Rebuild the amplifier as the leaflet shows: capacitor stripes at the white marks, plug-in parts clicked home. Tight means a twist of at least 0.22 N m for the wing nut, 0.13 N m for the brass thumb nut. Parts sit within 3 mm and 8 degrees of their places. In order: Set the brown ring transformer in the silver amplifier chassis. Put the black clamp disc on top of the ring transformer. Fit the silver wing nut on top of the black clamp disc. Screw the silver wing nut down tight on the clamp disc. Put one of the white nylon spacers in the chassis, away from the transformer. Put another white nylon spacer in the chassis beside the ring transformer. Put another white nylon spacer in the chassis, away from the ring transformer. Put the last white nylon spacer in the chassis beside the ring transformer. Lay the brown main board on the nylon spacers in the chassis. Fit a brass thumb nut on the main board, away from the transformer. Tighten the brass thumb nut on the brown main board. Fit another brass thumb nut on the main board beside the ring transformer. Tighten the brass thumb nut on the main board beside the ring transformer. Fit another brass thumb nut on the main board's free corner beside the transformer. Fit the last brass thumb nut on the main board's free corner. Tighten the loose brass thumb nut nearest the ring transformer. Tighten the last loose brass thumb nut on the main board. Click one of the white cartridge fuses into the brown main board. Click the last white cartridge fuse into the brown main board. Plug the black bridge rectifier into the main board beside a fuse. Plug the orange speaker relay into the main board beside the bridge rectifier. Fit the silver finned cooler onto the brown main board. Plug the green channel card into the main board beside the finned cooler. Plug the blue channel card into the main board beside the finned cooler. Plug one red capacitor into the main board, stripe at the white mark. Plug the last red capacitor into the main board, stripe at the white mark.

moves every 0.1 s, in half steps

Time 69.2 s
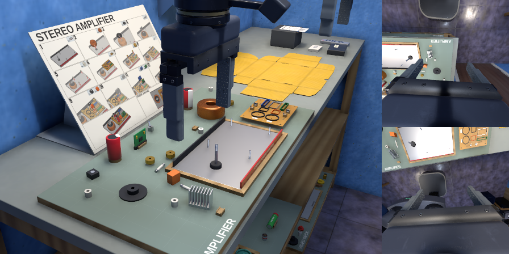C526 R566536435500600500556500583110e638474404 L501552370500600500444500417110e532475300

R501498498 L501498498
B502497501
B506488502
B511475505
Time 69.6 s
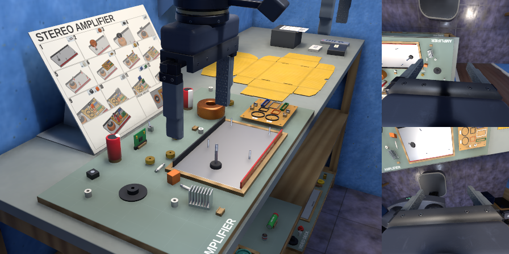C526 R565536437500600500556500583110e638474407 L501552372500600500444500417110e532475302

R503502505 B516463507
B521453509
B525445510
L502500501 B527442511
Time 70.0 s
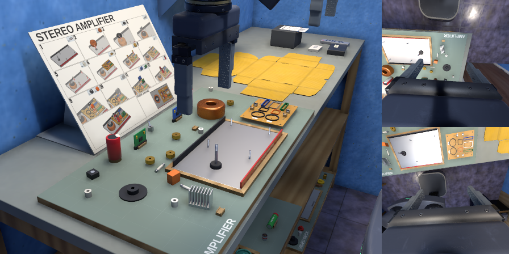C526 R566536455500600500554500584110e639474427 L504552389500600500446500416110e536475320

B528440511
B527443510
B526445510
B521455509
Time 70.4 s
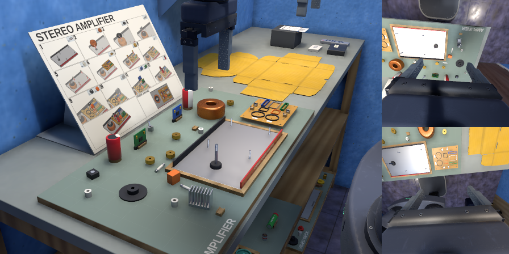C526 R567536483500600500551500586110e640474454 L506552415500600499449499414110e540475344

B517463507
B511476504
B505488502
hold
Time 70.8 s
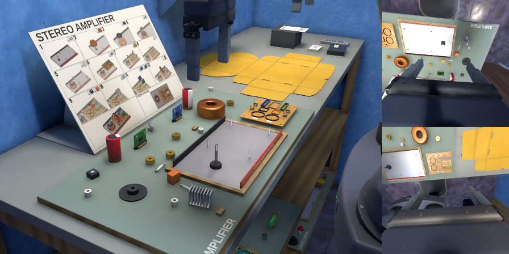C526 R566536492500600500550500587110e641474466 L507552423500600499450499413110e542475355

hold
hold
hold
hold
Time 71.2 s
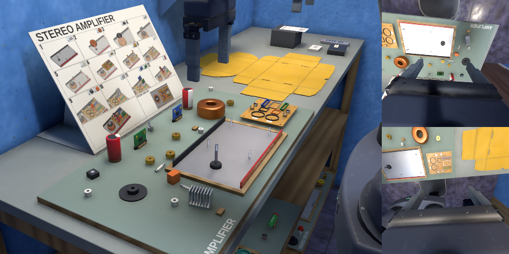C526 R566536492500600500550500587110e641474466 L507552422500600499450500413110e542475355

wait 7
R503498497
hold
R503498497
hold
hold
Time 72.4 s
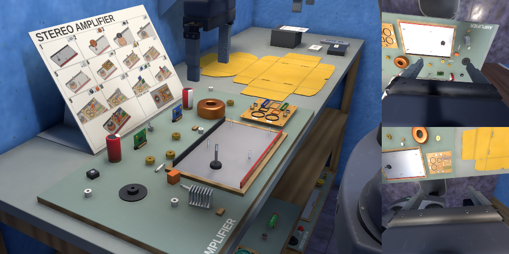C526 R567536492500600500550500587110e641474466 L507552422500600500450500413110e542475355

R491510498500500500486 L494506486500508500460
R474524499 L483514471500518500460
R448548499 L466528448500540500460
R426568498 L454538429500560500500
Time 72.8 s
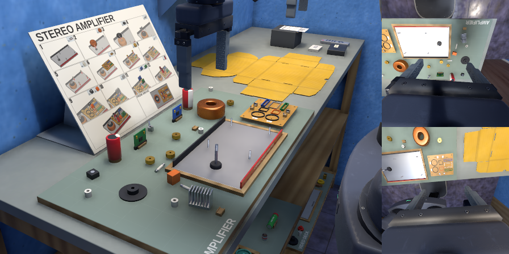C526 R561541492500600500550500587096e636474470 L503555417500600499438500421109e542476352

R411584498 L441548410501584501500
R405590498 L435552399501602501460
R399594498 L431556392500614500460
R400594501 L432556396499612501470
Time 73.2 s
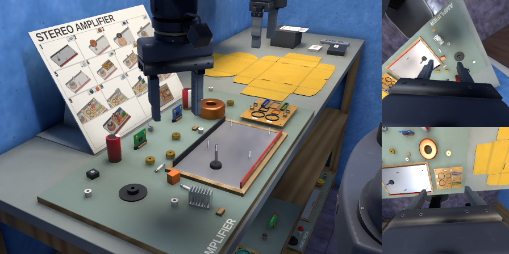C526 R542559491501600500550500587096e616479481 L490566397500600500403500477051e539477344

R400594501 L440554408499596501500
R401594500 L449552419499578501500
R406592499 L464542441500554500500
R421582501 L481530467500532500500
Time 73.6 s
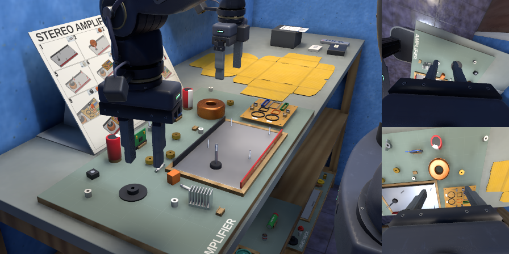C526 R521579491501600500550500587096e593490487 L479577381501600500406501533036e535480340

R448562501 L495514488
R472542501 L500504497
R490520502
hold
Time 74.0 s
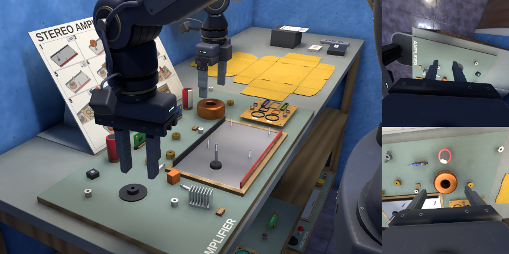C526 R513589491501600500550500587096e584496488 L478579379500600500408500538036e534481340

R501498501 L503498500
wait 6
L503498500
hold
hold
R501520501 L503498500
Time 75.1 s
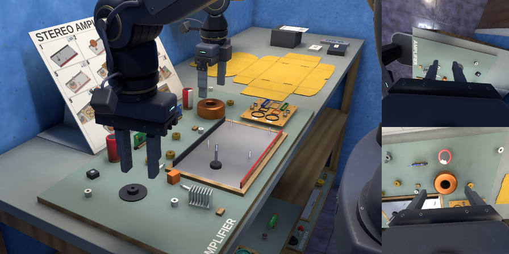C526 R513589491500600500550500587096e584496488 L478579379500600500408500538036e534481340

R500540503501500501500
R503558503 L503498500
R501560501
R503552500e482528514
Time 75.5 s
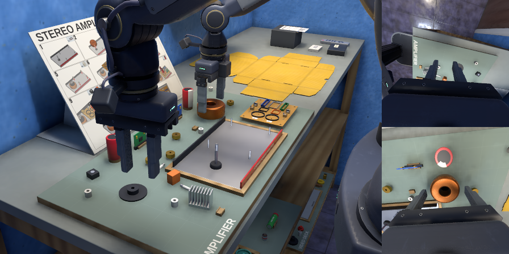C526 R513601492500600500550500587096e581500490 L478579379500600500408500538036e534481340

R503536500
R503516500
hold
hold
R500498500500500500470
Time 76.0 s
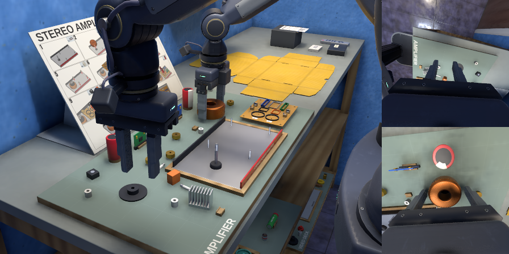C526 R513604492500600500550500587096e579502491 L478579379500600500408500538036e534481340

hold
hold
hold
R503498500
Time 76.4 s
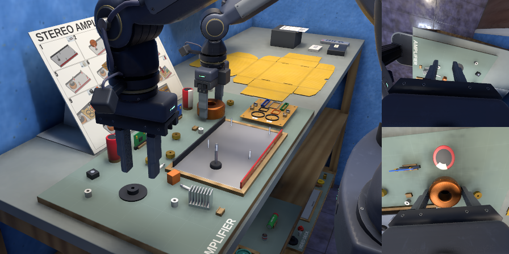C526 R513604492500600500550500587075e579503491 L478579379500600500408500538036e534481340

hold
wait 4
R503482500
R503460497
R500424482
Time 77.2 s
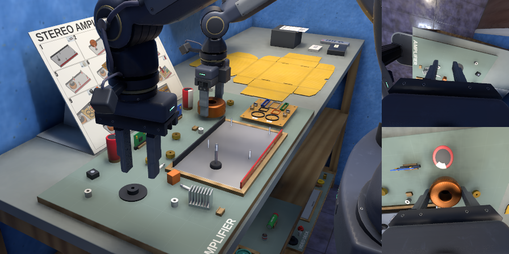C526 R513602492500600500550500587075e580501491 L478579379500600500408500538036e534481340

R499400462
R498404431
R498432404
R497462384
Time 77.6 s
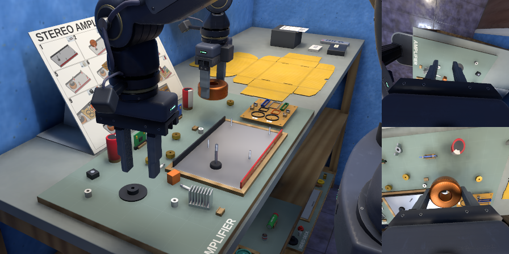C526 R513585479500600500550500587075e584493484 L479579379500600500408500538036e534481340

R498484383
R498494377
R498496377
R498494380e470500459
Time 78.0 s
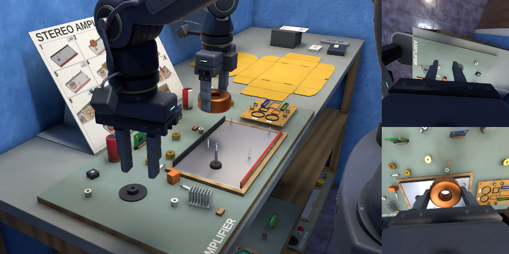C526 R512584458500600501550499587075e580490474 L478579379500600500408500538036e534481340

R499494378e468502455
R498498383
R497502390
R498508415
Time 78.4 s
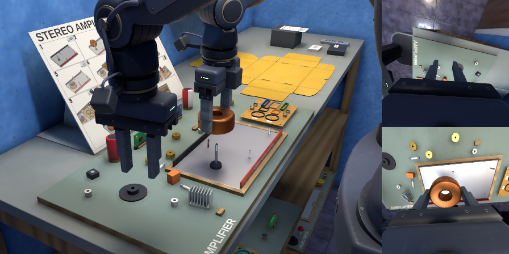C526 R512585430500600501550499587075e573490464 L478579379500600500408500538036e534481340

R502510450
R502506480
hold
hold
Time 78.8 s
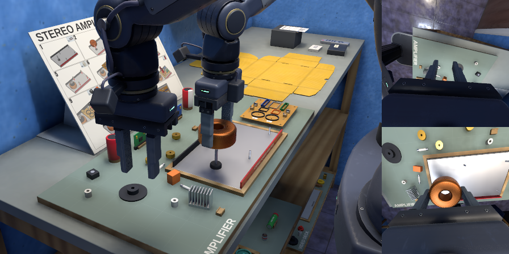C526 R511587424500600501550499587075e571491460 L478579379500600500408500538036e534481340

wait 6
R503494503
hold
hold
hold
R504498501
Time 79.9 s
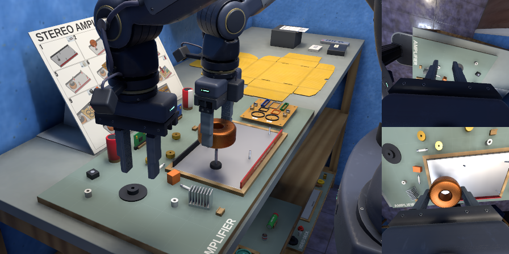C526 R511587424500600501550499587075e571491460 L478579379500600500408500538036e534481340

R504500501497500500500
R503504503
R501508501
R503518500
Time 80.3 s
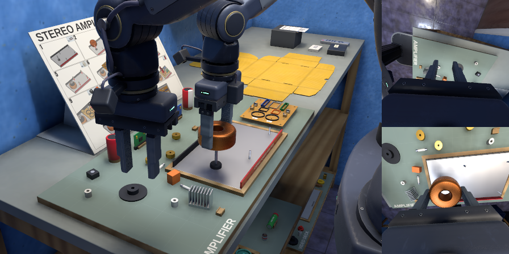C526 R511589424500600499550501587075e570492461 L478579379500600500408500538036e534481340

R504528498
R503534500
R504536501
R501534501
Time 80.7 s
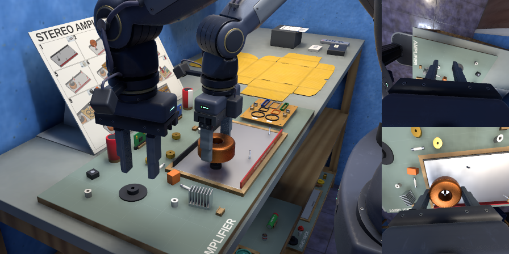C526 R511597424500600499550501587075e567495460 L478579379500600500408500538036e534481340

R503532500
R503522500
R503514500
R503504503
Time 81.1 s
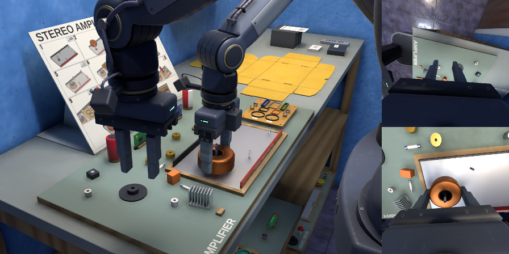C526 R512602424500600500550500587076e564497459 L478579379500600500408500538036e534481340

hold
hold
R503506503499500501514
hold
hold
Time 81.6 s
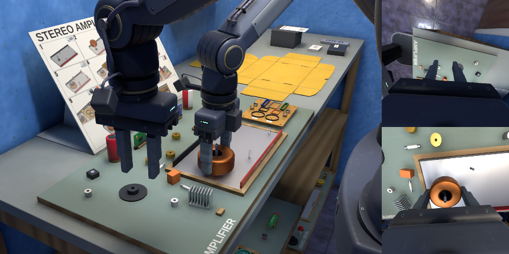C526 R511603424500600501550499587079e564497458 L478579379500600500408500538036e534481340

hold
hold
hold
R501488499 L502502507
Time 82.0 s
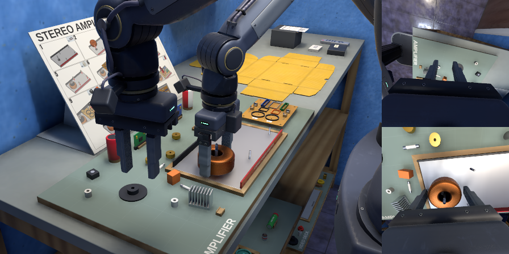C526 R512603424500600500550500587090e564497459 L478579379500600500408500538036e534481340

R503472500 L497510519
R504444501500492500500 L489524542
R507412507500480500500e537470522 L481540569
R520394523500462500500e554464538 L478552588
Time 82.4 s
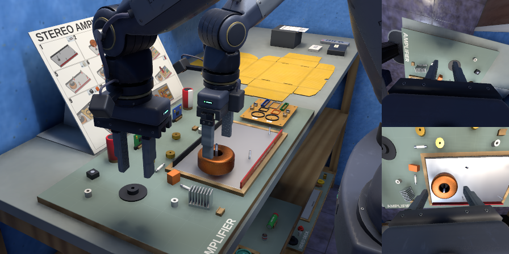C526 R512593424500600500544500590090e569493461 L476584387500600500408501538036e527484345

R540396552500446500500e572460554 L476558592
R562420577500434500500 L481552575
R579452598500424500500 L488542549
R588482612500420500500 L496526523
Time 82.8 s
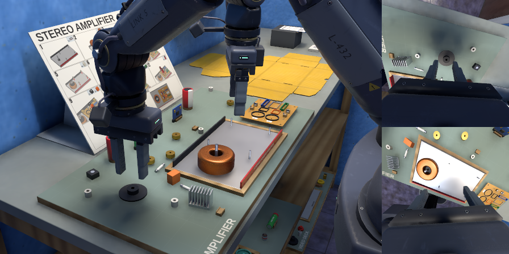C526 R525576442499600499494501600090e586485474 L471596403501600500408501538036e517492356

R591496614501422499500 L499510507
R586502607501430499500
R579506598501440499500
R562512577500454500500
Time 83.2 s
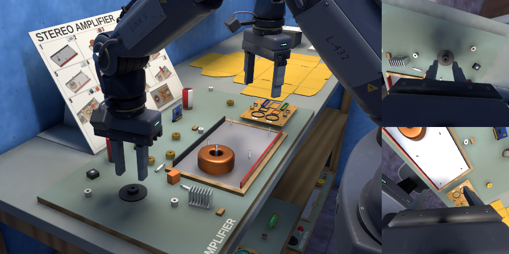C526 R541577463500600499449500586090e606482483 L471596403500600500408500538036e516493357

R541516550500472500500
R521514524500486500500
hold
R503500503
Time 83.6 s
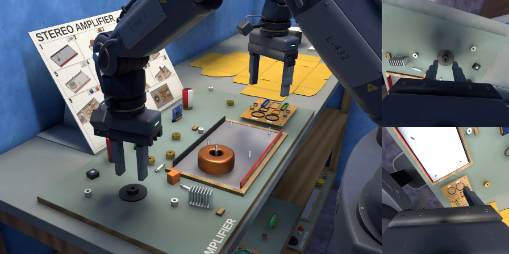C526 R545579468500600499442501581090e612482485 L471596403500600500408500538036e516493357

hold
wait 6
R500500497
hold
hold
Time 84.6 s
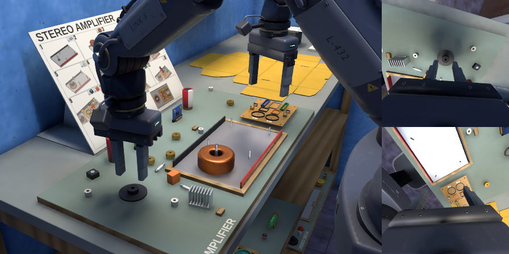C526 R545579468500600499442501581090e611482485 L471596403500600500408500538036e516493357

hold
L501518501
L501538501
R501498499 L501546499
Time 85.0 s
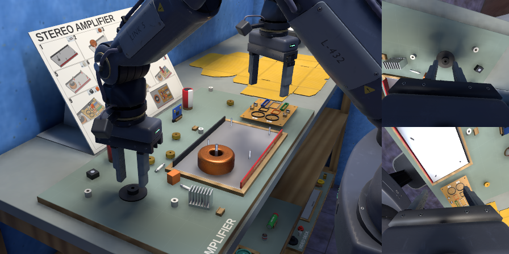C526 R545579468500600499442501581090e611482485 L471601404500600500408501538036e514495358

L501536499
L501520499
L501508499501500501500
hold
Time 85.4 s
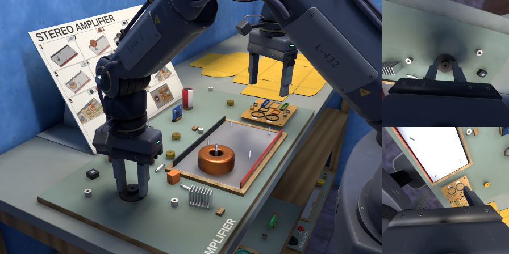C526 R545579468500600499442501581090e611482485 L471605403500600500408500538036e512497359

hold
L501498501500500500476
hold
L503498500
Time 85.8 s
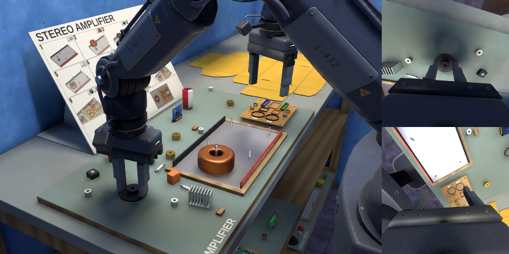C526 R545579468500600499442501581090e611482485 L471605404500600500408500538033e512497359

hold
hold
hold
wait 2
L503482500
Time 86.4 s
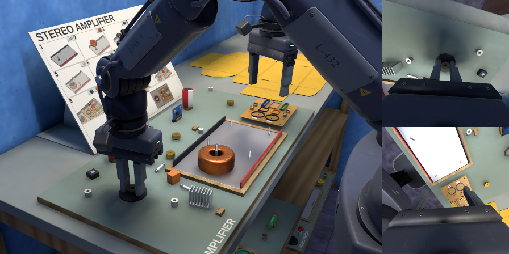C526 R545579468500600499442501581090e611482485 L471605403500600500408500538021e512497359

L504462501
L516430506
L533412514
L564416531
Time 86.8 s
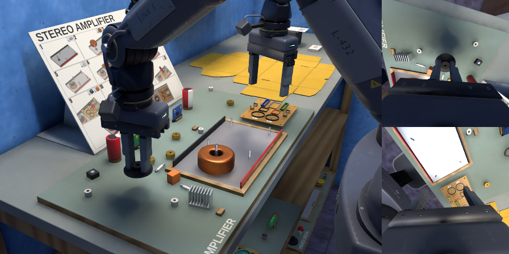C526 R545579468500600499442501581090e611482485 L475591405500600500408499538021e518491356

L593438546
L616464556
L620488555
L616502553
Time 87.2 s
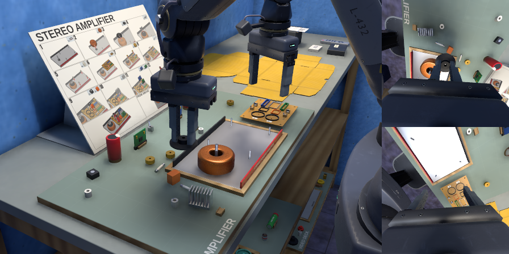C526 R545579468500600499442501581090e611482485 L498585417499600500408499538021e528483358

L605508551
L577512537
L545514519
L519510506
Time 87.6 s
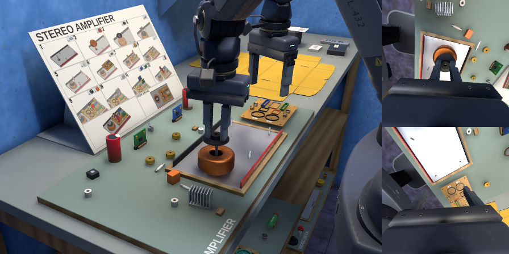C526 R545579468500600499442501581090e611482485 L512588423500600500408500538021e531482363

hold
hold
hold
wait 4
L501504499
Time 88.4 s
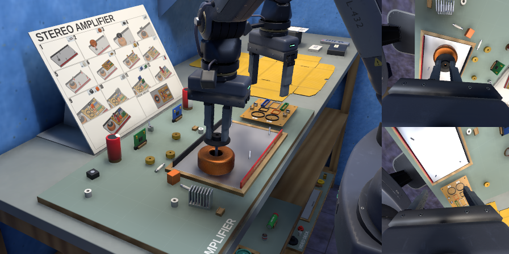C526 R545579468500600499442501581090e611482485 L512588424500600500408500538021e530482364

L501508499
L501510499
L501512499
L501522499
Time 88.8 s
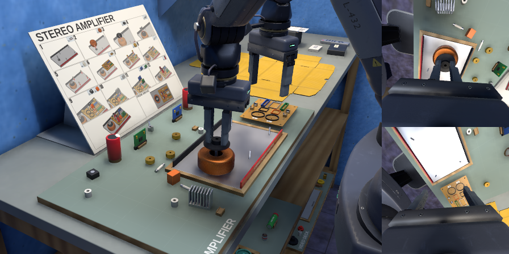C526 R545579468500600499442501581090e611482485 L512591424500600500408500538021e530483365

L501530499
L501526499
L503516500
hold
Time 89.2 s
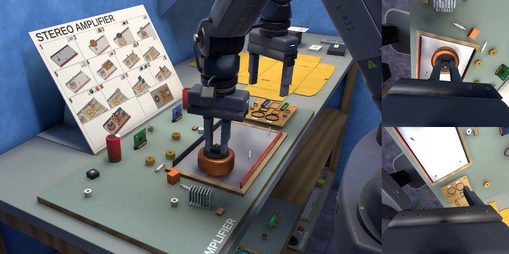C526 R545579468500600499442501581090e611482485 L512595424500600500408500538021e528484367

L501502499
L501502499
hold
L501502499500500500512
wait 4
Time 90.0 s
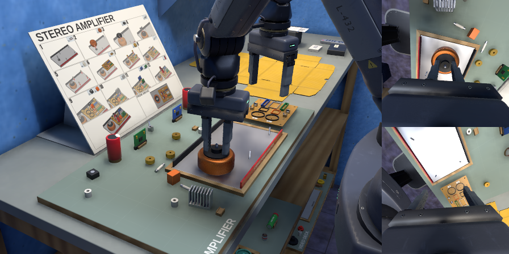C526 R545579468500600499442501581090e611482485 L511595424500600500408500538033e528484367

hold
L504498498
L504486498
L499472504500496500500
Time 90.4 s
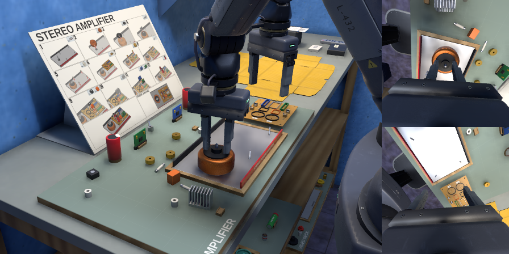C526 R545579468500600499442501581090e611482485 L512594424500600500408500538033e528484367

L481456524500486500500
L461454546500476500500
L439464574500464500500
L425482592500454500500
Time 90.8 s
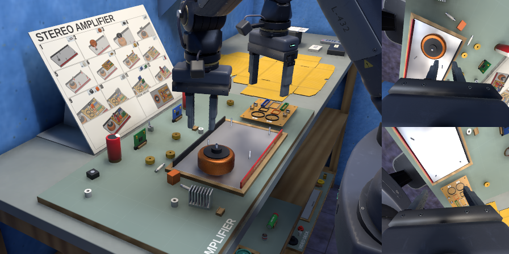C526 R545579468500600499442501581090e611482485 L502586435500600500402500519033e527485371

L419494602500448500500
L416498602500442500500
L417502601500444503500
L419508599500446503500
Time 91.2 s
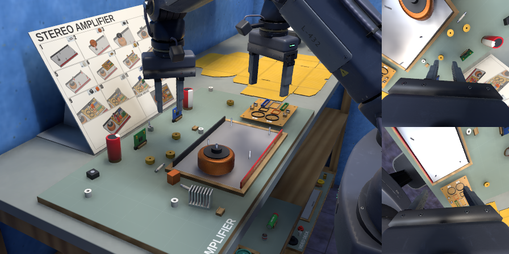C526 R545579468500600499442501581090e611482485 L485586456500600499402500480033e522498390

L428526589501454501500
L444542568501464501500
L467544537501476501500
L485536516501486501500
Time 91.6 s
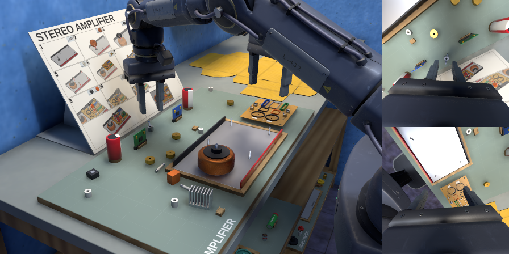C526 R545579468500600499442501581090e611482485 L475594468501600499409500458033e518517405

L496520502
hold
L500500497
hold
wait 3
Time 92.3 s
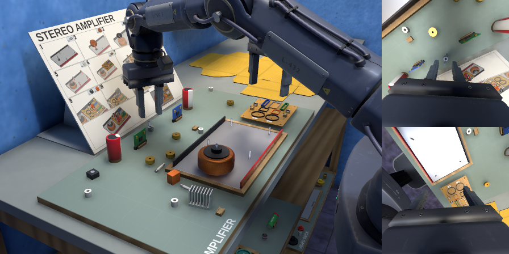C526 R545579468500600499442501581090e611482485 L474596469500600500410500457033e518519406

hold
hold
L501498496
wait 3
L500508497501506501496
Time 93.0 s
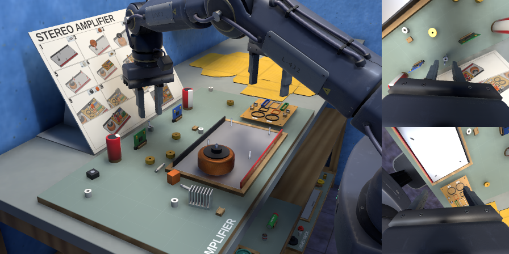C526 R545579468500600499442501581090e611482485 L474596468500600500410500457033e518518406

L500520497501512501500
L501532496500514500500
L501538496500514500500
L501534496
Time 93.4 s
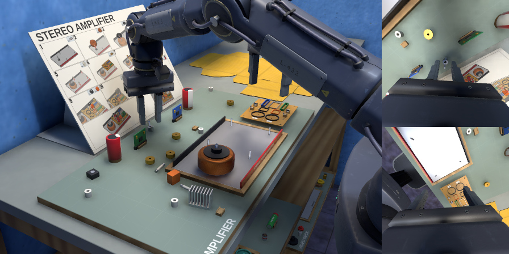C526 R545579468500600499442501581090e611482485 L474602468500600500406500465029e517520406

L500522497
L501510499
L501504499
hold
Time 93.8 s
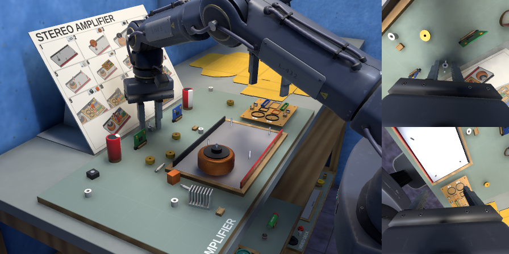C526 R545579468500600499442501581090e611482485 L474605468500600500406500466029e516522406

hold
L501498499500502500479
hold
hold
hold
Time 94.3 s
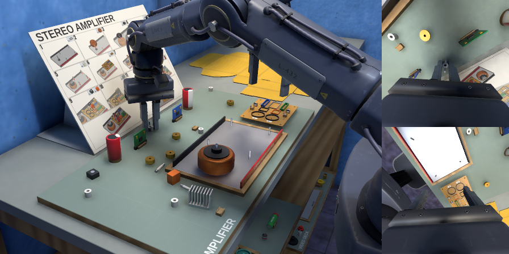C526 R545579468500600499442501581090e611482485 L474605468500600500406500467014e516522406

hold
hold
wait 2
L500486497500490500500
L501470496500478500500
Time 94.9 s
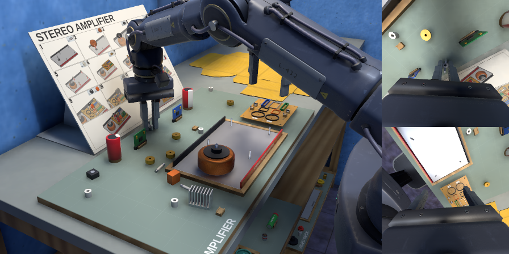C526 R545579468500600499442501581090e611482485 L474604468500600500407500462014e516522406

L507448493500454500500
L512436487501432499500
L520428478501410499500
L528436466500398500500
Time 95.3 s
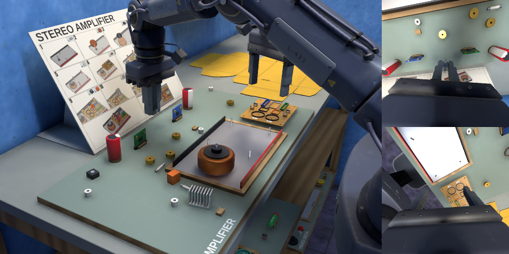C526 R545579468500600499442501581090e611482485 L477591465500600500438500422014e520513404

L536450457500392500500
L540464450500388500500
L541480448500390497500
L543490450501390499500
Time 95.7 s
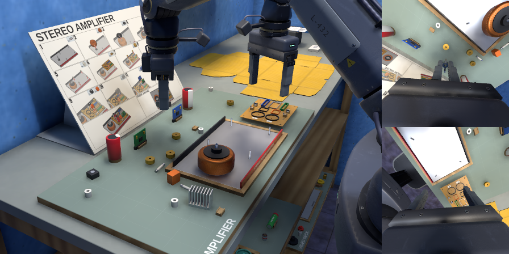C526 R545579468500600499442501581090e611482485 L485585455500600500511500401014e528498398

L543496450500390500500
L544496448500388500500
L543498447499392499500
L543498447501390499500
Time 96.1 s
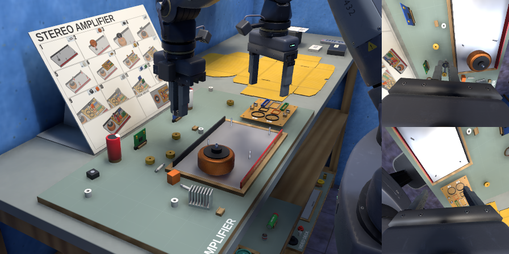C526 R545579468500600499442501581090e611482485 L493585445500600500578500437014e538488394

L544498445501390499500
L547498445500390500500
L549500442499388499500
L549502442500394500500
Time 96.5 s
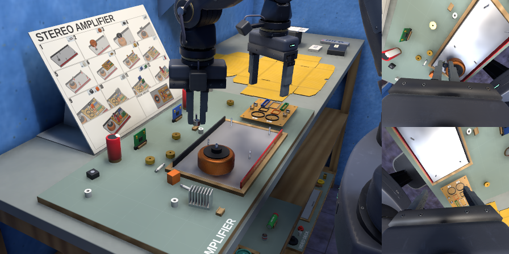C526 R545579468500600499442501581090e611482485 L503585434500600500599500511014e549482391

L549504439500400500500
L545508444500416500500
L533512457499438499500e543494506
L521512473499462499500e535502521
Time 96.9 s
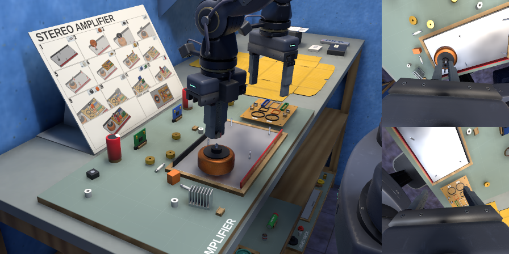C526 R545579468500600499442501581090e611482485 L511587424500600500580500560014e560478389

L509508490500484500500e525506523
Le515506516
hold
Le508504512
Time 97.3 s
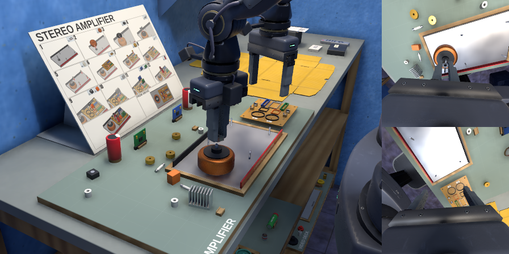C526 R545579468500600499442501581090e611482485 L512588423500600500577500564014e563479393

hold
Le509506514
hold
hold
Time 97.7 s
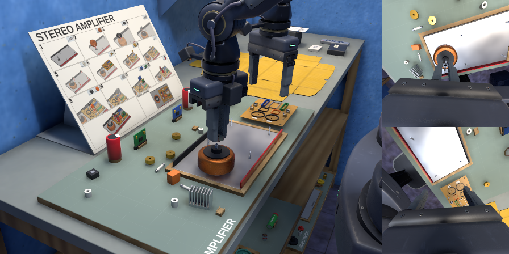C526 R545579468500600499442501581090e611482485 L512588424500600500577500564014e565479395

hold
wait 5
L501500499500488500500
L501500499500478500500e514510518
L501500499500474500500
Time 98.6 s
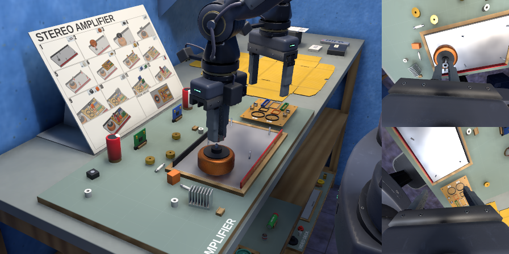C526 R545579468500600499442501581090e611482485 L512588424500600500572500569014e566480396

L501500499500476500500
L501502499500484500500
L501504499
L501508499
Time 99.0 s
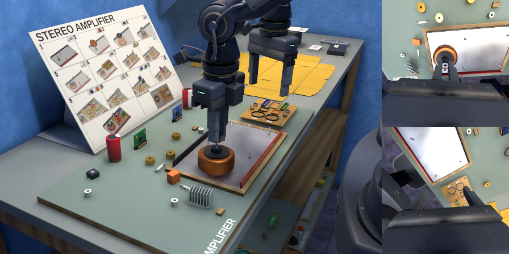C526 R545579468500600499442501581090e611482485 L512589424500600500564500577014e568481398

L501510499
L500512497
L501510496500504500500
L503506497500528500500
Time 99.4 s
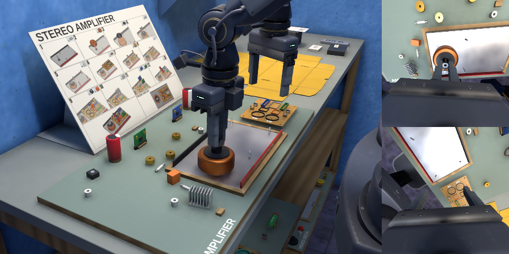C526 R545579468500600499442501581090e611482485 L512591424500600500564500577014e567482399

L504500498500556500500
L503500497500586500500
L503500497500608500500
L503500497500616500500
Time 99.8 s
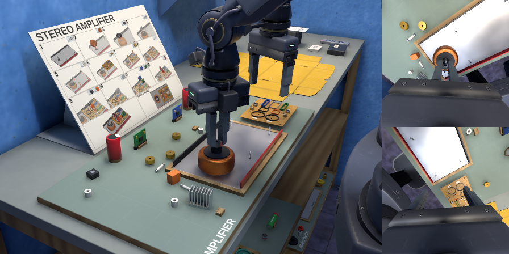C526 R545579468500600499442501581090e611482485 L512591424500600500595500532014e562480394

L503502497500618500500
L503502497500618500500
L503502497500618500500
L503502497500618500500
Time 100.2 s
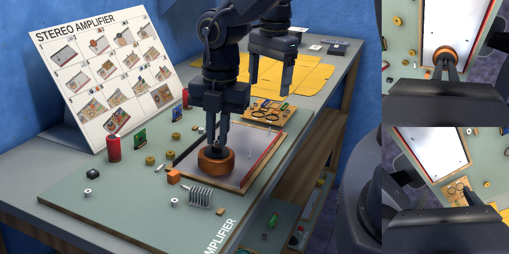C526 R545579468500600499442501581090e611482485 L512591424500600500587500450014e554478386

L501502499500618500500
L501502499500618500500
L501502499500616500500
L501502499500618500500
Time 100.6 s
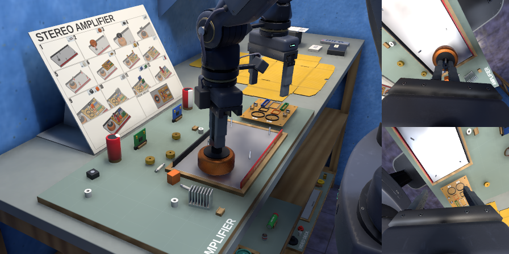C526 R545579468500600499442501581090e611482485 L512591424500600500521500402014e546478379

L501502499500618500500
L501502499500620500500
L501502499500618500500
L501502499500618500500
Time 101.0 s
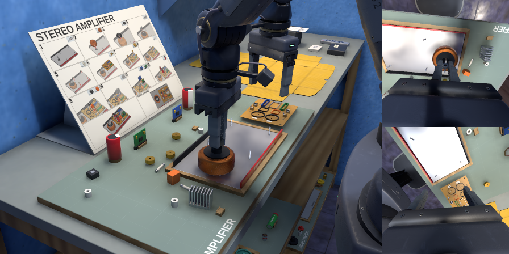C526 R545579468500600499442501581090e611482485 L512591423500600500450500413014e540479374

L501502499500618500500
L501502499501618501500
L503502500501620501500
L503502500500618500500
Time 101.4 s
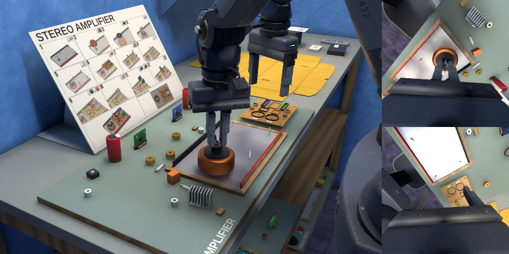C526 R545579468500600499442501581090e611482485 L512591423500600500400500490014e534481369

L503502500500618500500
L503502500500618500500
L503502500500620500500
L504502498500620500500
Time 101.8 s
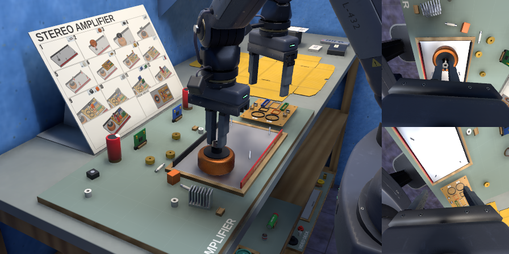C526 R545579468500600499442501581090e611482485 L511591423500600500426500567014e529483365

L504502498500620500500
L504502498500620500500
L504502498500620500500
L504502498501616499500
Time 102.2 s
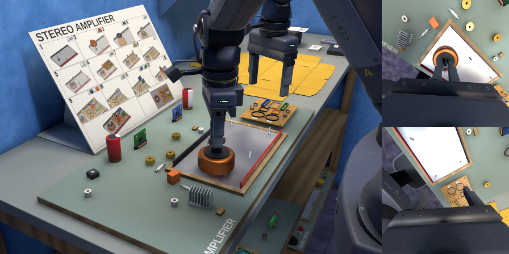C526 R545579468500600499442501581090e611482485 L511591424499600500501500600014e524486362

L504502498501620499500
L504502498500620500500
L506502497500618500500
L506502497499602499500
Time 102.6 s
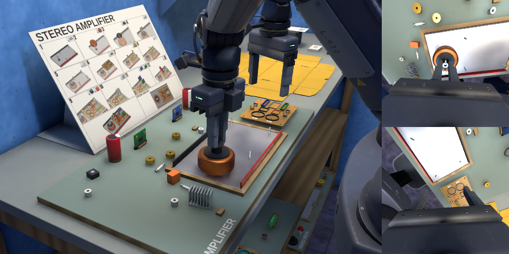C526 R545579468500600499442501581090e611482485 L511591424499600500575500566014e519490358

L506502497499578499500
L506502497499544499500
hold
hold
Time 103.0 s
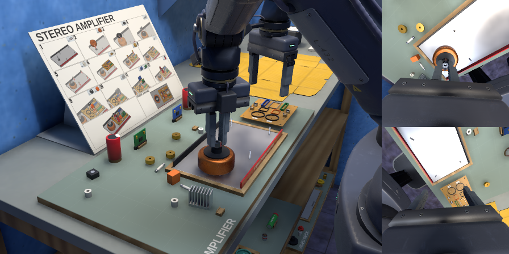C526 R545579468500600499442501581090e611482485 L511591424500600500594500534014e517492357

L504502496500500500500
hold
hold
L504502496499498499530
hold
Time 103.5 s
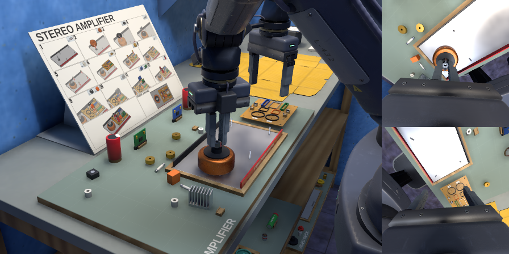C526 R545579468500600499442501581090e611482485 L511591424499600501594500534014e517492356

hold
hold
hold
hold
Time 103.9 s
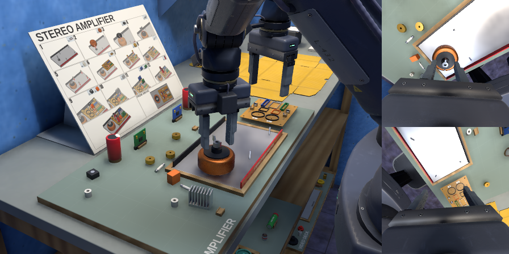C526 R545579468500600499442501581090e611482485 L512592423500600500594500534044e517492357

L501498501500494500500
L503498500500470500500
L501498499500440500500
L501498499500410500500
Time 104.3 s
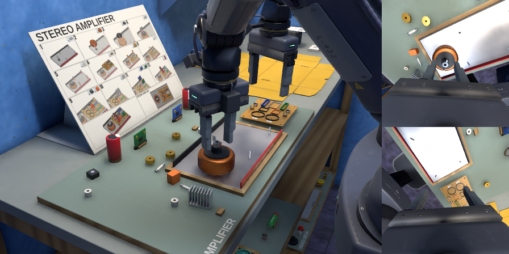C526 R545579468500600499442501581090e611482485 L512592423500600500580500560044e518491357

L501496499500390500500
L501496499500380500500
L501496499500376500500
L501498499500374500500
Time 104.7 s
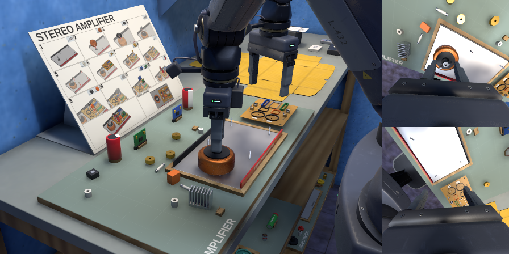C526 R545579468500600499442501581090e611482485 L512591423500600500508500600044e523487360

L501498501500376500500
L501498499500374500500
L501498499500376500500
L501498499500376500500
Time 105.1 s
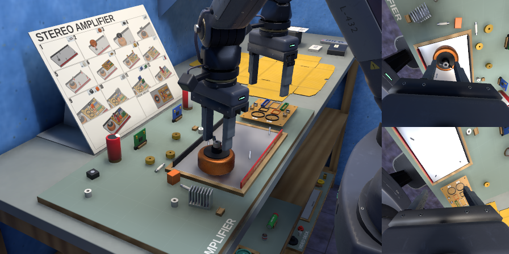C526 R545579468500600499442501581090e611482485 L512591423500600500428500569044e528484364

L503498500500378500500
L501500499500374500500e530486527
L501500499500374500500
L501498499500374500500
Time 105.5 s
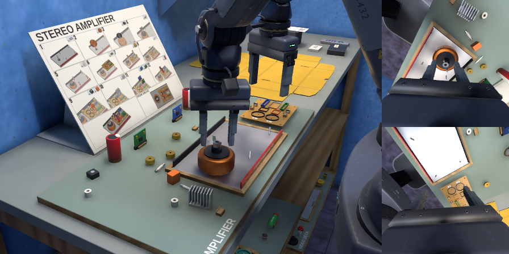C526 R545579468500600499442501581090e611482485 L512591424500600500401500488044e534481369

L501498499500376500500
L501498499500374500500
L501500499500376500500
L501500499500376500500
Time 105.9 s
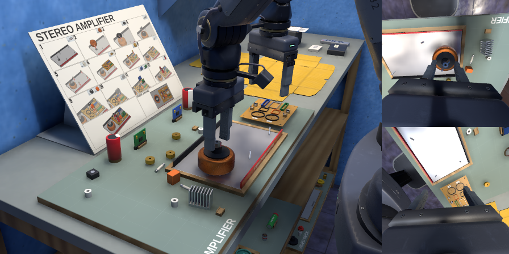C526 R545579468500600499442501581090e611482485 L512591423500600500447500415044e540479374

L501498499501378499500
L501498499500376500500
L501498499500374500500
L500500500500376500500
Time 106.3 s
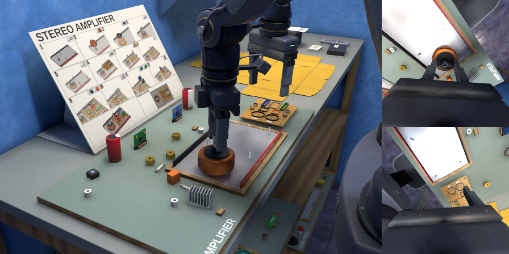C526 R545579468500600499442501581090e611482485 L512591423500600500532500405044e546478379

L500498500501374501500
L501498499500376500500
L503498497500374500500
L501500499500374500500
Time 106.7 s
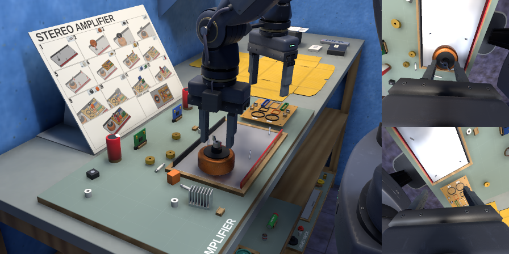C526 R545579468500600499442501581090e611482485 L512591423500600500594500466044e553478386

L501500499500378500500
L501498499500398500500
L501498499501418501500
L501500499501452501500
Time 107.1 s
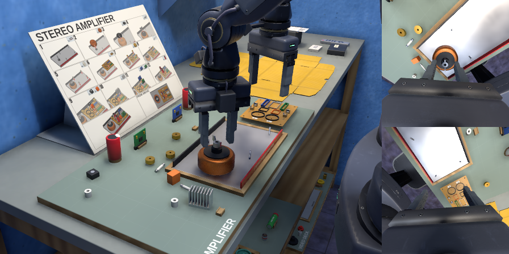C526 R545579468500600499442501581090e611482485 L512591424500600500595500532044e560479392

hold
hold
hold
L501498499500500500464
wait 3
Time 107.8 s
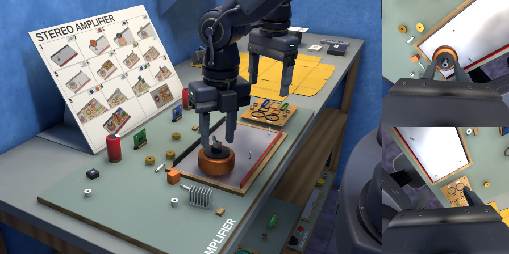C526 R545579468500600499442501581090e611482485 L512591424500600500594500535043e561479393

hold
hold
hold
hold
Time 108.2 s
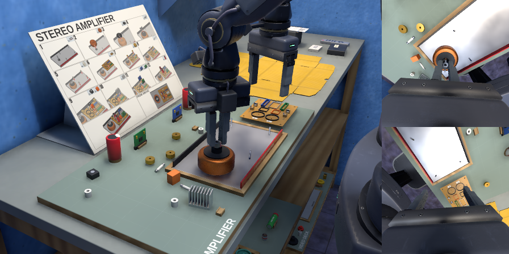C526 R545579468500600499442501581090e611482485 L512591424500600500594500535014e561479393

L503498497500516500500
L503500497500544500500
L503500497499578499500
L503500497499604499500
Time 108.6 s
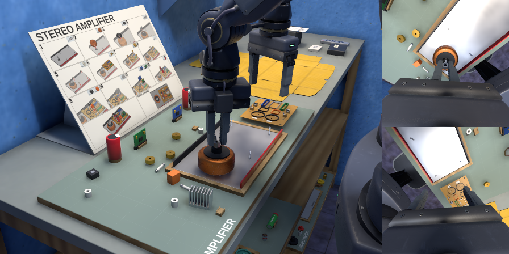C526 R545579468500600499442501581090e611482485 L512591424500600500600500507014e558478390

L503500497500620500500
L503500497500622500500
L501500499500624500500
L501500499500626500500
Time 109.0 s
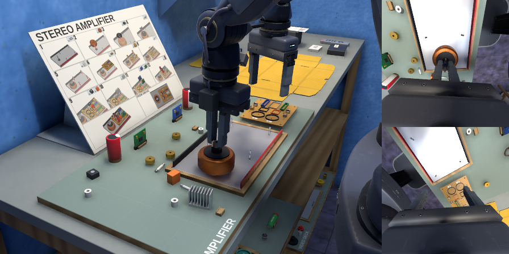C526 R545579468500600499442501581090e611482485 L512591424500600500570500429014e551477383

L501500499500626500500
L501500499500622500500
L501500499500626500500
L501500499500624500500
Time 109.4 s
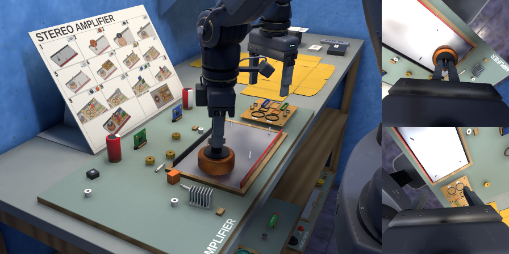C526 R545579468500600499442501581090e611482485 L512591424500600500490500401014e544478377

L501500499500626500500
L501500499500624500500
L501500499500624500500
L501500499500624500500
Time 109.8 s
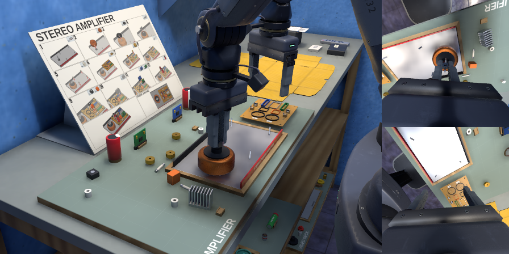C526 R545579468500600499442501581090e611482485 L512591423500600500416500445014e537480371

L503500500500624500500
L503500500500622500500
L503500500500626500500
L503500500500624500500
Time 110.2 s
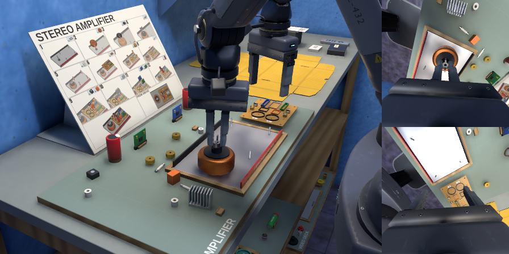C526 R545579468500600499442501581090e611482485 L512591423500600500405500530014e531482367

L503500500500626500500
L504500498500624500500
L504500498500624500500
L504500498501624499500
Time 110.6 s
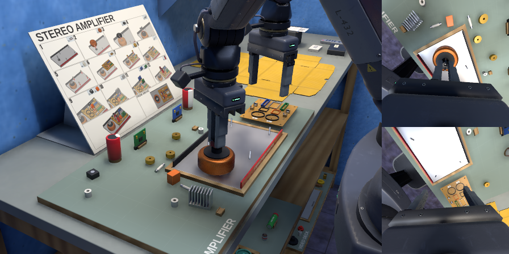C526 R545579468500600499442501581090e611482485 L511591424500600499462500593014e526485363

L504500498501626499500
L504500498501626499500
L504500498500624500500
L504500498500624500500
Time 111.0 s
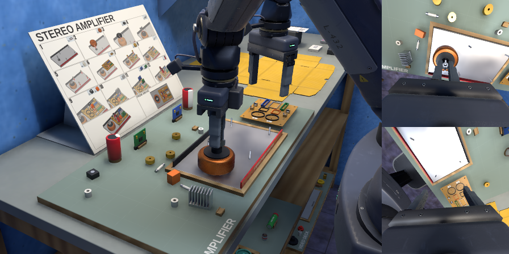C526 R545579468500600499442501581090e611482485 L511591424500600500548500588014e521489359

L504500498500616500500
L504500498500596500500e484514491
L504500498500566500500
L503500497499530499500
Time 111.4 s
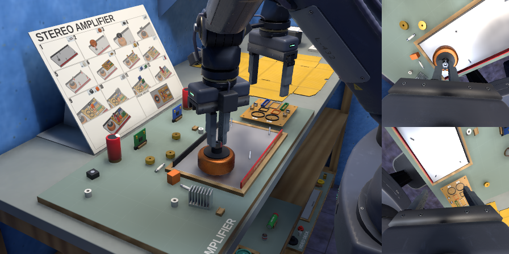C526 R545579468500600499442501581090e611482485 L512591424499600500593501538014e517492357

hold
hold
L503500497501500499530
hold
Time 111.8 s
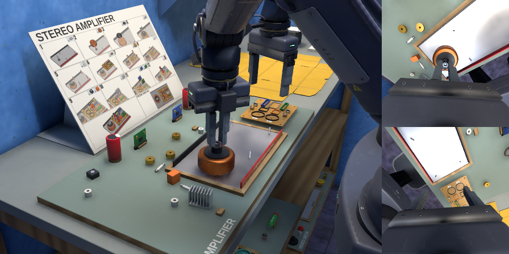C526 R545579468500600499442501581090e611482485 L512591424500600500594501534014e517492357

hold
hold
hold
hold
hold
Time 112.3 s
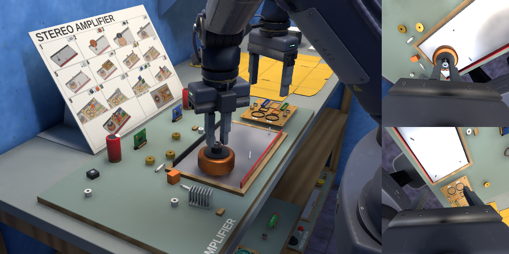C526 R545579468500600499442501581090e611482485 L512591424500600500594500534026e517492357

hold
hold
hold
L503500500500494500500
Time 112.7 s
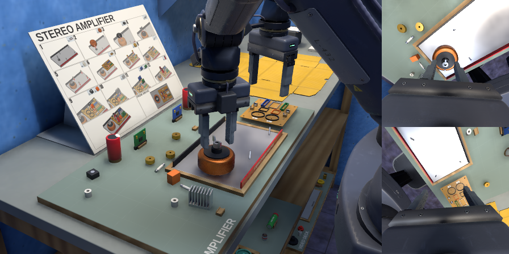C526 R545579468500600499442501581090e611482485 L512591423500600500594500534044e517492357

L503498500500470500500
L501498499500440500500
L501498499499408501500
L501500499499388501500
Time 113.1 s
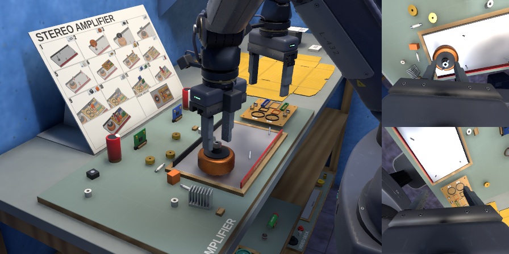C526 R545579468500600499442501581090e611482485 L512591423500600500567500574044e519490358

L503498500500378500500
L501498499500376500500
L501498499500376500500
L501498499500376500500
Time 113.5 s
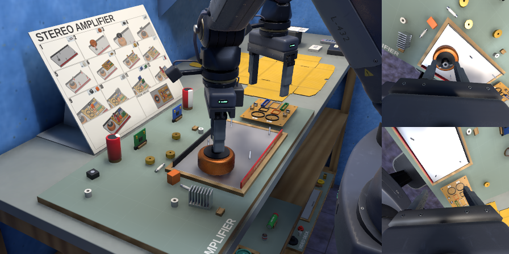C526 R545579468500600499442501581090e611482485 L512591423500600500486500599044e524486362

L501498499500376500500
L501498499500374500500
L501500499500376500500
L503500500500378500500
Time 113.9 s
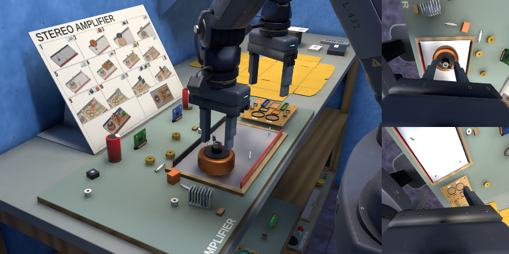C526 R545579468500600499442501581090e611482485 L512591423500600500414500551044e530483365

L503498500500378500500
L501498499500376500500
L501498499500374500500
L501500499500378500500
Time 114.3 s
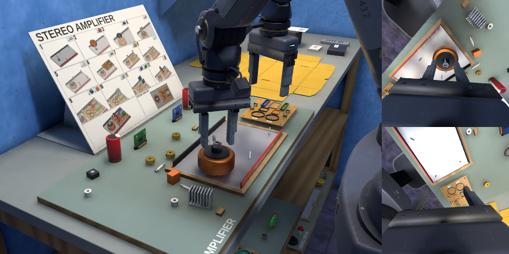C526 R545579468500600499442501581090e611482485 L512591423500600500406500467044e535480370

L501498499500374500500
L501498499500374500500
L501498499500376500500
L501500499500376500500
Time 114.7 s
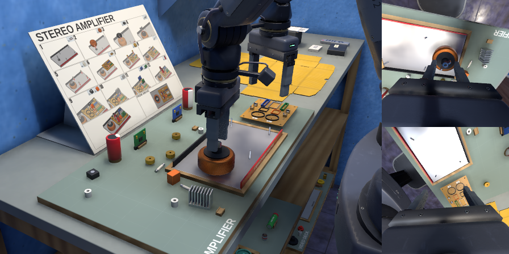C526 R545579468500600499442501581090e611482485 L512591423500600500466500406044e541479375

L501500499501376499500
L500498500501374499500
L501498499500376500500
L501498499500376500500
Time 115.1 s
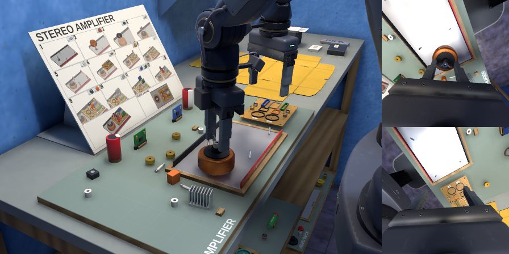C526 R545579468500600499442501581090e611482485 L512591423500600500552500415044e547478380

L501498499500374500500e542500540
L501500499500376500500
L501500499500376500500
L501500499500380500500
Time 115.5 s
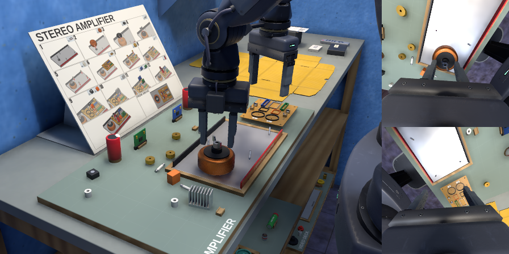C526 R545579468500600499442501581090e611482485 L512591423500600500599500486044e555478388

L501498499500396500500
L501498499500420500500
L501498499500452500500
hold
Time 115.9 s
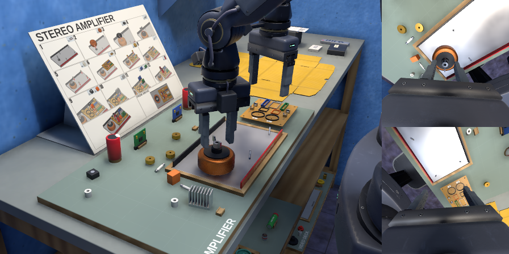C526 R545579468500600499442501581090e611482485 L512591424500600500594500534044e561479394

hold
hold
L500500497500500500464
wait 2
L501498499
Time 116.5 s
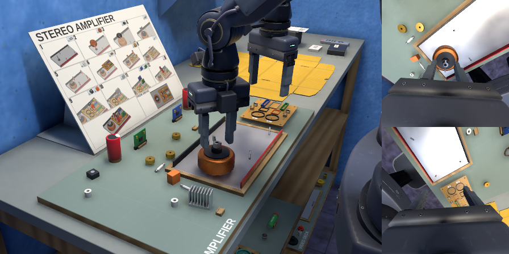C526 R545579468500600499442501581090e611482485 L512591424500600500594500535040e561480394

hold
hold
hold
hold
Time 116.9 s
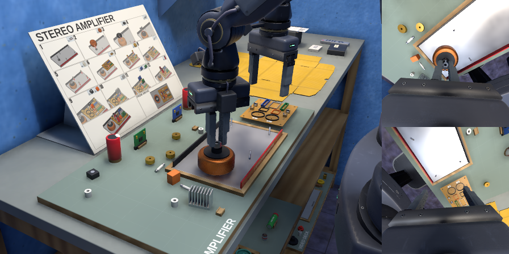C526 R545579468500600499442501581090e611482485 L512591424500600500594500534014e561480394

L501498499500516500500
L501498499500544500500
L501500499501576501500
L501500499501604501500
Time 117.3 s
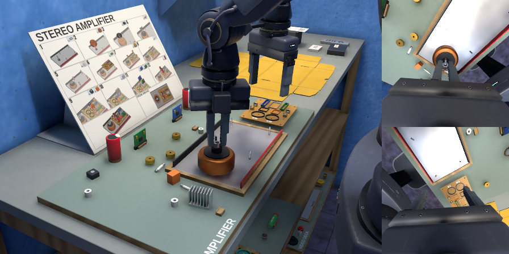C526 R545579468500600499442501581090e611482485 L512591424500600500600500506014e558479391

L501500499500618500500
L501500499500624500500
L501500499500622500500
L501500499500624500500
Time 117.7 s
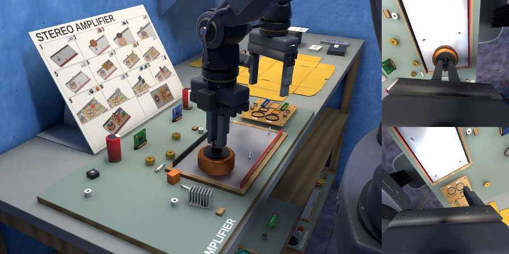C526 R545579468500600499442501581090e611482485 L512591424500600500562500421014e551477384

L501500499500624500500
L501500499500624500500
L501500499500624500500
L501500499500626500500
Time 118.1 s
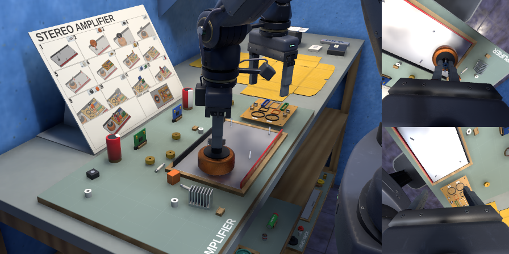C526 R545579468500600499442501581090e611482485 L512591424500600500478500403014e544478377

L501500499500624500500
L501500499500622500500
L501500499500626500500
L501500499500626500500
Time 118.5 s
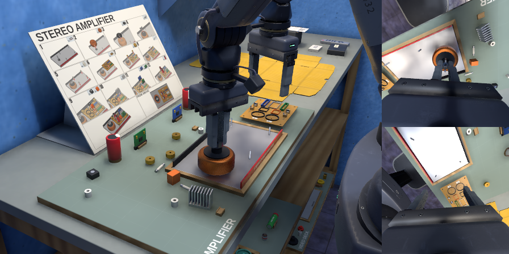C526 R545579468500600499442501581090e611482485 L512591423500600500410500455014e537479372

L503500500500626500500
L503500500500624500500
L503500500500622500500
L503500500500624500500
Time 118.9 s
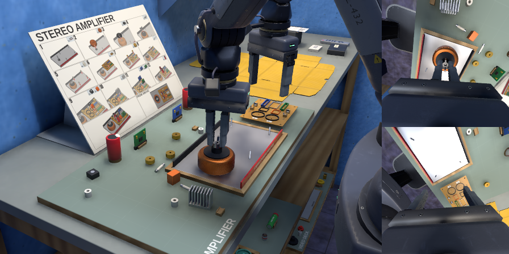C526 R545579468500600499442501581090e611482485 L512591424500600500409500540014e531482367

L504500498500624500500
L504500498500626500500
L504500498500624500500
L504500498500624500500
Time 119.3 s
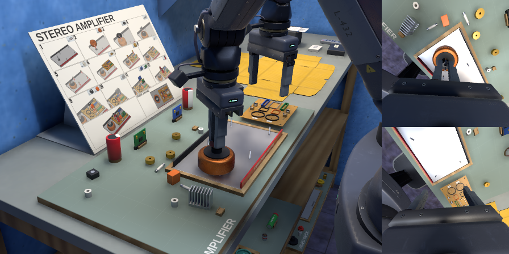C526 R545579468500600499442501581090e611482485 L512591424499600500474500596014e526485363

L504500498500626500500
L504500498500624500500
L504500498499624499500
L504500498499626499500
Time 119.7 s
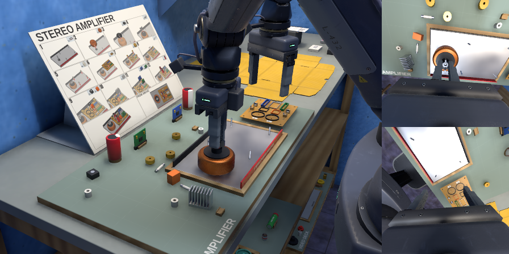C526 R545579468500600499442501581090e611482485 L512591424499600500558501582014e521488359

L504500498500616497500
L504500498501596499500
L504500498500564500500
L504500498500530500500
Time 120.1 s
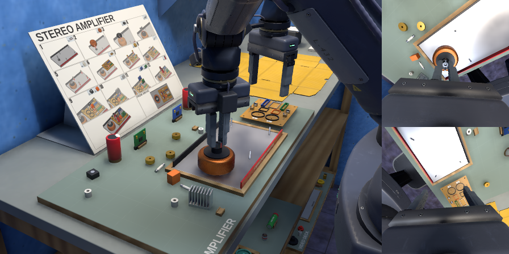C526 R545579468500600499442501581090e611482485 L512591424499600500594501535014e517492357

hold
hold
L503500497501500499530
hold
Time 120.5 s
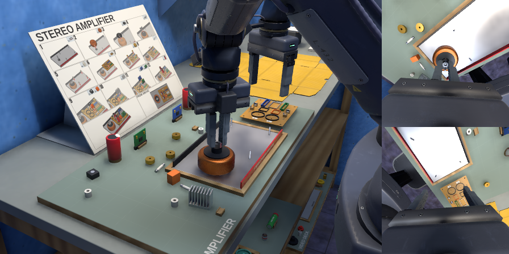C526 R545579468500600499442501581090e611482485 L512591424500600501594500534014e516492357

hold
L503500497499498499500
hold
hold
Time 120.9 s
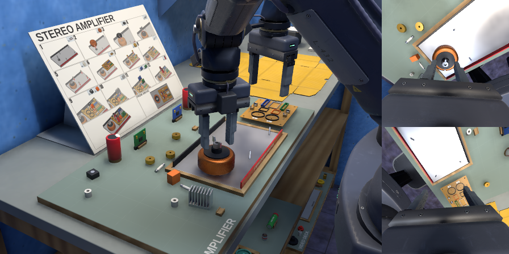C526 R545579468500600499442501581090e611482485 L512592423500600500594500534044e516492357

L503498500500496500500
L503498500500470500500
L501498499500440500500
L500500500500408500500
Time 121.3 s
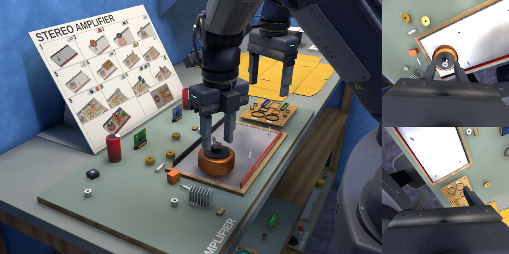C526 R545579468500600499442501581090e611482485 L512591423500600500581500559044e518491357

L501500499500388500500
L501498499499376501500
L501498499499374501500
L501498499500374500500
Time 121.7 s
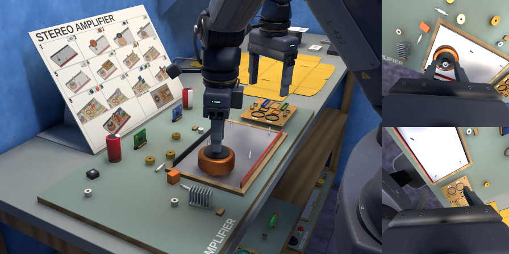C526 R545579468500600499442501581090e611482485 L512592424500600500508500600044e523487361

L501498499500376500500
L501498499500374500500
L501498501500374500500
L501498499500374500500
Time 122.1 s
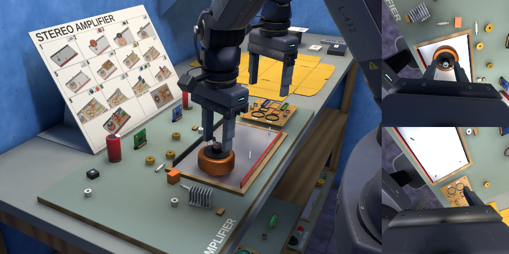C526 R545579468500600499442501581090e611482485 L512592424500600500427500569044e528484364

L501498499500374500500
L501500499500378500500
L501500499500378500500
L501500499500374500500
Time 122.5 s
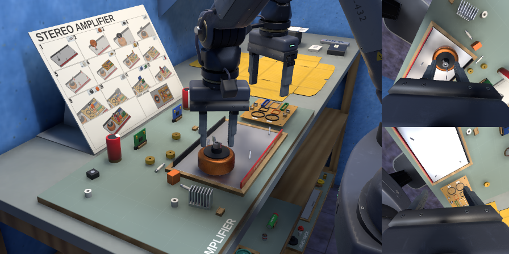C526 R545579468500600499442501581090e611482485 L512592423500600500401500488044e533481368

L501498499500374500500
L501498499500376500500
L501498499500374500500
L501500499500376500500
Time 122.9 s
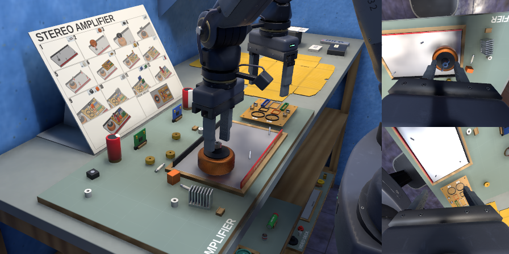C526 R545579468500600499442501581090e611482485 L512592423500600500446500416044e539479373

L501500499500374500500
L501498499500374500500
L503498500501378499500
L501498499500374500500e539498535
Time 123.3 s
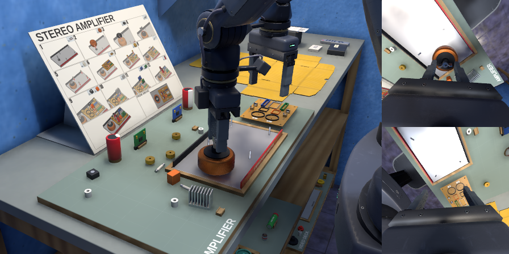C526 R545579468500600499442501581090e611482485 L512592424500600500522500402044e545478379

L501498499500378500500
L501498499500376500500
L501500499500378500500
L501500499500376500500
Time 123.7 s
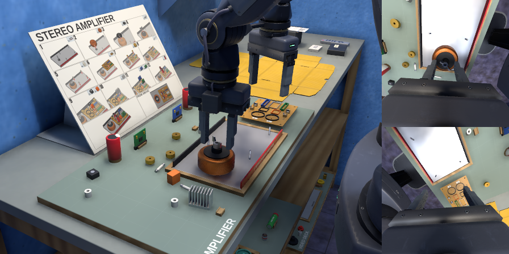C526 R545579468500600499442501581090e611482485 L512592423500600500593499464044e553478386

L500498500501380501500
L501498499501394501500
L501498499500416500500
L501500499500452500500
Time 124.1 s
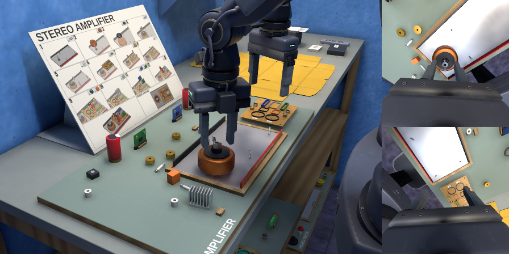C526 R545579468500600499442501581090e611482485 L512591424500600500596500527044e560479392

hold
hold
hold
L501498496500500500464
hold
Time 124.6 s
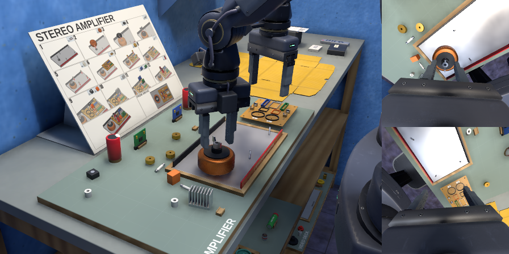C526 R545579468500600499442501581090e611482485 L512591424500600500594500535042e561479393

hold
L501500499
hold
hold
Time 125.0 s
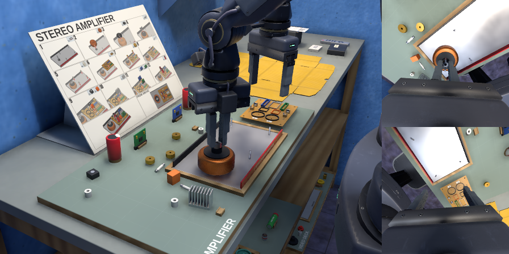C526 R545579468500600499442501581090e611482485 L512591423500600500594500535014e561479393

L501500499500508500500
L501500499500522500500
L501500499500538500500
L501500499500554500500
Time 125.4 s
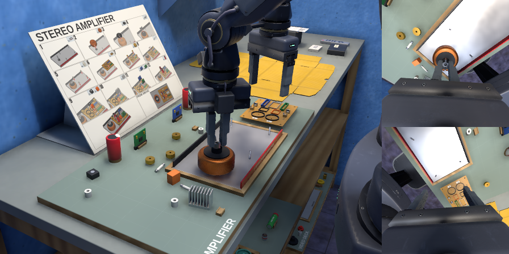C526 R545579468500600499442501581090e611482485 L512591423500600500599500516014e559479392

L503500500500560500500
L503500500500562500500
L503500500500562500500
L503500500500562500500
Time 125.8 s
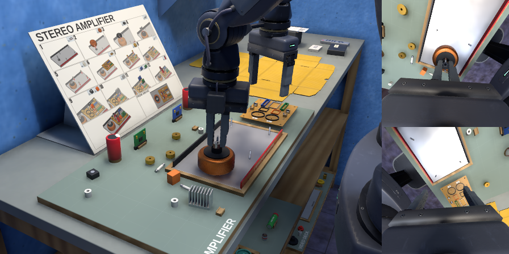C526 R545579468500600499442501581090e611482485 L512591423500600500596500472014e555478388

L503500500500562500500
L503500500500564500500
L503500500501564499500
L503500500501562499500
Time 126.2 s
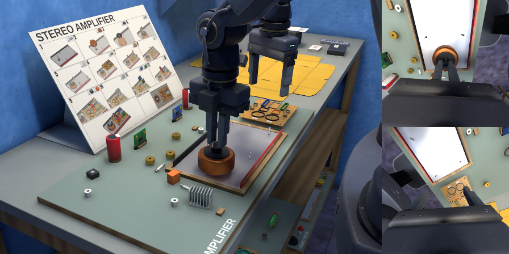C526 R545579468500600499442501581090e611482485 L512591423500600500575500433014e551478384

L503500500500562500500
L503500500500562500500
L503500500500562500500
L503500500501562499500
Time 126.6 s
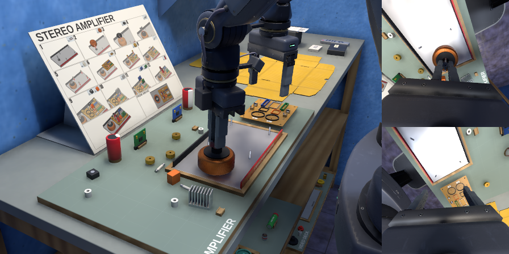C526 R545579468500600499442501581090e611482485 L512591424499600500539500408014e548478381

L503500500501564499500
L503500500500564500500
L503500500500562500500
L501500499500562500500
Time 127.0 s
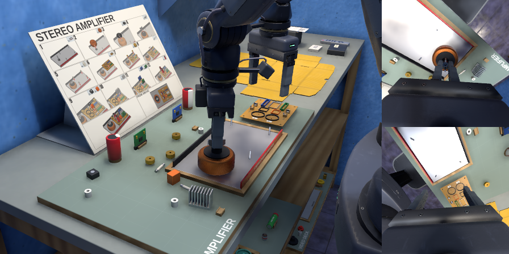C526 R545579468500600499442501581090e611482485 L512591424500600500495500400014e544478378

L503500500501560499500
L503500500500562500500
L503500500500562500500
L503500500500562500500
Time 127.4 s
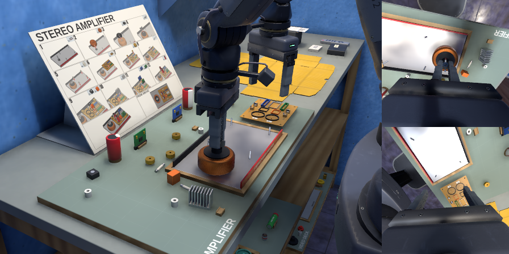C526 R545579468500600499442501581090e611482485 L512591424500600500452500412014e541479375

L503500500500562500500
L504500498500562500500
L503500497500560500500
L503500497500562500500
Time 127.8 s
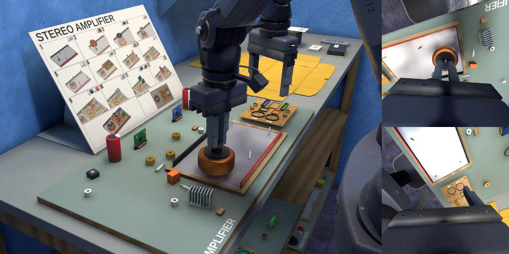C526 R545579468500600499442501581090e611482485 L512591424499600500419500441014e538479372

L503500497500562500500
L504500498499562499500
L504500498499562499500
L504500498500562500500
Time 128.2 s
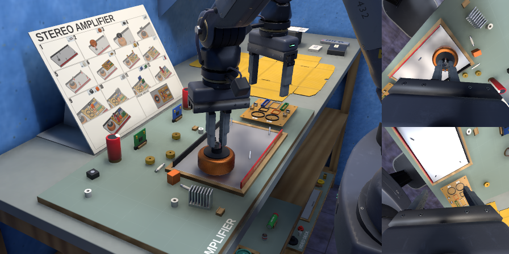C526 R545579468500600499442501581090e611482485 L512591424500600500403500476014e535481370

L503500497500562500500
L503500497500564500500
L503500497500562500500
L503500497500562500500
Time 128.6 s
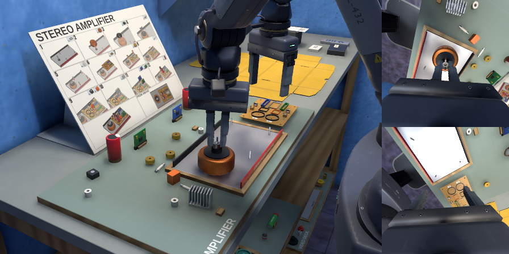C526 R545579468500600499442501581090e611482485 L512591424500600500403500526014e532482367

L503500497500562500500
L503500497500562500500
L503500497500562500500
L503500497500562500500
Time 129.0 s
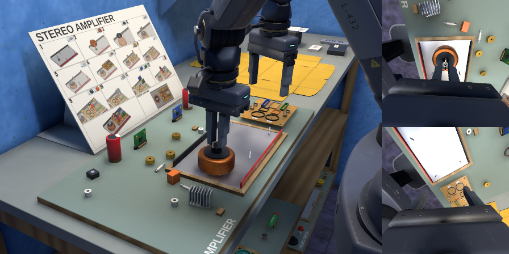C526 R545579468500600499442501581090e611482485 L512591424500600500424500565014e529483365

L503500497500564500500
L503500497500562500500
L503500497500562500500
L503500497500562500500
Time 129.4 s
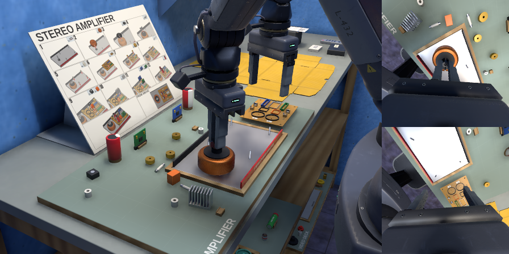C526 R545579468500600499442501581090e611482485 L512592424500600500459500591014e526485363

L503500497500562500500
L503500497500562500500
L503500497500560500500
L503500497500562500500
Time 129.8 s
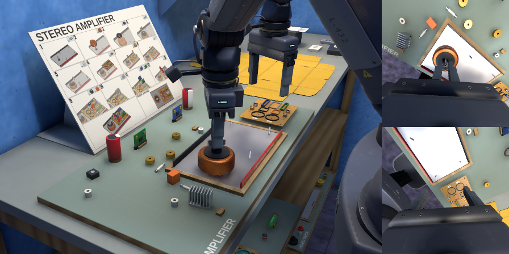C526 R545579468500600499442501581090e611482485 L512592424500600500502500600014e524486361

L503500497500562500500
L503500497500562500500
L503500497500564500500
L503500497500562500500
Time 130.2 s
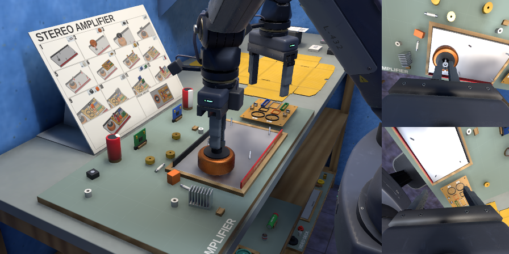C526 R545579468500600499442501581090e611482485 L512592424500600500546500589014e521488360

L503500497500564500500
L503500497500562500500
L501500499500564500500
L500502500500562500500
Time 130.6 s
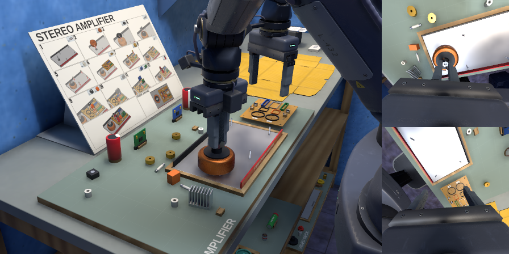C526 R545579468500600499442501581090e611482485 L512592423500600500579500561013e519490358

L501502501500556500500
L503502500500548500500
L503502500500534500500
hold
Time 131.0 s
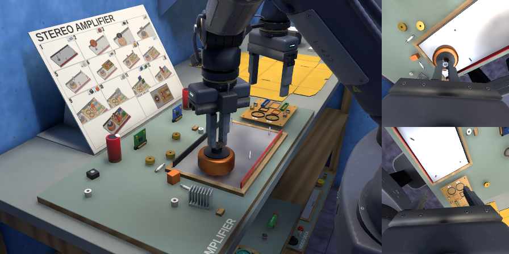C526 R545579468500600499442501581090e611482485 L512592423500600500594501535013e517492357

hold
hold
L503502500501502499531
hold
hold
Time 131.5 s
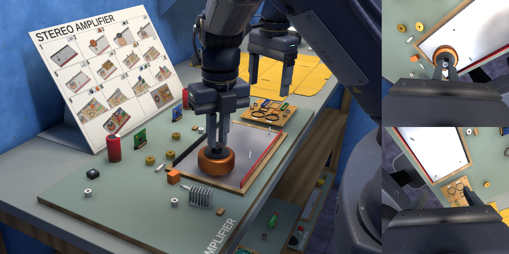C526 R545579468500600499442501581090e611482485 L512592423500600500594500534015e516493356

L503502500500500500500
hold
hold
L501498499
hold
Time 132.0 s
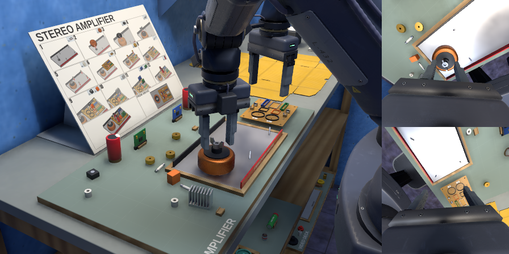C526 R545579468500600499442501581090e611482485 L512592424500600500594500534044e516493357

L501498499500484500500
L501498499500456500500
L501498499500424500500
L501498499500398500500
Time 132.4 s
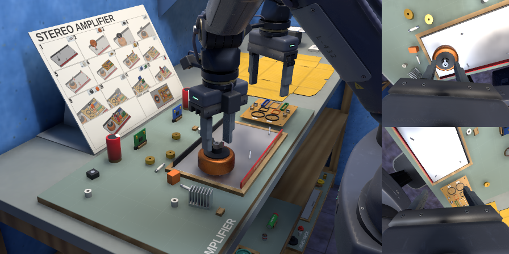C526 R545579468500600499442501581090e611482485 L512592423500600500574500567044e518491358

L503498500500384500500
L501498501500380500500
L501498499499376501500
L501498499499376501500
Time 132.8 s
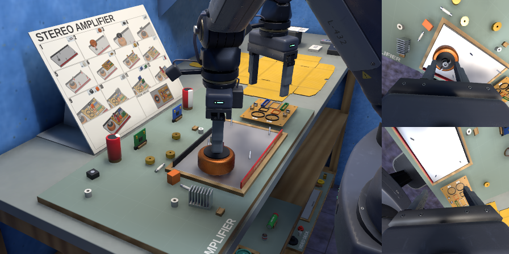C526 R545579468500600499442501581090e611482485 L512592423500600500498500600044e523487361

L501500499500378500500
L500500500500378500500
L501498499500376500500
L501498499500376500500
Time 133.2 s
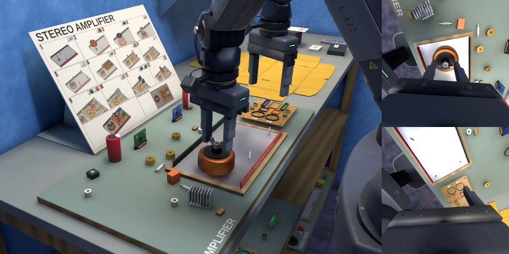C526 R545579468500600499442501581090e611482485 L512592424500600500422500563044e528484365

L501498499500376500500
L501500499500378500500
L503498500500386500500
L501498499500406500500
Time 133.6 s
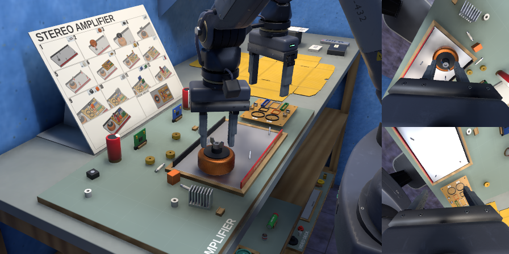C526 R545579468500600499442501581090e611482485 L512592424500600500401500486044e533481369

L501498499500434500500
L501500499500470500500
L501500499500492500500
hold
hold
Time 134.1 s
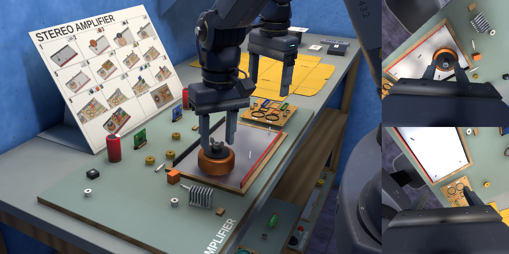C526 R545579468500600499442501581090e611482485 L512592424500600500406500465044e535480370

L501498499500500500463
hold
hold
hold
hold
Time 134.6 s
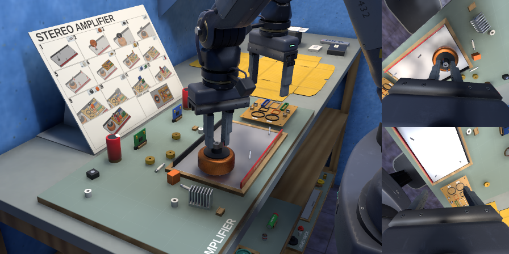C526 R545579468500600499442501581090e611482485 L512592424500600500406500465017e535480370

hold
hold
hold
L501500499500506500500
L501500499500518500500
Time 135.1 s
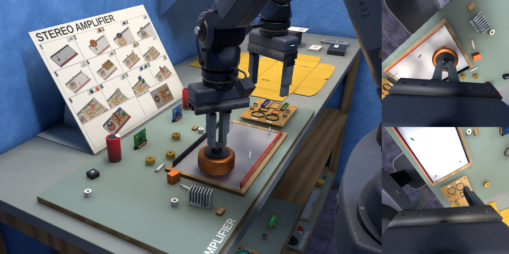C526 R545579468500600499442501581090e611482485 L512592424500600500405500467013e535480370

L501500499500532500500
L501500499500542500500
L501500499500542500500
L501500499500538500500
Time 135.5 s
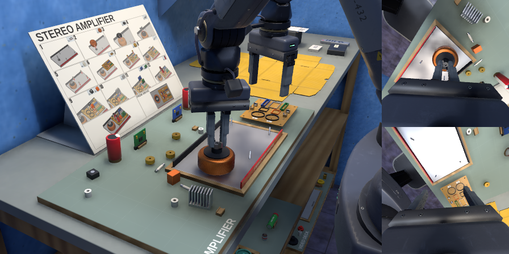C526 R545579468500600499442501581090e611482485 L512592424500600500400500493013e533481369

L501500499500528500500
hold
hold
hold
R501500499501500501460 L501500499500504500517
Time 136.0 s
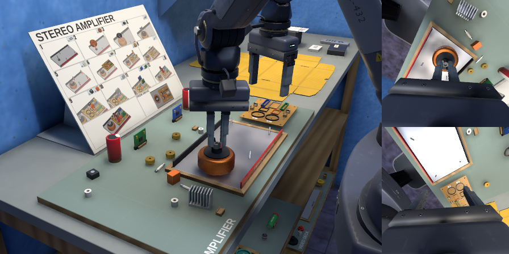C526 R545579468500600499442501581090e611482485 L512592424500600500400500501013e532481368

R501500499501500501460
R501498499500500500460
hold
hold
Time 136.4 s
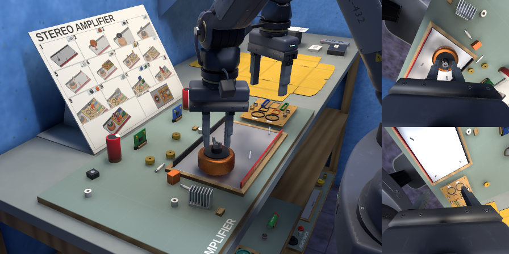C526 R545579468500600499442500581073e611482485 L512592424500600500400500502030e532482368

R501500499500500500460 L503498500
R501500499500500500462
hold
hold
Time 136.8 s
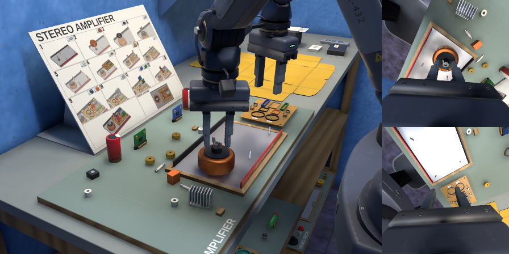C526 R545579468500600499442501581041e611482485 L512592424500600500400500502030e532482368

hold
hold
hold
R497500497500504500500 L501490499
R487504496500510500500 L500474497
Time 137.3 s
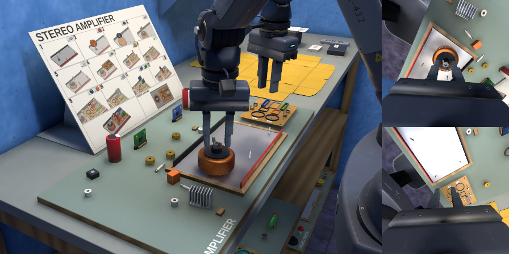C526 R544579468500600499443501582027e611482485 L512591424500600500400500502030e533481368

R469512496500522500500 L481460491501496501500
R446520494500540500500e441524512 L449456479500492500500
R426524493500562500500e421530507 L412466466500488500500
R410530492500582500500 L380480457500484500500
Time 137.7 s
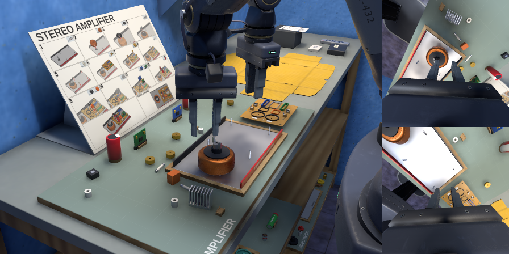C526 R534583467500600499467501594027e600486487 L502583420500600500400500498030e533481363

R406534491500592500500 L366494449500480500500
R406536491500596500500 L360498446500476500500
R410536492501590501500 L360500446500476500500
R423534493501574501500 L363504449499478501500
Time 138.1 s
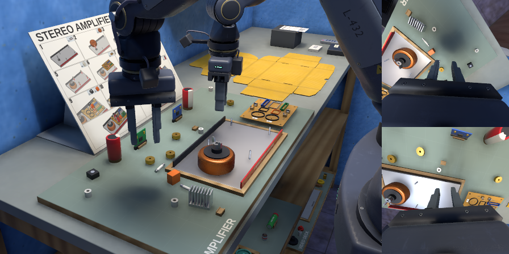C526 R515591466500600499531500595027e581493482 L474583410501600500402501482030e523487362

R443532494500554500500 L374522451500480503500
R464526498500534500500 L397548461500482503500
R484516499500518503500 L432562474500486500500
R496506499500506503500 L464558486500492500500
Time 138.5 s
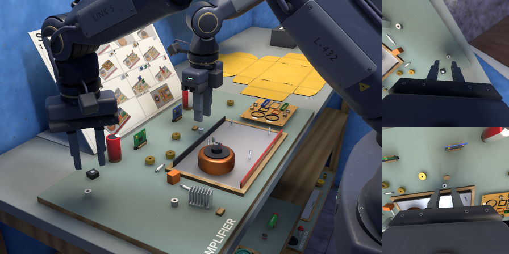C526 R506597465500600500556500583027e573498478 L452591401501600500405501469030e511498364

L491536498500496503500
L501516501
hold
hold
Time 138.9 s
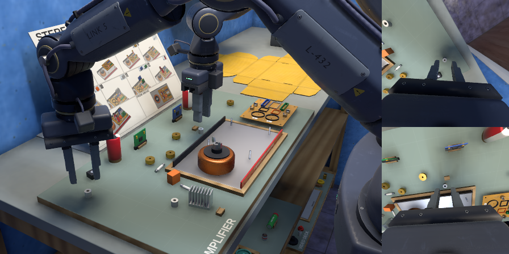C526 R506597465500600500556500583027e573498478 L450596401500600500405500468030e510501365

R501500501
hold
hold
L503500500
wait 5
L501498501
hold
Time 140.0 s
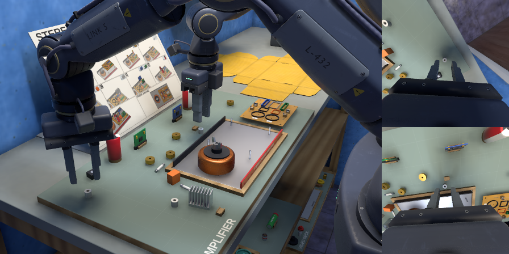C526 R506597465500600500556500583027e572498478 L450596401500600500405500468030e510501365

hold
hold
R501518499
R501538499
R501546499501500499500 L503498500
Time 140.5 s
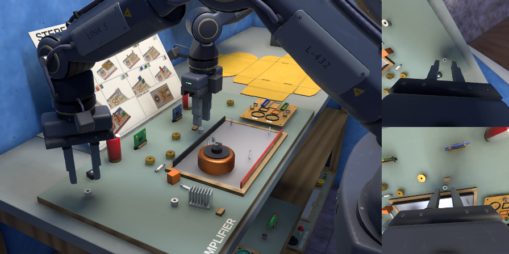C526 R505600465500600500556500583027e571500478 L450596401500600500405500468030e509501365

R501536499
R501520499
hold
hold
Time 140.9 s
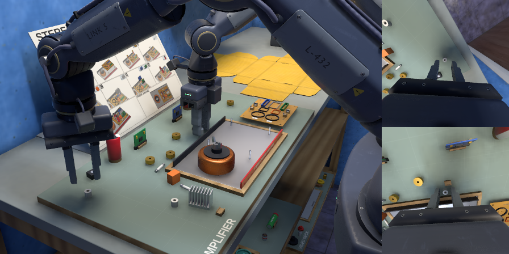C526 R505606464500600500556500583027e569502478 L450596401500600500405500468030e510501365

hold
R501498499500500500479
hold
hold
hold
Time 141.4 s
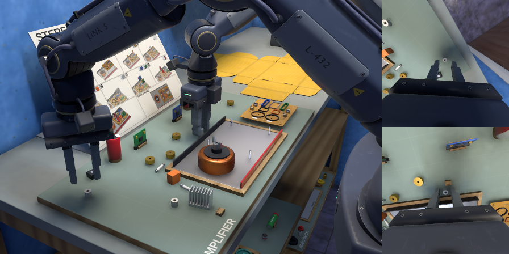C526 R505606464500600500556500583022e568502478 L450596401500600500405500468030e510501365

hold
hold
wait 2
R504482501e507498507
R509464502
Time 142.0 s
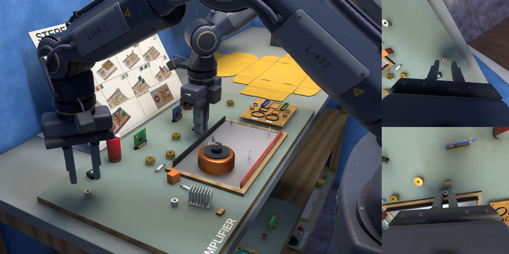C526 R505605464500600500556499583011e569502478 L450597401500600500405500468030e510501365

R525442509
R547436513
R575456524
R592482529
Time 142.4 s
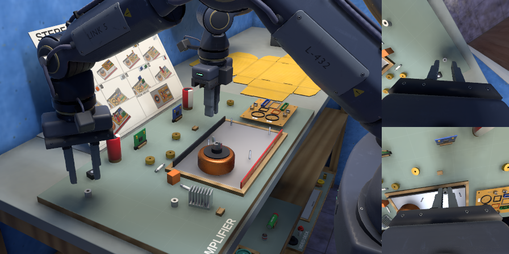C526 R514594467500600500556500583011e580493480 L450596401500600500405500468030e510501365

R578506524 L501498501
R546516515
R522514506
hold
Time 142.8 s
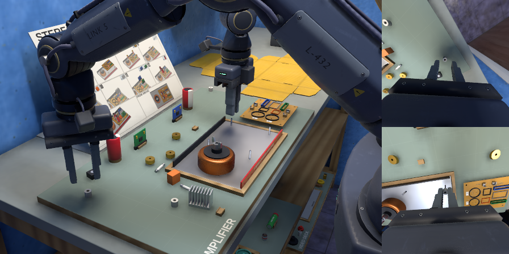C526 R525596471500600500556500583011e587490482 L450596401500600500405500468030e510501365

R503498500
hold
hold
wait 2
L503518500
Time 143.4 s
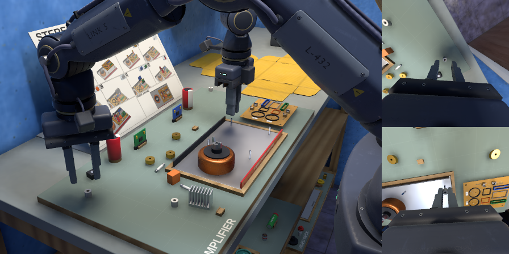C526 R525596471500600500556500583011e587490482 L450597401500600500405500468030e510501365

L504538501
L504546501
L503536500
L501520499
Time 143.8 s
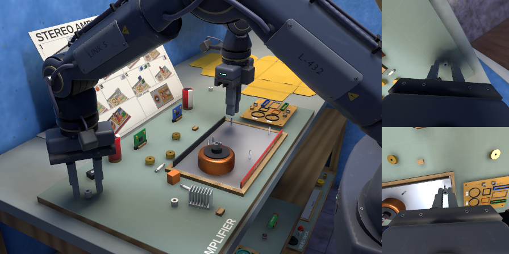C526 R525596471500600500556500583011e587490482 L450604401500600500405500468030e507504366

hold
L503498500
hold
R503500500
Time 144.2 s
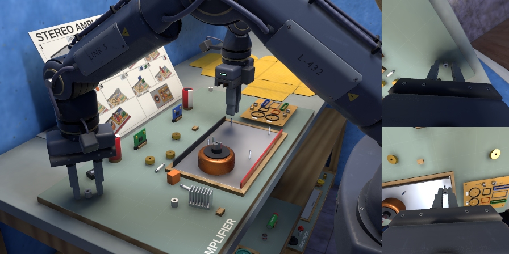C526 R525596471500600500556500583011e587490482 L450605401500600500405500468030e507505366

R501504499
R500508500499500501500
R499512499
R501514499
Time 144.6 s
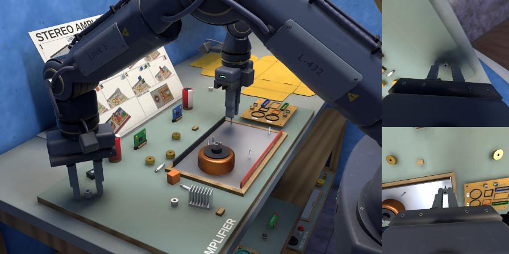C526 R525598471500600500556500583011e586491483 L450605401500600500405500468030e507505366

R503516500
R503518500
R501520499
R501520499
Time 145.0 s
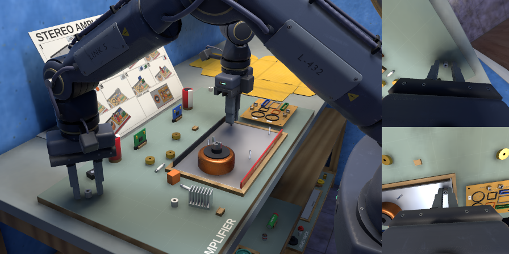C526 R525602471500600500556500583011e584492483 L450605401500600500405500468030e507505366

R501516499
R501510501
R501504501
hold
hold
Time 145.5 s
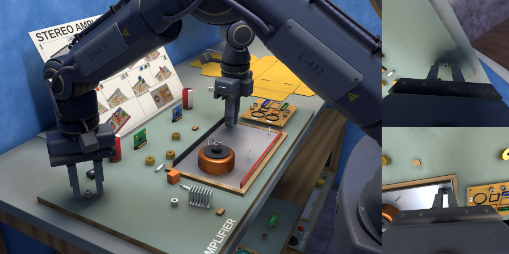C526 R525604471500600500556500583011e583493483 L450605401500600500405500468030e507505366

R503502500500500500510 L501498499500500500476
R503502500500500500509
hold
hold
hold
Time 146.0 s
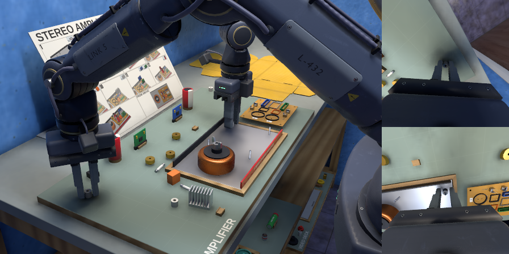C526 R525604471500600500556500583021e582493483 L450605401500600500405500468012e507505366

L503498500
hold
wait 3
R501482501 L504482501
R500466506 L509462505
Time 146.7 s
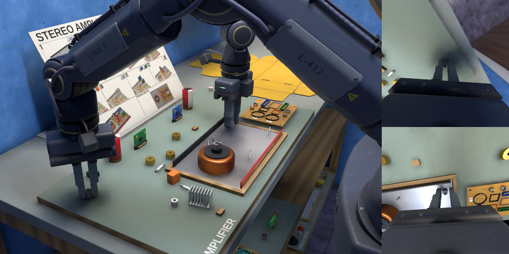C526 R525603471500600500556500583020e583493483 L450604401500600500405500468011e507504366

R499446528 L534442522500496500500
R496440558 L563438543500494500500
R490450598e529506534 L596452567500492500500
R487472625e515522543 L615474579500490500500
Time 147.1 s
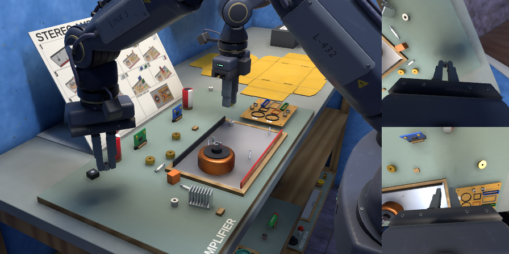C526 R524593479500600500556500583020e589491486 L459594407500600500406500465011e515495367

R486492641e504534547 L622492586500490497500
R486498638e495540544 L621496584501490499500
R486500635e488548543 L620500581501490499500
R486500635e482554541 L620498581500490500500
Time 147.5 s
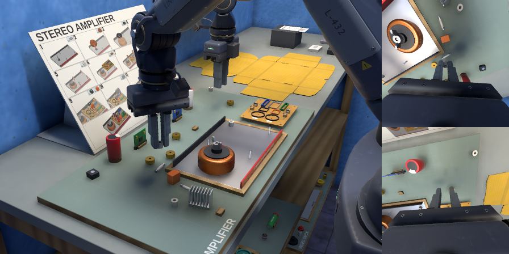C526 R520592510500600499556501583020e589499495 L486593427500600500409500457011e525488375

R486508630e476562538 L619502580500490500500
R487516610e473564533 L604506570500492500500
R491522576e477554525 L576512550
R495522541 L545514530501498499500
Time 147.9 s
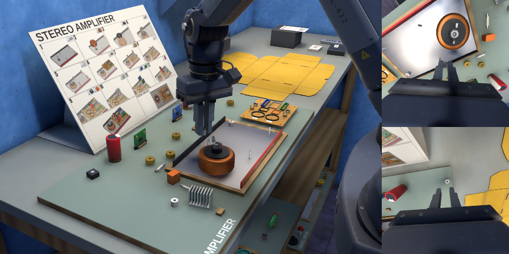C526 R517595534500600499556501583020e584511502 L507594442499600500412499453011e533487385

R496514513 L520512510
hold
hold
L500498497
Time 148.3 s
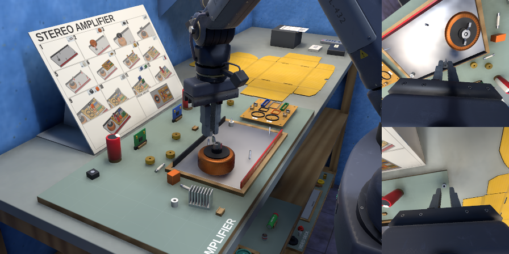C526 R516597536500600499556501583020e584513503 L509596443500600500412500452011e533487387

hold
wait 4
L500500497
R501498496 L498500496
hold
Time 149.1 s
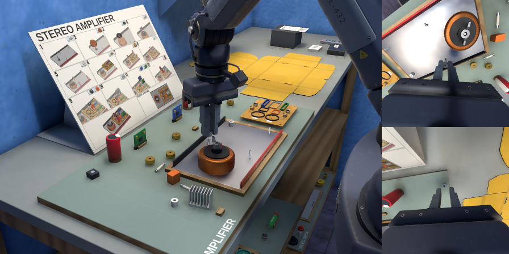C526 R516597535500600499556501583020e584513503 L509596443500600500412500452011e533487387

hold
hold
R497518497501500501507
R496538496503500500500
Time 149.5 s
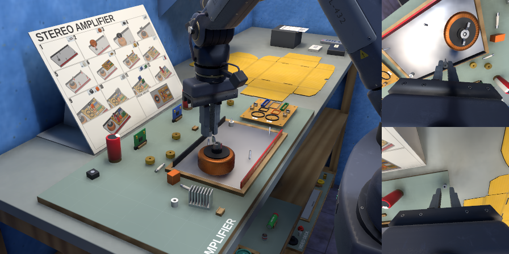C526 R516599535499600500556500583020e583513503 L509596443500600500412500452011e533487387

R497544497 L501498499
R500534497
R501520499
hold
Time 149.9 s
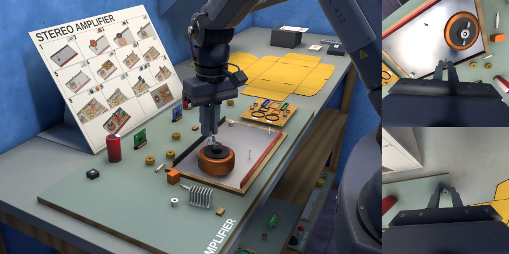C526 R515606535500600500556500583027e581516504 L509596443500600500412500452011e533487387

hold
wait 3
L500504497500498500500
L500508497
L500512497
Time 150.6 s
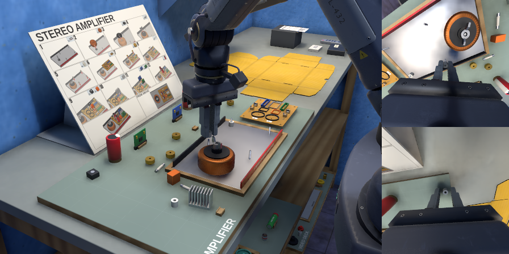C526 R515606535500600501556500583027e581516504 L509597443500600500413500452011e533488387

L501512499
L501516499
L501518499
L500520497
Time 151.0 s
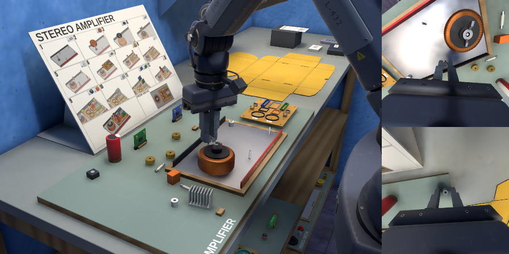C526 R515605535500600501556500583027e581516504 L509600443500600500413500452011e532489389

L500520497
L500516497
L503512497
hold
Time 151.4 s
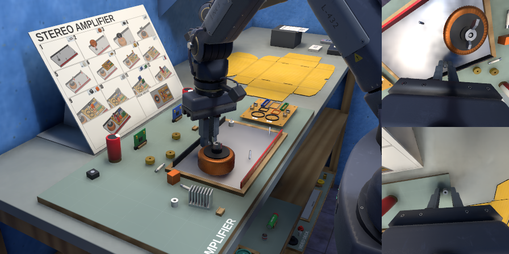C526 R515606535500600501556500583027e581516504 L509604443500600500413500452011e531491390

hold
R500498497500500500479 L500500497500500500516
hold
hold
L501500499
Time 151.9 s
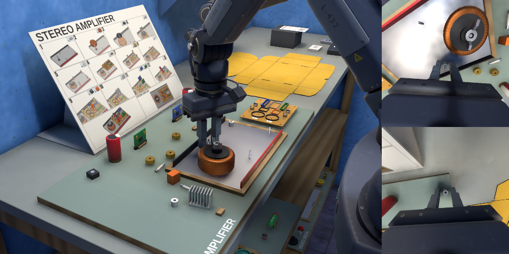C526 R515606535500600500556500583027e581517504 L509604443500600500413500452027e531491391

hold
hold
hold
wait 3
R503482497 L500484497500498500500
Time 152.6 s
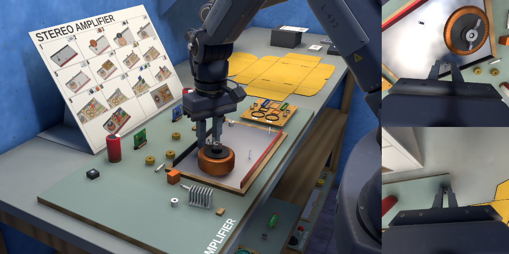C526 R515606535500600500556500583011e581517504 L509604443500600500413500452027e531491391

R505464488 L500462497500496500500
R514444464 L500428492500492500500
R526438432 L496406483500486500500
R537452402 L490408464500482500500
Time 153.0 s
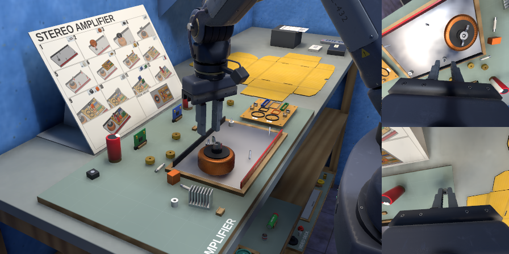C526 R518596529500600501556500583011e586507501 L508591442500600500415500447027e534485384

R546472377 L481428443500480500500
R551492366 L470460414500476500500
R551496366 L460486392500474500500
R551500366e532454464 L455498376499470499500
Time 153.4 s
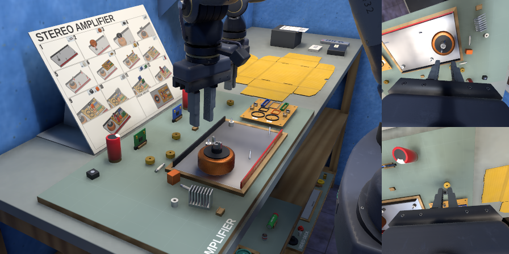C526 R528593503500600501556499583011e594493492 L503582426500600500425500433027e537479370

R551500368 L455500373499470499500
R554500365 L455502373500470500500
R551500368 L460510389500474500500
R549504374 L471534415499478501500
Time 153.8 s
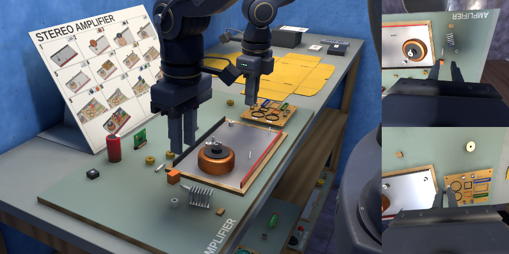C526 R537593480500600501556499583011e599485484 L495582404500600500439501421027e538477357

R542508390 L482558446499484501500
R531512420 L491562471499488501500
R519514452 L497546489
R510512480 L501522499500498500500
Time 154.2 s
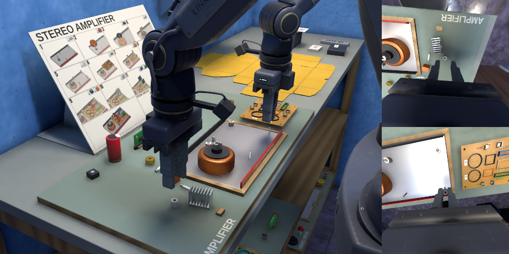C526 R545595460500600501556499583011e598482478 L491593393500600500448500415027e534479358

hold
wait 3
L501500499
hold
hold
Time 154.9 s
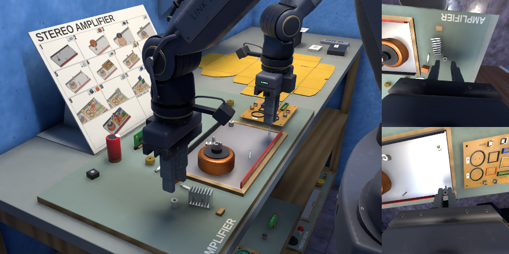C526 R546596458500600501556499583011e597482478 L491595393500600500448500414027e533480359

hold
hold
L501498501
R503500500 L503498503
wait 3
R503502500 L501510499
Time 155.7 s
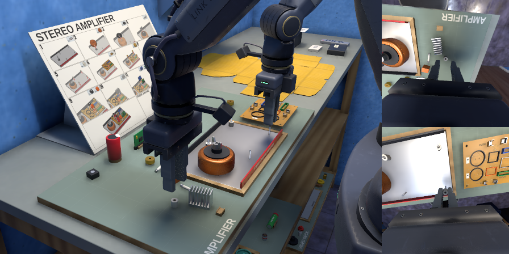C526 R546596458500600501556499583011e597482478 L491595394500600500448500414027e533480359

R504506501499500501500 L501524501
R504510501 L501540501
R503512500 L501546501
R501514499 L501538499
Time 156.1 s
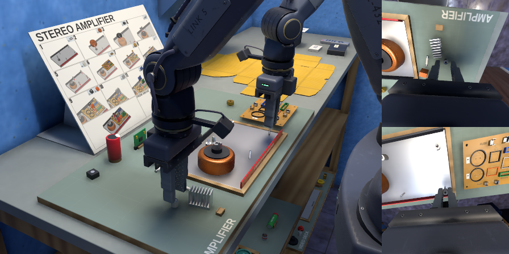C526 R546598459500600500556500583011e597483478 L491602394500600500448500414027e529483362

R501518499 L501524499
R503520500 L501512499
R501520499500500500500 L503504500
R501516499
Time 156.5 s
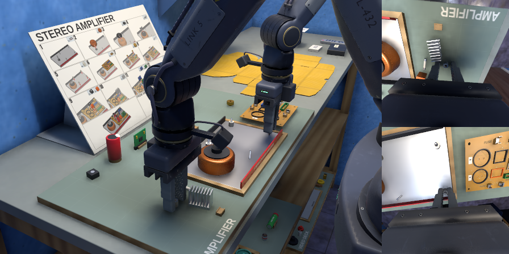C526 R546602459500600500556500583011e594484479 L491606394500600500448500414027e527484364

R501512499
R501506501
R503502500
hold
hold
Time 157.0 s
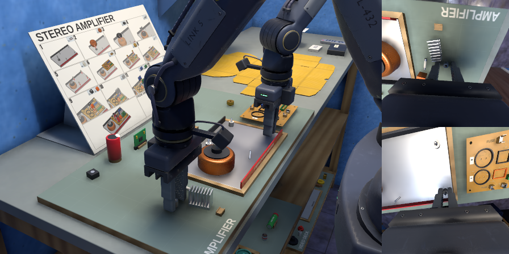C526 R546604459500600500556500583011e592485479 L491606394500600500448500414027e527484364

R503502500500500500510 L501498499499500501479
R503502500500500500509
hold
hold
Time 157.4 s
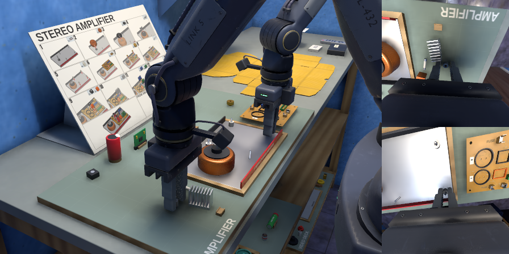C526 R546604459500600500556500583017e592485479 L491605394500600499448499414016e528484364

hold
hold
hold
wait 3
R500484500500496500500 L501484501
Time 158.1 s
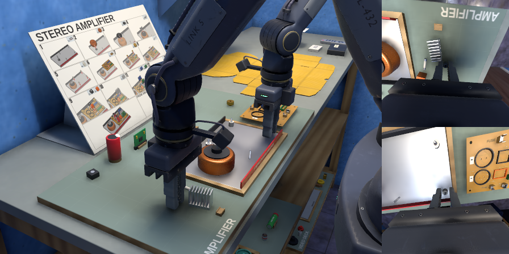C526 R546604459500600500556500583020e592485479 L491605394500600499448499414012e528484364

R503470503500490500500 L503462503
R508454515500470500500 L509426505
R512446532500448500500 L515402511
R517452556500424500500 L530406524
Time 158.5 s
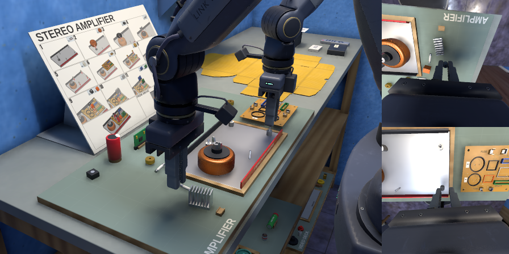C526 R547596462500600500538500592020e600482481 L492592395499600500448499414012e535479359

R524466575500408500500 L545428540
R526482585500400500500 L567462560
R526492585500396500500e547512537 L586486578
R526498585501396501500 L600500590501500499500
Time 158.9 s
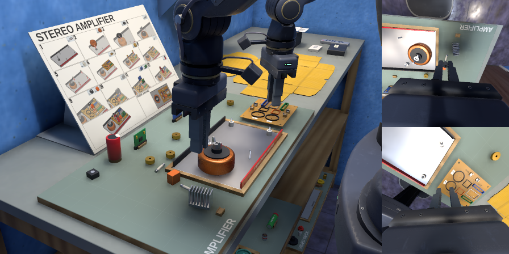C526 R551591478500600499473501596020e612483487 L504583407499600499448499414012e543475359

R527502586501398501500 L604500594
R525504579503412500500 L599502587e526498558
R522508571501426499500 L592510580e526502564
R517512547500450500500 L568536562
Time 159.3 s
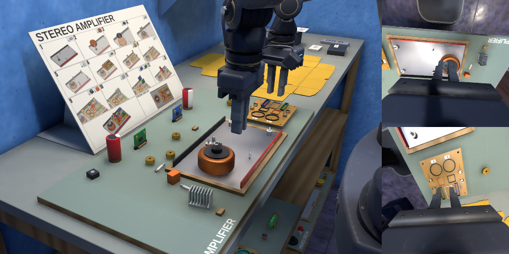C526 R556592495500600499421500562020e619486493 L524584425500600499448499414012e548475370

R510514528500470500500 L545560540
R502508510 L524560519
R501502501503496500500 L510544504
L503524497
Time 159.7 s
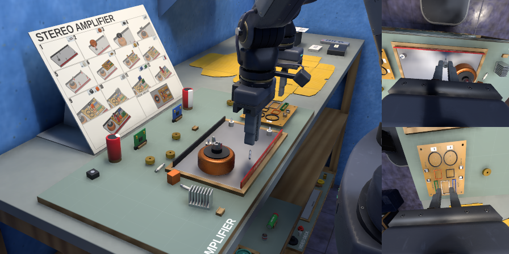C526 R557595499500600500414500550020e619487495 L531595431500600500448500414012e547478381

L500508497
R500498497
hold
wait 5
R500498497 L500498497
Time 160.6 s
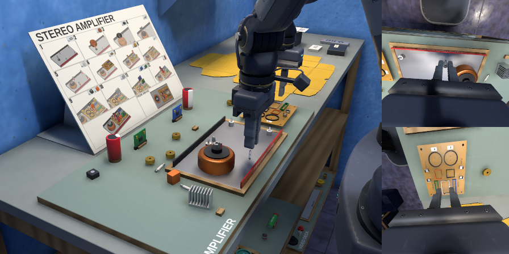C526 R557594498500600500414500550020e619487494 L530596431500600500448500414012e547478382

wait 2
L500500497
hold
R501498499500500500540
R500502497499500501540 L501502496
R500506497499500501540 L501506496
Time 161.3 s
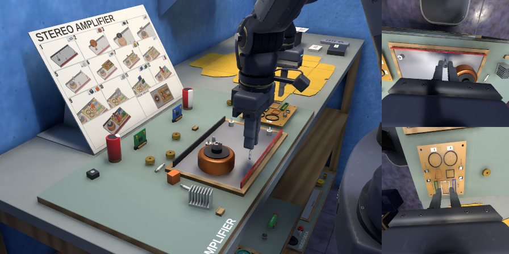C526 R557595498500600499414500550020e619487495 L530597431500600500448500414012e546478382

R501508496500500500540 L501510496
R501508496500500500540 L500512497
R500508497500500500540 L501516499
R501510499500500500535 L503520497
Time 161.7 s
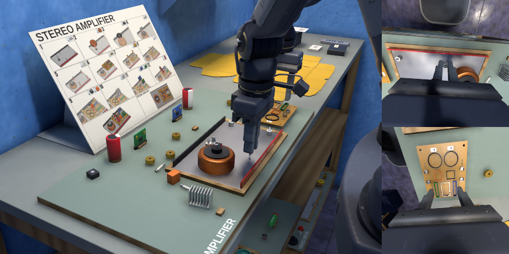C526 R557597498500600499414500550060e618488495 L530600431500600500448500414012e546479384

R500510497 L501522496
R500510497 L500520497
R500514497 L500516497
R501518496 L500512497
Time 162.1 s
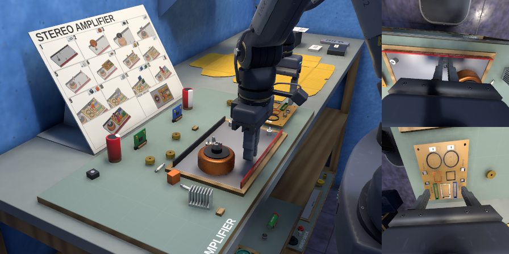C526 R557600498500600499413500550079e617489497 L530604431500600500448500414012e544481387

R501520496 L500506497
R500520497
R500512497
R500504497
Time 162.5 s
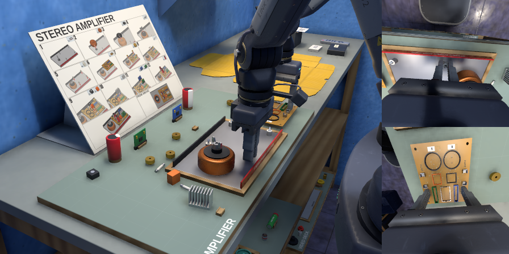C526 R557603498500600499413500550079e615491498 L530604431500600500448500414012e544481387

hold
hold
R501498499500500500476 L500502497500500500522
hold
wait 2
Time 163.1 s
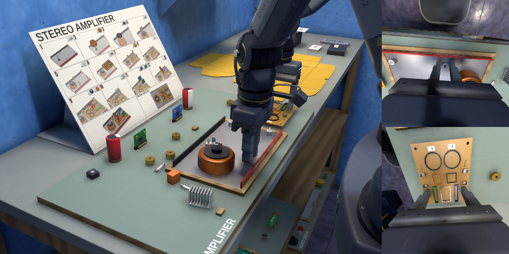C526 R557604498500600499413500550075e615491498 L530604431500600500448500414028e544482387

hold
hold
hold
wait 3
L501482499500502500500
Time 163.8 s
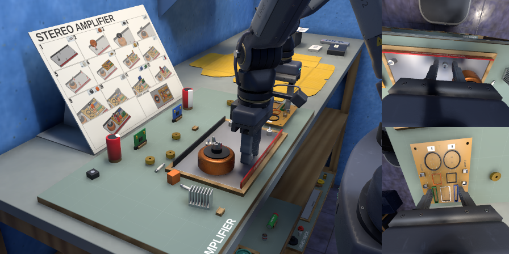C526 R557604498500600499413500550064e615491498 L530604431500600500448500414034e544482387

R500494497 L501462496500506500500
R498478493 L498434493500524500500
R492462485 L492410488500542500500
R472452453 L476396470500562500500
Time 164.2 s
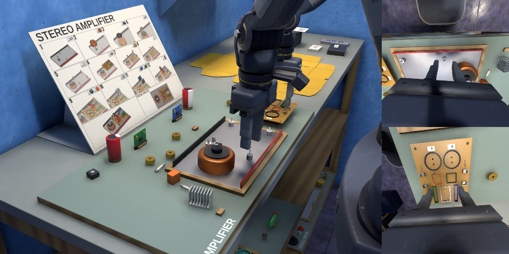C526 R556600497500600499414500550064e616490497 L530592430500600500436500423034e546477378

R448450418 L458394448500578500500
R427464386 L435424423500588500500
R420484374e417512490 L421458405500588500500
R421500375e406522488 L421490405500576500500
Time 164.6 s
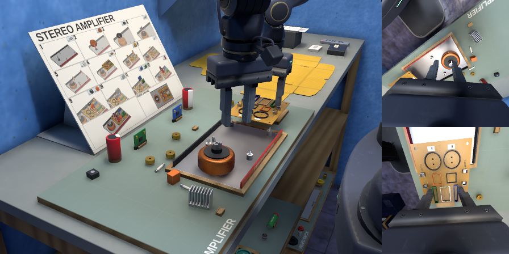C526 R543593477500600500413500550064e605489493 L518576416500600500404500471034e545474356

R429506388e407522481 L433504419500560500500
R449512416e427520480 L455512443499540501500
R470514449e453516487 L474514466499522501500
R489510479 L491510486499510501500
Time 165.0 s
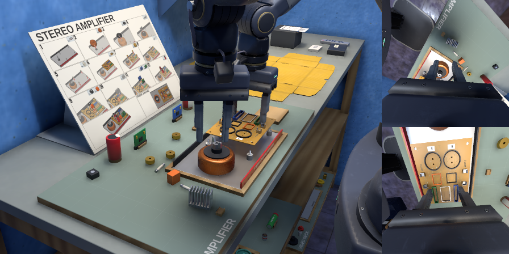C526 R532595459500600500414500550064e590493489 L507578403500600500400500502034e543475349

R497502494 L498504496
hold
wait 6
R503500500 L501498501
hold
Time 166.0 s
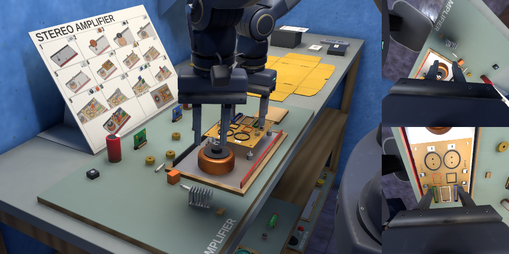C526 R532596458500600499413500550064e589493489 L507579403500600500400500504034e543475349

hold
R503498500
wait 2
R501504499
R501508499
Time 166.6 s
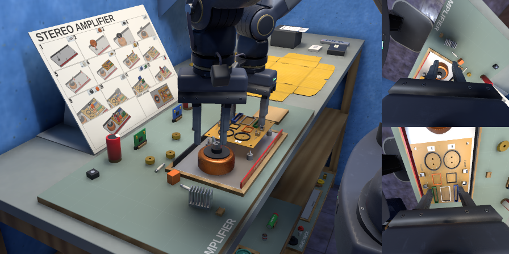C526 R532596458500600499413500550064e589493489 L507579403500600500400500504034e543475350

R501510499
R501510499501502501500
R501512499
R503512500
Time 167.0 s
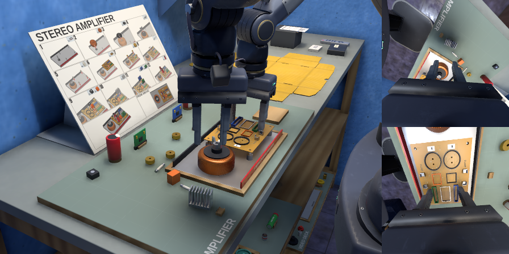C526 R532599458500600500414500551064e588494489 L507579403500600500400500504034e543475350

R503514500
R503514500
hold
R501502499500500500500
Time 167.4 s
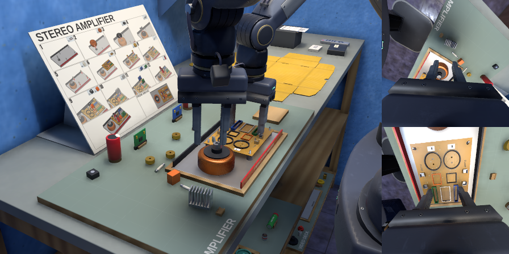C526 R532601458500600500414500551064e586495489 L507579403500600500400500504034e543475350

hold
hold
R503502500500500500511
hold
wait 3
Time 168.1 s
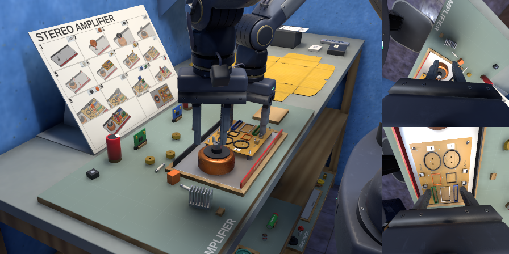C526 R532601458500600500414500551075e586495489 L507579403500600500400500504034e543475350

hold
R500492497500496500500
R496478499500492500500
R472464499501480501500
R436460499501460501500
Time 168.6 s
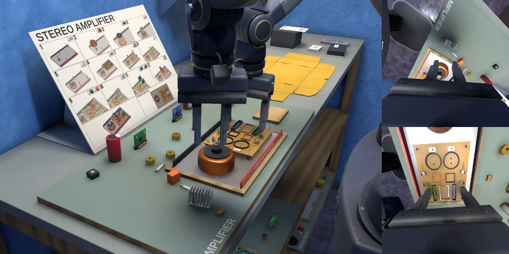C526 R529598458500600500411500545075e587495489 L507579403500600500400500504034e543475350

R398468497500438500500
R370482498500418500500
R367496498500416500500
R375504498500424500500
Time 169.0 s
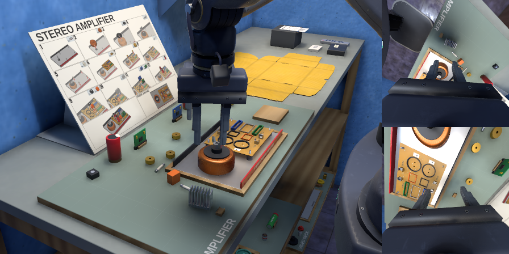C526 R509593458500600500400500502075e572506488 L507579403500600500400500504034e543475350

R402510498501444501500
R438514498501466501500
R469512499501482501500
R489506501
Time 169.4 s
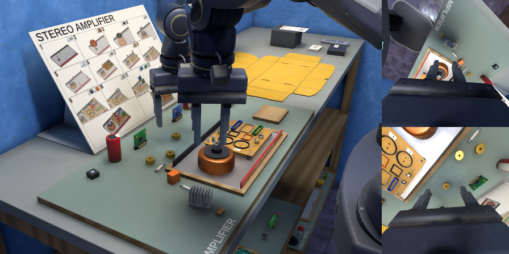C526 R490596457501600500406501467075e561517483 L507579403500600500400500504034e543475349

R499500501500498503500
R503500500
hold
hold
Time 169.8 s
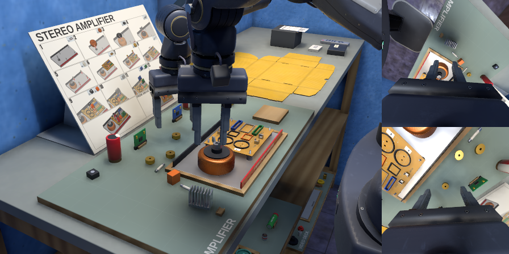C526 R490596457500600500406500466075e561517483 L507579403500600500400500504034e543475349

hold
hold
R501502499500492500460
R501506499500480500460
R503512500500462500460e496520510
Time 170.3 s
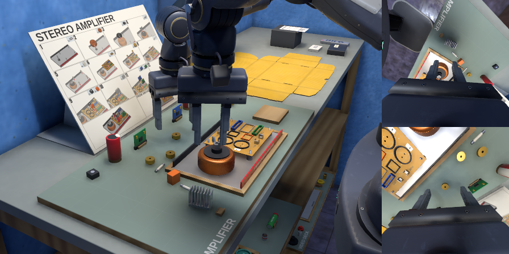C526 R490597457500600500409500458075e561517483 L507579403500600500400500504034e543475350

R503518500500452500500
R503524500500460500466
R501524499500476500500
R501522499
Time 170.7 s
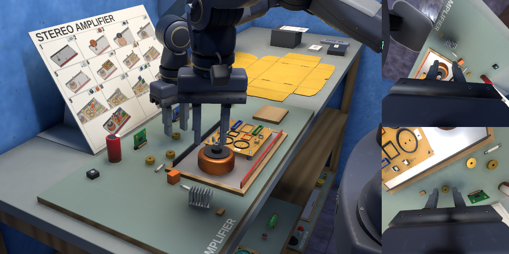C526 R490602457501600500423500436035e560521485 L507579403500600500400500504034e543475349

R501518501
R501510501501500501500
R503504500
hold
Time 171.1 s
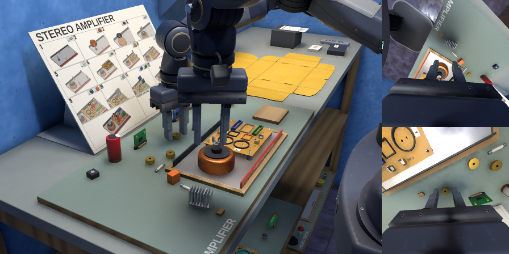C526 R490605457500600501423500436034e560523485 L507579403500600500400500504034e543475349

hold
hold
hold
R503498500500500500476
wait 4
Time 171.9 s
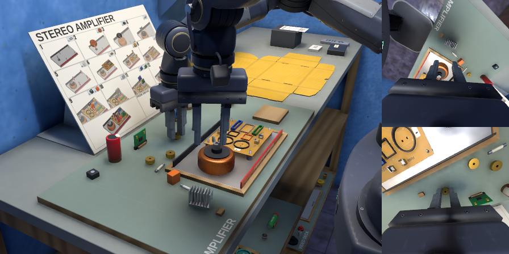C526 R490604457500600501423500436019e560522485 L507579403500600500400500504034e543475349

hold
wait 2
R503486500499496501500
R504472501499488501500
R519454506500472500500
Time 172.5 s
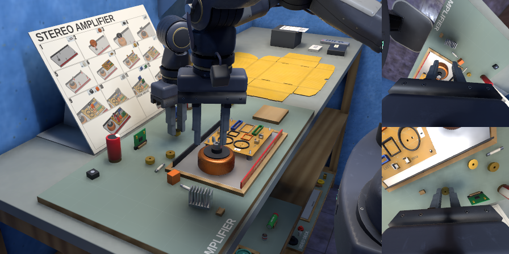C526 R490601457499600500427500432019e561521485 L507579403500600500400500504034e543475349

R539444514501454499500
R566450525500434500500
R588464534500418500500e573470560
R603482541500408500500e583478566
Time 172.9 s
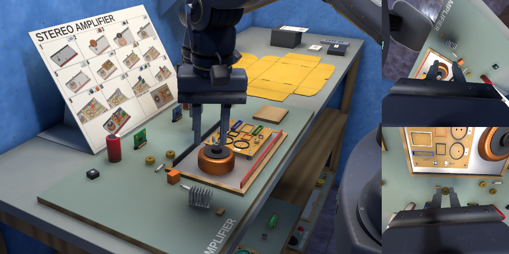C526 R505592463499600500468500405019e572514494 L507579403500600500400500504034e543475349

R603494539500410497500e581484559
R592504535500424497500e573490550
R577508529499440499500
R553512518500462500500
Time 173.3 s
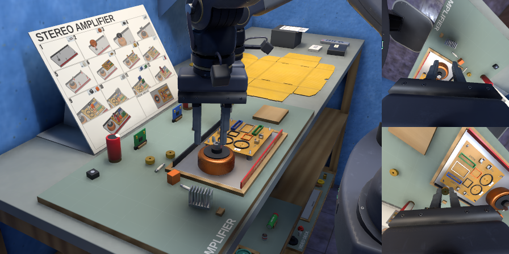C526 R521593469500600500514500401019e587511504 L507579403500600500400500504034e543475350

R533514511500478500500
hold
R504502501
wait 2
R503500500500498500500
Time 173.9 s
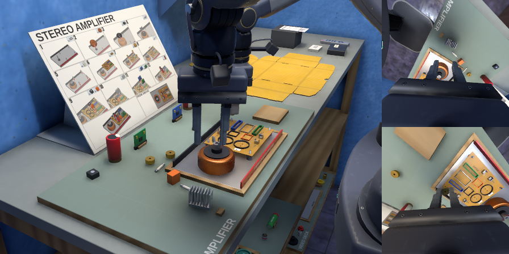C526 R525595471500600500524500403019e590511506 L507579403500600500400500504034e543475350

hold
hold
hold
R500502497
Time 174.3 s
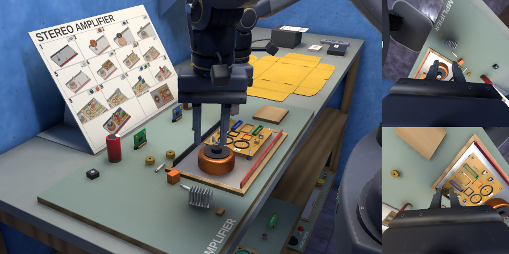C526 R525595471500600500525500403019e590511506 L507579403500600500400500504034e543475350

R500506497
R500510497
R501512499
R501512499
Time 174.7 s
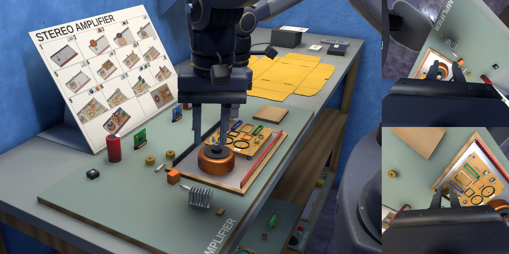C526 R525597471500600500525500403019e589512506 L507579403500600500400500504034e543475350

R501512499500504500500
R501508499500528500500
R501502499500558500500
R503500497500590500500
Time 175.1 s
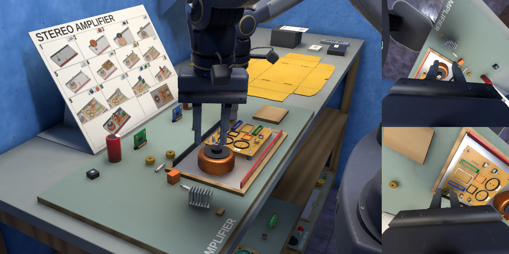C526 R525599471500600500499500400019e589511506 L507579403500600500400500504034e543475350

R503500497500610500500e496480483
R503500497500620500500
R503500497500622500500
R503500497500620500500
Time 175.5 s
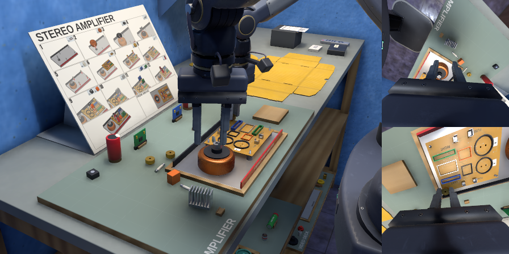C526 R525599471500600500424500435019e588506502 L507579403500600500400500504034e543475350

R503500497500622500500
R503500497500620500500e495480479
R503500497500622500500
R503500497500622500500
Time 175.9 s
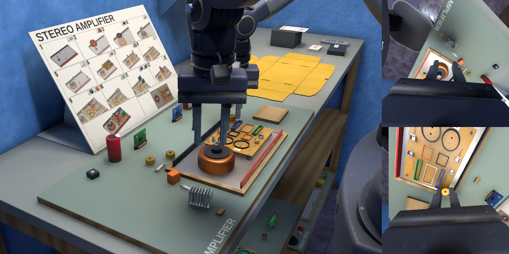C526 R525599471500600500401500515019e588501497 L507579403500600500400500504034e543475350

R503500497500618500500
R503500497500620500500
R503500497500620500500
R503500497500622500500
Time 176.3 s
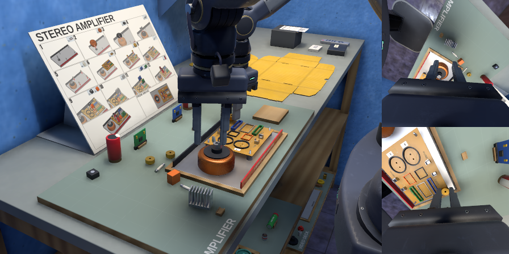C526 R525599471500600500445500584019e586496490 L507579403500600500400500504034e543475350

R503500497499622501500e493484475
R503500497501624501500
R503500497500622500500
R503500497500620500500
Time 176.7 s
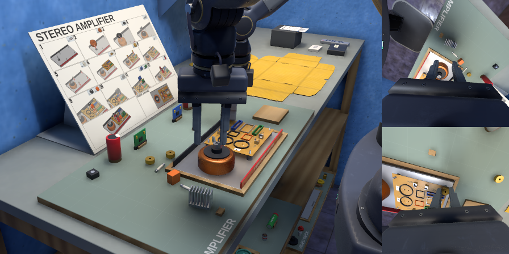C526 R525599471500600500528500596019e585492484 L507579403500600500400500504034e543475350

R503500497499622501500
R503500497499620501500
R503500497500620500500
R503500497500620500500e489492471
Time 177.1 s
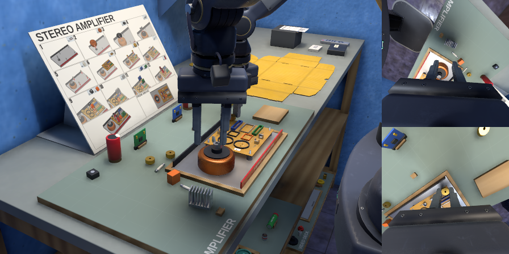C526 R525599471500600501591500541019e584488477 L507579403500600500400500504034e543475350

R503500497500620500500
R503500497499620501500
R503500497499620501500
R501500499499620501500
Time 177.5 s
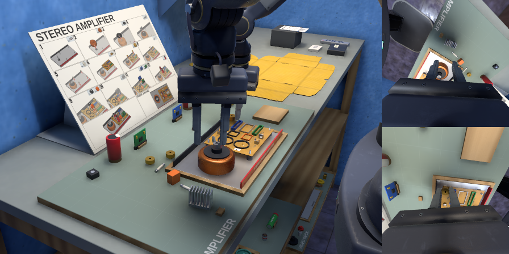C526 R525599471500600500591500459019e582486470 L507579403500600500400500504034e543475350

R503500497500622500500
R503500497500622500500
R503500497500618500500
R503500497500600500500
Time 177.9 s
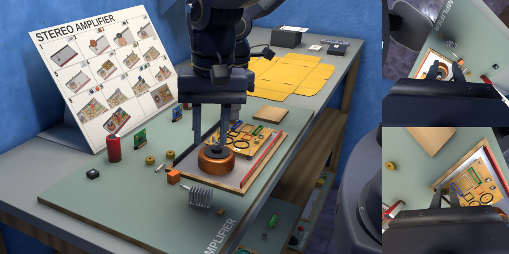C526 R525599471500600500530500404019e580485461 L507579403500600500400500504034e543475350

R503500497500580500500e482500451
R503500497500544500500
R503500497500518500500
hold
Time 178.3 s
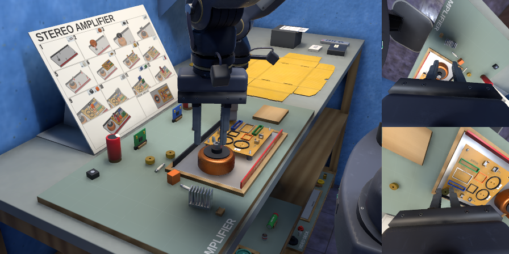C526 R525599471500600500501500400019e578484454 L507579403500600500400500504034e543475350

hold
R503500497500498500510
hold
hold
hold
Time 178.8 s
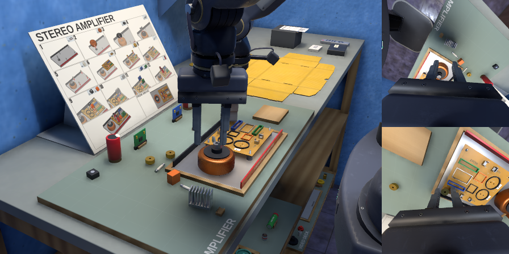C526 R525599471500600500501500400029e578484454 L507579403500600500400500504034e543475350

R501500499500494500500 L501500501
R501500501500470500500 L495502506500490500500
R501498501500440500500 L484508515500478500500
R501496501500412500500 L470514527500454500500
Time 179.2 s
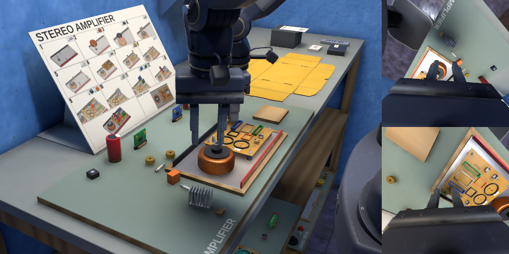C526 R525599471500600500523500403029e578485457 L505580404500600500400500496034e541476352

R503498500500392500500 L460520539500432500500
R503498500500380500500 L451524545500410500500
R503498500500378500500 L449526548500396500500
R501498499500380500500 L450524547500392500500
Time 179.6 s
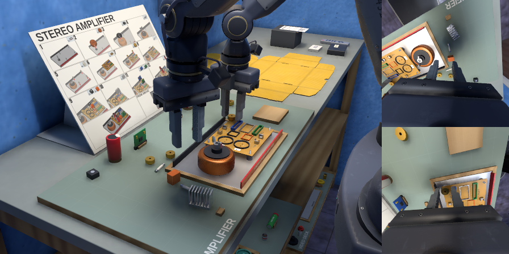C526 R525599471500600500586500449029e581485464 L495585413500600500419500441034e535479364

R501498499500380500500 L451522545500392500500
R500498500500380500500 L450524544501390501500
R501498501500382500500 L450526544500394503500
R503498500500378500500 L450530544501402501500
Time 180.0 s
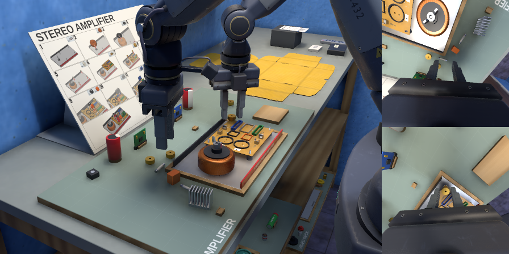C526 R524599471500600500595500531029e583487472 L484590422500600500483500401034e531485379

R503498500500378500500e508516542 L455530541500416500500
R501500499501380499500 L469528529500440500500
R501500499501380499500 L482522516501464501500
R503498497500380500500 L493512505501484501500
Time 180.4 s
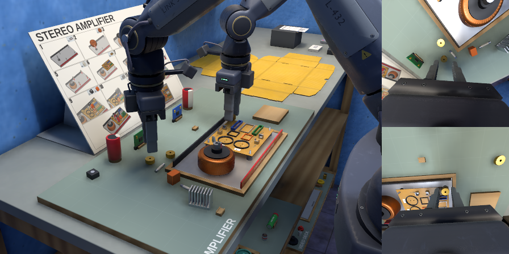C526 R524599471500600501539499592029e584490480 L477596429501600500528499404034e528492389

R503498497500380500500
R501500499500380500500
R501500499501378499500e505526537
R501498501501378499500
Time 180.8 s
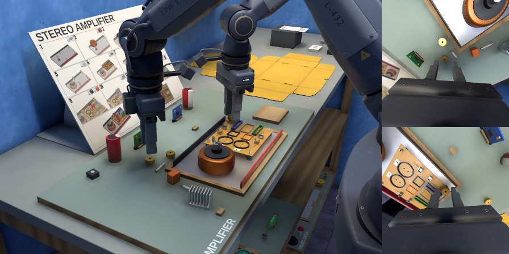C526 R525599471500600500456500590029e586493487 L477596429500600500530500405034e528493389

R501498499500378500500
R501498499500380500500
R501500499500378500500
R501500499500380500500
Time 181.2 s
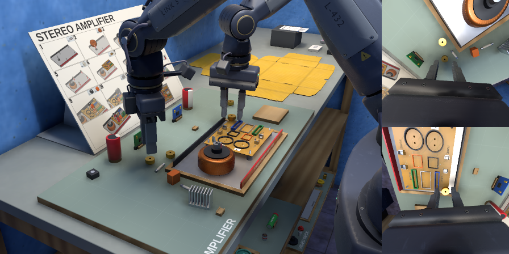C526 R525599471500600500403500524029e587498493 L477596429500600500530500405034e528493389

R501500499500382500500
R501498499501380499500
R501498499501378499500e502530531
R501500499500380500500
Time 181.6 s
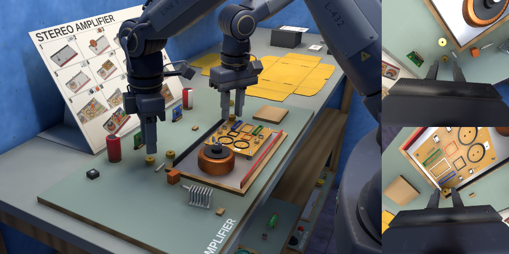C526 R525599471500600501418501442029e588503498 L477596429500600500530500405034e528492389

R503500500500380500500
R503500500500380500500
R501498499500384500500
R501498499500400500500
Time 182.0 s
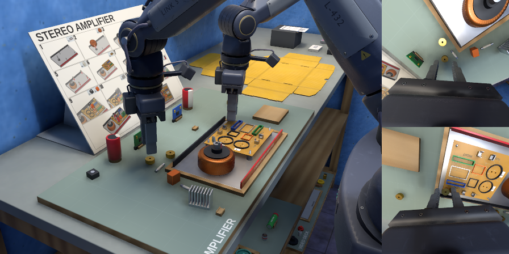C526 R525599471500600500488500401029e589508503 L477596429500600500530500405034e528492389

R501498499500420500500
R501498499500454500500e499518510
hold
R501500499
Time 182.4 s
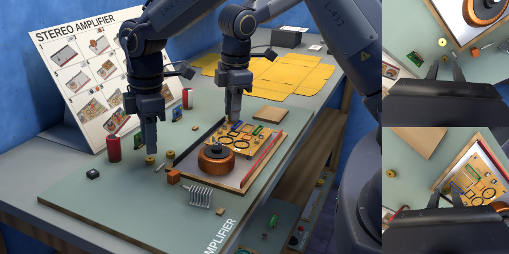C526 R525599471500600500527500404029e589511505 L477596429500600500530500405034e528493389

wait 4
R501498499500500500482
hold
hold
hold
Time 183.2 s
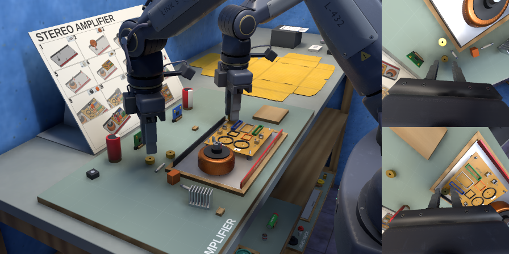C526 R525599471500600500526500404020e589511505 L477596429500600500530500405034e528493389

hold
hold
R501498499500516500500 L501500499500492500500
R501498499500544500500 L503502500500480500500
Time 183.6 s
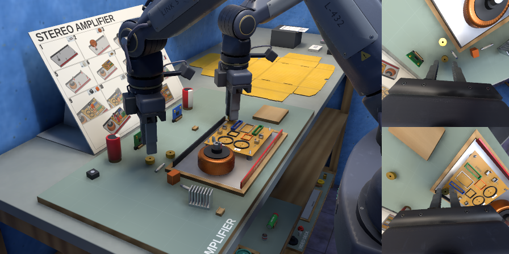C526 R525599471500600500519500402019e589511505 L477597429500600500534500406034e528493390

R501498499500574500500 L501506501501458501500
R501498499500602500500 L501510501501432501500
R501498499500616500500 L501510499500414500500
R501498499500620500500e496478480 L503510500500408500500
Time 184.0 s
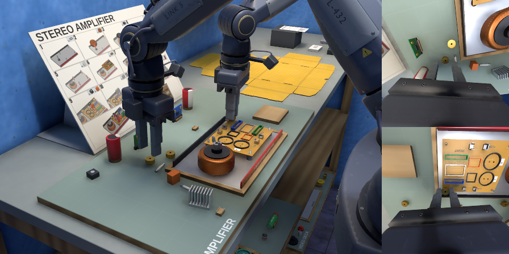C526 R525599471500600500449500414019e588506501 L477599429500600500574500433034e530493394

R501498499500624500500 L501514499500420500500
R501498499501624501500 L501518501500446500500
R501498499501624501500 L501520499500472500500
R501498499500624500500 L501522499
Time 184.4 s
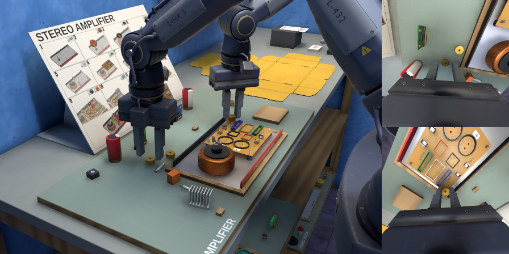C526 R525599471500600500401500484019e588501496 L477603430500600500593500462034e532496399

R501498499500622500500e493482478 L501518499
R501498499500622500500 L501510499
R501498499501622501500
R501498499501624501500
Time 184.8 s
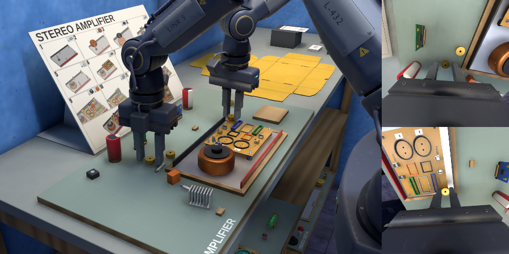C526 R525599471500600500424500565019e587496491 L477605429500600500592500462034e531497399

R501498499500624500500
R501498499500622500500
R501498499501622501500
R501498499501622501500
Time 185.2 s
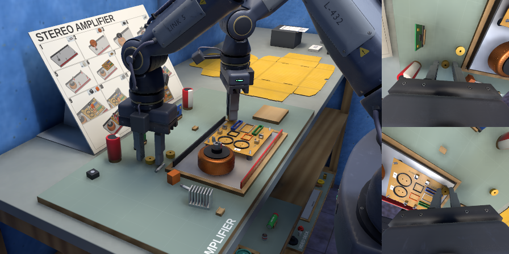C526 R525599471500600500500500600019e585492484 L477605429500600500592500462034e531497399

R501498499501622501500
R501498499500622500500e492488474
R503498497500622500500
R503498497500624500500
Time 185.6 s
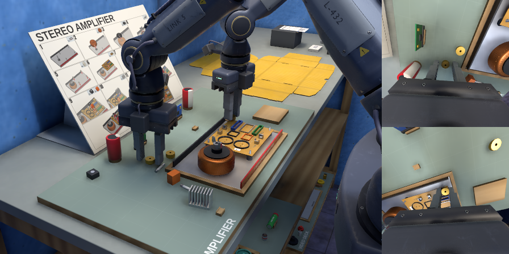C526 R525599471500600500577500564019e584489477 L477605429500600500592500462034e531497399

R503498497501624501500
R503498497501622501500
R503498497499622501500
R503498497499622501500
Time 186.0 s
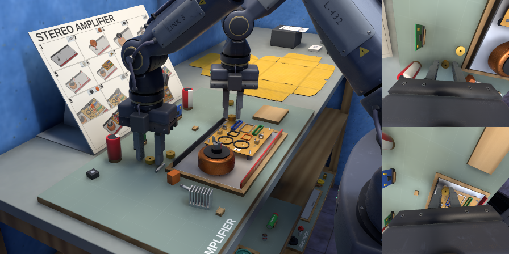C526 R525599471500600500598500483019e582486469 L477605429500600500592500462034e531497399

R503498497500622500500
R503498497500622500500e488496462
R503498497500622500500
R503498497500622500500
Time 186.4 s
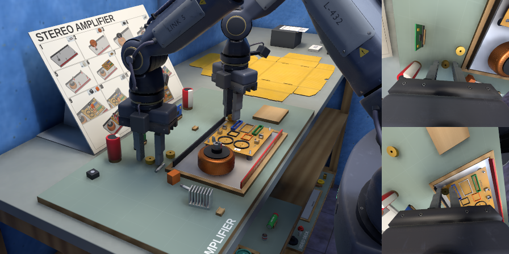C526 R525599471500600500551500414019e580485461 L477605429500600500592500462034e531497399

R503500497500612500500
R503500497500594500500e482502449
R503498497500566500500e482504449
R503498497500530500500
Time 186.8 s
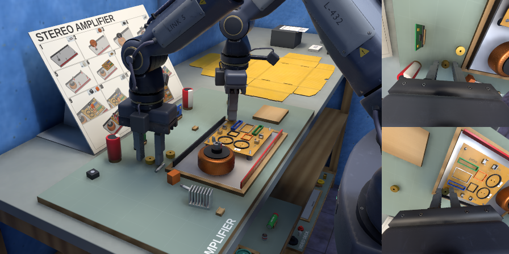C526 R525599471500600500495500400019e577485451 L477605429500600500592500462034e531497399

hold
hold
R503498497500498500510 L503498500500498500476
R503498497500498500509
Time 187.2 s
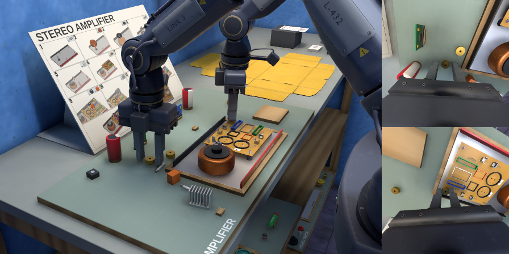C526 R525599471500600500493500400019e577485450 L477605430500600500593500463034e531497399

hold
hold
hold
hold
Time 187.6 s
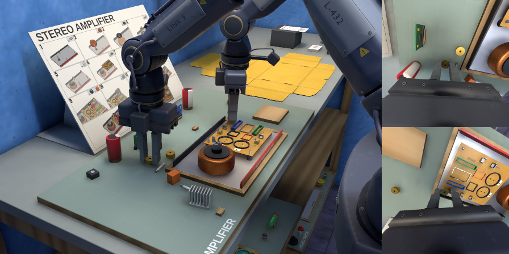C526 R525599471500600500494500400028e577485450 L477605429500600500593500463019e531497400

R500500500500494500500
R500500500500470500500
R503500500501442499500
R503498500500412500500
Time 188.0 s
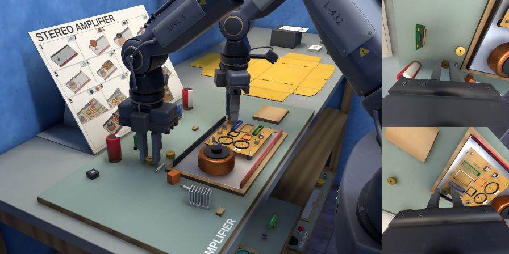C526 R525599471500600500521500402028e577485452 L477605429500600500593500463019e531497400

R501498499500390500500
R501498501500380500500
R501498499500378500500
R501498499500378500500
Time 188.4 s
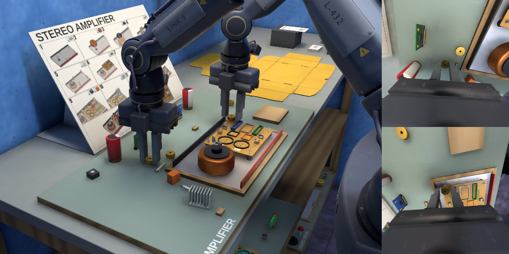C526 R525599471500600500587500451028e579485460 L477605429500600500593500463019e531497400

R501498499500378500500
R503500500500376500500e511510550
R503500500500376500500
R503498500500378500500
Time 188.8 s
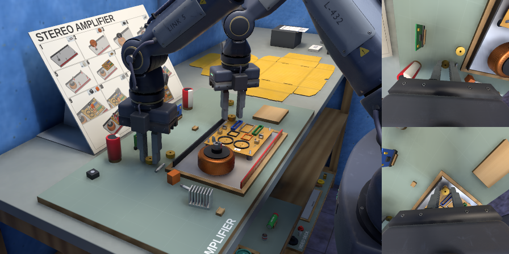C526 R525599471500600500594500534028e582486470 L477605430500600500593500463019e531497400

R501498499500378500500
R501498499500376500500
R501500499500378500500
R501500499501380499500
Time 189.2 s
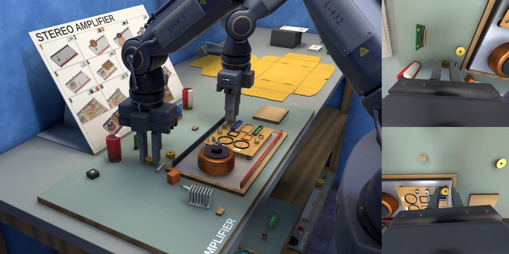C526 R525599471500600500534500594028e584489477 L477605430500600500593500463019e531497400

R501500499501380499500
R501498499500380500500
R501498499500376500500
R501498499500380500500
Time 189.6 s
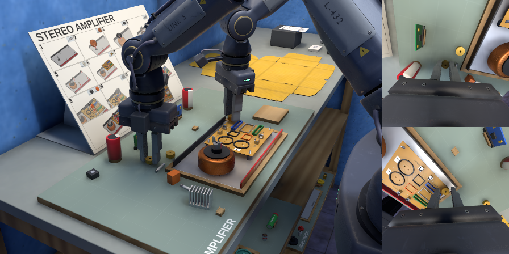C526 R525599471500600500450500587028e585492484 L477605430500600500593500463019e531497400

R501498499500376500500e506526538
R501500499500378500500
R503500500501378499500
R501498499501378499500
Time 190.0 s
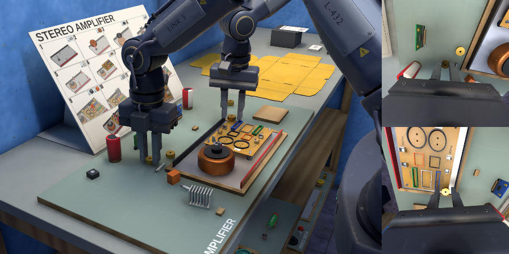C526 R525599471500600500402500518028e587496491 L477605430500600500593500463019e531497399

R501498499500378500500
R501500499500378500500
R501500499500378500500
R501498499500376500500
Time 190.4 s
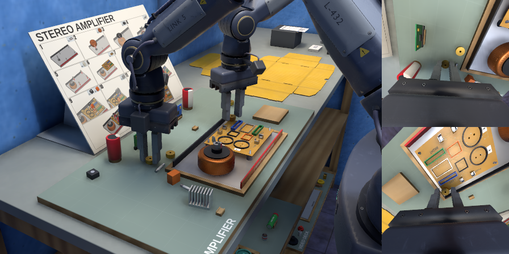C526 R525599471500600500423500437028e588501496 L477605430500600500593500463019e531497399

R501498499500378500500e503532532
R501500499500378500500
R501500499500380500500
R501500499500396500500
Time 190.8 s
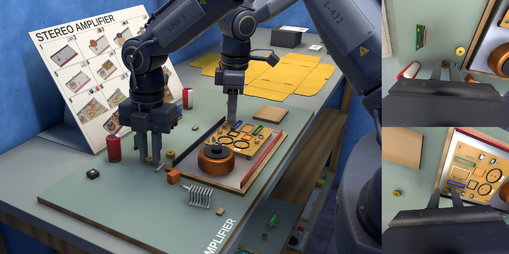C526 R525599471500600500496500400028e588507502 L477605430500600500593500463019e531497400

R501498499500420500500
R501498499500452500500
hold
hold
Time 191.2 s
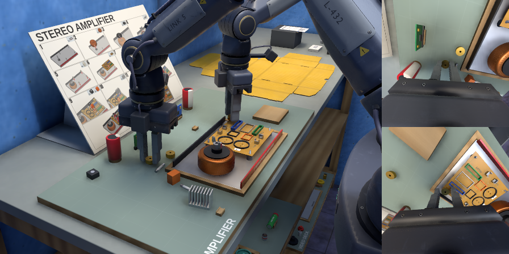C526 R525599471500600500525500403028e589509504 L477605430500600500593500463019e531497400

hold
hold
R501498499500500500482
hold
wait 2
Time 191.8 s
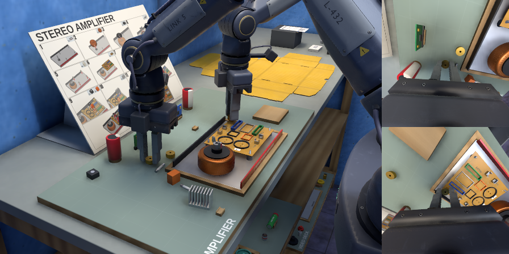C526 R525599471500600500524500403019e589509504 L477605430500600500593500463019e531497400

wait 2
R501498499500506500500
R501498499500530500500
R501498499500558500500
R501500499500590500500
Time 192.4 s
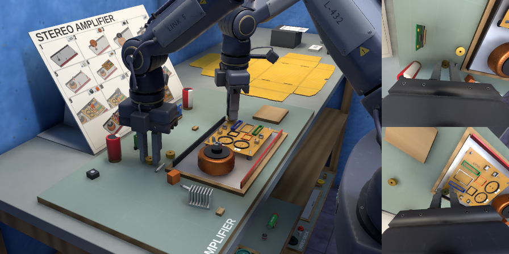C526 R525599471500600500504500400019e589507503 L477605430500600500593500463019e531497400

R501500499500612500500e495480482
R501500499501624501500
R501500499501624501500
R501500499500622500500
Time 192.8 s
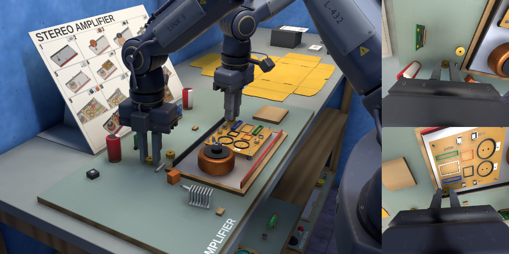C526 R525599471500600500430500429019e588502498 L477605430500600500593500463019e531497400

R501500499500624500500
R501500499500624500500e495482476
R501500499500624500500
R501500499500626500500
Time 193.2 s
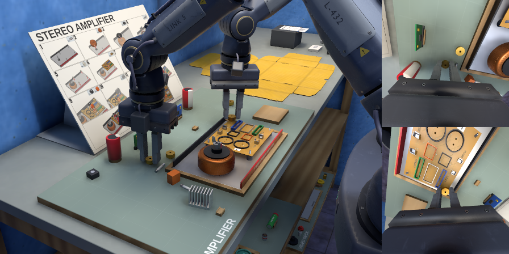C526 R525599471500600500400500508019e587498492 L477605430500600500593500463019e531497400

R501500499500626500500
R501500499500622500500
R501500499501624501500
R501500499501624501500
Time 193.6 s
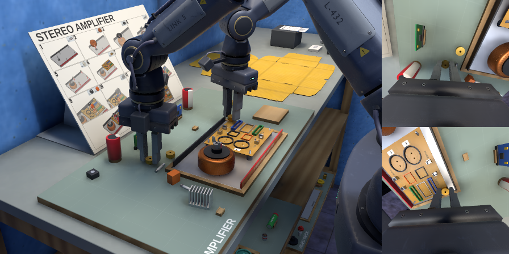C526 R524599471500600500443500582019e585493486 L477605430500600500593500463019e531497400

R503500497500626500500
R503498497500624500500
R503498497500622500500
R503498497500622500500e491490471
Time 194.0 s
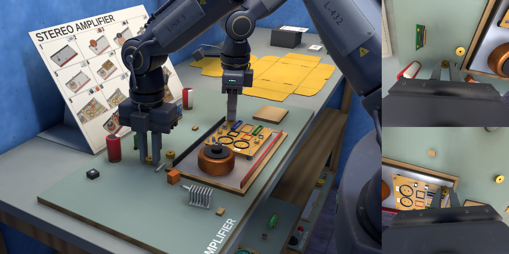C526 R524599471500600500528500596019e584489478 L477605430500600500593500463019e531497400

R503500497500622500500
R503500497500624500500
R503498497500624500500
R503500497500622500500
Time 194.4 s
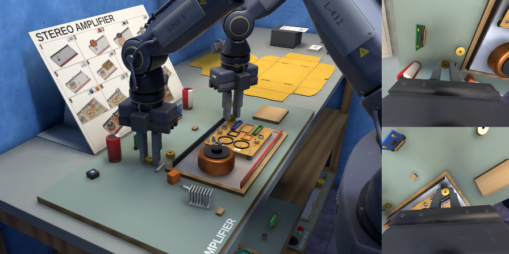C526 R525599471500600500592500539019e582487471 L477605430500600500593500463019e531497399

R503500497500622500500
R503500497501626501500
R503500497501624501500
R501500496500622500500
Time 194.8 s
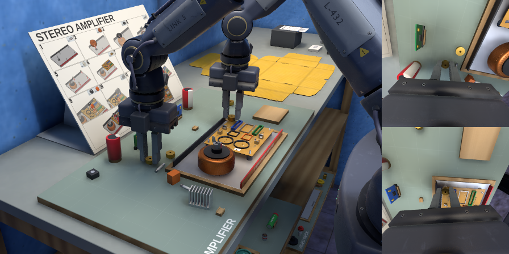C526 R525599471500600501589500454019e580485462 L477605430500600500593500463019e531497399

R501500496499622501500e487498464
R501500496499624501500
R501500496500622500500
R503500497500606500500
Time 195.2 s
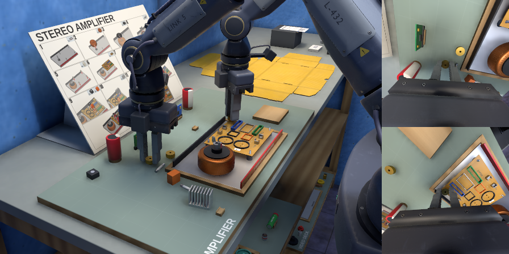C526 R525599471500600500523500403019e577485453 L477605430500600500593500463019e531497400

R501500499500582500500e480508442
R501500499500546500500
R500498497500518500500
hold
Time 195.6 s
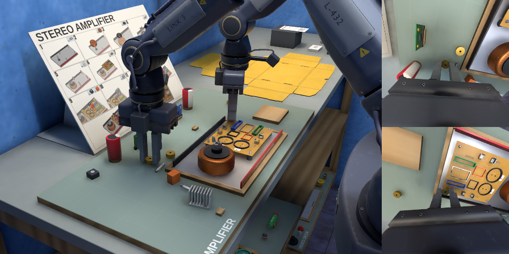C526 R525599471500600500484500401019e575485446 L477605429500600500593500463019e531497399

hold
R501498499500498500510
hold
hold
hold
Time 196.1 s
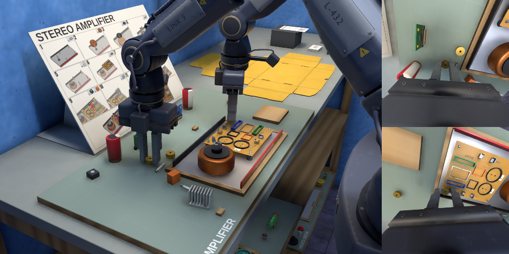C526 R525599471500600500484500401029e575485445 L477605429500600500593500463019e531497399

R501500499
hold
R501500499500496500500
R501498499501470501500e495502493
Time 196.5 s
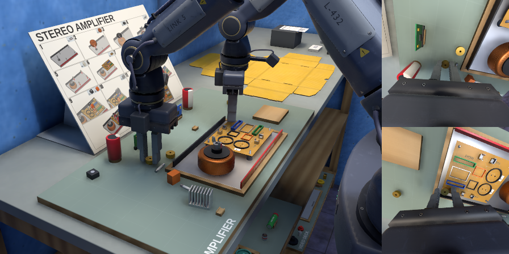C526 R525599471500600500487500401029e575486446 L477605429500600500593500463019e531497399

R503498500501440501500
R503498500500410500500
R503498500500388500500
R500498500500378500500
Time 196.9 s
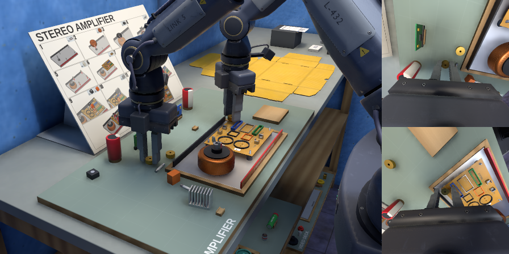C526 R525599471500600500552500415029e576485450 L477605429500600500593500463019e531497400

R501498499501378499500
R501500499501378499500
R501500499500376500500
R503498500500376500500
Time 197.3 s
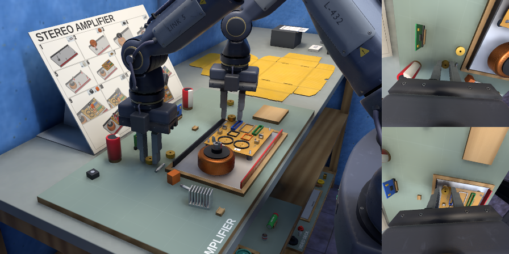C526 R525599471500600501599500484029e579485459 L477605429500600500593500463019e531497400

R503498500500376500500
R501498499500376500500
R501500499499378499500
R501498499501378499500
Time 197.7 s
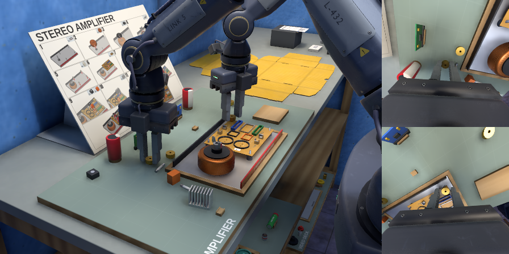C526 R525599471500600500575500566029e581486468 L477605429500600500593500463019e531497400

R503498500500374500500
R501498499500376500500
R501500501500378500500
R501500499501378499500
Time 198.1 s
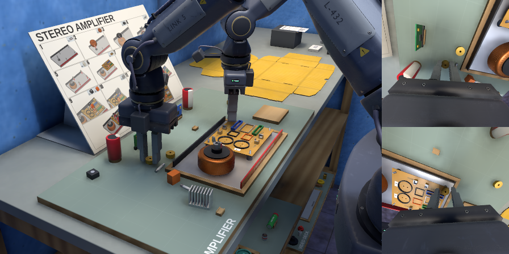C526 R525599471500600500496500600029e583488476 L477605430500600500593500463019e531497400

R503500497501378499500
R501498499500376500500
R503498500500376500500
R501498499500376500500
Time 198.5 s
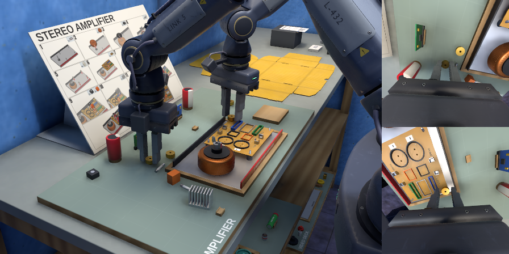C526 R525599471500600500421500561029e585491483 L477605430500600500593500463019e531497400

R501500499500378500500
R501500499500378500500
R501500499500378500500
R501498499501376499500e503528535
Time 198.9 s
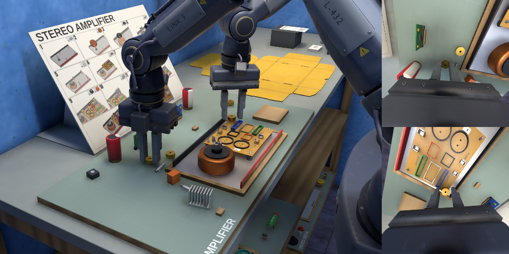C526 R525599471500600500402500479029e586495490 L477605430500600500593500463019e531497400

R501498499500376500500
R501498499500374500500
R501500499500376500500
R501500499500378500500e503534532
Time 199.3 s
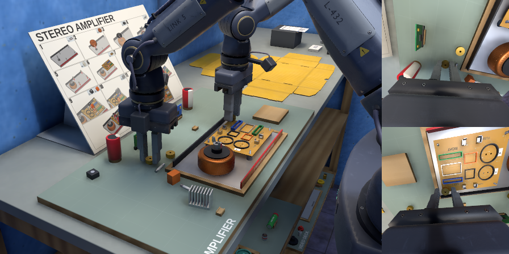C526 R525599471500600500455500411029e588501496 L477605430500600500593500463019e531497400

R501500499500380500500
R501498499500398500500
R501498499500420500500e501524520
R501498499500454500500
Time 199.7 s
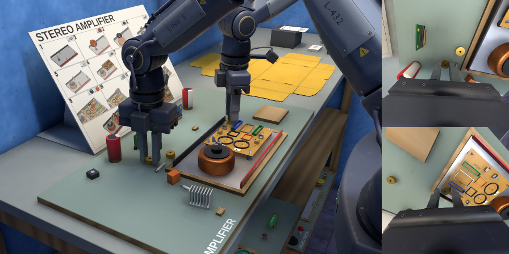C526 R525599471500600500520500402029e588506502 L477605430500600500593500463019e531497399

R501500499500482500500
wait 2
R501498499
hold
R501498499500500500482
hold
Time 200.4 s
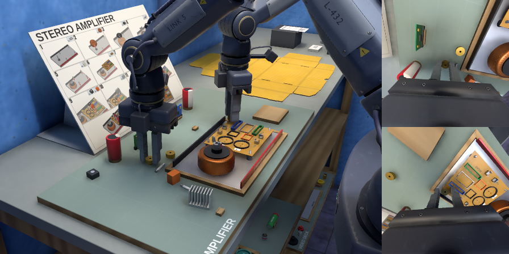C526 R525599471500600500523500403029e588507502 L477605430500600500593500463019e531497399

hold
hold
hold
hold
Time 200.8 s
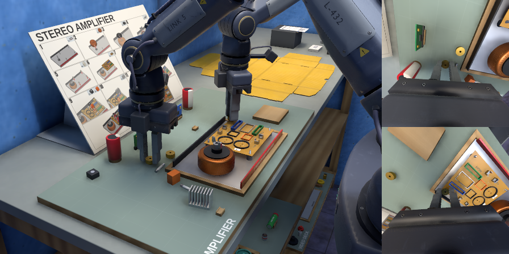C526 R525599471500600500523500403019e588507502 L477605430500600500593500463019e531497399

R501498499500516500500
R501498499500542500500
R501498499500574500500
R501498499501600501500
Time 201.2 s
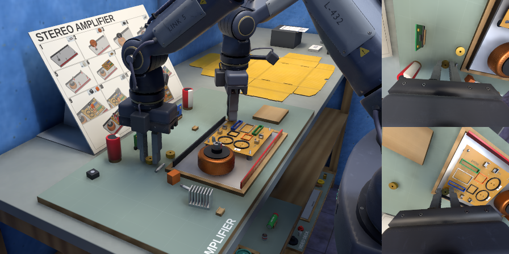C526 R525599471500600500495500400019e588505501 L477605430500600500593500463019e531497399

R501498499501614501500
R501498499500618500500
R501498499500620500500
R501498499500620500500
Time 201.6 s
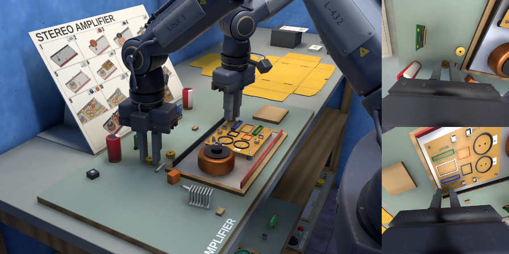C526 R525599471500600500423500436019e587500495 L477605430500600500593500463019e531497400

R501498499500618500500e493482478
R501498499500618500500
R501498499501620501500
R501498499501620501500
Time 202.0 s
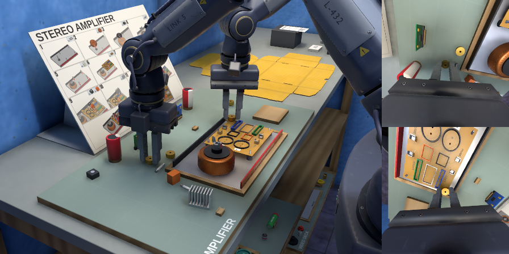C526 R525599471500600500401500515019e586495490 L477605430500600500593500463019e531497400

R501498499500620500500
R501498499500622500500
R501498499500620500500
R501498499500620500500
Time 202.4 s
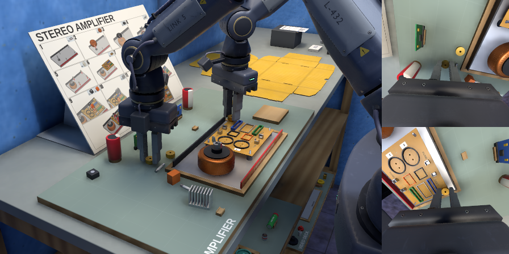C526 R525599471500600500446500584019e585491483 L477605430500600500593500463019e531497400

R501498499500618500500
R501498499501620501500
R503498497501618501500
R503498497500618500500e491490471
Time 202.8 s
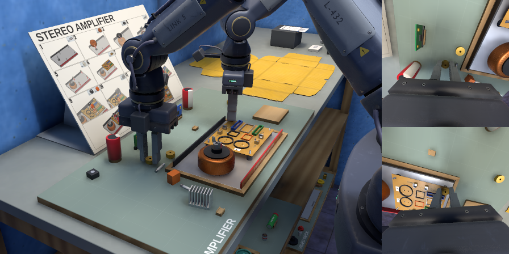C526 R525599471500600500528500596019e583488476 L477605430500600500593500463019e531497400

R503498497500618500500
R503498497500618500500
R503498497500620500500
R503498497500622500500
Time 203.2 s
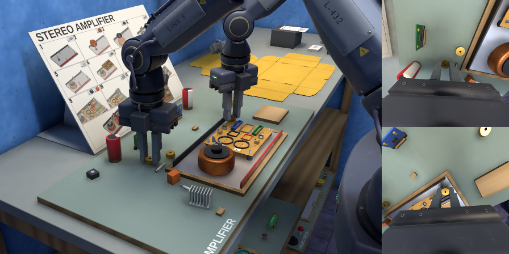C526 R525599471500600500590500543019e581486468 L477605430500600500593500463019e531497400

R503498497500620500500
R503498497500618500500
R503498497500618500500
R503498497501618501500
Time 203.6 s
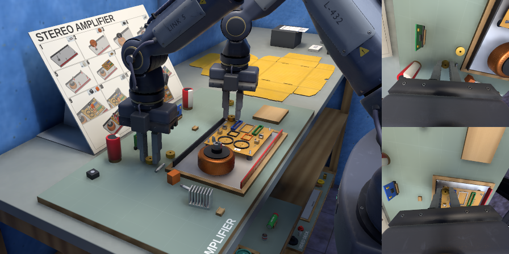C526 R525599471501600500592500460019e579485460 L477605430500600500593500463019e531497400

R503498497501620501500
R503498497500622500500e485502460
R503498497500610500500
R503500497500594500500
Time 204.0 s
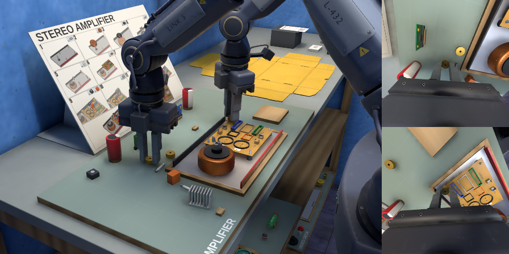C526 R524599471500600500533500406019e576485451 L477605430500600500593500463019e531497400

R503500497500562500500
R504500498500532500500
hold
hold
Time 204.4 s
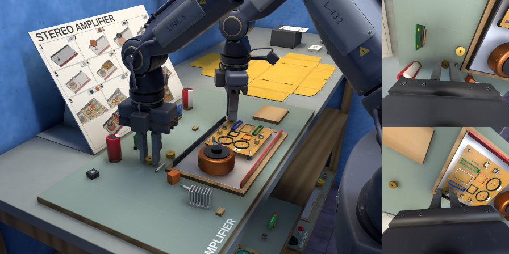C526 R524599471500600501505501400019e576485447 L477605430500600500593500463019e531497400

R503500497499500499510
hold
hold
hold
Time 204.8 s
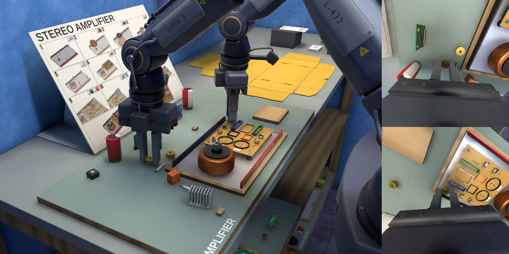C526 R524599471500600500505500400020e575485447 L477605430500600500593500463019e531497400

hold
hold
R503498500500494500500
R503498500500472500500
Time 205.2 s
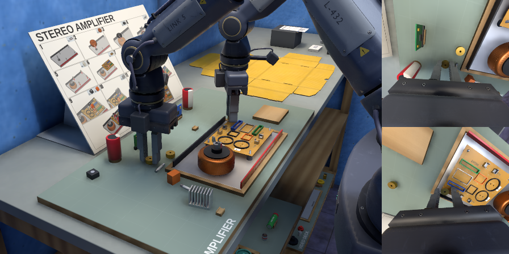C526 R525599471500600500506500400029e575485448 L477605429500600500593500463019e531497400

R503498500500446500500
R503500500500416500500
R501498499500396500500
R500498500500386500500
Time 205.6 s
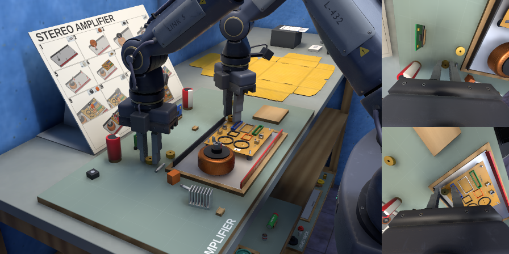C526 R525599471500600500556500417029e577485454 L477605429500600500593500463019e531497400

R500498500500386500500
R501498499500388500500
R503498500500388500500
R503498500500404500500
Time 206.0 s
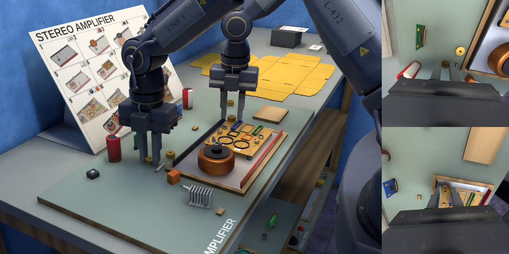C526 R525599471500600500599500484029e580485462 L477605429500600500593500463019e531497400

R501500499500426500500
R501500499500456500500
R501498499
hold
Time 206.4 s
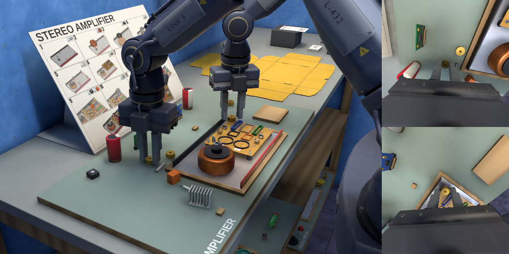C526 R525599471500600500598500519029e581485466 L477605429500600500593500463019e531497400

hold
R501500499500500500481
hold
hold
hold
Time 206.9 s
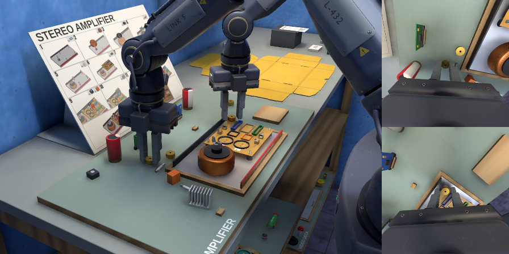C526 R525599471500600500598500519028e580485466 L477605429500600500593500463019e531497400

hold
hold
R501498499500506500500
R501498499500530500500e499502499
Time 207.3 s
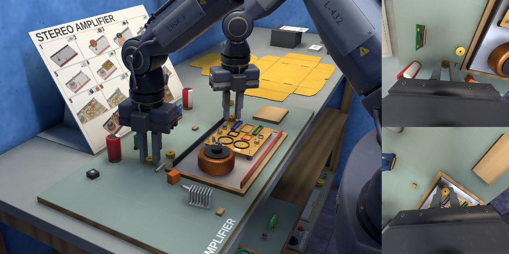C526 R525599471500600500599500516019e580485465 L477605429500600500593500463019e531497400

R501498499500556500500
R501498499500572500500
R503498500501572501500
R503498500501546501500
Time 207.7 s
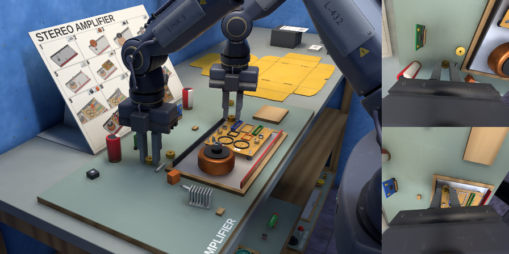C526 R525599471500600501596500471019e580485462 L477605430500600500593500463019e531497400

hold
hold
hold
R503498500500530500500
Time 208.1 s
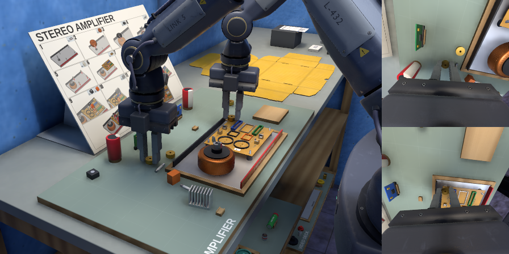C526 R525599471500600501594500467019e580485461 L477605430500600500593500463019e531497399

R503498500500558500500
R501498499500574500500
R501498499500570500500
R501498499500548500500
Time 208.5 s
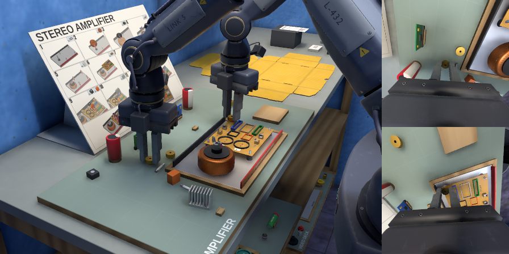C526 R524599471500600501568500427019e578485456 L477605430500600500593500463019e531497399

hold
hold
hold
R503500500500530500500
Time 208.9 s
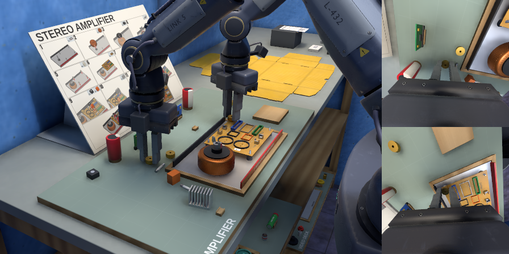C526 R524599471500600501565500424019e578485455 L477605430500600500593500463019e531497400

R503500500499560501500
R503500497499574501500
R503500497500570500500
R503498497501546499500
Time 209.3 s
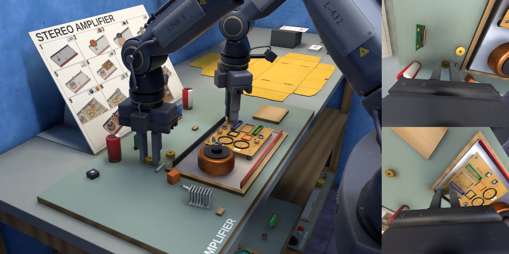C526 R525599471500600500523500403019e576485450 L477605430500600500593500463019e531497400

hold
hold
hold
R503498497500500500510
hold
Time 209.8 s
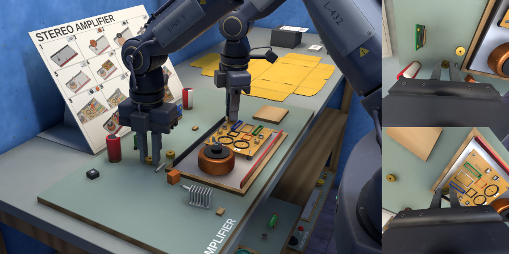C526 R525599471500600501518501402021e576485449 L477605430500600500593500463019e531497400

hold
hold
R501500501500484500500
R501500501500458500500
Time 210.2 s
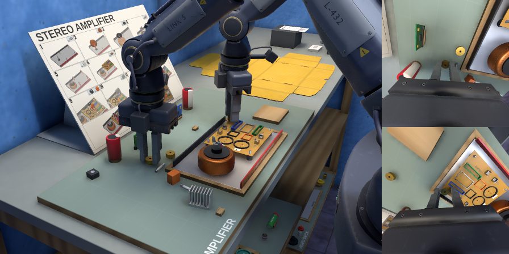C526 R525599471500600501526501403029e576485449 L477605429500600500593500463019e531497400

R500498500500428500500
R501498499500404500500
R501498499500390500500
R503498500500388500500
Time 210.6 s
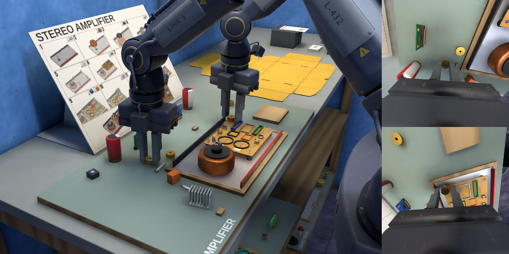C526 R525599471500600501575500433029e578485456 L477605429500600500593500463019e531497400

R501498499500386500500
R501500499500384500500e511508550
R501498499500394500500
R503498500500412500500
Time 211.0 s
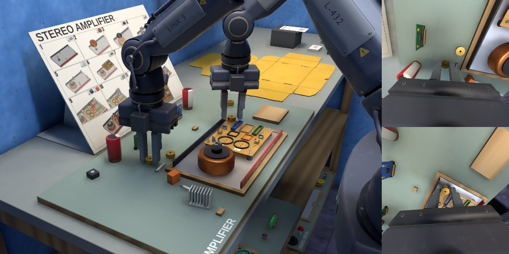C526 R525599471500600501599500514029e581485465 L477605429500600500593500463019e531497399

R501498499500440500500
hold
R501498499500494500500
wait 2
R500500500500500500482
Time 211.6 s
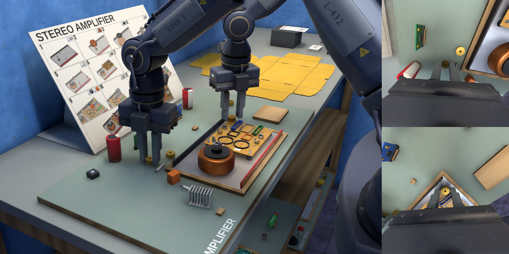C526 R525599471500600500595500532029e582486468 L477605429500600500593500463019e531497399

hold
hold
hold
hold
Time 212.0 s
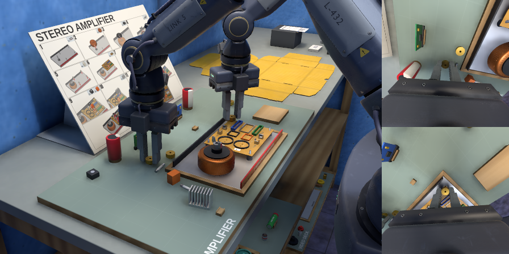C526 R525599471500600500595500533019e581486468 L477605430500600500593500463019e531497400

R501498499
R501498499500516500500
R501498499500544500500
R501498499500566500500
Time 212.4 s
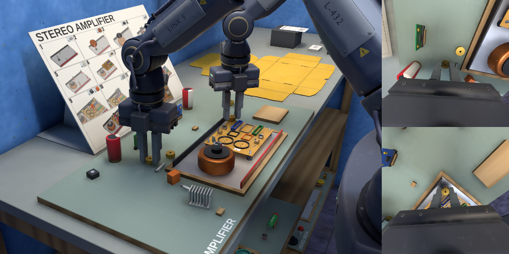C526 R525599471500600500598500520019e581486466 L477605430500600500593500463019e531497399

R501498499500574500500
R501498499500558500500
R501498499500530500500
hold
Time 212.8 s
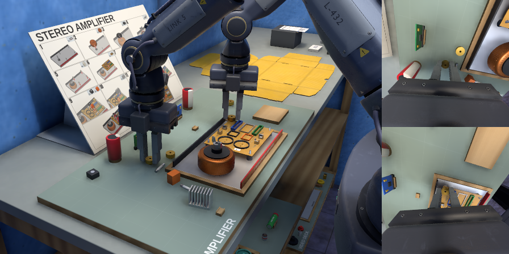C526 R525599471500600500598500482019e580485462 L477605430500600500593500463019e531497399

R501498499501502501500
hold
hold
R501498499500526500500
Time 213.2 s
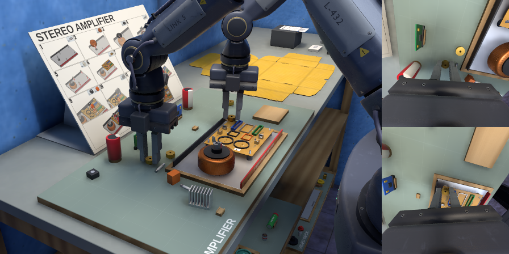C526 R525599471500600501598500481019e580485462 L477605430500600500593500463019e531497399

R501498499499554501500
R501498499499582501500
R503498500500600500500
R503500500500608500500
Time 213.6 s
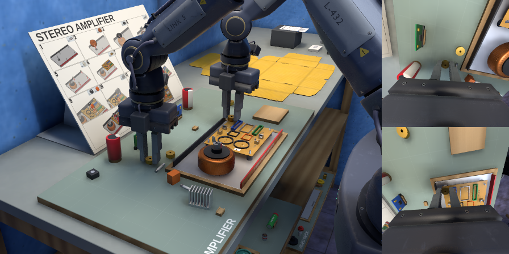C526 R524599471500600500577500436019e578485457 L477605430500600500593500463019e531497399

R503500497500612500500
R503500497500610500500
R503500497500608500500e485506463
R504500498500592500500e484508458
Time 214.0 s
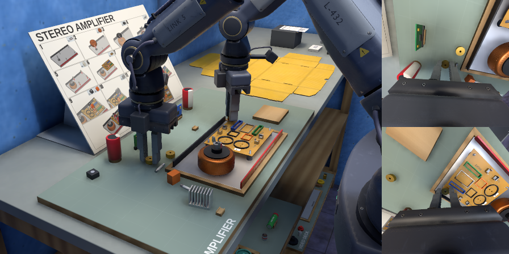C526 R524599471500600500510500401019e576485448 L477605429500600500593500463019e531497400

R503500497500572500500e480512447
R503500497500542500500
hold
hold
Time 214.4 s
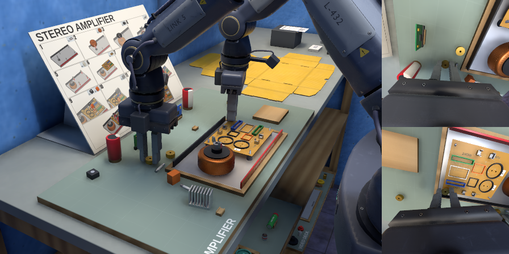C526 R525599471500600500476500403019e574486441 L477605430500600500593500463019e531497400

R501500499500500500510
hold
hold
R501498499
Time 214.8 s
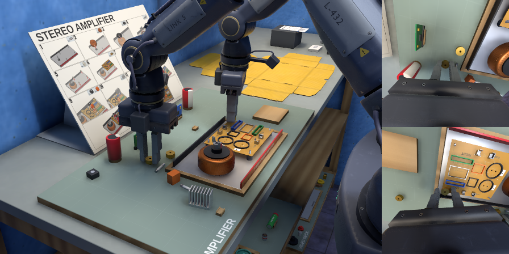C526 R525599471500600500476500403029e574486441 L477605430500600500593500463019e531497399

R501498499500494500500
R501498499500470500500
R503498500500440500500
R503498500500410500500
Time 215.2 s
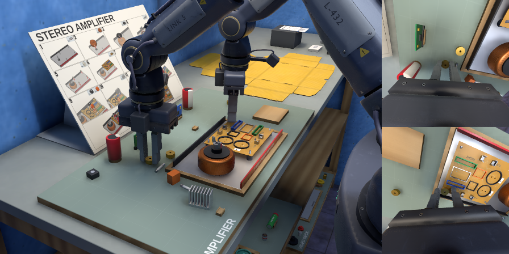C526 R525599471500600500496500400029e574486444 L477605429500600500593500463019e531497399

R503500500500388500500
R501498499500378500500
R501498499500374500500
R500498500500374500500
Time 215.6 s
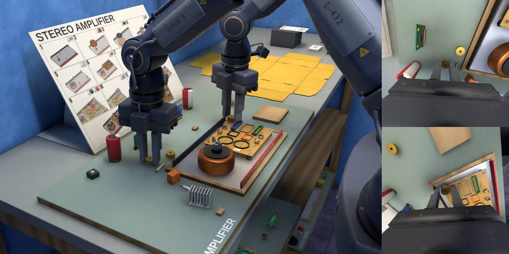C526 R525599471500600500571500430029e577485453 L477605429500600500593500463019e531497399

R501498501500376500500
R503498500500378500500
R503500497500378500500
R501500499500376500500
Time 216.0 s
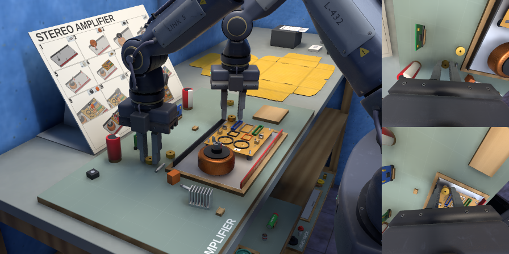C526 R525599471500600500599500510029e580485462 L477605429500600500593500463019e531497399

R501498499501374499500
R501498499501376499500
R501498499500374500500
R503498500500376500500
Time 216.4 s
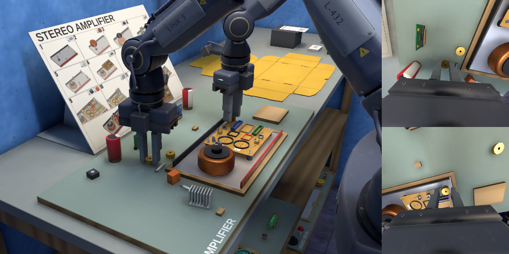C526 R525599471500600500555500584029e582487471 L477605429500600500593500463019e531497399

R503498500500376500500
R501500499500376500500
R500500500500378500500
R501500499501376499500
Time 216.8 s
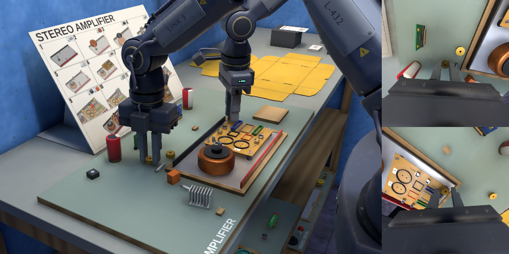C526 R525599471500600500470500596029e584489479 L477605429500600500593500463019e531497399

R501498499501374499500
R501498499500374500500
R501498499500376500500
R503500500500376500500
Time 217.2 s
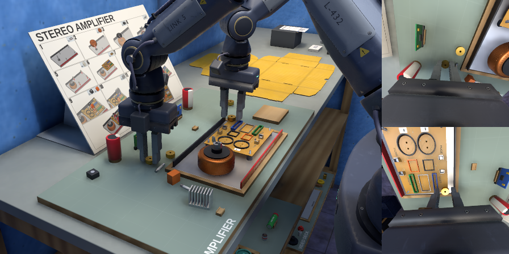C526 R525599471500600500407500537029e586493486 L477605430500600500593500463019e531497399

R501500499500374500500
R501500499500376500500
R501498499500376500500
R503498500501376499500
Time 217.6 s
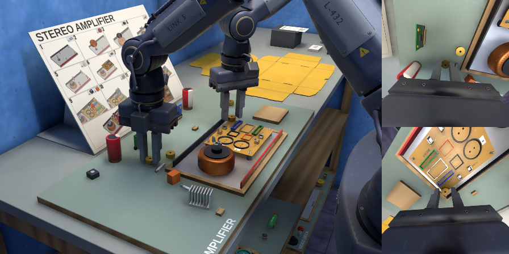C526 R525599471500600500408500461029e587497492 L477605430500600500593500463019e531497399

R501500499500376500500e502530534
R501500499500376500500
R501498499500378500500
R501498499500394500500
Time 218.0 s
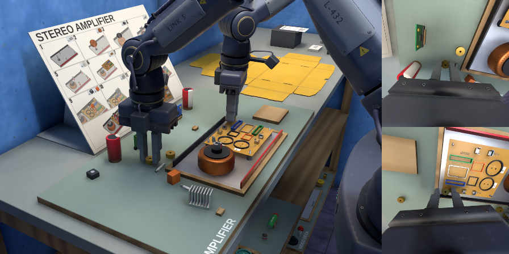C526 R525599471500600500481500402029e588503498 L477605430500600500593500463019e531497400

R501498499500416500500
R501500499500452500500
hold
hold
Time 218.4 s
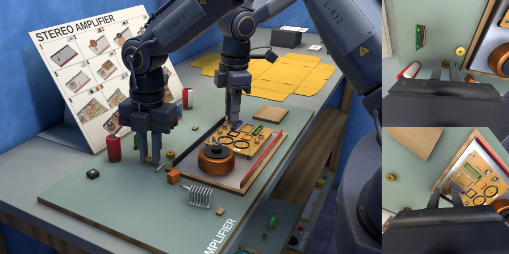C526 R525599471500600500521500402029e588505500 L477605430500600500593500463019e531497400

hold
hold
R501498499500500500481
hold
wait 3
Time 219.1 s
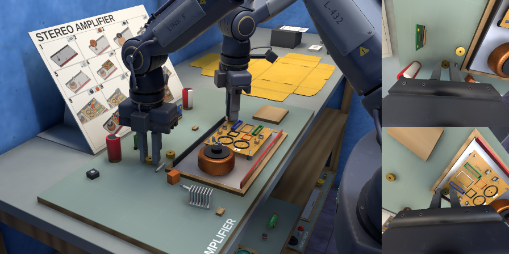C526 R525599471500600500521500402019e588505500 L477605430500600500593500463019e531497400

hold
R501498499501506501500
R501498499501530501500
R501498499500560500500
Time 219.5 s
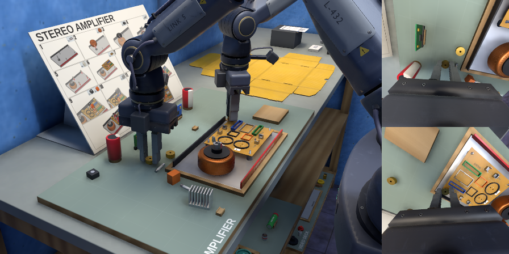C526 R525599471500600500514501401019e588504500 L477605430500600500593500463019e531497400

R501498499500594500500
R501498499500614500500
R501498499500624500500e495480476
R501498499501624501500
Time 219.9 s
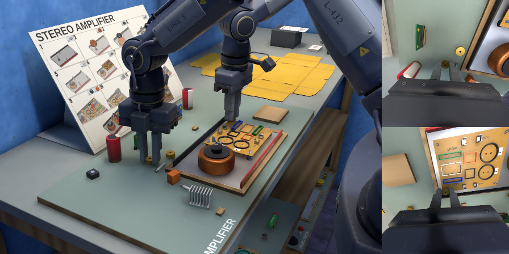C526 R525599471500600500435500424019e587500495 L477605430500600500593500463019e531497400

R501498499501628501500
R501498499500628500500
R501498499500628500500
R501498499500630500500
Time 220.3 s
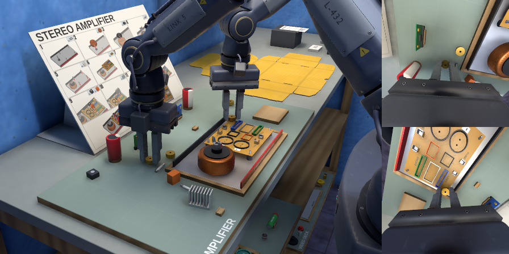C526 R525599471500600500400500502019e586495489 L477605430500600500593500463019e531497400

R501498499500628500500
R501498499500628500500
R501498499500628500500
R501498499501628501500
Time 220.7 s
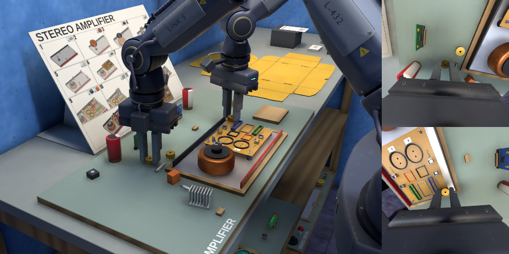C526 R524599471500600500439500579019e585491482 L477605430500600500593500463019e531497400

R503498500500626500500
R503498500500628500500
R503498497500628500500
R501498499501626501500e490490469
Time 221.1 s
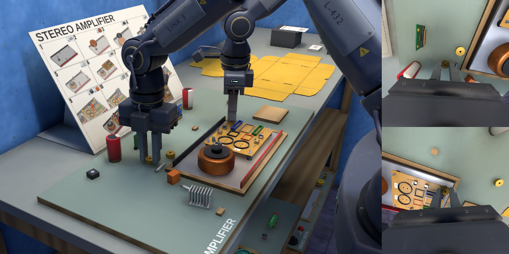C526 R525599471500600501522499597020e583488475 L477605430500600500593500463019e531497400

R501500499500628500500
R501500499499626501500
R501500499499628501500
R503498497500628500500
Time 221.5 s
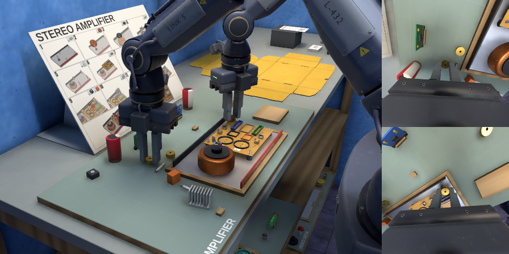C526 R525599471500600500590500544019e581486468 L477605430500600500593500463019e531497400

R501498499500626500500
R501498499501628501500
R501500499501626501500
R501500499500624500500
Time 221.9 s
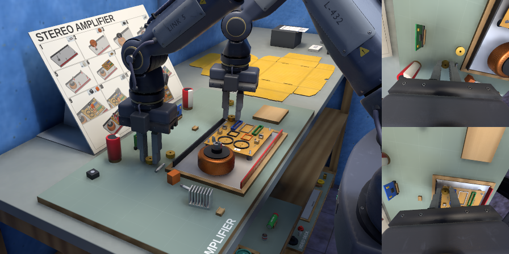C526 R524599471500600500591501459019e579485458 L477605430500600500593500463019e531497400

R503500500500628500500
R503500500500624500500
R503500500500606500500
R503500497500584500500
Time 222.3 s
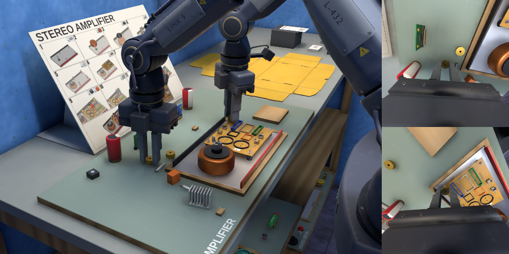C526 R525599471500600500534500406019e576485449 L477605430500600500593500463019e531497400

R503498497500548500500
R503498497500518500500
hold
hold
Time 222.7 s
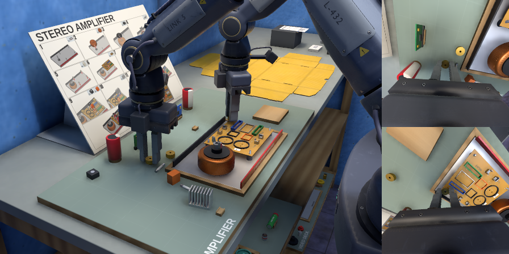C526 R524599471500600501520501402019e575485446 L477605430500600500593500463019e531497400

R503500497500528500500
R503500497500558500500
R503500497500572500500
R503500497500570500500e480516450
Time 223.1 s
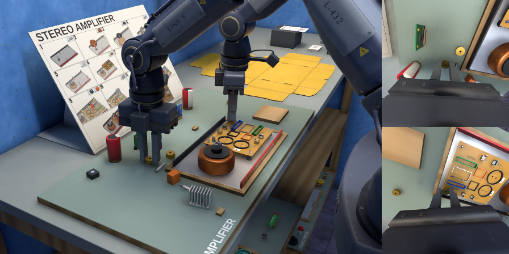C526 R525599471500600501482501402019e574486442 L477605430500600500593500463019e531497400

R503500497500546500500
R501500499500520500500
hold
hold
R501500499500498500510
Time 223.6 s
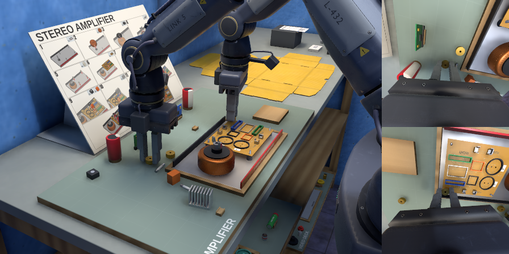C526 R525599471500600501468501405019e572488437 L477605430500600500593500463019e531497400

hold
hold
R501498499
R501498499500496500500
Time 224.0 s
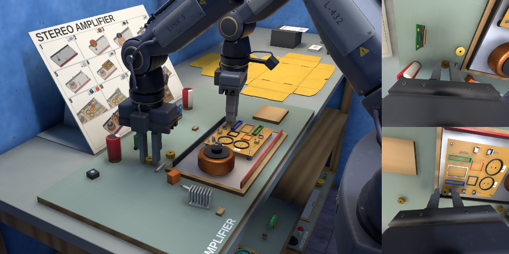C526 R525599471500600501469501405029e572488437 L477605430500600500593500463019e531497400

R501498499500472500500
R503498500500444500500
R503498500500414500500
R503498500500392500500
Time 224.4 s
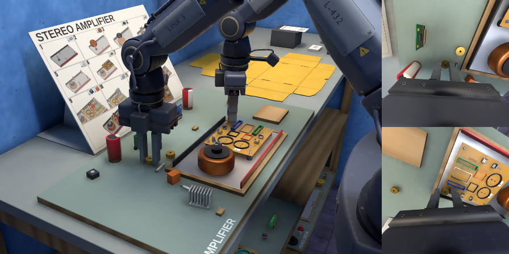C526 R525599471500600501504501400029e573486441 L477605429500600500593500463019e531497400

R503498500500384500500
R500498500500384500500
R501498499500382500500
R501498499500382500500
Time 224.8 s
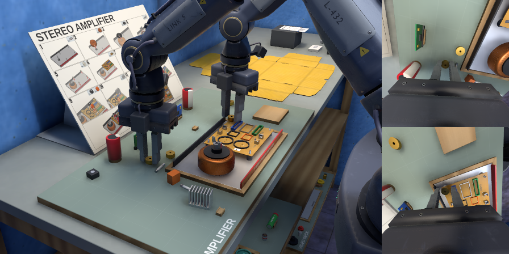C526 R525599471500600501576500436029e576485451 L477605429500600500593500463019e531497400

R503498500500382500500
R501498499500382500500
R501498499500380500500
R501498499501384499500
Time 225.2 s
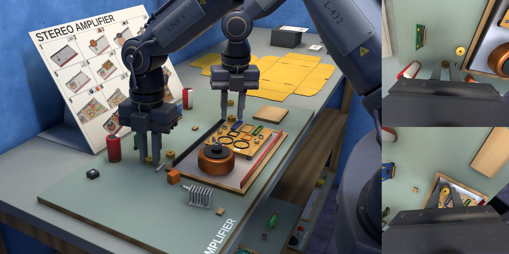C526 R525599471500600500599500514029e579485460 L477605429500600500593500463019e531497400

R501498501501382499500
R503500500499384499500
R503500500499384499500
R501498499500380500500
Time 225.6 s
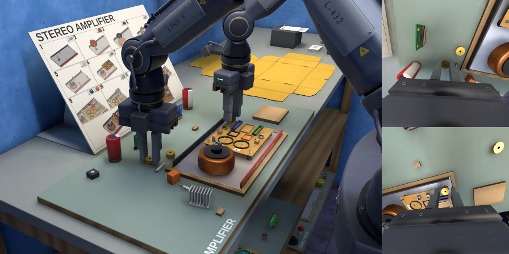C526 R525599471500600500556500583029e581486469 L477605429500600500593500463019e531497400

R501498499500382500500
R501498499500382500500
R501500499500382500500
R501500499500384500500
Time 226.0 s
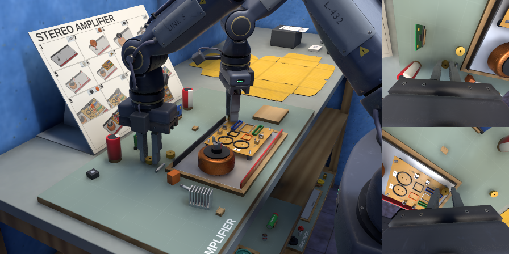C526 R525599471500600500476500597029e583488476 L477605429500600500593500463019e531497400

R501500499501380499500
R501498499500380500500
R501498499500382500500
R503498500500382500500
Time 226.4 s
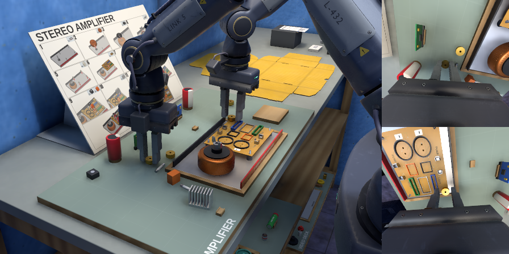C526 R525599471500600500412500547029e585491483 L477605430500600500593500463019e531497400

R501500499500380500500
R501500499500384500500
R501500499500380500500
R501498499500384500500
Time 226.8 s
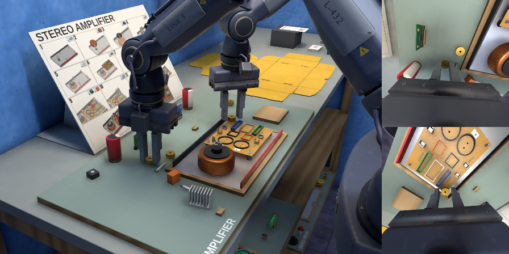C526 R525599471500600500406500466029e586495490 L477605430500600500593500463019e531497400

R501498499500382500500
R501498499500382500500
R501500499500380500500
R501500499500382500500
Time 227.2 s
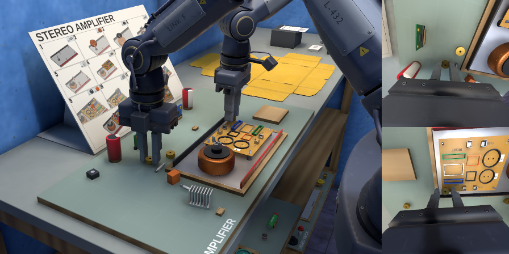C526 R525599471500600500463500407029e587500495 L477605430500600500593500463019e531497400

R501500499500400500500
R501498499500420500500
R501498499500456500500
hold
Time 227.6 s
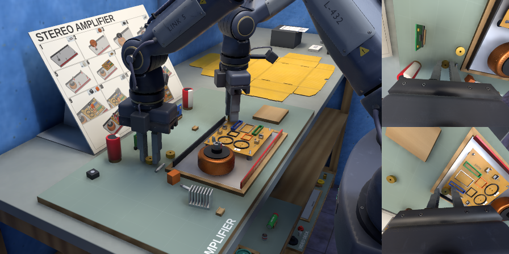C526 R525599471500600500518500402029e588503499 L477605430500600500593500463019e531497400

hold
hold
hold
R501498499501500501481
hold
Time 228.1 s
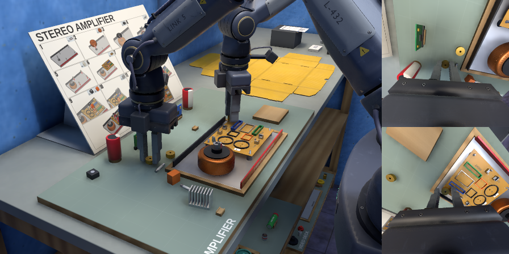C526 R525599471500600501519501402027e588503499 L477605430500600500593500463019e531497400

R501498499500500500500
hold
R501498499500504500500
R501498499500530500500
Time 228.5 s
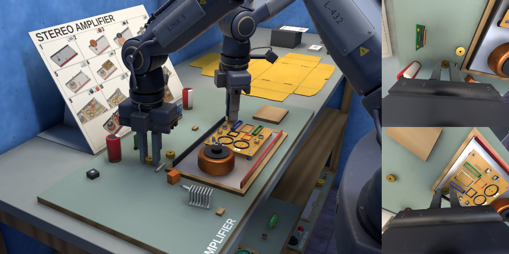C526 R525599471500600501516500401019e588503498 L477605430500600500593500463019e531497400

R501498499500560500500
R501498499500592500500
R503498497500614500500
R503498497501626501500
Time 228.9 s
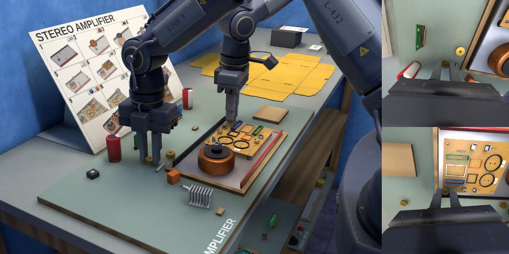C526 R525599471500600500452500412019e587500495 L477605430500600500593500463019e531497400

R503498497501626501500
R501498499499626501500
R501498499499626501500
R501498499500626500500
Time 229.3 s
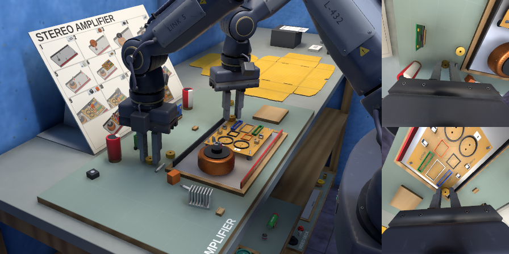C526 R525599471500600500402500481019e586495489 L477605430500600500593500463019e531497400

R501498499501626499500e490486472
R500498500500628500500
R503498500500628500500
R501498499500626500500
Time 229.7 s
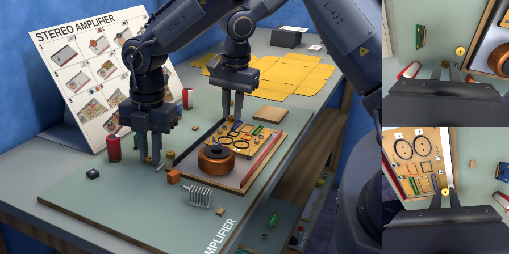C526 R525599471500600500424500565020e585491482 L477605430500600500593500463019e531497400

R501500499500626500500
R501498499500626500500
R503498500500628500500
R503498497500626500500
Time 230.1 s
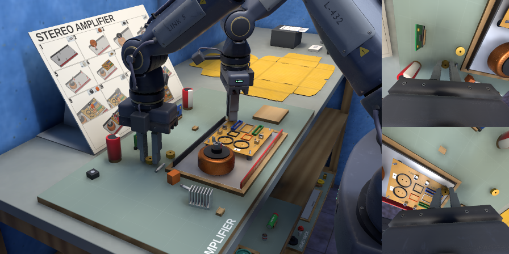C526 R525599471500600500502500600019e583488475 L477605430500600500593500463019e531497400

R503500497500626500500
R501500499501626501500
R501500499500628500500
R501498499500628500500
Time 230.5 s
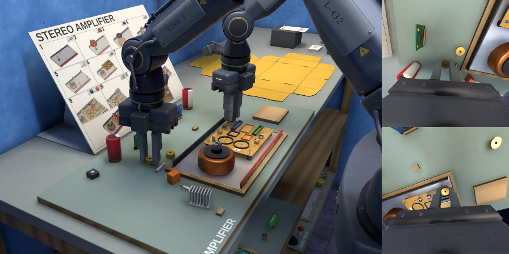C526 R525599471501600500578500562019e581486467 L477605430500600500593500463019e531497400

R501498499499630501500
R501498499501624501500
R501500499501626501500
R501500499500628500500
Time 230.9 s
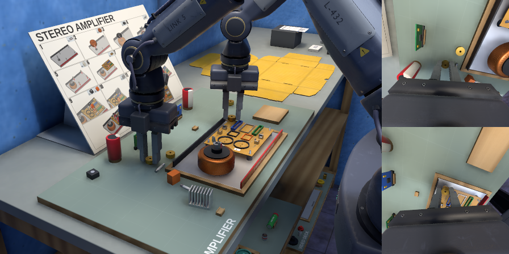C526 R525599471500600500598500478020e578485457 L477605429500600500593500463019e531497400

R501500499500626500500
R503500500500624500500
R503500500500624500500
R503500500500608500500
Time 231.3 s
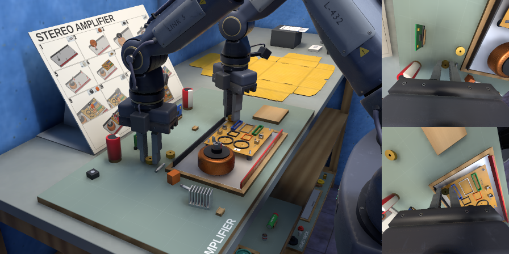C526 R525599471500600500555500417019e575485447 L477605429500600500593500463019e531497400

R503500497500582500500
R501498499501548501500
hold
R503498497500504500500
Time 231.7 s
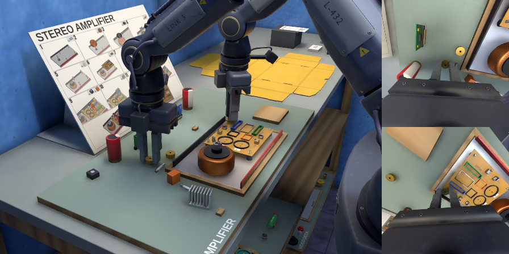C526 R524599471500600501519501402019e574486442 L477605429500600500593500463019e531497400

hold
hold
R503500497500504500500
R503500497500508500500
R503500497500510500500
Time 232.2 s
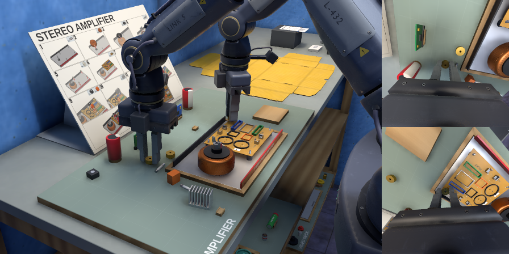C526 R525599471500600501517501401019e574486442 L477605430500600500593500463019e531497400

R503500497500510500500
R503500497500508500500
R503500497500508500500
R503498497500506500500
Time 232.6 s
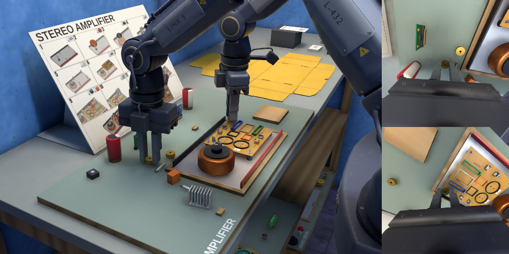C526 R524599471500600501510501401019e573486441 L477605430500600500593500463019e531497400

R503498497499506499500
hold
hold
R503500497500500500516
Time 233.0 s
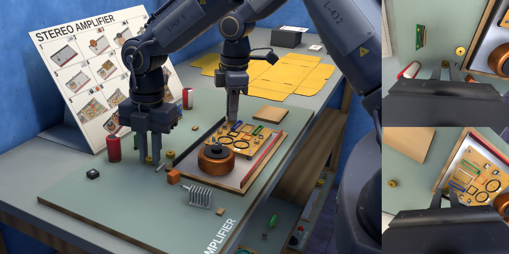C526 R524599471500600500508500400019e573487441 L477605430500600500593500463019e531497400

hold
hold
hold
R501496501500498500500
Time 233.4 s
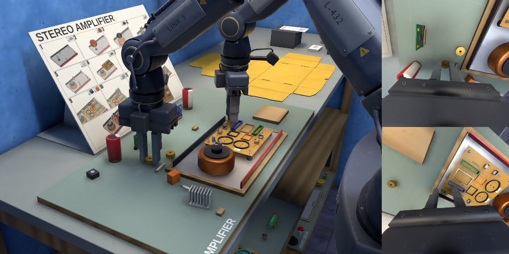C526 R525599471500600500508500400035e573487441 L477605429500600500593500463019e531497400

R501488501500492500500
R503478506500482500500 L501496499
R504474520500458500500 L501486499500496500500
R505476537500432500500 L504474501501488501500
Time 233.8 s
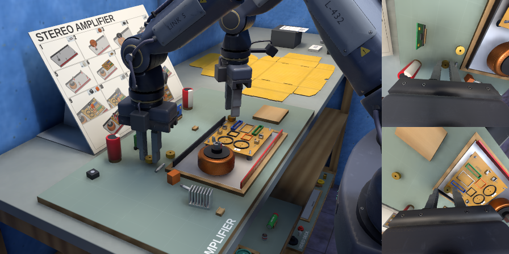C526 R525596473500600501528500404035e576485443 L477603429500600500593500464019e531497399

R507482546500410500500 L517456508501472501500
R508488551500400500500 L536446514500454500500
R508492551500396500500 L559450524500432500500
R505496548500396500500 L580464534500416500500
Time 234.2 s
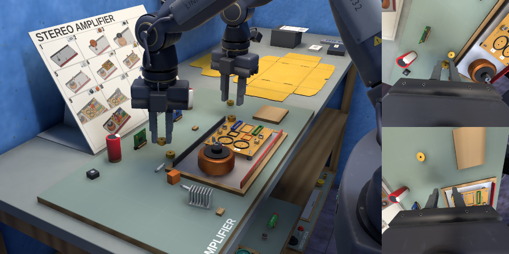C526 R526593484500600500584500445035e579484456 L485594433499600500600501501019e540491400

R505496545500394500500 L591482539500408500500
R507498546500394500500 L594494542500408500500e590500543
R507498546500394500500 L584504535501422499500e577508540
R507500546500394500500 L572508530501438499500
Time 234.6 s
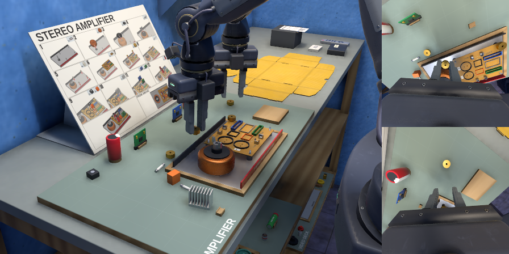C526 R527593494500600500598500518035e583485468 L503593441499600500582500557019e558490408

R505500548500392500500 L551512519500458500500
R505502548500396500500 L529514510500476500500e528514523
R505504548500404500500 L513510504
R507508544500416500500
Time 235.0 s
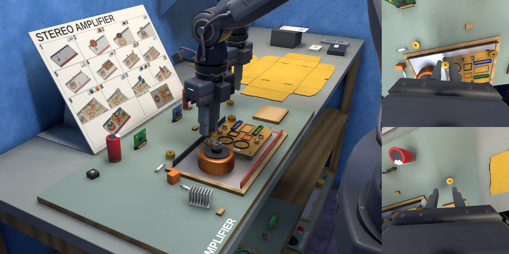C526 R528594504500600500564500577035e586488479 L509595444500600500572500569019e565492412

R504510531501440501500 L501498499500500500500
R502510518503462500500
R502506507501482499500
R500502500500494500500 Le505508507
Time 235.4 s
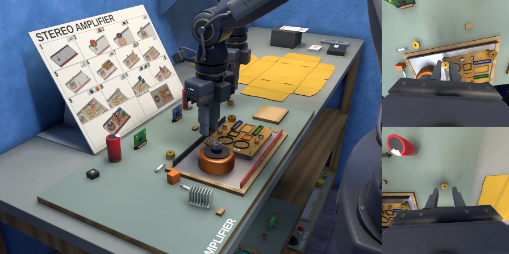C526 R528596508500600500543500590035e586491483 L509595444500600500572500569019e565492412

hold
hold
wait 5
R501498496 L500500497
L498500496
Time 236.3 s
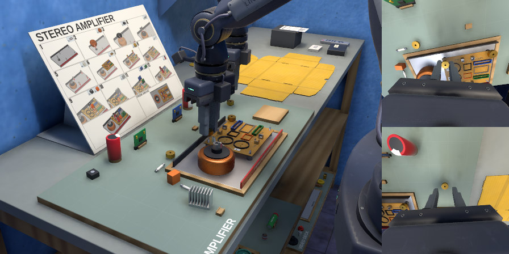C526 R528596508500600500543500590035e587491483 L509595444500600500572500569019e566493413

hold
L501498496
hold
L501498499500498500500
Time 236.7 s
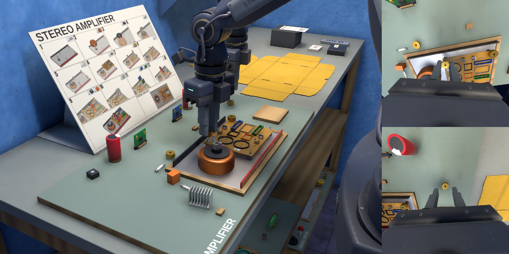C526 R528596507500600500543500590035e587491483 L509595444500600500572500569019e566493413

L500498497500490500500
L501500496501484499500e511510512
L501502496501488499500
L503504497e511514515
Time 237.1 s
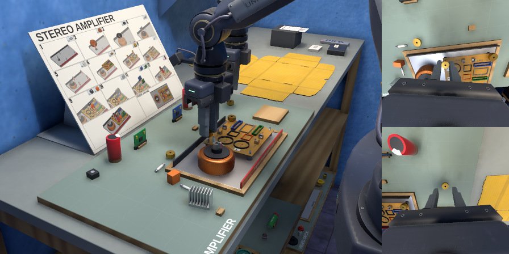C526 R528596507500600500543500590035e587491483 L509596443500600500566500575019e567494414

L501506499
L501510499
L500512497
L500512497500504500500
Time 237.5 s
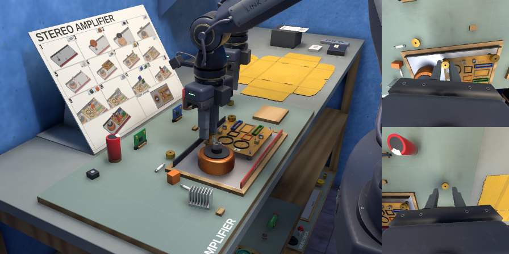C526 R528596507500600500543500590035e587491483 L509598443500600500566500575019e568496416

L501508499500528500500
L500502497500558503500
L500500497501588501500
L500500497500606500500e456476468
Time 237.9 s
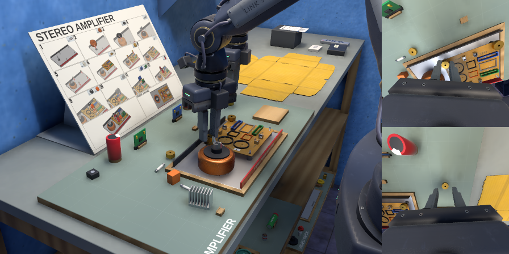C526 R528596507500600500543500590035e587491483 L509599443500600500589500546019e564494413

L500500497500616500500
L500500497500620500500
L500500497500618500500
L500500497500618500500
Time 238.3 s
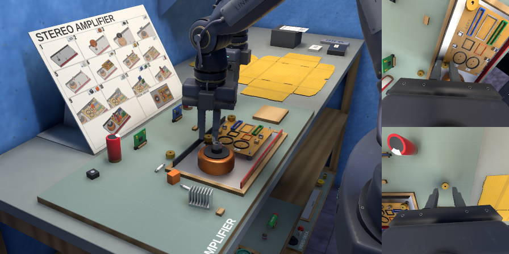C526 R528596507500600500543500590035e587491483 L509599443500600500594500466018e556489406

L500500497501620501500
L500500497500620500500
L500500497500618500500
L500500497500620500500
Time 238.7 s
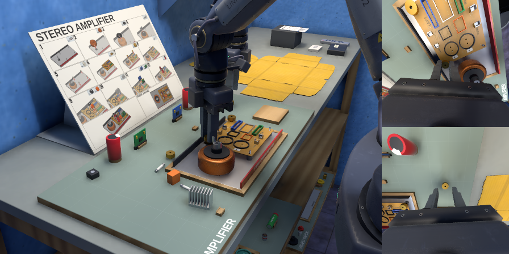C526 R528596507500600500543500590035e587491483 L509599443500600500535500406019e547487400

L500500497500618500500
L500500497500620500500
L500500497500620500500
L500500497501616501500
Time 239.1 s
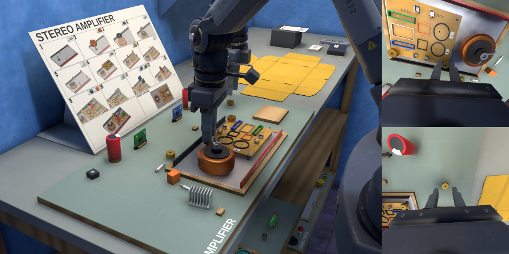C526 R528596507500600500543500590035e587491483 L509599443500600500463500407019e539487394

L500500497501618501500
L500500497500620500500
L500500497500620500500
L500500497500620500500
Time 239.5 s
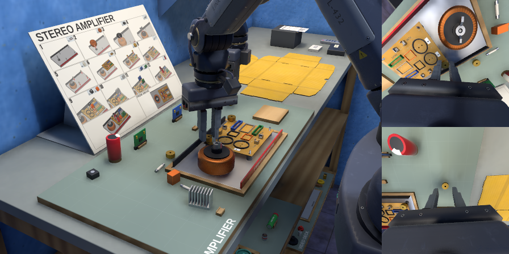C526 R528596507500600500543500590035e587491483 L509599443500600500403500476019e532489388

L500500497500620500500
L500500497500620500500
L500500497500620500500
L500500497500618500500
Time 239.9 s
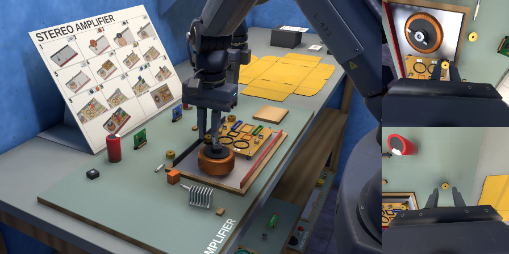C526 R528596507500600500543500590035e587490483 L509599443500600500418500557019e525492384

L500500497500618500500
L501500496500620500500
L501500496501620501500
L501500496500620500500
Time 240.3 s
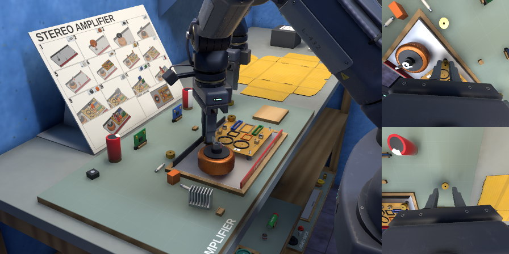C526 R528596507500600500543500590035e587490483 L509599443500600500487500599019e519495380

L501500496500620500500
L501500496500620500500
L501500496500620500500
L501500496500614500500
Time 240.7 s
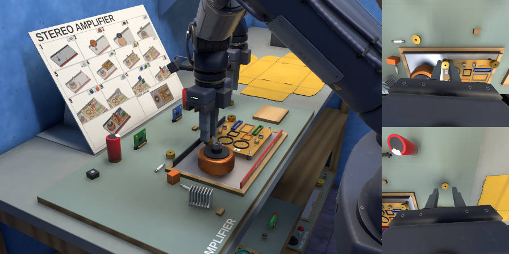C526 R528596507500600500543500590035e587490483 L509599444500600500566500575019e513500376

L501500496500602500500
L501500496500580500500
L501500496500546500500
L501500496500516500500
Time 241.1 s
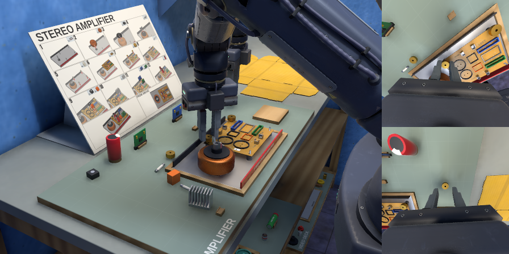C526 R528596507500600500543500590035e587490483 L509599444500600500596500528019e510503374

hold
hold
L501502496500498500510
hold
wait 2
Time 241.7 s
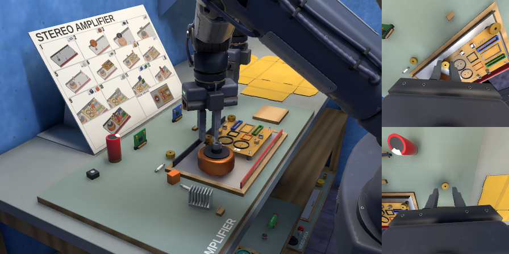C526 R528596507500600500543500590035e587490483 L509599444500600501596500527019e509503374

hold
L504498498499500499500
L504498498499496499500
L501498499500472500500
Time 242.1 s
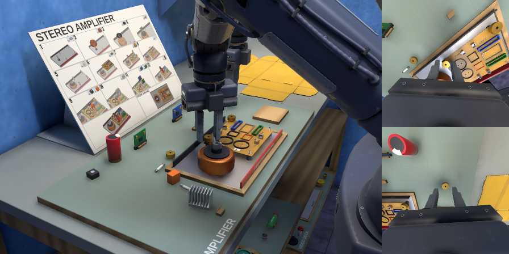C526 R528596507500600500543500590035e587490483 L509599443500600500596500528029e509504374

L501498499500442500500
L501496499500412500500
L501496499500394500500
L501496499500382500500
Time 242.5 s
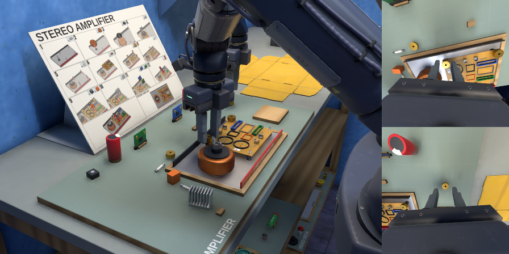C526 R528596507500600500543500590035e587490483 L508599443500600500567500574029e513500376

L501496499500380500500
L501498499500382500500
L501498499500382500500
L501498499500378500500
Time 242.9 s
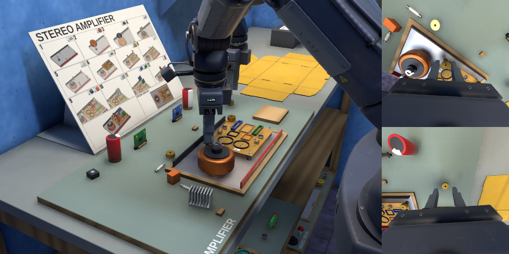C526 R528596507500600500543500590035e587490483 L509599443500600501488499599029e519495379

L501498499499380499500
L501498499499380499500
L501498499500380500500
L501498499499380501500
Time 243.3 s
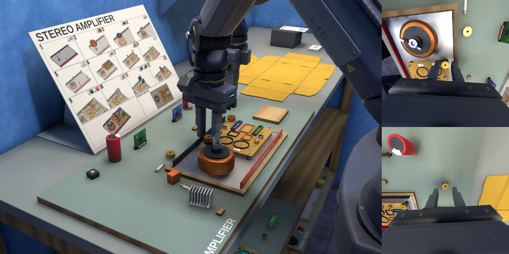C526 R528596507500600500543500590035e587490483 L509599443500600500424500565029e525492383

L501498499500382500500
L501500499500382500500
L501498499500382500500
L501498499500382500500
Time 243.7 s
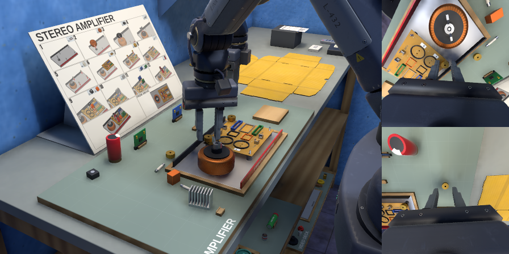C526 R528596507500600500543500590035e587490483 L509599443500600500403500476029e531489388

L501498499500380500500
L501500499500380500500
L501498499500382500500e540496530
L501498499500380500500
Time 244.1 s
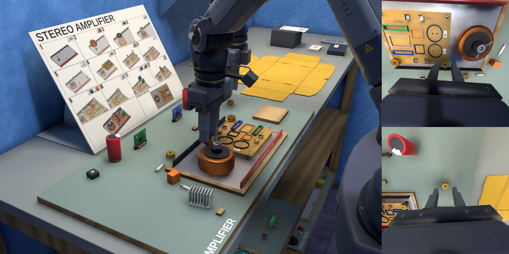C526 R528596507500600500543500590035e587491483 L509599443500600500445500416029e539487393

L501498499501382499500
L500500497501382499500
L500500497500378500500
L501500499500382500500
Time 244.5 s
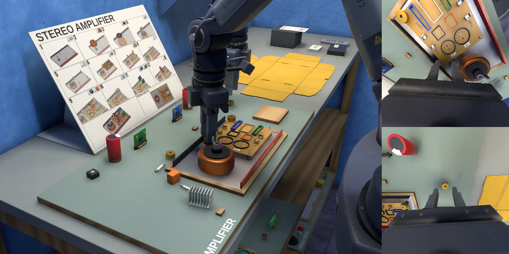C526 R528596507500600500543500590035e587491483 L509599443500600500527500404029e547487399

L501498499500382500500
L501498499500382500500
L501498499500382500500
L501498499500378500500
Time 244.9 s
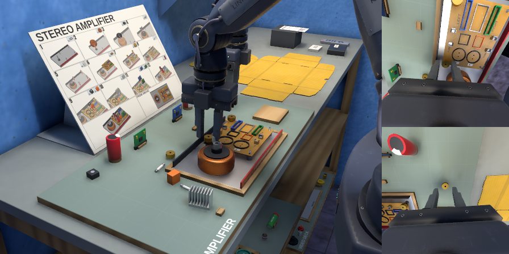C526 R528596507500600500543500590035e587491483 L509598443500600500594500465029e555489405

L500500497500380500500
L500500497500382500500
L501500499500384500500
L501498499500398500500
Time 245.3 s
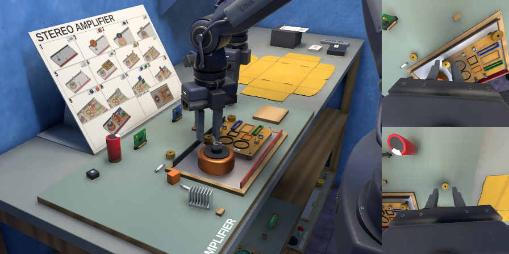C526 R528596507500600500543500590035e587491483 L509599443500600500588500548029e563493412

L501498499500424500500
L500498497500456500500
hold
hold
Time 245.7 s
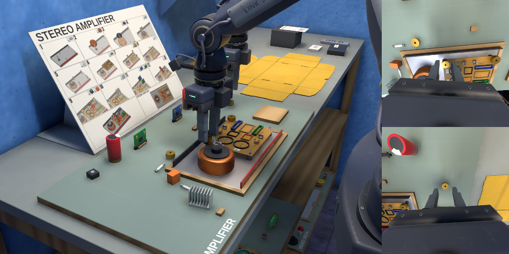C526 R528596507500600500543500590035e587491483 L509598443500600500565500576029e566495415

hold
L503498497501500501482
hold
L500498497500500500500
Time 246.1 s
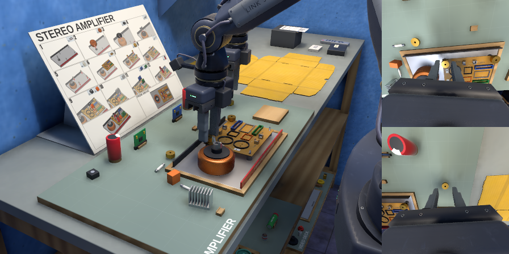C526 R528596507500600500543500590035e587491483 L509598443500600500565500576029e567494415

L500500497
hold
hold
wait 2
L500500497500516500500
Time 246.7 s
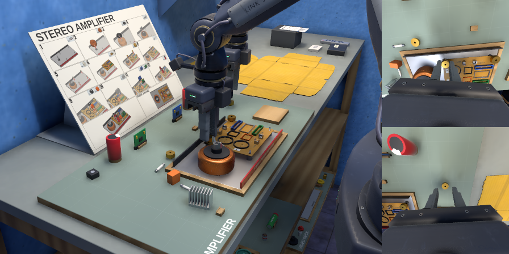C526 R528596507500600500543500590035e587491483 L509598443500600500565500576018e566495415

L500500497500542500500
L500500497500572500500
L501500496500598500500
L501500496500614500500
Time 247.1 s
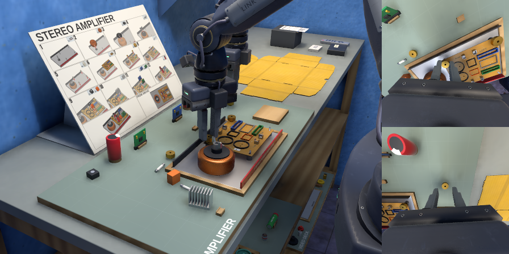C526 R528596507500600500543500590035e587491483 L509598443500600500588500548018e562492411

L501500496500618500500
L501500496500618500500
L500500497500620500500
L500500497500620500500
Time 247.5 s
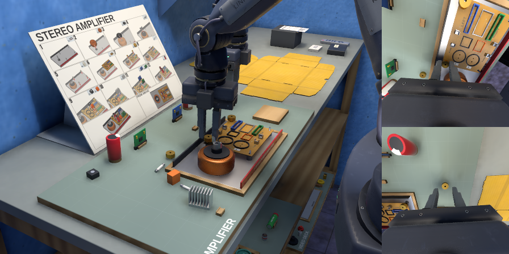C526 R528596507500600500543500590035e587491483 L509598443500600500590500456018e554488405

L498500496500618500500
L498500496500620500500
L498500496500618500500
L498500496500620500500
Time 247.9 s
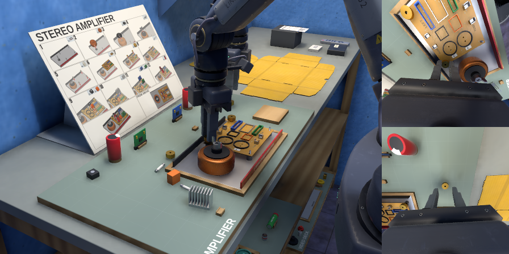C526 R528596507500600500543500590035e587491483 L509598443500600500526500403018e546487398

L498500496500618500500
L498500496500618500500
L500500497500620500500
L500500497500620500500
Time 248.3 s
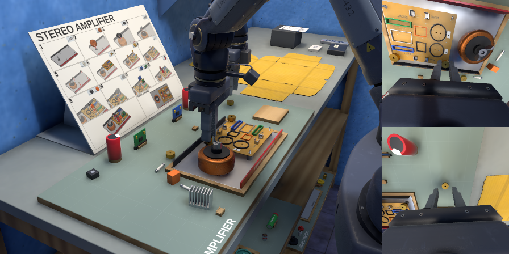C526 R528596507500600500543500590035e587491483 L509598443500600500445500417018e538487392

L500500497500620500500
L500500497500620500500
L500502497500618500500e469510480
L500502497500620500500
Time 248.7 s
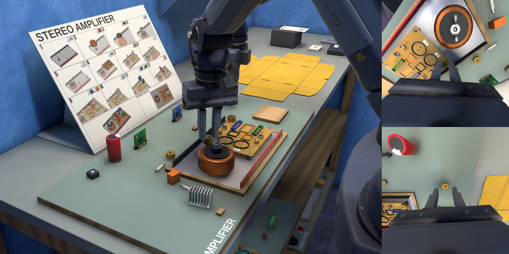C526 R528596507500600500543500590035e587491483 L509598443500600500401500486018e531489387

L500502497500622500500
L500502497500620500500
L500502497500620500500
L501502499500620500500
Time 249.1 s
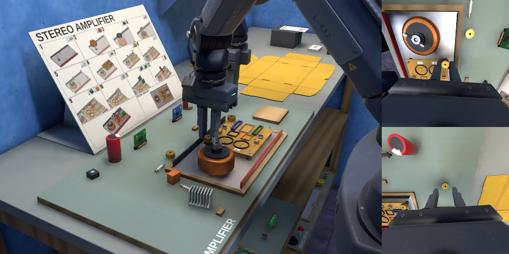C526 R528596507500600500543500590035e587491483 L509598443500600500425500566018e524492383

L503502497500618500500
L503502497501620499500
L503502497501620499500
L501502496500622500500
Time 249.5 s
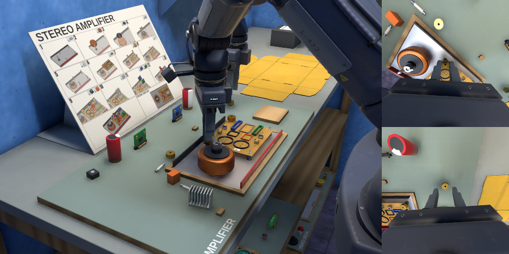C526 R528596507500600500543500590035e587491483 L509598443500600500500500600018e518496379

L501502496500620500500
L501502496500620500500
L501502496500618500500
L501502496500608500500
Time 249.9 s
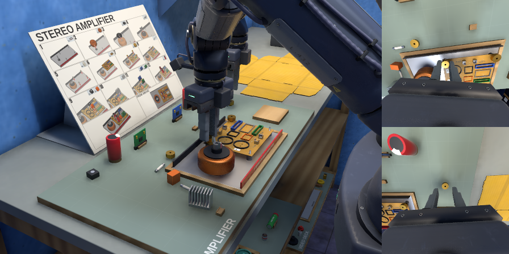C526 R528596507500600500543500590035e587491483 L509598444500600500575500566018e512501375

L501502496500590500500
L501502496500562500500
L501502496500528500500
hold
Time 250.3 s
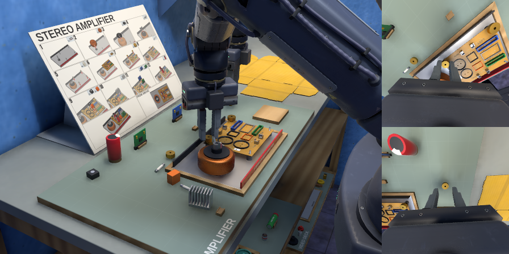C526 R528596507500600500543500590035e587491483 L509598444500600501597500525018e509503374

hold
L501502496499500499510
hold
hold
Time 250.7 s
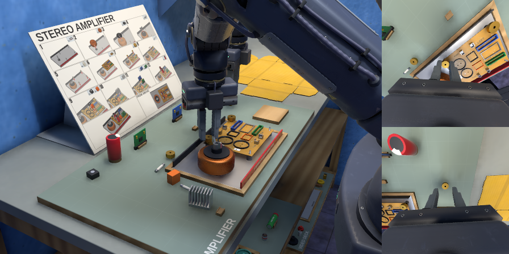C526 R528596507500600500543500590035e587491483 L509598444500600500597500524018e509504374

hold
hold
hold
L504498498500494500500
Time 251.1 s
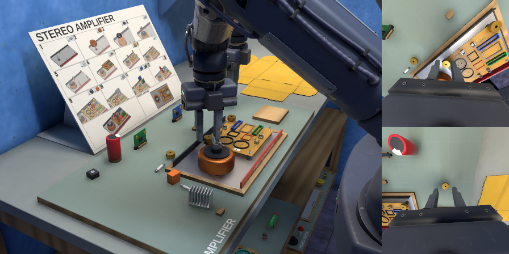C526 R528596507500600500543500590035e587491483 L508599443500600500597500525028e509504374

L503498497500470500500
L501498499500442500500
L501498499500412500500
L501498499500392500500
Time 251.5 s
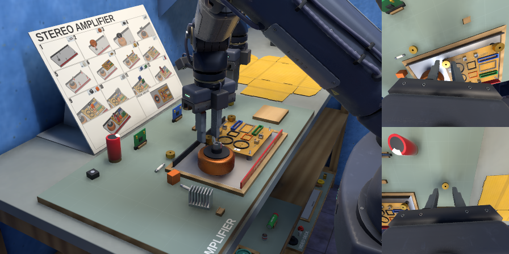C526 R528596507500600500543500590035e587491483 L509599443500600500575500566028e511501375

L501498499500382500500
L501500499500382500500
L501500499500380500500
L501498499500380500500
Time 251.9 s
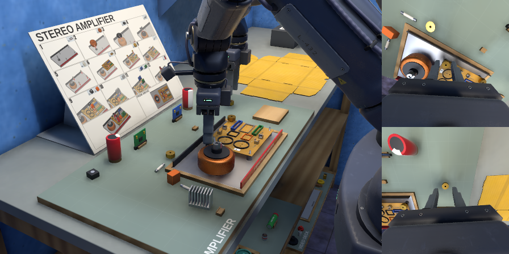C526 R528596507500600500543500590035e587491483 L509599443500600501511499599028e517497378

L501498499500380500500
L501498499499382499500
L501498499499380499500
L501498499500378500500
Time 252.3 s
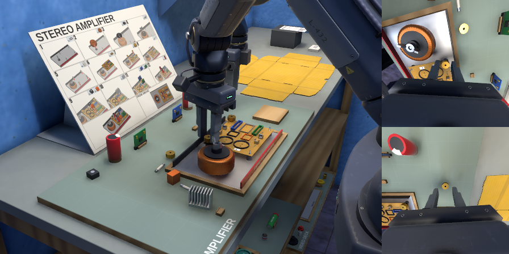C526 R528596507500600500543500590035e587491483 L509599443500600500425500566028e523493382

L501498499500380500500
L501498499500382500500
L501498499500380500500
L501500499499380499500
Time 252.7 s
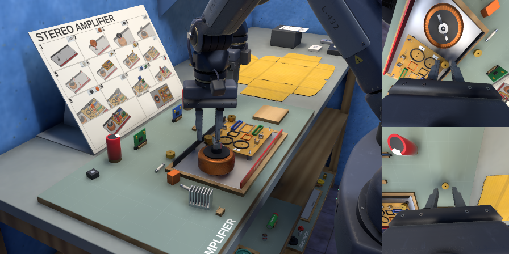C526 R528596507500600500543500590035e587491483 L509599443500600500401500488028e530489386

L501500499499380499500
L501498499500378500500
L501498499500382500500
L501498499500380500500
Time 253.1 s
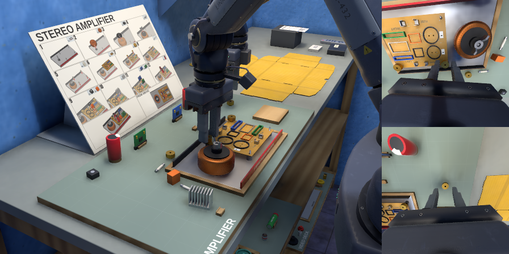C526 R528596507500600500543500590035e587491483 L509599443500600500444500417028e537488391

L500500497500380500500
L501498499500380500500
L501498499500380500500
L501498499500382500500
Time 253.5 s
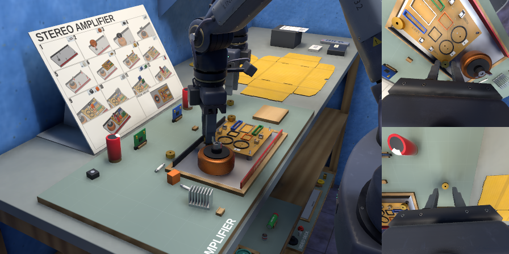C526 R528596507500600500543500590035e587491483 L509599443500600500525500403028e544487397

L501500499500382500500
L501500499500380500500e543508536
L501498499500378500500
L501498499500380500500
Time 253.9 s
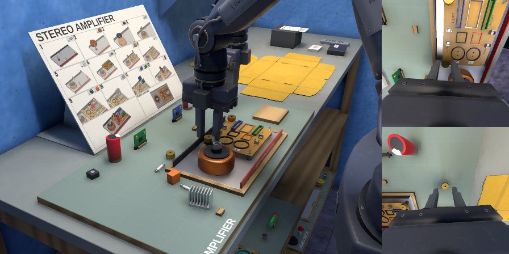C526 R528596507500600500543500590035e587490483 L509599443500600500590500456028e553488404

L500498497500380500500
L500498497500382500500
L501500499500382500500
L501500499500382500500
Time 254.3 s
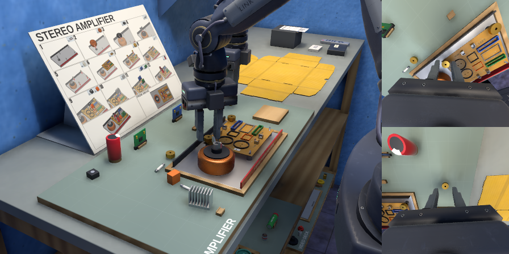C526 R528596507500600500543500590035e587491483 L509599443500600500596500528028e561491411

L501498499501400501500
L500498497501424501500
L501500496500454500500
hold
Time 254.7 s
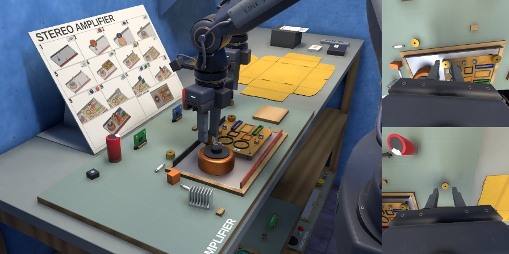C526 R528596507500600500543500590035e587491483 L509599443500600500565500576028e566494415

hold
hold
L501498499500500500482
hold
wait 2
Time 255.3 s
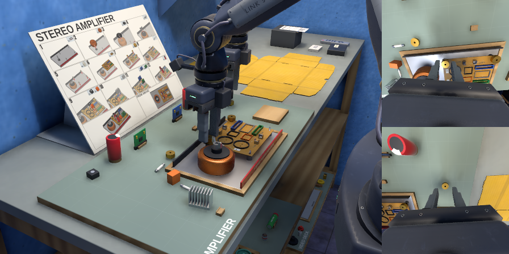C526 R528596507500600500543500590035e587491483 L509599443500600500565500576028e566495415

hold
hold
L500498497500516500500
L500498497500542500500
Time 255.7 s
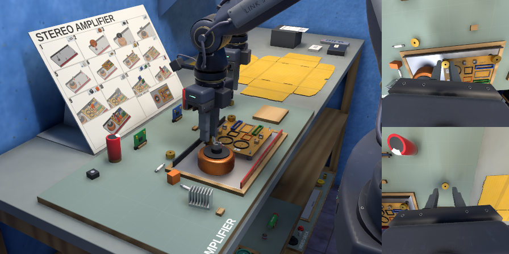C526 R528596507500600500543500590035e587491483 L509599443500600500568500573019e566494415

L500500497500574500500
L500500497500600500500
L500500497500616500500
L500500497500620500500
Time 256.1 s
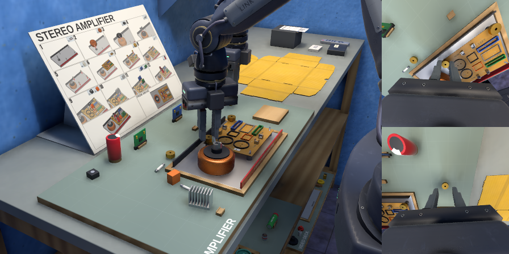C526 R528596507500600500543500590035e587491483 L509599443500600500598500517019e560491410

L500500497500618500500
L500500497500618500500
L500500497501618499500
L500500497501618499500
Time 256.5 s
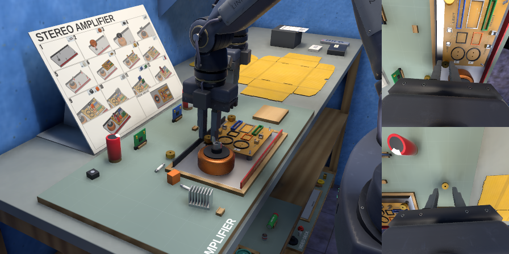C526 R528596507500600500543500590035e587491483 L509599443500600500579500438019e552488403

L500500497500620500500
L500500497500620500500
L500500497500620500500
L500500497500620500500
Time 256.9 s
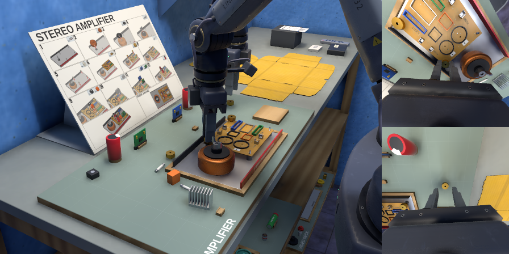C526 R528596507500600500543500590035e587491483 L509599443500600500505500400019e543487397

L500500497500620500500
L500500497500622500500
L500500497500618500500
L500500497500618500500
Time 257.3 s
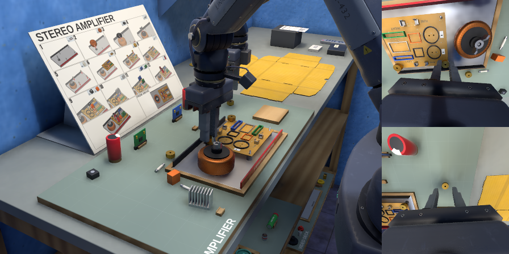C526 R528596507500600500543500590035e587491483 L509599443500600500428500431019e535488391

L500500497500618500500
L501500496500620500500
L501500496500620500500
L501500496500618500500
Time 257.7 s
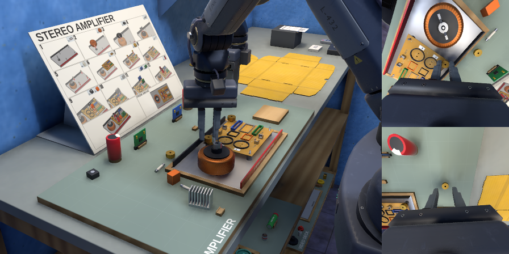C526 R528596507500600500543500590035e587491483 L509599443500600500400500509019e528490386

L501500496500618500500
L501500496500622500500
L501500496500622500500
L501500496500620500500e474518484
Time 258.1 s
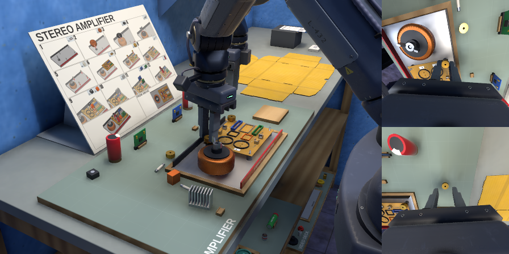C526 R528596507500600500543500590035e587490483 L509599443500600500441500581019e522493381

L501500496500618500500
L501500496500620500500
L501500496500622500500
L501500496500622500500
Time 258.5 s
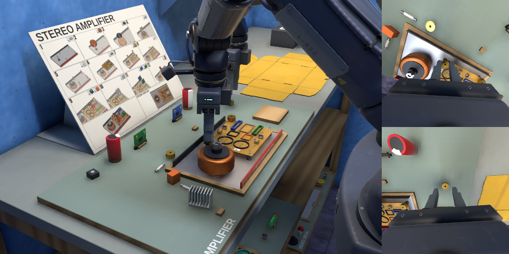C526 R528596507500600500543500590035e587491483 L509599443500600500521500598019e516497378

L501500496500620500500
L501500496500620500500
L501500496500608500500
L501500496500592500500
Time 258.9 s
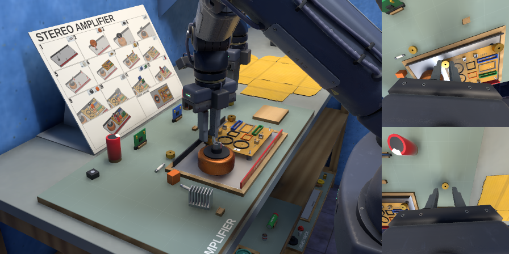C526 R528596507500600500543500590035e587491483 L509599443500600500586500551019e511502375

L501500496500562500500
L501500496500530500500
hold
hold
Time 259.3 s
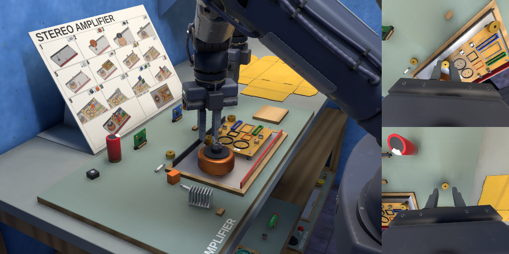C526 R528596507500600500543500590035e587491483 L509599443500600500597500524019e509504374

L501500496499498499510
hold
hold
hold
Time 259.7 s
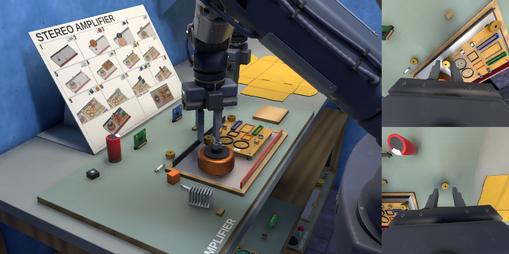C526 R528596507500600500543500590035e587491483 L508599443500600500597500524029e509504374

L504500498500494500500
L503500500500472500500
L503498500500442500500
L501498499500412500500
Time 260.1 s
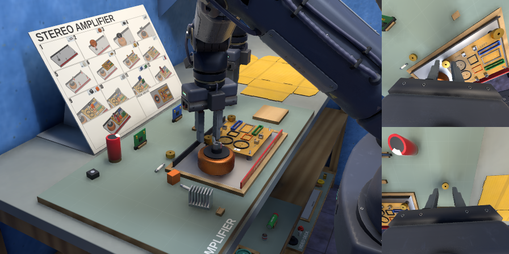C526 R528596507500600500543500590035e587491483 L508599443500600500590500543029e511503374

L501498499500390500500
L501498499500380500500
L501498499500378500500
L501500499500380500500
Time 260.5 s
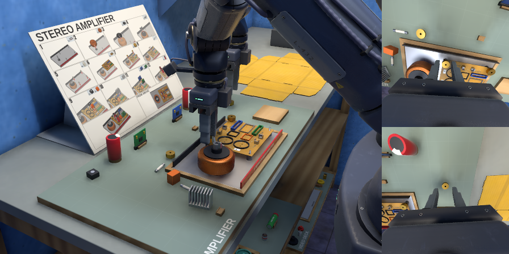C526 R528596507500600500543500590035e587491483 L509599443500600500531500595029e516498377

L501498499500380500500
L501498499500378500500
L501498499500380500500
L501500499500378500500
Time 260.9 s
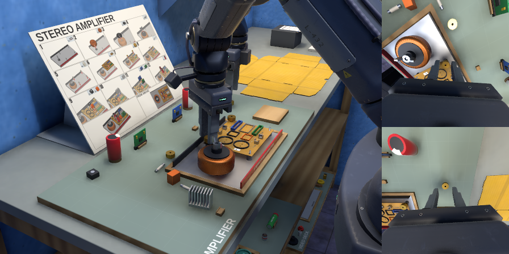C526 R528596507500600500543500590035e587491483 L509599443500600500458500591029e522494381

L501498499500378500500
L501498499499380499500
L501498499499380499500
L501500499500380500500
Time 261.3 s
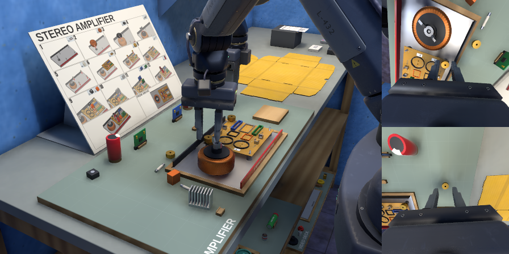C526 R528596507500600500543500590035e587491483 L509599443501600500401501516029e528490386

L501498499500380500500
L501498499500378500500
L501498499500380500500
L501498499500380500500
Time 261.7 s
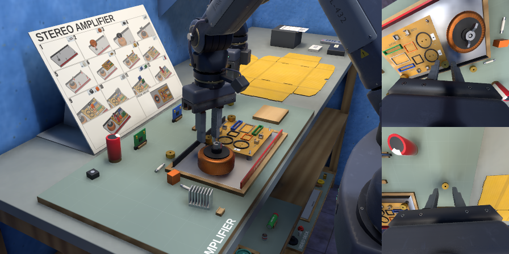C526 R528596507500600500543500590035e587491483 L509599443500600500417500444029e535488391

L501498499500378500500
L501500499500378500500
L501500499500380500500
L501498499500378500500
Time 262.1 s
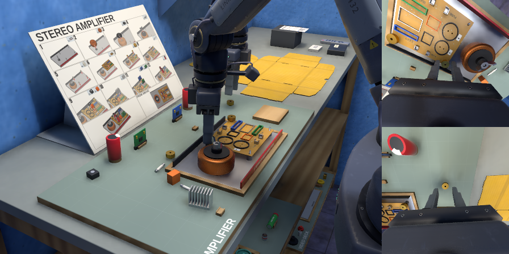C526 R528596507500600500543500590035e587491483 L509599443500600500499500400029e543487396

L501498499500378500500
L500498497500380500500
L500498497500380500500
L501500499500378500500
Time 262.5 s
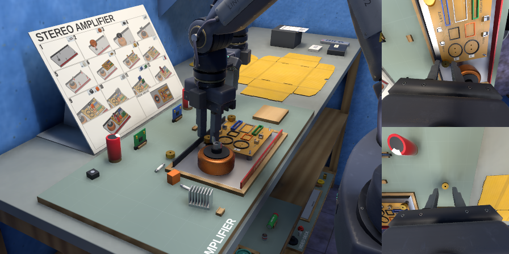C526 R528596507500600500543500590035e587491483 L509599443500600500575500434029e551488402

L501500499500382500500
L501498499500398500500
L500498497501422501500
L500498497501454501500
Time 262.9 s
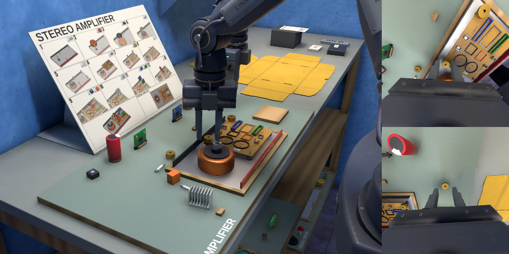C526 R528596507500600500543500590035e587491483 L509599443500600500600500495029e558490408

hold
L503500497500498500500
hold
L501500499500500500482
hold
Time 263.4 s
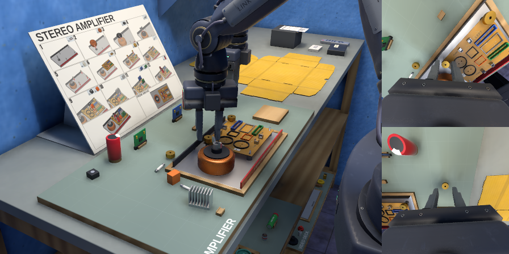C526 R528596507500600500543500590035e587491483 L509599443500600500600500508029e559490408

hold
hold
hold
L500498497
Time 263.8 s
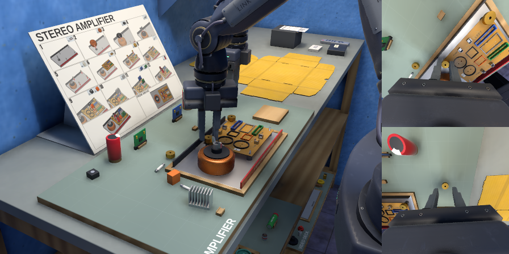C526 R528596507500600500543500590035e587491483 L509599443500600500600500508019e559490409

L500498497500506500500
L500498497500530500500
L500498497500558500500
L500498497500590500500
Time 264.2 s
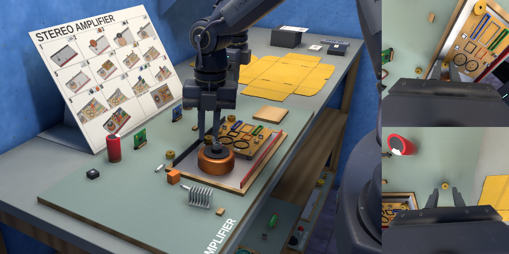C526 R528596507500600500543500590035e587491483 L509599443500600500598500480019e557490407

L500498497500612500500
L500498497500622500500
L500498497500622500500
L500498497500622500500
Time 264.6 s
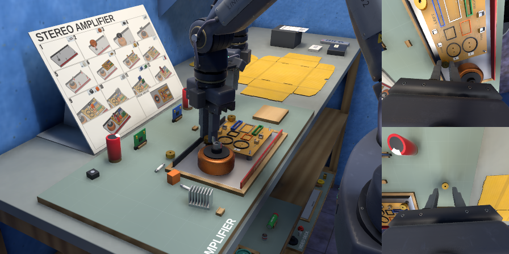C526 R528596507500600500543500590035e587491483 L509599443500600500549500413019e549488401

L500498497500624500500
L500498497500622500500
L500498497500622500500
L500498497500626500500
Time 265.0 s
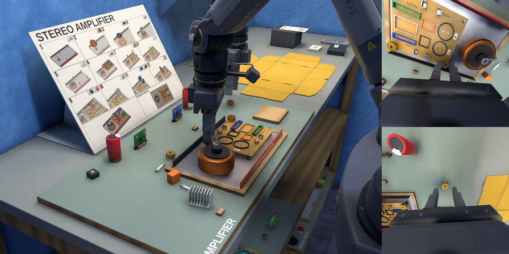C526 R528596507500600500543500590035e587491483 L509599443500600500464500407019e540487394

L500498497500626500500
L500498497500624500500
L500498497500624500500
L500498497500622500500
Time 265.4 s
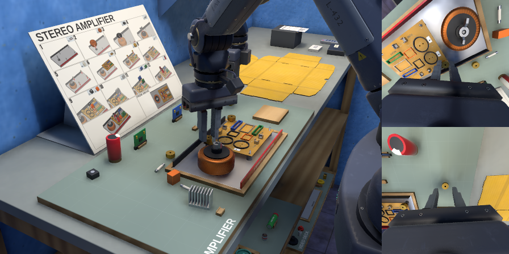C526 R528596507500600500543500590035e587491483 L509599443500600500405500469019e532489389

L500498497500624500500e466510481
L500498497500622500500
L500498497500622500500
L500498497500622500500
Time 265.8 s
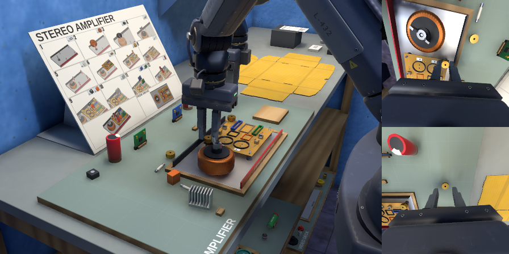C526 R528596507500600500543500590035e587490483 L509599443500600500415500553019e526491384

L501500496500626500500
L501500496500622500500
L501500496500622500500
L501500496500604500500
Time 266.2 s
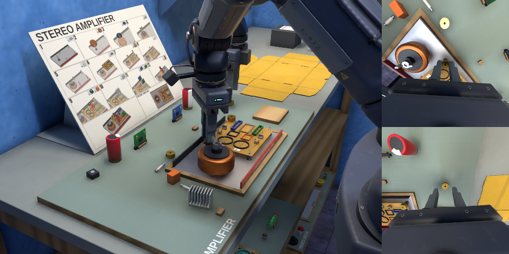C526 R528596507500600500543500590035e587490483 L509599443500600500484500599019e519495380

L501500496500584500500
L501500496500550500500
hold
hold
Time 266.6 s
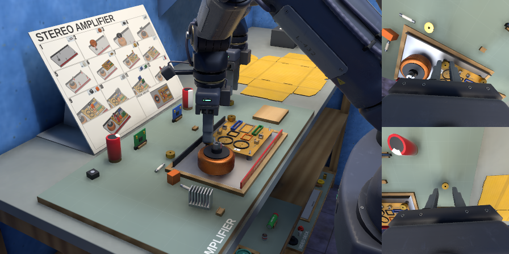C526 R528596507500600500543500590035e587490483 L508599443500600500514500599019e516497378

hold
L504500496500514500500
L504500496500528500500
L504500496499534499500
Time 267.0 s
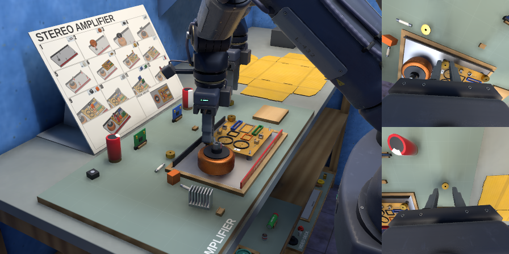C526 R528596507500600500543500590035e587490483 L508599444499600501526499597019e516497378

L504500496499532499500
L504500496499520499500
hold
hold
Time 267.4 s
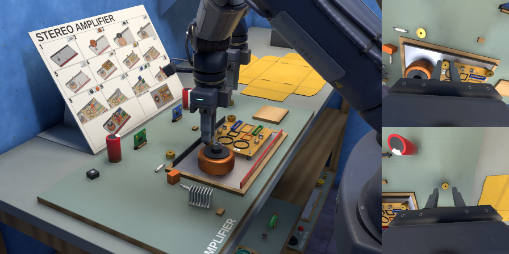C526 R528596507500600500543500590035e587490483 L508599444500600501537500593019e515498377

L503500494500514500500
L503500494500528500500
L503500494499534499500
L504500496497532500500
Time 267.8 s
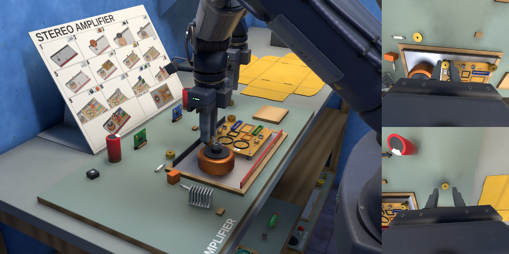C526 R528596507500600500543500590035e587490483 L508599444500600501553499585019e514499376

L503500494497522500500
hold
hold
L503500494500514500500
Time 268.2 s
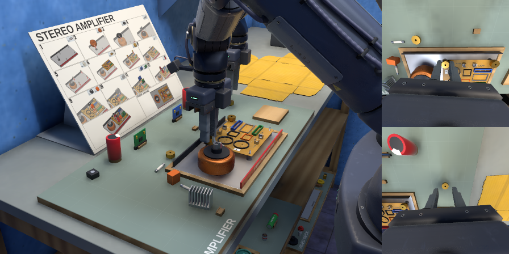C526 R528596507500600500543500590035e587490483 L508599444500600500558500581019e513500376

L503500494500528500500
L501500496500536500500
L501500496499534499500
L501500496499522499500
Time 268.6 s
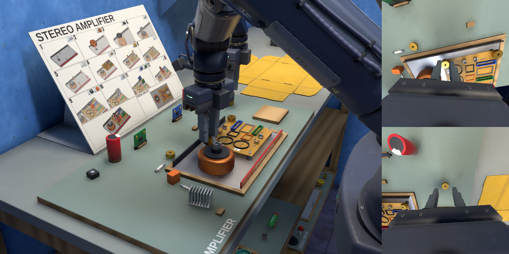C526 R528596507500600500543500590035e587490483 L509599444500600500575499566019e512501375

hold
L501500496499502501500
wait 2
L501500496500498500515
hold
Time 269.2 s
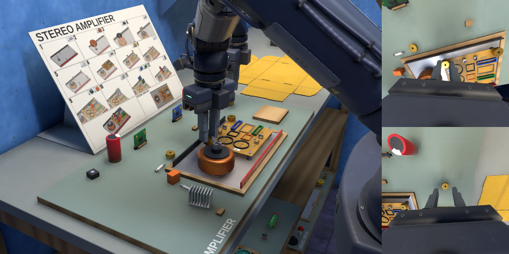C526 R528596507500600500543500590035e587490483 L509599444500600501577500564019e512501375

hold
hold
hold
hold
L503498497
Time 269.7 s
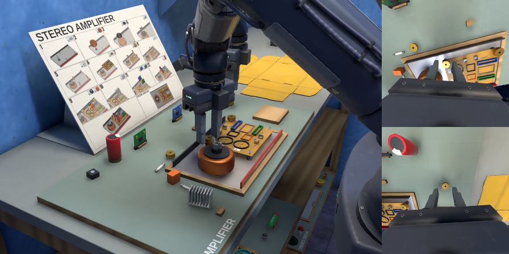C526 R528596507500600500543500590035e587490483 L508599443500600500576500564034e512501375

L503492497500492500500
L500484497500478500500
L494478497500452500500
L488478495500426500500
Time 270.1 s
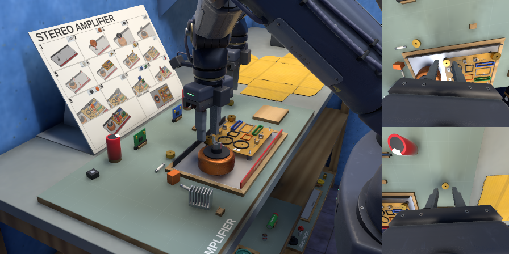C526 R528596507500600500543500590035e587490483 L508597443500600500564500576034e513499375

L483482492500406500500
L478486491500398500500
L477490490500394500500
L478492488500392500500
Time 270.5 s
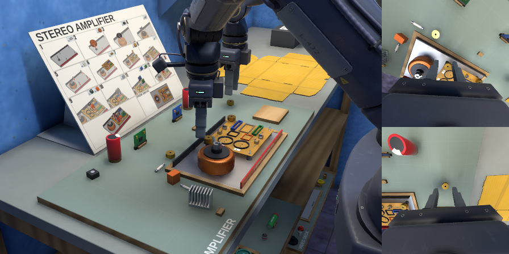C526 R528596507500600500543500590035e587490483 L504594441500600500500500600034e517495375

L480494490500394500500
L480496490499394499500
L480498493499392499500
L481500491500394500500
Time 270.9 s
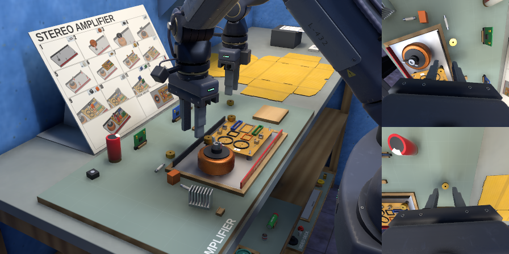C526 R528596507500600500543500590035e587490483 L499593440501600500431500572034e521492377

L480498490500394500500
L480498490500394500500
L478500491500392500500
L478500491500392500500
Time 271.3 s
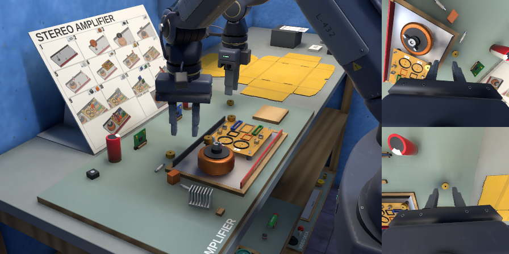C526 R528596507500600500543500590035e587490483 L495593438500600500400500504034e524490380

L477502490500394500500
L477502490500396500500
L478506488500402500500
L480508490500410500500
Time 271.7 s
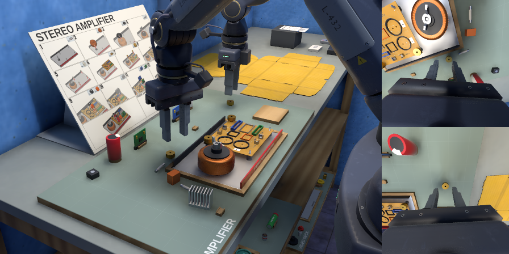C526 R528596507500600500543500590035e587490483 L490594436500600500418500443034e527490383

L485510492500434500500
L491510495500456500500
L498506496500480500500
L501502499500494500500
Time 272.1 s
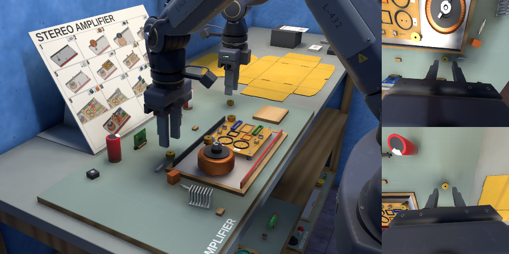C526 R528596507500600500543500590035e587490483 L487596435500600500450500413034e528491386

hold
L501498499
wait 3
L501518499
L500536500
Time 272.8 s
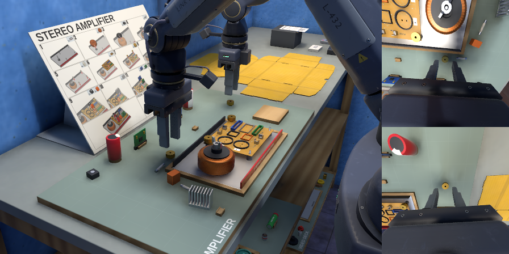C526 R528596507500600500543500590035e587490483 L488597435500600500450500413034e527491387

L501542499
L501534501
L503520500
L501506499
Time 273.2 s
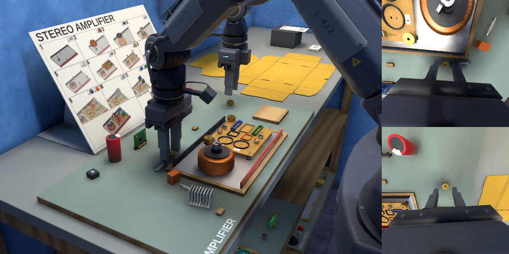C526 R528596507500600500543500590035e587490483 L488605436500600500450500413034e525494389

hold
hold
L501498499499500501476
hold
L501498499500500500500
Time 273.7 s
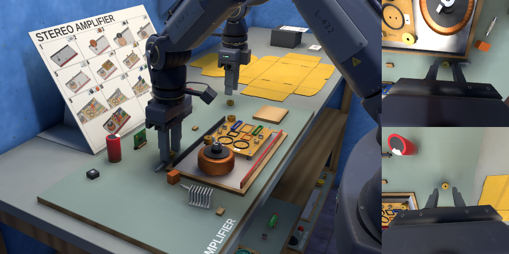C526 R528596507500600500543500590035e587490483 L488605435500600500450500413034e525494390

hold
hold
hold
hold
hold
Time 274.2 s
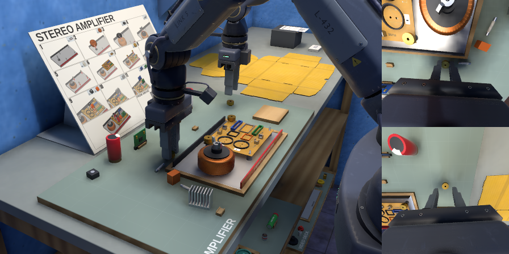C526 R528596507500600500543500590035e587490483 L488605435500600500450500413019e525494389

L501486499500494500500
L501472499500482500500
L503450500500462500500
L507434498500442500500
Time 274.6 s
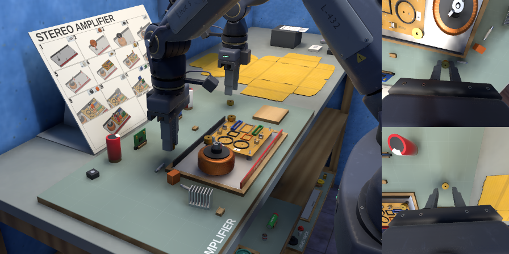C526 R528596507500600500543500590035e587490483 L488598435500600500467500406019e528492389

L515422498500420500500
L525422496500406500500
L542436495500398500500
L558456493500396500500
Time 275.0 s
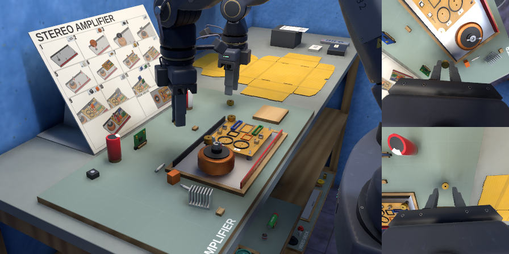C526 R528596507500600500543500590035e587490483 L494584435500600500533500405019e539484387

L569478489500396500500
L572492489500396500500
L574498489500396500500
L573500491500396500500
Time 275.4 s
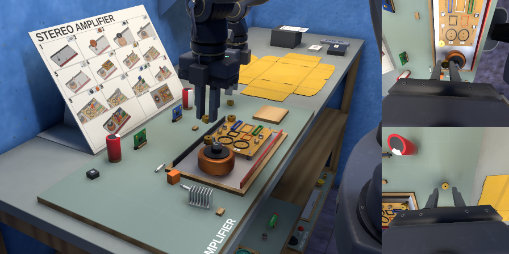C526 R528596507500600500543500590035e587490483 L509582433500600500588500452019e553478388

L576500490500396500500
L576502490500398500500
L577510489500398500500e579498517
L572524489500400500500e575508524
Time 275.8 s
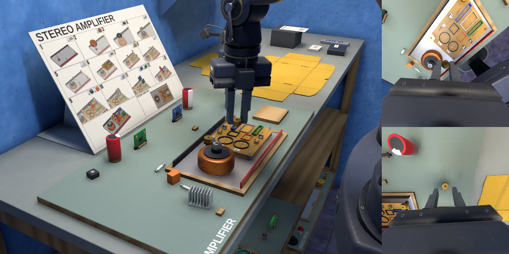C526 R528596507500600500543500590035e586490483 L524584431500600500597500523019e568476390

L555544493500410500500e566522543
L532556494501426499500e557538565
L514550496501448499500e544540564
L506534497500468500500e531534549
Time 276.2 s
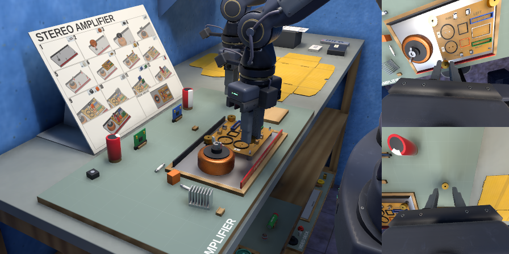C526 R528596508500600500543500590035e587491483 L530594431500600500576500565019e581482400

L503516497500486500500e520520529
Le512512516
L500500497
hold
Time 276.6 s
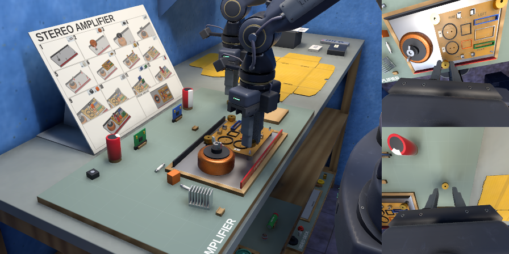C526 R528596507500600500543500590035e586491483 L530595431500600500574500568019e584485405

hold
hold
hold
R500502497500486500500 L501500499501494501500
R500508497500468500500 L500500500501488501500
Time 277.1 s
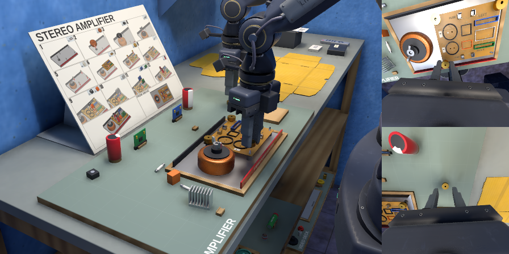C526 R528597507500600500537500593035e587491484 L530595431500600500572500569019e584485405

R501514499500440500500 L501500499501484501500
R501518499500420500500 L501500499500486500500e515512513
R500520497500418500500 L500502497500490500500
R500518497500434500500 L500504497e511514515
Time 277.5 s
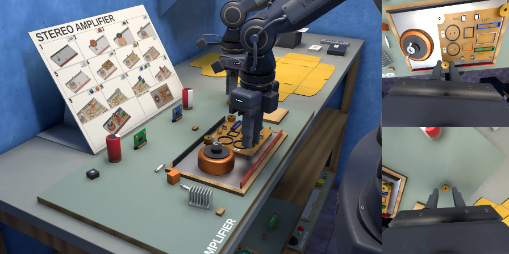C526 R528601507500600500486500599035e587494488 L530596431500600500566500575019e586487406

R500520497500460500500 L500508497e505512512
R500522497 L501510499
R501516499 L501512499
L500512497500506500500
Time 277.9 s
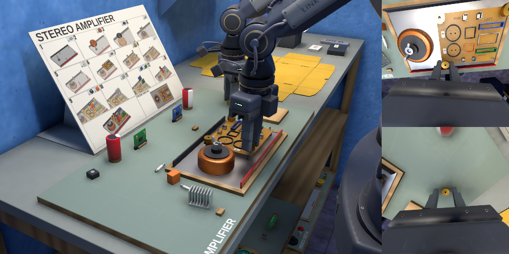C526 R528605507500600500475500597035e586496490 L530598431500600500566500575019e587489408

L500510497500530500500
L499504499500560500500
L500500500501590501500
L500500500501612501500e447470466
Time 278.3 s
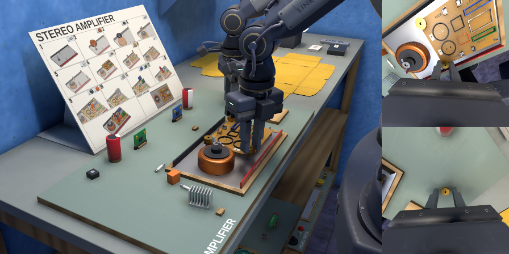C526 R528605507500600500475500597035e586496490 L530599431500600500593500537019e582486406

L500500500500620500500
L500500500500624500500
L500500500500626500500
L500500500501624501500
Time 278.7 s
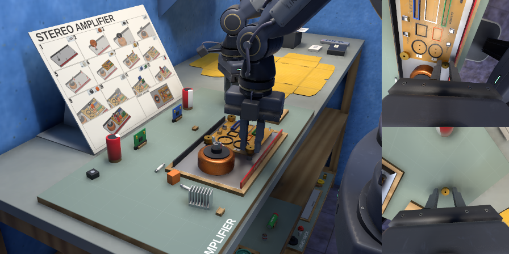C526 R528605507500600500475500597035e586496490 L530599431500600500588500452019e571481399

L500500500501624501500
L500500500500626500500
L500500500500622500500
L500500500500624500500
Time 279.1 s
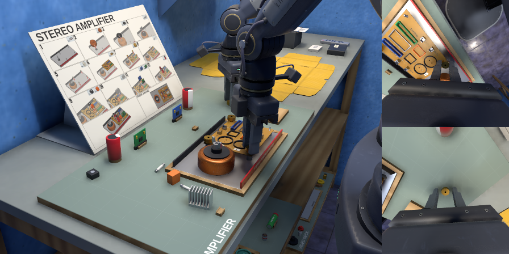C526 R528605507500600500475500597035e586496490 L530599431500600500520500402019e561479393

L500500500500626500500
L500500500500624500500
L500500500500624500500
L500500500500624500500
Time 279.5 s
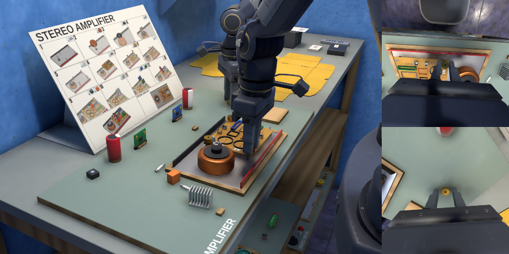C526 R528605507500600500475500597035e586496490 L530599431500600500447500415019e551479387

L501500499500626500500
L501500499500624500500
L501500499500624500500
L501500499501624501500
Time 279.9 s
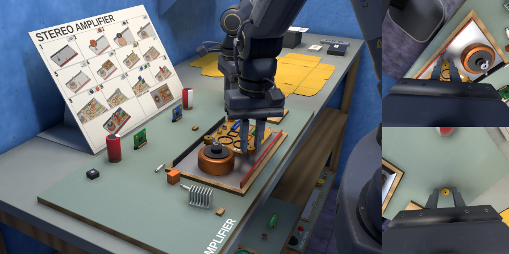C526 R528605507500600500475500597035e586496490 L530599431500600500400500499019e542480382

L501500499501624501500
L501500499499622501500
L501500499499622501500
L501500499500624500500
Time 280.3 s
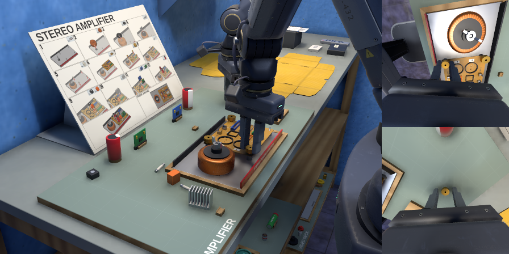C526 R528605507500600500475500597035e586496490 L530599431499600500435500576019e535483378

L501502499500624500500
L501502499500622500500
L501502499500622500500
L501502499500622500500
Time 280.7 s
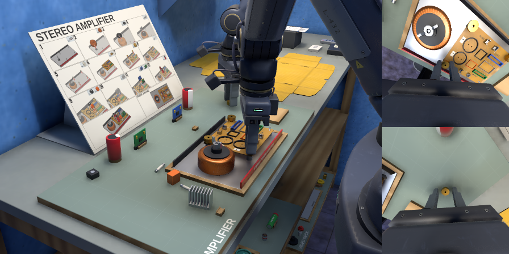C526 R528605507500600500475500597035e586496490 L530599431499600500517500599019e527486374

L501502499500624500500
L501502499500622500500
L501502499500622500500
L501502499500622500500
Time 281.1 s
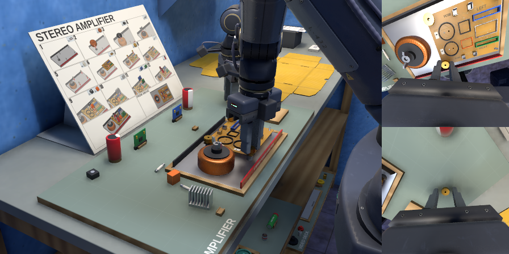C526 R528605507500600500475500597035e586496490 L530599431499600501586500551019e520491371

L501502499500604500500e477520493
L501502499500582500500
L501502499499546501500
L501502499499518501500
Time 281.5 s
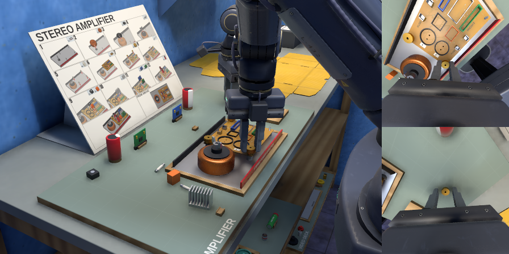C526 R528605507500600500475500597035e586496490 L530599431499600500600501504019e516494369

hold
hold
R501498499500498500476 L501502499500498500510
hold
hold
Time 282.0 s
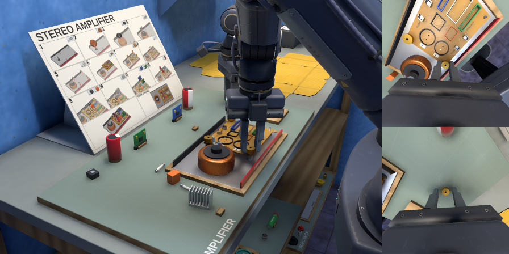C526 R528605507500600500474500597031e586496490 L530599431500600500600500504019e516494369

hold
hold
hold
L503498497500494500500
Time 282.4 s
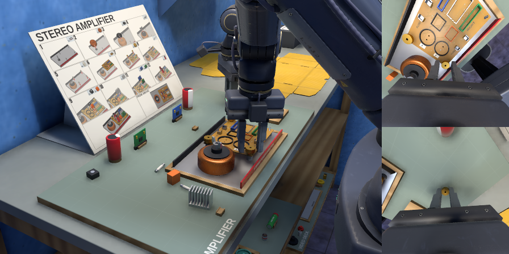C526 R528605507500600500474501597019e586496490 L530599431500600500600500504029e516494369

L501498499500472500500
L501498499500444500500
L501496499500414500500
L501496499500394500500
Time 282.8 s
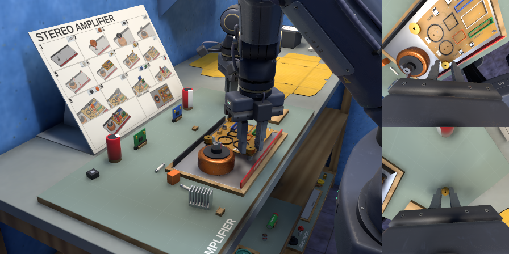C526 R528605507500600500474500597019e586496490 L530599431500600500595500531029e519492370

L501496499500386500500
L501496499501382501500
L500498497501380501500
L501500499500384500500
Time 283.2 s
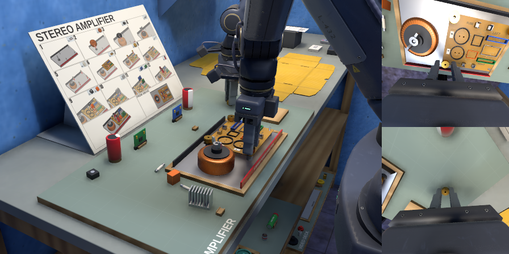C526 R528605507500600500474500597019e586496490 L530599431499600500534500594029e525487373

L501498499500382500500
L501498499500384500500
L501498499500382500500
L501500499500380500500
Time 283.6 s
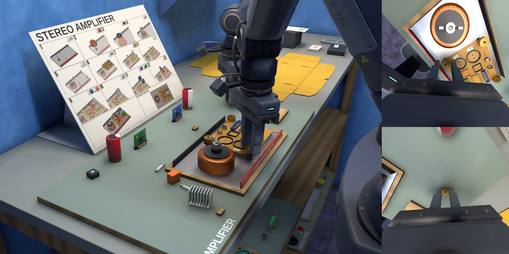C526 R528605507500600500474500597019e586496490 L530599431500600500453500588029e532484376

L500498500500380500500
L501498499501384499500
L501498499501382501500
L500500497501384501500
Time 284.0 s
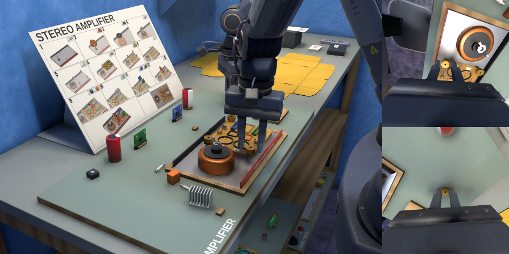C526 R528605507500600500475500597019e586496490 L530599431500600500403500524029e539481379

L501500499500382500500
L501500499501382499500
L501498499500382500500
L500498497500382500500e544494526
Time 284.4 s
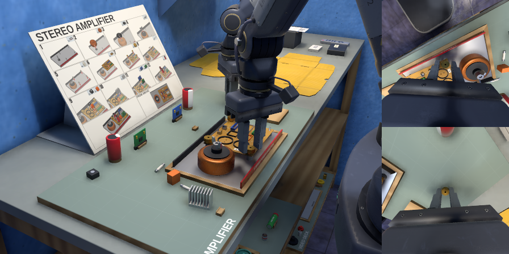C526 R528605507500600500474500597019e586496490 L530599431500600500417500444029e546479384

L501498499500382500500
L501500499501386499500
L501500499503382500500
L500500497500382500500
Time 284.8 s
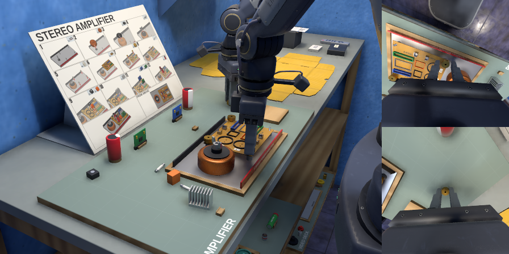C526 R528605507500600500474501597019e586496490 L530599431500600500485500401029e555478389

L501498499500382500500
L501498499500384500500
L501498499501382501500
L501500499501382501500
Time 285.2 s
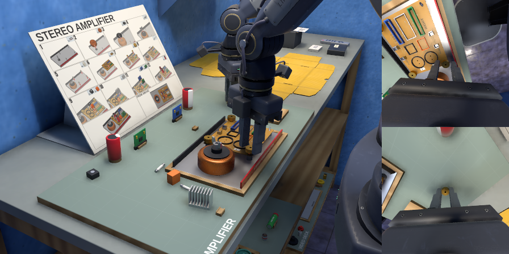C526 R528605507500600500474501597019e586496490 L530599431500600500556500417029e564479394

L501500499501384499500
L500500497501384499500
L500498497500384500500
L501498499500384500500
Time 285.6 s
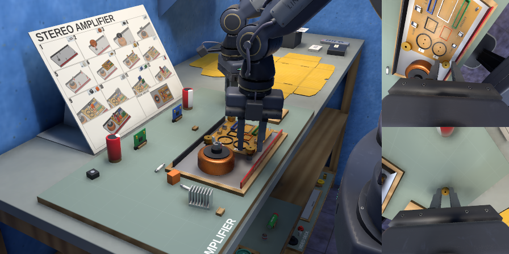C526 R528605507500600499474501597019e586496490 L530599431500600500600500496029e574482400

L501498499501382501500
L501498499501386501500
L501500499501402499500e546528533
L501500499501424499500e546536536
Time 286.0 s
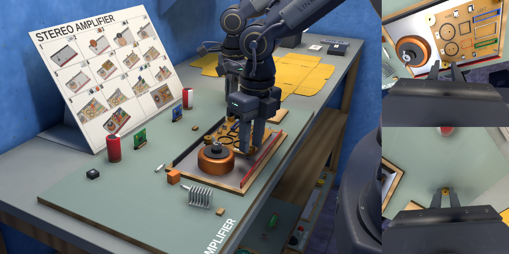C526 R528605507500600500474501597019e586496490 L530599431500600500573500568029e584487407

L500500497500456500500
hold
L500498497500498500500
hold
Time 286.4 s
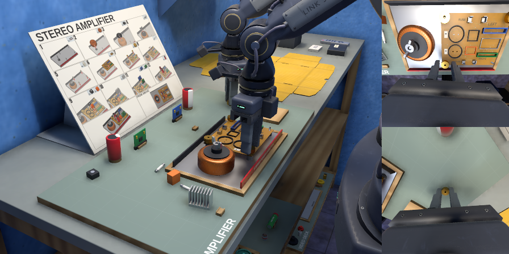C526 R528605507500600500474500597019e586496490 L530599431500600500558500581029e588491410

hold
L501500499500500500481
hold
hold
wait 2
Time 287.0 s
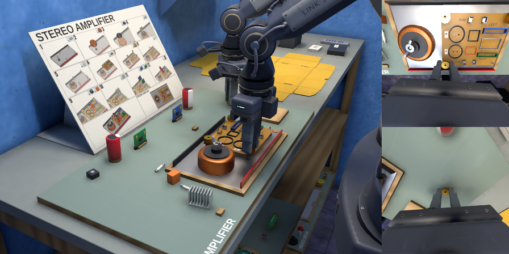C526 R528605507500600500474500597019e586496490 L530599431500600500558501581019e588491410

hold
L501498499501506501500
L501498499501528501500
L501498499500556500500
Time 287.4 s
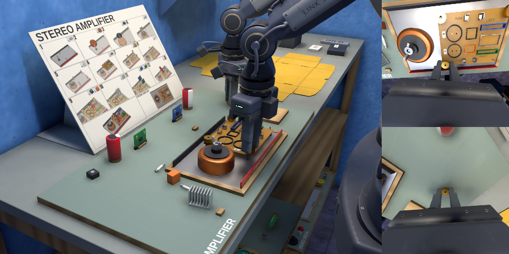C526 R528605507500600500474500597019e586496490 L530599431499600500568501573019e587490409

L501498499500586500500
L501498499500608500500
L500498497500616500500
L500498497500618500500
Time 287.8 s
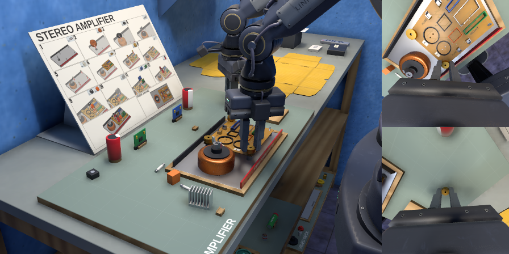C526 R528605507500600499474501597019e586496490 L530599431499600500600501507019e579485404

L500498497500618500500
L500498497499618501500
L500498497499614501500
L500498497500616500500
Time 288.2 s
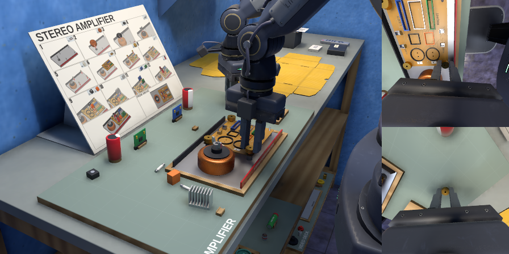C526 R528605507500600499475501597019e586496490 L531599431499600500572501430019e569480397

L497498497500618500500
L497498497500616500500
L497498497499618501500
L499500499499618501500
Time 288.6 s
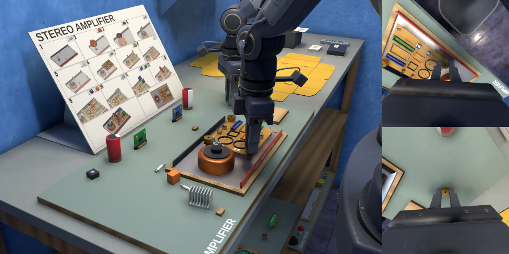C526 R528605507500600500474500597019e586496490 L531599431500600500496500400019e559479391

L499500499499616501500e461500481
L497500500500616500500
L497500500500616500500
L497500500500620500500
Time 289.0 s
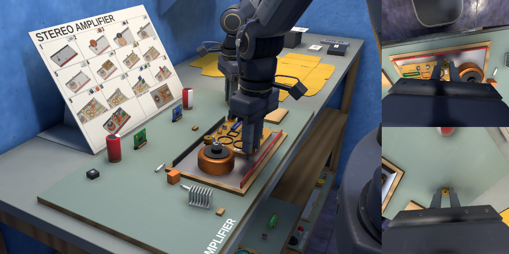C526 R528605507500600500474500597019e586496490 L531599431500600500424500435019e550479386

L499500501501618501500
L499500501501618501500
L499500501501618501500
L500500500501618501500
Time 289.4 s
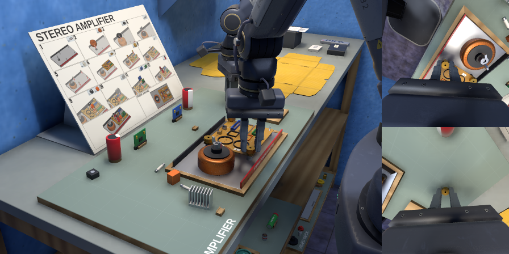C526 R528605507500600500474500597019e586496490 L530599430500600500401500514019e542480381

L501500501501618501500e470510486
L501500501500616500500
L501500501500616500500
L503500500500618500500
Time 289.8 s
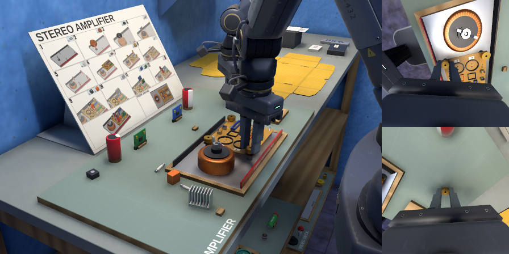C526 R528605507500600500474500597019e586496490 L530599431500600500443500582019e535482378

L503500500500620500500
L503500500500620500500
L503500500500618500500
L504500498500618500500
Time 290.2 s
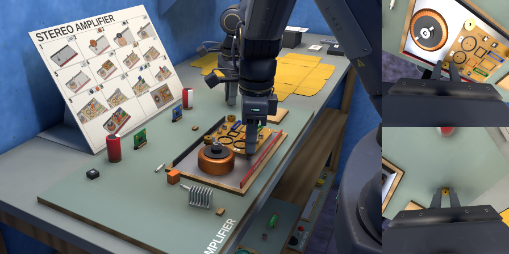C526 R528605507500600500474500597019e586496490 L530599431499600500523500597019e528486374

L504500498500620500500
L503500497500620500500
L503500497499616499500
L503500497499612499500
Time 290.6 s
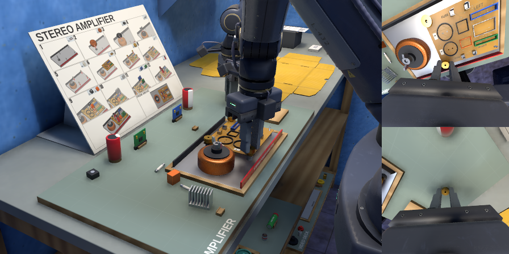C526 R528605507500600499475501597019e586496490 L530599431499600500588501548019e521490371

L503500497500598500500
L501500496500578500500
L501500496500546500500
hold
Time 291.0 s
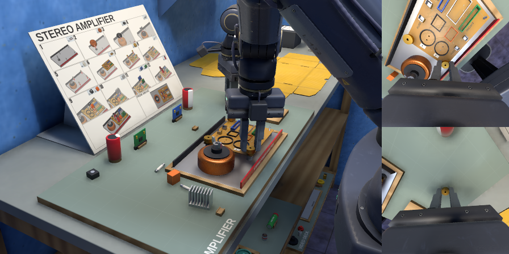C526 R528605507500600500475500597019e586496490 L530599431499600501600501504019e517493369

hold
hold
L501500496499498499510
hold
hold
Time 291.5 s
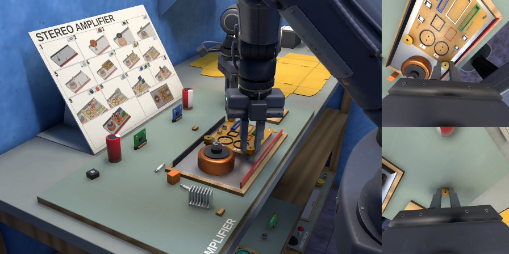C526 R528605507500600500474500597019e586496490 L530599431500600500600500503019e517494369

hold
hold
hold
L501498499500484500500
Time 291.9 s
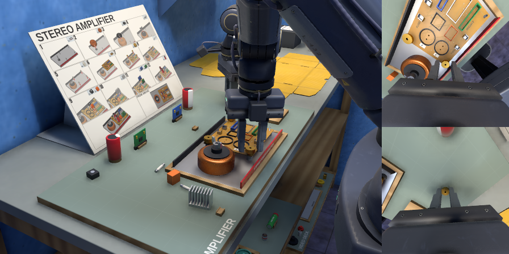C526 R528605507500600500474500597019e586496490 L530599431500600500600500504029e517494369

L501498499500458500500
L501498499500428500500
L501500499500402500500
L501500499500388500500
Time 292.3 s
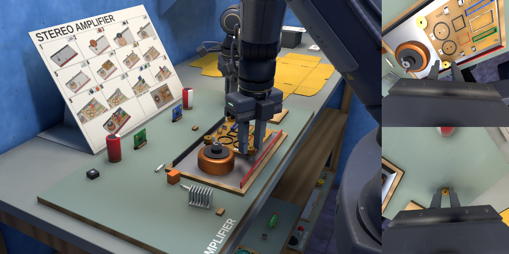C526 R528605507500600500474500597019e586496490 L530599431500600500583500555029e520491371

L501498499501382501500e536474519
L501498499501380501500
L501498499500382500500
L501498499500380500500
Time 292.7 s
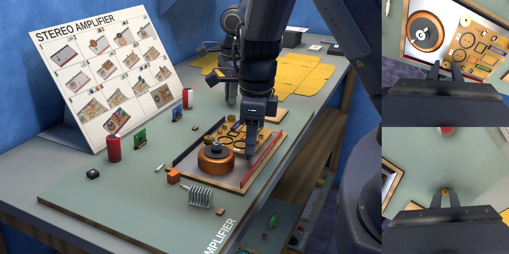C526 R528605507500600500474500597019e586496490 L530599431500600500514500599029e527486374

L500498500500382500500
L501500499500380500500
L501500499500382500500
L501498499500384500500
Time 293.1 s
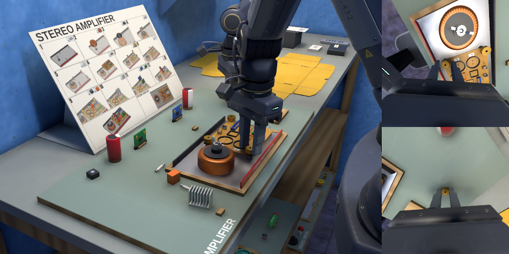C526 R528605507500600500474500597019e586496490 L530599431499600500436500577029e534483378

L501498499500382500500
L501498499500382500500
L501498499500384500500
L501498499501384501500e541492521
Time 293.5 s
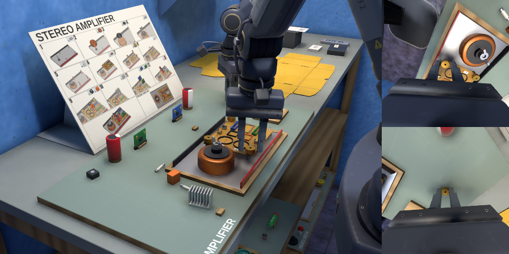C526 R528605507500600500475500597019e586496490 L530599431500600500400500504029e541480381

L501500499501380501500
L501500499501380499500
L500498497501384499500
L500498497500384500500
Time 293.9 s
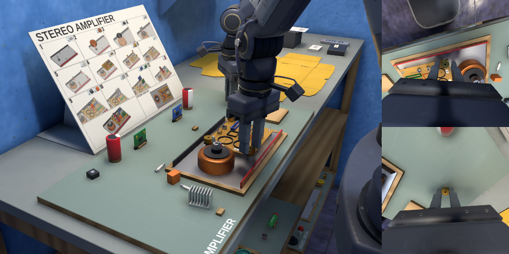C526 R528605507500600500474501597019e586496490 L530599431500600500431500427029e549479385

L501500499500380500500
L501500499500382500500e547500529
L501498499501384501500
L501498499501384501500
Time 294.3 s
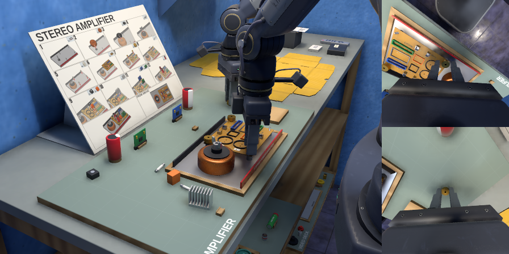C526 R528605507500600500474501597019e586496490 L530599431499600500509500400029e559479391

L501500499501384499500
L501500499501384499500
L500498497500384500500
L500498497500384500500
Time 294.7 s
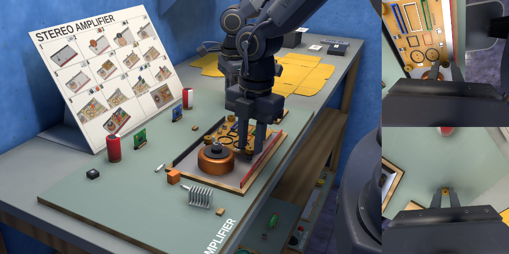C526 R528605507500600500474501597019e586496490 L530599431500600500579500439029e568480397

L501498499501384501500
L501500499501382501500
L501500499501384499500
L500500497501382499500
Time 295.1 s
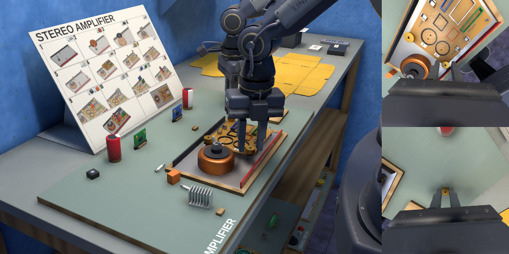C526 R528605507500600499474501597019e586496490 L530599431500600500598500519029e578484403

L500498497500384500500
L503498497500392500500
L501498499501410501500
L500500497501438501500
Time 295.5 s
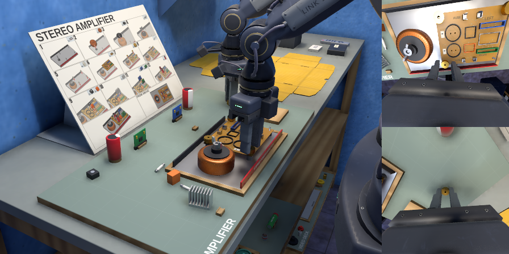C526 R528605507500600499474501597019e586496490 L530599431499600500562500578029e586489409

L500500497500472500500
hold
hold
L501500499500500500482
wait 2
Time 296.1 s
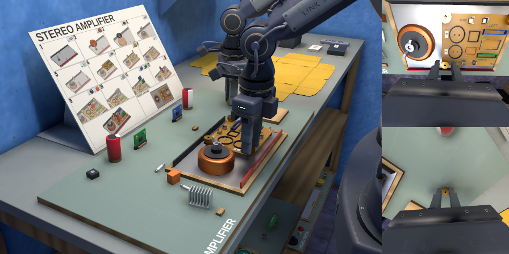C526 R528605507500600499474501597019e586496490 L530599431500600500556500583029e588491410

hold
hold
L501498499
L501498499500506500500
L501498499500528500500
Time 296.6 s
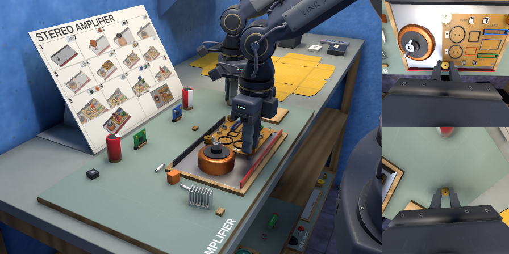C526 R528605507500600500474500597019e586496490 L530599431499600500558501582019e588491410

L501498499500556500500
L501498499500586500500e469478480
L501498499500608500500
L501498499500616500500
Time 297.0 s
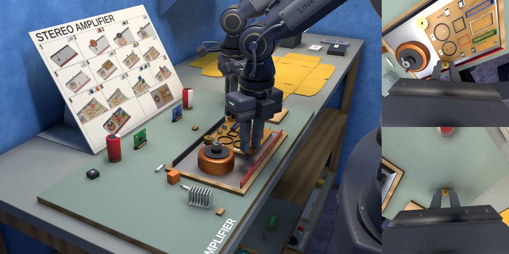C526 R528605507500600500474500597019e586496490 L530599431499600500592501540019e582487406

L500498497500618500500
L500498497500618500500
L500498497500616500500
L500498497500616500500
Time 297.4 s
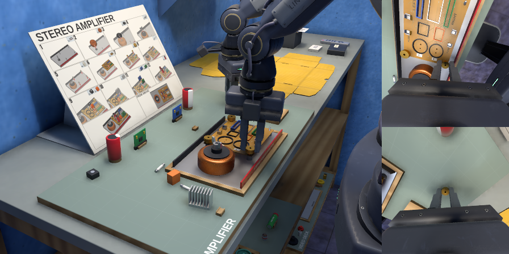C526 R528605507500600499475501597019e586496490 L531599431499600500591501458019e572481399

L500498497500618500500
L498498496500616500500
L497498497500616500500
L497498497499618501500
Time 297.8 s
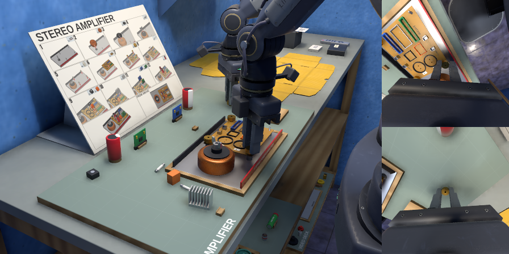C526 R528605507500600500474501597019e586496490 L531599431500600500530500405019e562479393

L499498499499620501500
L499498499499616501500
L497498500500620500500
L497498500500616500500
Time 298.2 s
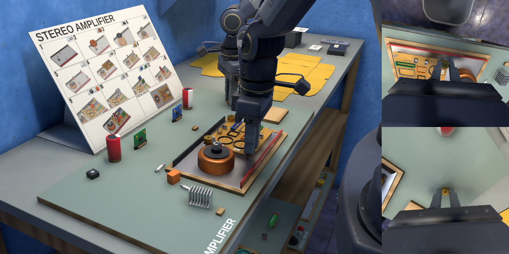C526 R528605507500600500474500597019e586496490 L531599431500600500448500415019e552479387

L497498500500616500500
L499498501501620501500
L499498501501618501500
L499500501501616501500
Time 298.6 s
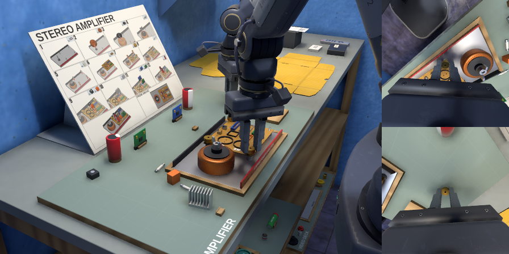C526 R528605507500600500474500597019e586496490 L530599430500600500402500482019e544480383

L500500500501618501500e468508485
L501500501501616501500
L501500501500616500500
L501500501500618500500
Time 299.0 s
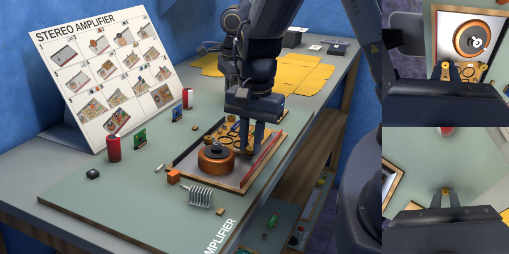C526 R528605507500600500474500597019e586496490 L530599431500600500420500560019e537482379

L503500500500620500500
L503500500500620500500
L503500500500620500500
L504500498500616500500
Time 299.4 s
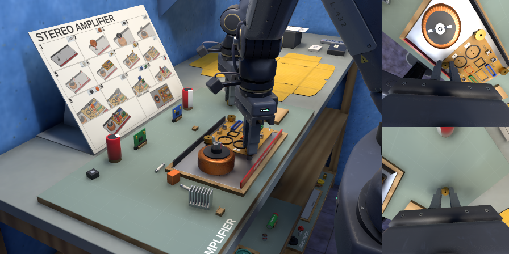C526 R528605507500600500474501597019e586496490 L530599431499600500482500598019e530485375

L504500498500620500500
L504500498499618499500
L503500497499620499500
L503500497499618499500
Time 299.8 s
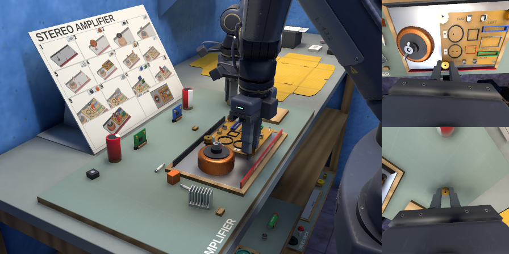C526 R528605507500600499474501597019e586496490 L530599431499600500570500572019e523489372

L503500497500614500500
L503500497500600500500
L501500496500578500500
L501500496500544500500
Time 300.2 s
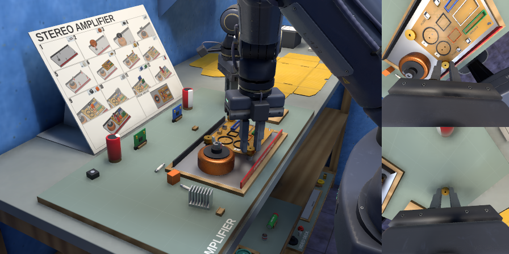C526 R528605507500600500475500597019e586496490 L530599431499600501600500510019e517493369

L501500496500516500500
hold
hold
L501500496499498499510
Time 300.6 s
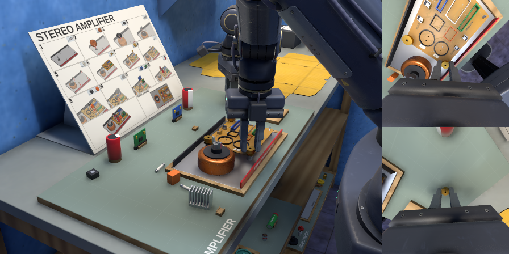C526 R528605507500600500475500597019e586496490 L530599431500600501600500502019e517494369

hold
hold
hold
hold
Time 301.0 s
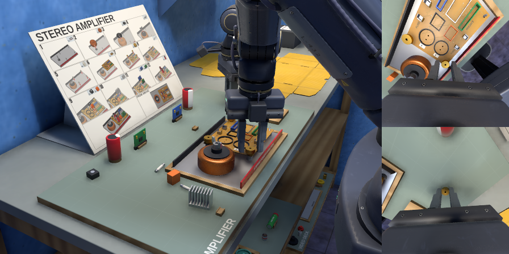C526 R528605507500600500474500597019e586496490 L530599431500600500600500502029e517494369

hold
L501498499499496501500
L501498499500472500500
L501498499501440501500
L501500499501408501500
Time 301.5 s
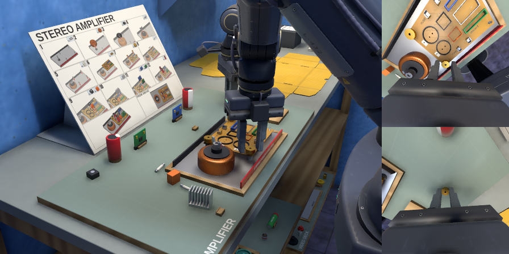C526 R528605507500600500474500597019e586496490 L530599431500600500597500522029e518493370

L501498499500388500500e533474517
L501498499500378500500
L501498499500376500500
L501500499500376500500
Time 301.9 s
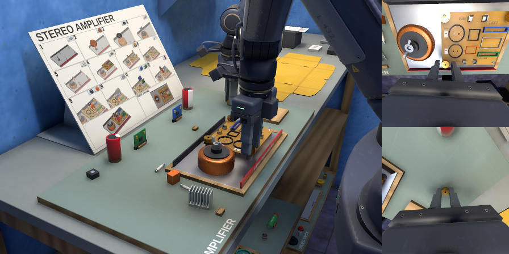C526 R528605507500600500474500597019e586496490 L530599431500600500550500587029e525487373

L501498499500376500500
L501498499500376500500
L501498499501378501500
L501500499500376500500
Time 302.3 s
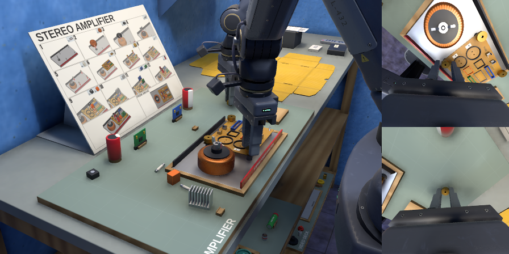C526 R528605507500600500474500597019e586496490 L530599431499600500466500594029e532484376

L501500499500376500500
L501500499500378500500
L501498499501374501500
L501498499500376500500
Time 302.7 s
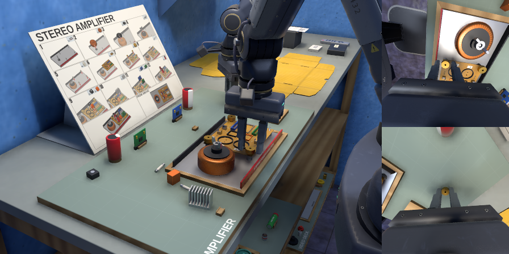C526 R528605507500600500474501597019e586496490 L530599431500600500410500543029e539481380

L501498499501378499500e542490522
L500498500501376499500
L501498499500376500500
L500500497500376500500
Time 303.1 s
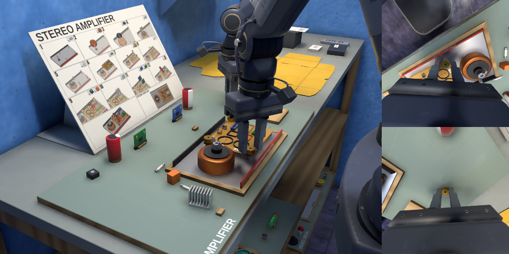C526 R528605507500600500475500597019e586496490 L530599431500600500414500449029e548479385

L500500497500376500500
L501498499500380500500
L501498499500380500500
L501498499501376501500
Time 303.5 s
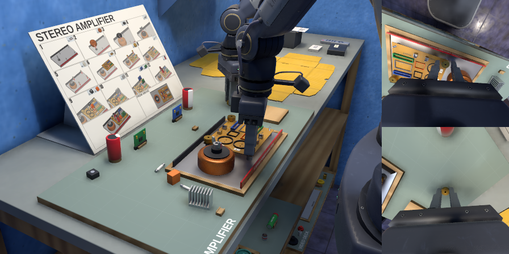C526 R528605507500600500474500597019e586496490 L530599431500600500483500401029e557479390

L501500499501374501500
L501500499501376499500
L500500497501382499500
L500498497501398501500
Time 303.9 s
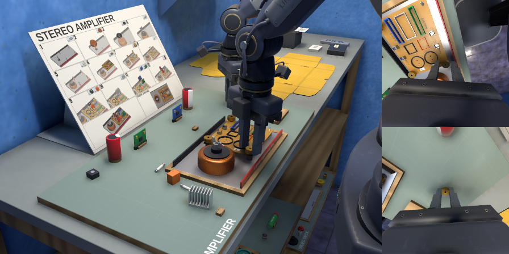C526 R528605507500600499474501597019e586496490 L530599431500600500565500424029e566480396

L501498499500418500500
L501498499500454500500
L500500497500482500500
hold
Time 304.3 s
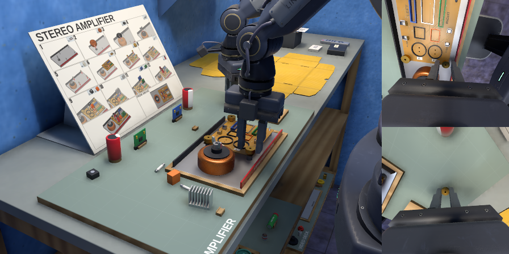C526 R528605507500600499474501597019e586496490 L530599431500600500589500455029e571481399

hold
L501498499500502500482
hold
hold
hold
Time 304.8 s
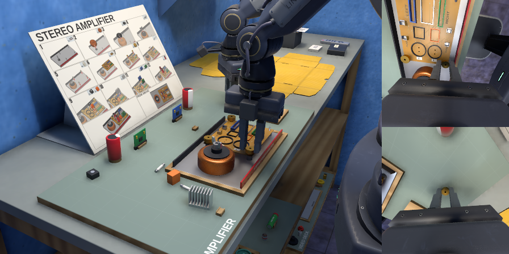C526 R528605507500600500474500597019e586496490 L530599431500600500589500454019e571481399

hold
hold
L499500499501504501500
L499500499501528501500
L499500499500556500500
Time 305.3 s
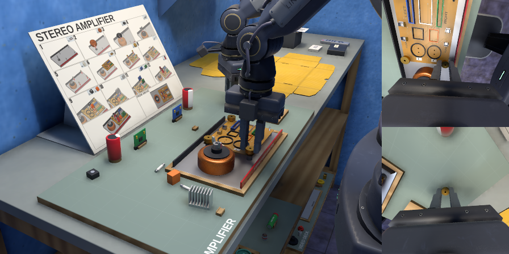C526 R528605507500600500474500597019e586496490 L530599431500600500585500448019e570481398

L499500499500584500500
L499500499500604500500
L499500499500612500500
L499500499500616500500
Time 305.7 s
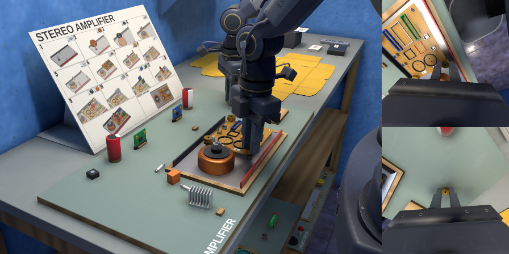C526 R528605507500600500474500597019e586496490 L530599431500600500534500406019e562479393

L499500499500616500500
L499500499501618501500
L499500499501618501500
L499500499500618500500
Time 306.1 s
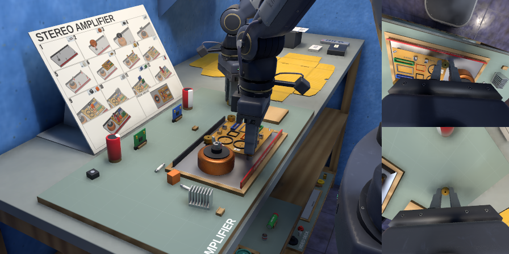C526 R528605507500600500474500597019e586496490 L530599431500600500454500411019e553479388

L500500500500618500500
L500500500500618500500
L500500500501616501500e467506483
L500500500501616501500
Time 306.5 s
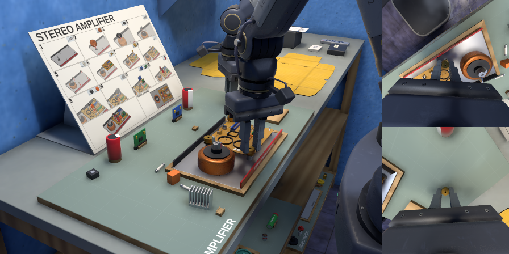C526 R528605507500600500474500597019e586496490 L530599431500600500404500473019e545480383

L500500500501616501500
L500500500500616500500
L500500500500616500500
L501500499500618500500
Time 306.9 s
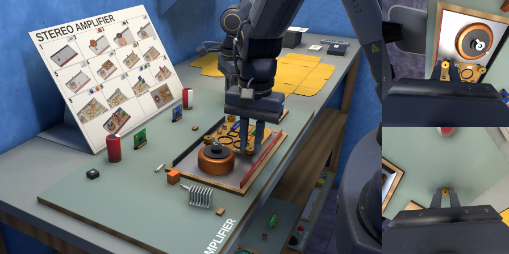C526 R528605507500600500474500597019e586496490 L530599431500600500414500552019e537482379

L501500499500618500500
L501500499500616500500
L501500499500616500500
L501500499500614500500
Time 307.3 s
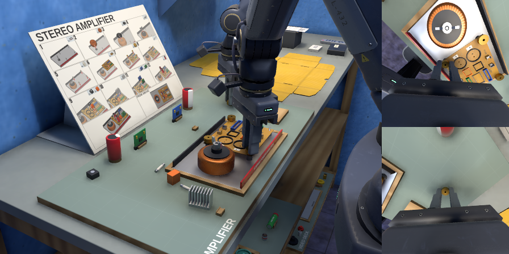C526 R528605507500600500474501597019e586496490 L530599431500600500479500598019e530485376

L501500499500600500500
L501500499500576500500
L501500499500546500500
hold
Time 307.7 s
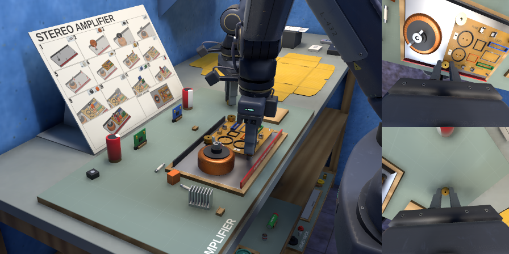C526 R528605507500600500474500597019e586496490 L530599431500600500532500595019e526487374

L501500499500504500500
hold
hold
L503500497501510501500
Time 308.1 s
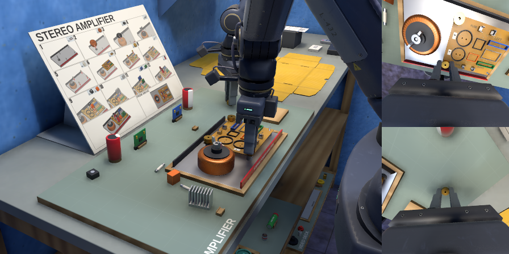C526 R528605507500600500474500597019e586496490 L530599431500600500535500594019e525487374

L503500497500522500500
L503500497500528500500
L501500499500526500500
L501500499500518500500
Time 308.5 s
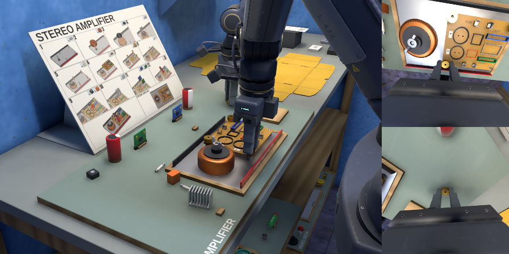C526 R528605507500600500474501597019e586496490 L530599431499600500547500588019e524488373

hold
hold
L501500499500502500511
hold
hold
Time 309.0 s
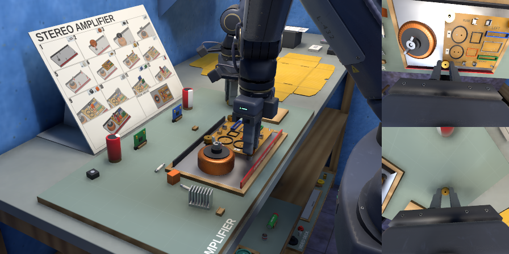C526 R528605507500600500474500597019e586496490 L530599431499600500552500586019e524488373

hold
hold
hold
R501496499 L501496499
R501486499501492501500 L500484497501500501500
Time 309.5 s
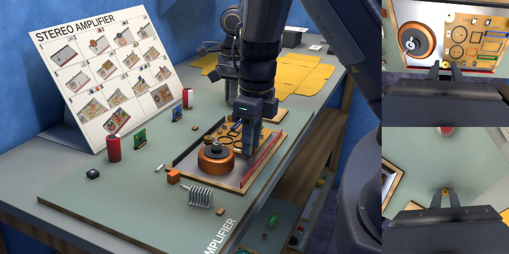C526 R528604507500600500475500597019e586496490 L530599431500600500552500585030e524488373

R503474494501478501500 L497466497504502504500
R506458484500452500500 L491436492508504510500
R511448470501426499500 L481416485511506515500
R517452454501406499500 L462428471512508519500
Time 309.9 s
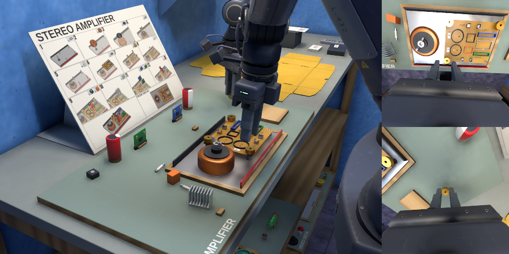C526 R529597505500600500446500584019e591492490 L528588430493600505554500584030e529483364

R521464441500394500500 L438452455514508523500
R522480439499392499500 L416478438517510526500
R522490439499390499500 L401490427523512529500
R522494439500386500500 L398500422523512529500
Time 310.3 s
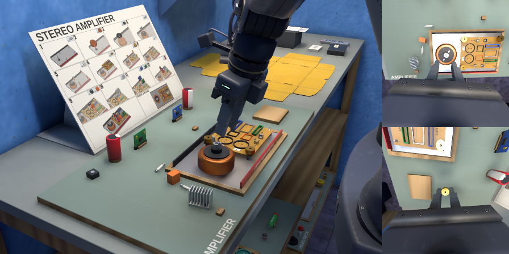C526 R533592493500600500403500524019e598489489 L512581418477596518560500580030e538478347

R522496442500390500500 L409506431520510526500
R521498449500400500500 L434524451515506522500
R519500452500410500500 L457544470512504516500
R517500454500412500500 L478550486509504511500e479504535
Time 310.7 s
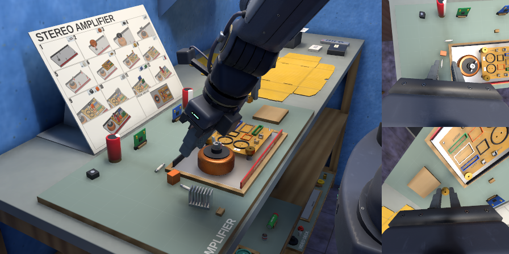C526 R537592482500600500411500454019e601488490 L497586407464588530565500576030e540477341

R520500448500402500500 L491546492506504508500
R522500442499394499500 L500532497505504507500
R525500436499392499500 L501516499
R525502434500394500500
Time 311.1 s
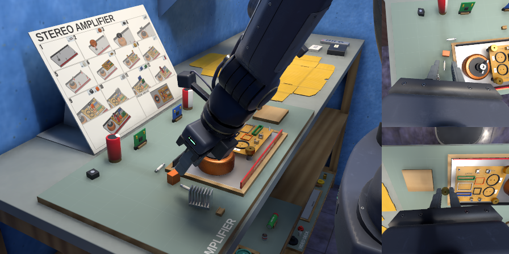C526 R541592472500600500457500410019e602489491 L496594407461586534566500575030e536479346

R526506435500400500500
R524508444499418499500
R516512461499446499500
R510512477500468500500
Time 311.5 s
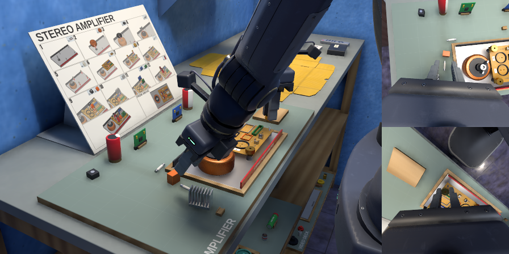C526 R546594459501600500523500403019e600490492 L496594407461585535566500575030e536479346

R504508490499486501500
hold
hold
hold
hold
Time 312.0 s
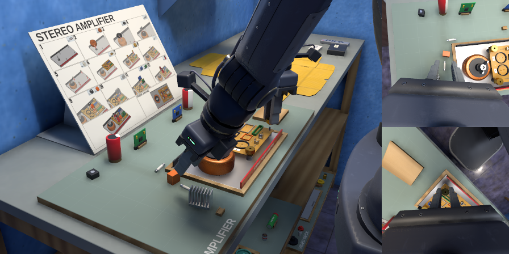C526 R546595458500600500529500404019e600491493 L496594407461585534566500575030e536479346

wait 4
L501500501
hold
hold
L503498500
hold
R503500500
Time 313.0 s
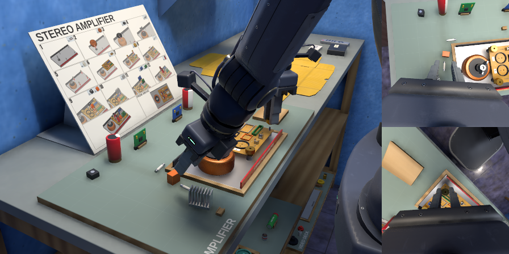C526 R546595458500600500529500404019e600490493 L496594407461585534566500575030e536479346

R503502500501496501500
R503506500503492500500
R501510499
R501512499
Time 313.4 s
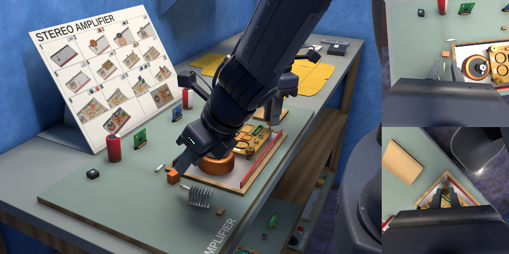C526 R546597458500600501533501405019e599491493 L496594407461585534566500575030e536479346

R501512499
R501510499
R503508500499522501500
R503504500499552501500
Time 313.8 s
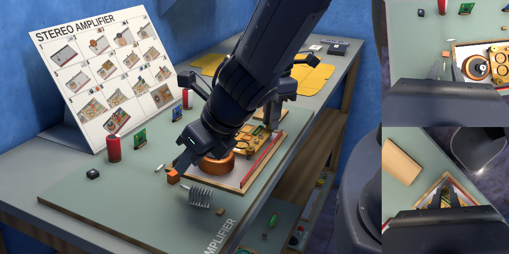C526 R546599458500600501528501404019e597492493 L496594407461585534566500575030e536479346

R503502500500584500500
R503502500500606500500
R503502500500618500500
R503502500500624500500
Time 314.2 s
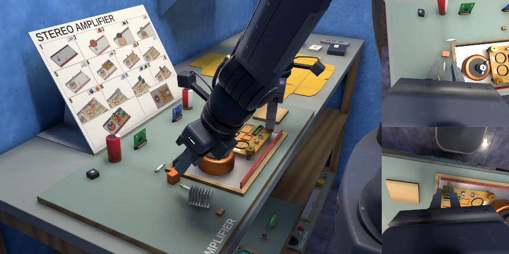C526 R546599458500600501461501408019e597488488 L496594407461585534566500575030e535479346

R503502500500622500500
R503502500499622501500
R503502500499620501500
R503502500500622500500
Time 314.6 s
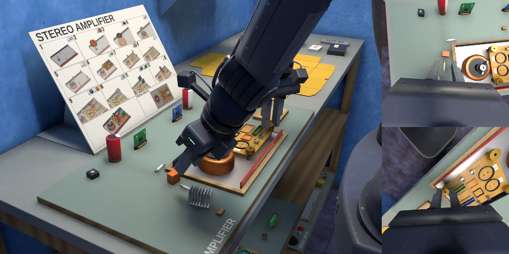C526 R546599458500600500405500468019e596485482 L496594407461585534566500575030e535479346

R503502500500624500500
R503502500500622500500
R503502500500622500500
R503502500500622500500
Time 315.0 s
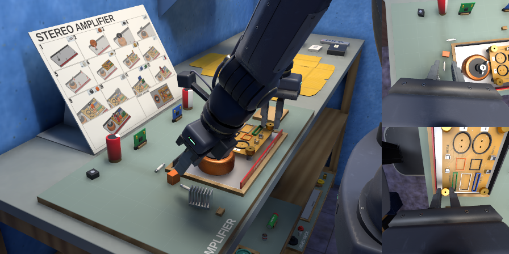C526 R546599458500600500409500541019e595482476 L496594407461585534566500575030e535479346

R503502500500624500500
R503502500500622500500
R503502500501620501500
R504502498501624501500
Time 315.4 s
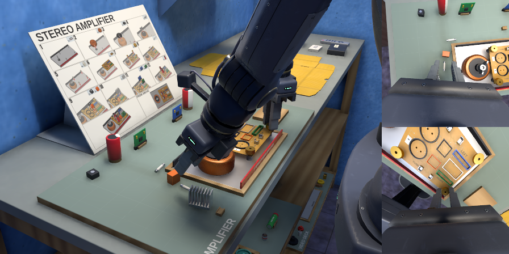C526 R546599458500600500481500598019e594479469 L496594407461585534566500575030e535479346

R504502498500624500500
R504502498500624500500
R504502498500622500500
R504502498499622501500
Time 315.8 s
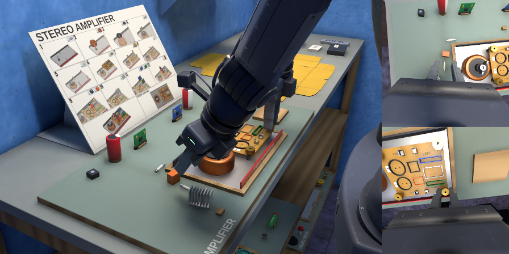C526 R546599458500600501554499584019e593477461 L496594407461585534566500575030e536479346

R504502498499620501500
R504502498500620500500
R504502498500620500500
R504502498500620500500
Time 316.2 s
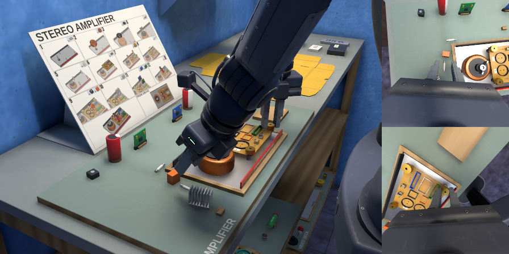C526 R546599458500600501600500504019e592476452 L496594407461585534566500575030e536479346

R504502498500620500500
R503502497500624500500
R504502498500622500500e486504455
R504502498500622500500
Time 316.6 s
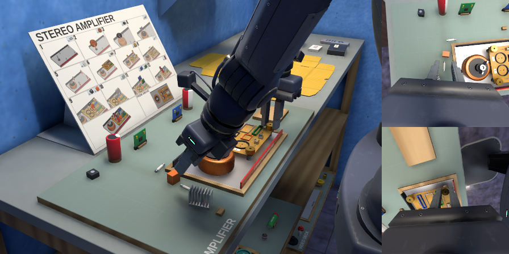C526 R546599458500600500569500428019e589477443 L496594407461585534566500575030e536479346

R504502498500622500500
R504502498501618501500
R504502498501606501500
R504502498500590500500e483518441
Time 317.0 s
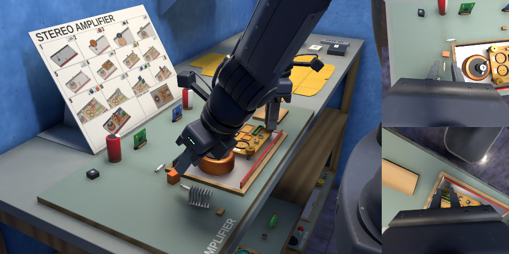C526 R546599458500600501496501400019e587478432 L496594407461585534566500575030e535479346

R503502500500556500500
hold
hold
R503502500500502500510 L501498501500500500491
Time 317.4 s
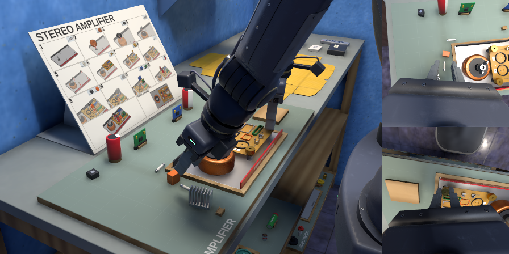C526 R546599458500600501471501404019e586480427 L496594407461585535566500575030e536479346

R503502500500500500509
R503502500500500500500
hold
R501500499500498500500 L503500500
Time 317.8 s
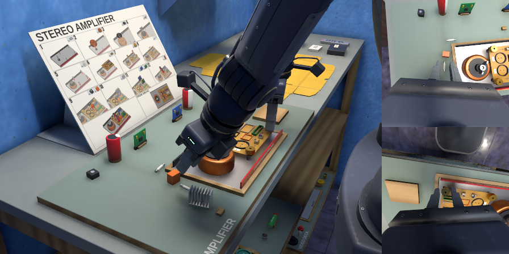C526 R546599458500600501471501404029e586480427 L496594407461585535566500575021e536479346

R501498499500476500500 L503508500500498500500
R503498500500448500500 L501522499
R503498500500418500500 L501538499499498499500
R503498500500394500500 L500548500499496499500
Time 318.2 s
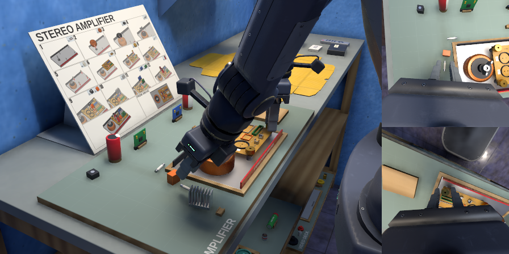C526 R546599458500600501504501400028e587479432 L496598407461586534566500576021e531482347

R501496501500386500500 L501542501
R501496501500382500500 L501528501
R501498499500380500500 L503514500
R503500500500380500500
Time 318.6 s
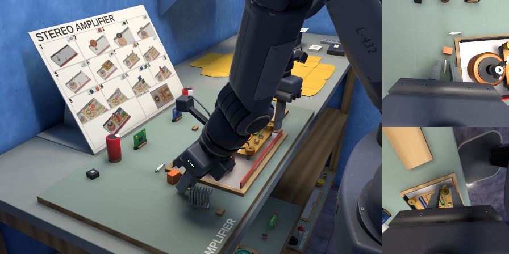C526 R546599458500600501577500437028e590476443 L496605407461586533565500576021e523487348

R503500500500380500500
R503498500500380500500 L503498500
R503498500501380499500
R501498501501382499500
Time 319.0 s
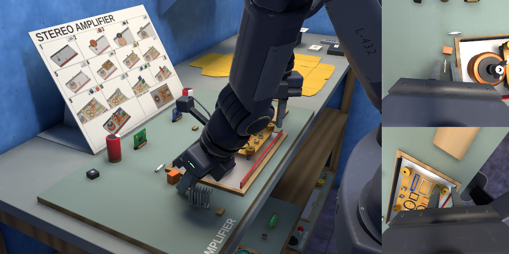C526 R546599458500600500600500506028e592476452 L496605407461586533565500576021e523487348

R500500500500380500500
R501500499499382499500
R503500500501380499500
R503498500500378500500
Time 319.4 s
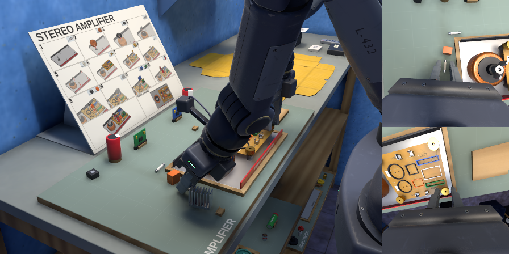C526 R546599458500600501552499585028e593477461 L496605407461586533565500576021e523487348

R503498500500380500500
R503498500500380500500
R501500499501382499500
R501500499501382499500
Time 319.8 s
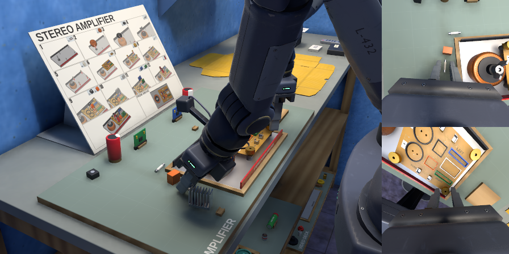C526 R546599458500600501471499596028e595479469 L496605407461586533565500576021e523487348

R501500499500378500500
R503498500499380499500
R503498500500378500500
R501500501500380500500
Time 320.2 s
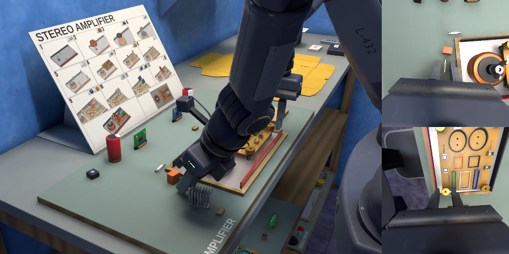C526 R546599458500600500408500540028e596482476 L496605407461586533565500576021e523487348

R503500500500380500500
R501500499501380499500
R501498499500378500500
R500498500500380500500
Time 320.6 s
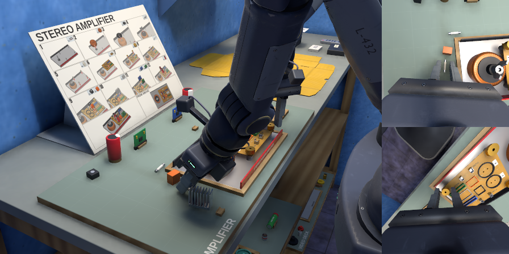C526 R546599458500600500410500457028e596485482 L496605407461586533565500576021e523487348

R501498501500380500500
R503500500500380500500
R503500500500380500500
R503500500500380500500
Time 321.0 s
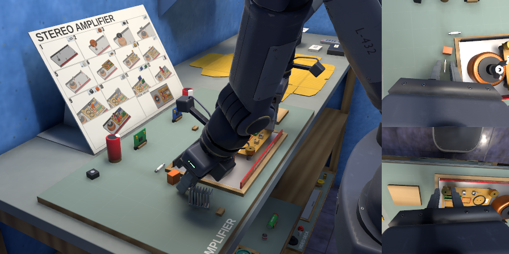C526 R546599458500600500472500404028e597489489 L496605407461586533565500576021e523487348

R501498499500392500500
R501500499500416500500
R501500499500448500500
hold
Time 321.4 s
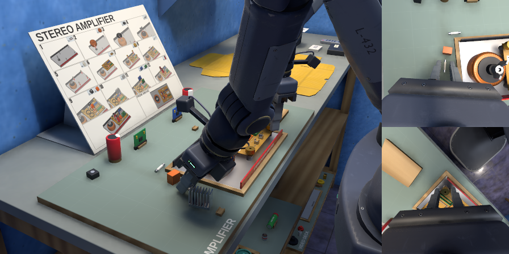C526 R546599458500600500533500406028e597492493 L496605407461586533565500576021e523487348

hold
hold
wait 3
R500498500500500500482 L501500499500500500479
hold
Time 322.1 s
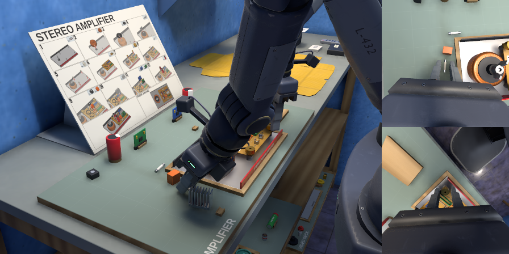C526 R546599458500600500535500406028e597492493 L496605407461586533565500576021e523487348

hold
hold
hold
hold
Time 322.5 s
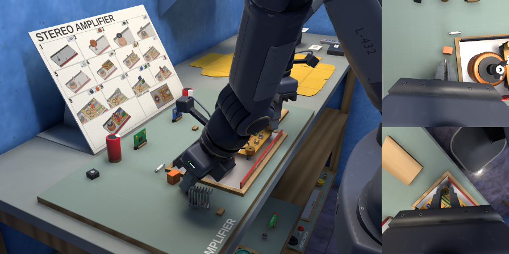C526 R546599458500600500535500406019e597492493 L496605407461586533565500576005e523487348

R503500500500510500500
R503500500500538500500
R503500500500570500500
R503500500501598501500
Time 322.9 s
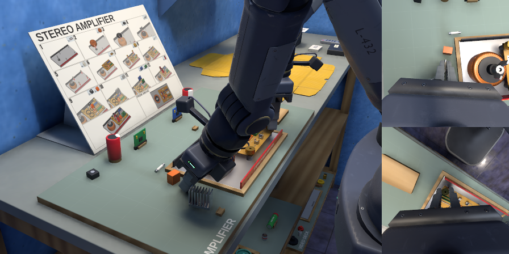C526 R546599458500600500510500401019e597491491 L496605407461586533565500576005e523487348

R503500500501614501500
R503500500500620500500
R503500500500622500500
R503500500500624500500
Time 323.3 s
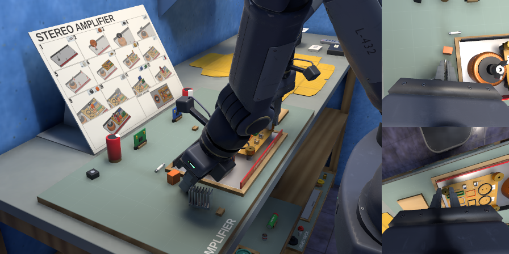C526 R546599458500600500425500434019e597487485 L496605407461586533565500576005e523487348

R503500500500624500500
R503500500500622500500
R503500500501624501500
R503500500501622501500
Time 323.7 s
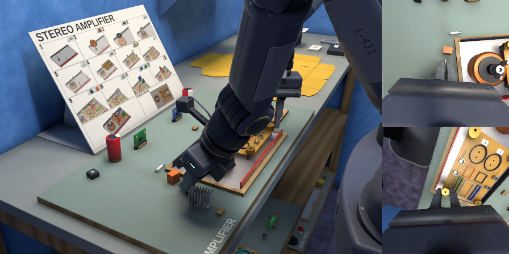C526 R546599458500600501401500515019e596483479 L496605407461586533565500576005e523487348

R503500500500624500500
R503500500499624501500
R503500500500624500500
R503500500500624500500
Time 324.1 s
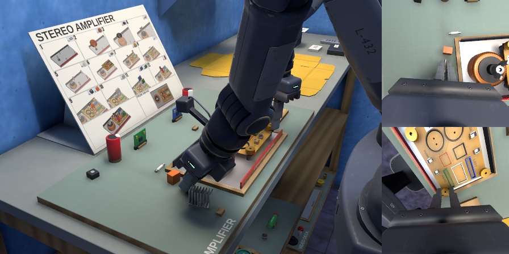C526 R546599458500600500448500585019e595480472 L496605407461586533565500576005e523487348

R503500500500622500500
R503500500500624500500
R503500500500622500500
R503500500500626500500
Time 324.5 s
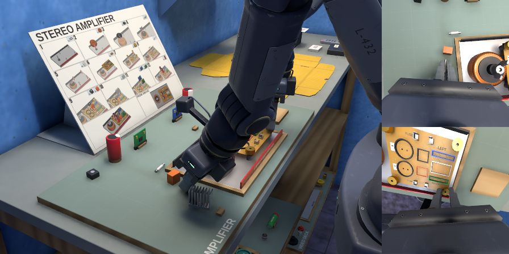C526 R546599458500600500532500595019e594478465 L496605407461586533565500576005e523487348

R503500500500624500500
R503500500500622500500
R503500500500626500500
R503500500500624500500
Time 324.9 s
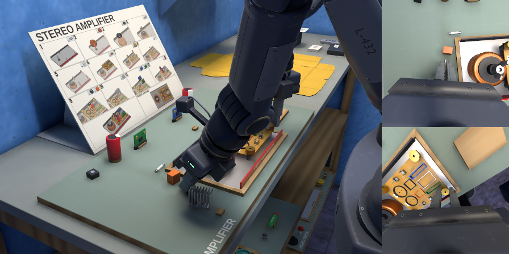C526 R546599458500600500594500535019e592477457 L496605407461586533565500576005e523487348

R503500500500624500500
R504500498501624501500
R504500498501624501500
R504500498500620500500
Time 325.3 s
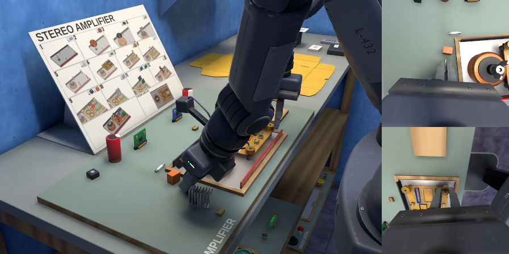C526 R546599458500600500592500460019e591476447 L496605407461586533565500576005e523487348

R504500498500622500500
R504500498500622500500
R504500498500624500500
R504500498500624500500
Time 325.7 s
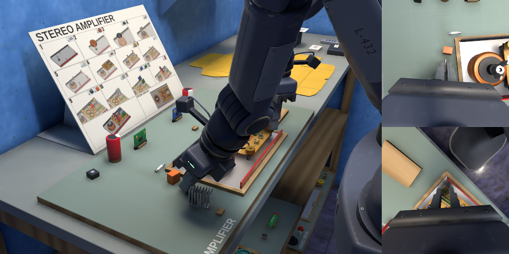C526 R546599458500600500517500402019e588478436 L496605407461586533565500576005e523487348

R504500498500616500500
R504500498500596500500e478524429
R504500498500570500500e478528429
R504500498500538500500
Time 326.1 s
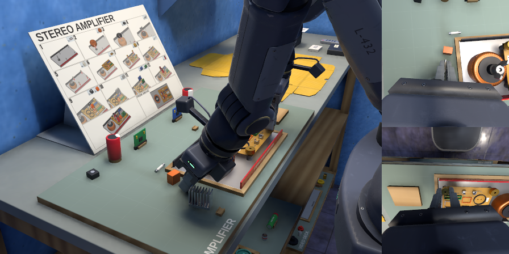C526 R546599458499600500457500410019e584482422 L496605407461586533565500576005e522487348

hold
hold
R504500498500498497510
hold
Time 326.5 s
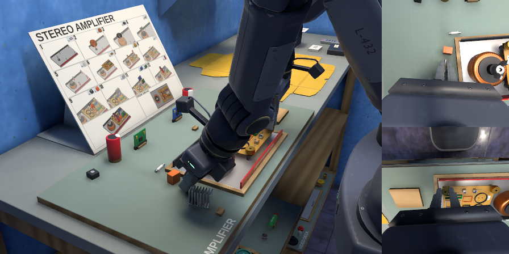C526 R546599458500600501455500411019e584483420 L496605407461586533565500576005e522487348

hold
R504500498500498500500
hold
hold
R500498500500498500500
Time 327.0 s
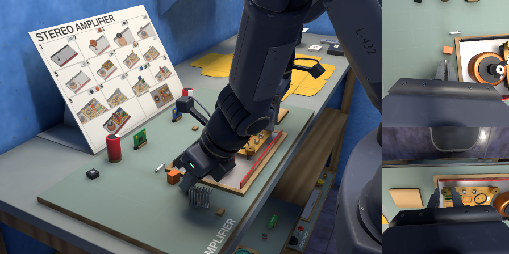C526 R546599458500600500456500410029e584483420 L496605407461586533565500576005e522487348

R501498501500476500500
R501500501500446500500
R503500500500414500500
R503498500500392500500
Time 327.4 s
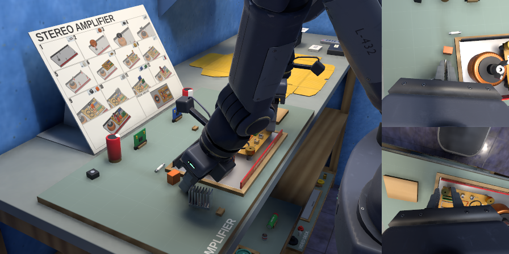C526 R546599458500600500488500401029e585481425 L496605407461586533565500576005e522487348

R503498500500380500500
R501498501500376500500
R501498501500376500500
R501498501500376500500
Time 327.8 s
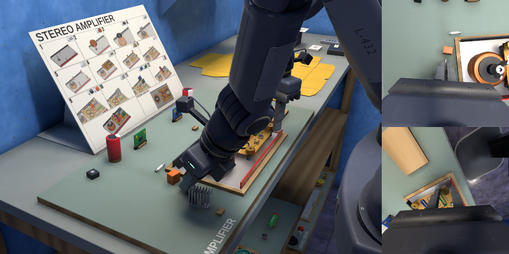C526 R546599458500600500567500426029e588477437 L496605407461586533565500576005e522487348

R503500500500376500500
R501500499500380500500
R501498499501378499500
R503498500500376500500
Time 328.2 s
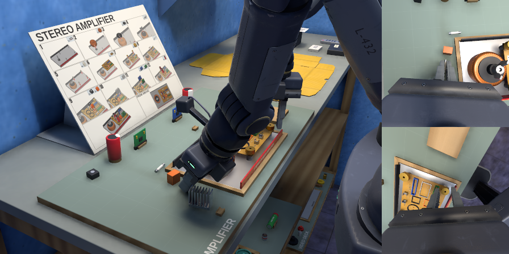C526 R546599458500600501600500504029e591476448 L496605407461586533565500576005e522487348

R503500500500376500500
R503500500500378500500
R501498499501378499500
R503498500501376499500
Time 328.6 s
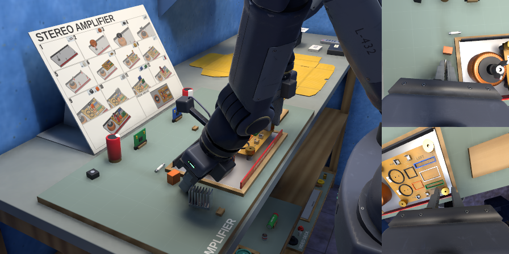C526 R546599458500600501561500580029e593477457 L496605407461586533565500576005e522487348

R501498501500378500500
R503500500499376499500
R503500500500378500500
R503500500501376499500
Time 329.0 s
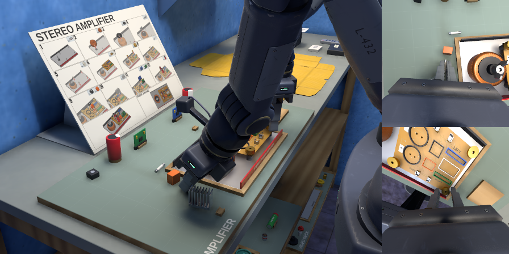C526 R546599458500600500478500597029e594478466 L496605407461586533565500576005e522487348

R503498500501378499500
R500498500500376500500
R500498500500376500500
R503500500500378500500
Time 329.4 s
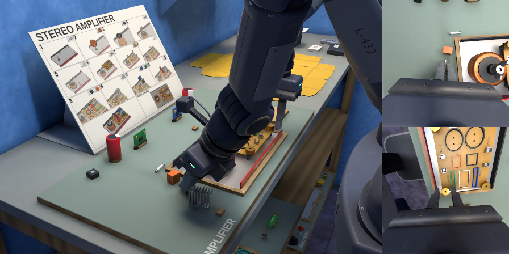C526 R546599458500600501411500545029e595481474 L496605407461586533565500576005e522487348

R503500500500378500500
R503500500501376499500
R501500499501376499500
R501498499500376500500
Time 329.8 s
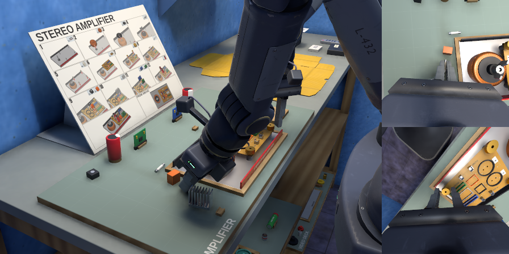C526 R546599458500600501408501460029e596484480 L496605407461586533565500576005e522487348

R501498499500378500500
R503500500500378500500
R501500499500376500500
R503500500500378500500
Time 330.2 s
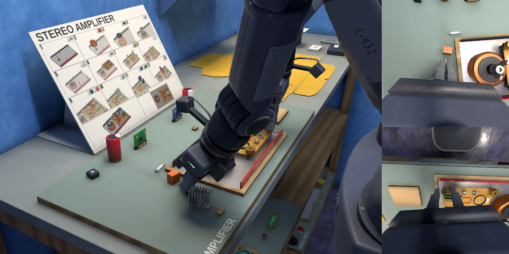C526 R546599458500600501471500404029e597488487 L496605407461586533565500576005e522487348

R503498500500394500500
R503498500501412499500
R500500500500446500500
R500500500500476500500
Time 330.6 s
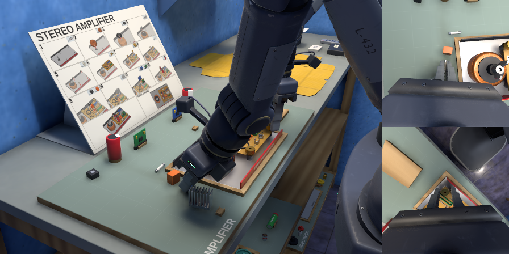C526 R546599458500600501532501405029e597491491 L496605407461586533565500576005e522487348

hold
hold
R501498499500502500482
hold
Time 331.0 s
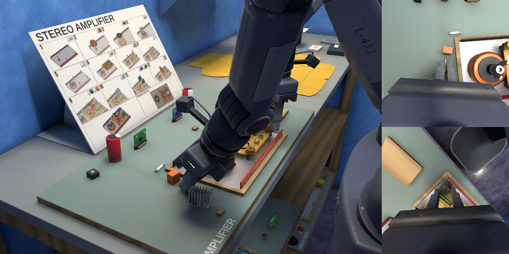C526 R546599458500600501534501406029e597491491 L496605407461586533565500576005e522487348

hold
hold
hold
hold
R503500500500502500500
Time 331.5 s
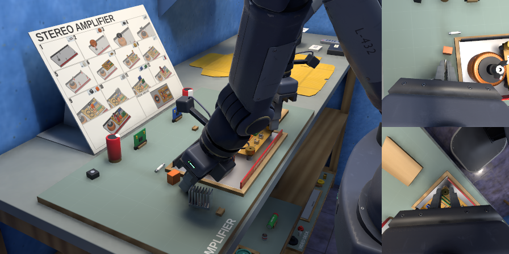C526 R546599458500600501534501406019e597491491 L496605407461586533565500576005e522487348

R503500500500524500500
R503500500500554500500
R501500499500586500500
R501500499500608500500
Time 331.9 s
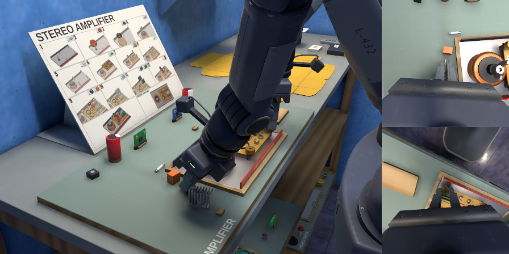C526 R546599458500600501489501401019e597489489 L496605407461586533565500576005e522487348

R503500500499618501500
R503500500499622501500
R503500500500626500500
R503500500500626500500
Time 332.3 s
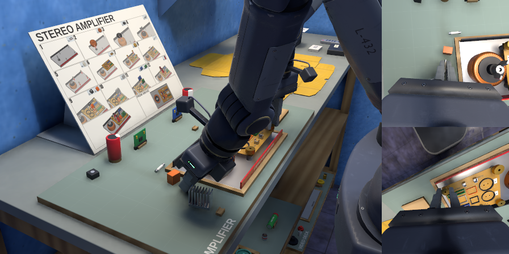C526 R546599458500600500417500444019e596485483 L496605407461586533565500576005e522487348

R503500500500624500500
R503500500500624500500
R503500500500626500500
R503500500500626500500
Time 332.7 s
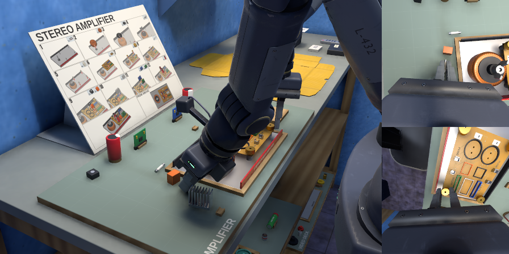C526 R546599458500600500404500529019e596482477 L496605407461586533565500576005e522487348

R503500500500626500500
R503500500500626500500e492486458
R503500500500626500500
R503500500500624500500
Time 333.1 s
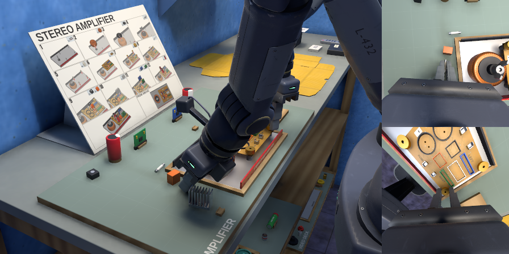C526 R546599458500600500463500593019e594479468 L496605407461586533565500576005e523487348

R503500500500622500500
R504500498500622500500
R504500498500626500500
R504500498500628500500
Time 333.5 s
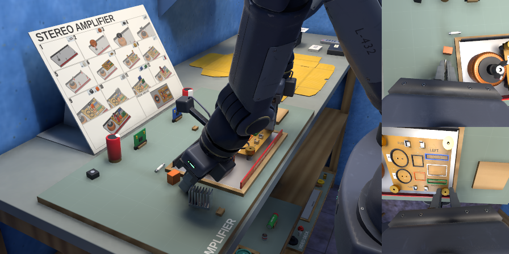C526 R546599458500600500538500593019e593477461 L496605407461586533565500576005e523487348

R504500498500624500500
R504500498500624500500
R504500498500624500500
R504500498500626500500
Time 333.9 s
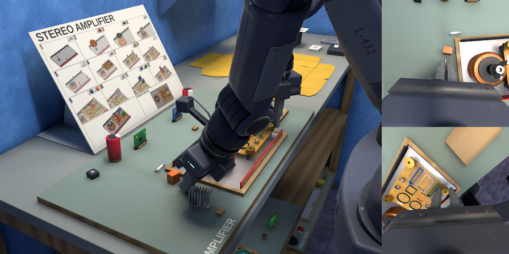C526 R546599458500600501598500519019e591476451 L496605407461586533565500576005e523487348

R504500498500626500500
R504500498500626500500
R503500497500626500500
R503500497500624500500
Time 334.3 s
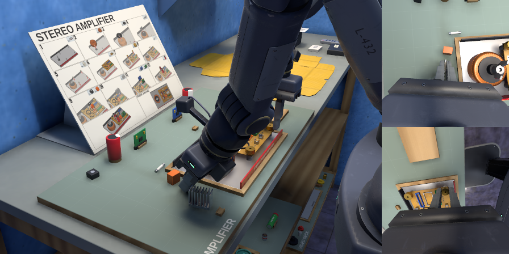C526 R546599458500600500577500436019e589477441 L496605407461586533565500576005e523487348

R503500497500624500500
R503500497501626501500
R503500497501624501500
R504500498500622500500
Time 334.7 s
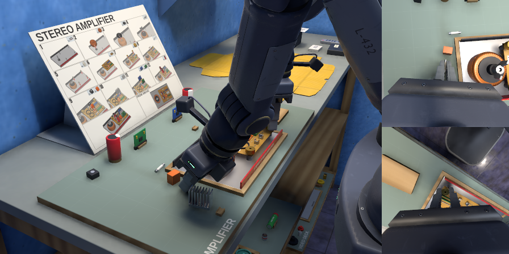C526 R546599458500600500498500400019e586480429 L496605407461586533565500576005e523487348

R504500498500608500500e480526436
R504500498500586500500e476534428
R503500500500554500500
Re490518469
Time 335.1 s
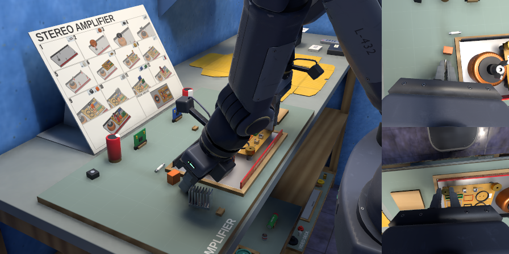C526 R546599458500600500448500415019e582485416 L496605407461586533565500576005e522487348

R503500500500504500500
hold
R503500500500500500510
hold
hold
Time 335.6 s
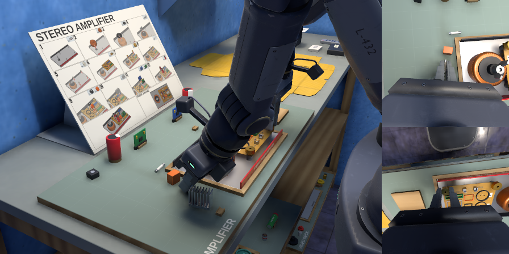C526 R546599458500600500447500415023e582486415 L496605407461586533565500576005e523487348

hold
R503498500500498500500
R503498500500476500500
R501498499500448500500
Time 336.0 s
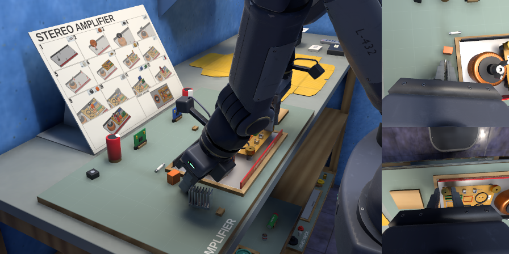C526 R546599458500600500457500410029e582485415 L496605407461586533565500576005e523487348

R501500501500416500500
R501500501500394500500
R501500501500380500500
R503498500500380500500
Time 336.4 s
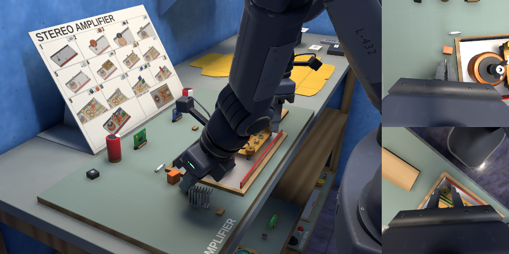C526 R546599458500600500530500405029e585481425 L496605407461586533565500576005e523487348

R503498500500378500500
R503498500500380500500
R501498501500380500500
R501498501500380500500
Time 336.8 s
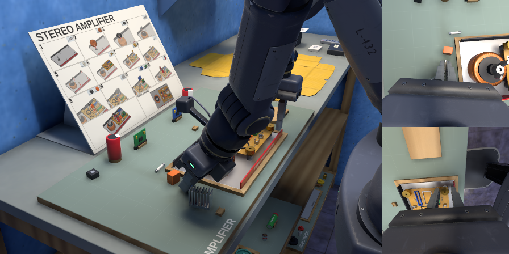C526 R546599458500600500587500451029e588477437 L496605407461586533565500576005e523487348

R501500499500378500500
R501500499500380500500
R503498500500380500500
R501498501500380500500
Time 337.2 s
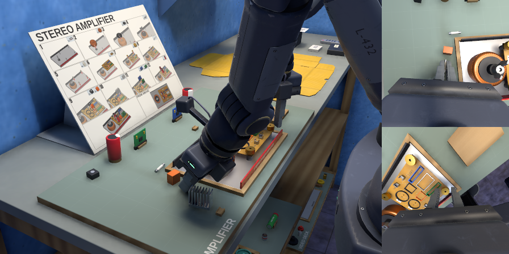C526 R546599458500600500594500535029e591476448 L496605407461586533565500576005e523487348

R503500500501380499500
R503500500501380499500
R503498500500378500500
R503498500499380499500
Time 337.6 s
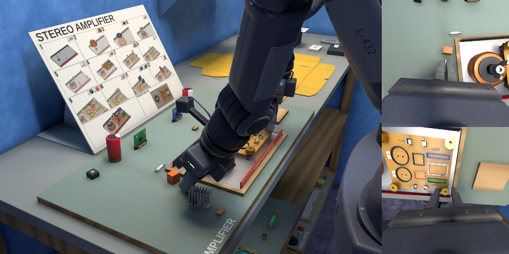C526 R546599458500600501534499594029e593477458 L496605407461586533565500576005e523487348

R503498500500382500500
R500500500500380500500
R501500499500378500500
R503500500501378499500
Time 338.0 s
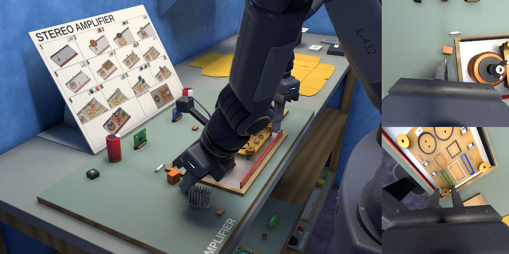C526 R546599458500600500443500582029e594479466 L496605407461586533565500576005e523487348

R503498500501380499500
R503498500500380500500
R501498499500380500500
R503500500500378500500
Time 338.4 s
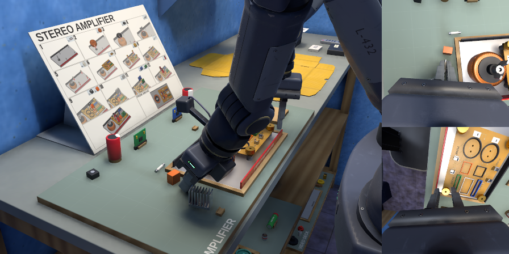C526 R546599458500600501401500510029e595481473 L496605407461586533565500576005e523487348

R501500499500378500500
R503500500500382500500
R500500500500394500500
R501498501501416499500
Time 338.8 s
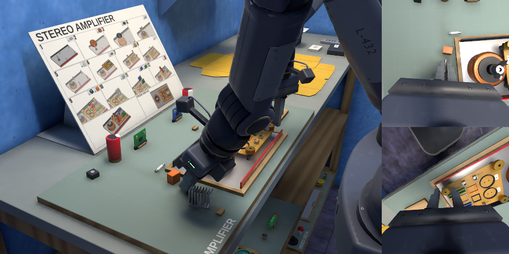C526 R546599458500600500422500437029e596484480 L496605407461586533565500576005e523487348

R501498499500448500500
R501498499500476500500
R503500500
hold
R503500500500502500481
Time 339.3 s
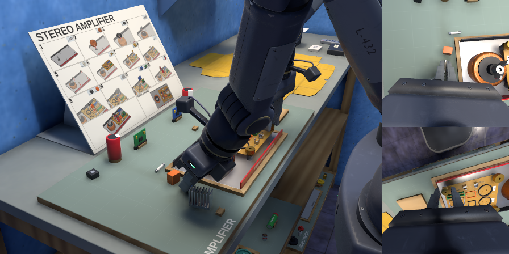C526 R546599458500600501434500425029e596485482 L496605407461586533565500576005e523487348

hold
hold
hold
R503498500500502500500
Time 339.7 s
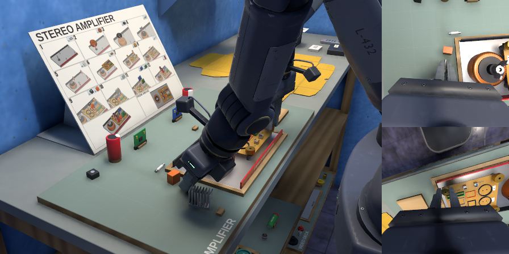C526 R546599458500600500434500425019e596485482 L496605407461586533565500576005e523487348

R503498500500524500500
R503498500500552500500
R503498500500584500500
R503498500500608500500
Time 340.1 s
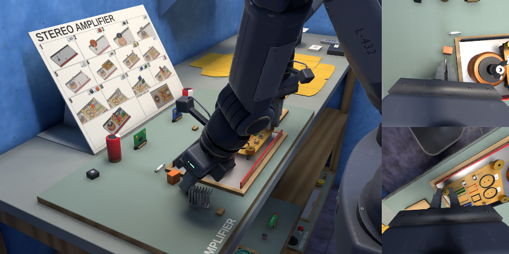C526 R546599458500600500413500451018e596484480 L496605407461586533565500576005e523487348

R503498500500622500500
R503498500501624501500e492482461
R503498500501624501500
R503498500500624500500
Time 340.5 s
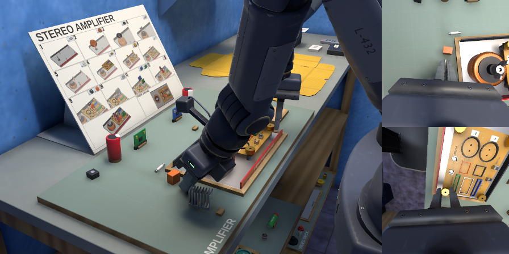C526 R546599458500600501406500535018e594480472 L496605407461586533565500576005e522487348

R503498500499624501500
R503498500500622500500
R503498500500626500500
R504498498500626500500
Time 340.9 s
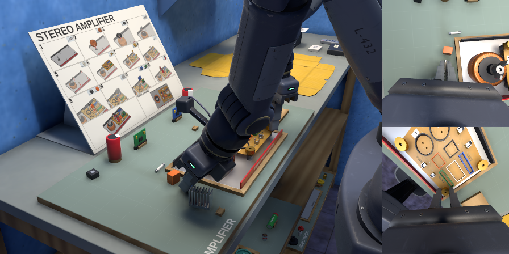C526 R546599458500600500467500594018e593478465 L496605407461586533565500576005e522487348

R504498498500624500500
R504498498500624500500
R504498498500622500500
R504498498500624500500e490496448
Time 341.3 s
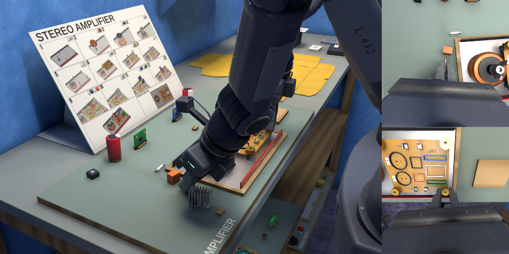C526 R546599458500600500542500591018e592477457 L496605407461586533565500576005e522487348

R504498498500622500500
R504498498500624500500
R504498498500622500500
R504498498500624500500
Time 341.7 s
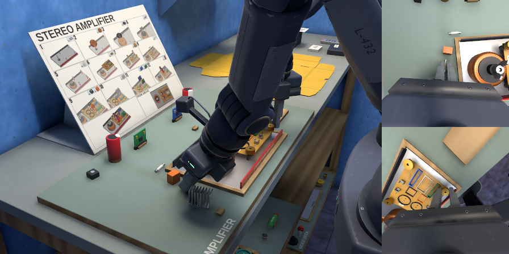C526 R546599459500600500599500515018e590477447 L496605407461586533565500576005e523487348

R503498497500624500500
R503498497500622500500
R503498497501610501500
R503498500501590501500
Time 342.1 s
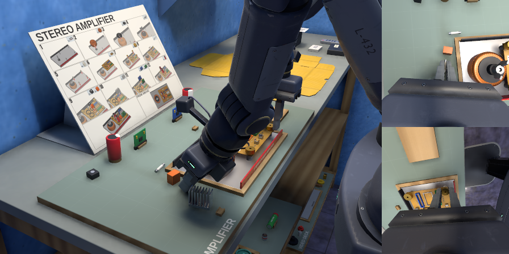C526 R546599458500600500577500437019e588478436 L496605407461586533565500576005e523487348

R503498500500556500500
hold
R504500498500506500500
hold
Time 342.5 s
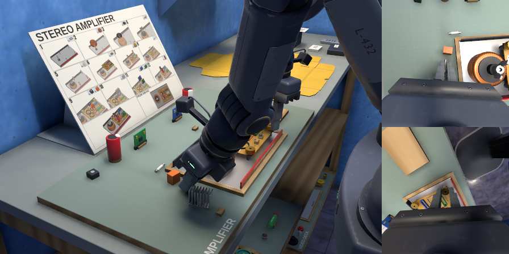C526 R546599458500600501559501420019e587479432 L496605407461586533565500576005e523487348

hold
R504500498500510500500
R504500498500520500500
R504500498500526500500
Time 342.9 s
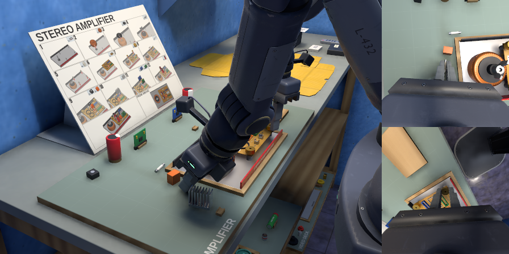C526 R546599458500600501552501415019e587479431 L496605407461586533565500576005e523487348

R504500498499526499500
R504500498499518499500
hold
hold
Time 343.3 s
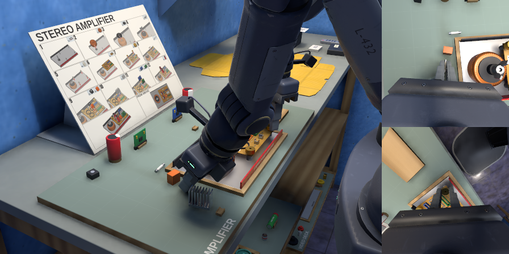C526 R546599458500600501543501410019e586479430 L496605407461586533565500576005e523487348

R504500498500502500512
hold
hold
hold
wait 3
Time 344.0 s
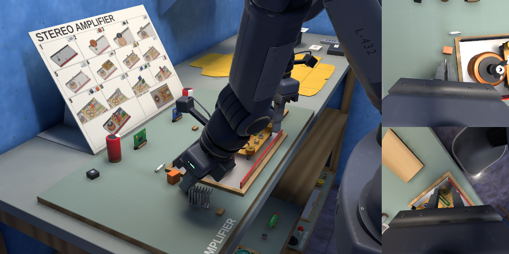C526 R546599458500600501543500410031e586479429 L496605407461586533565500576005e523487348

hold
R501496501500498500500
R501486501500494500500
R501470501500484500500
R504448501500462500500
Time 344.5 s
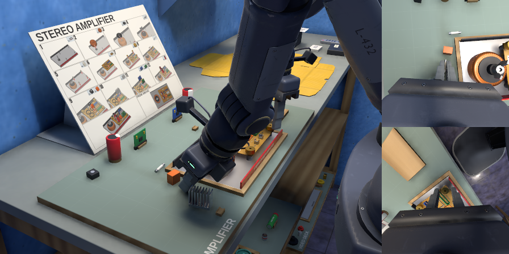C526 R546597458500600501547500412031e588478430 L496605407461586533565500576005e523487348

R507430504500438500500
R512420511500416500500
R518416519500402500500
R527424527500396500500
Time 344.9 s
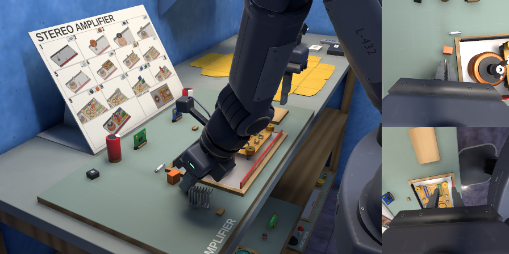C526 R548581460500600500586500450031e604471438 L496605407461586533565500576005e522487348

R534434534501392499500 L501496501
R542452543501392499500 L501484501501496501500
R546466547501394499500 L503466500501490501500
R552482552499392499500 L503440500500476503500
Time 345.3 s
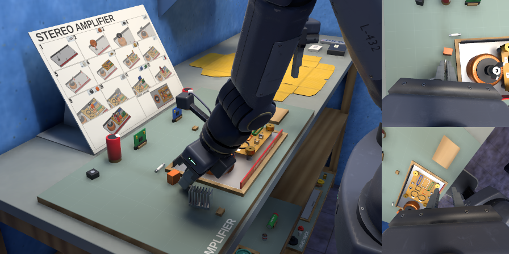C526 R556570469500600501597500523031e621470454 L496602407460586532562500578005e525485347

R554492554500392497500 L504416504500462503500
R554498554501392499500 L515408516502450504500
R552498552500394500500 L531420528502442504500
R552500555500394500500 L548450543502436504500
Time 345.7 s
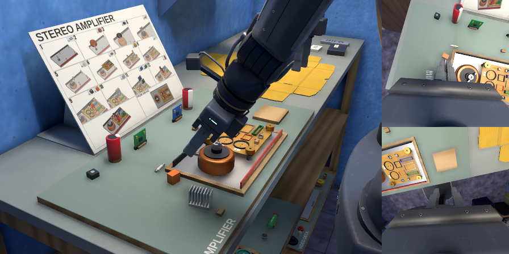C526 R566569480500600500554500584031e633472464 L498585410449584518533500594005e539477349

R553500558501392499500 L562478556500432503500
R557500559501394499500 L577496570500422506500
R561500563501394499500 L589500580499410507500
R560504562500404500500 L596500584498406509500
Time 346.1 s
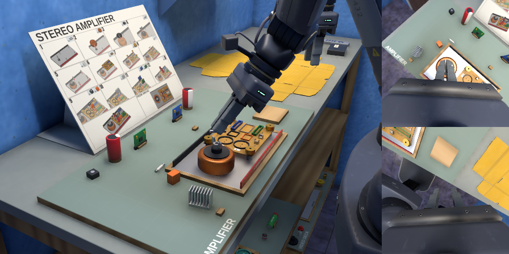C526 R578570493500600500482500598031e642474468 L513582424444582488479500598005e537480375

R554508554500420500500e533512511 L599500581496408507500
R539512538501444499500e517508508 L593504573495420506500
R522512520503466500500e501500501 L578514562496432504500
R510508507503484500500e494496497 L556538545497444503500
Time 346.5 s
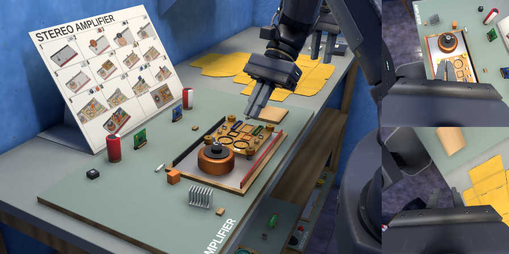C526 R586572502500600500442500582031e647476469 L531583440457579456429501570005e543492403

R503502500500494500500e496498499 L537558528499456501500
Re497500500 L518558510499470501500
L507540501501482501500
L503520497
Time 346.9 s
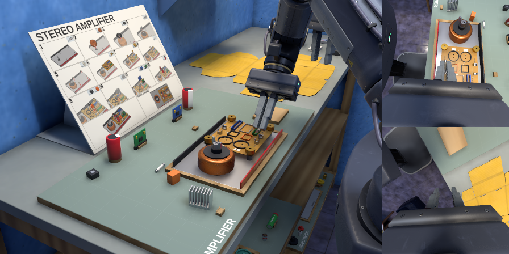C526 R586573502500600500440500580031e646476469 L537594444468577446414500551005e544502414

hold
L500500497500500500500
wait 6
R501498496 L498498496
hold
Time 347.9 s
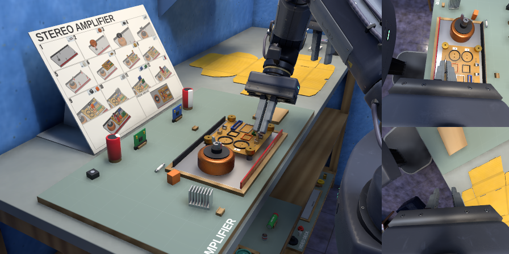C526 R586573502500600500440500580031e646476469 L537595444468578445414500551005e544502414

hold
hold
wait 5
L500504497
L500508497
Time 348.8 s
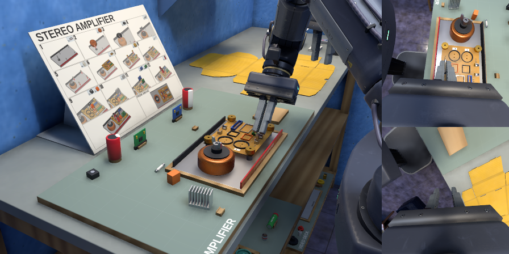C526 R586573502500600500440500580031e647476469 L536596444468578446414500551005e544502414

L501510496
L503510497
L501508499
L501504501
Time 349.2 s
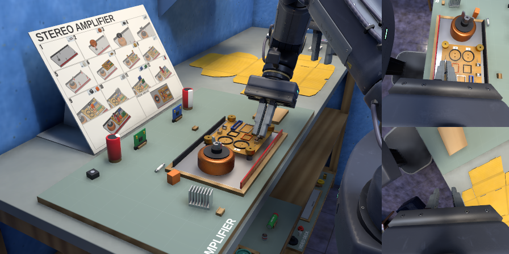C526 R586573502500600500440500580031e647476469 L536597444468577445414500550005e544503415

L503504503
R500498497 L504502504
L504502504
L506502505503502500500
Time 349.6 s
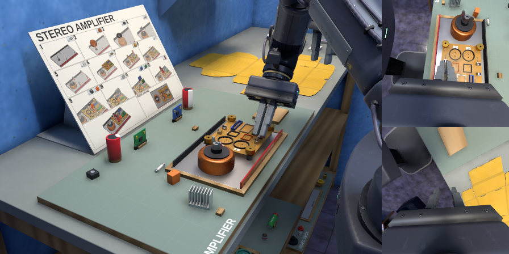C526 R586572502500600500440500580031e646476469 L537598444468577445414500550005e544504416

L504506504508502497500
L503510503512500492500
L503518500518500489500
L501522499521500489500
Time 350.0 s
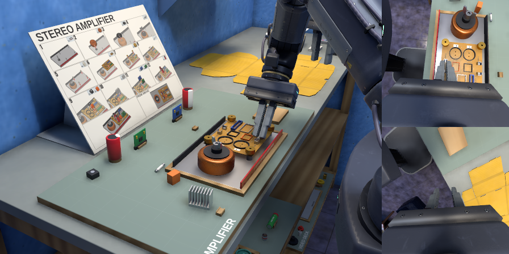C526 R586572502500600500440500580031e646476469 L537599444471582451414500551005e542502413

L501524499517500491500
L500524497
L500518497
L500510497
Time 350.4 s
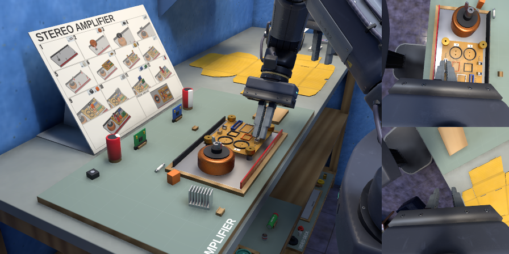C526 R586573502500600500440500580031e646476469 L537599444473585455414500551005e540500411

L500504497
L500498497
L500496497
hold
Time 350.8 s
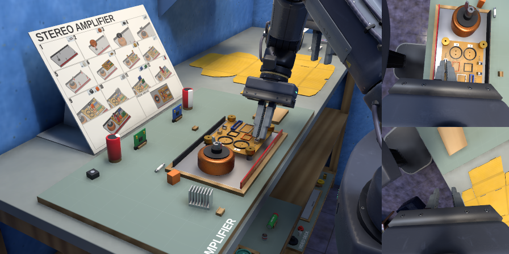C526 R586572502500600500440500580031e646476469 L537599444474586455414500551005e540500410

hold
R501498496500500500495 L500494497500500500528
hold
hold
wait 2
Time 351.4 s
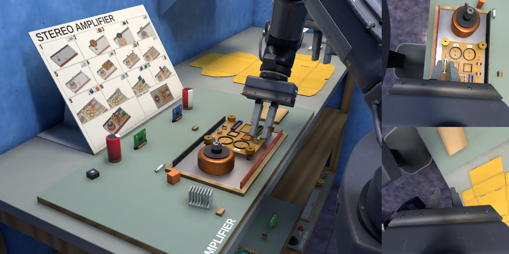C526 R586572502500600500440500580026e647476469 L536598444474586455414500551024e540500410

hold
hold
hold
L500492497
L500476497503500500500
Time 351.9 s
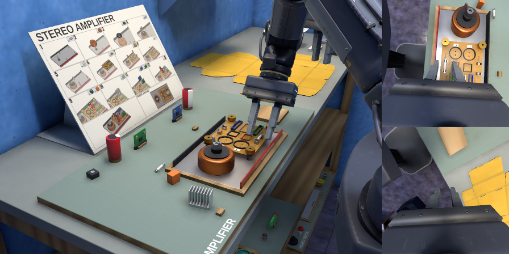C526 R586572502500600500440500580026e646476469 L536598444474586455414500551033e540499410

R494500492 L497446494504498498500
R481502483 L489414488507498495500
R457506464501498499500 L466402475511496494500
R429512444 L438414455514494494500
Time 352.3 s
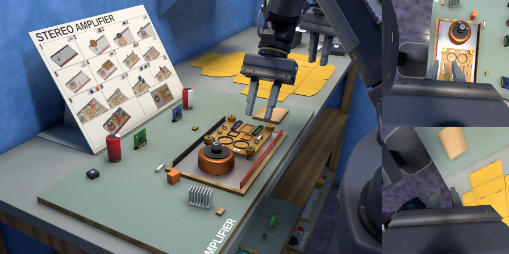C526 R582573499500600500440500580026e641474467 L533583442477588460413500550033e539491399

R408516428501496501500 L412442437515492492500
R395518419 L397472426517490491500
R391520415499496501500 L388492421517490491500
R388520415 L388500421518490492500
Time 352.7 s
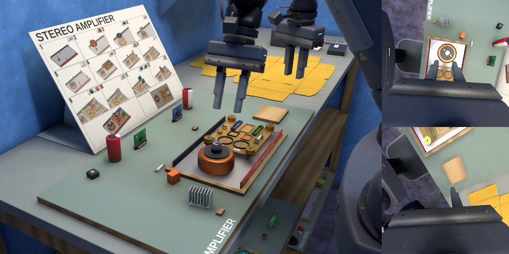C526 R561577483500600501438500579026e618470458 L513575428485594469410500544033e532484377

R388520415499496501500 L390500422519492490500
R388520412500496503500e395518446 L388500421521490492500
R389520414500494503500e399526444 L387500422521490492500
R388520415 L387500422519490493500
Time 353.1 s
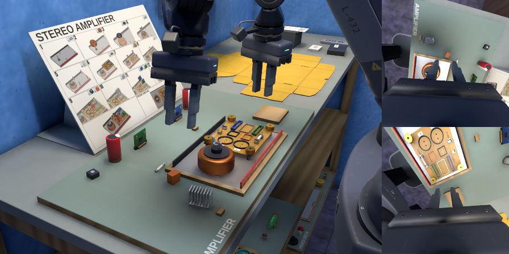C526 R539582466500600501436500577026e597474447 L490576412493598482407500538033e527484360

R388520415499496501500 L387500422519492493500
R389520417499496501500 L390500425518492495500
R388520415499494501500 L391500424517492496500
R387520417e417562452 L397504429514494496500
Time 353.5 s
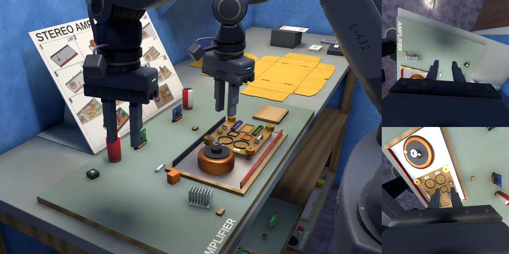C526 R515587448500600501433500574026e579483437 L467576396498600495405500532033e522488350

R390520419499496501500e421568450 L421510445510496498500
R390520419 L449514464506498500500
R395520422499496501500 L477512484503500500500
R403524429 L494504495500500500500
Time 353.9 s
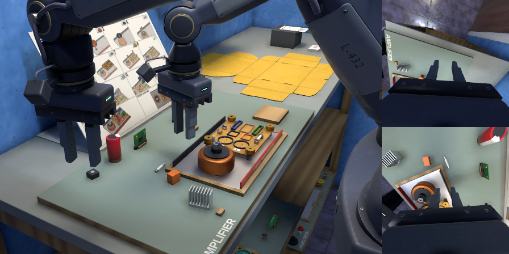C526 R493591431501600500431500573026e563498428 L454579387500600500405500530033e516493347

R420524442500498503500
R450524463
R475516483
hold
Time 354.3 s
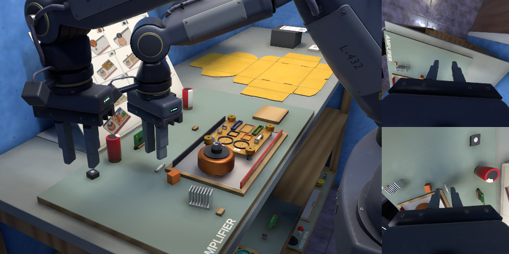C526 R480597422500600501431500572026e554511424 L454579387500600500405500530033e516493347

hold
R504498501500498500500
hold
R501498501500500500500
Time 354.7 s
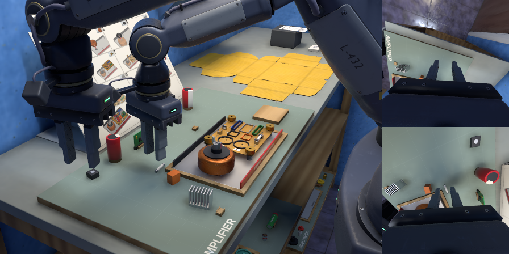C526 R480597421500600500430500571026e554511425 L454579387500600500405500530033e516493347

R501498501
hold
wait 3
R504498504 L504498504
R506498505
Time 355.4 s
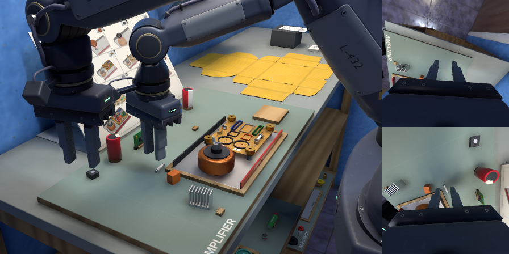C526 R480597422500600500430500572026e554511425 L454579387500600500405500530033e516493347

hold
hold
hold
R501508501500504500506
R501520501500508500500
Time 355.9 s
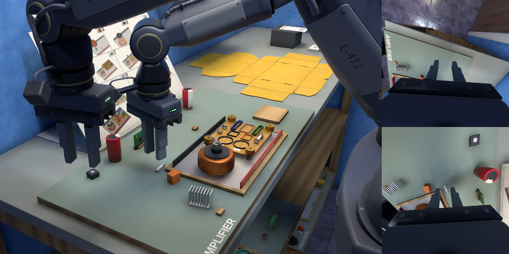C526 R480597422500600500431500572026e554511425 L454579387500600500405500530033e516493347

R502534504500514500500
R502540504499516501500
R503534503499512501500
R503522500
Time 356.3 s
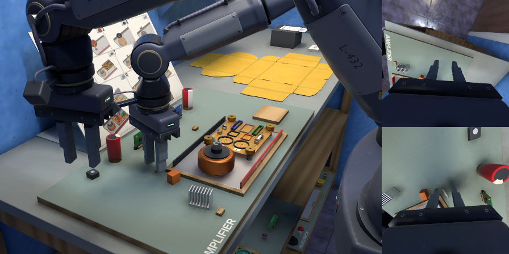C526 R480604423500600500438500578032e552514425 L454579387500600500405500530033e516493347

R503510500
hold
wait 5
R503498500500500500469
hold
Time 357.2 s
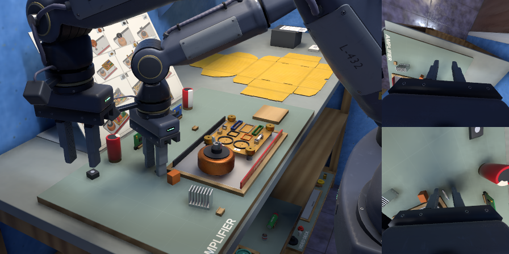C526 R480606423500600500438500579032e552515424 L454579387500600500405500530033e516493347

hold
hold
hold
hold
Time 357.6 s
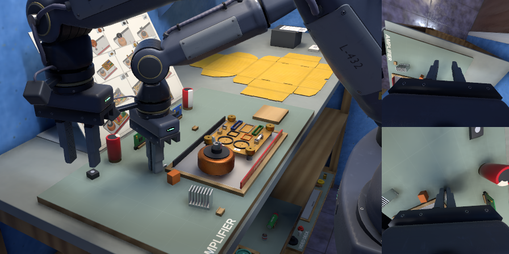C526 R480606423500600500438500579005e552515424 L454579387500600500405500530033e516493347

hold
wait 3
R503482503500498500500
R505464510500492500500
R509446535500482500500
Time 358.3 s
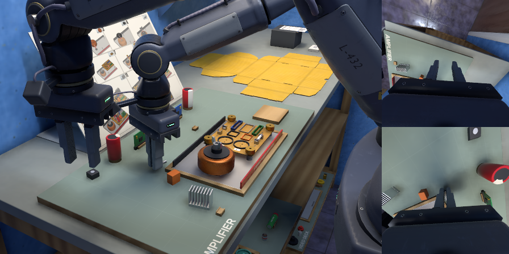C526 R480603423500600500436500577005e553513425 L454579387500600500405500530033e516493347

R515446567500474500500e515464535
R521464602500464500500
R526494620500460500500
R522530604500464500500
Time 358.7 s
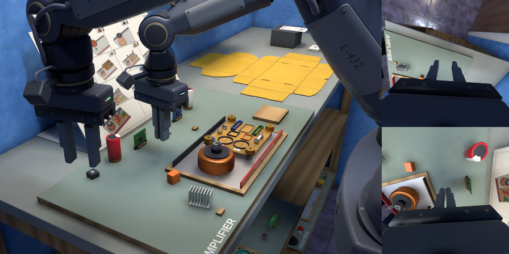C526 R484596442500600500420500560005e556506436 L454579387500600500405500530033e516493347

R515550564500474500500
R507548528 L503498500
R505534510501496501500
R503516500
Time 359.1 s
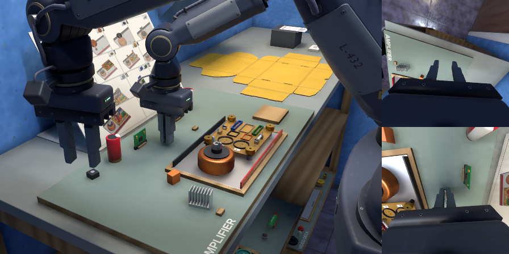C526 R485605450500600500414500551005e554508441 L454579387500600500405500530033e516493347

R503506500
hold
hold
R501498501500500500530
hold
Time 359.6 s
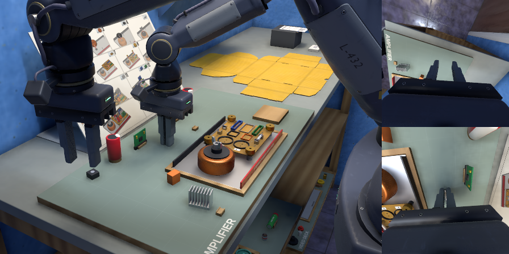C526 R485606450500600500414500550005e553509441 L454579387500600500405500530033e516493347

hold
hold
hold
hold
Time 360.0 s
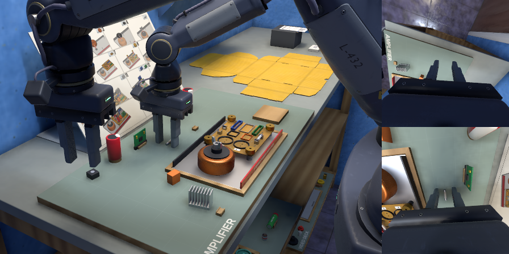C526 R485606450500600500414500550035e553509441 L454579387500600500405500530033e516493347

hold
hold
R503496500
R504488501501500499500
R504480501506500497500
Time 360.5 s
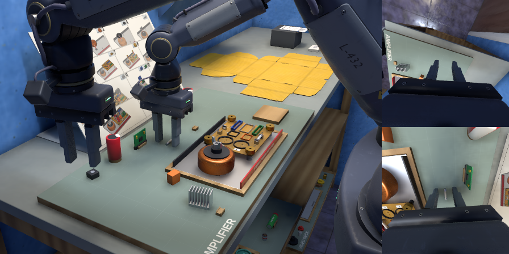C526 R485605450501600501414500551035e553509441 L454579387500600500405500530033e516493347

R506472505522500488500
R508470510540500477500
R509468514552500469500
R511468515554500467500
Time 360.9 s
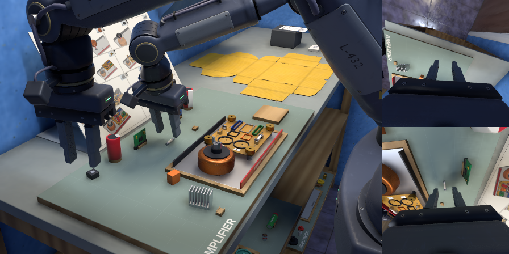C526 R486599452517594529414500550035e551515431 L454579387500600500405500530033e516493347

R511472512541500475500
R509480508528500484500
R506488505514500494500
hold
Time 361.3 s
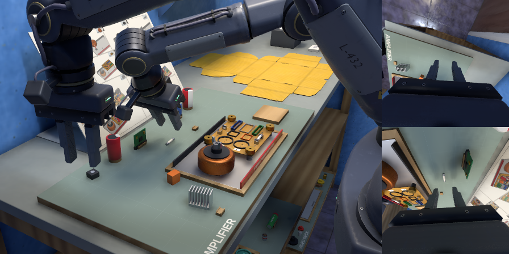C526 R487595454526586545414500550035e548524425 L454579387500600500405500530033e516493347

hold
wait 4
R504510501500500500485
R504522501500498500500
R506534500
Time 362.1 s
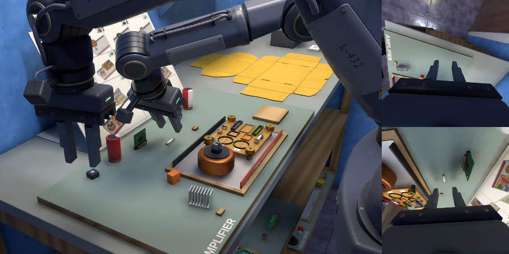C526 R487597454526586545414500550035e548524425 L454579387500600500405500530033e516493347

R504538498499498499500
R503534500499498499500
R503524500500498500500
R503510500
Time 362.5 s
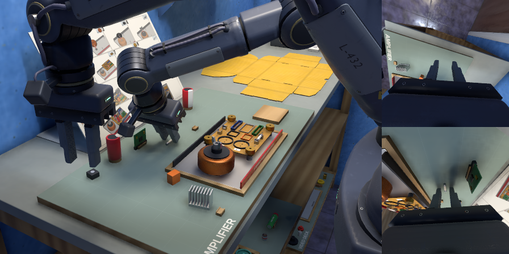C526 R487605454526586545413501549020e546528425 L454579387500600500405500530033e516493347

Re498508493
hold
hold
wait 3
R503500500500500500480
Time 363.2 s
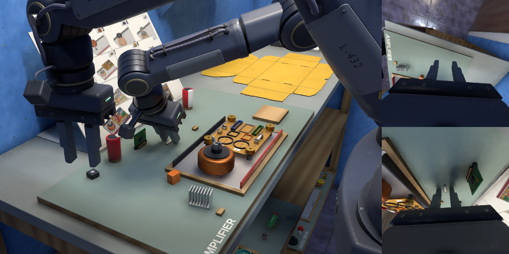C526 R487605454526586545413500549020e547528424 L454579387500600500405500530033e516493347

hold
hold
hold
hold
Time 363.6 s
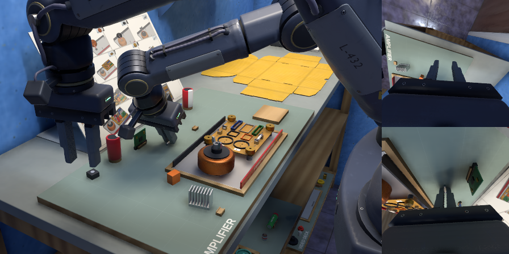C526 R487605453526586545413501549005e547528424 L454579387500600500405500530033e516493347

R504498501
hold
hold
hold
R504484501
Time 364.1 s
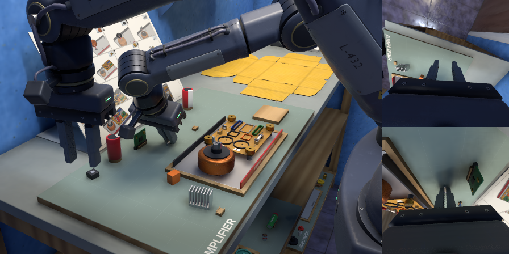C526 R487605454526586545413501549005e547528424 L454579387500600500405500530033e516493347

R507468501
R526448504504500498500
R549442509508502497500
R581450511511502494500
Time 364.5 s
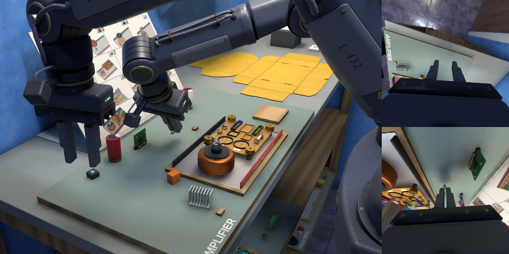C526 R492597454527584547413500549005e550520422 L454579387500600500405500530033e516493347

R608468514512502492500
R616488515511502494500
R604500516510502495500e544454467
R573510512507502495500
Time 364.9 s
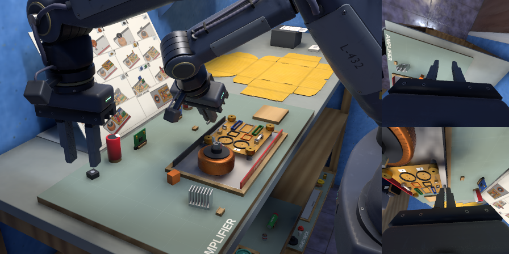C526 R513593458530579553413500550005e561505415 L454579387500600500405500530033e516493347

R543514506
R517510502501500499500
hold
R503500500
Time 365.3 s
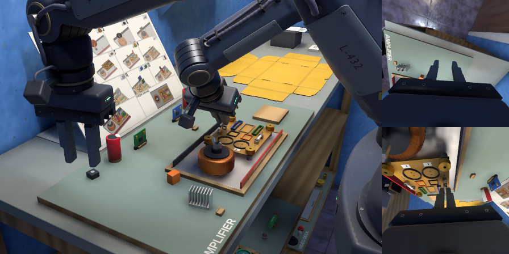C526 R518595458532578554414500550005e563504413 L454579387500600500405500530033e516493348

hold
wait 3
R501504501
R501508501500502500500
R503512500
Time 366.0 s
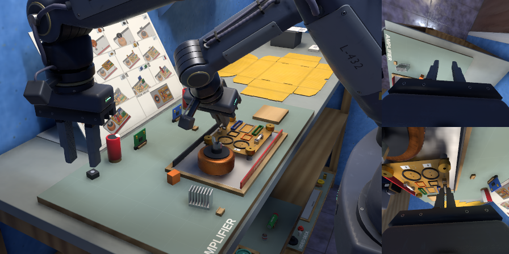C526 R518596458532578554414500551005e562505413 L454579387500600500405500530033e516493347

R503510500
R503508500
R501504499
R500504497
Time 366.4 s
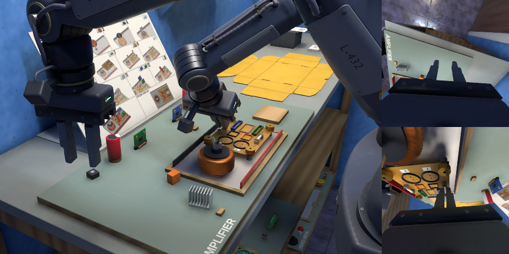C526 R518598458532577554414500551005e562506413 L454579387500600500405500530033e516493347

R498502496
R498502493
R498502493
R498506493493500505500
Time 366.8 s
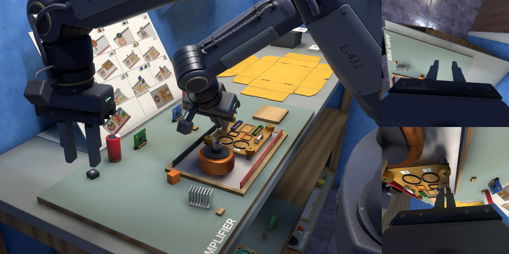C526 R518598458533577555414500551005e561506413 L454579387500600500405500530033e516493348

R498512496488500508500
R501516499482500511500
R503522500481500512500
R504526501485500511500
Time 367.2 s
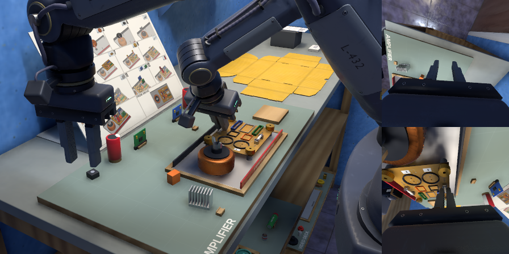C526 R518599458529583548414500551005e563502417 L455579387500600500405500530033e516493348

R503526503
R503520503
R503512503
R503504503
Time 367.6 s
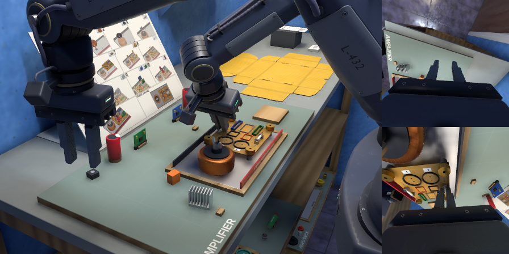C526 R518599458527585545414500551005e563501418 L454579387500600500405500530033e516493348

R503498503
R503496503
hold
hold
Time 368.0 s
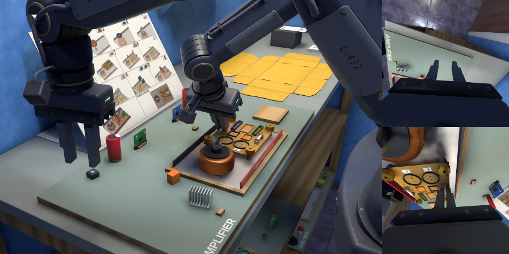C526 R518599458527586544414500551005e563501418 L454579387500600500405500530033e516493347

hold
R503496503500500500511
hold
hold
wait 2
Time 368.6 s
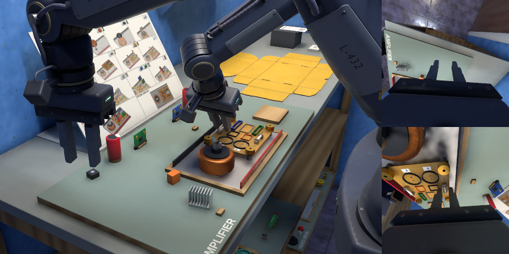C526 R518599458527586544414500551016e563500419 L454579387500600500405500530033e516493347

R503498500
R503496500 L502500504
R503482500 L499506516500502500500
R503464503497500503500 L498516536500508500500
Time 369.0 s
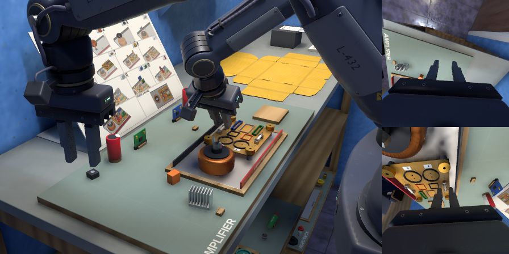C526 R518597458527586544414500551016e564500419 L454580389500600500405500531033e516493348

R506434508493500505500e532458515 L491530567500518500500
R514410521488500508500e547442532 L487544596500526500500
R528404547483500509500 L483556611500532500500
R545424573479500511500 L484558604501530501500
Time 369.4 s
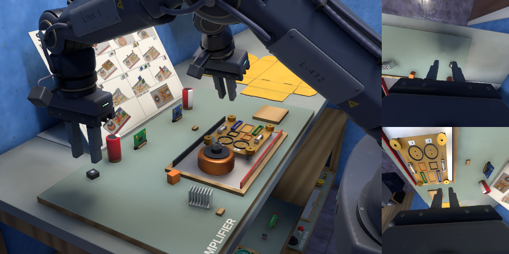C526 R521582462522590537414500551016e574488426 L451588406501600500411501546033e508502359

R557454595478500512500 L490548577501522501500
R565480607477500514500 L495536544500514503500
R568496613475500515500e557468598 L498518517
R568500613475500515500e556478596
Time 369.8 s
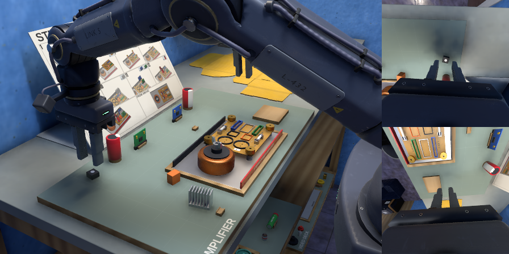C526 R534576487512598519414500551016e587478445 L449596417500600500417500556033e503510367

R567500611477500514500e552488592
R567500611477500514500e546496587
R565504607481500512500
R559508596485498511500
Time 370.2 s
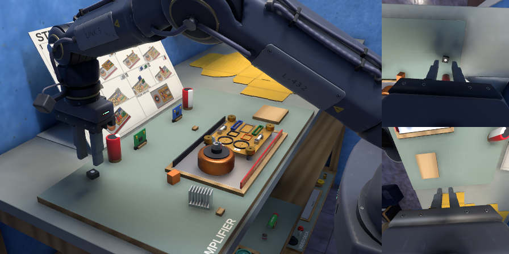C526 R547577509503600504414500551016e597476463 L449596417500600500417500556033e503510367

R540512566490498508500
R525514538
R511510515499500501500
hold
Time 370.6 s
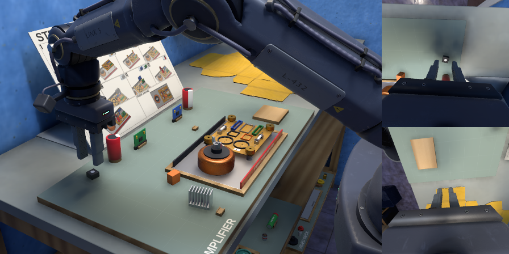C526 R551579517500600500414500550016e599478470 L449596417500600500417500556033e503510367

hold
hold
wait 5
R500500497 L501500499
L500500497
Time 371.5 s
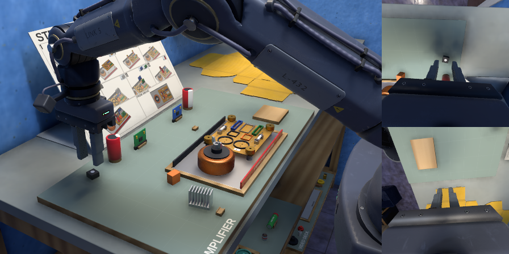C526 R551579516500600500414500550016e599478470 L449596417500600500417500556033e503510367

hold
hold
hold
L503506500501506499500
L503516500501514499500
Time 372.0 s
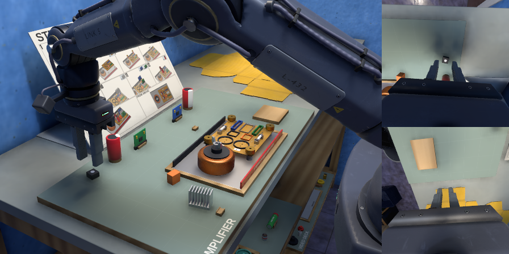C526 R551579516500600500414500550016e599478470 L449597417500600500418500557033e503511367

L501530501500520500500
L503536503500522500500
L504530501500516500500
L503522500
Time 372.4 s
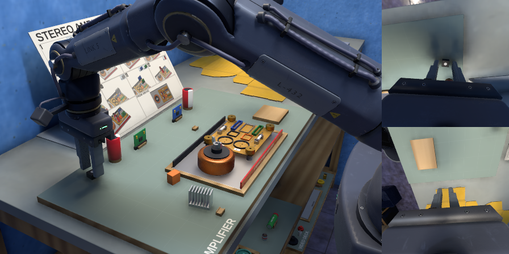C526 R551579516500600500414500550016e599478470 L449604417501600500426500567033e501514367

L501510499
hold
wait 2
L503498500500500500477
hold
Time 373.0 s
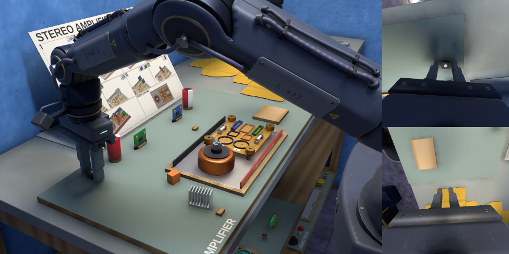C526 R551579516500600500414500550016e599478470 L449605417501600500426500568033e501515368

hold
hold
hold
hold
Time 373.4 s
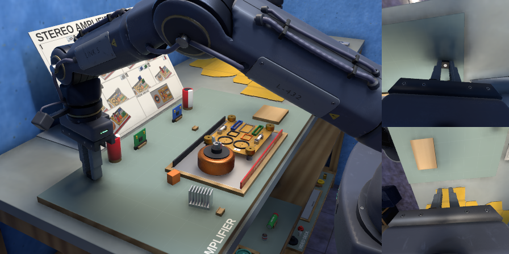C526 R551579516500600500414500550016e599478470 L449605417501600500426500568018e501515368

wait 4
L501480499
L503456500
L506418503500498500500
L516392506500496500500
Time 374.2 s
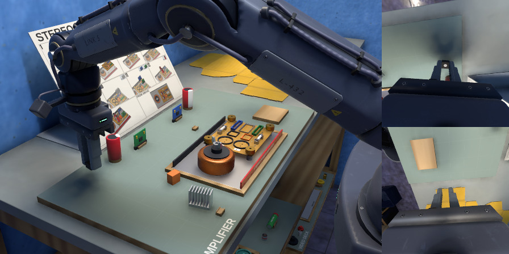C526 R551579516500600500414500550016e599478470 L449597417501600500426500567018e503511367

L533394514500494500500
L556416524500494500500
L584454538500494500500
L606484550500492500500
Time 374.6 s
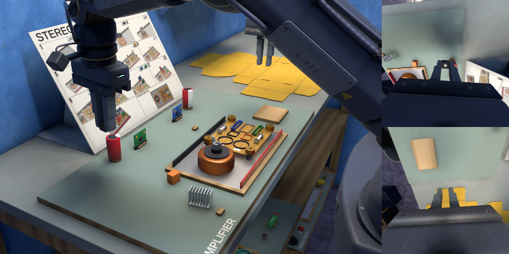C526 R551579516500600500414500550016e599478470 L460580422500600500423500564018e511500366

L625498556499492499500
L632498560499492499500
L635498562500490500500
L638498562501490499500
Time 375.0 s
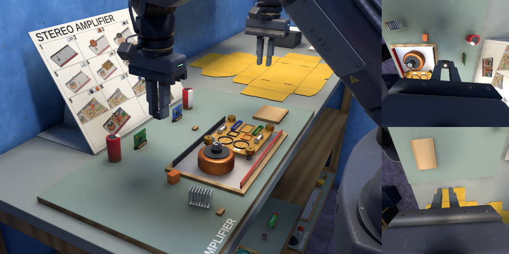C526 R551579516500600500414500550016e599478470 L486580435500600500419500559018e519492370

L639498561501490499500
L632498560500492500500
L623504554500492500500
L607516548
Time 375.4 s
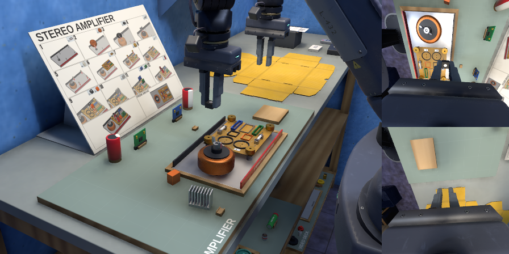C526 R551579516500600500414500550016e599478470 L512580448500600500416500554018e527488378

L577550534501494499500
L548580522
L523578507501496499500
L510554501
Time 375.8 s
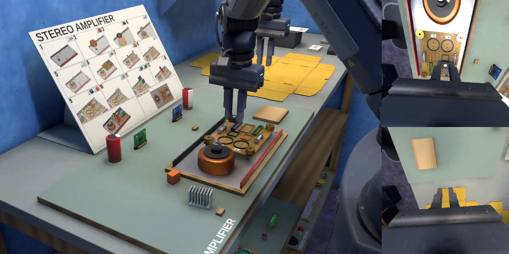C526 R551579516500600500414500550016e599478470 L524591453500600500414500551018e528491388

L501526499500498500500
hold
hold
hold
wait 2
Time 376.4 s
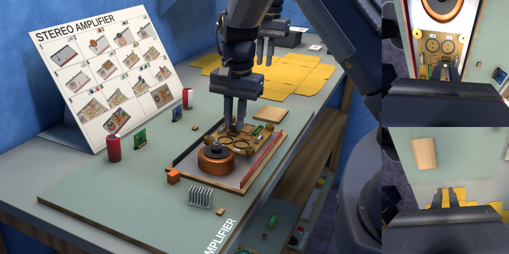C526 R551579516500600500414500550016e599478470 L524597453501600500414500550018e528492389

hold
L501506499501502501500
L500512497
L501516496
L500512497
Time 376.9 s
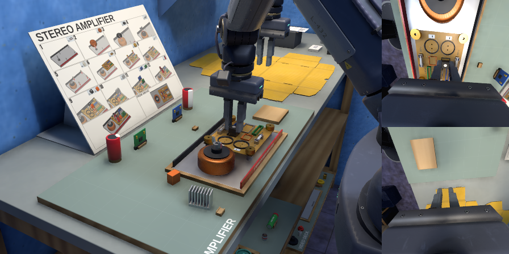C526 R551579516500600500414500550016e599478470 L524599453500600500414500551018e527493390

hold
L501500496
hold
L500498494
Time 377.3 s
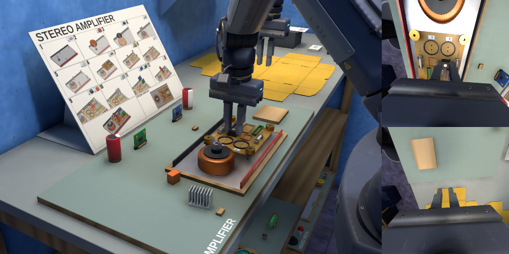C526 R551579516500600500414500550016e599478470 L524600453500600501414500551018e527493390

L498500496
L500502497
L500508497
L501514499
L501522499
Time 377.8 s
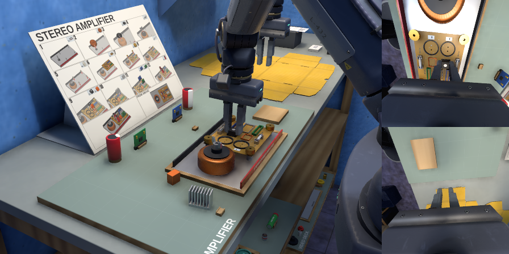C526 R551579516500600500414500550016e599478470 L524600453500600501414500551018e527493390

L501530499
L501530496e488518511
hold
L501522496
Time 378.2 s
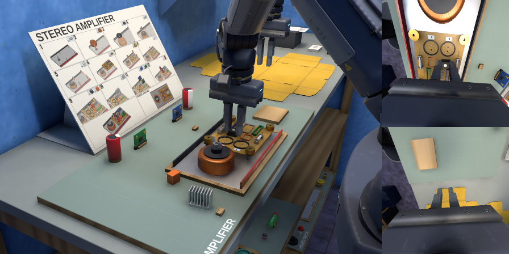C526 R551579516500600500414500550016e598478470 L524600453500600501414499551018e526494390

L501512496
L501506496
L501500496
L503498497
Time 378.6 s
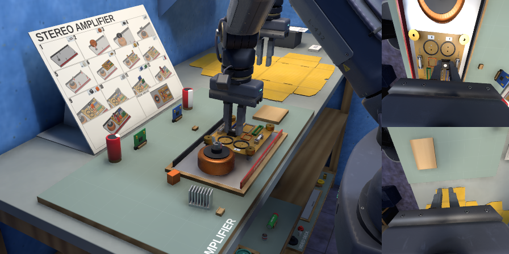C526 R551579517500600500414500550016e599478470 L524600453500600501414500551018e526494390

L501496499
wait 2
L501496499500500500510
L501496499500500500507
hold
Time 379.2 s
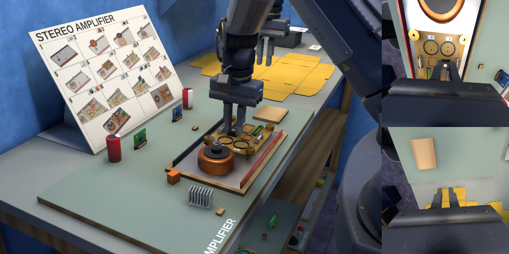C526 R551579516500600500414500550016e599478470 L524600453500600501414500551019e526494390

hold
L501498496
hold
L500490497500502500500
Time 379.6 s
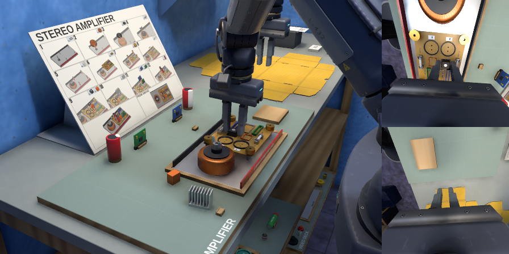C526 R551579516500600500414500550016e599478470 L524600453500600500414500551025e526494390

L500470497
L489446485500506500500
L471426463500510500500
L444430434500516500500
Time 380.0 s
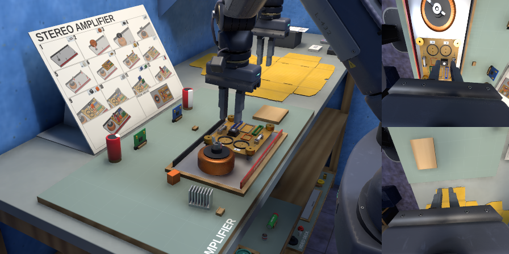C526 R551579516500600500414500550016e599478470 L520588448500600501417499556025e527490383

L421452405500520500500
L406480386500524500500
L402496382500524500500
L408512390500522500500
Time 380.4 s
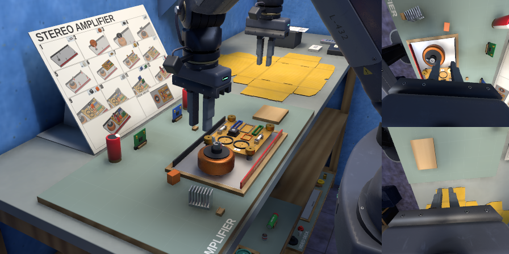C526 R551579516500600500414500550016e599478470 L501584426500600501427500568025e524486364

L417534401499520501500
L440550427499516501500
L470552459499510501500
L488538484500506500500
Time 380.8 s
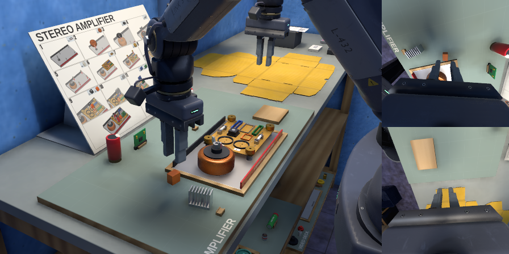C526 R551579516500600500414500550016e599478470 L490594413500600500434500575025e520489356

L498516496
hold
hold
L501498501
hold
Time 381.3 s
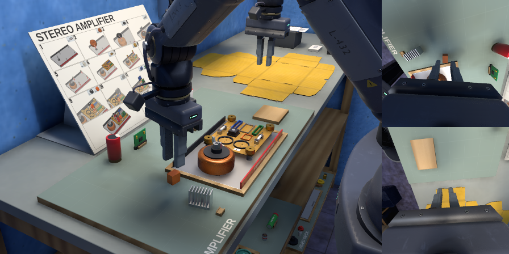C526 R551579516500600500414500550016e599478470 L490595413500600500435500576025e519490356

hold
hold
L501508499499494501505
L500518497499488501500
L500532497500486500500
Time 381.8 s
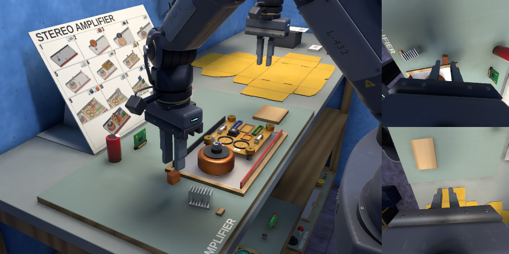C526 R551579516500600500414500550016e599478470 L490597413500600500432500573025e518490357

L500536497500488500500
L503532497500492500500
L503522497
L501512499
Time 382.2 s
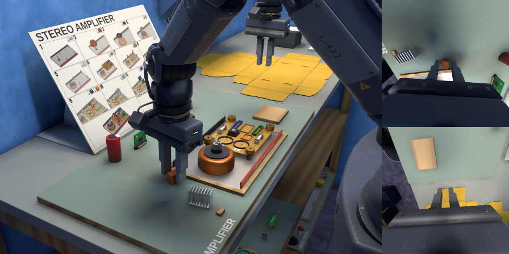C526 R551579516500600500414500550016e599478470 L490604413500600500428500569030e516493360

hold
hold
hold
L501498499500500500478
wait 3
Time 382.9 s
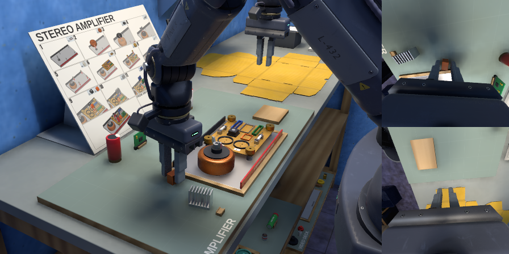C526 R551579516500600500414500550016e599478470 L490604413500600500428500569019e516493360

hold
hold
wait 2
L503482500
L504458501500498500500
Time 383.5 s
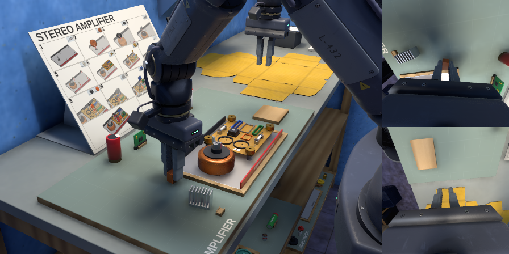C526 R551579516500600500414500550016e599478470 L490602413500600500427500569015e516493360

L515422511500494500500
L528400523500492500500
L556406545500490500500
L581426568500488500500
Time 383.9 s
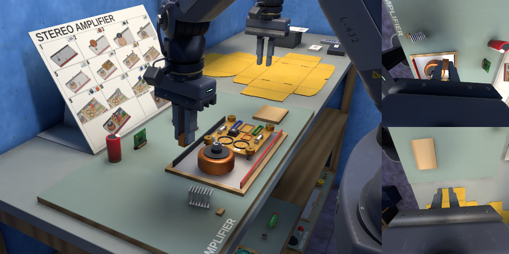C526 R551579516500600500414500550016e599478470 L498584419500600500423500564015e524486357

L601460583500486500500
L608486592500486500500
L613506596500486500500
L605518589500486500500
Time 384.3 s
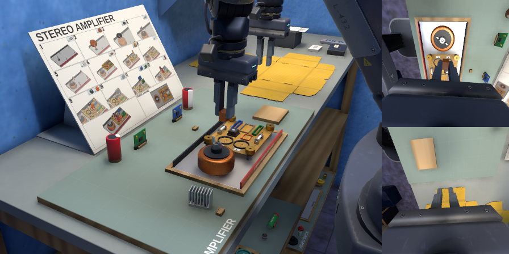C526 R551579516500600500414500550016e599478470 L516581436499600499418500557015e529484369

L593544576501488499500
L565566553501490499500
L537566528
L515550511500496500500
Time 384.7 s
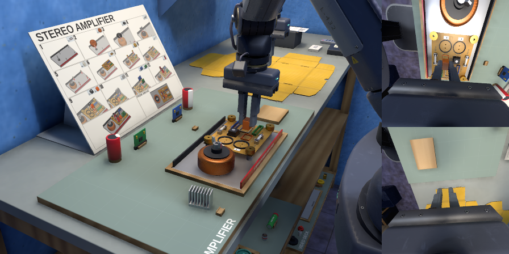C526 R551579516500600500414500550016e599478470 L531592448500600499414500551015e531488385

L503526500
hold
hold
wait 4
L501504499503500500500
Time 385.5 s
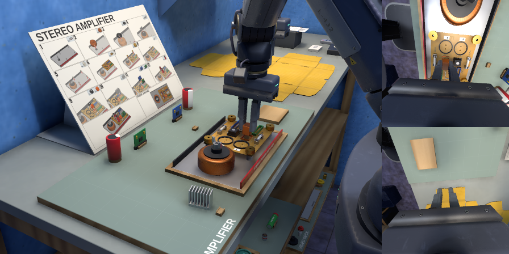C526 R551579516500600500414500550016e599478470 L531596449500600499414500551015e530489387

L501508499
L501512499
L501510499
L500506497
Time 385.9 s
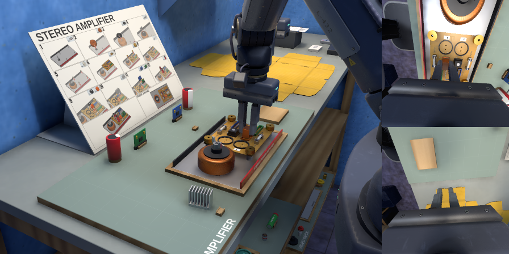C526 R551579516500600500414500550016e599478470 L531598449500600500414500551015e530490388

hold
L500502494
L498502493
L498504493
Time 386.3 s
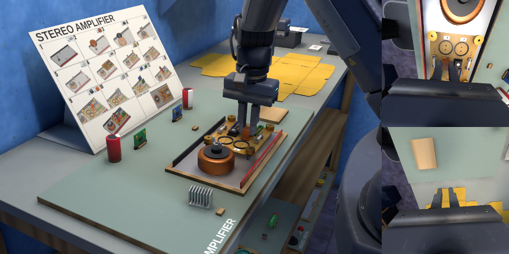C526 R551579516500600500414500550016e599478470 L531598448500600500414500551015e529490387

L500504497
L500508497500500500500
L501514499
L501522499
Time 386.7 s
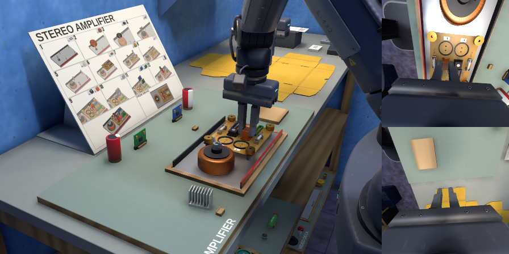C526 R551579516500600500414500550016e599478470 L531598449500600501414500551015e529490388

L501530499
L501532499
L500530497
L500522497
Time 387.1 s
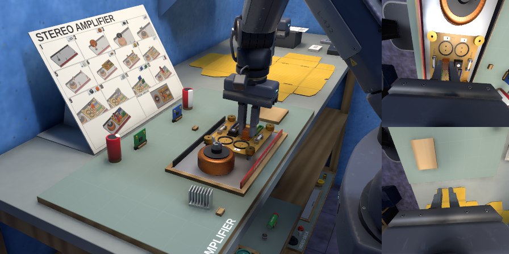C526 R551579516500600500414500550016e598478470 L531599449500600500414499551015e529490388

L500512497
L500506497
L501500499
L501498499
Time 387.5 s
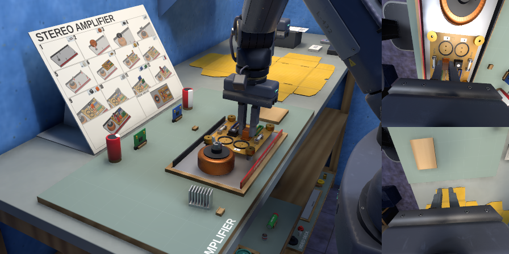C526 R551579516500600500414500550016e598478470 L531599449500600500414500551015e529490388

hold
L501496499
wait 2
L501496499500500500510
L501496499500500500507
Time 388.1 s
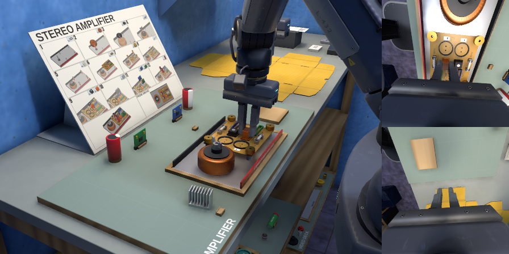C526 R551579516500600500414500550016e599478470 L531599449500600500414500551016e530490388

hold
L500498497
L500492497501502499500
L500476497
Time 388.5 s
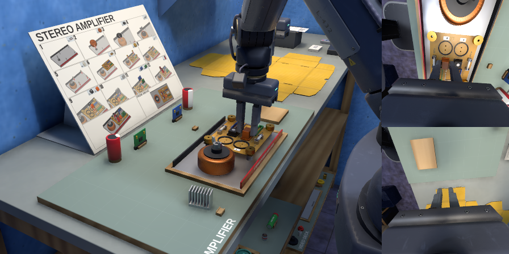C526 R551579516500600500414500550016e599478470 L531597449500600501414500551022e529490387

L496456486500512500500
L485438465500528500500
L471442434500550500500
L455460400501568501500
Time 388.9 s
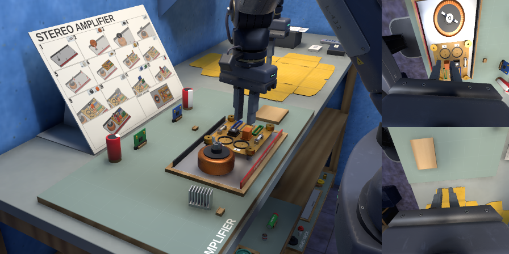C526 R551579516500600500414500550016e599478470 L527586440500600501429500571022e529485376

L447482380501582501500
L444492368500590500500
L444500368499594501500
L444502371499592501500
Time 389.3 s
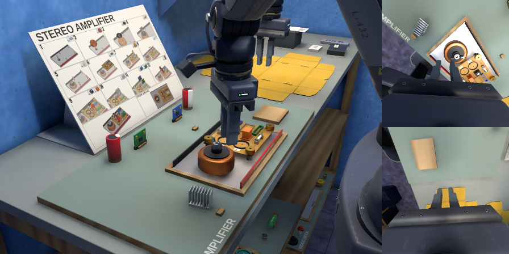C526 R551579516500600500414500550016e599478470 L515585413500600501485499599022e529482352

L445510378499584501500
L452520395499568501500
L466530421500550500500
L482532457500530500500
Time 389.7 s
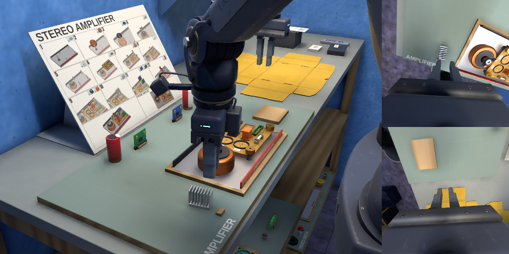C526 R551579516500600500414500550016e599478470 L507590394501600501528499596022e532482338

L495524482499516501500
L498512496
hold
hold
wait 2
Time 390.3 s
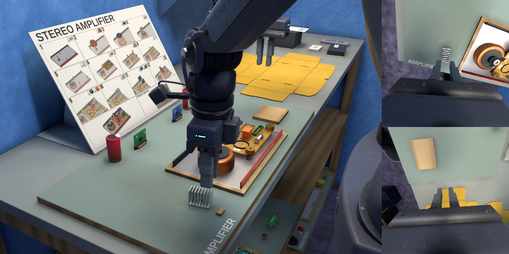C526 R551579516500600500414500550016e599478470 L506592393500600500533500595022e531483338

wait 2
L497504500500500500512
L493510502
L490514502
L492516503
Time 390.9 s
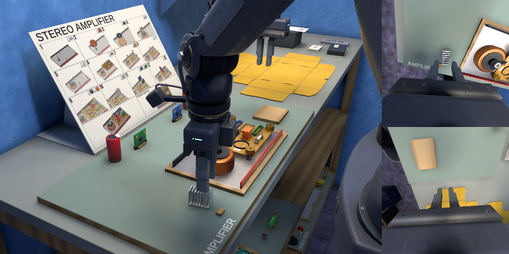C526 R551579516500600500414500550016e599478470 L504594393500600500533500595034e528484339

L492522503
L492530503
L494530500
L500524500
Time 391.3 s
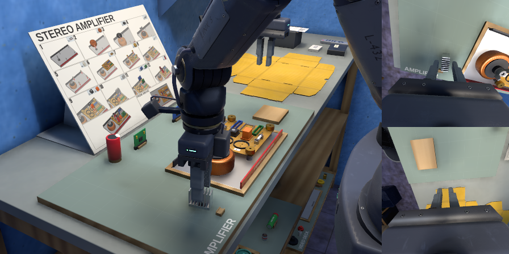C526 R551579516500600500414500550016e599478470 L502600394500600500533500595034e524487341

L503514500
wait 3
L501498499500500500476
hold
hold
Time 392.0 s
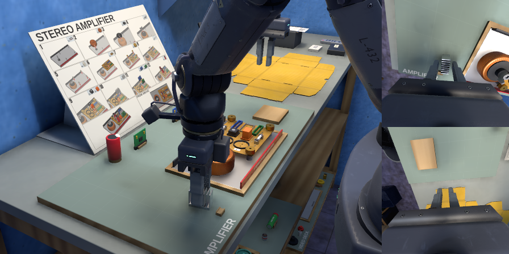C526 R551579516500600500414500550016e599478470 L503602394500600500533500594034e523488342

hold
hold
hold
hold
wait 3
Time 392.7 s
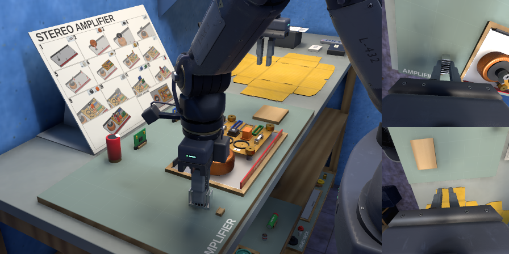C526 R551579516500600500414500550016e599478470 L503602394500600500533500595019e523488342

L503484500500498500500
L503466500500492500500
L505436507500482500500
L511414521500472500500
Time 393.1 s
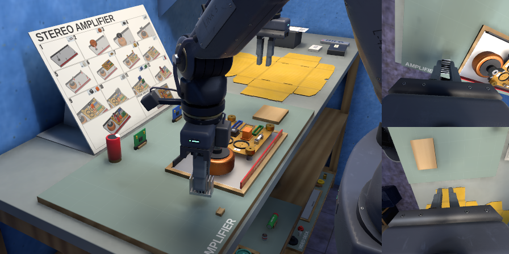C526 R551579516500600500414500550016e599478470 L503593395500600500524500597019e527485340

L522408547500460500500
L535418572501452499500
L548444597500444497500
L556472615499438499500
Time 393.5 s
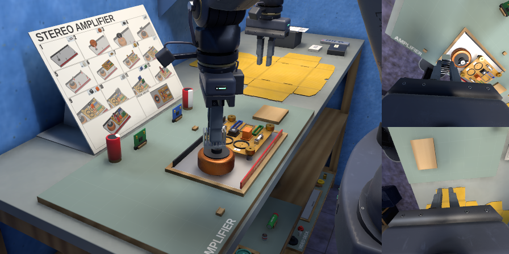C526 R551579516500600500414500550016e599478470 L510578411501600500488500599019e532481344

L559494620499436499500
L559498620500434500500
L559498620501434501500
L559500623501434501500
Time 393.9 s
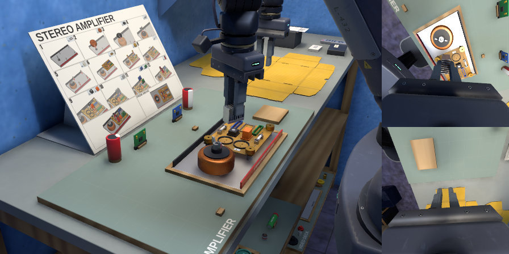C526 R551579516500600500414500550016e599478470 L522578437500600500445500584019e528483365

L554510616500440500500
L554526610501444499500
L543548587503452500500
L530566559501462501500
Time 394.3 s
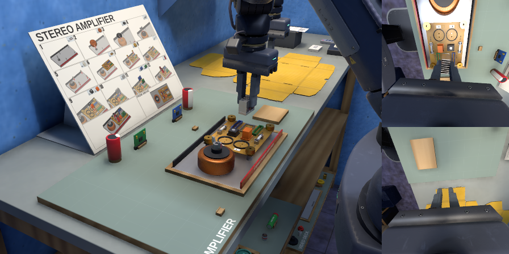C526 R551579517500600500414500550016e599478470 L532585457500600500419500558019e531489386

L513560528501476501500
L506544508501486499500
L501518499
L500506497500498500500
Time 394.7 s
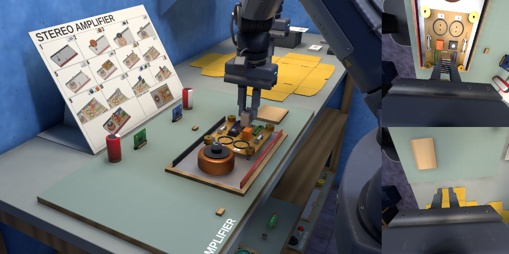C526 R551579516500600500414500550016e599478470 L533593460501600500414500550019e531493394

hold
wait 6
L501500496
hold
hold
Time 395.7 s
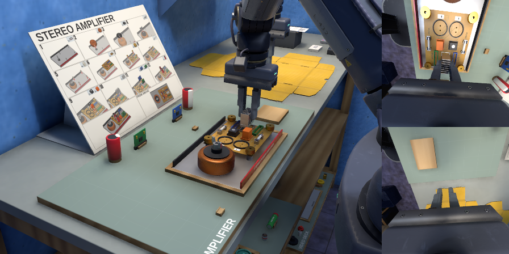C526 R551579516500600500414500550016e599478470 L533593460500600500414500550019e531493394

hold
L503504497
L503510497
L503512497
L501510499
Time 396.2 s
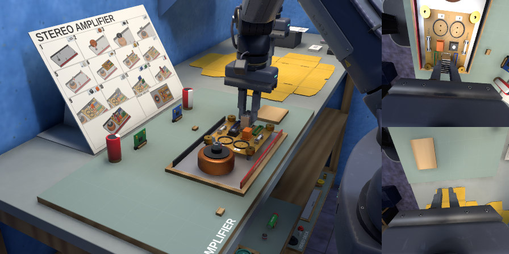C526 R551579516500600500414500550016e599478470 L533595460500600500414500551019e531493394

L500506497
L500502494
L498498493
L498498493
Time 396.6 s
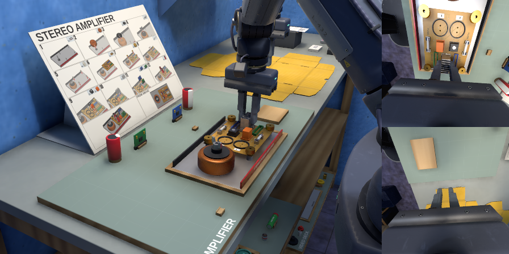C526 R551579517500600500414500550016e599478470 L533596460500600501414500551019e530493394

hold
L500500494499500501500
L500506494
L501514496
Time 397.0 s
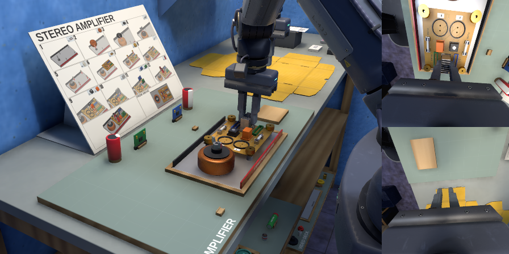C526 R551579516500600500414500550016e599478470 L533596460500600501414500551019e530493394

L500520497
L501528496
L500530494
L500528494
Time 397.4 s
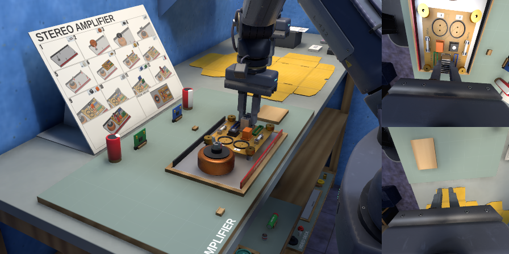C526 R551579516500600500414500550016e598478470 L533597460500600501414499551019e530494395

L500520494
L500510494
L500504494
L500498494
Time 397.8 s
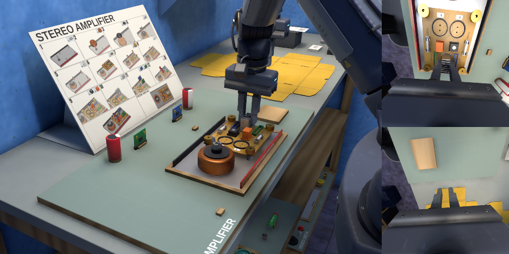C526 R551579517500600500414500550016e598478470 L533597460500600501414500551019e531494395

L500496494
hold
L500494494
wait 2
L500494494500500500510
hold
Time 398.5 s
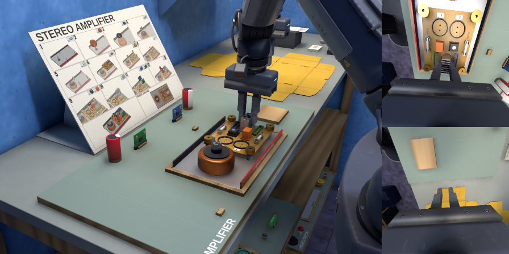C526 R551579517500600500414500550016e599478470 L533597460500600501414499551019e531493395

hold
hold
L501492499
L501476499
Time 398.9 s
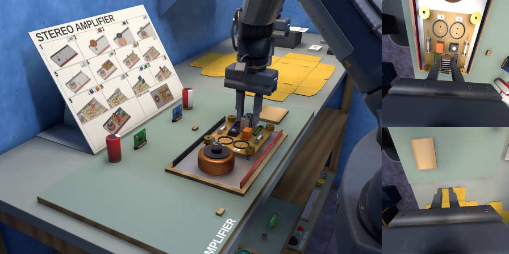C526 R551579516500600500414500550016e599478470 L533596459500600501414500551029e531493394

L487460496
L464452492
L430458485500502500500
L396474481
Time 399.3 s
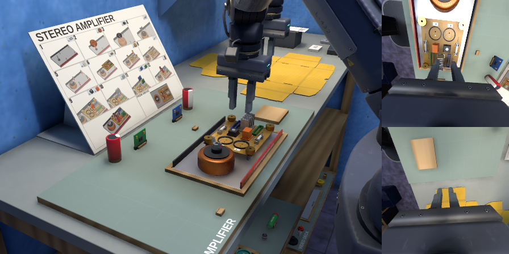C526 R551579516500600500414500550016e599478470 L525587458500600501414499551029e529491389

L373488477500504500500
L364496475500504500500
L364498475500504500500
L364500475500504500500
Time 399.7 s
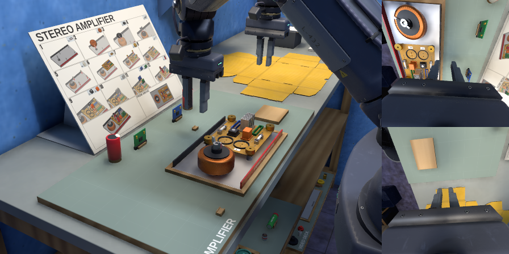C526 R551579516500600500414500550016e599478470 L498586453500600500416500554029e520496384

L368504476
L376512477500502503500
L404518481500502503500
L441524488
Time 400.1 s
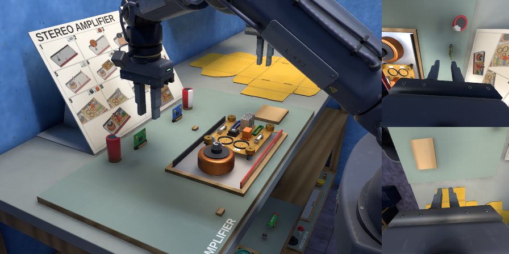C526 R551579516500600500414500550016e599478470 L473588449500600500417500555029e512506384

L474520496
hold
hold
L503500497
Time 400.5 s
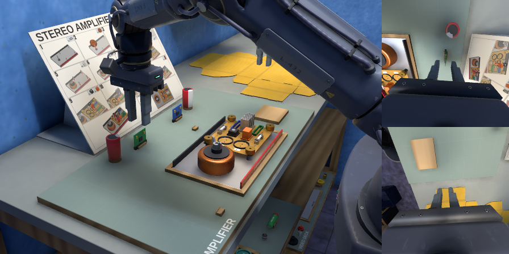C526 R551579516500600500414500550016e599478470 L470591449500600500417500555029e510508385

hold
hold
L501498499
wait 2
L501508499500498500487
L500520500499494499500
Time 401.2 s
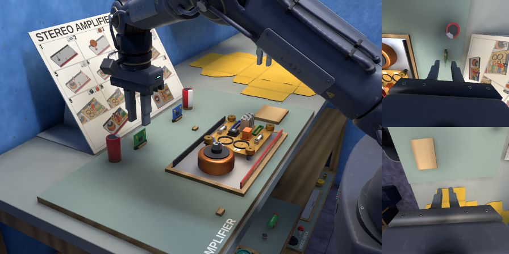C526 R551579516500600500414500550016e599478470 L470591448500600500416500555029e510509385

L500532500499492499500
L500536500500492500500
L501532499
L501522499
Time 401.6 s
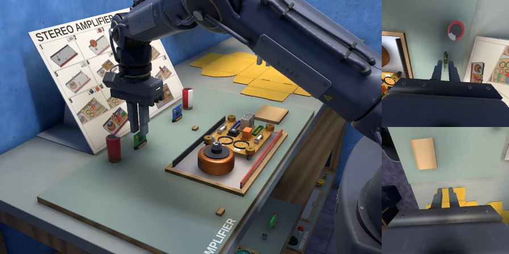C526 R551579516500600500414500550016e599478470 L470598449500600500414500551016e509512387

L501510499
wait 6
L501498499500500500484
hold
hold
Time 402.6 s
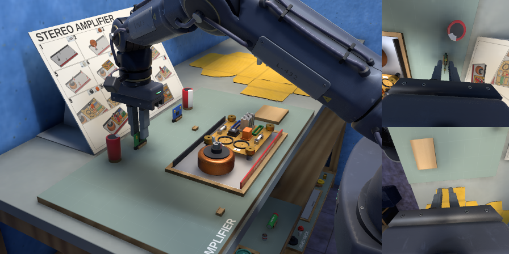C526 R551579516500600500414500550016e599478470 L470600449500600500414500551016e508512387

hold
hold
hold
hold
hold
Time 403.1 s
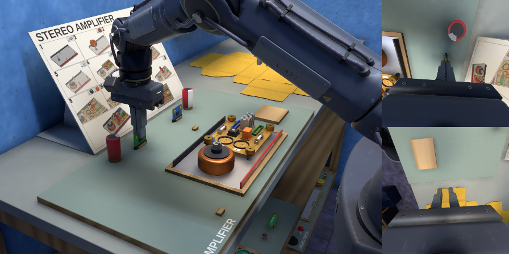C526 R551579516500600500414500550016e599478470 L470600449500600500414500551001e508512387

L501482499
L503460500
L508424500
L520404499e518464484
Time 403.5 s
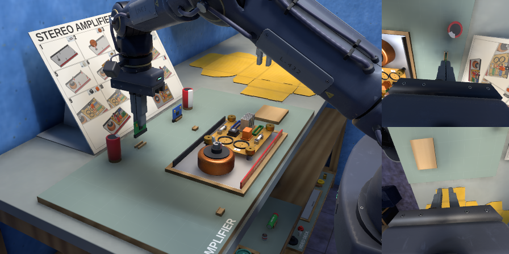C526 R551579516500600500414500550016e599478470 L471589449500600500414500551001e510509386

L540408501
L563432505
L592464508
L620484511
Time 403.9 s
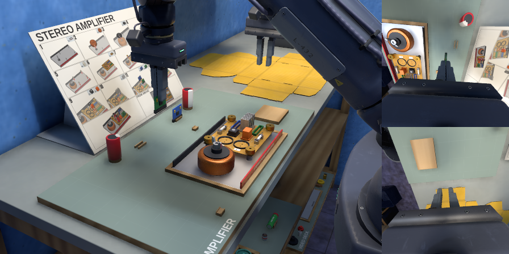C526 R551579516500600500414500550016e599478470 L485578450500600500414500551001e516499382

L635498511
L642498512
L641498511
L638498511
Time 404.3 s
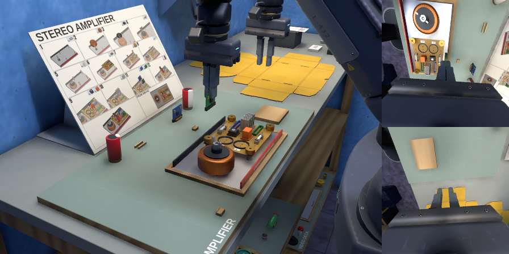C526 R551579516500600500414500550016e599478470 L514578453500600500414500551001e525490382

L635502511
L622508511
L594534506
L564558504
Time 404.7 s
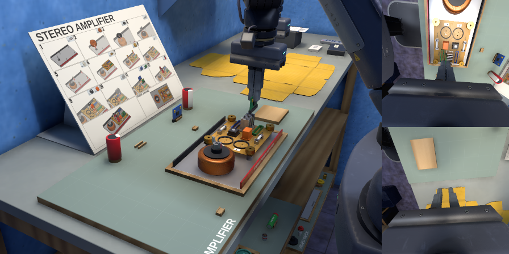C526 R551579516500600500414500550016e599478470 L536582456500600500414500551001e533487386

L531560501
L511544499
L503524497
hold
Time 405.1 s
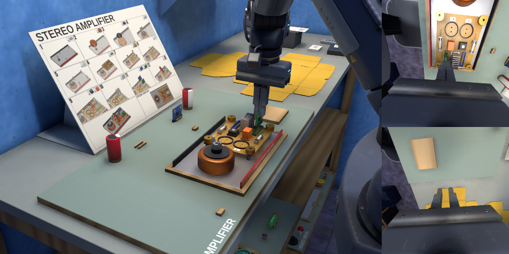C526 R551579516500600500414500550016e599478470 L539591456500600500414500551001e533489391

hold
hold
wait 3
L501506501
L500512503
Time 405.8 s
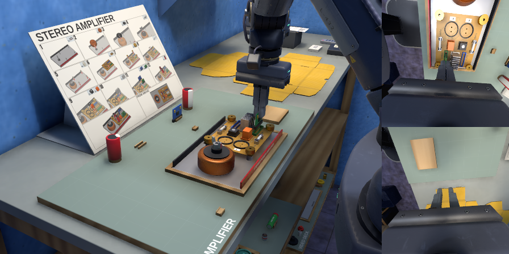C526 R551579516500600500414500550016e599478470 L539592456500600500414500551001e533489391

L501514501
L501510499
L501506496
L500502497
hold
L498500496
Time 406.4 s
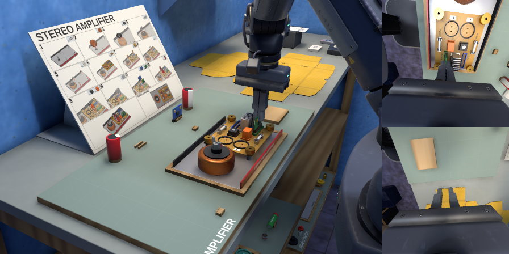C526 R551579516500600500414500550016e599478470 L539593456500600500414500551001e533490392

L498502496
L498504496
L500512497
L500520497
L500528497
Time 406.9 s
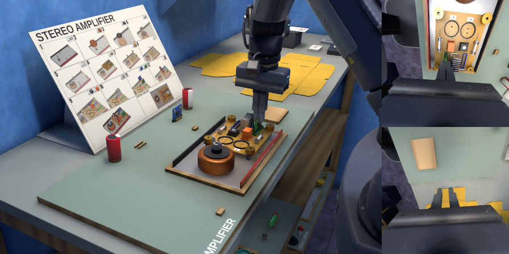C526 R551579516500600500414500550016e599478470 L539595456500600500414500551001e532491393

L500530497
L500530497
L500528497
L500520497
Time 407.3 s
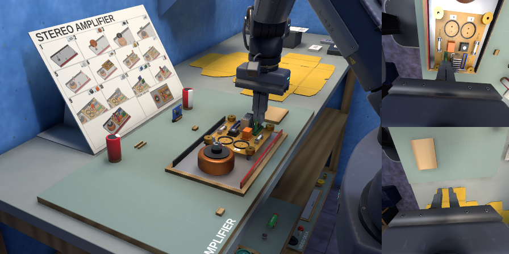C526 R551579516500600500414500550016e598478470 L539595456500600500414500551001e532491393

L500512497
L500506497
L500500497
L500498497
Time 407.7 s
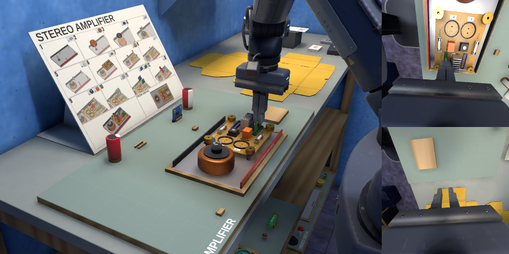C526 R551579516500600500414500550016e599478470 L539595456501600500414501551001e532491393

L500496497
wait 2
L500496497501500501510
L500496497501500501508
hold
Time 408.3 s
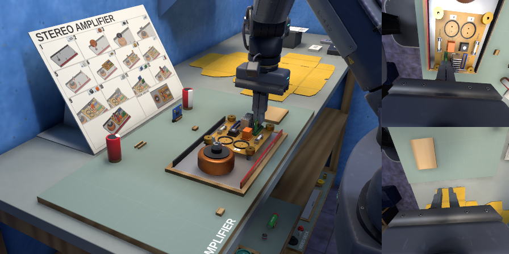C526 R551579517500600500414500550016e599478470 L539595456500600500414500551001e532491392

hold
hold
hold
R494500495 L501490499
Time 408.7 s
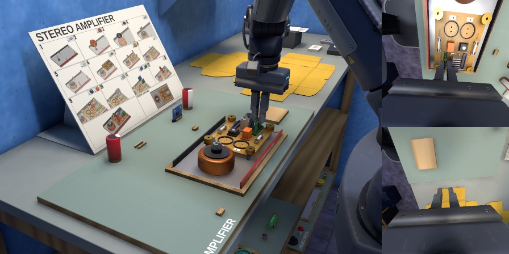C526 R551579516500600500414500550016e599478470 L538594456500600500414500551007e533491392

R482500487 L501474499
R458502475500502500500 L484458494500498500500
R430506461 L454448485500496500500
R404510446500502500500 L417452476500492500500
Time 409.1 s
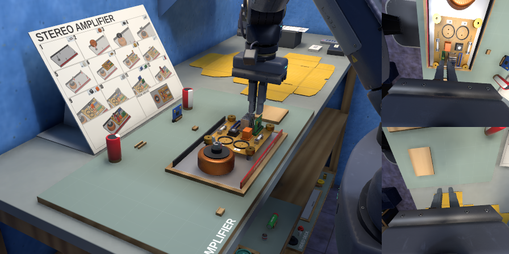C526 R543580512500600500414500551016e593480469 L535587456500600500413500550007e532488388

R392510440500504500500e423528471 L386472468500488500500
R385512437 L368488464500486500500
R383512438500504500500 L364496463500486500500
R382512437500504500500 L361498463500484500500
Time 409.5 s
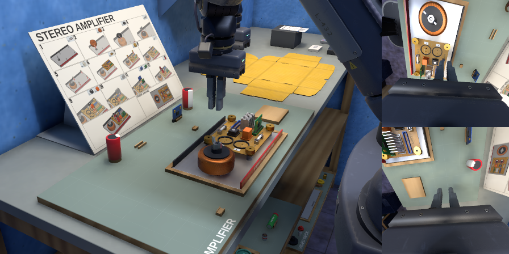C526 R520583500501600500415501553016e578486463 L509583449500600500409500542007e525490380

R386512438501504501500 L365500465500484500500
R391518439500504503500 L364500463500484500500
R397524445e428568475 L361500463499484501500
R423528460499502501500 L367502466500486503500
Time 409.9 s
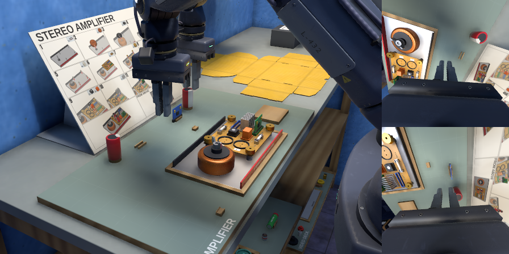C526 R497587487500600500417500556016e563498457 L480583441501600500405501531007e516497377

R456528477500502500500 L378504468501488501500
R484520491 L402508474501492501500
L435514482499494501500
R501500499 L470514492
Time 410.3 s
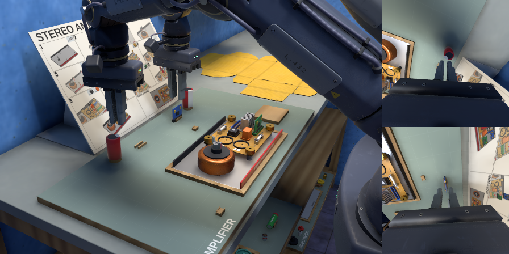C526 R490591484501600500417501556016e558504456 L459585436501600500403501525007e509506378

R503498500
L500500500
hold
hold
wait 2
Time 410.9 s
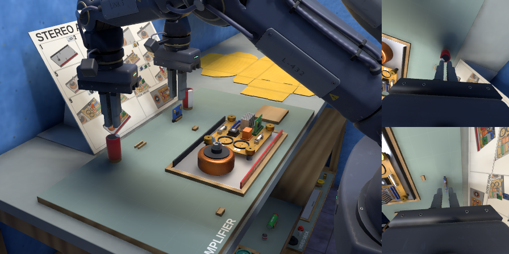C526 R490591484500600500417501556016e558504456 L458586435500600500403500524007e508507379

hold
hold
hold
L504498501
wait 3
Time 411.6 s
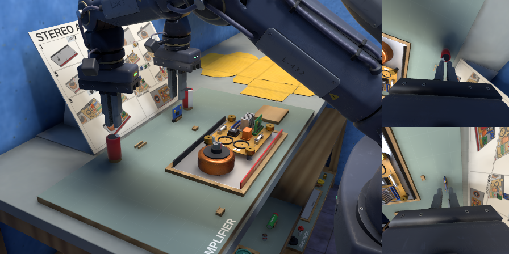C526 R490591484500600500417501556016e558504456 L458586436500600500403500524007e509507379

R501508499501496501500
R500520500501492501500
R500532500500490500500
R501536501500492500500
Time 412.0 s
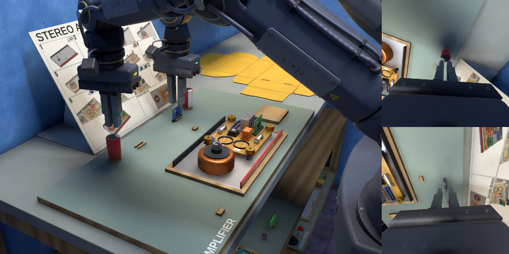C526 R490596484500600500415500552016e557505456 L458586436500600500403500524007e509507379

R501530499500494500500
R503522497
R501510499
hold
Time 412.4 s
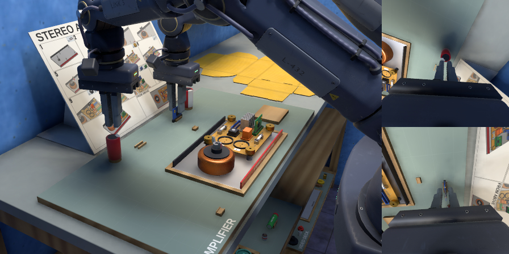C526 R490600484500600500414500550016e556507457 L458586436500600500403500524007e509507379

hold
hold
hold
R501498501
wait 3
R503498500500500503484
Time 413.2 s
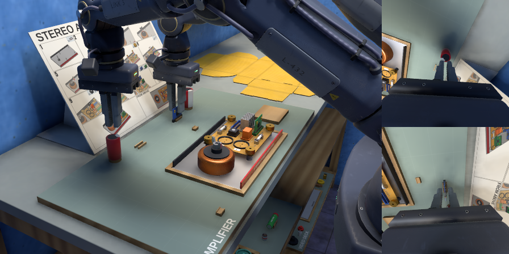C526 R490600484500600500414500550016e556508457 L458586436500600500403500524007e509507379

hold
R503498500500500500500
hold
hold
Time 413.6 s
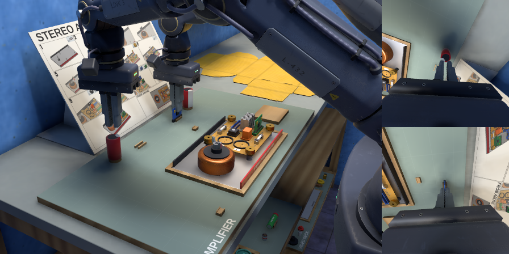C526 R490600484500600500414500550001e556507457 L458586436500600500403500524007e509507379

hold
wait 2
R504480498
R510458495
R534436480 L503498500
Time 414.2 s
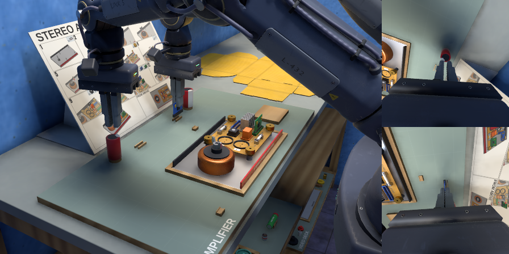C526 R491595484500600500414500550001e558505457 L458586436500600500403500524007e508507379

R565432461
R599448444e576410461
R623474433e586414459
R627498428e583428464
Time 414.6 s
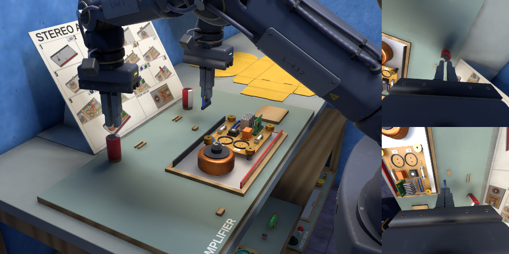C526 R512586472499600500414499550001e573487450 L458586436500600500403500524007e508507379

R616512434e572446474
R583522453e543472482
R551526473e517490491
R521518489
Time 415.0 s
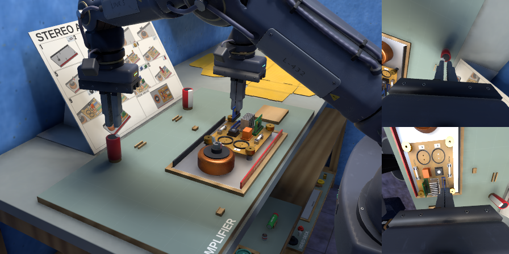C526 R527591464499600500414499551001e583480446 L458586436500600500403500524007e508508379

hold
hold
hold
R501500501
hold
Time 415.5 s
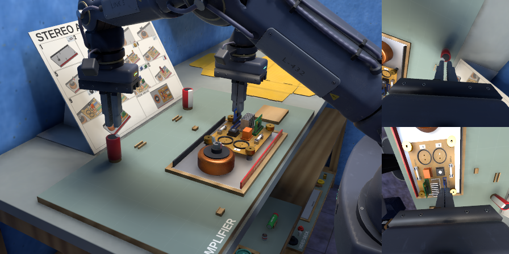C526 R527591464500600500414500551001e583480446 L458586436500600500403500524007e508507379

hold
hold
R501502499 L501502499500490500536
R501508499 L501504496500480500500
R501510499 L501508496500468500500
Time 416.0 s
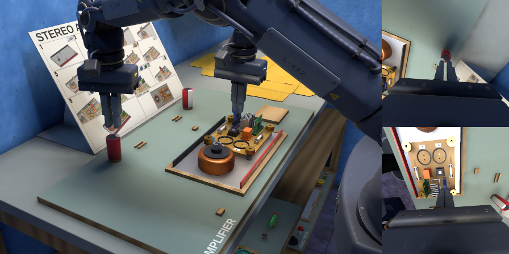C526 R527592464500600500414500550001e582480446 L458587435500600500402500518007e508507379

R501510499 L501508496501460501500
R503506500 L501510496501454501500
R503502503 L500508494500454500500
L500512494500454500500
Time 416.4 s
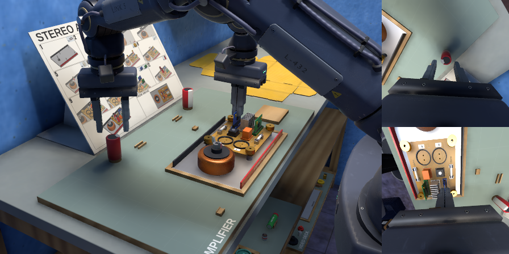C526 R527593463500600500414500550001e582481446 L458589434500600500401500488043e509507380

R504500504 L500514494500456500500
R504502504 L503524494500470500500
R503504503 L503534497
R503512503 L501534499500498500500
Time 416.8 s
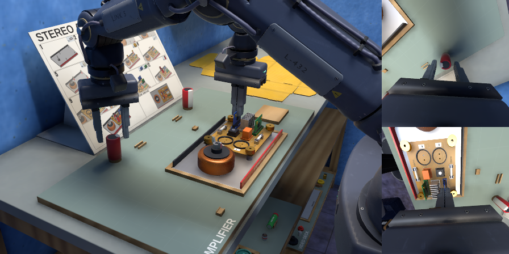C526 R527594463500600500414500550001e582481446 L457594433500600500406500466043e509508381

R501520501 L501526501
R501528501 L503514500
R503530503
R503530503
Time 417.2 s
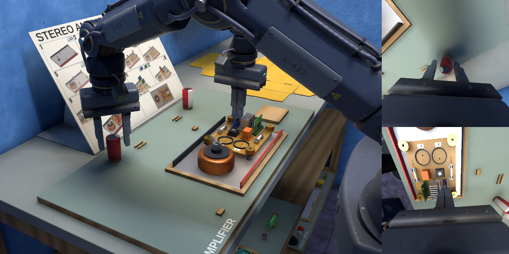C526 R527595463500600500414500550001e580481447 L458598433500600500406500466043e508509381

hold
R503520503
R503512503
R503506503
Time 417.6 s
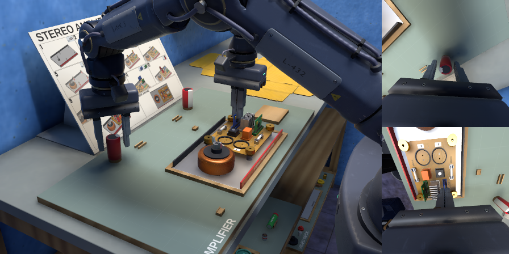C526 R527595463500600500414500550001e581482447 L458598433500600500406500466043e508510381

R503500503
R503498503
R503496503
hold
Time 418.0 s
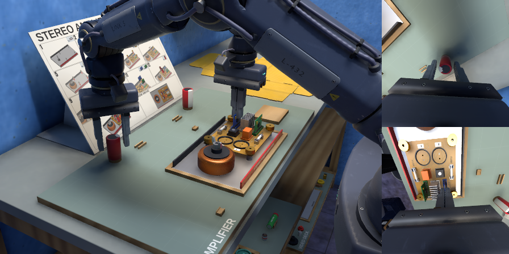C526 R527595463500600499414500550001e581481447 L457598434500600500406500466043e508509381

hold
R501496501501500501510 L503498500500500500476
R501496501501500501508
hold
hold
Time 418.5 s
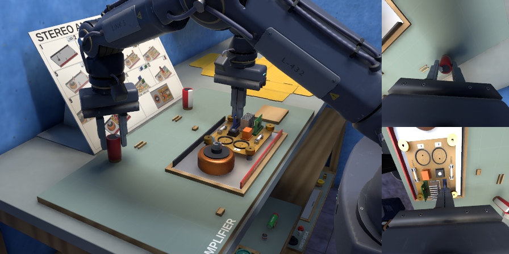C526 R527595464500600500414500550004e581481447 L458598434500600500406500466029e508509381

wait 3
R503500500
hold
hold
R503484500500502500500 L501484499500504500500
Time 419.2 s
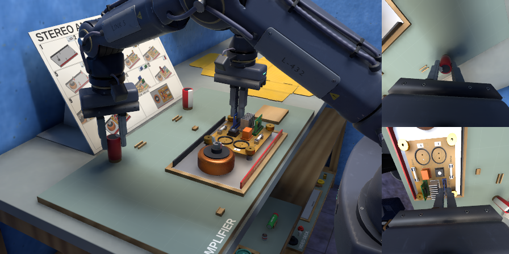C526 R527595464500600500414499550007e581481447 L458598434500600500406500466028e508509381

R500468503 L506468500500514500500
R485450519500506500500 L523448504500536500500
R467446540500512500500e495504506 L547442507500562500500
R441456568500518500500e465522515 L570448512500586500500e518462471
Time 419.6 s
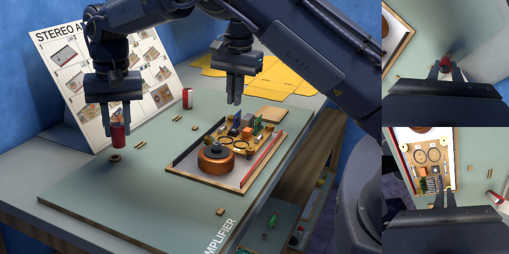C526 R523586468500600500416500554007e583480447 L462589434500600501400500490028e510504378

R425478586500522500500e438544527 L587468514499600501500
R415492601500526500500e424560539 L590486517500608500500
R410498602500528500500 L593494516500612500500
R419502593500524500500 L589496515500610500500
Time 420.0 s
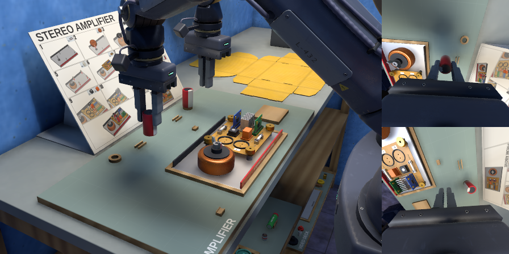C526 R507583487500600500427500568007e570491454 L479585438500600500420500560028e514498373

R428508583501520501500 L589498515500612500500
R451512558500512503500 L586498515500608500500
R471514533500506503500 L589498515500610500500
R488510513 L594500515500610500500
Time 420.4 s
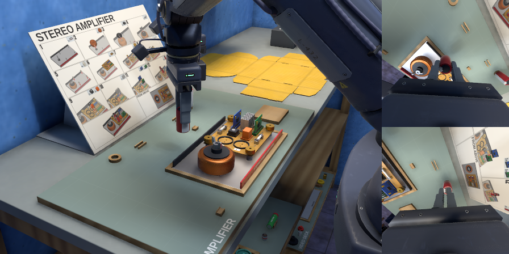C526 R495586499500600500434500575007e560503462 L497585441500600500486500599028e515496371

L596504513500608500500
L591512515500596500500
L580518513501580499500
L556524510501556499500
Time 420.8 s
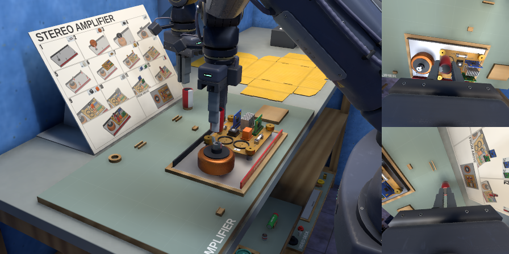C526 R494586500500600500434500575007e560504463 L515587444500600500552500585028e515496373

L529524504500532500500
R501498499500502500500 L510516501500514500500
hold
hold
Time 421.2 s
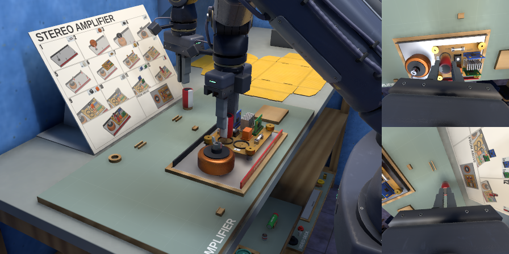C526 R494586500500600500434500576007e560504463 L518591445500600500565500576028e514498375

L501498499
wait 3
R504504501500500500536 L501504499499504501500
R509508502 L501510499497508500500
R510512504500502500500 L503512497499508499500
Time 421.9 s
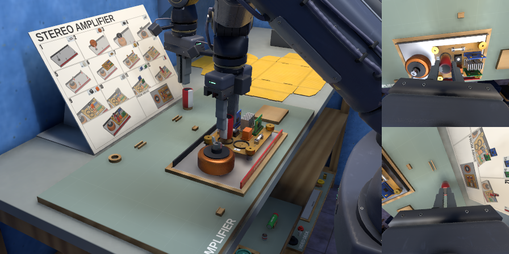C526 R495587500500600500434500576007e560504463 L518592445500600500566500575028e514498375

R510512504500504500500 L501510499500504500500
R509512505500504500500 L501506499
R509514505500504500500 L500504500
R509526505 L499502501
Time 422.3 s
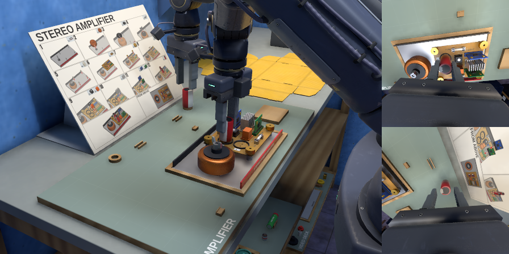C526 R496590502500600500436500577043e560504464 L518593445500600500568500574028e514499376

R509540502500502500500 L499502501
R506540503
R503530500 L500506500
R501514499 L500512500
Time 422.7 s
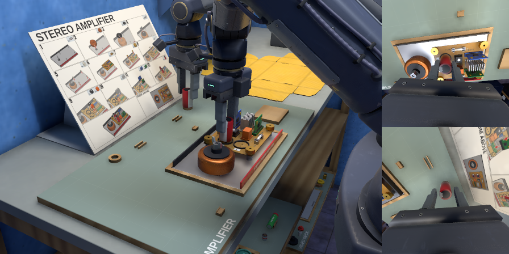C526 R497598502500600500437500578043e559507465 L518593445500600499568501574028e513499376

R501504499 L500520500
L501528499
L501532499
L501530499
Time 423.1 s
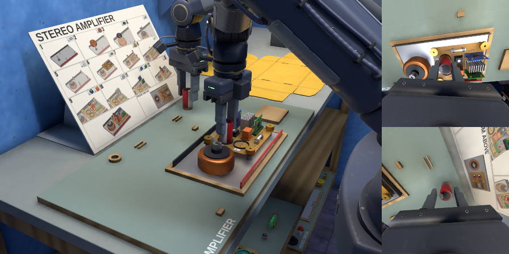C526 R497598502500600500437500578043e558507465 L518595445500600500568500574028e513500376

hold
L501520499
L501510499
L501504499
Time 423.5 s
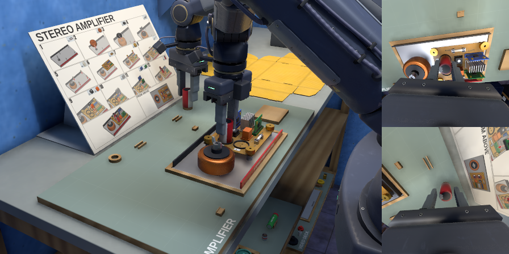C526 R497599502500600500437500578043e558507465 L518595445500600500568500574028e513500376

L501500499
L501496499
hold
hold
R501498499500500500476 L501496499500500500511
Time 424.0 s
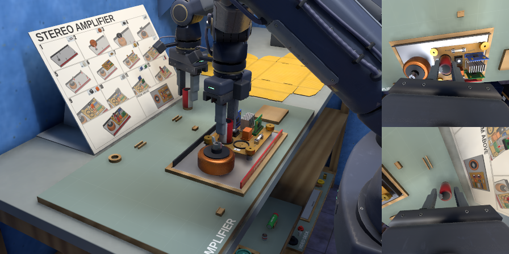C526 R497598502500600500437500578043e559507465 L518595445500600500568500574028e513500376

hold
hold
hold
hold
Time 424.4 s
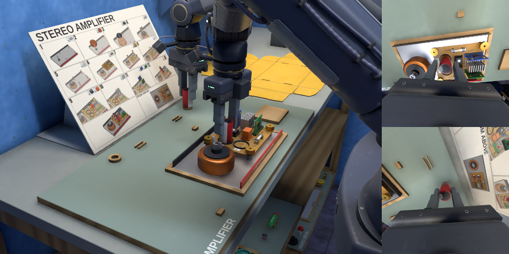C526 R497598502500600500437500578029e558507465 L518594445500600500568500574039e513499376

hold
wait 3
R503482500500502500500e500498492 L501480499
R504460498500506500500 L500458497500496500500
R503422494501514501500 L492432488500478500500
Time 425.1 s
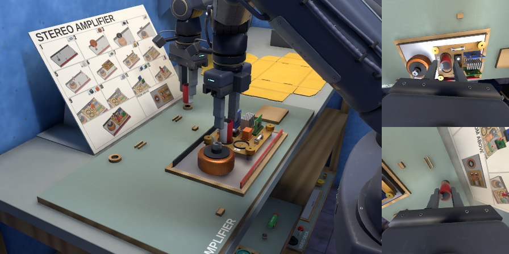C526 R497593502500600500439500580029e559506463 L518589445500600500566500575039e514498375

R505396488501524501500 L480418474500456500500
R513382477500532500500 L456426447500426500500
R521394462499536499500 L434450421500406500500
R528428439500538500500 L420476404500392500500
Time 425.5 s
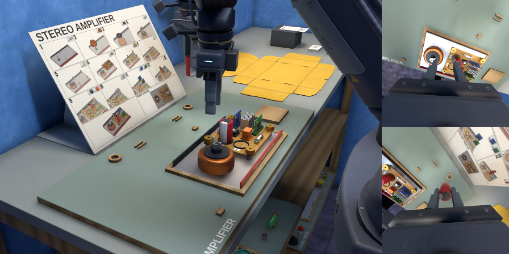C526 R500571497499600500459500591029e565496459 L508576433500600500516500599039e520490363

R538466416501538499500e536450436 L418490402500390500500
R551492395501542499500e541452421 L427502410499406501500
R559498378499550499500e552450412 L434508421499422501500
R564500369497554500500e559456413 L455512443499450501500
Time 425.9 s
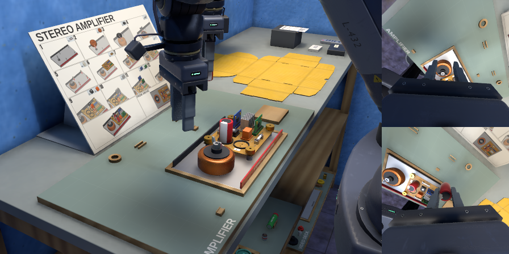C526 R510569474500600500490500600029e575485443 L493577415500600500455500589039e525485352

R564498369500554500500e561464415 L471514466500472500500
R561500375500552500500e562472419 L489510485500488500500
R556502384499548499500e556480426 L498504496
R549522401499542499500e539492436
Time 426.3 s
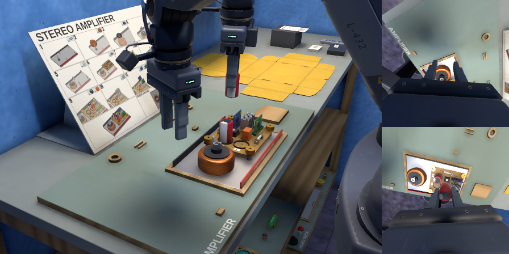C526 R521570452500600500522500598029e589479427 L490579412500600500447500585039e524486351

R537544426499534499500e517506448
R526578453499532499500e486520458
R516596474500530500500 L501498501
R508584488500522500500
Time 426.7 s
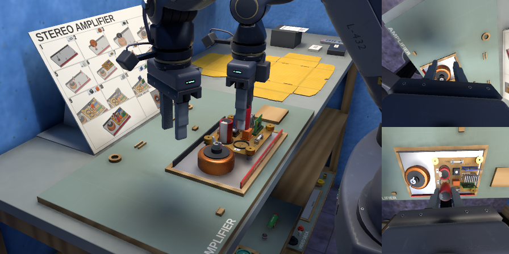C526 R527587441501600501547499588029e588482417 L490579412500600500448500585039e524486351

R504554496499512501500
R503524500499506501500
hold
hold
hold
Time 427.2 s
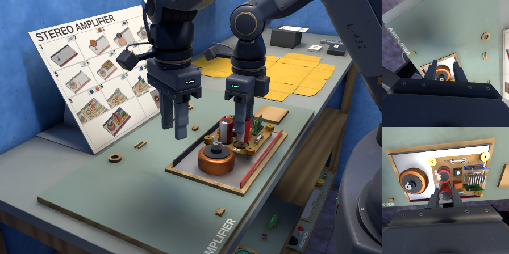C526 R527591440500600500550500587029e584484416 L490579412500600500448500585039e524486351

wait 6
R503500503
hold
hold
R503498500
hold
R500502500500502500500
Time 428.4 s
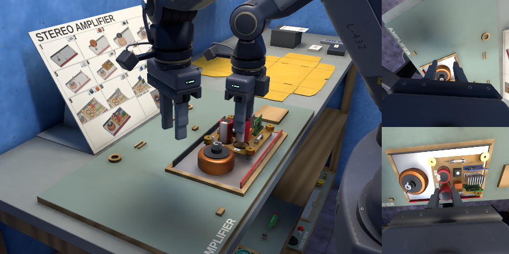C526 R527591441500600500550500587029e584484416 L490579412500600500448500585039e524486351

R499508501500504500500
R499510501500504500500
R501510501
R503506500
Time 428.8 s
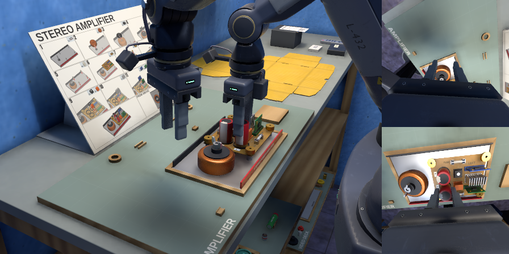C526 R526593441500600500552500586029e582485416 L490579412500600500448500585039e524486351

hold
R506502500
R507502498
R507504498500500500500
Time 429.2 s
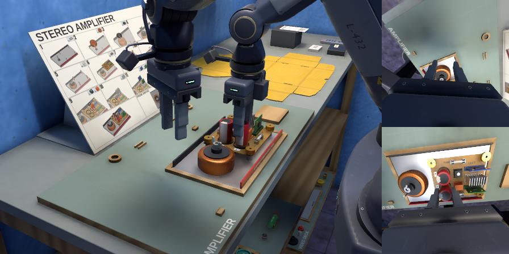C526 R527593441499600500552500586029e583485416 L490579412500600500448500585039e524486351

hold
R504512498
R503520500
R504528501
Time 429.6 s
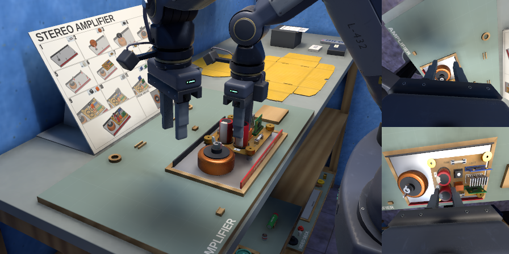C526 R526594441500600500552500585029e582485416 L491579412500600500448500585039e524486351

R504532501
R504532501
R504528501
R504518501
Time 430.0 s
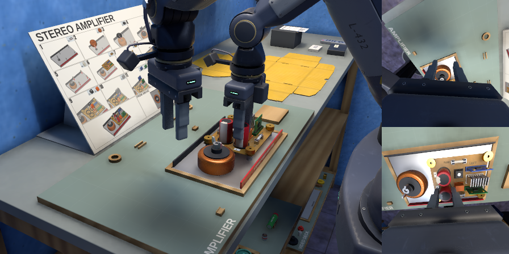C526 R527595440499600500552500586029e581486416 L491579412500600500448500585039e524486351

R504510501
R504502501
R504498501
R504496501
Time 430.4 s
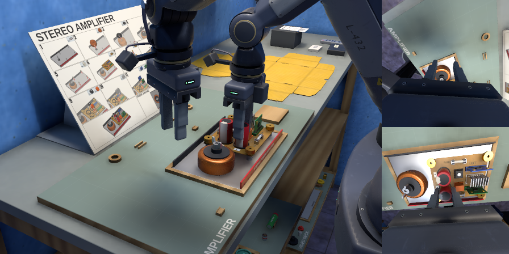C526 R527595440500600500552500585029e582486416 L490579412500600500448500585039e524486351

R504494501
hold
hold
R504494501500500500522
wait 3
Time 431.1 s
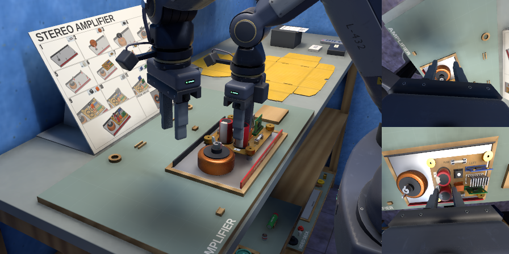C526 R527595441499600500552500585032e582485416 L490579412500600500448500585039e524486351

R503494500
hold
R501492501e500502492
R503478500e510496492
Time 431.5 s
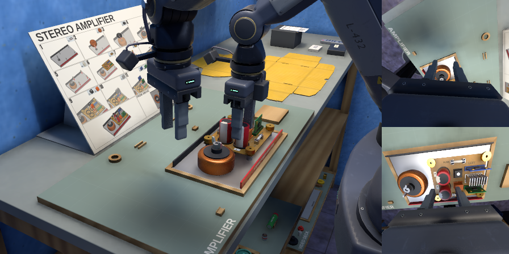C526 R527593441500600500552500585051e582485416 L490579412500600500448500585039e524486351

R503450500
R504416501
R509390508
R515376513e562466515
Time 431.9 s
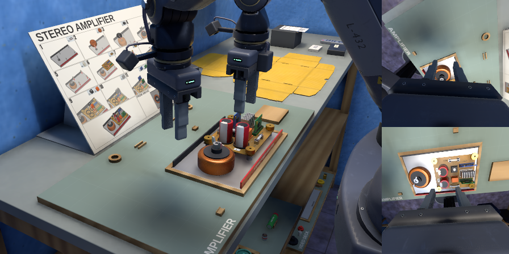C526 R528575441499600500552500585051e591480417 L490579412500600500448500585039e524486351

R527384527e562468521
R543406542
R558442558
R567478569
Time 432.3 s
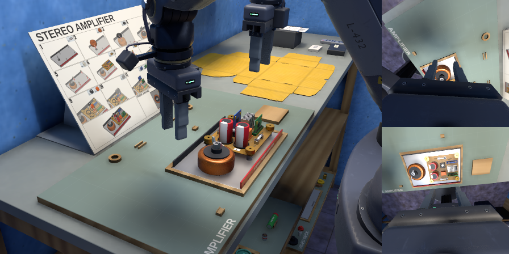C526 R536559451499600500552501585051e604473423 L491579412500600500448500585039e524486351

R559504563
R543514544
R522514520
R509508508
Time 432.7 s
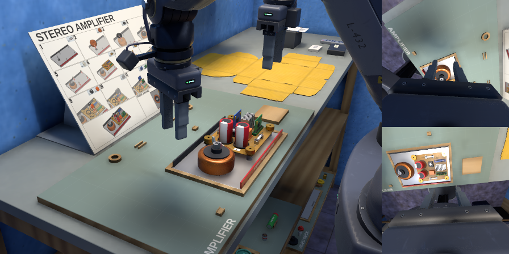C526 R544561459499600500552500585051e610471430 L490579412500600500448500585039e524486351

hold
hold
hold
hold
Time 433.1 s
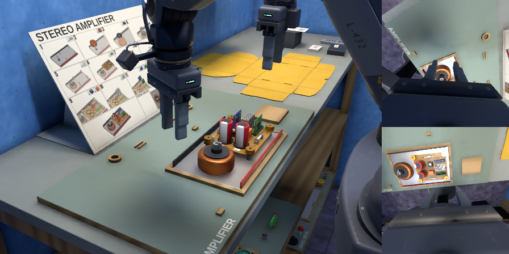C526 R544561459500600500552500585051e610471430 L490579412500600500448500585039e524486351

hold
R503500500
hold
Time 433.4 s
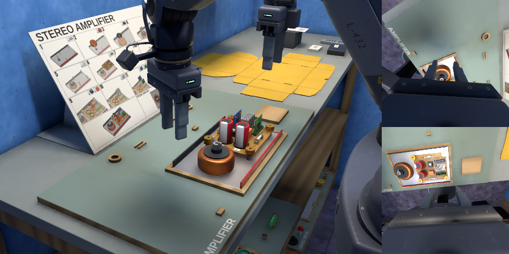C526 R544561459500600500552500585051e609471430 L490579412500600500448500585039e524486351

hold
hold
hold
hold
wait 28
done
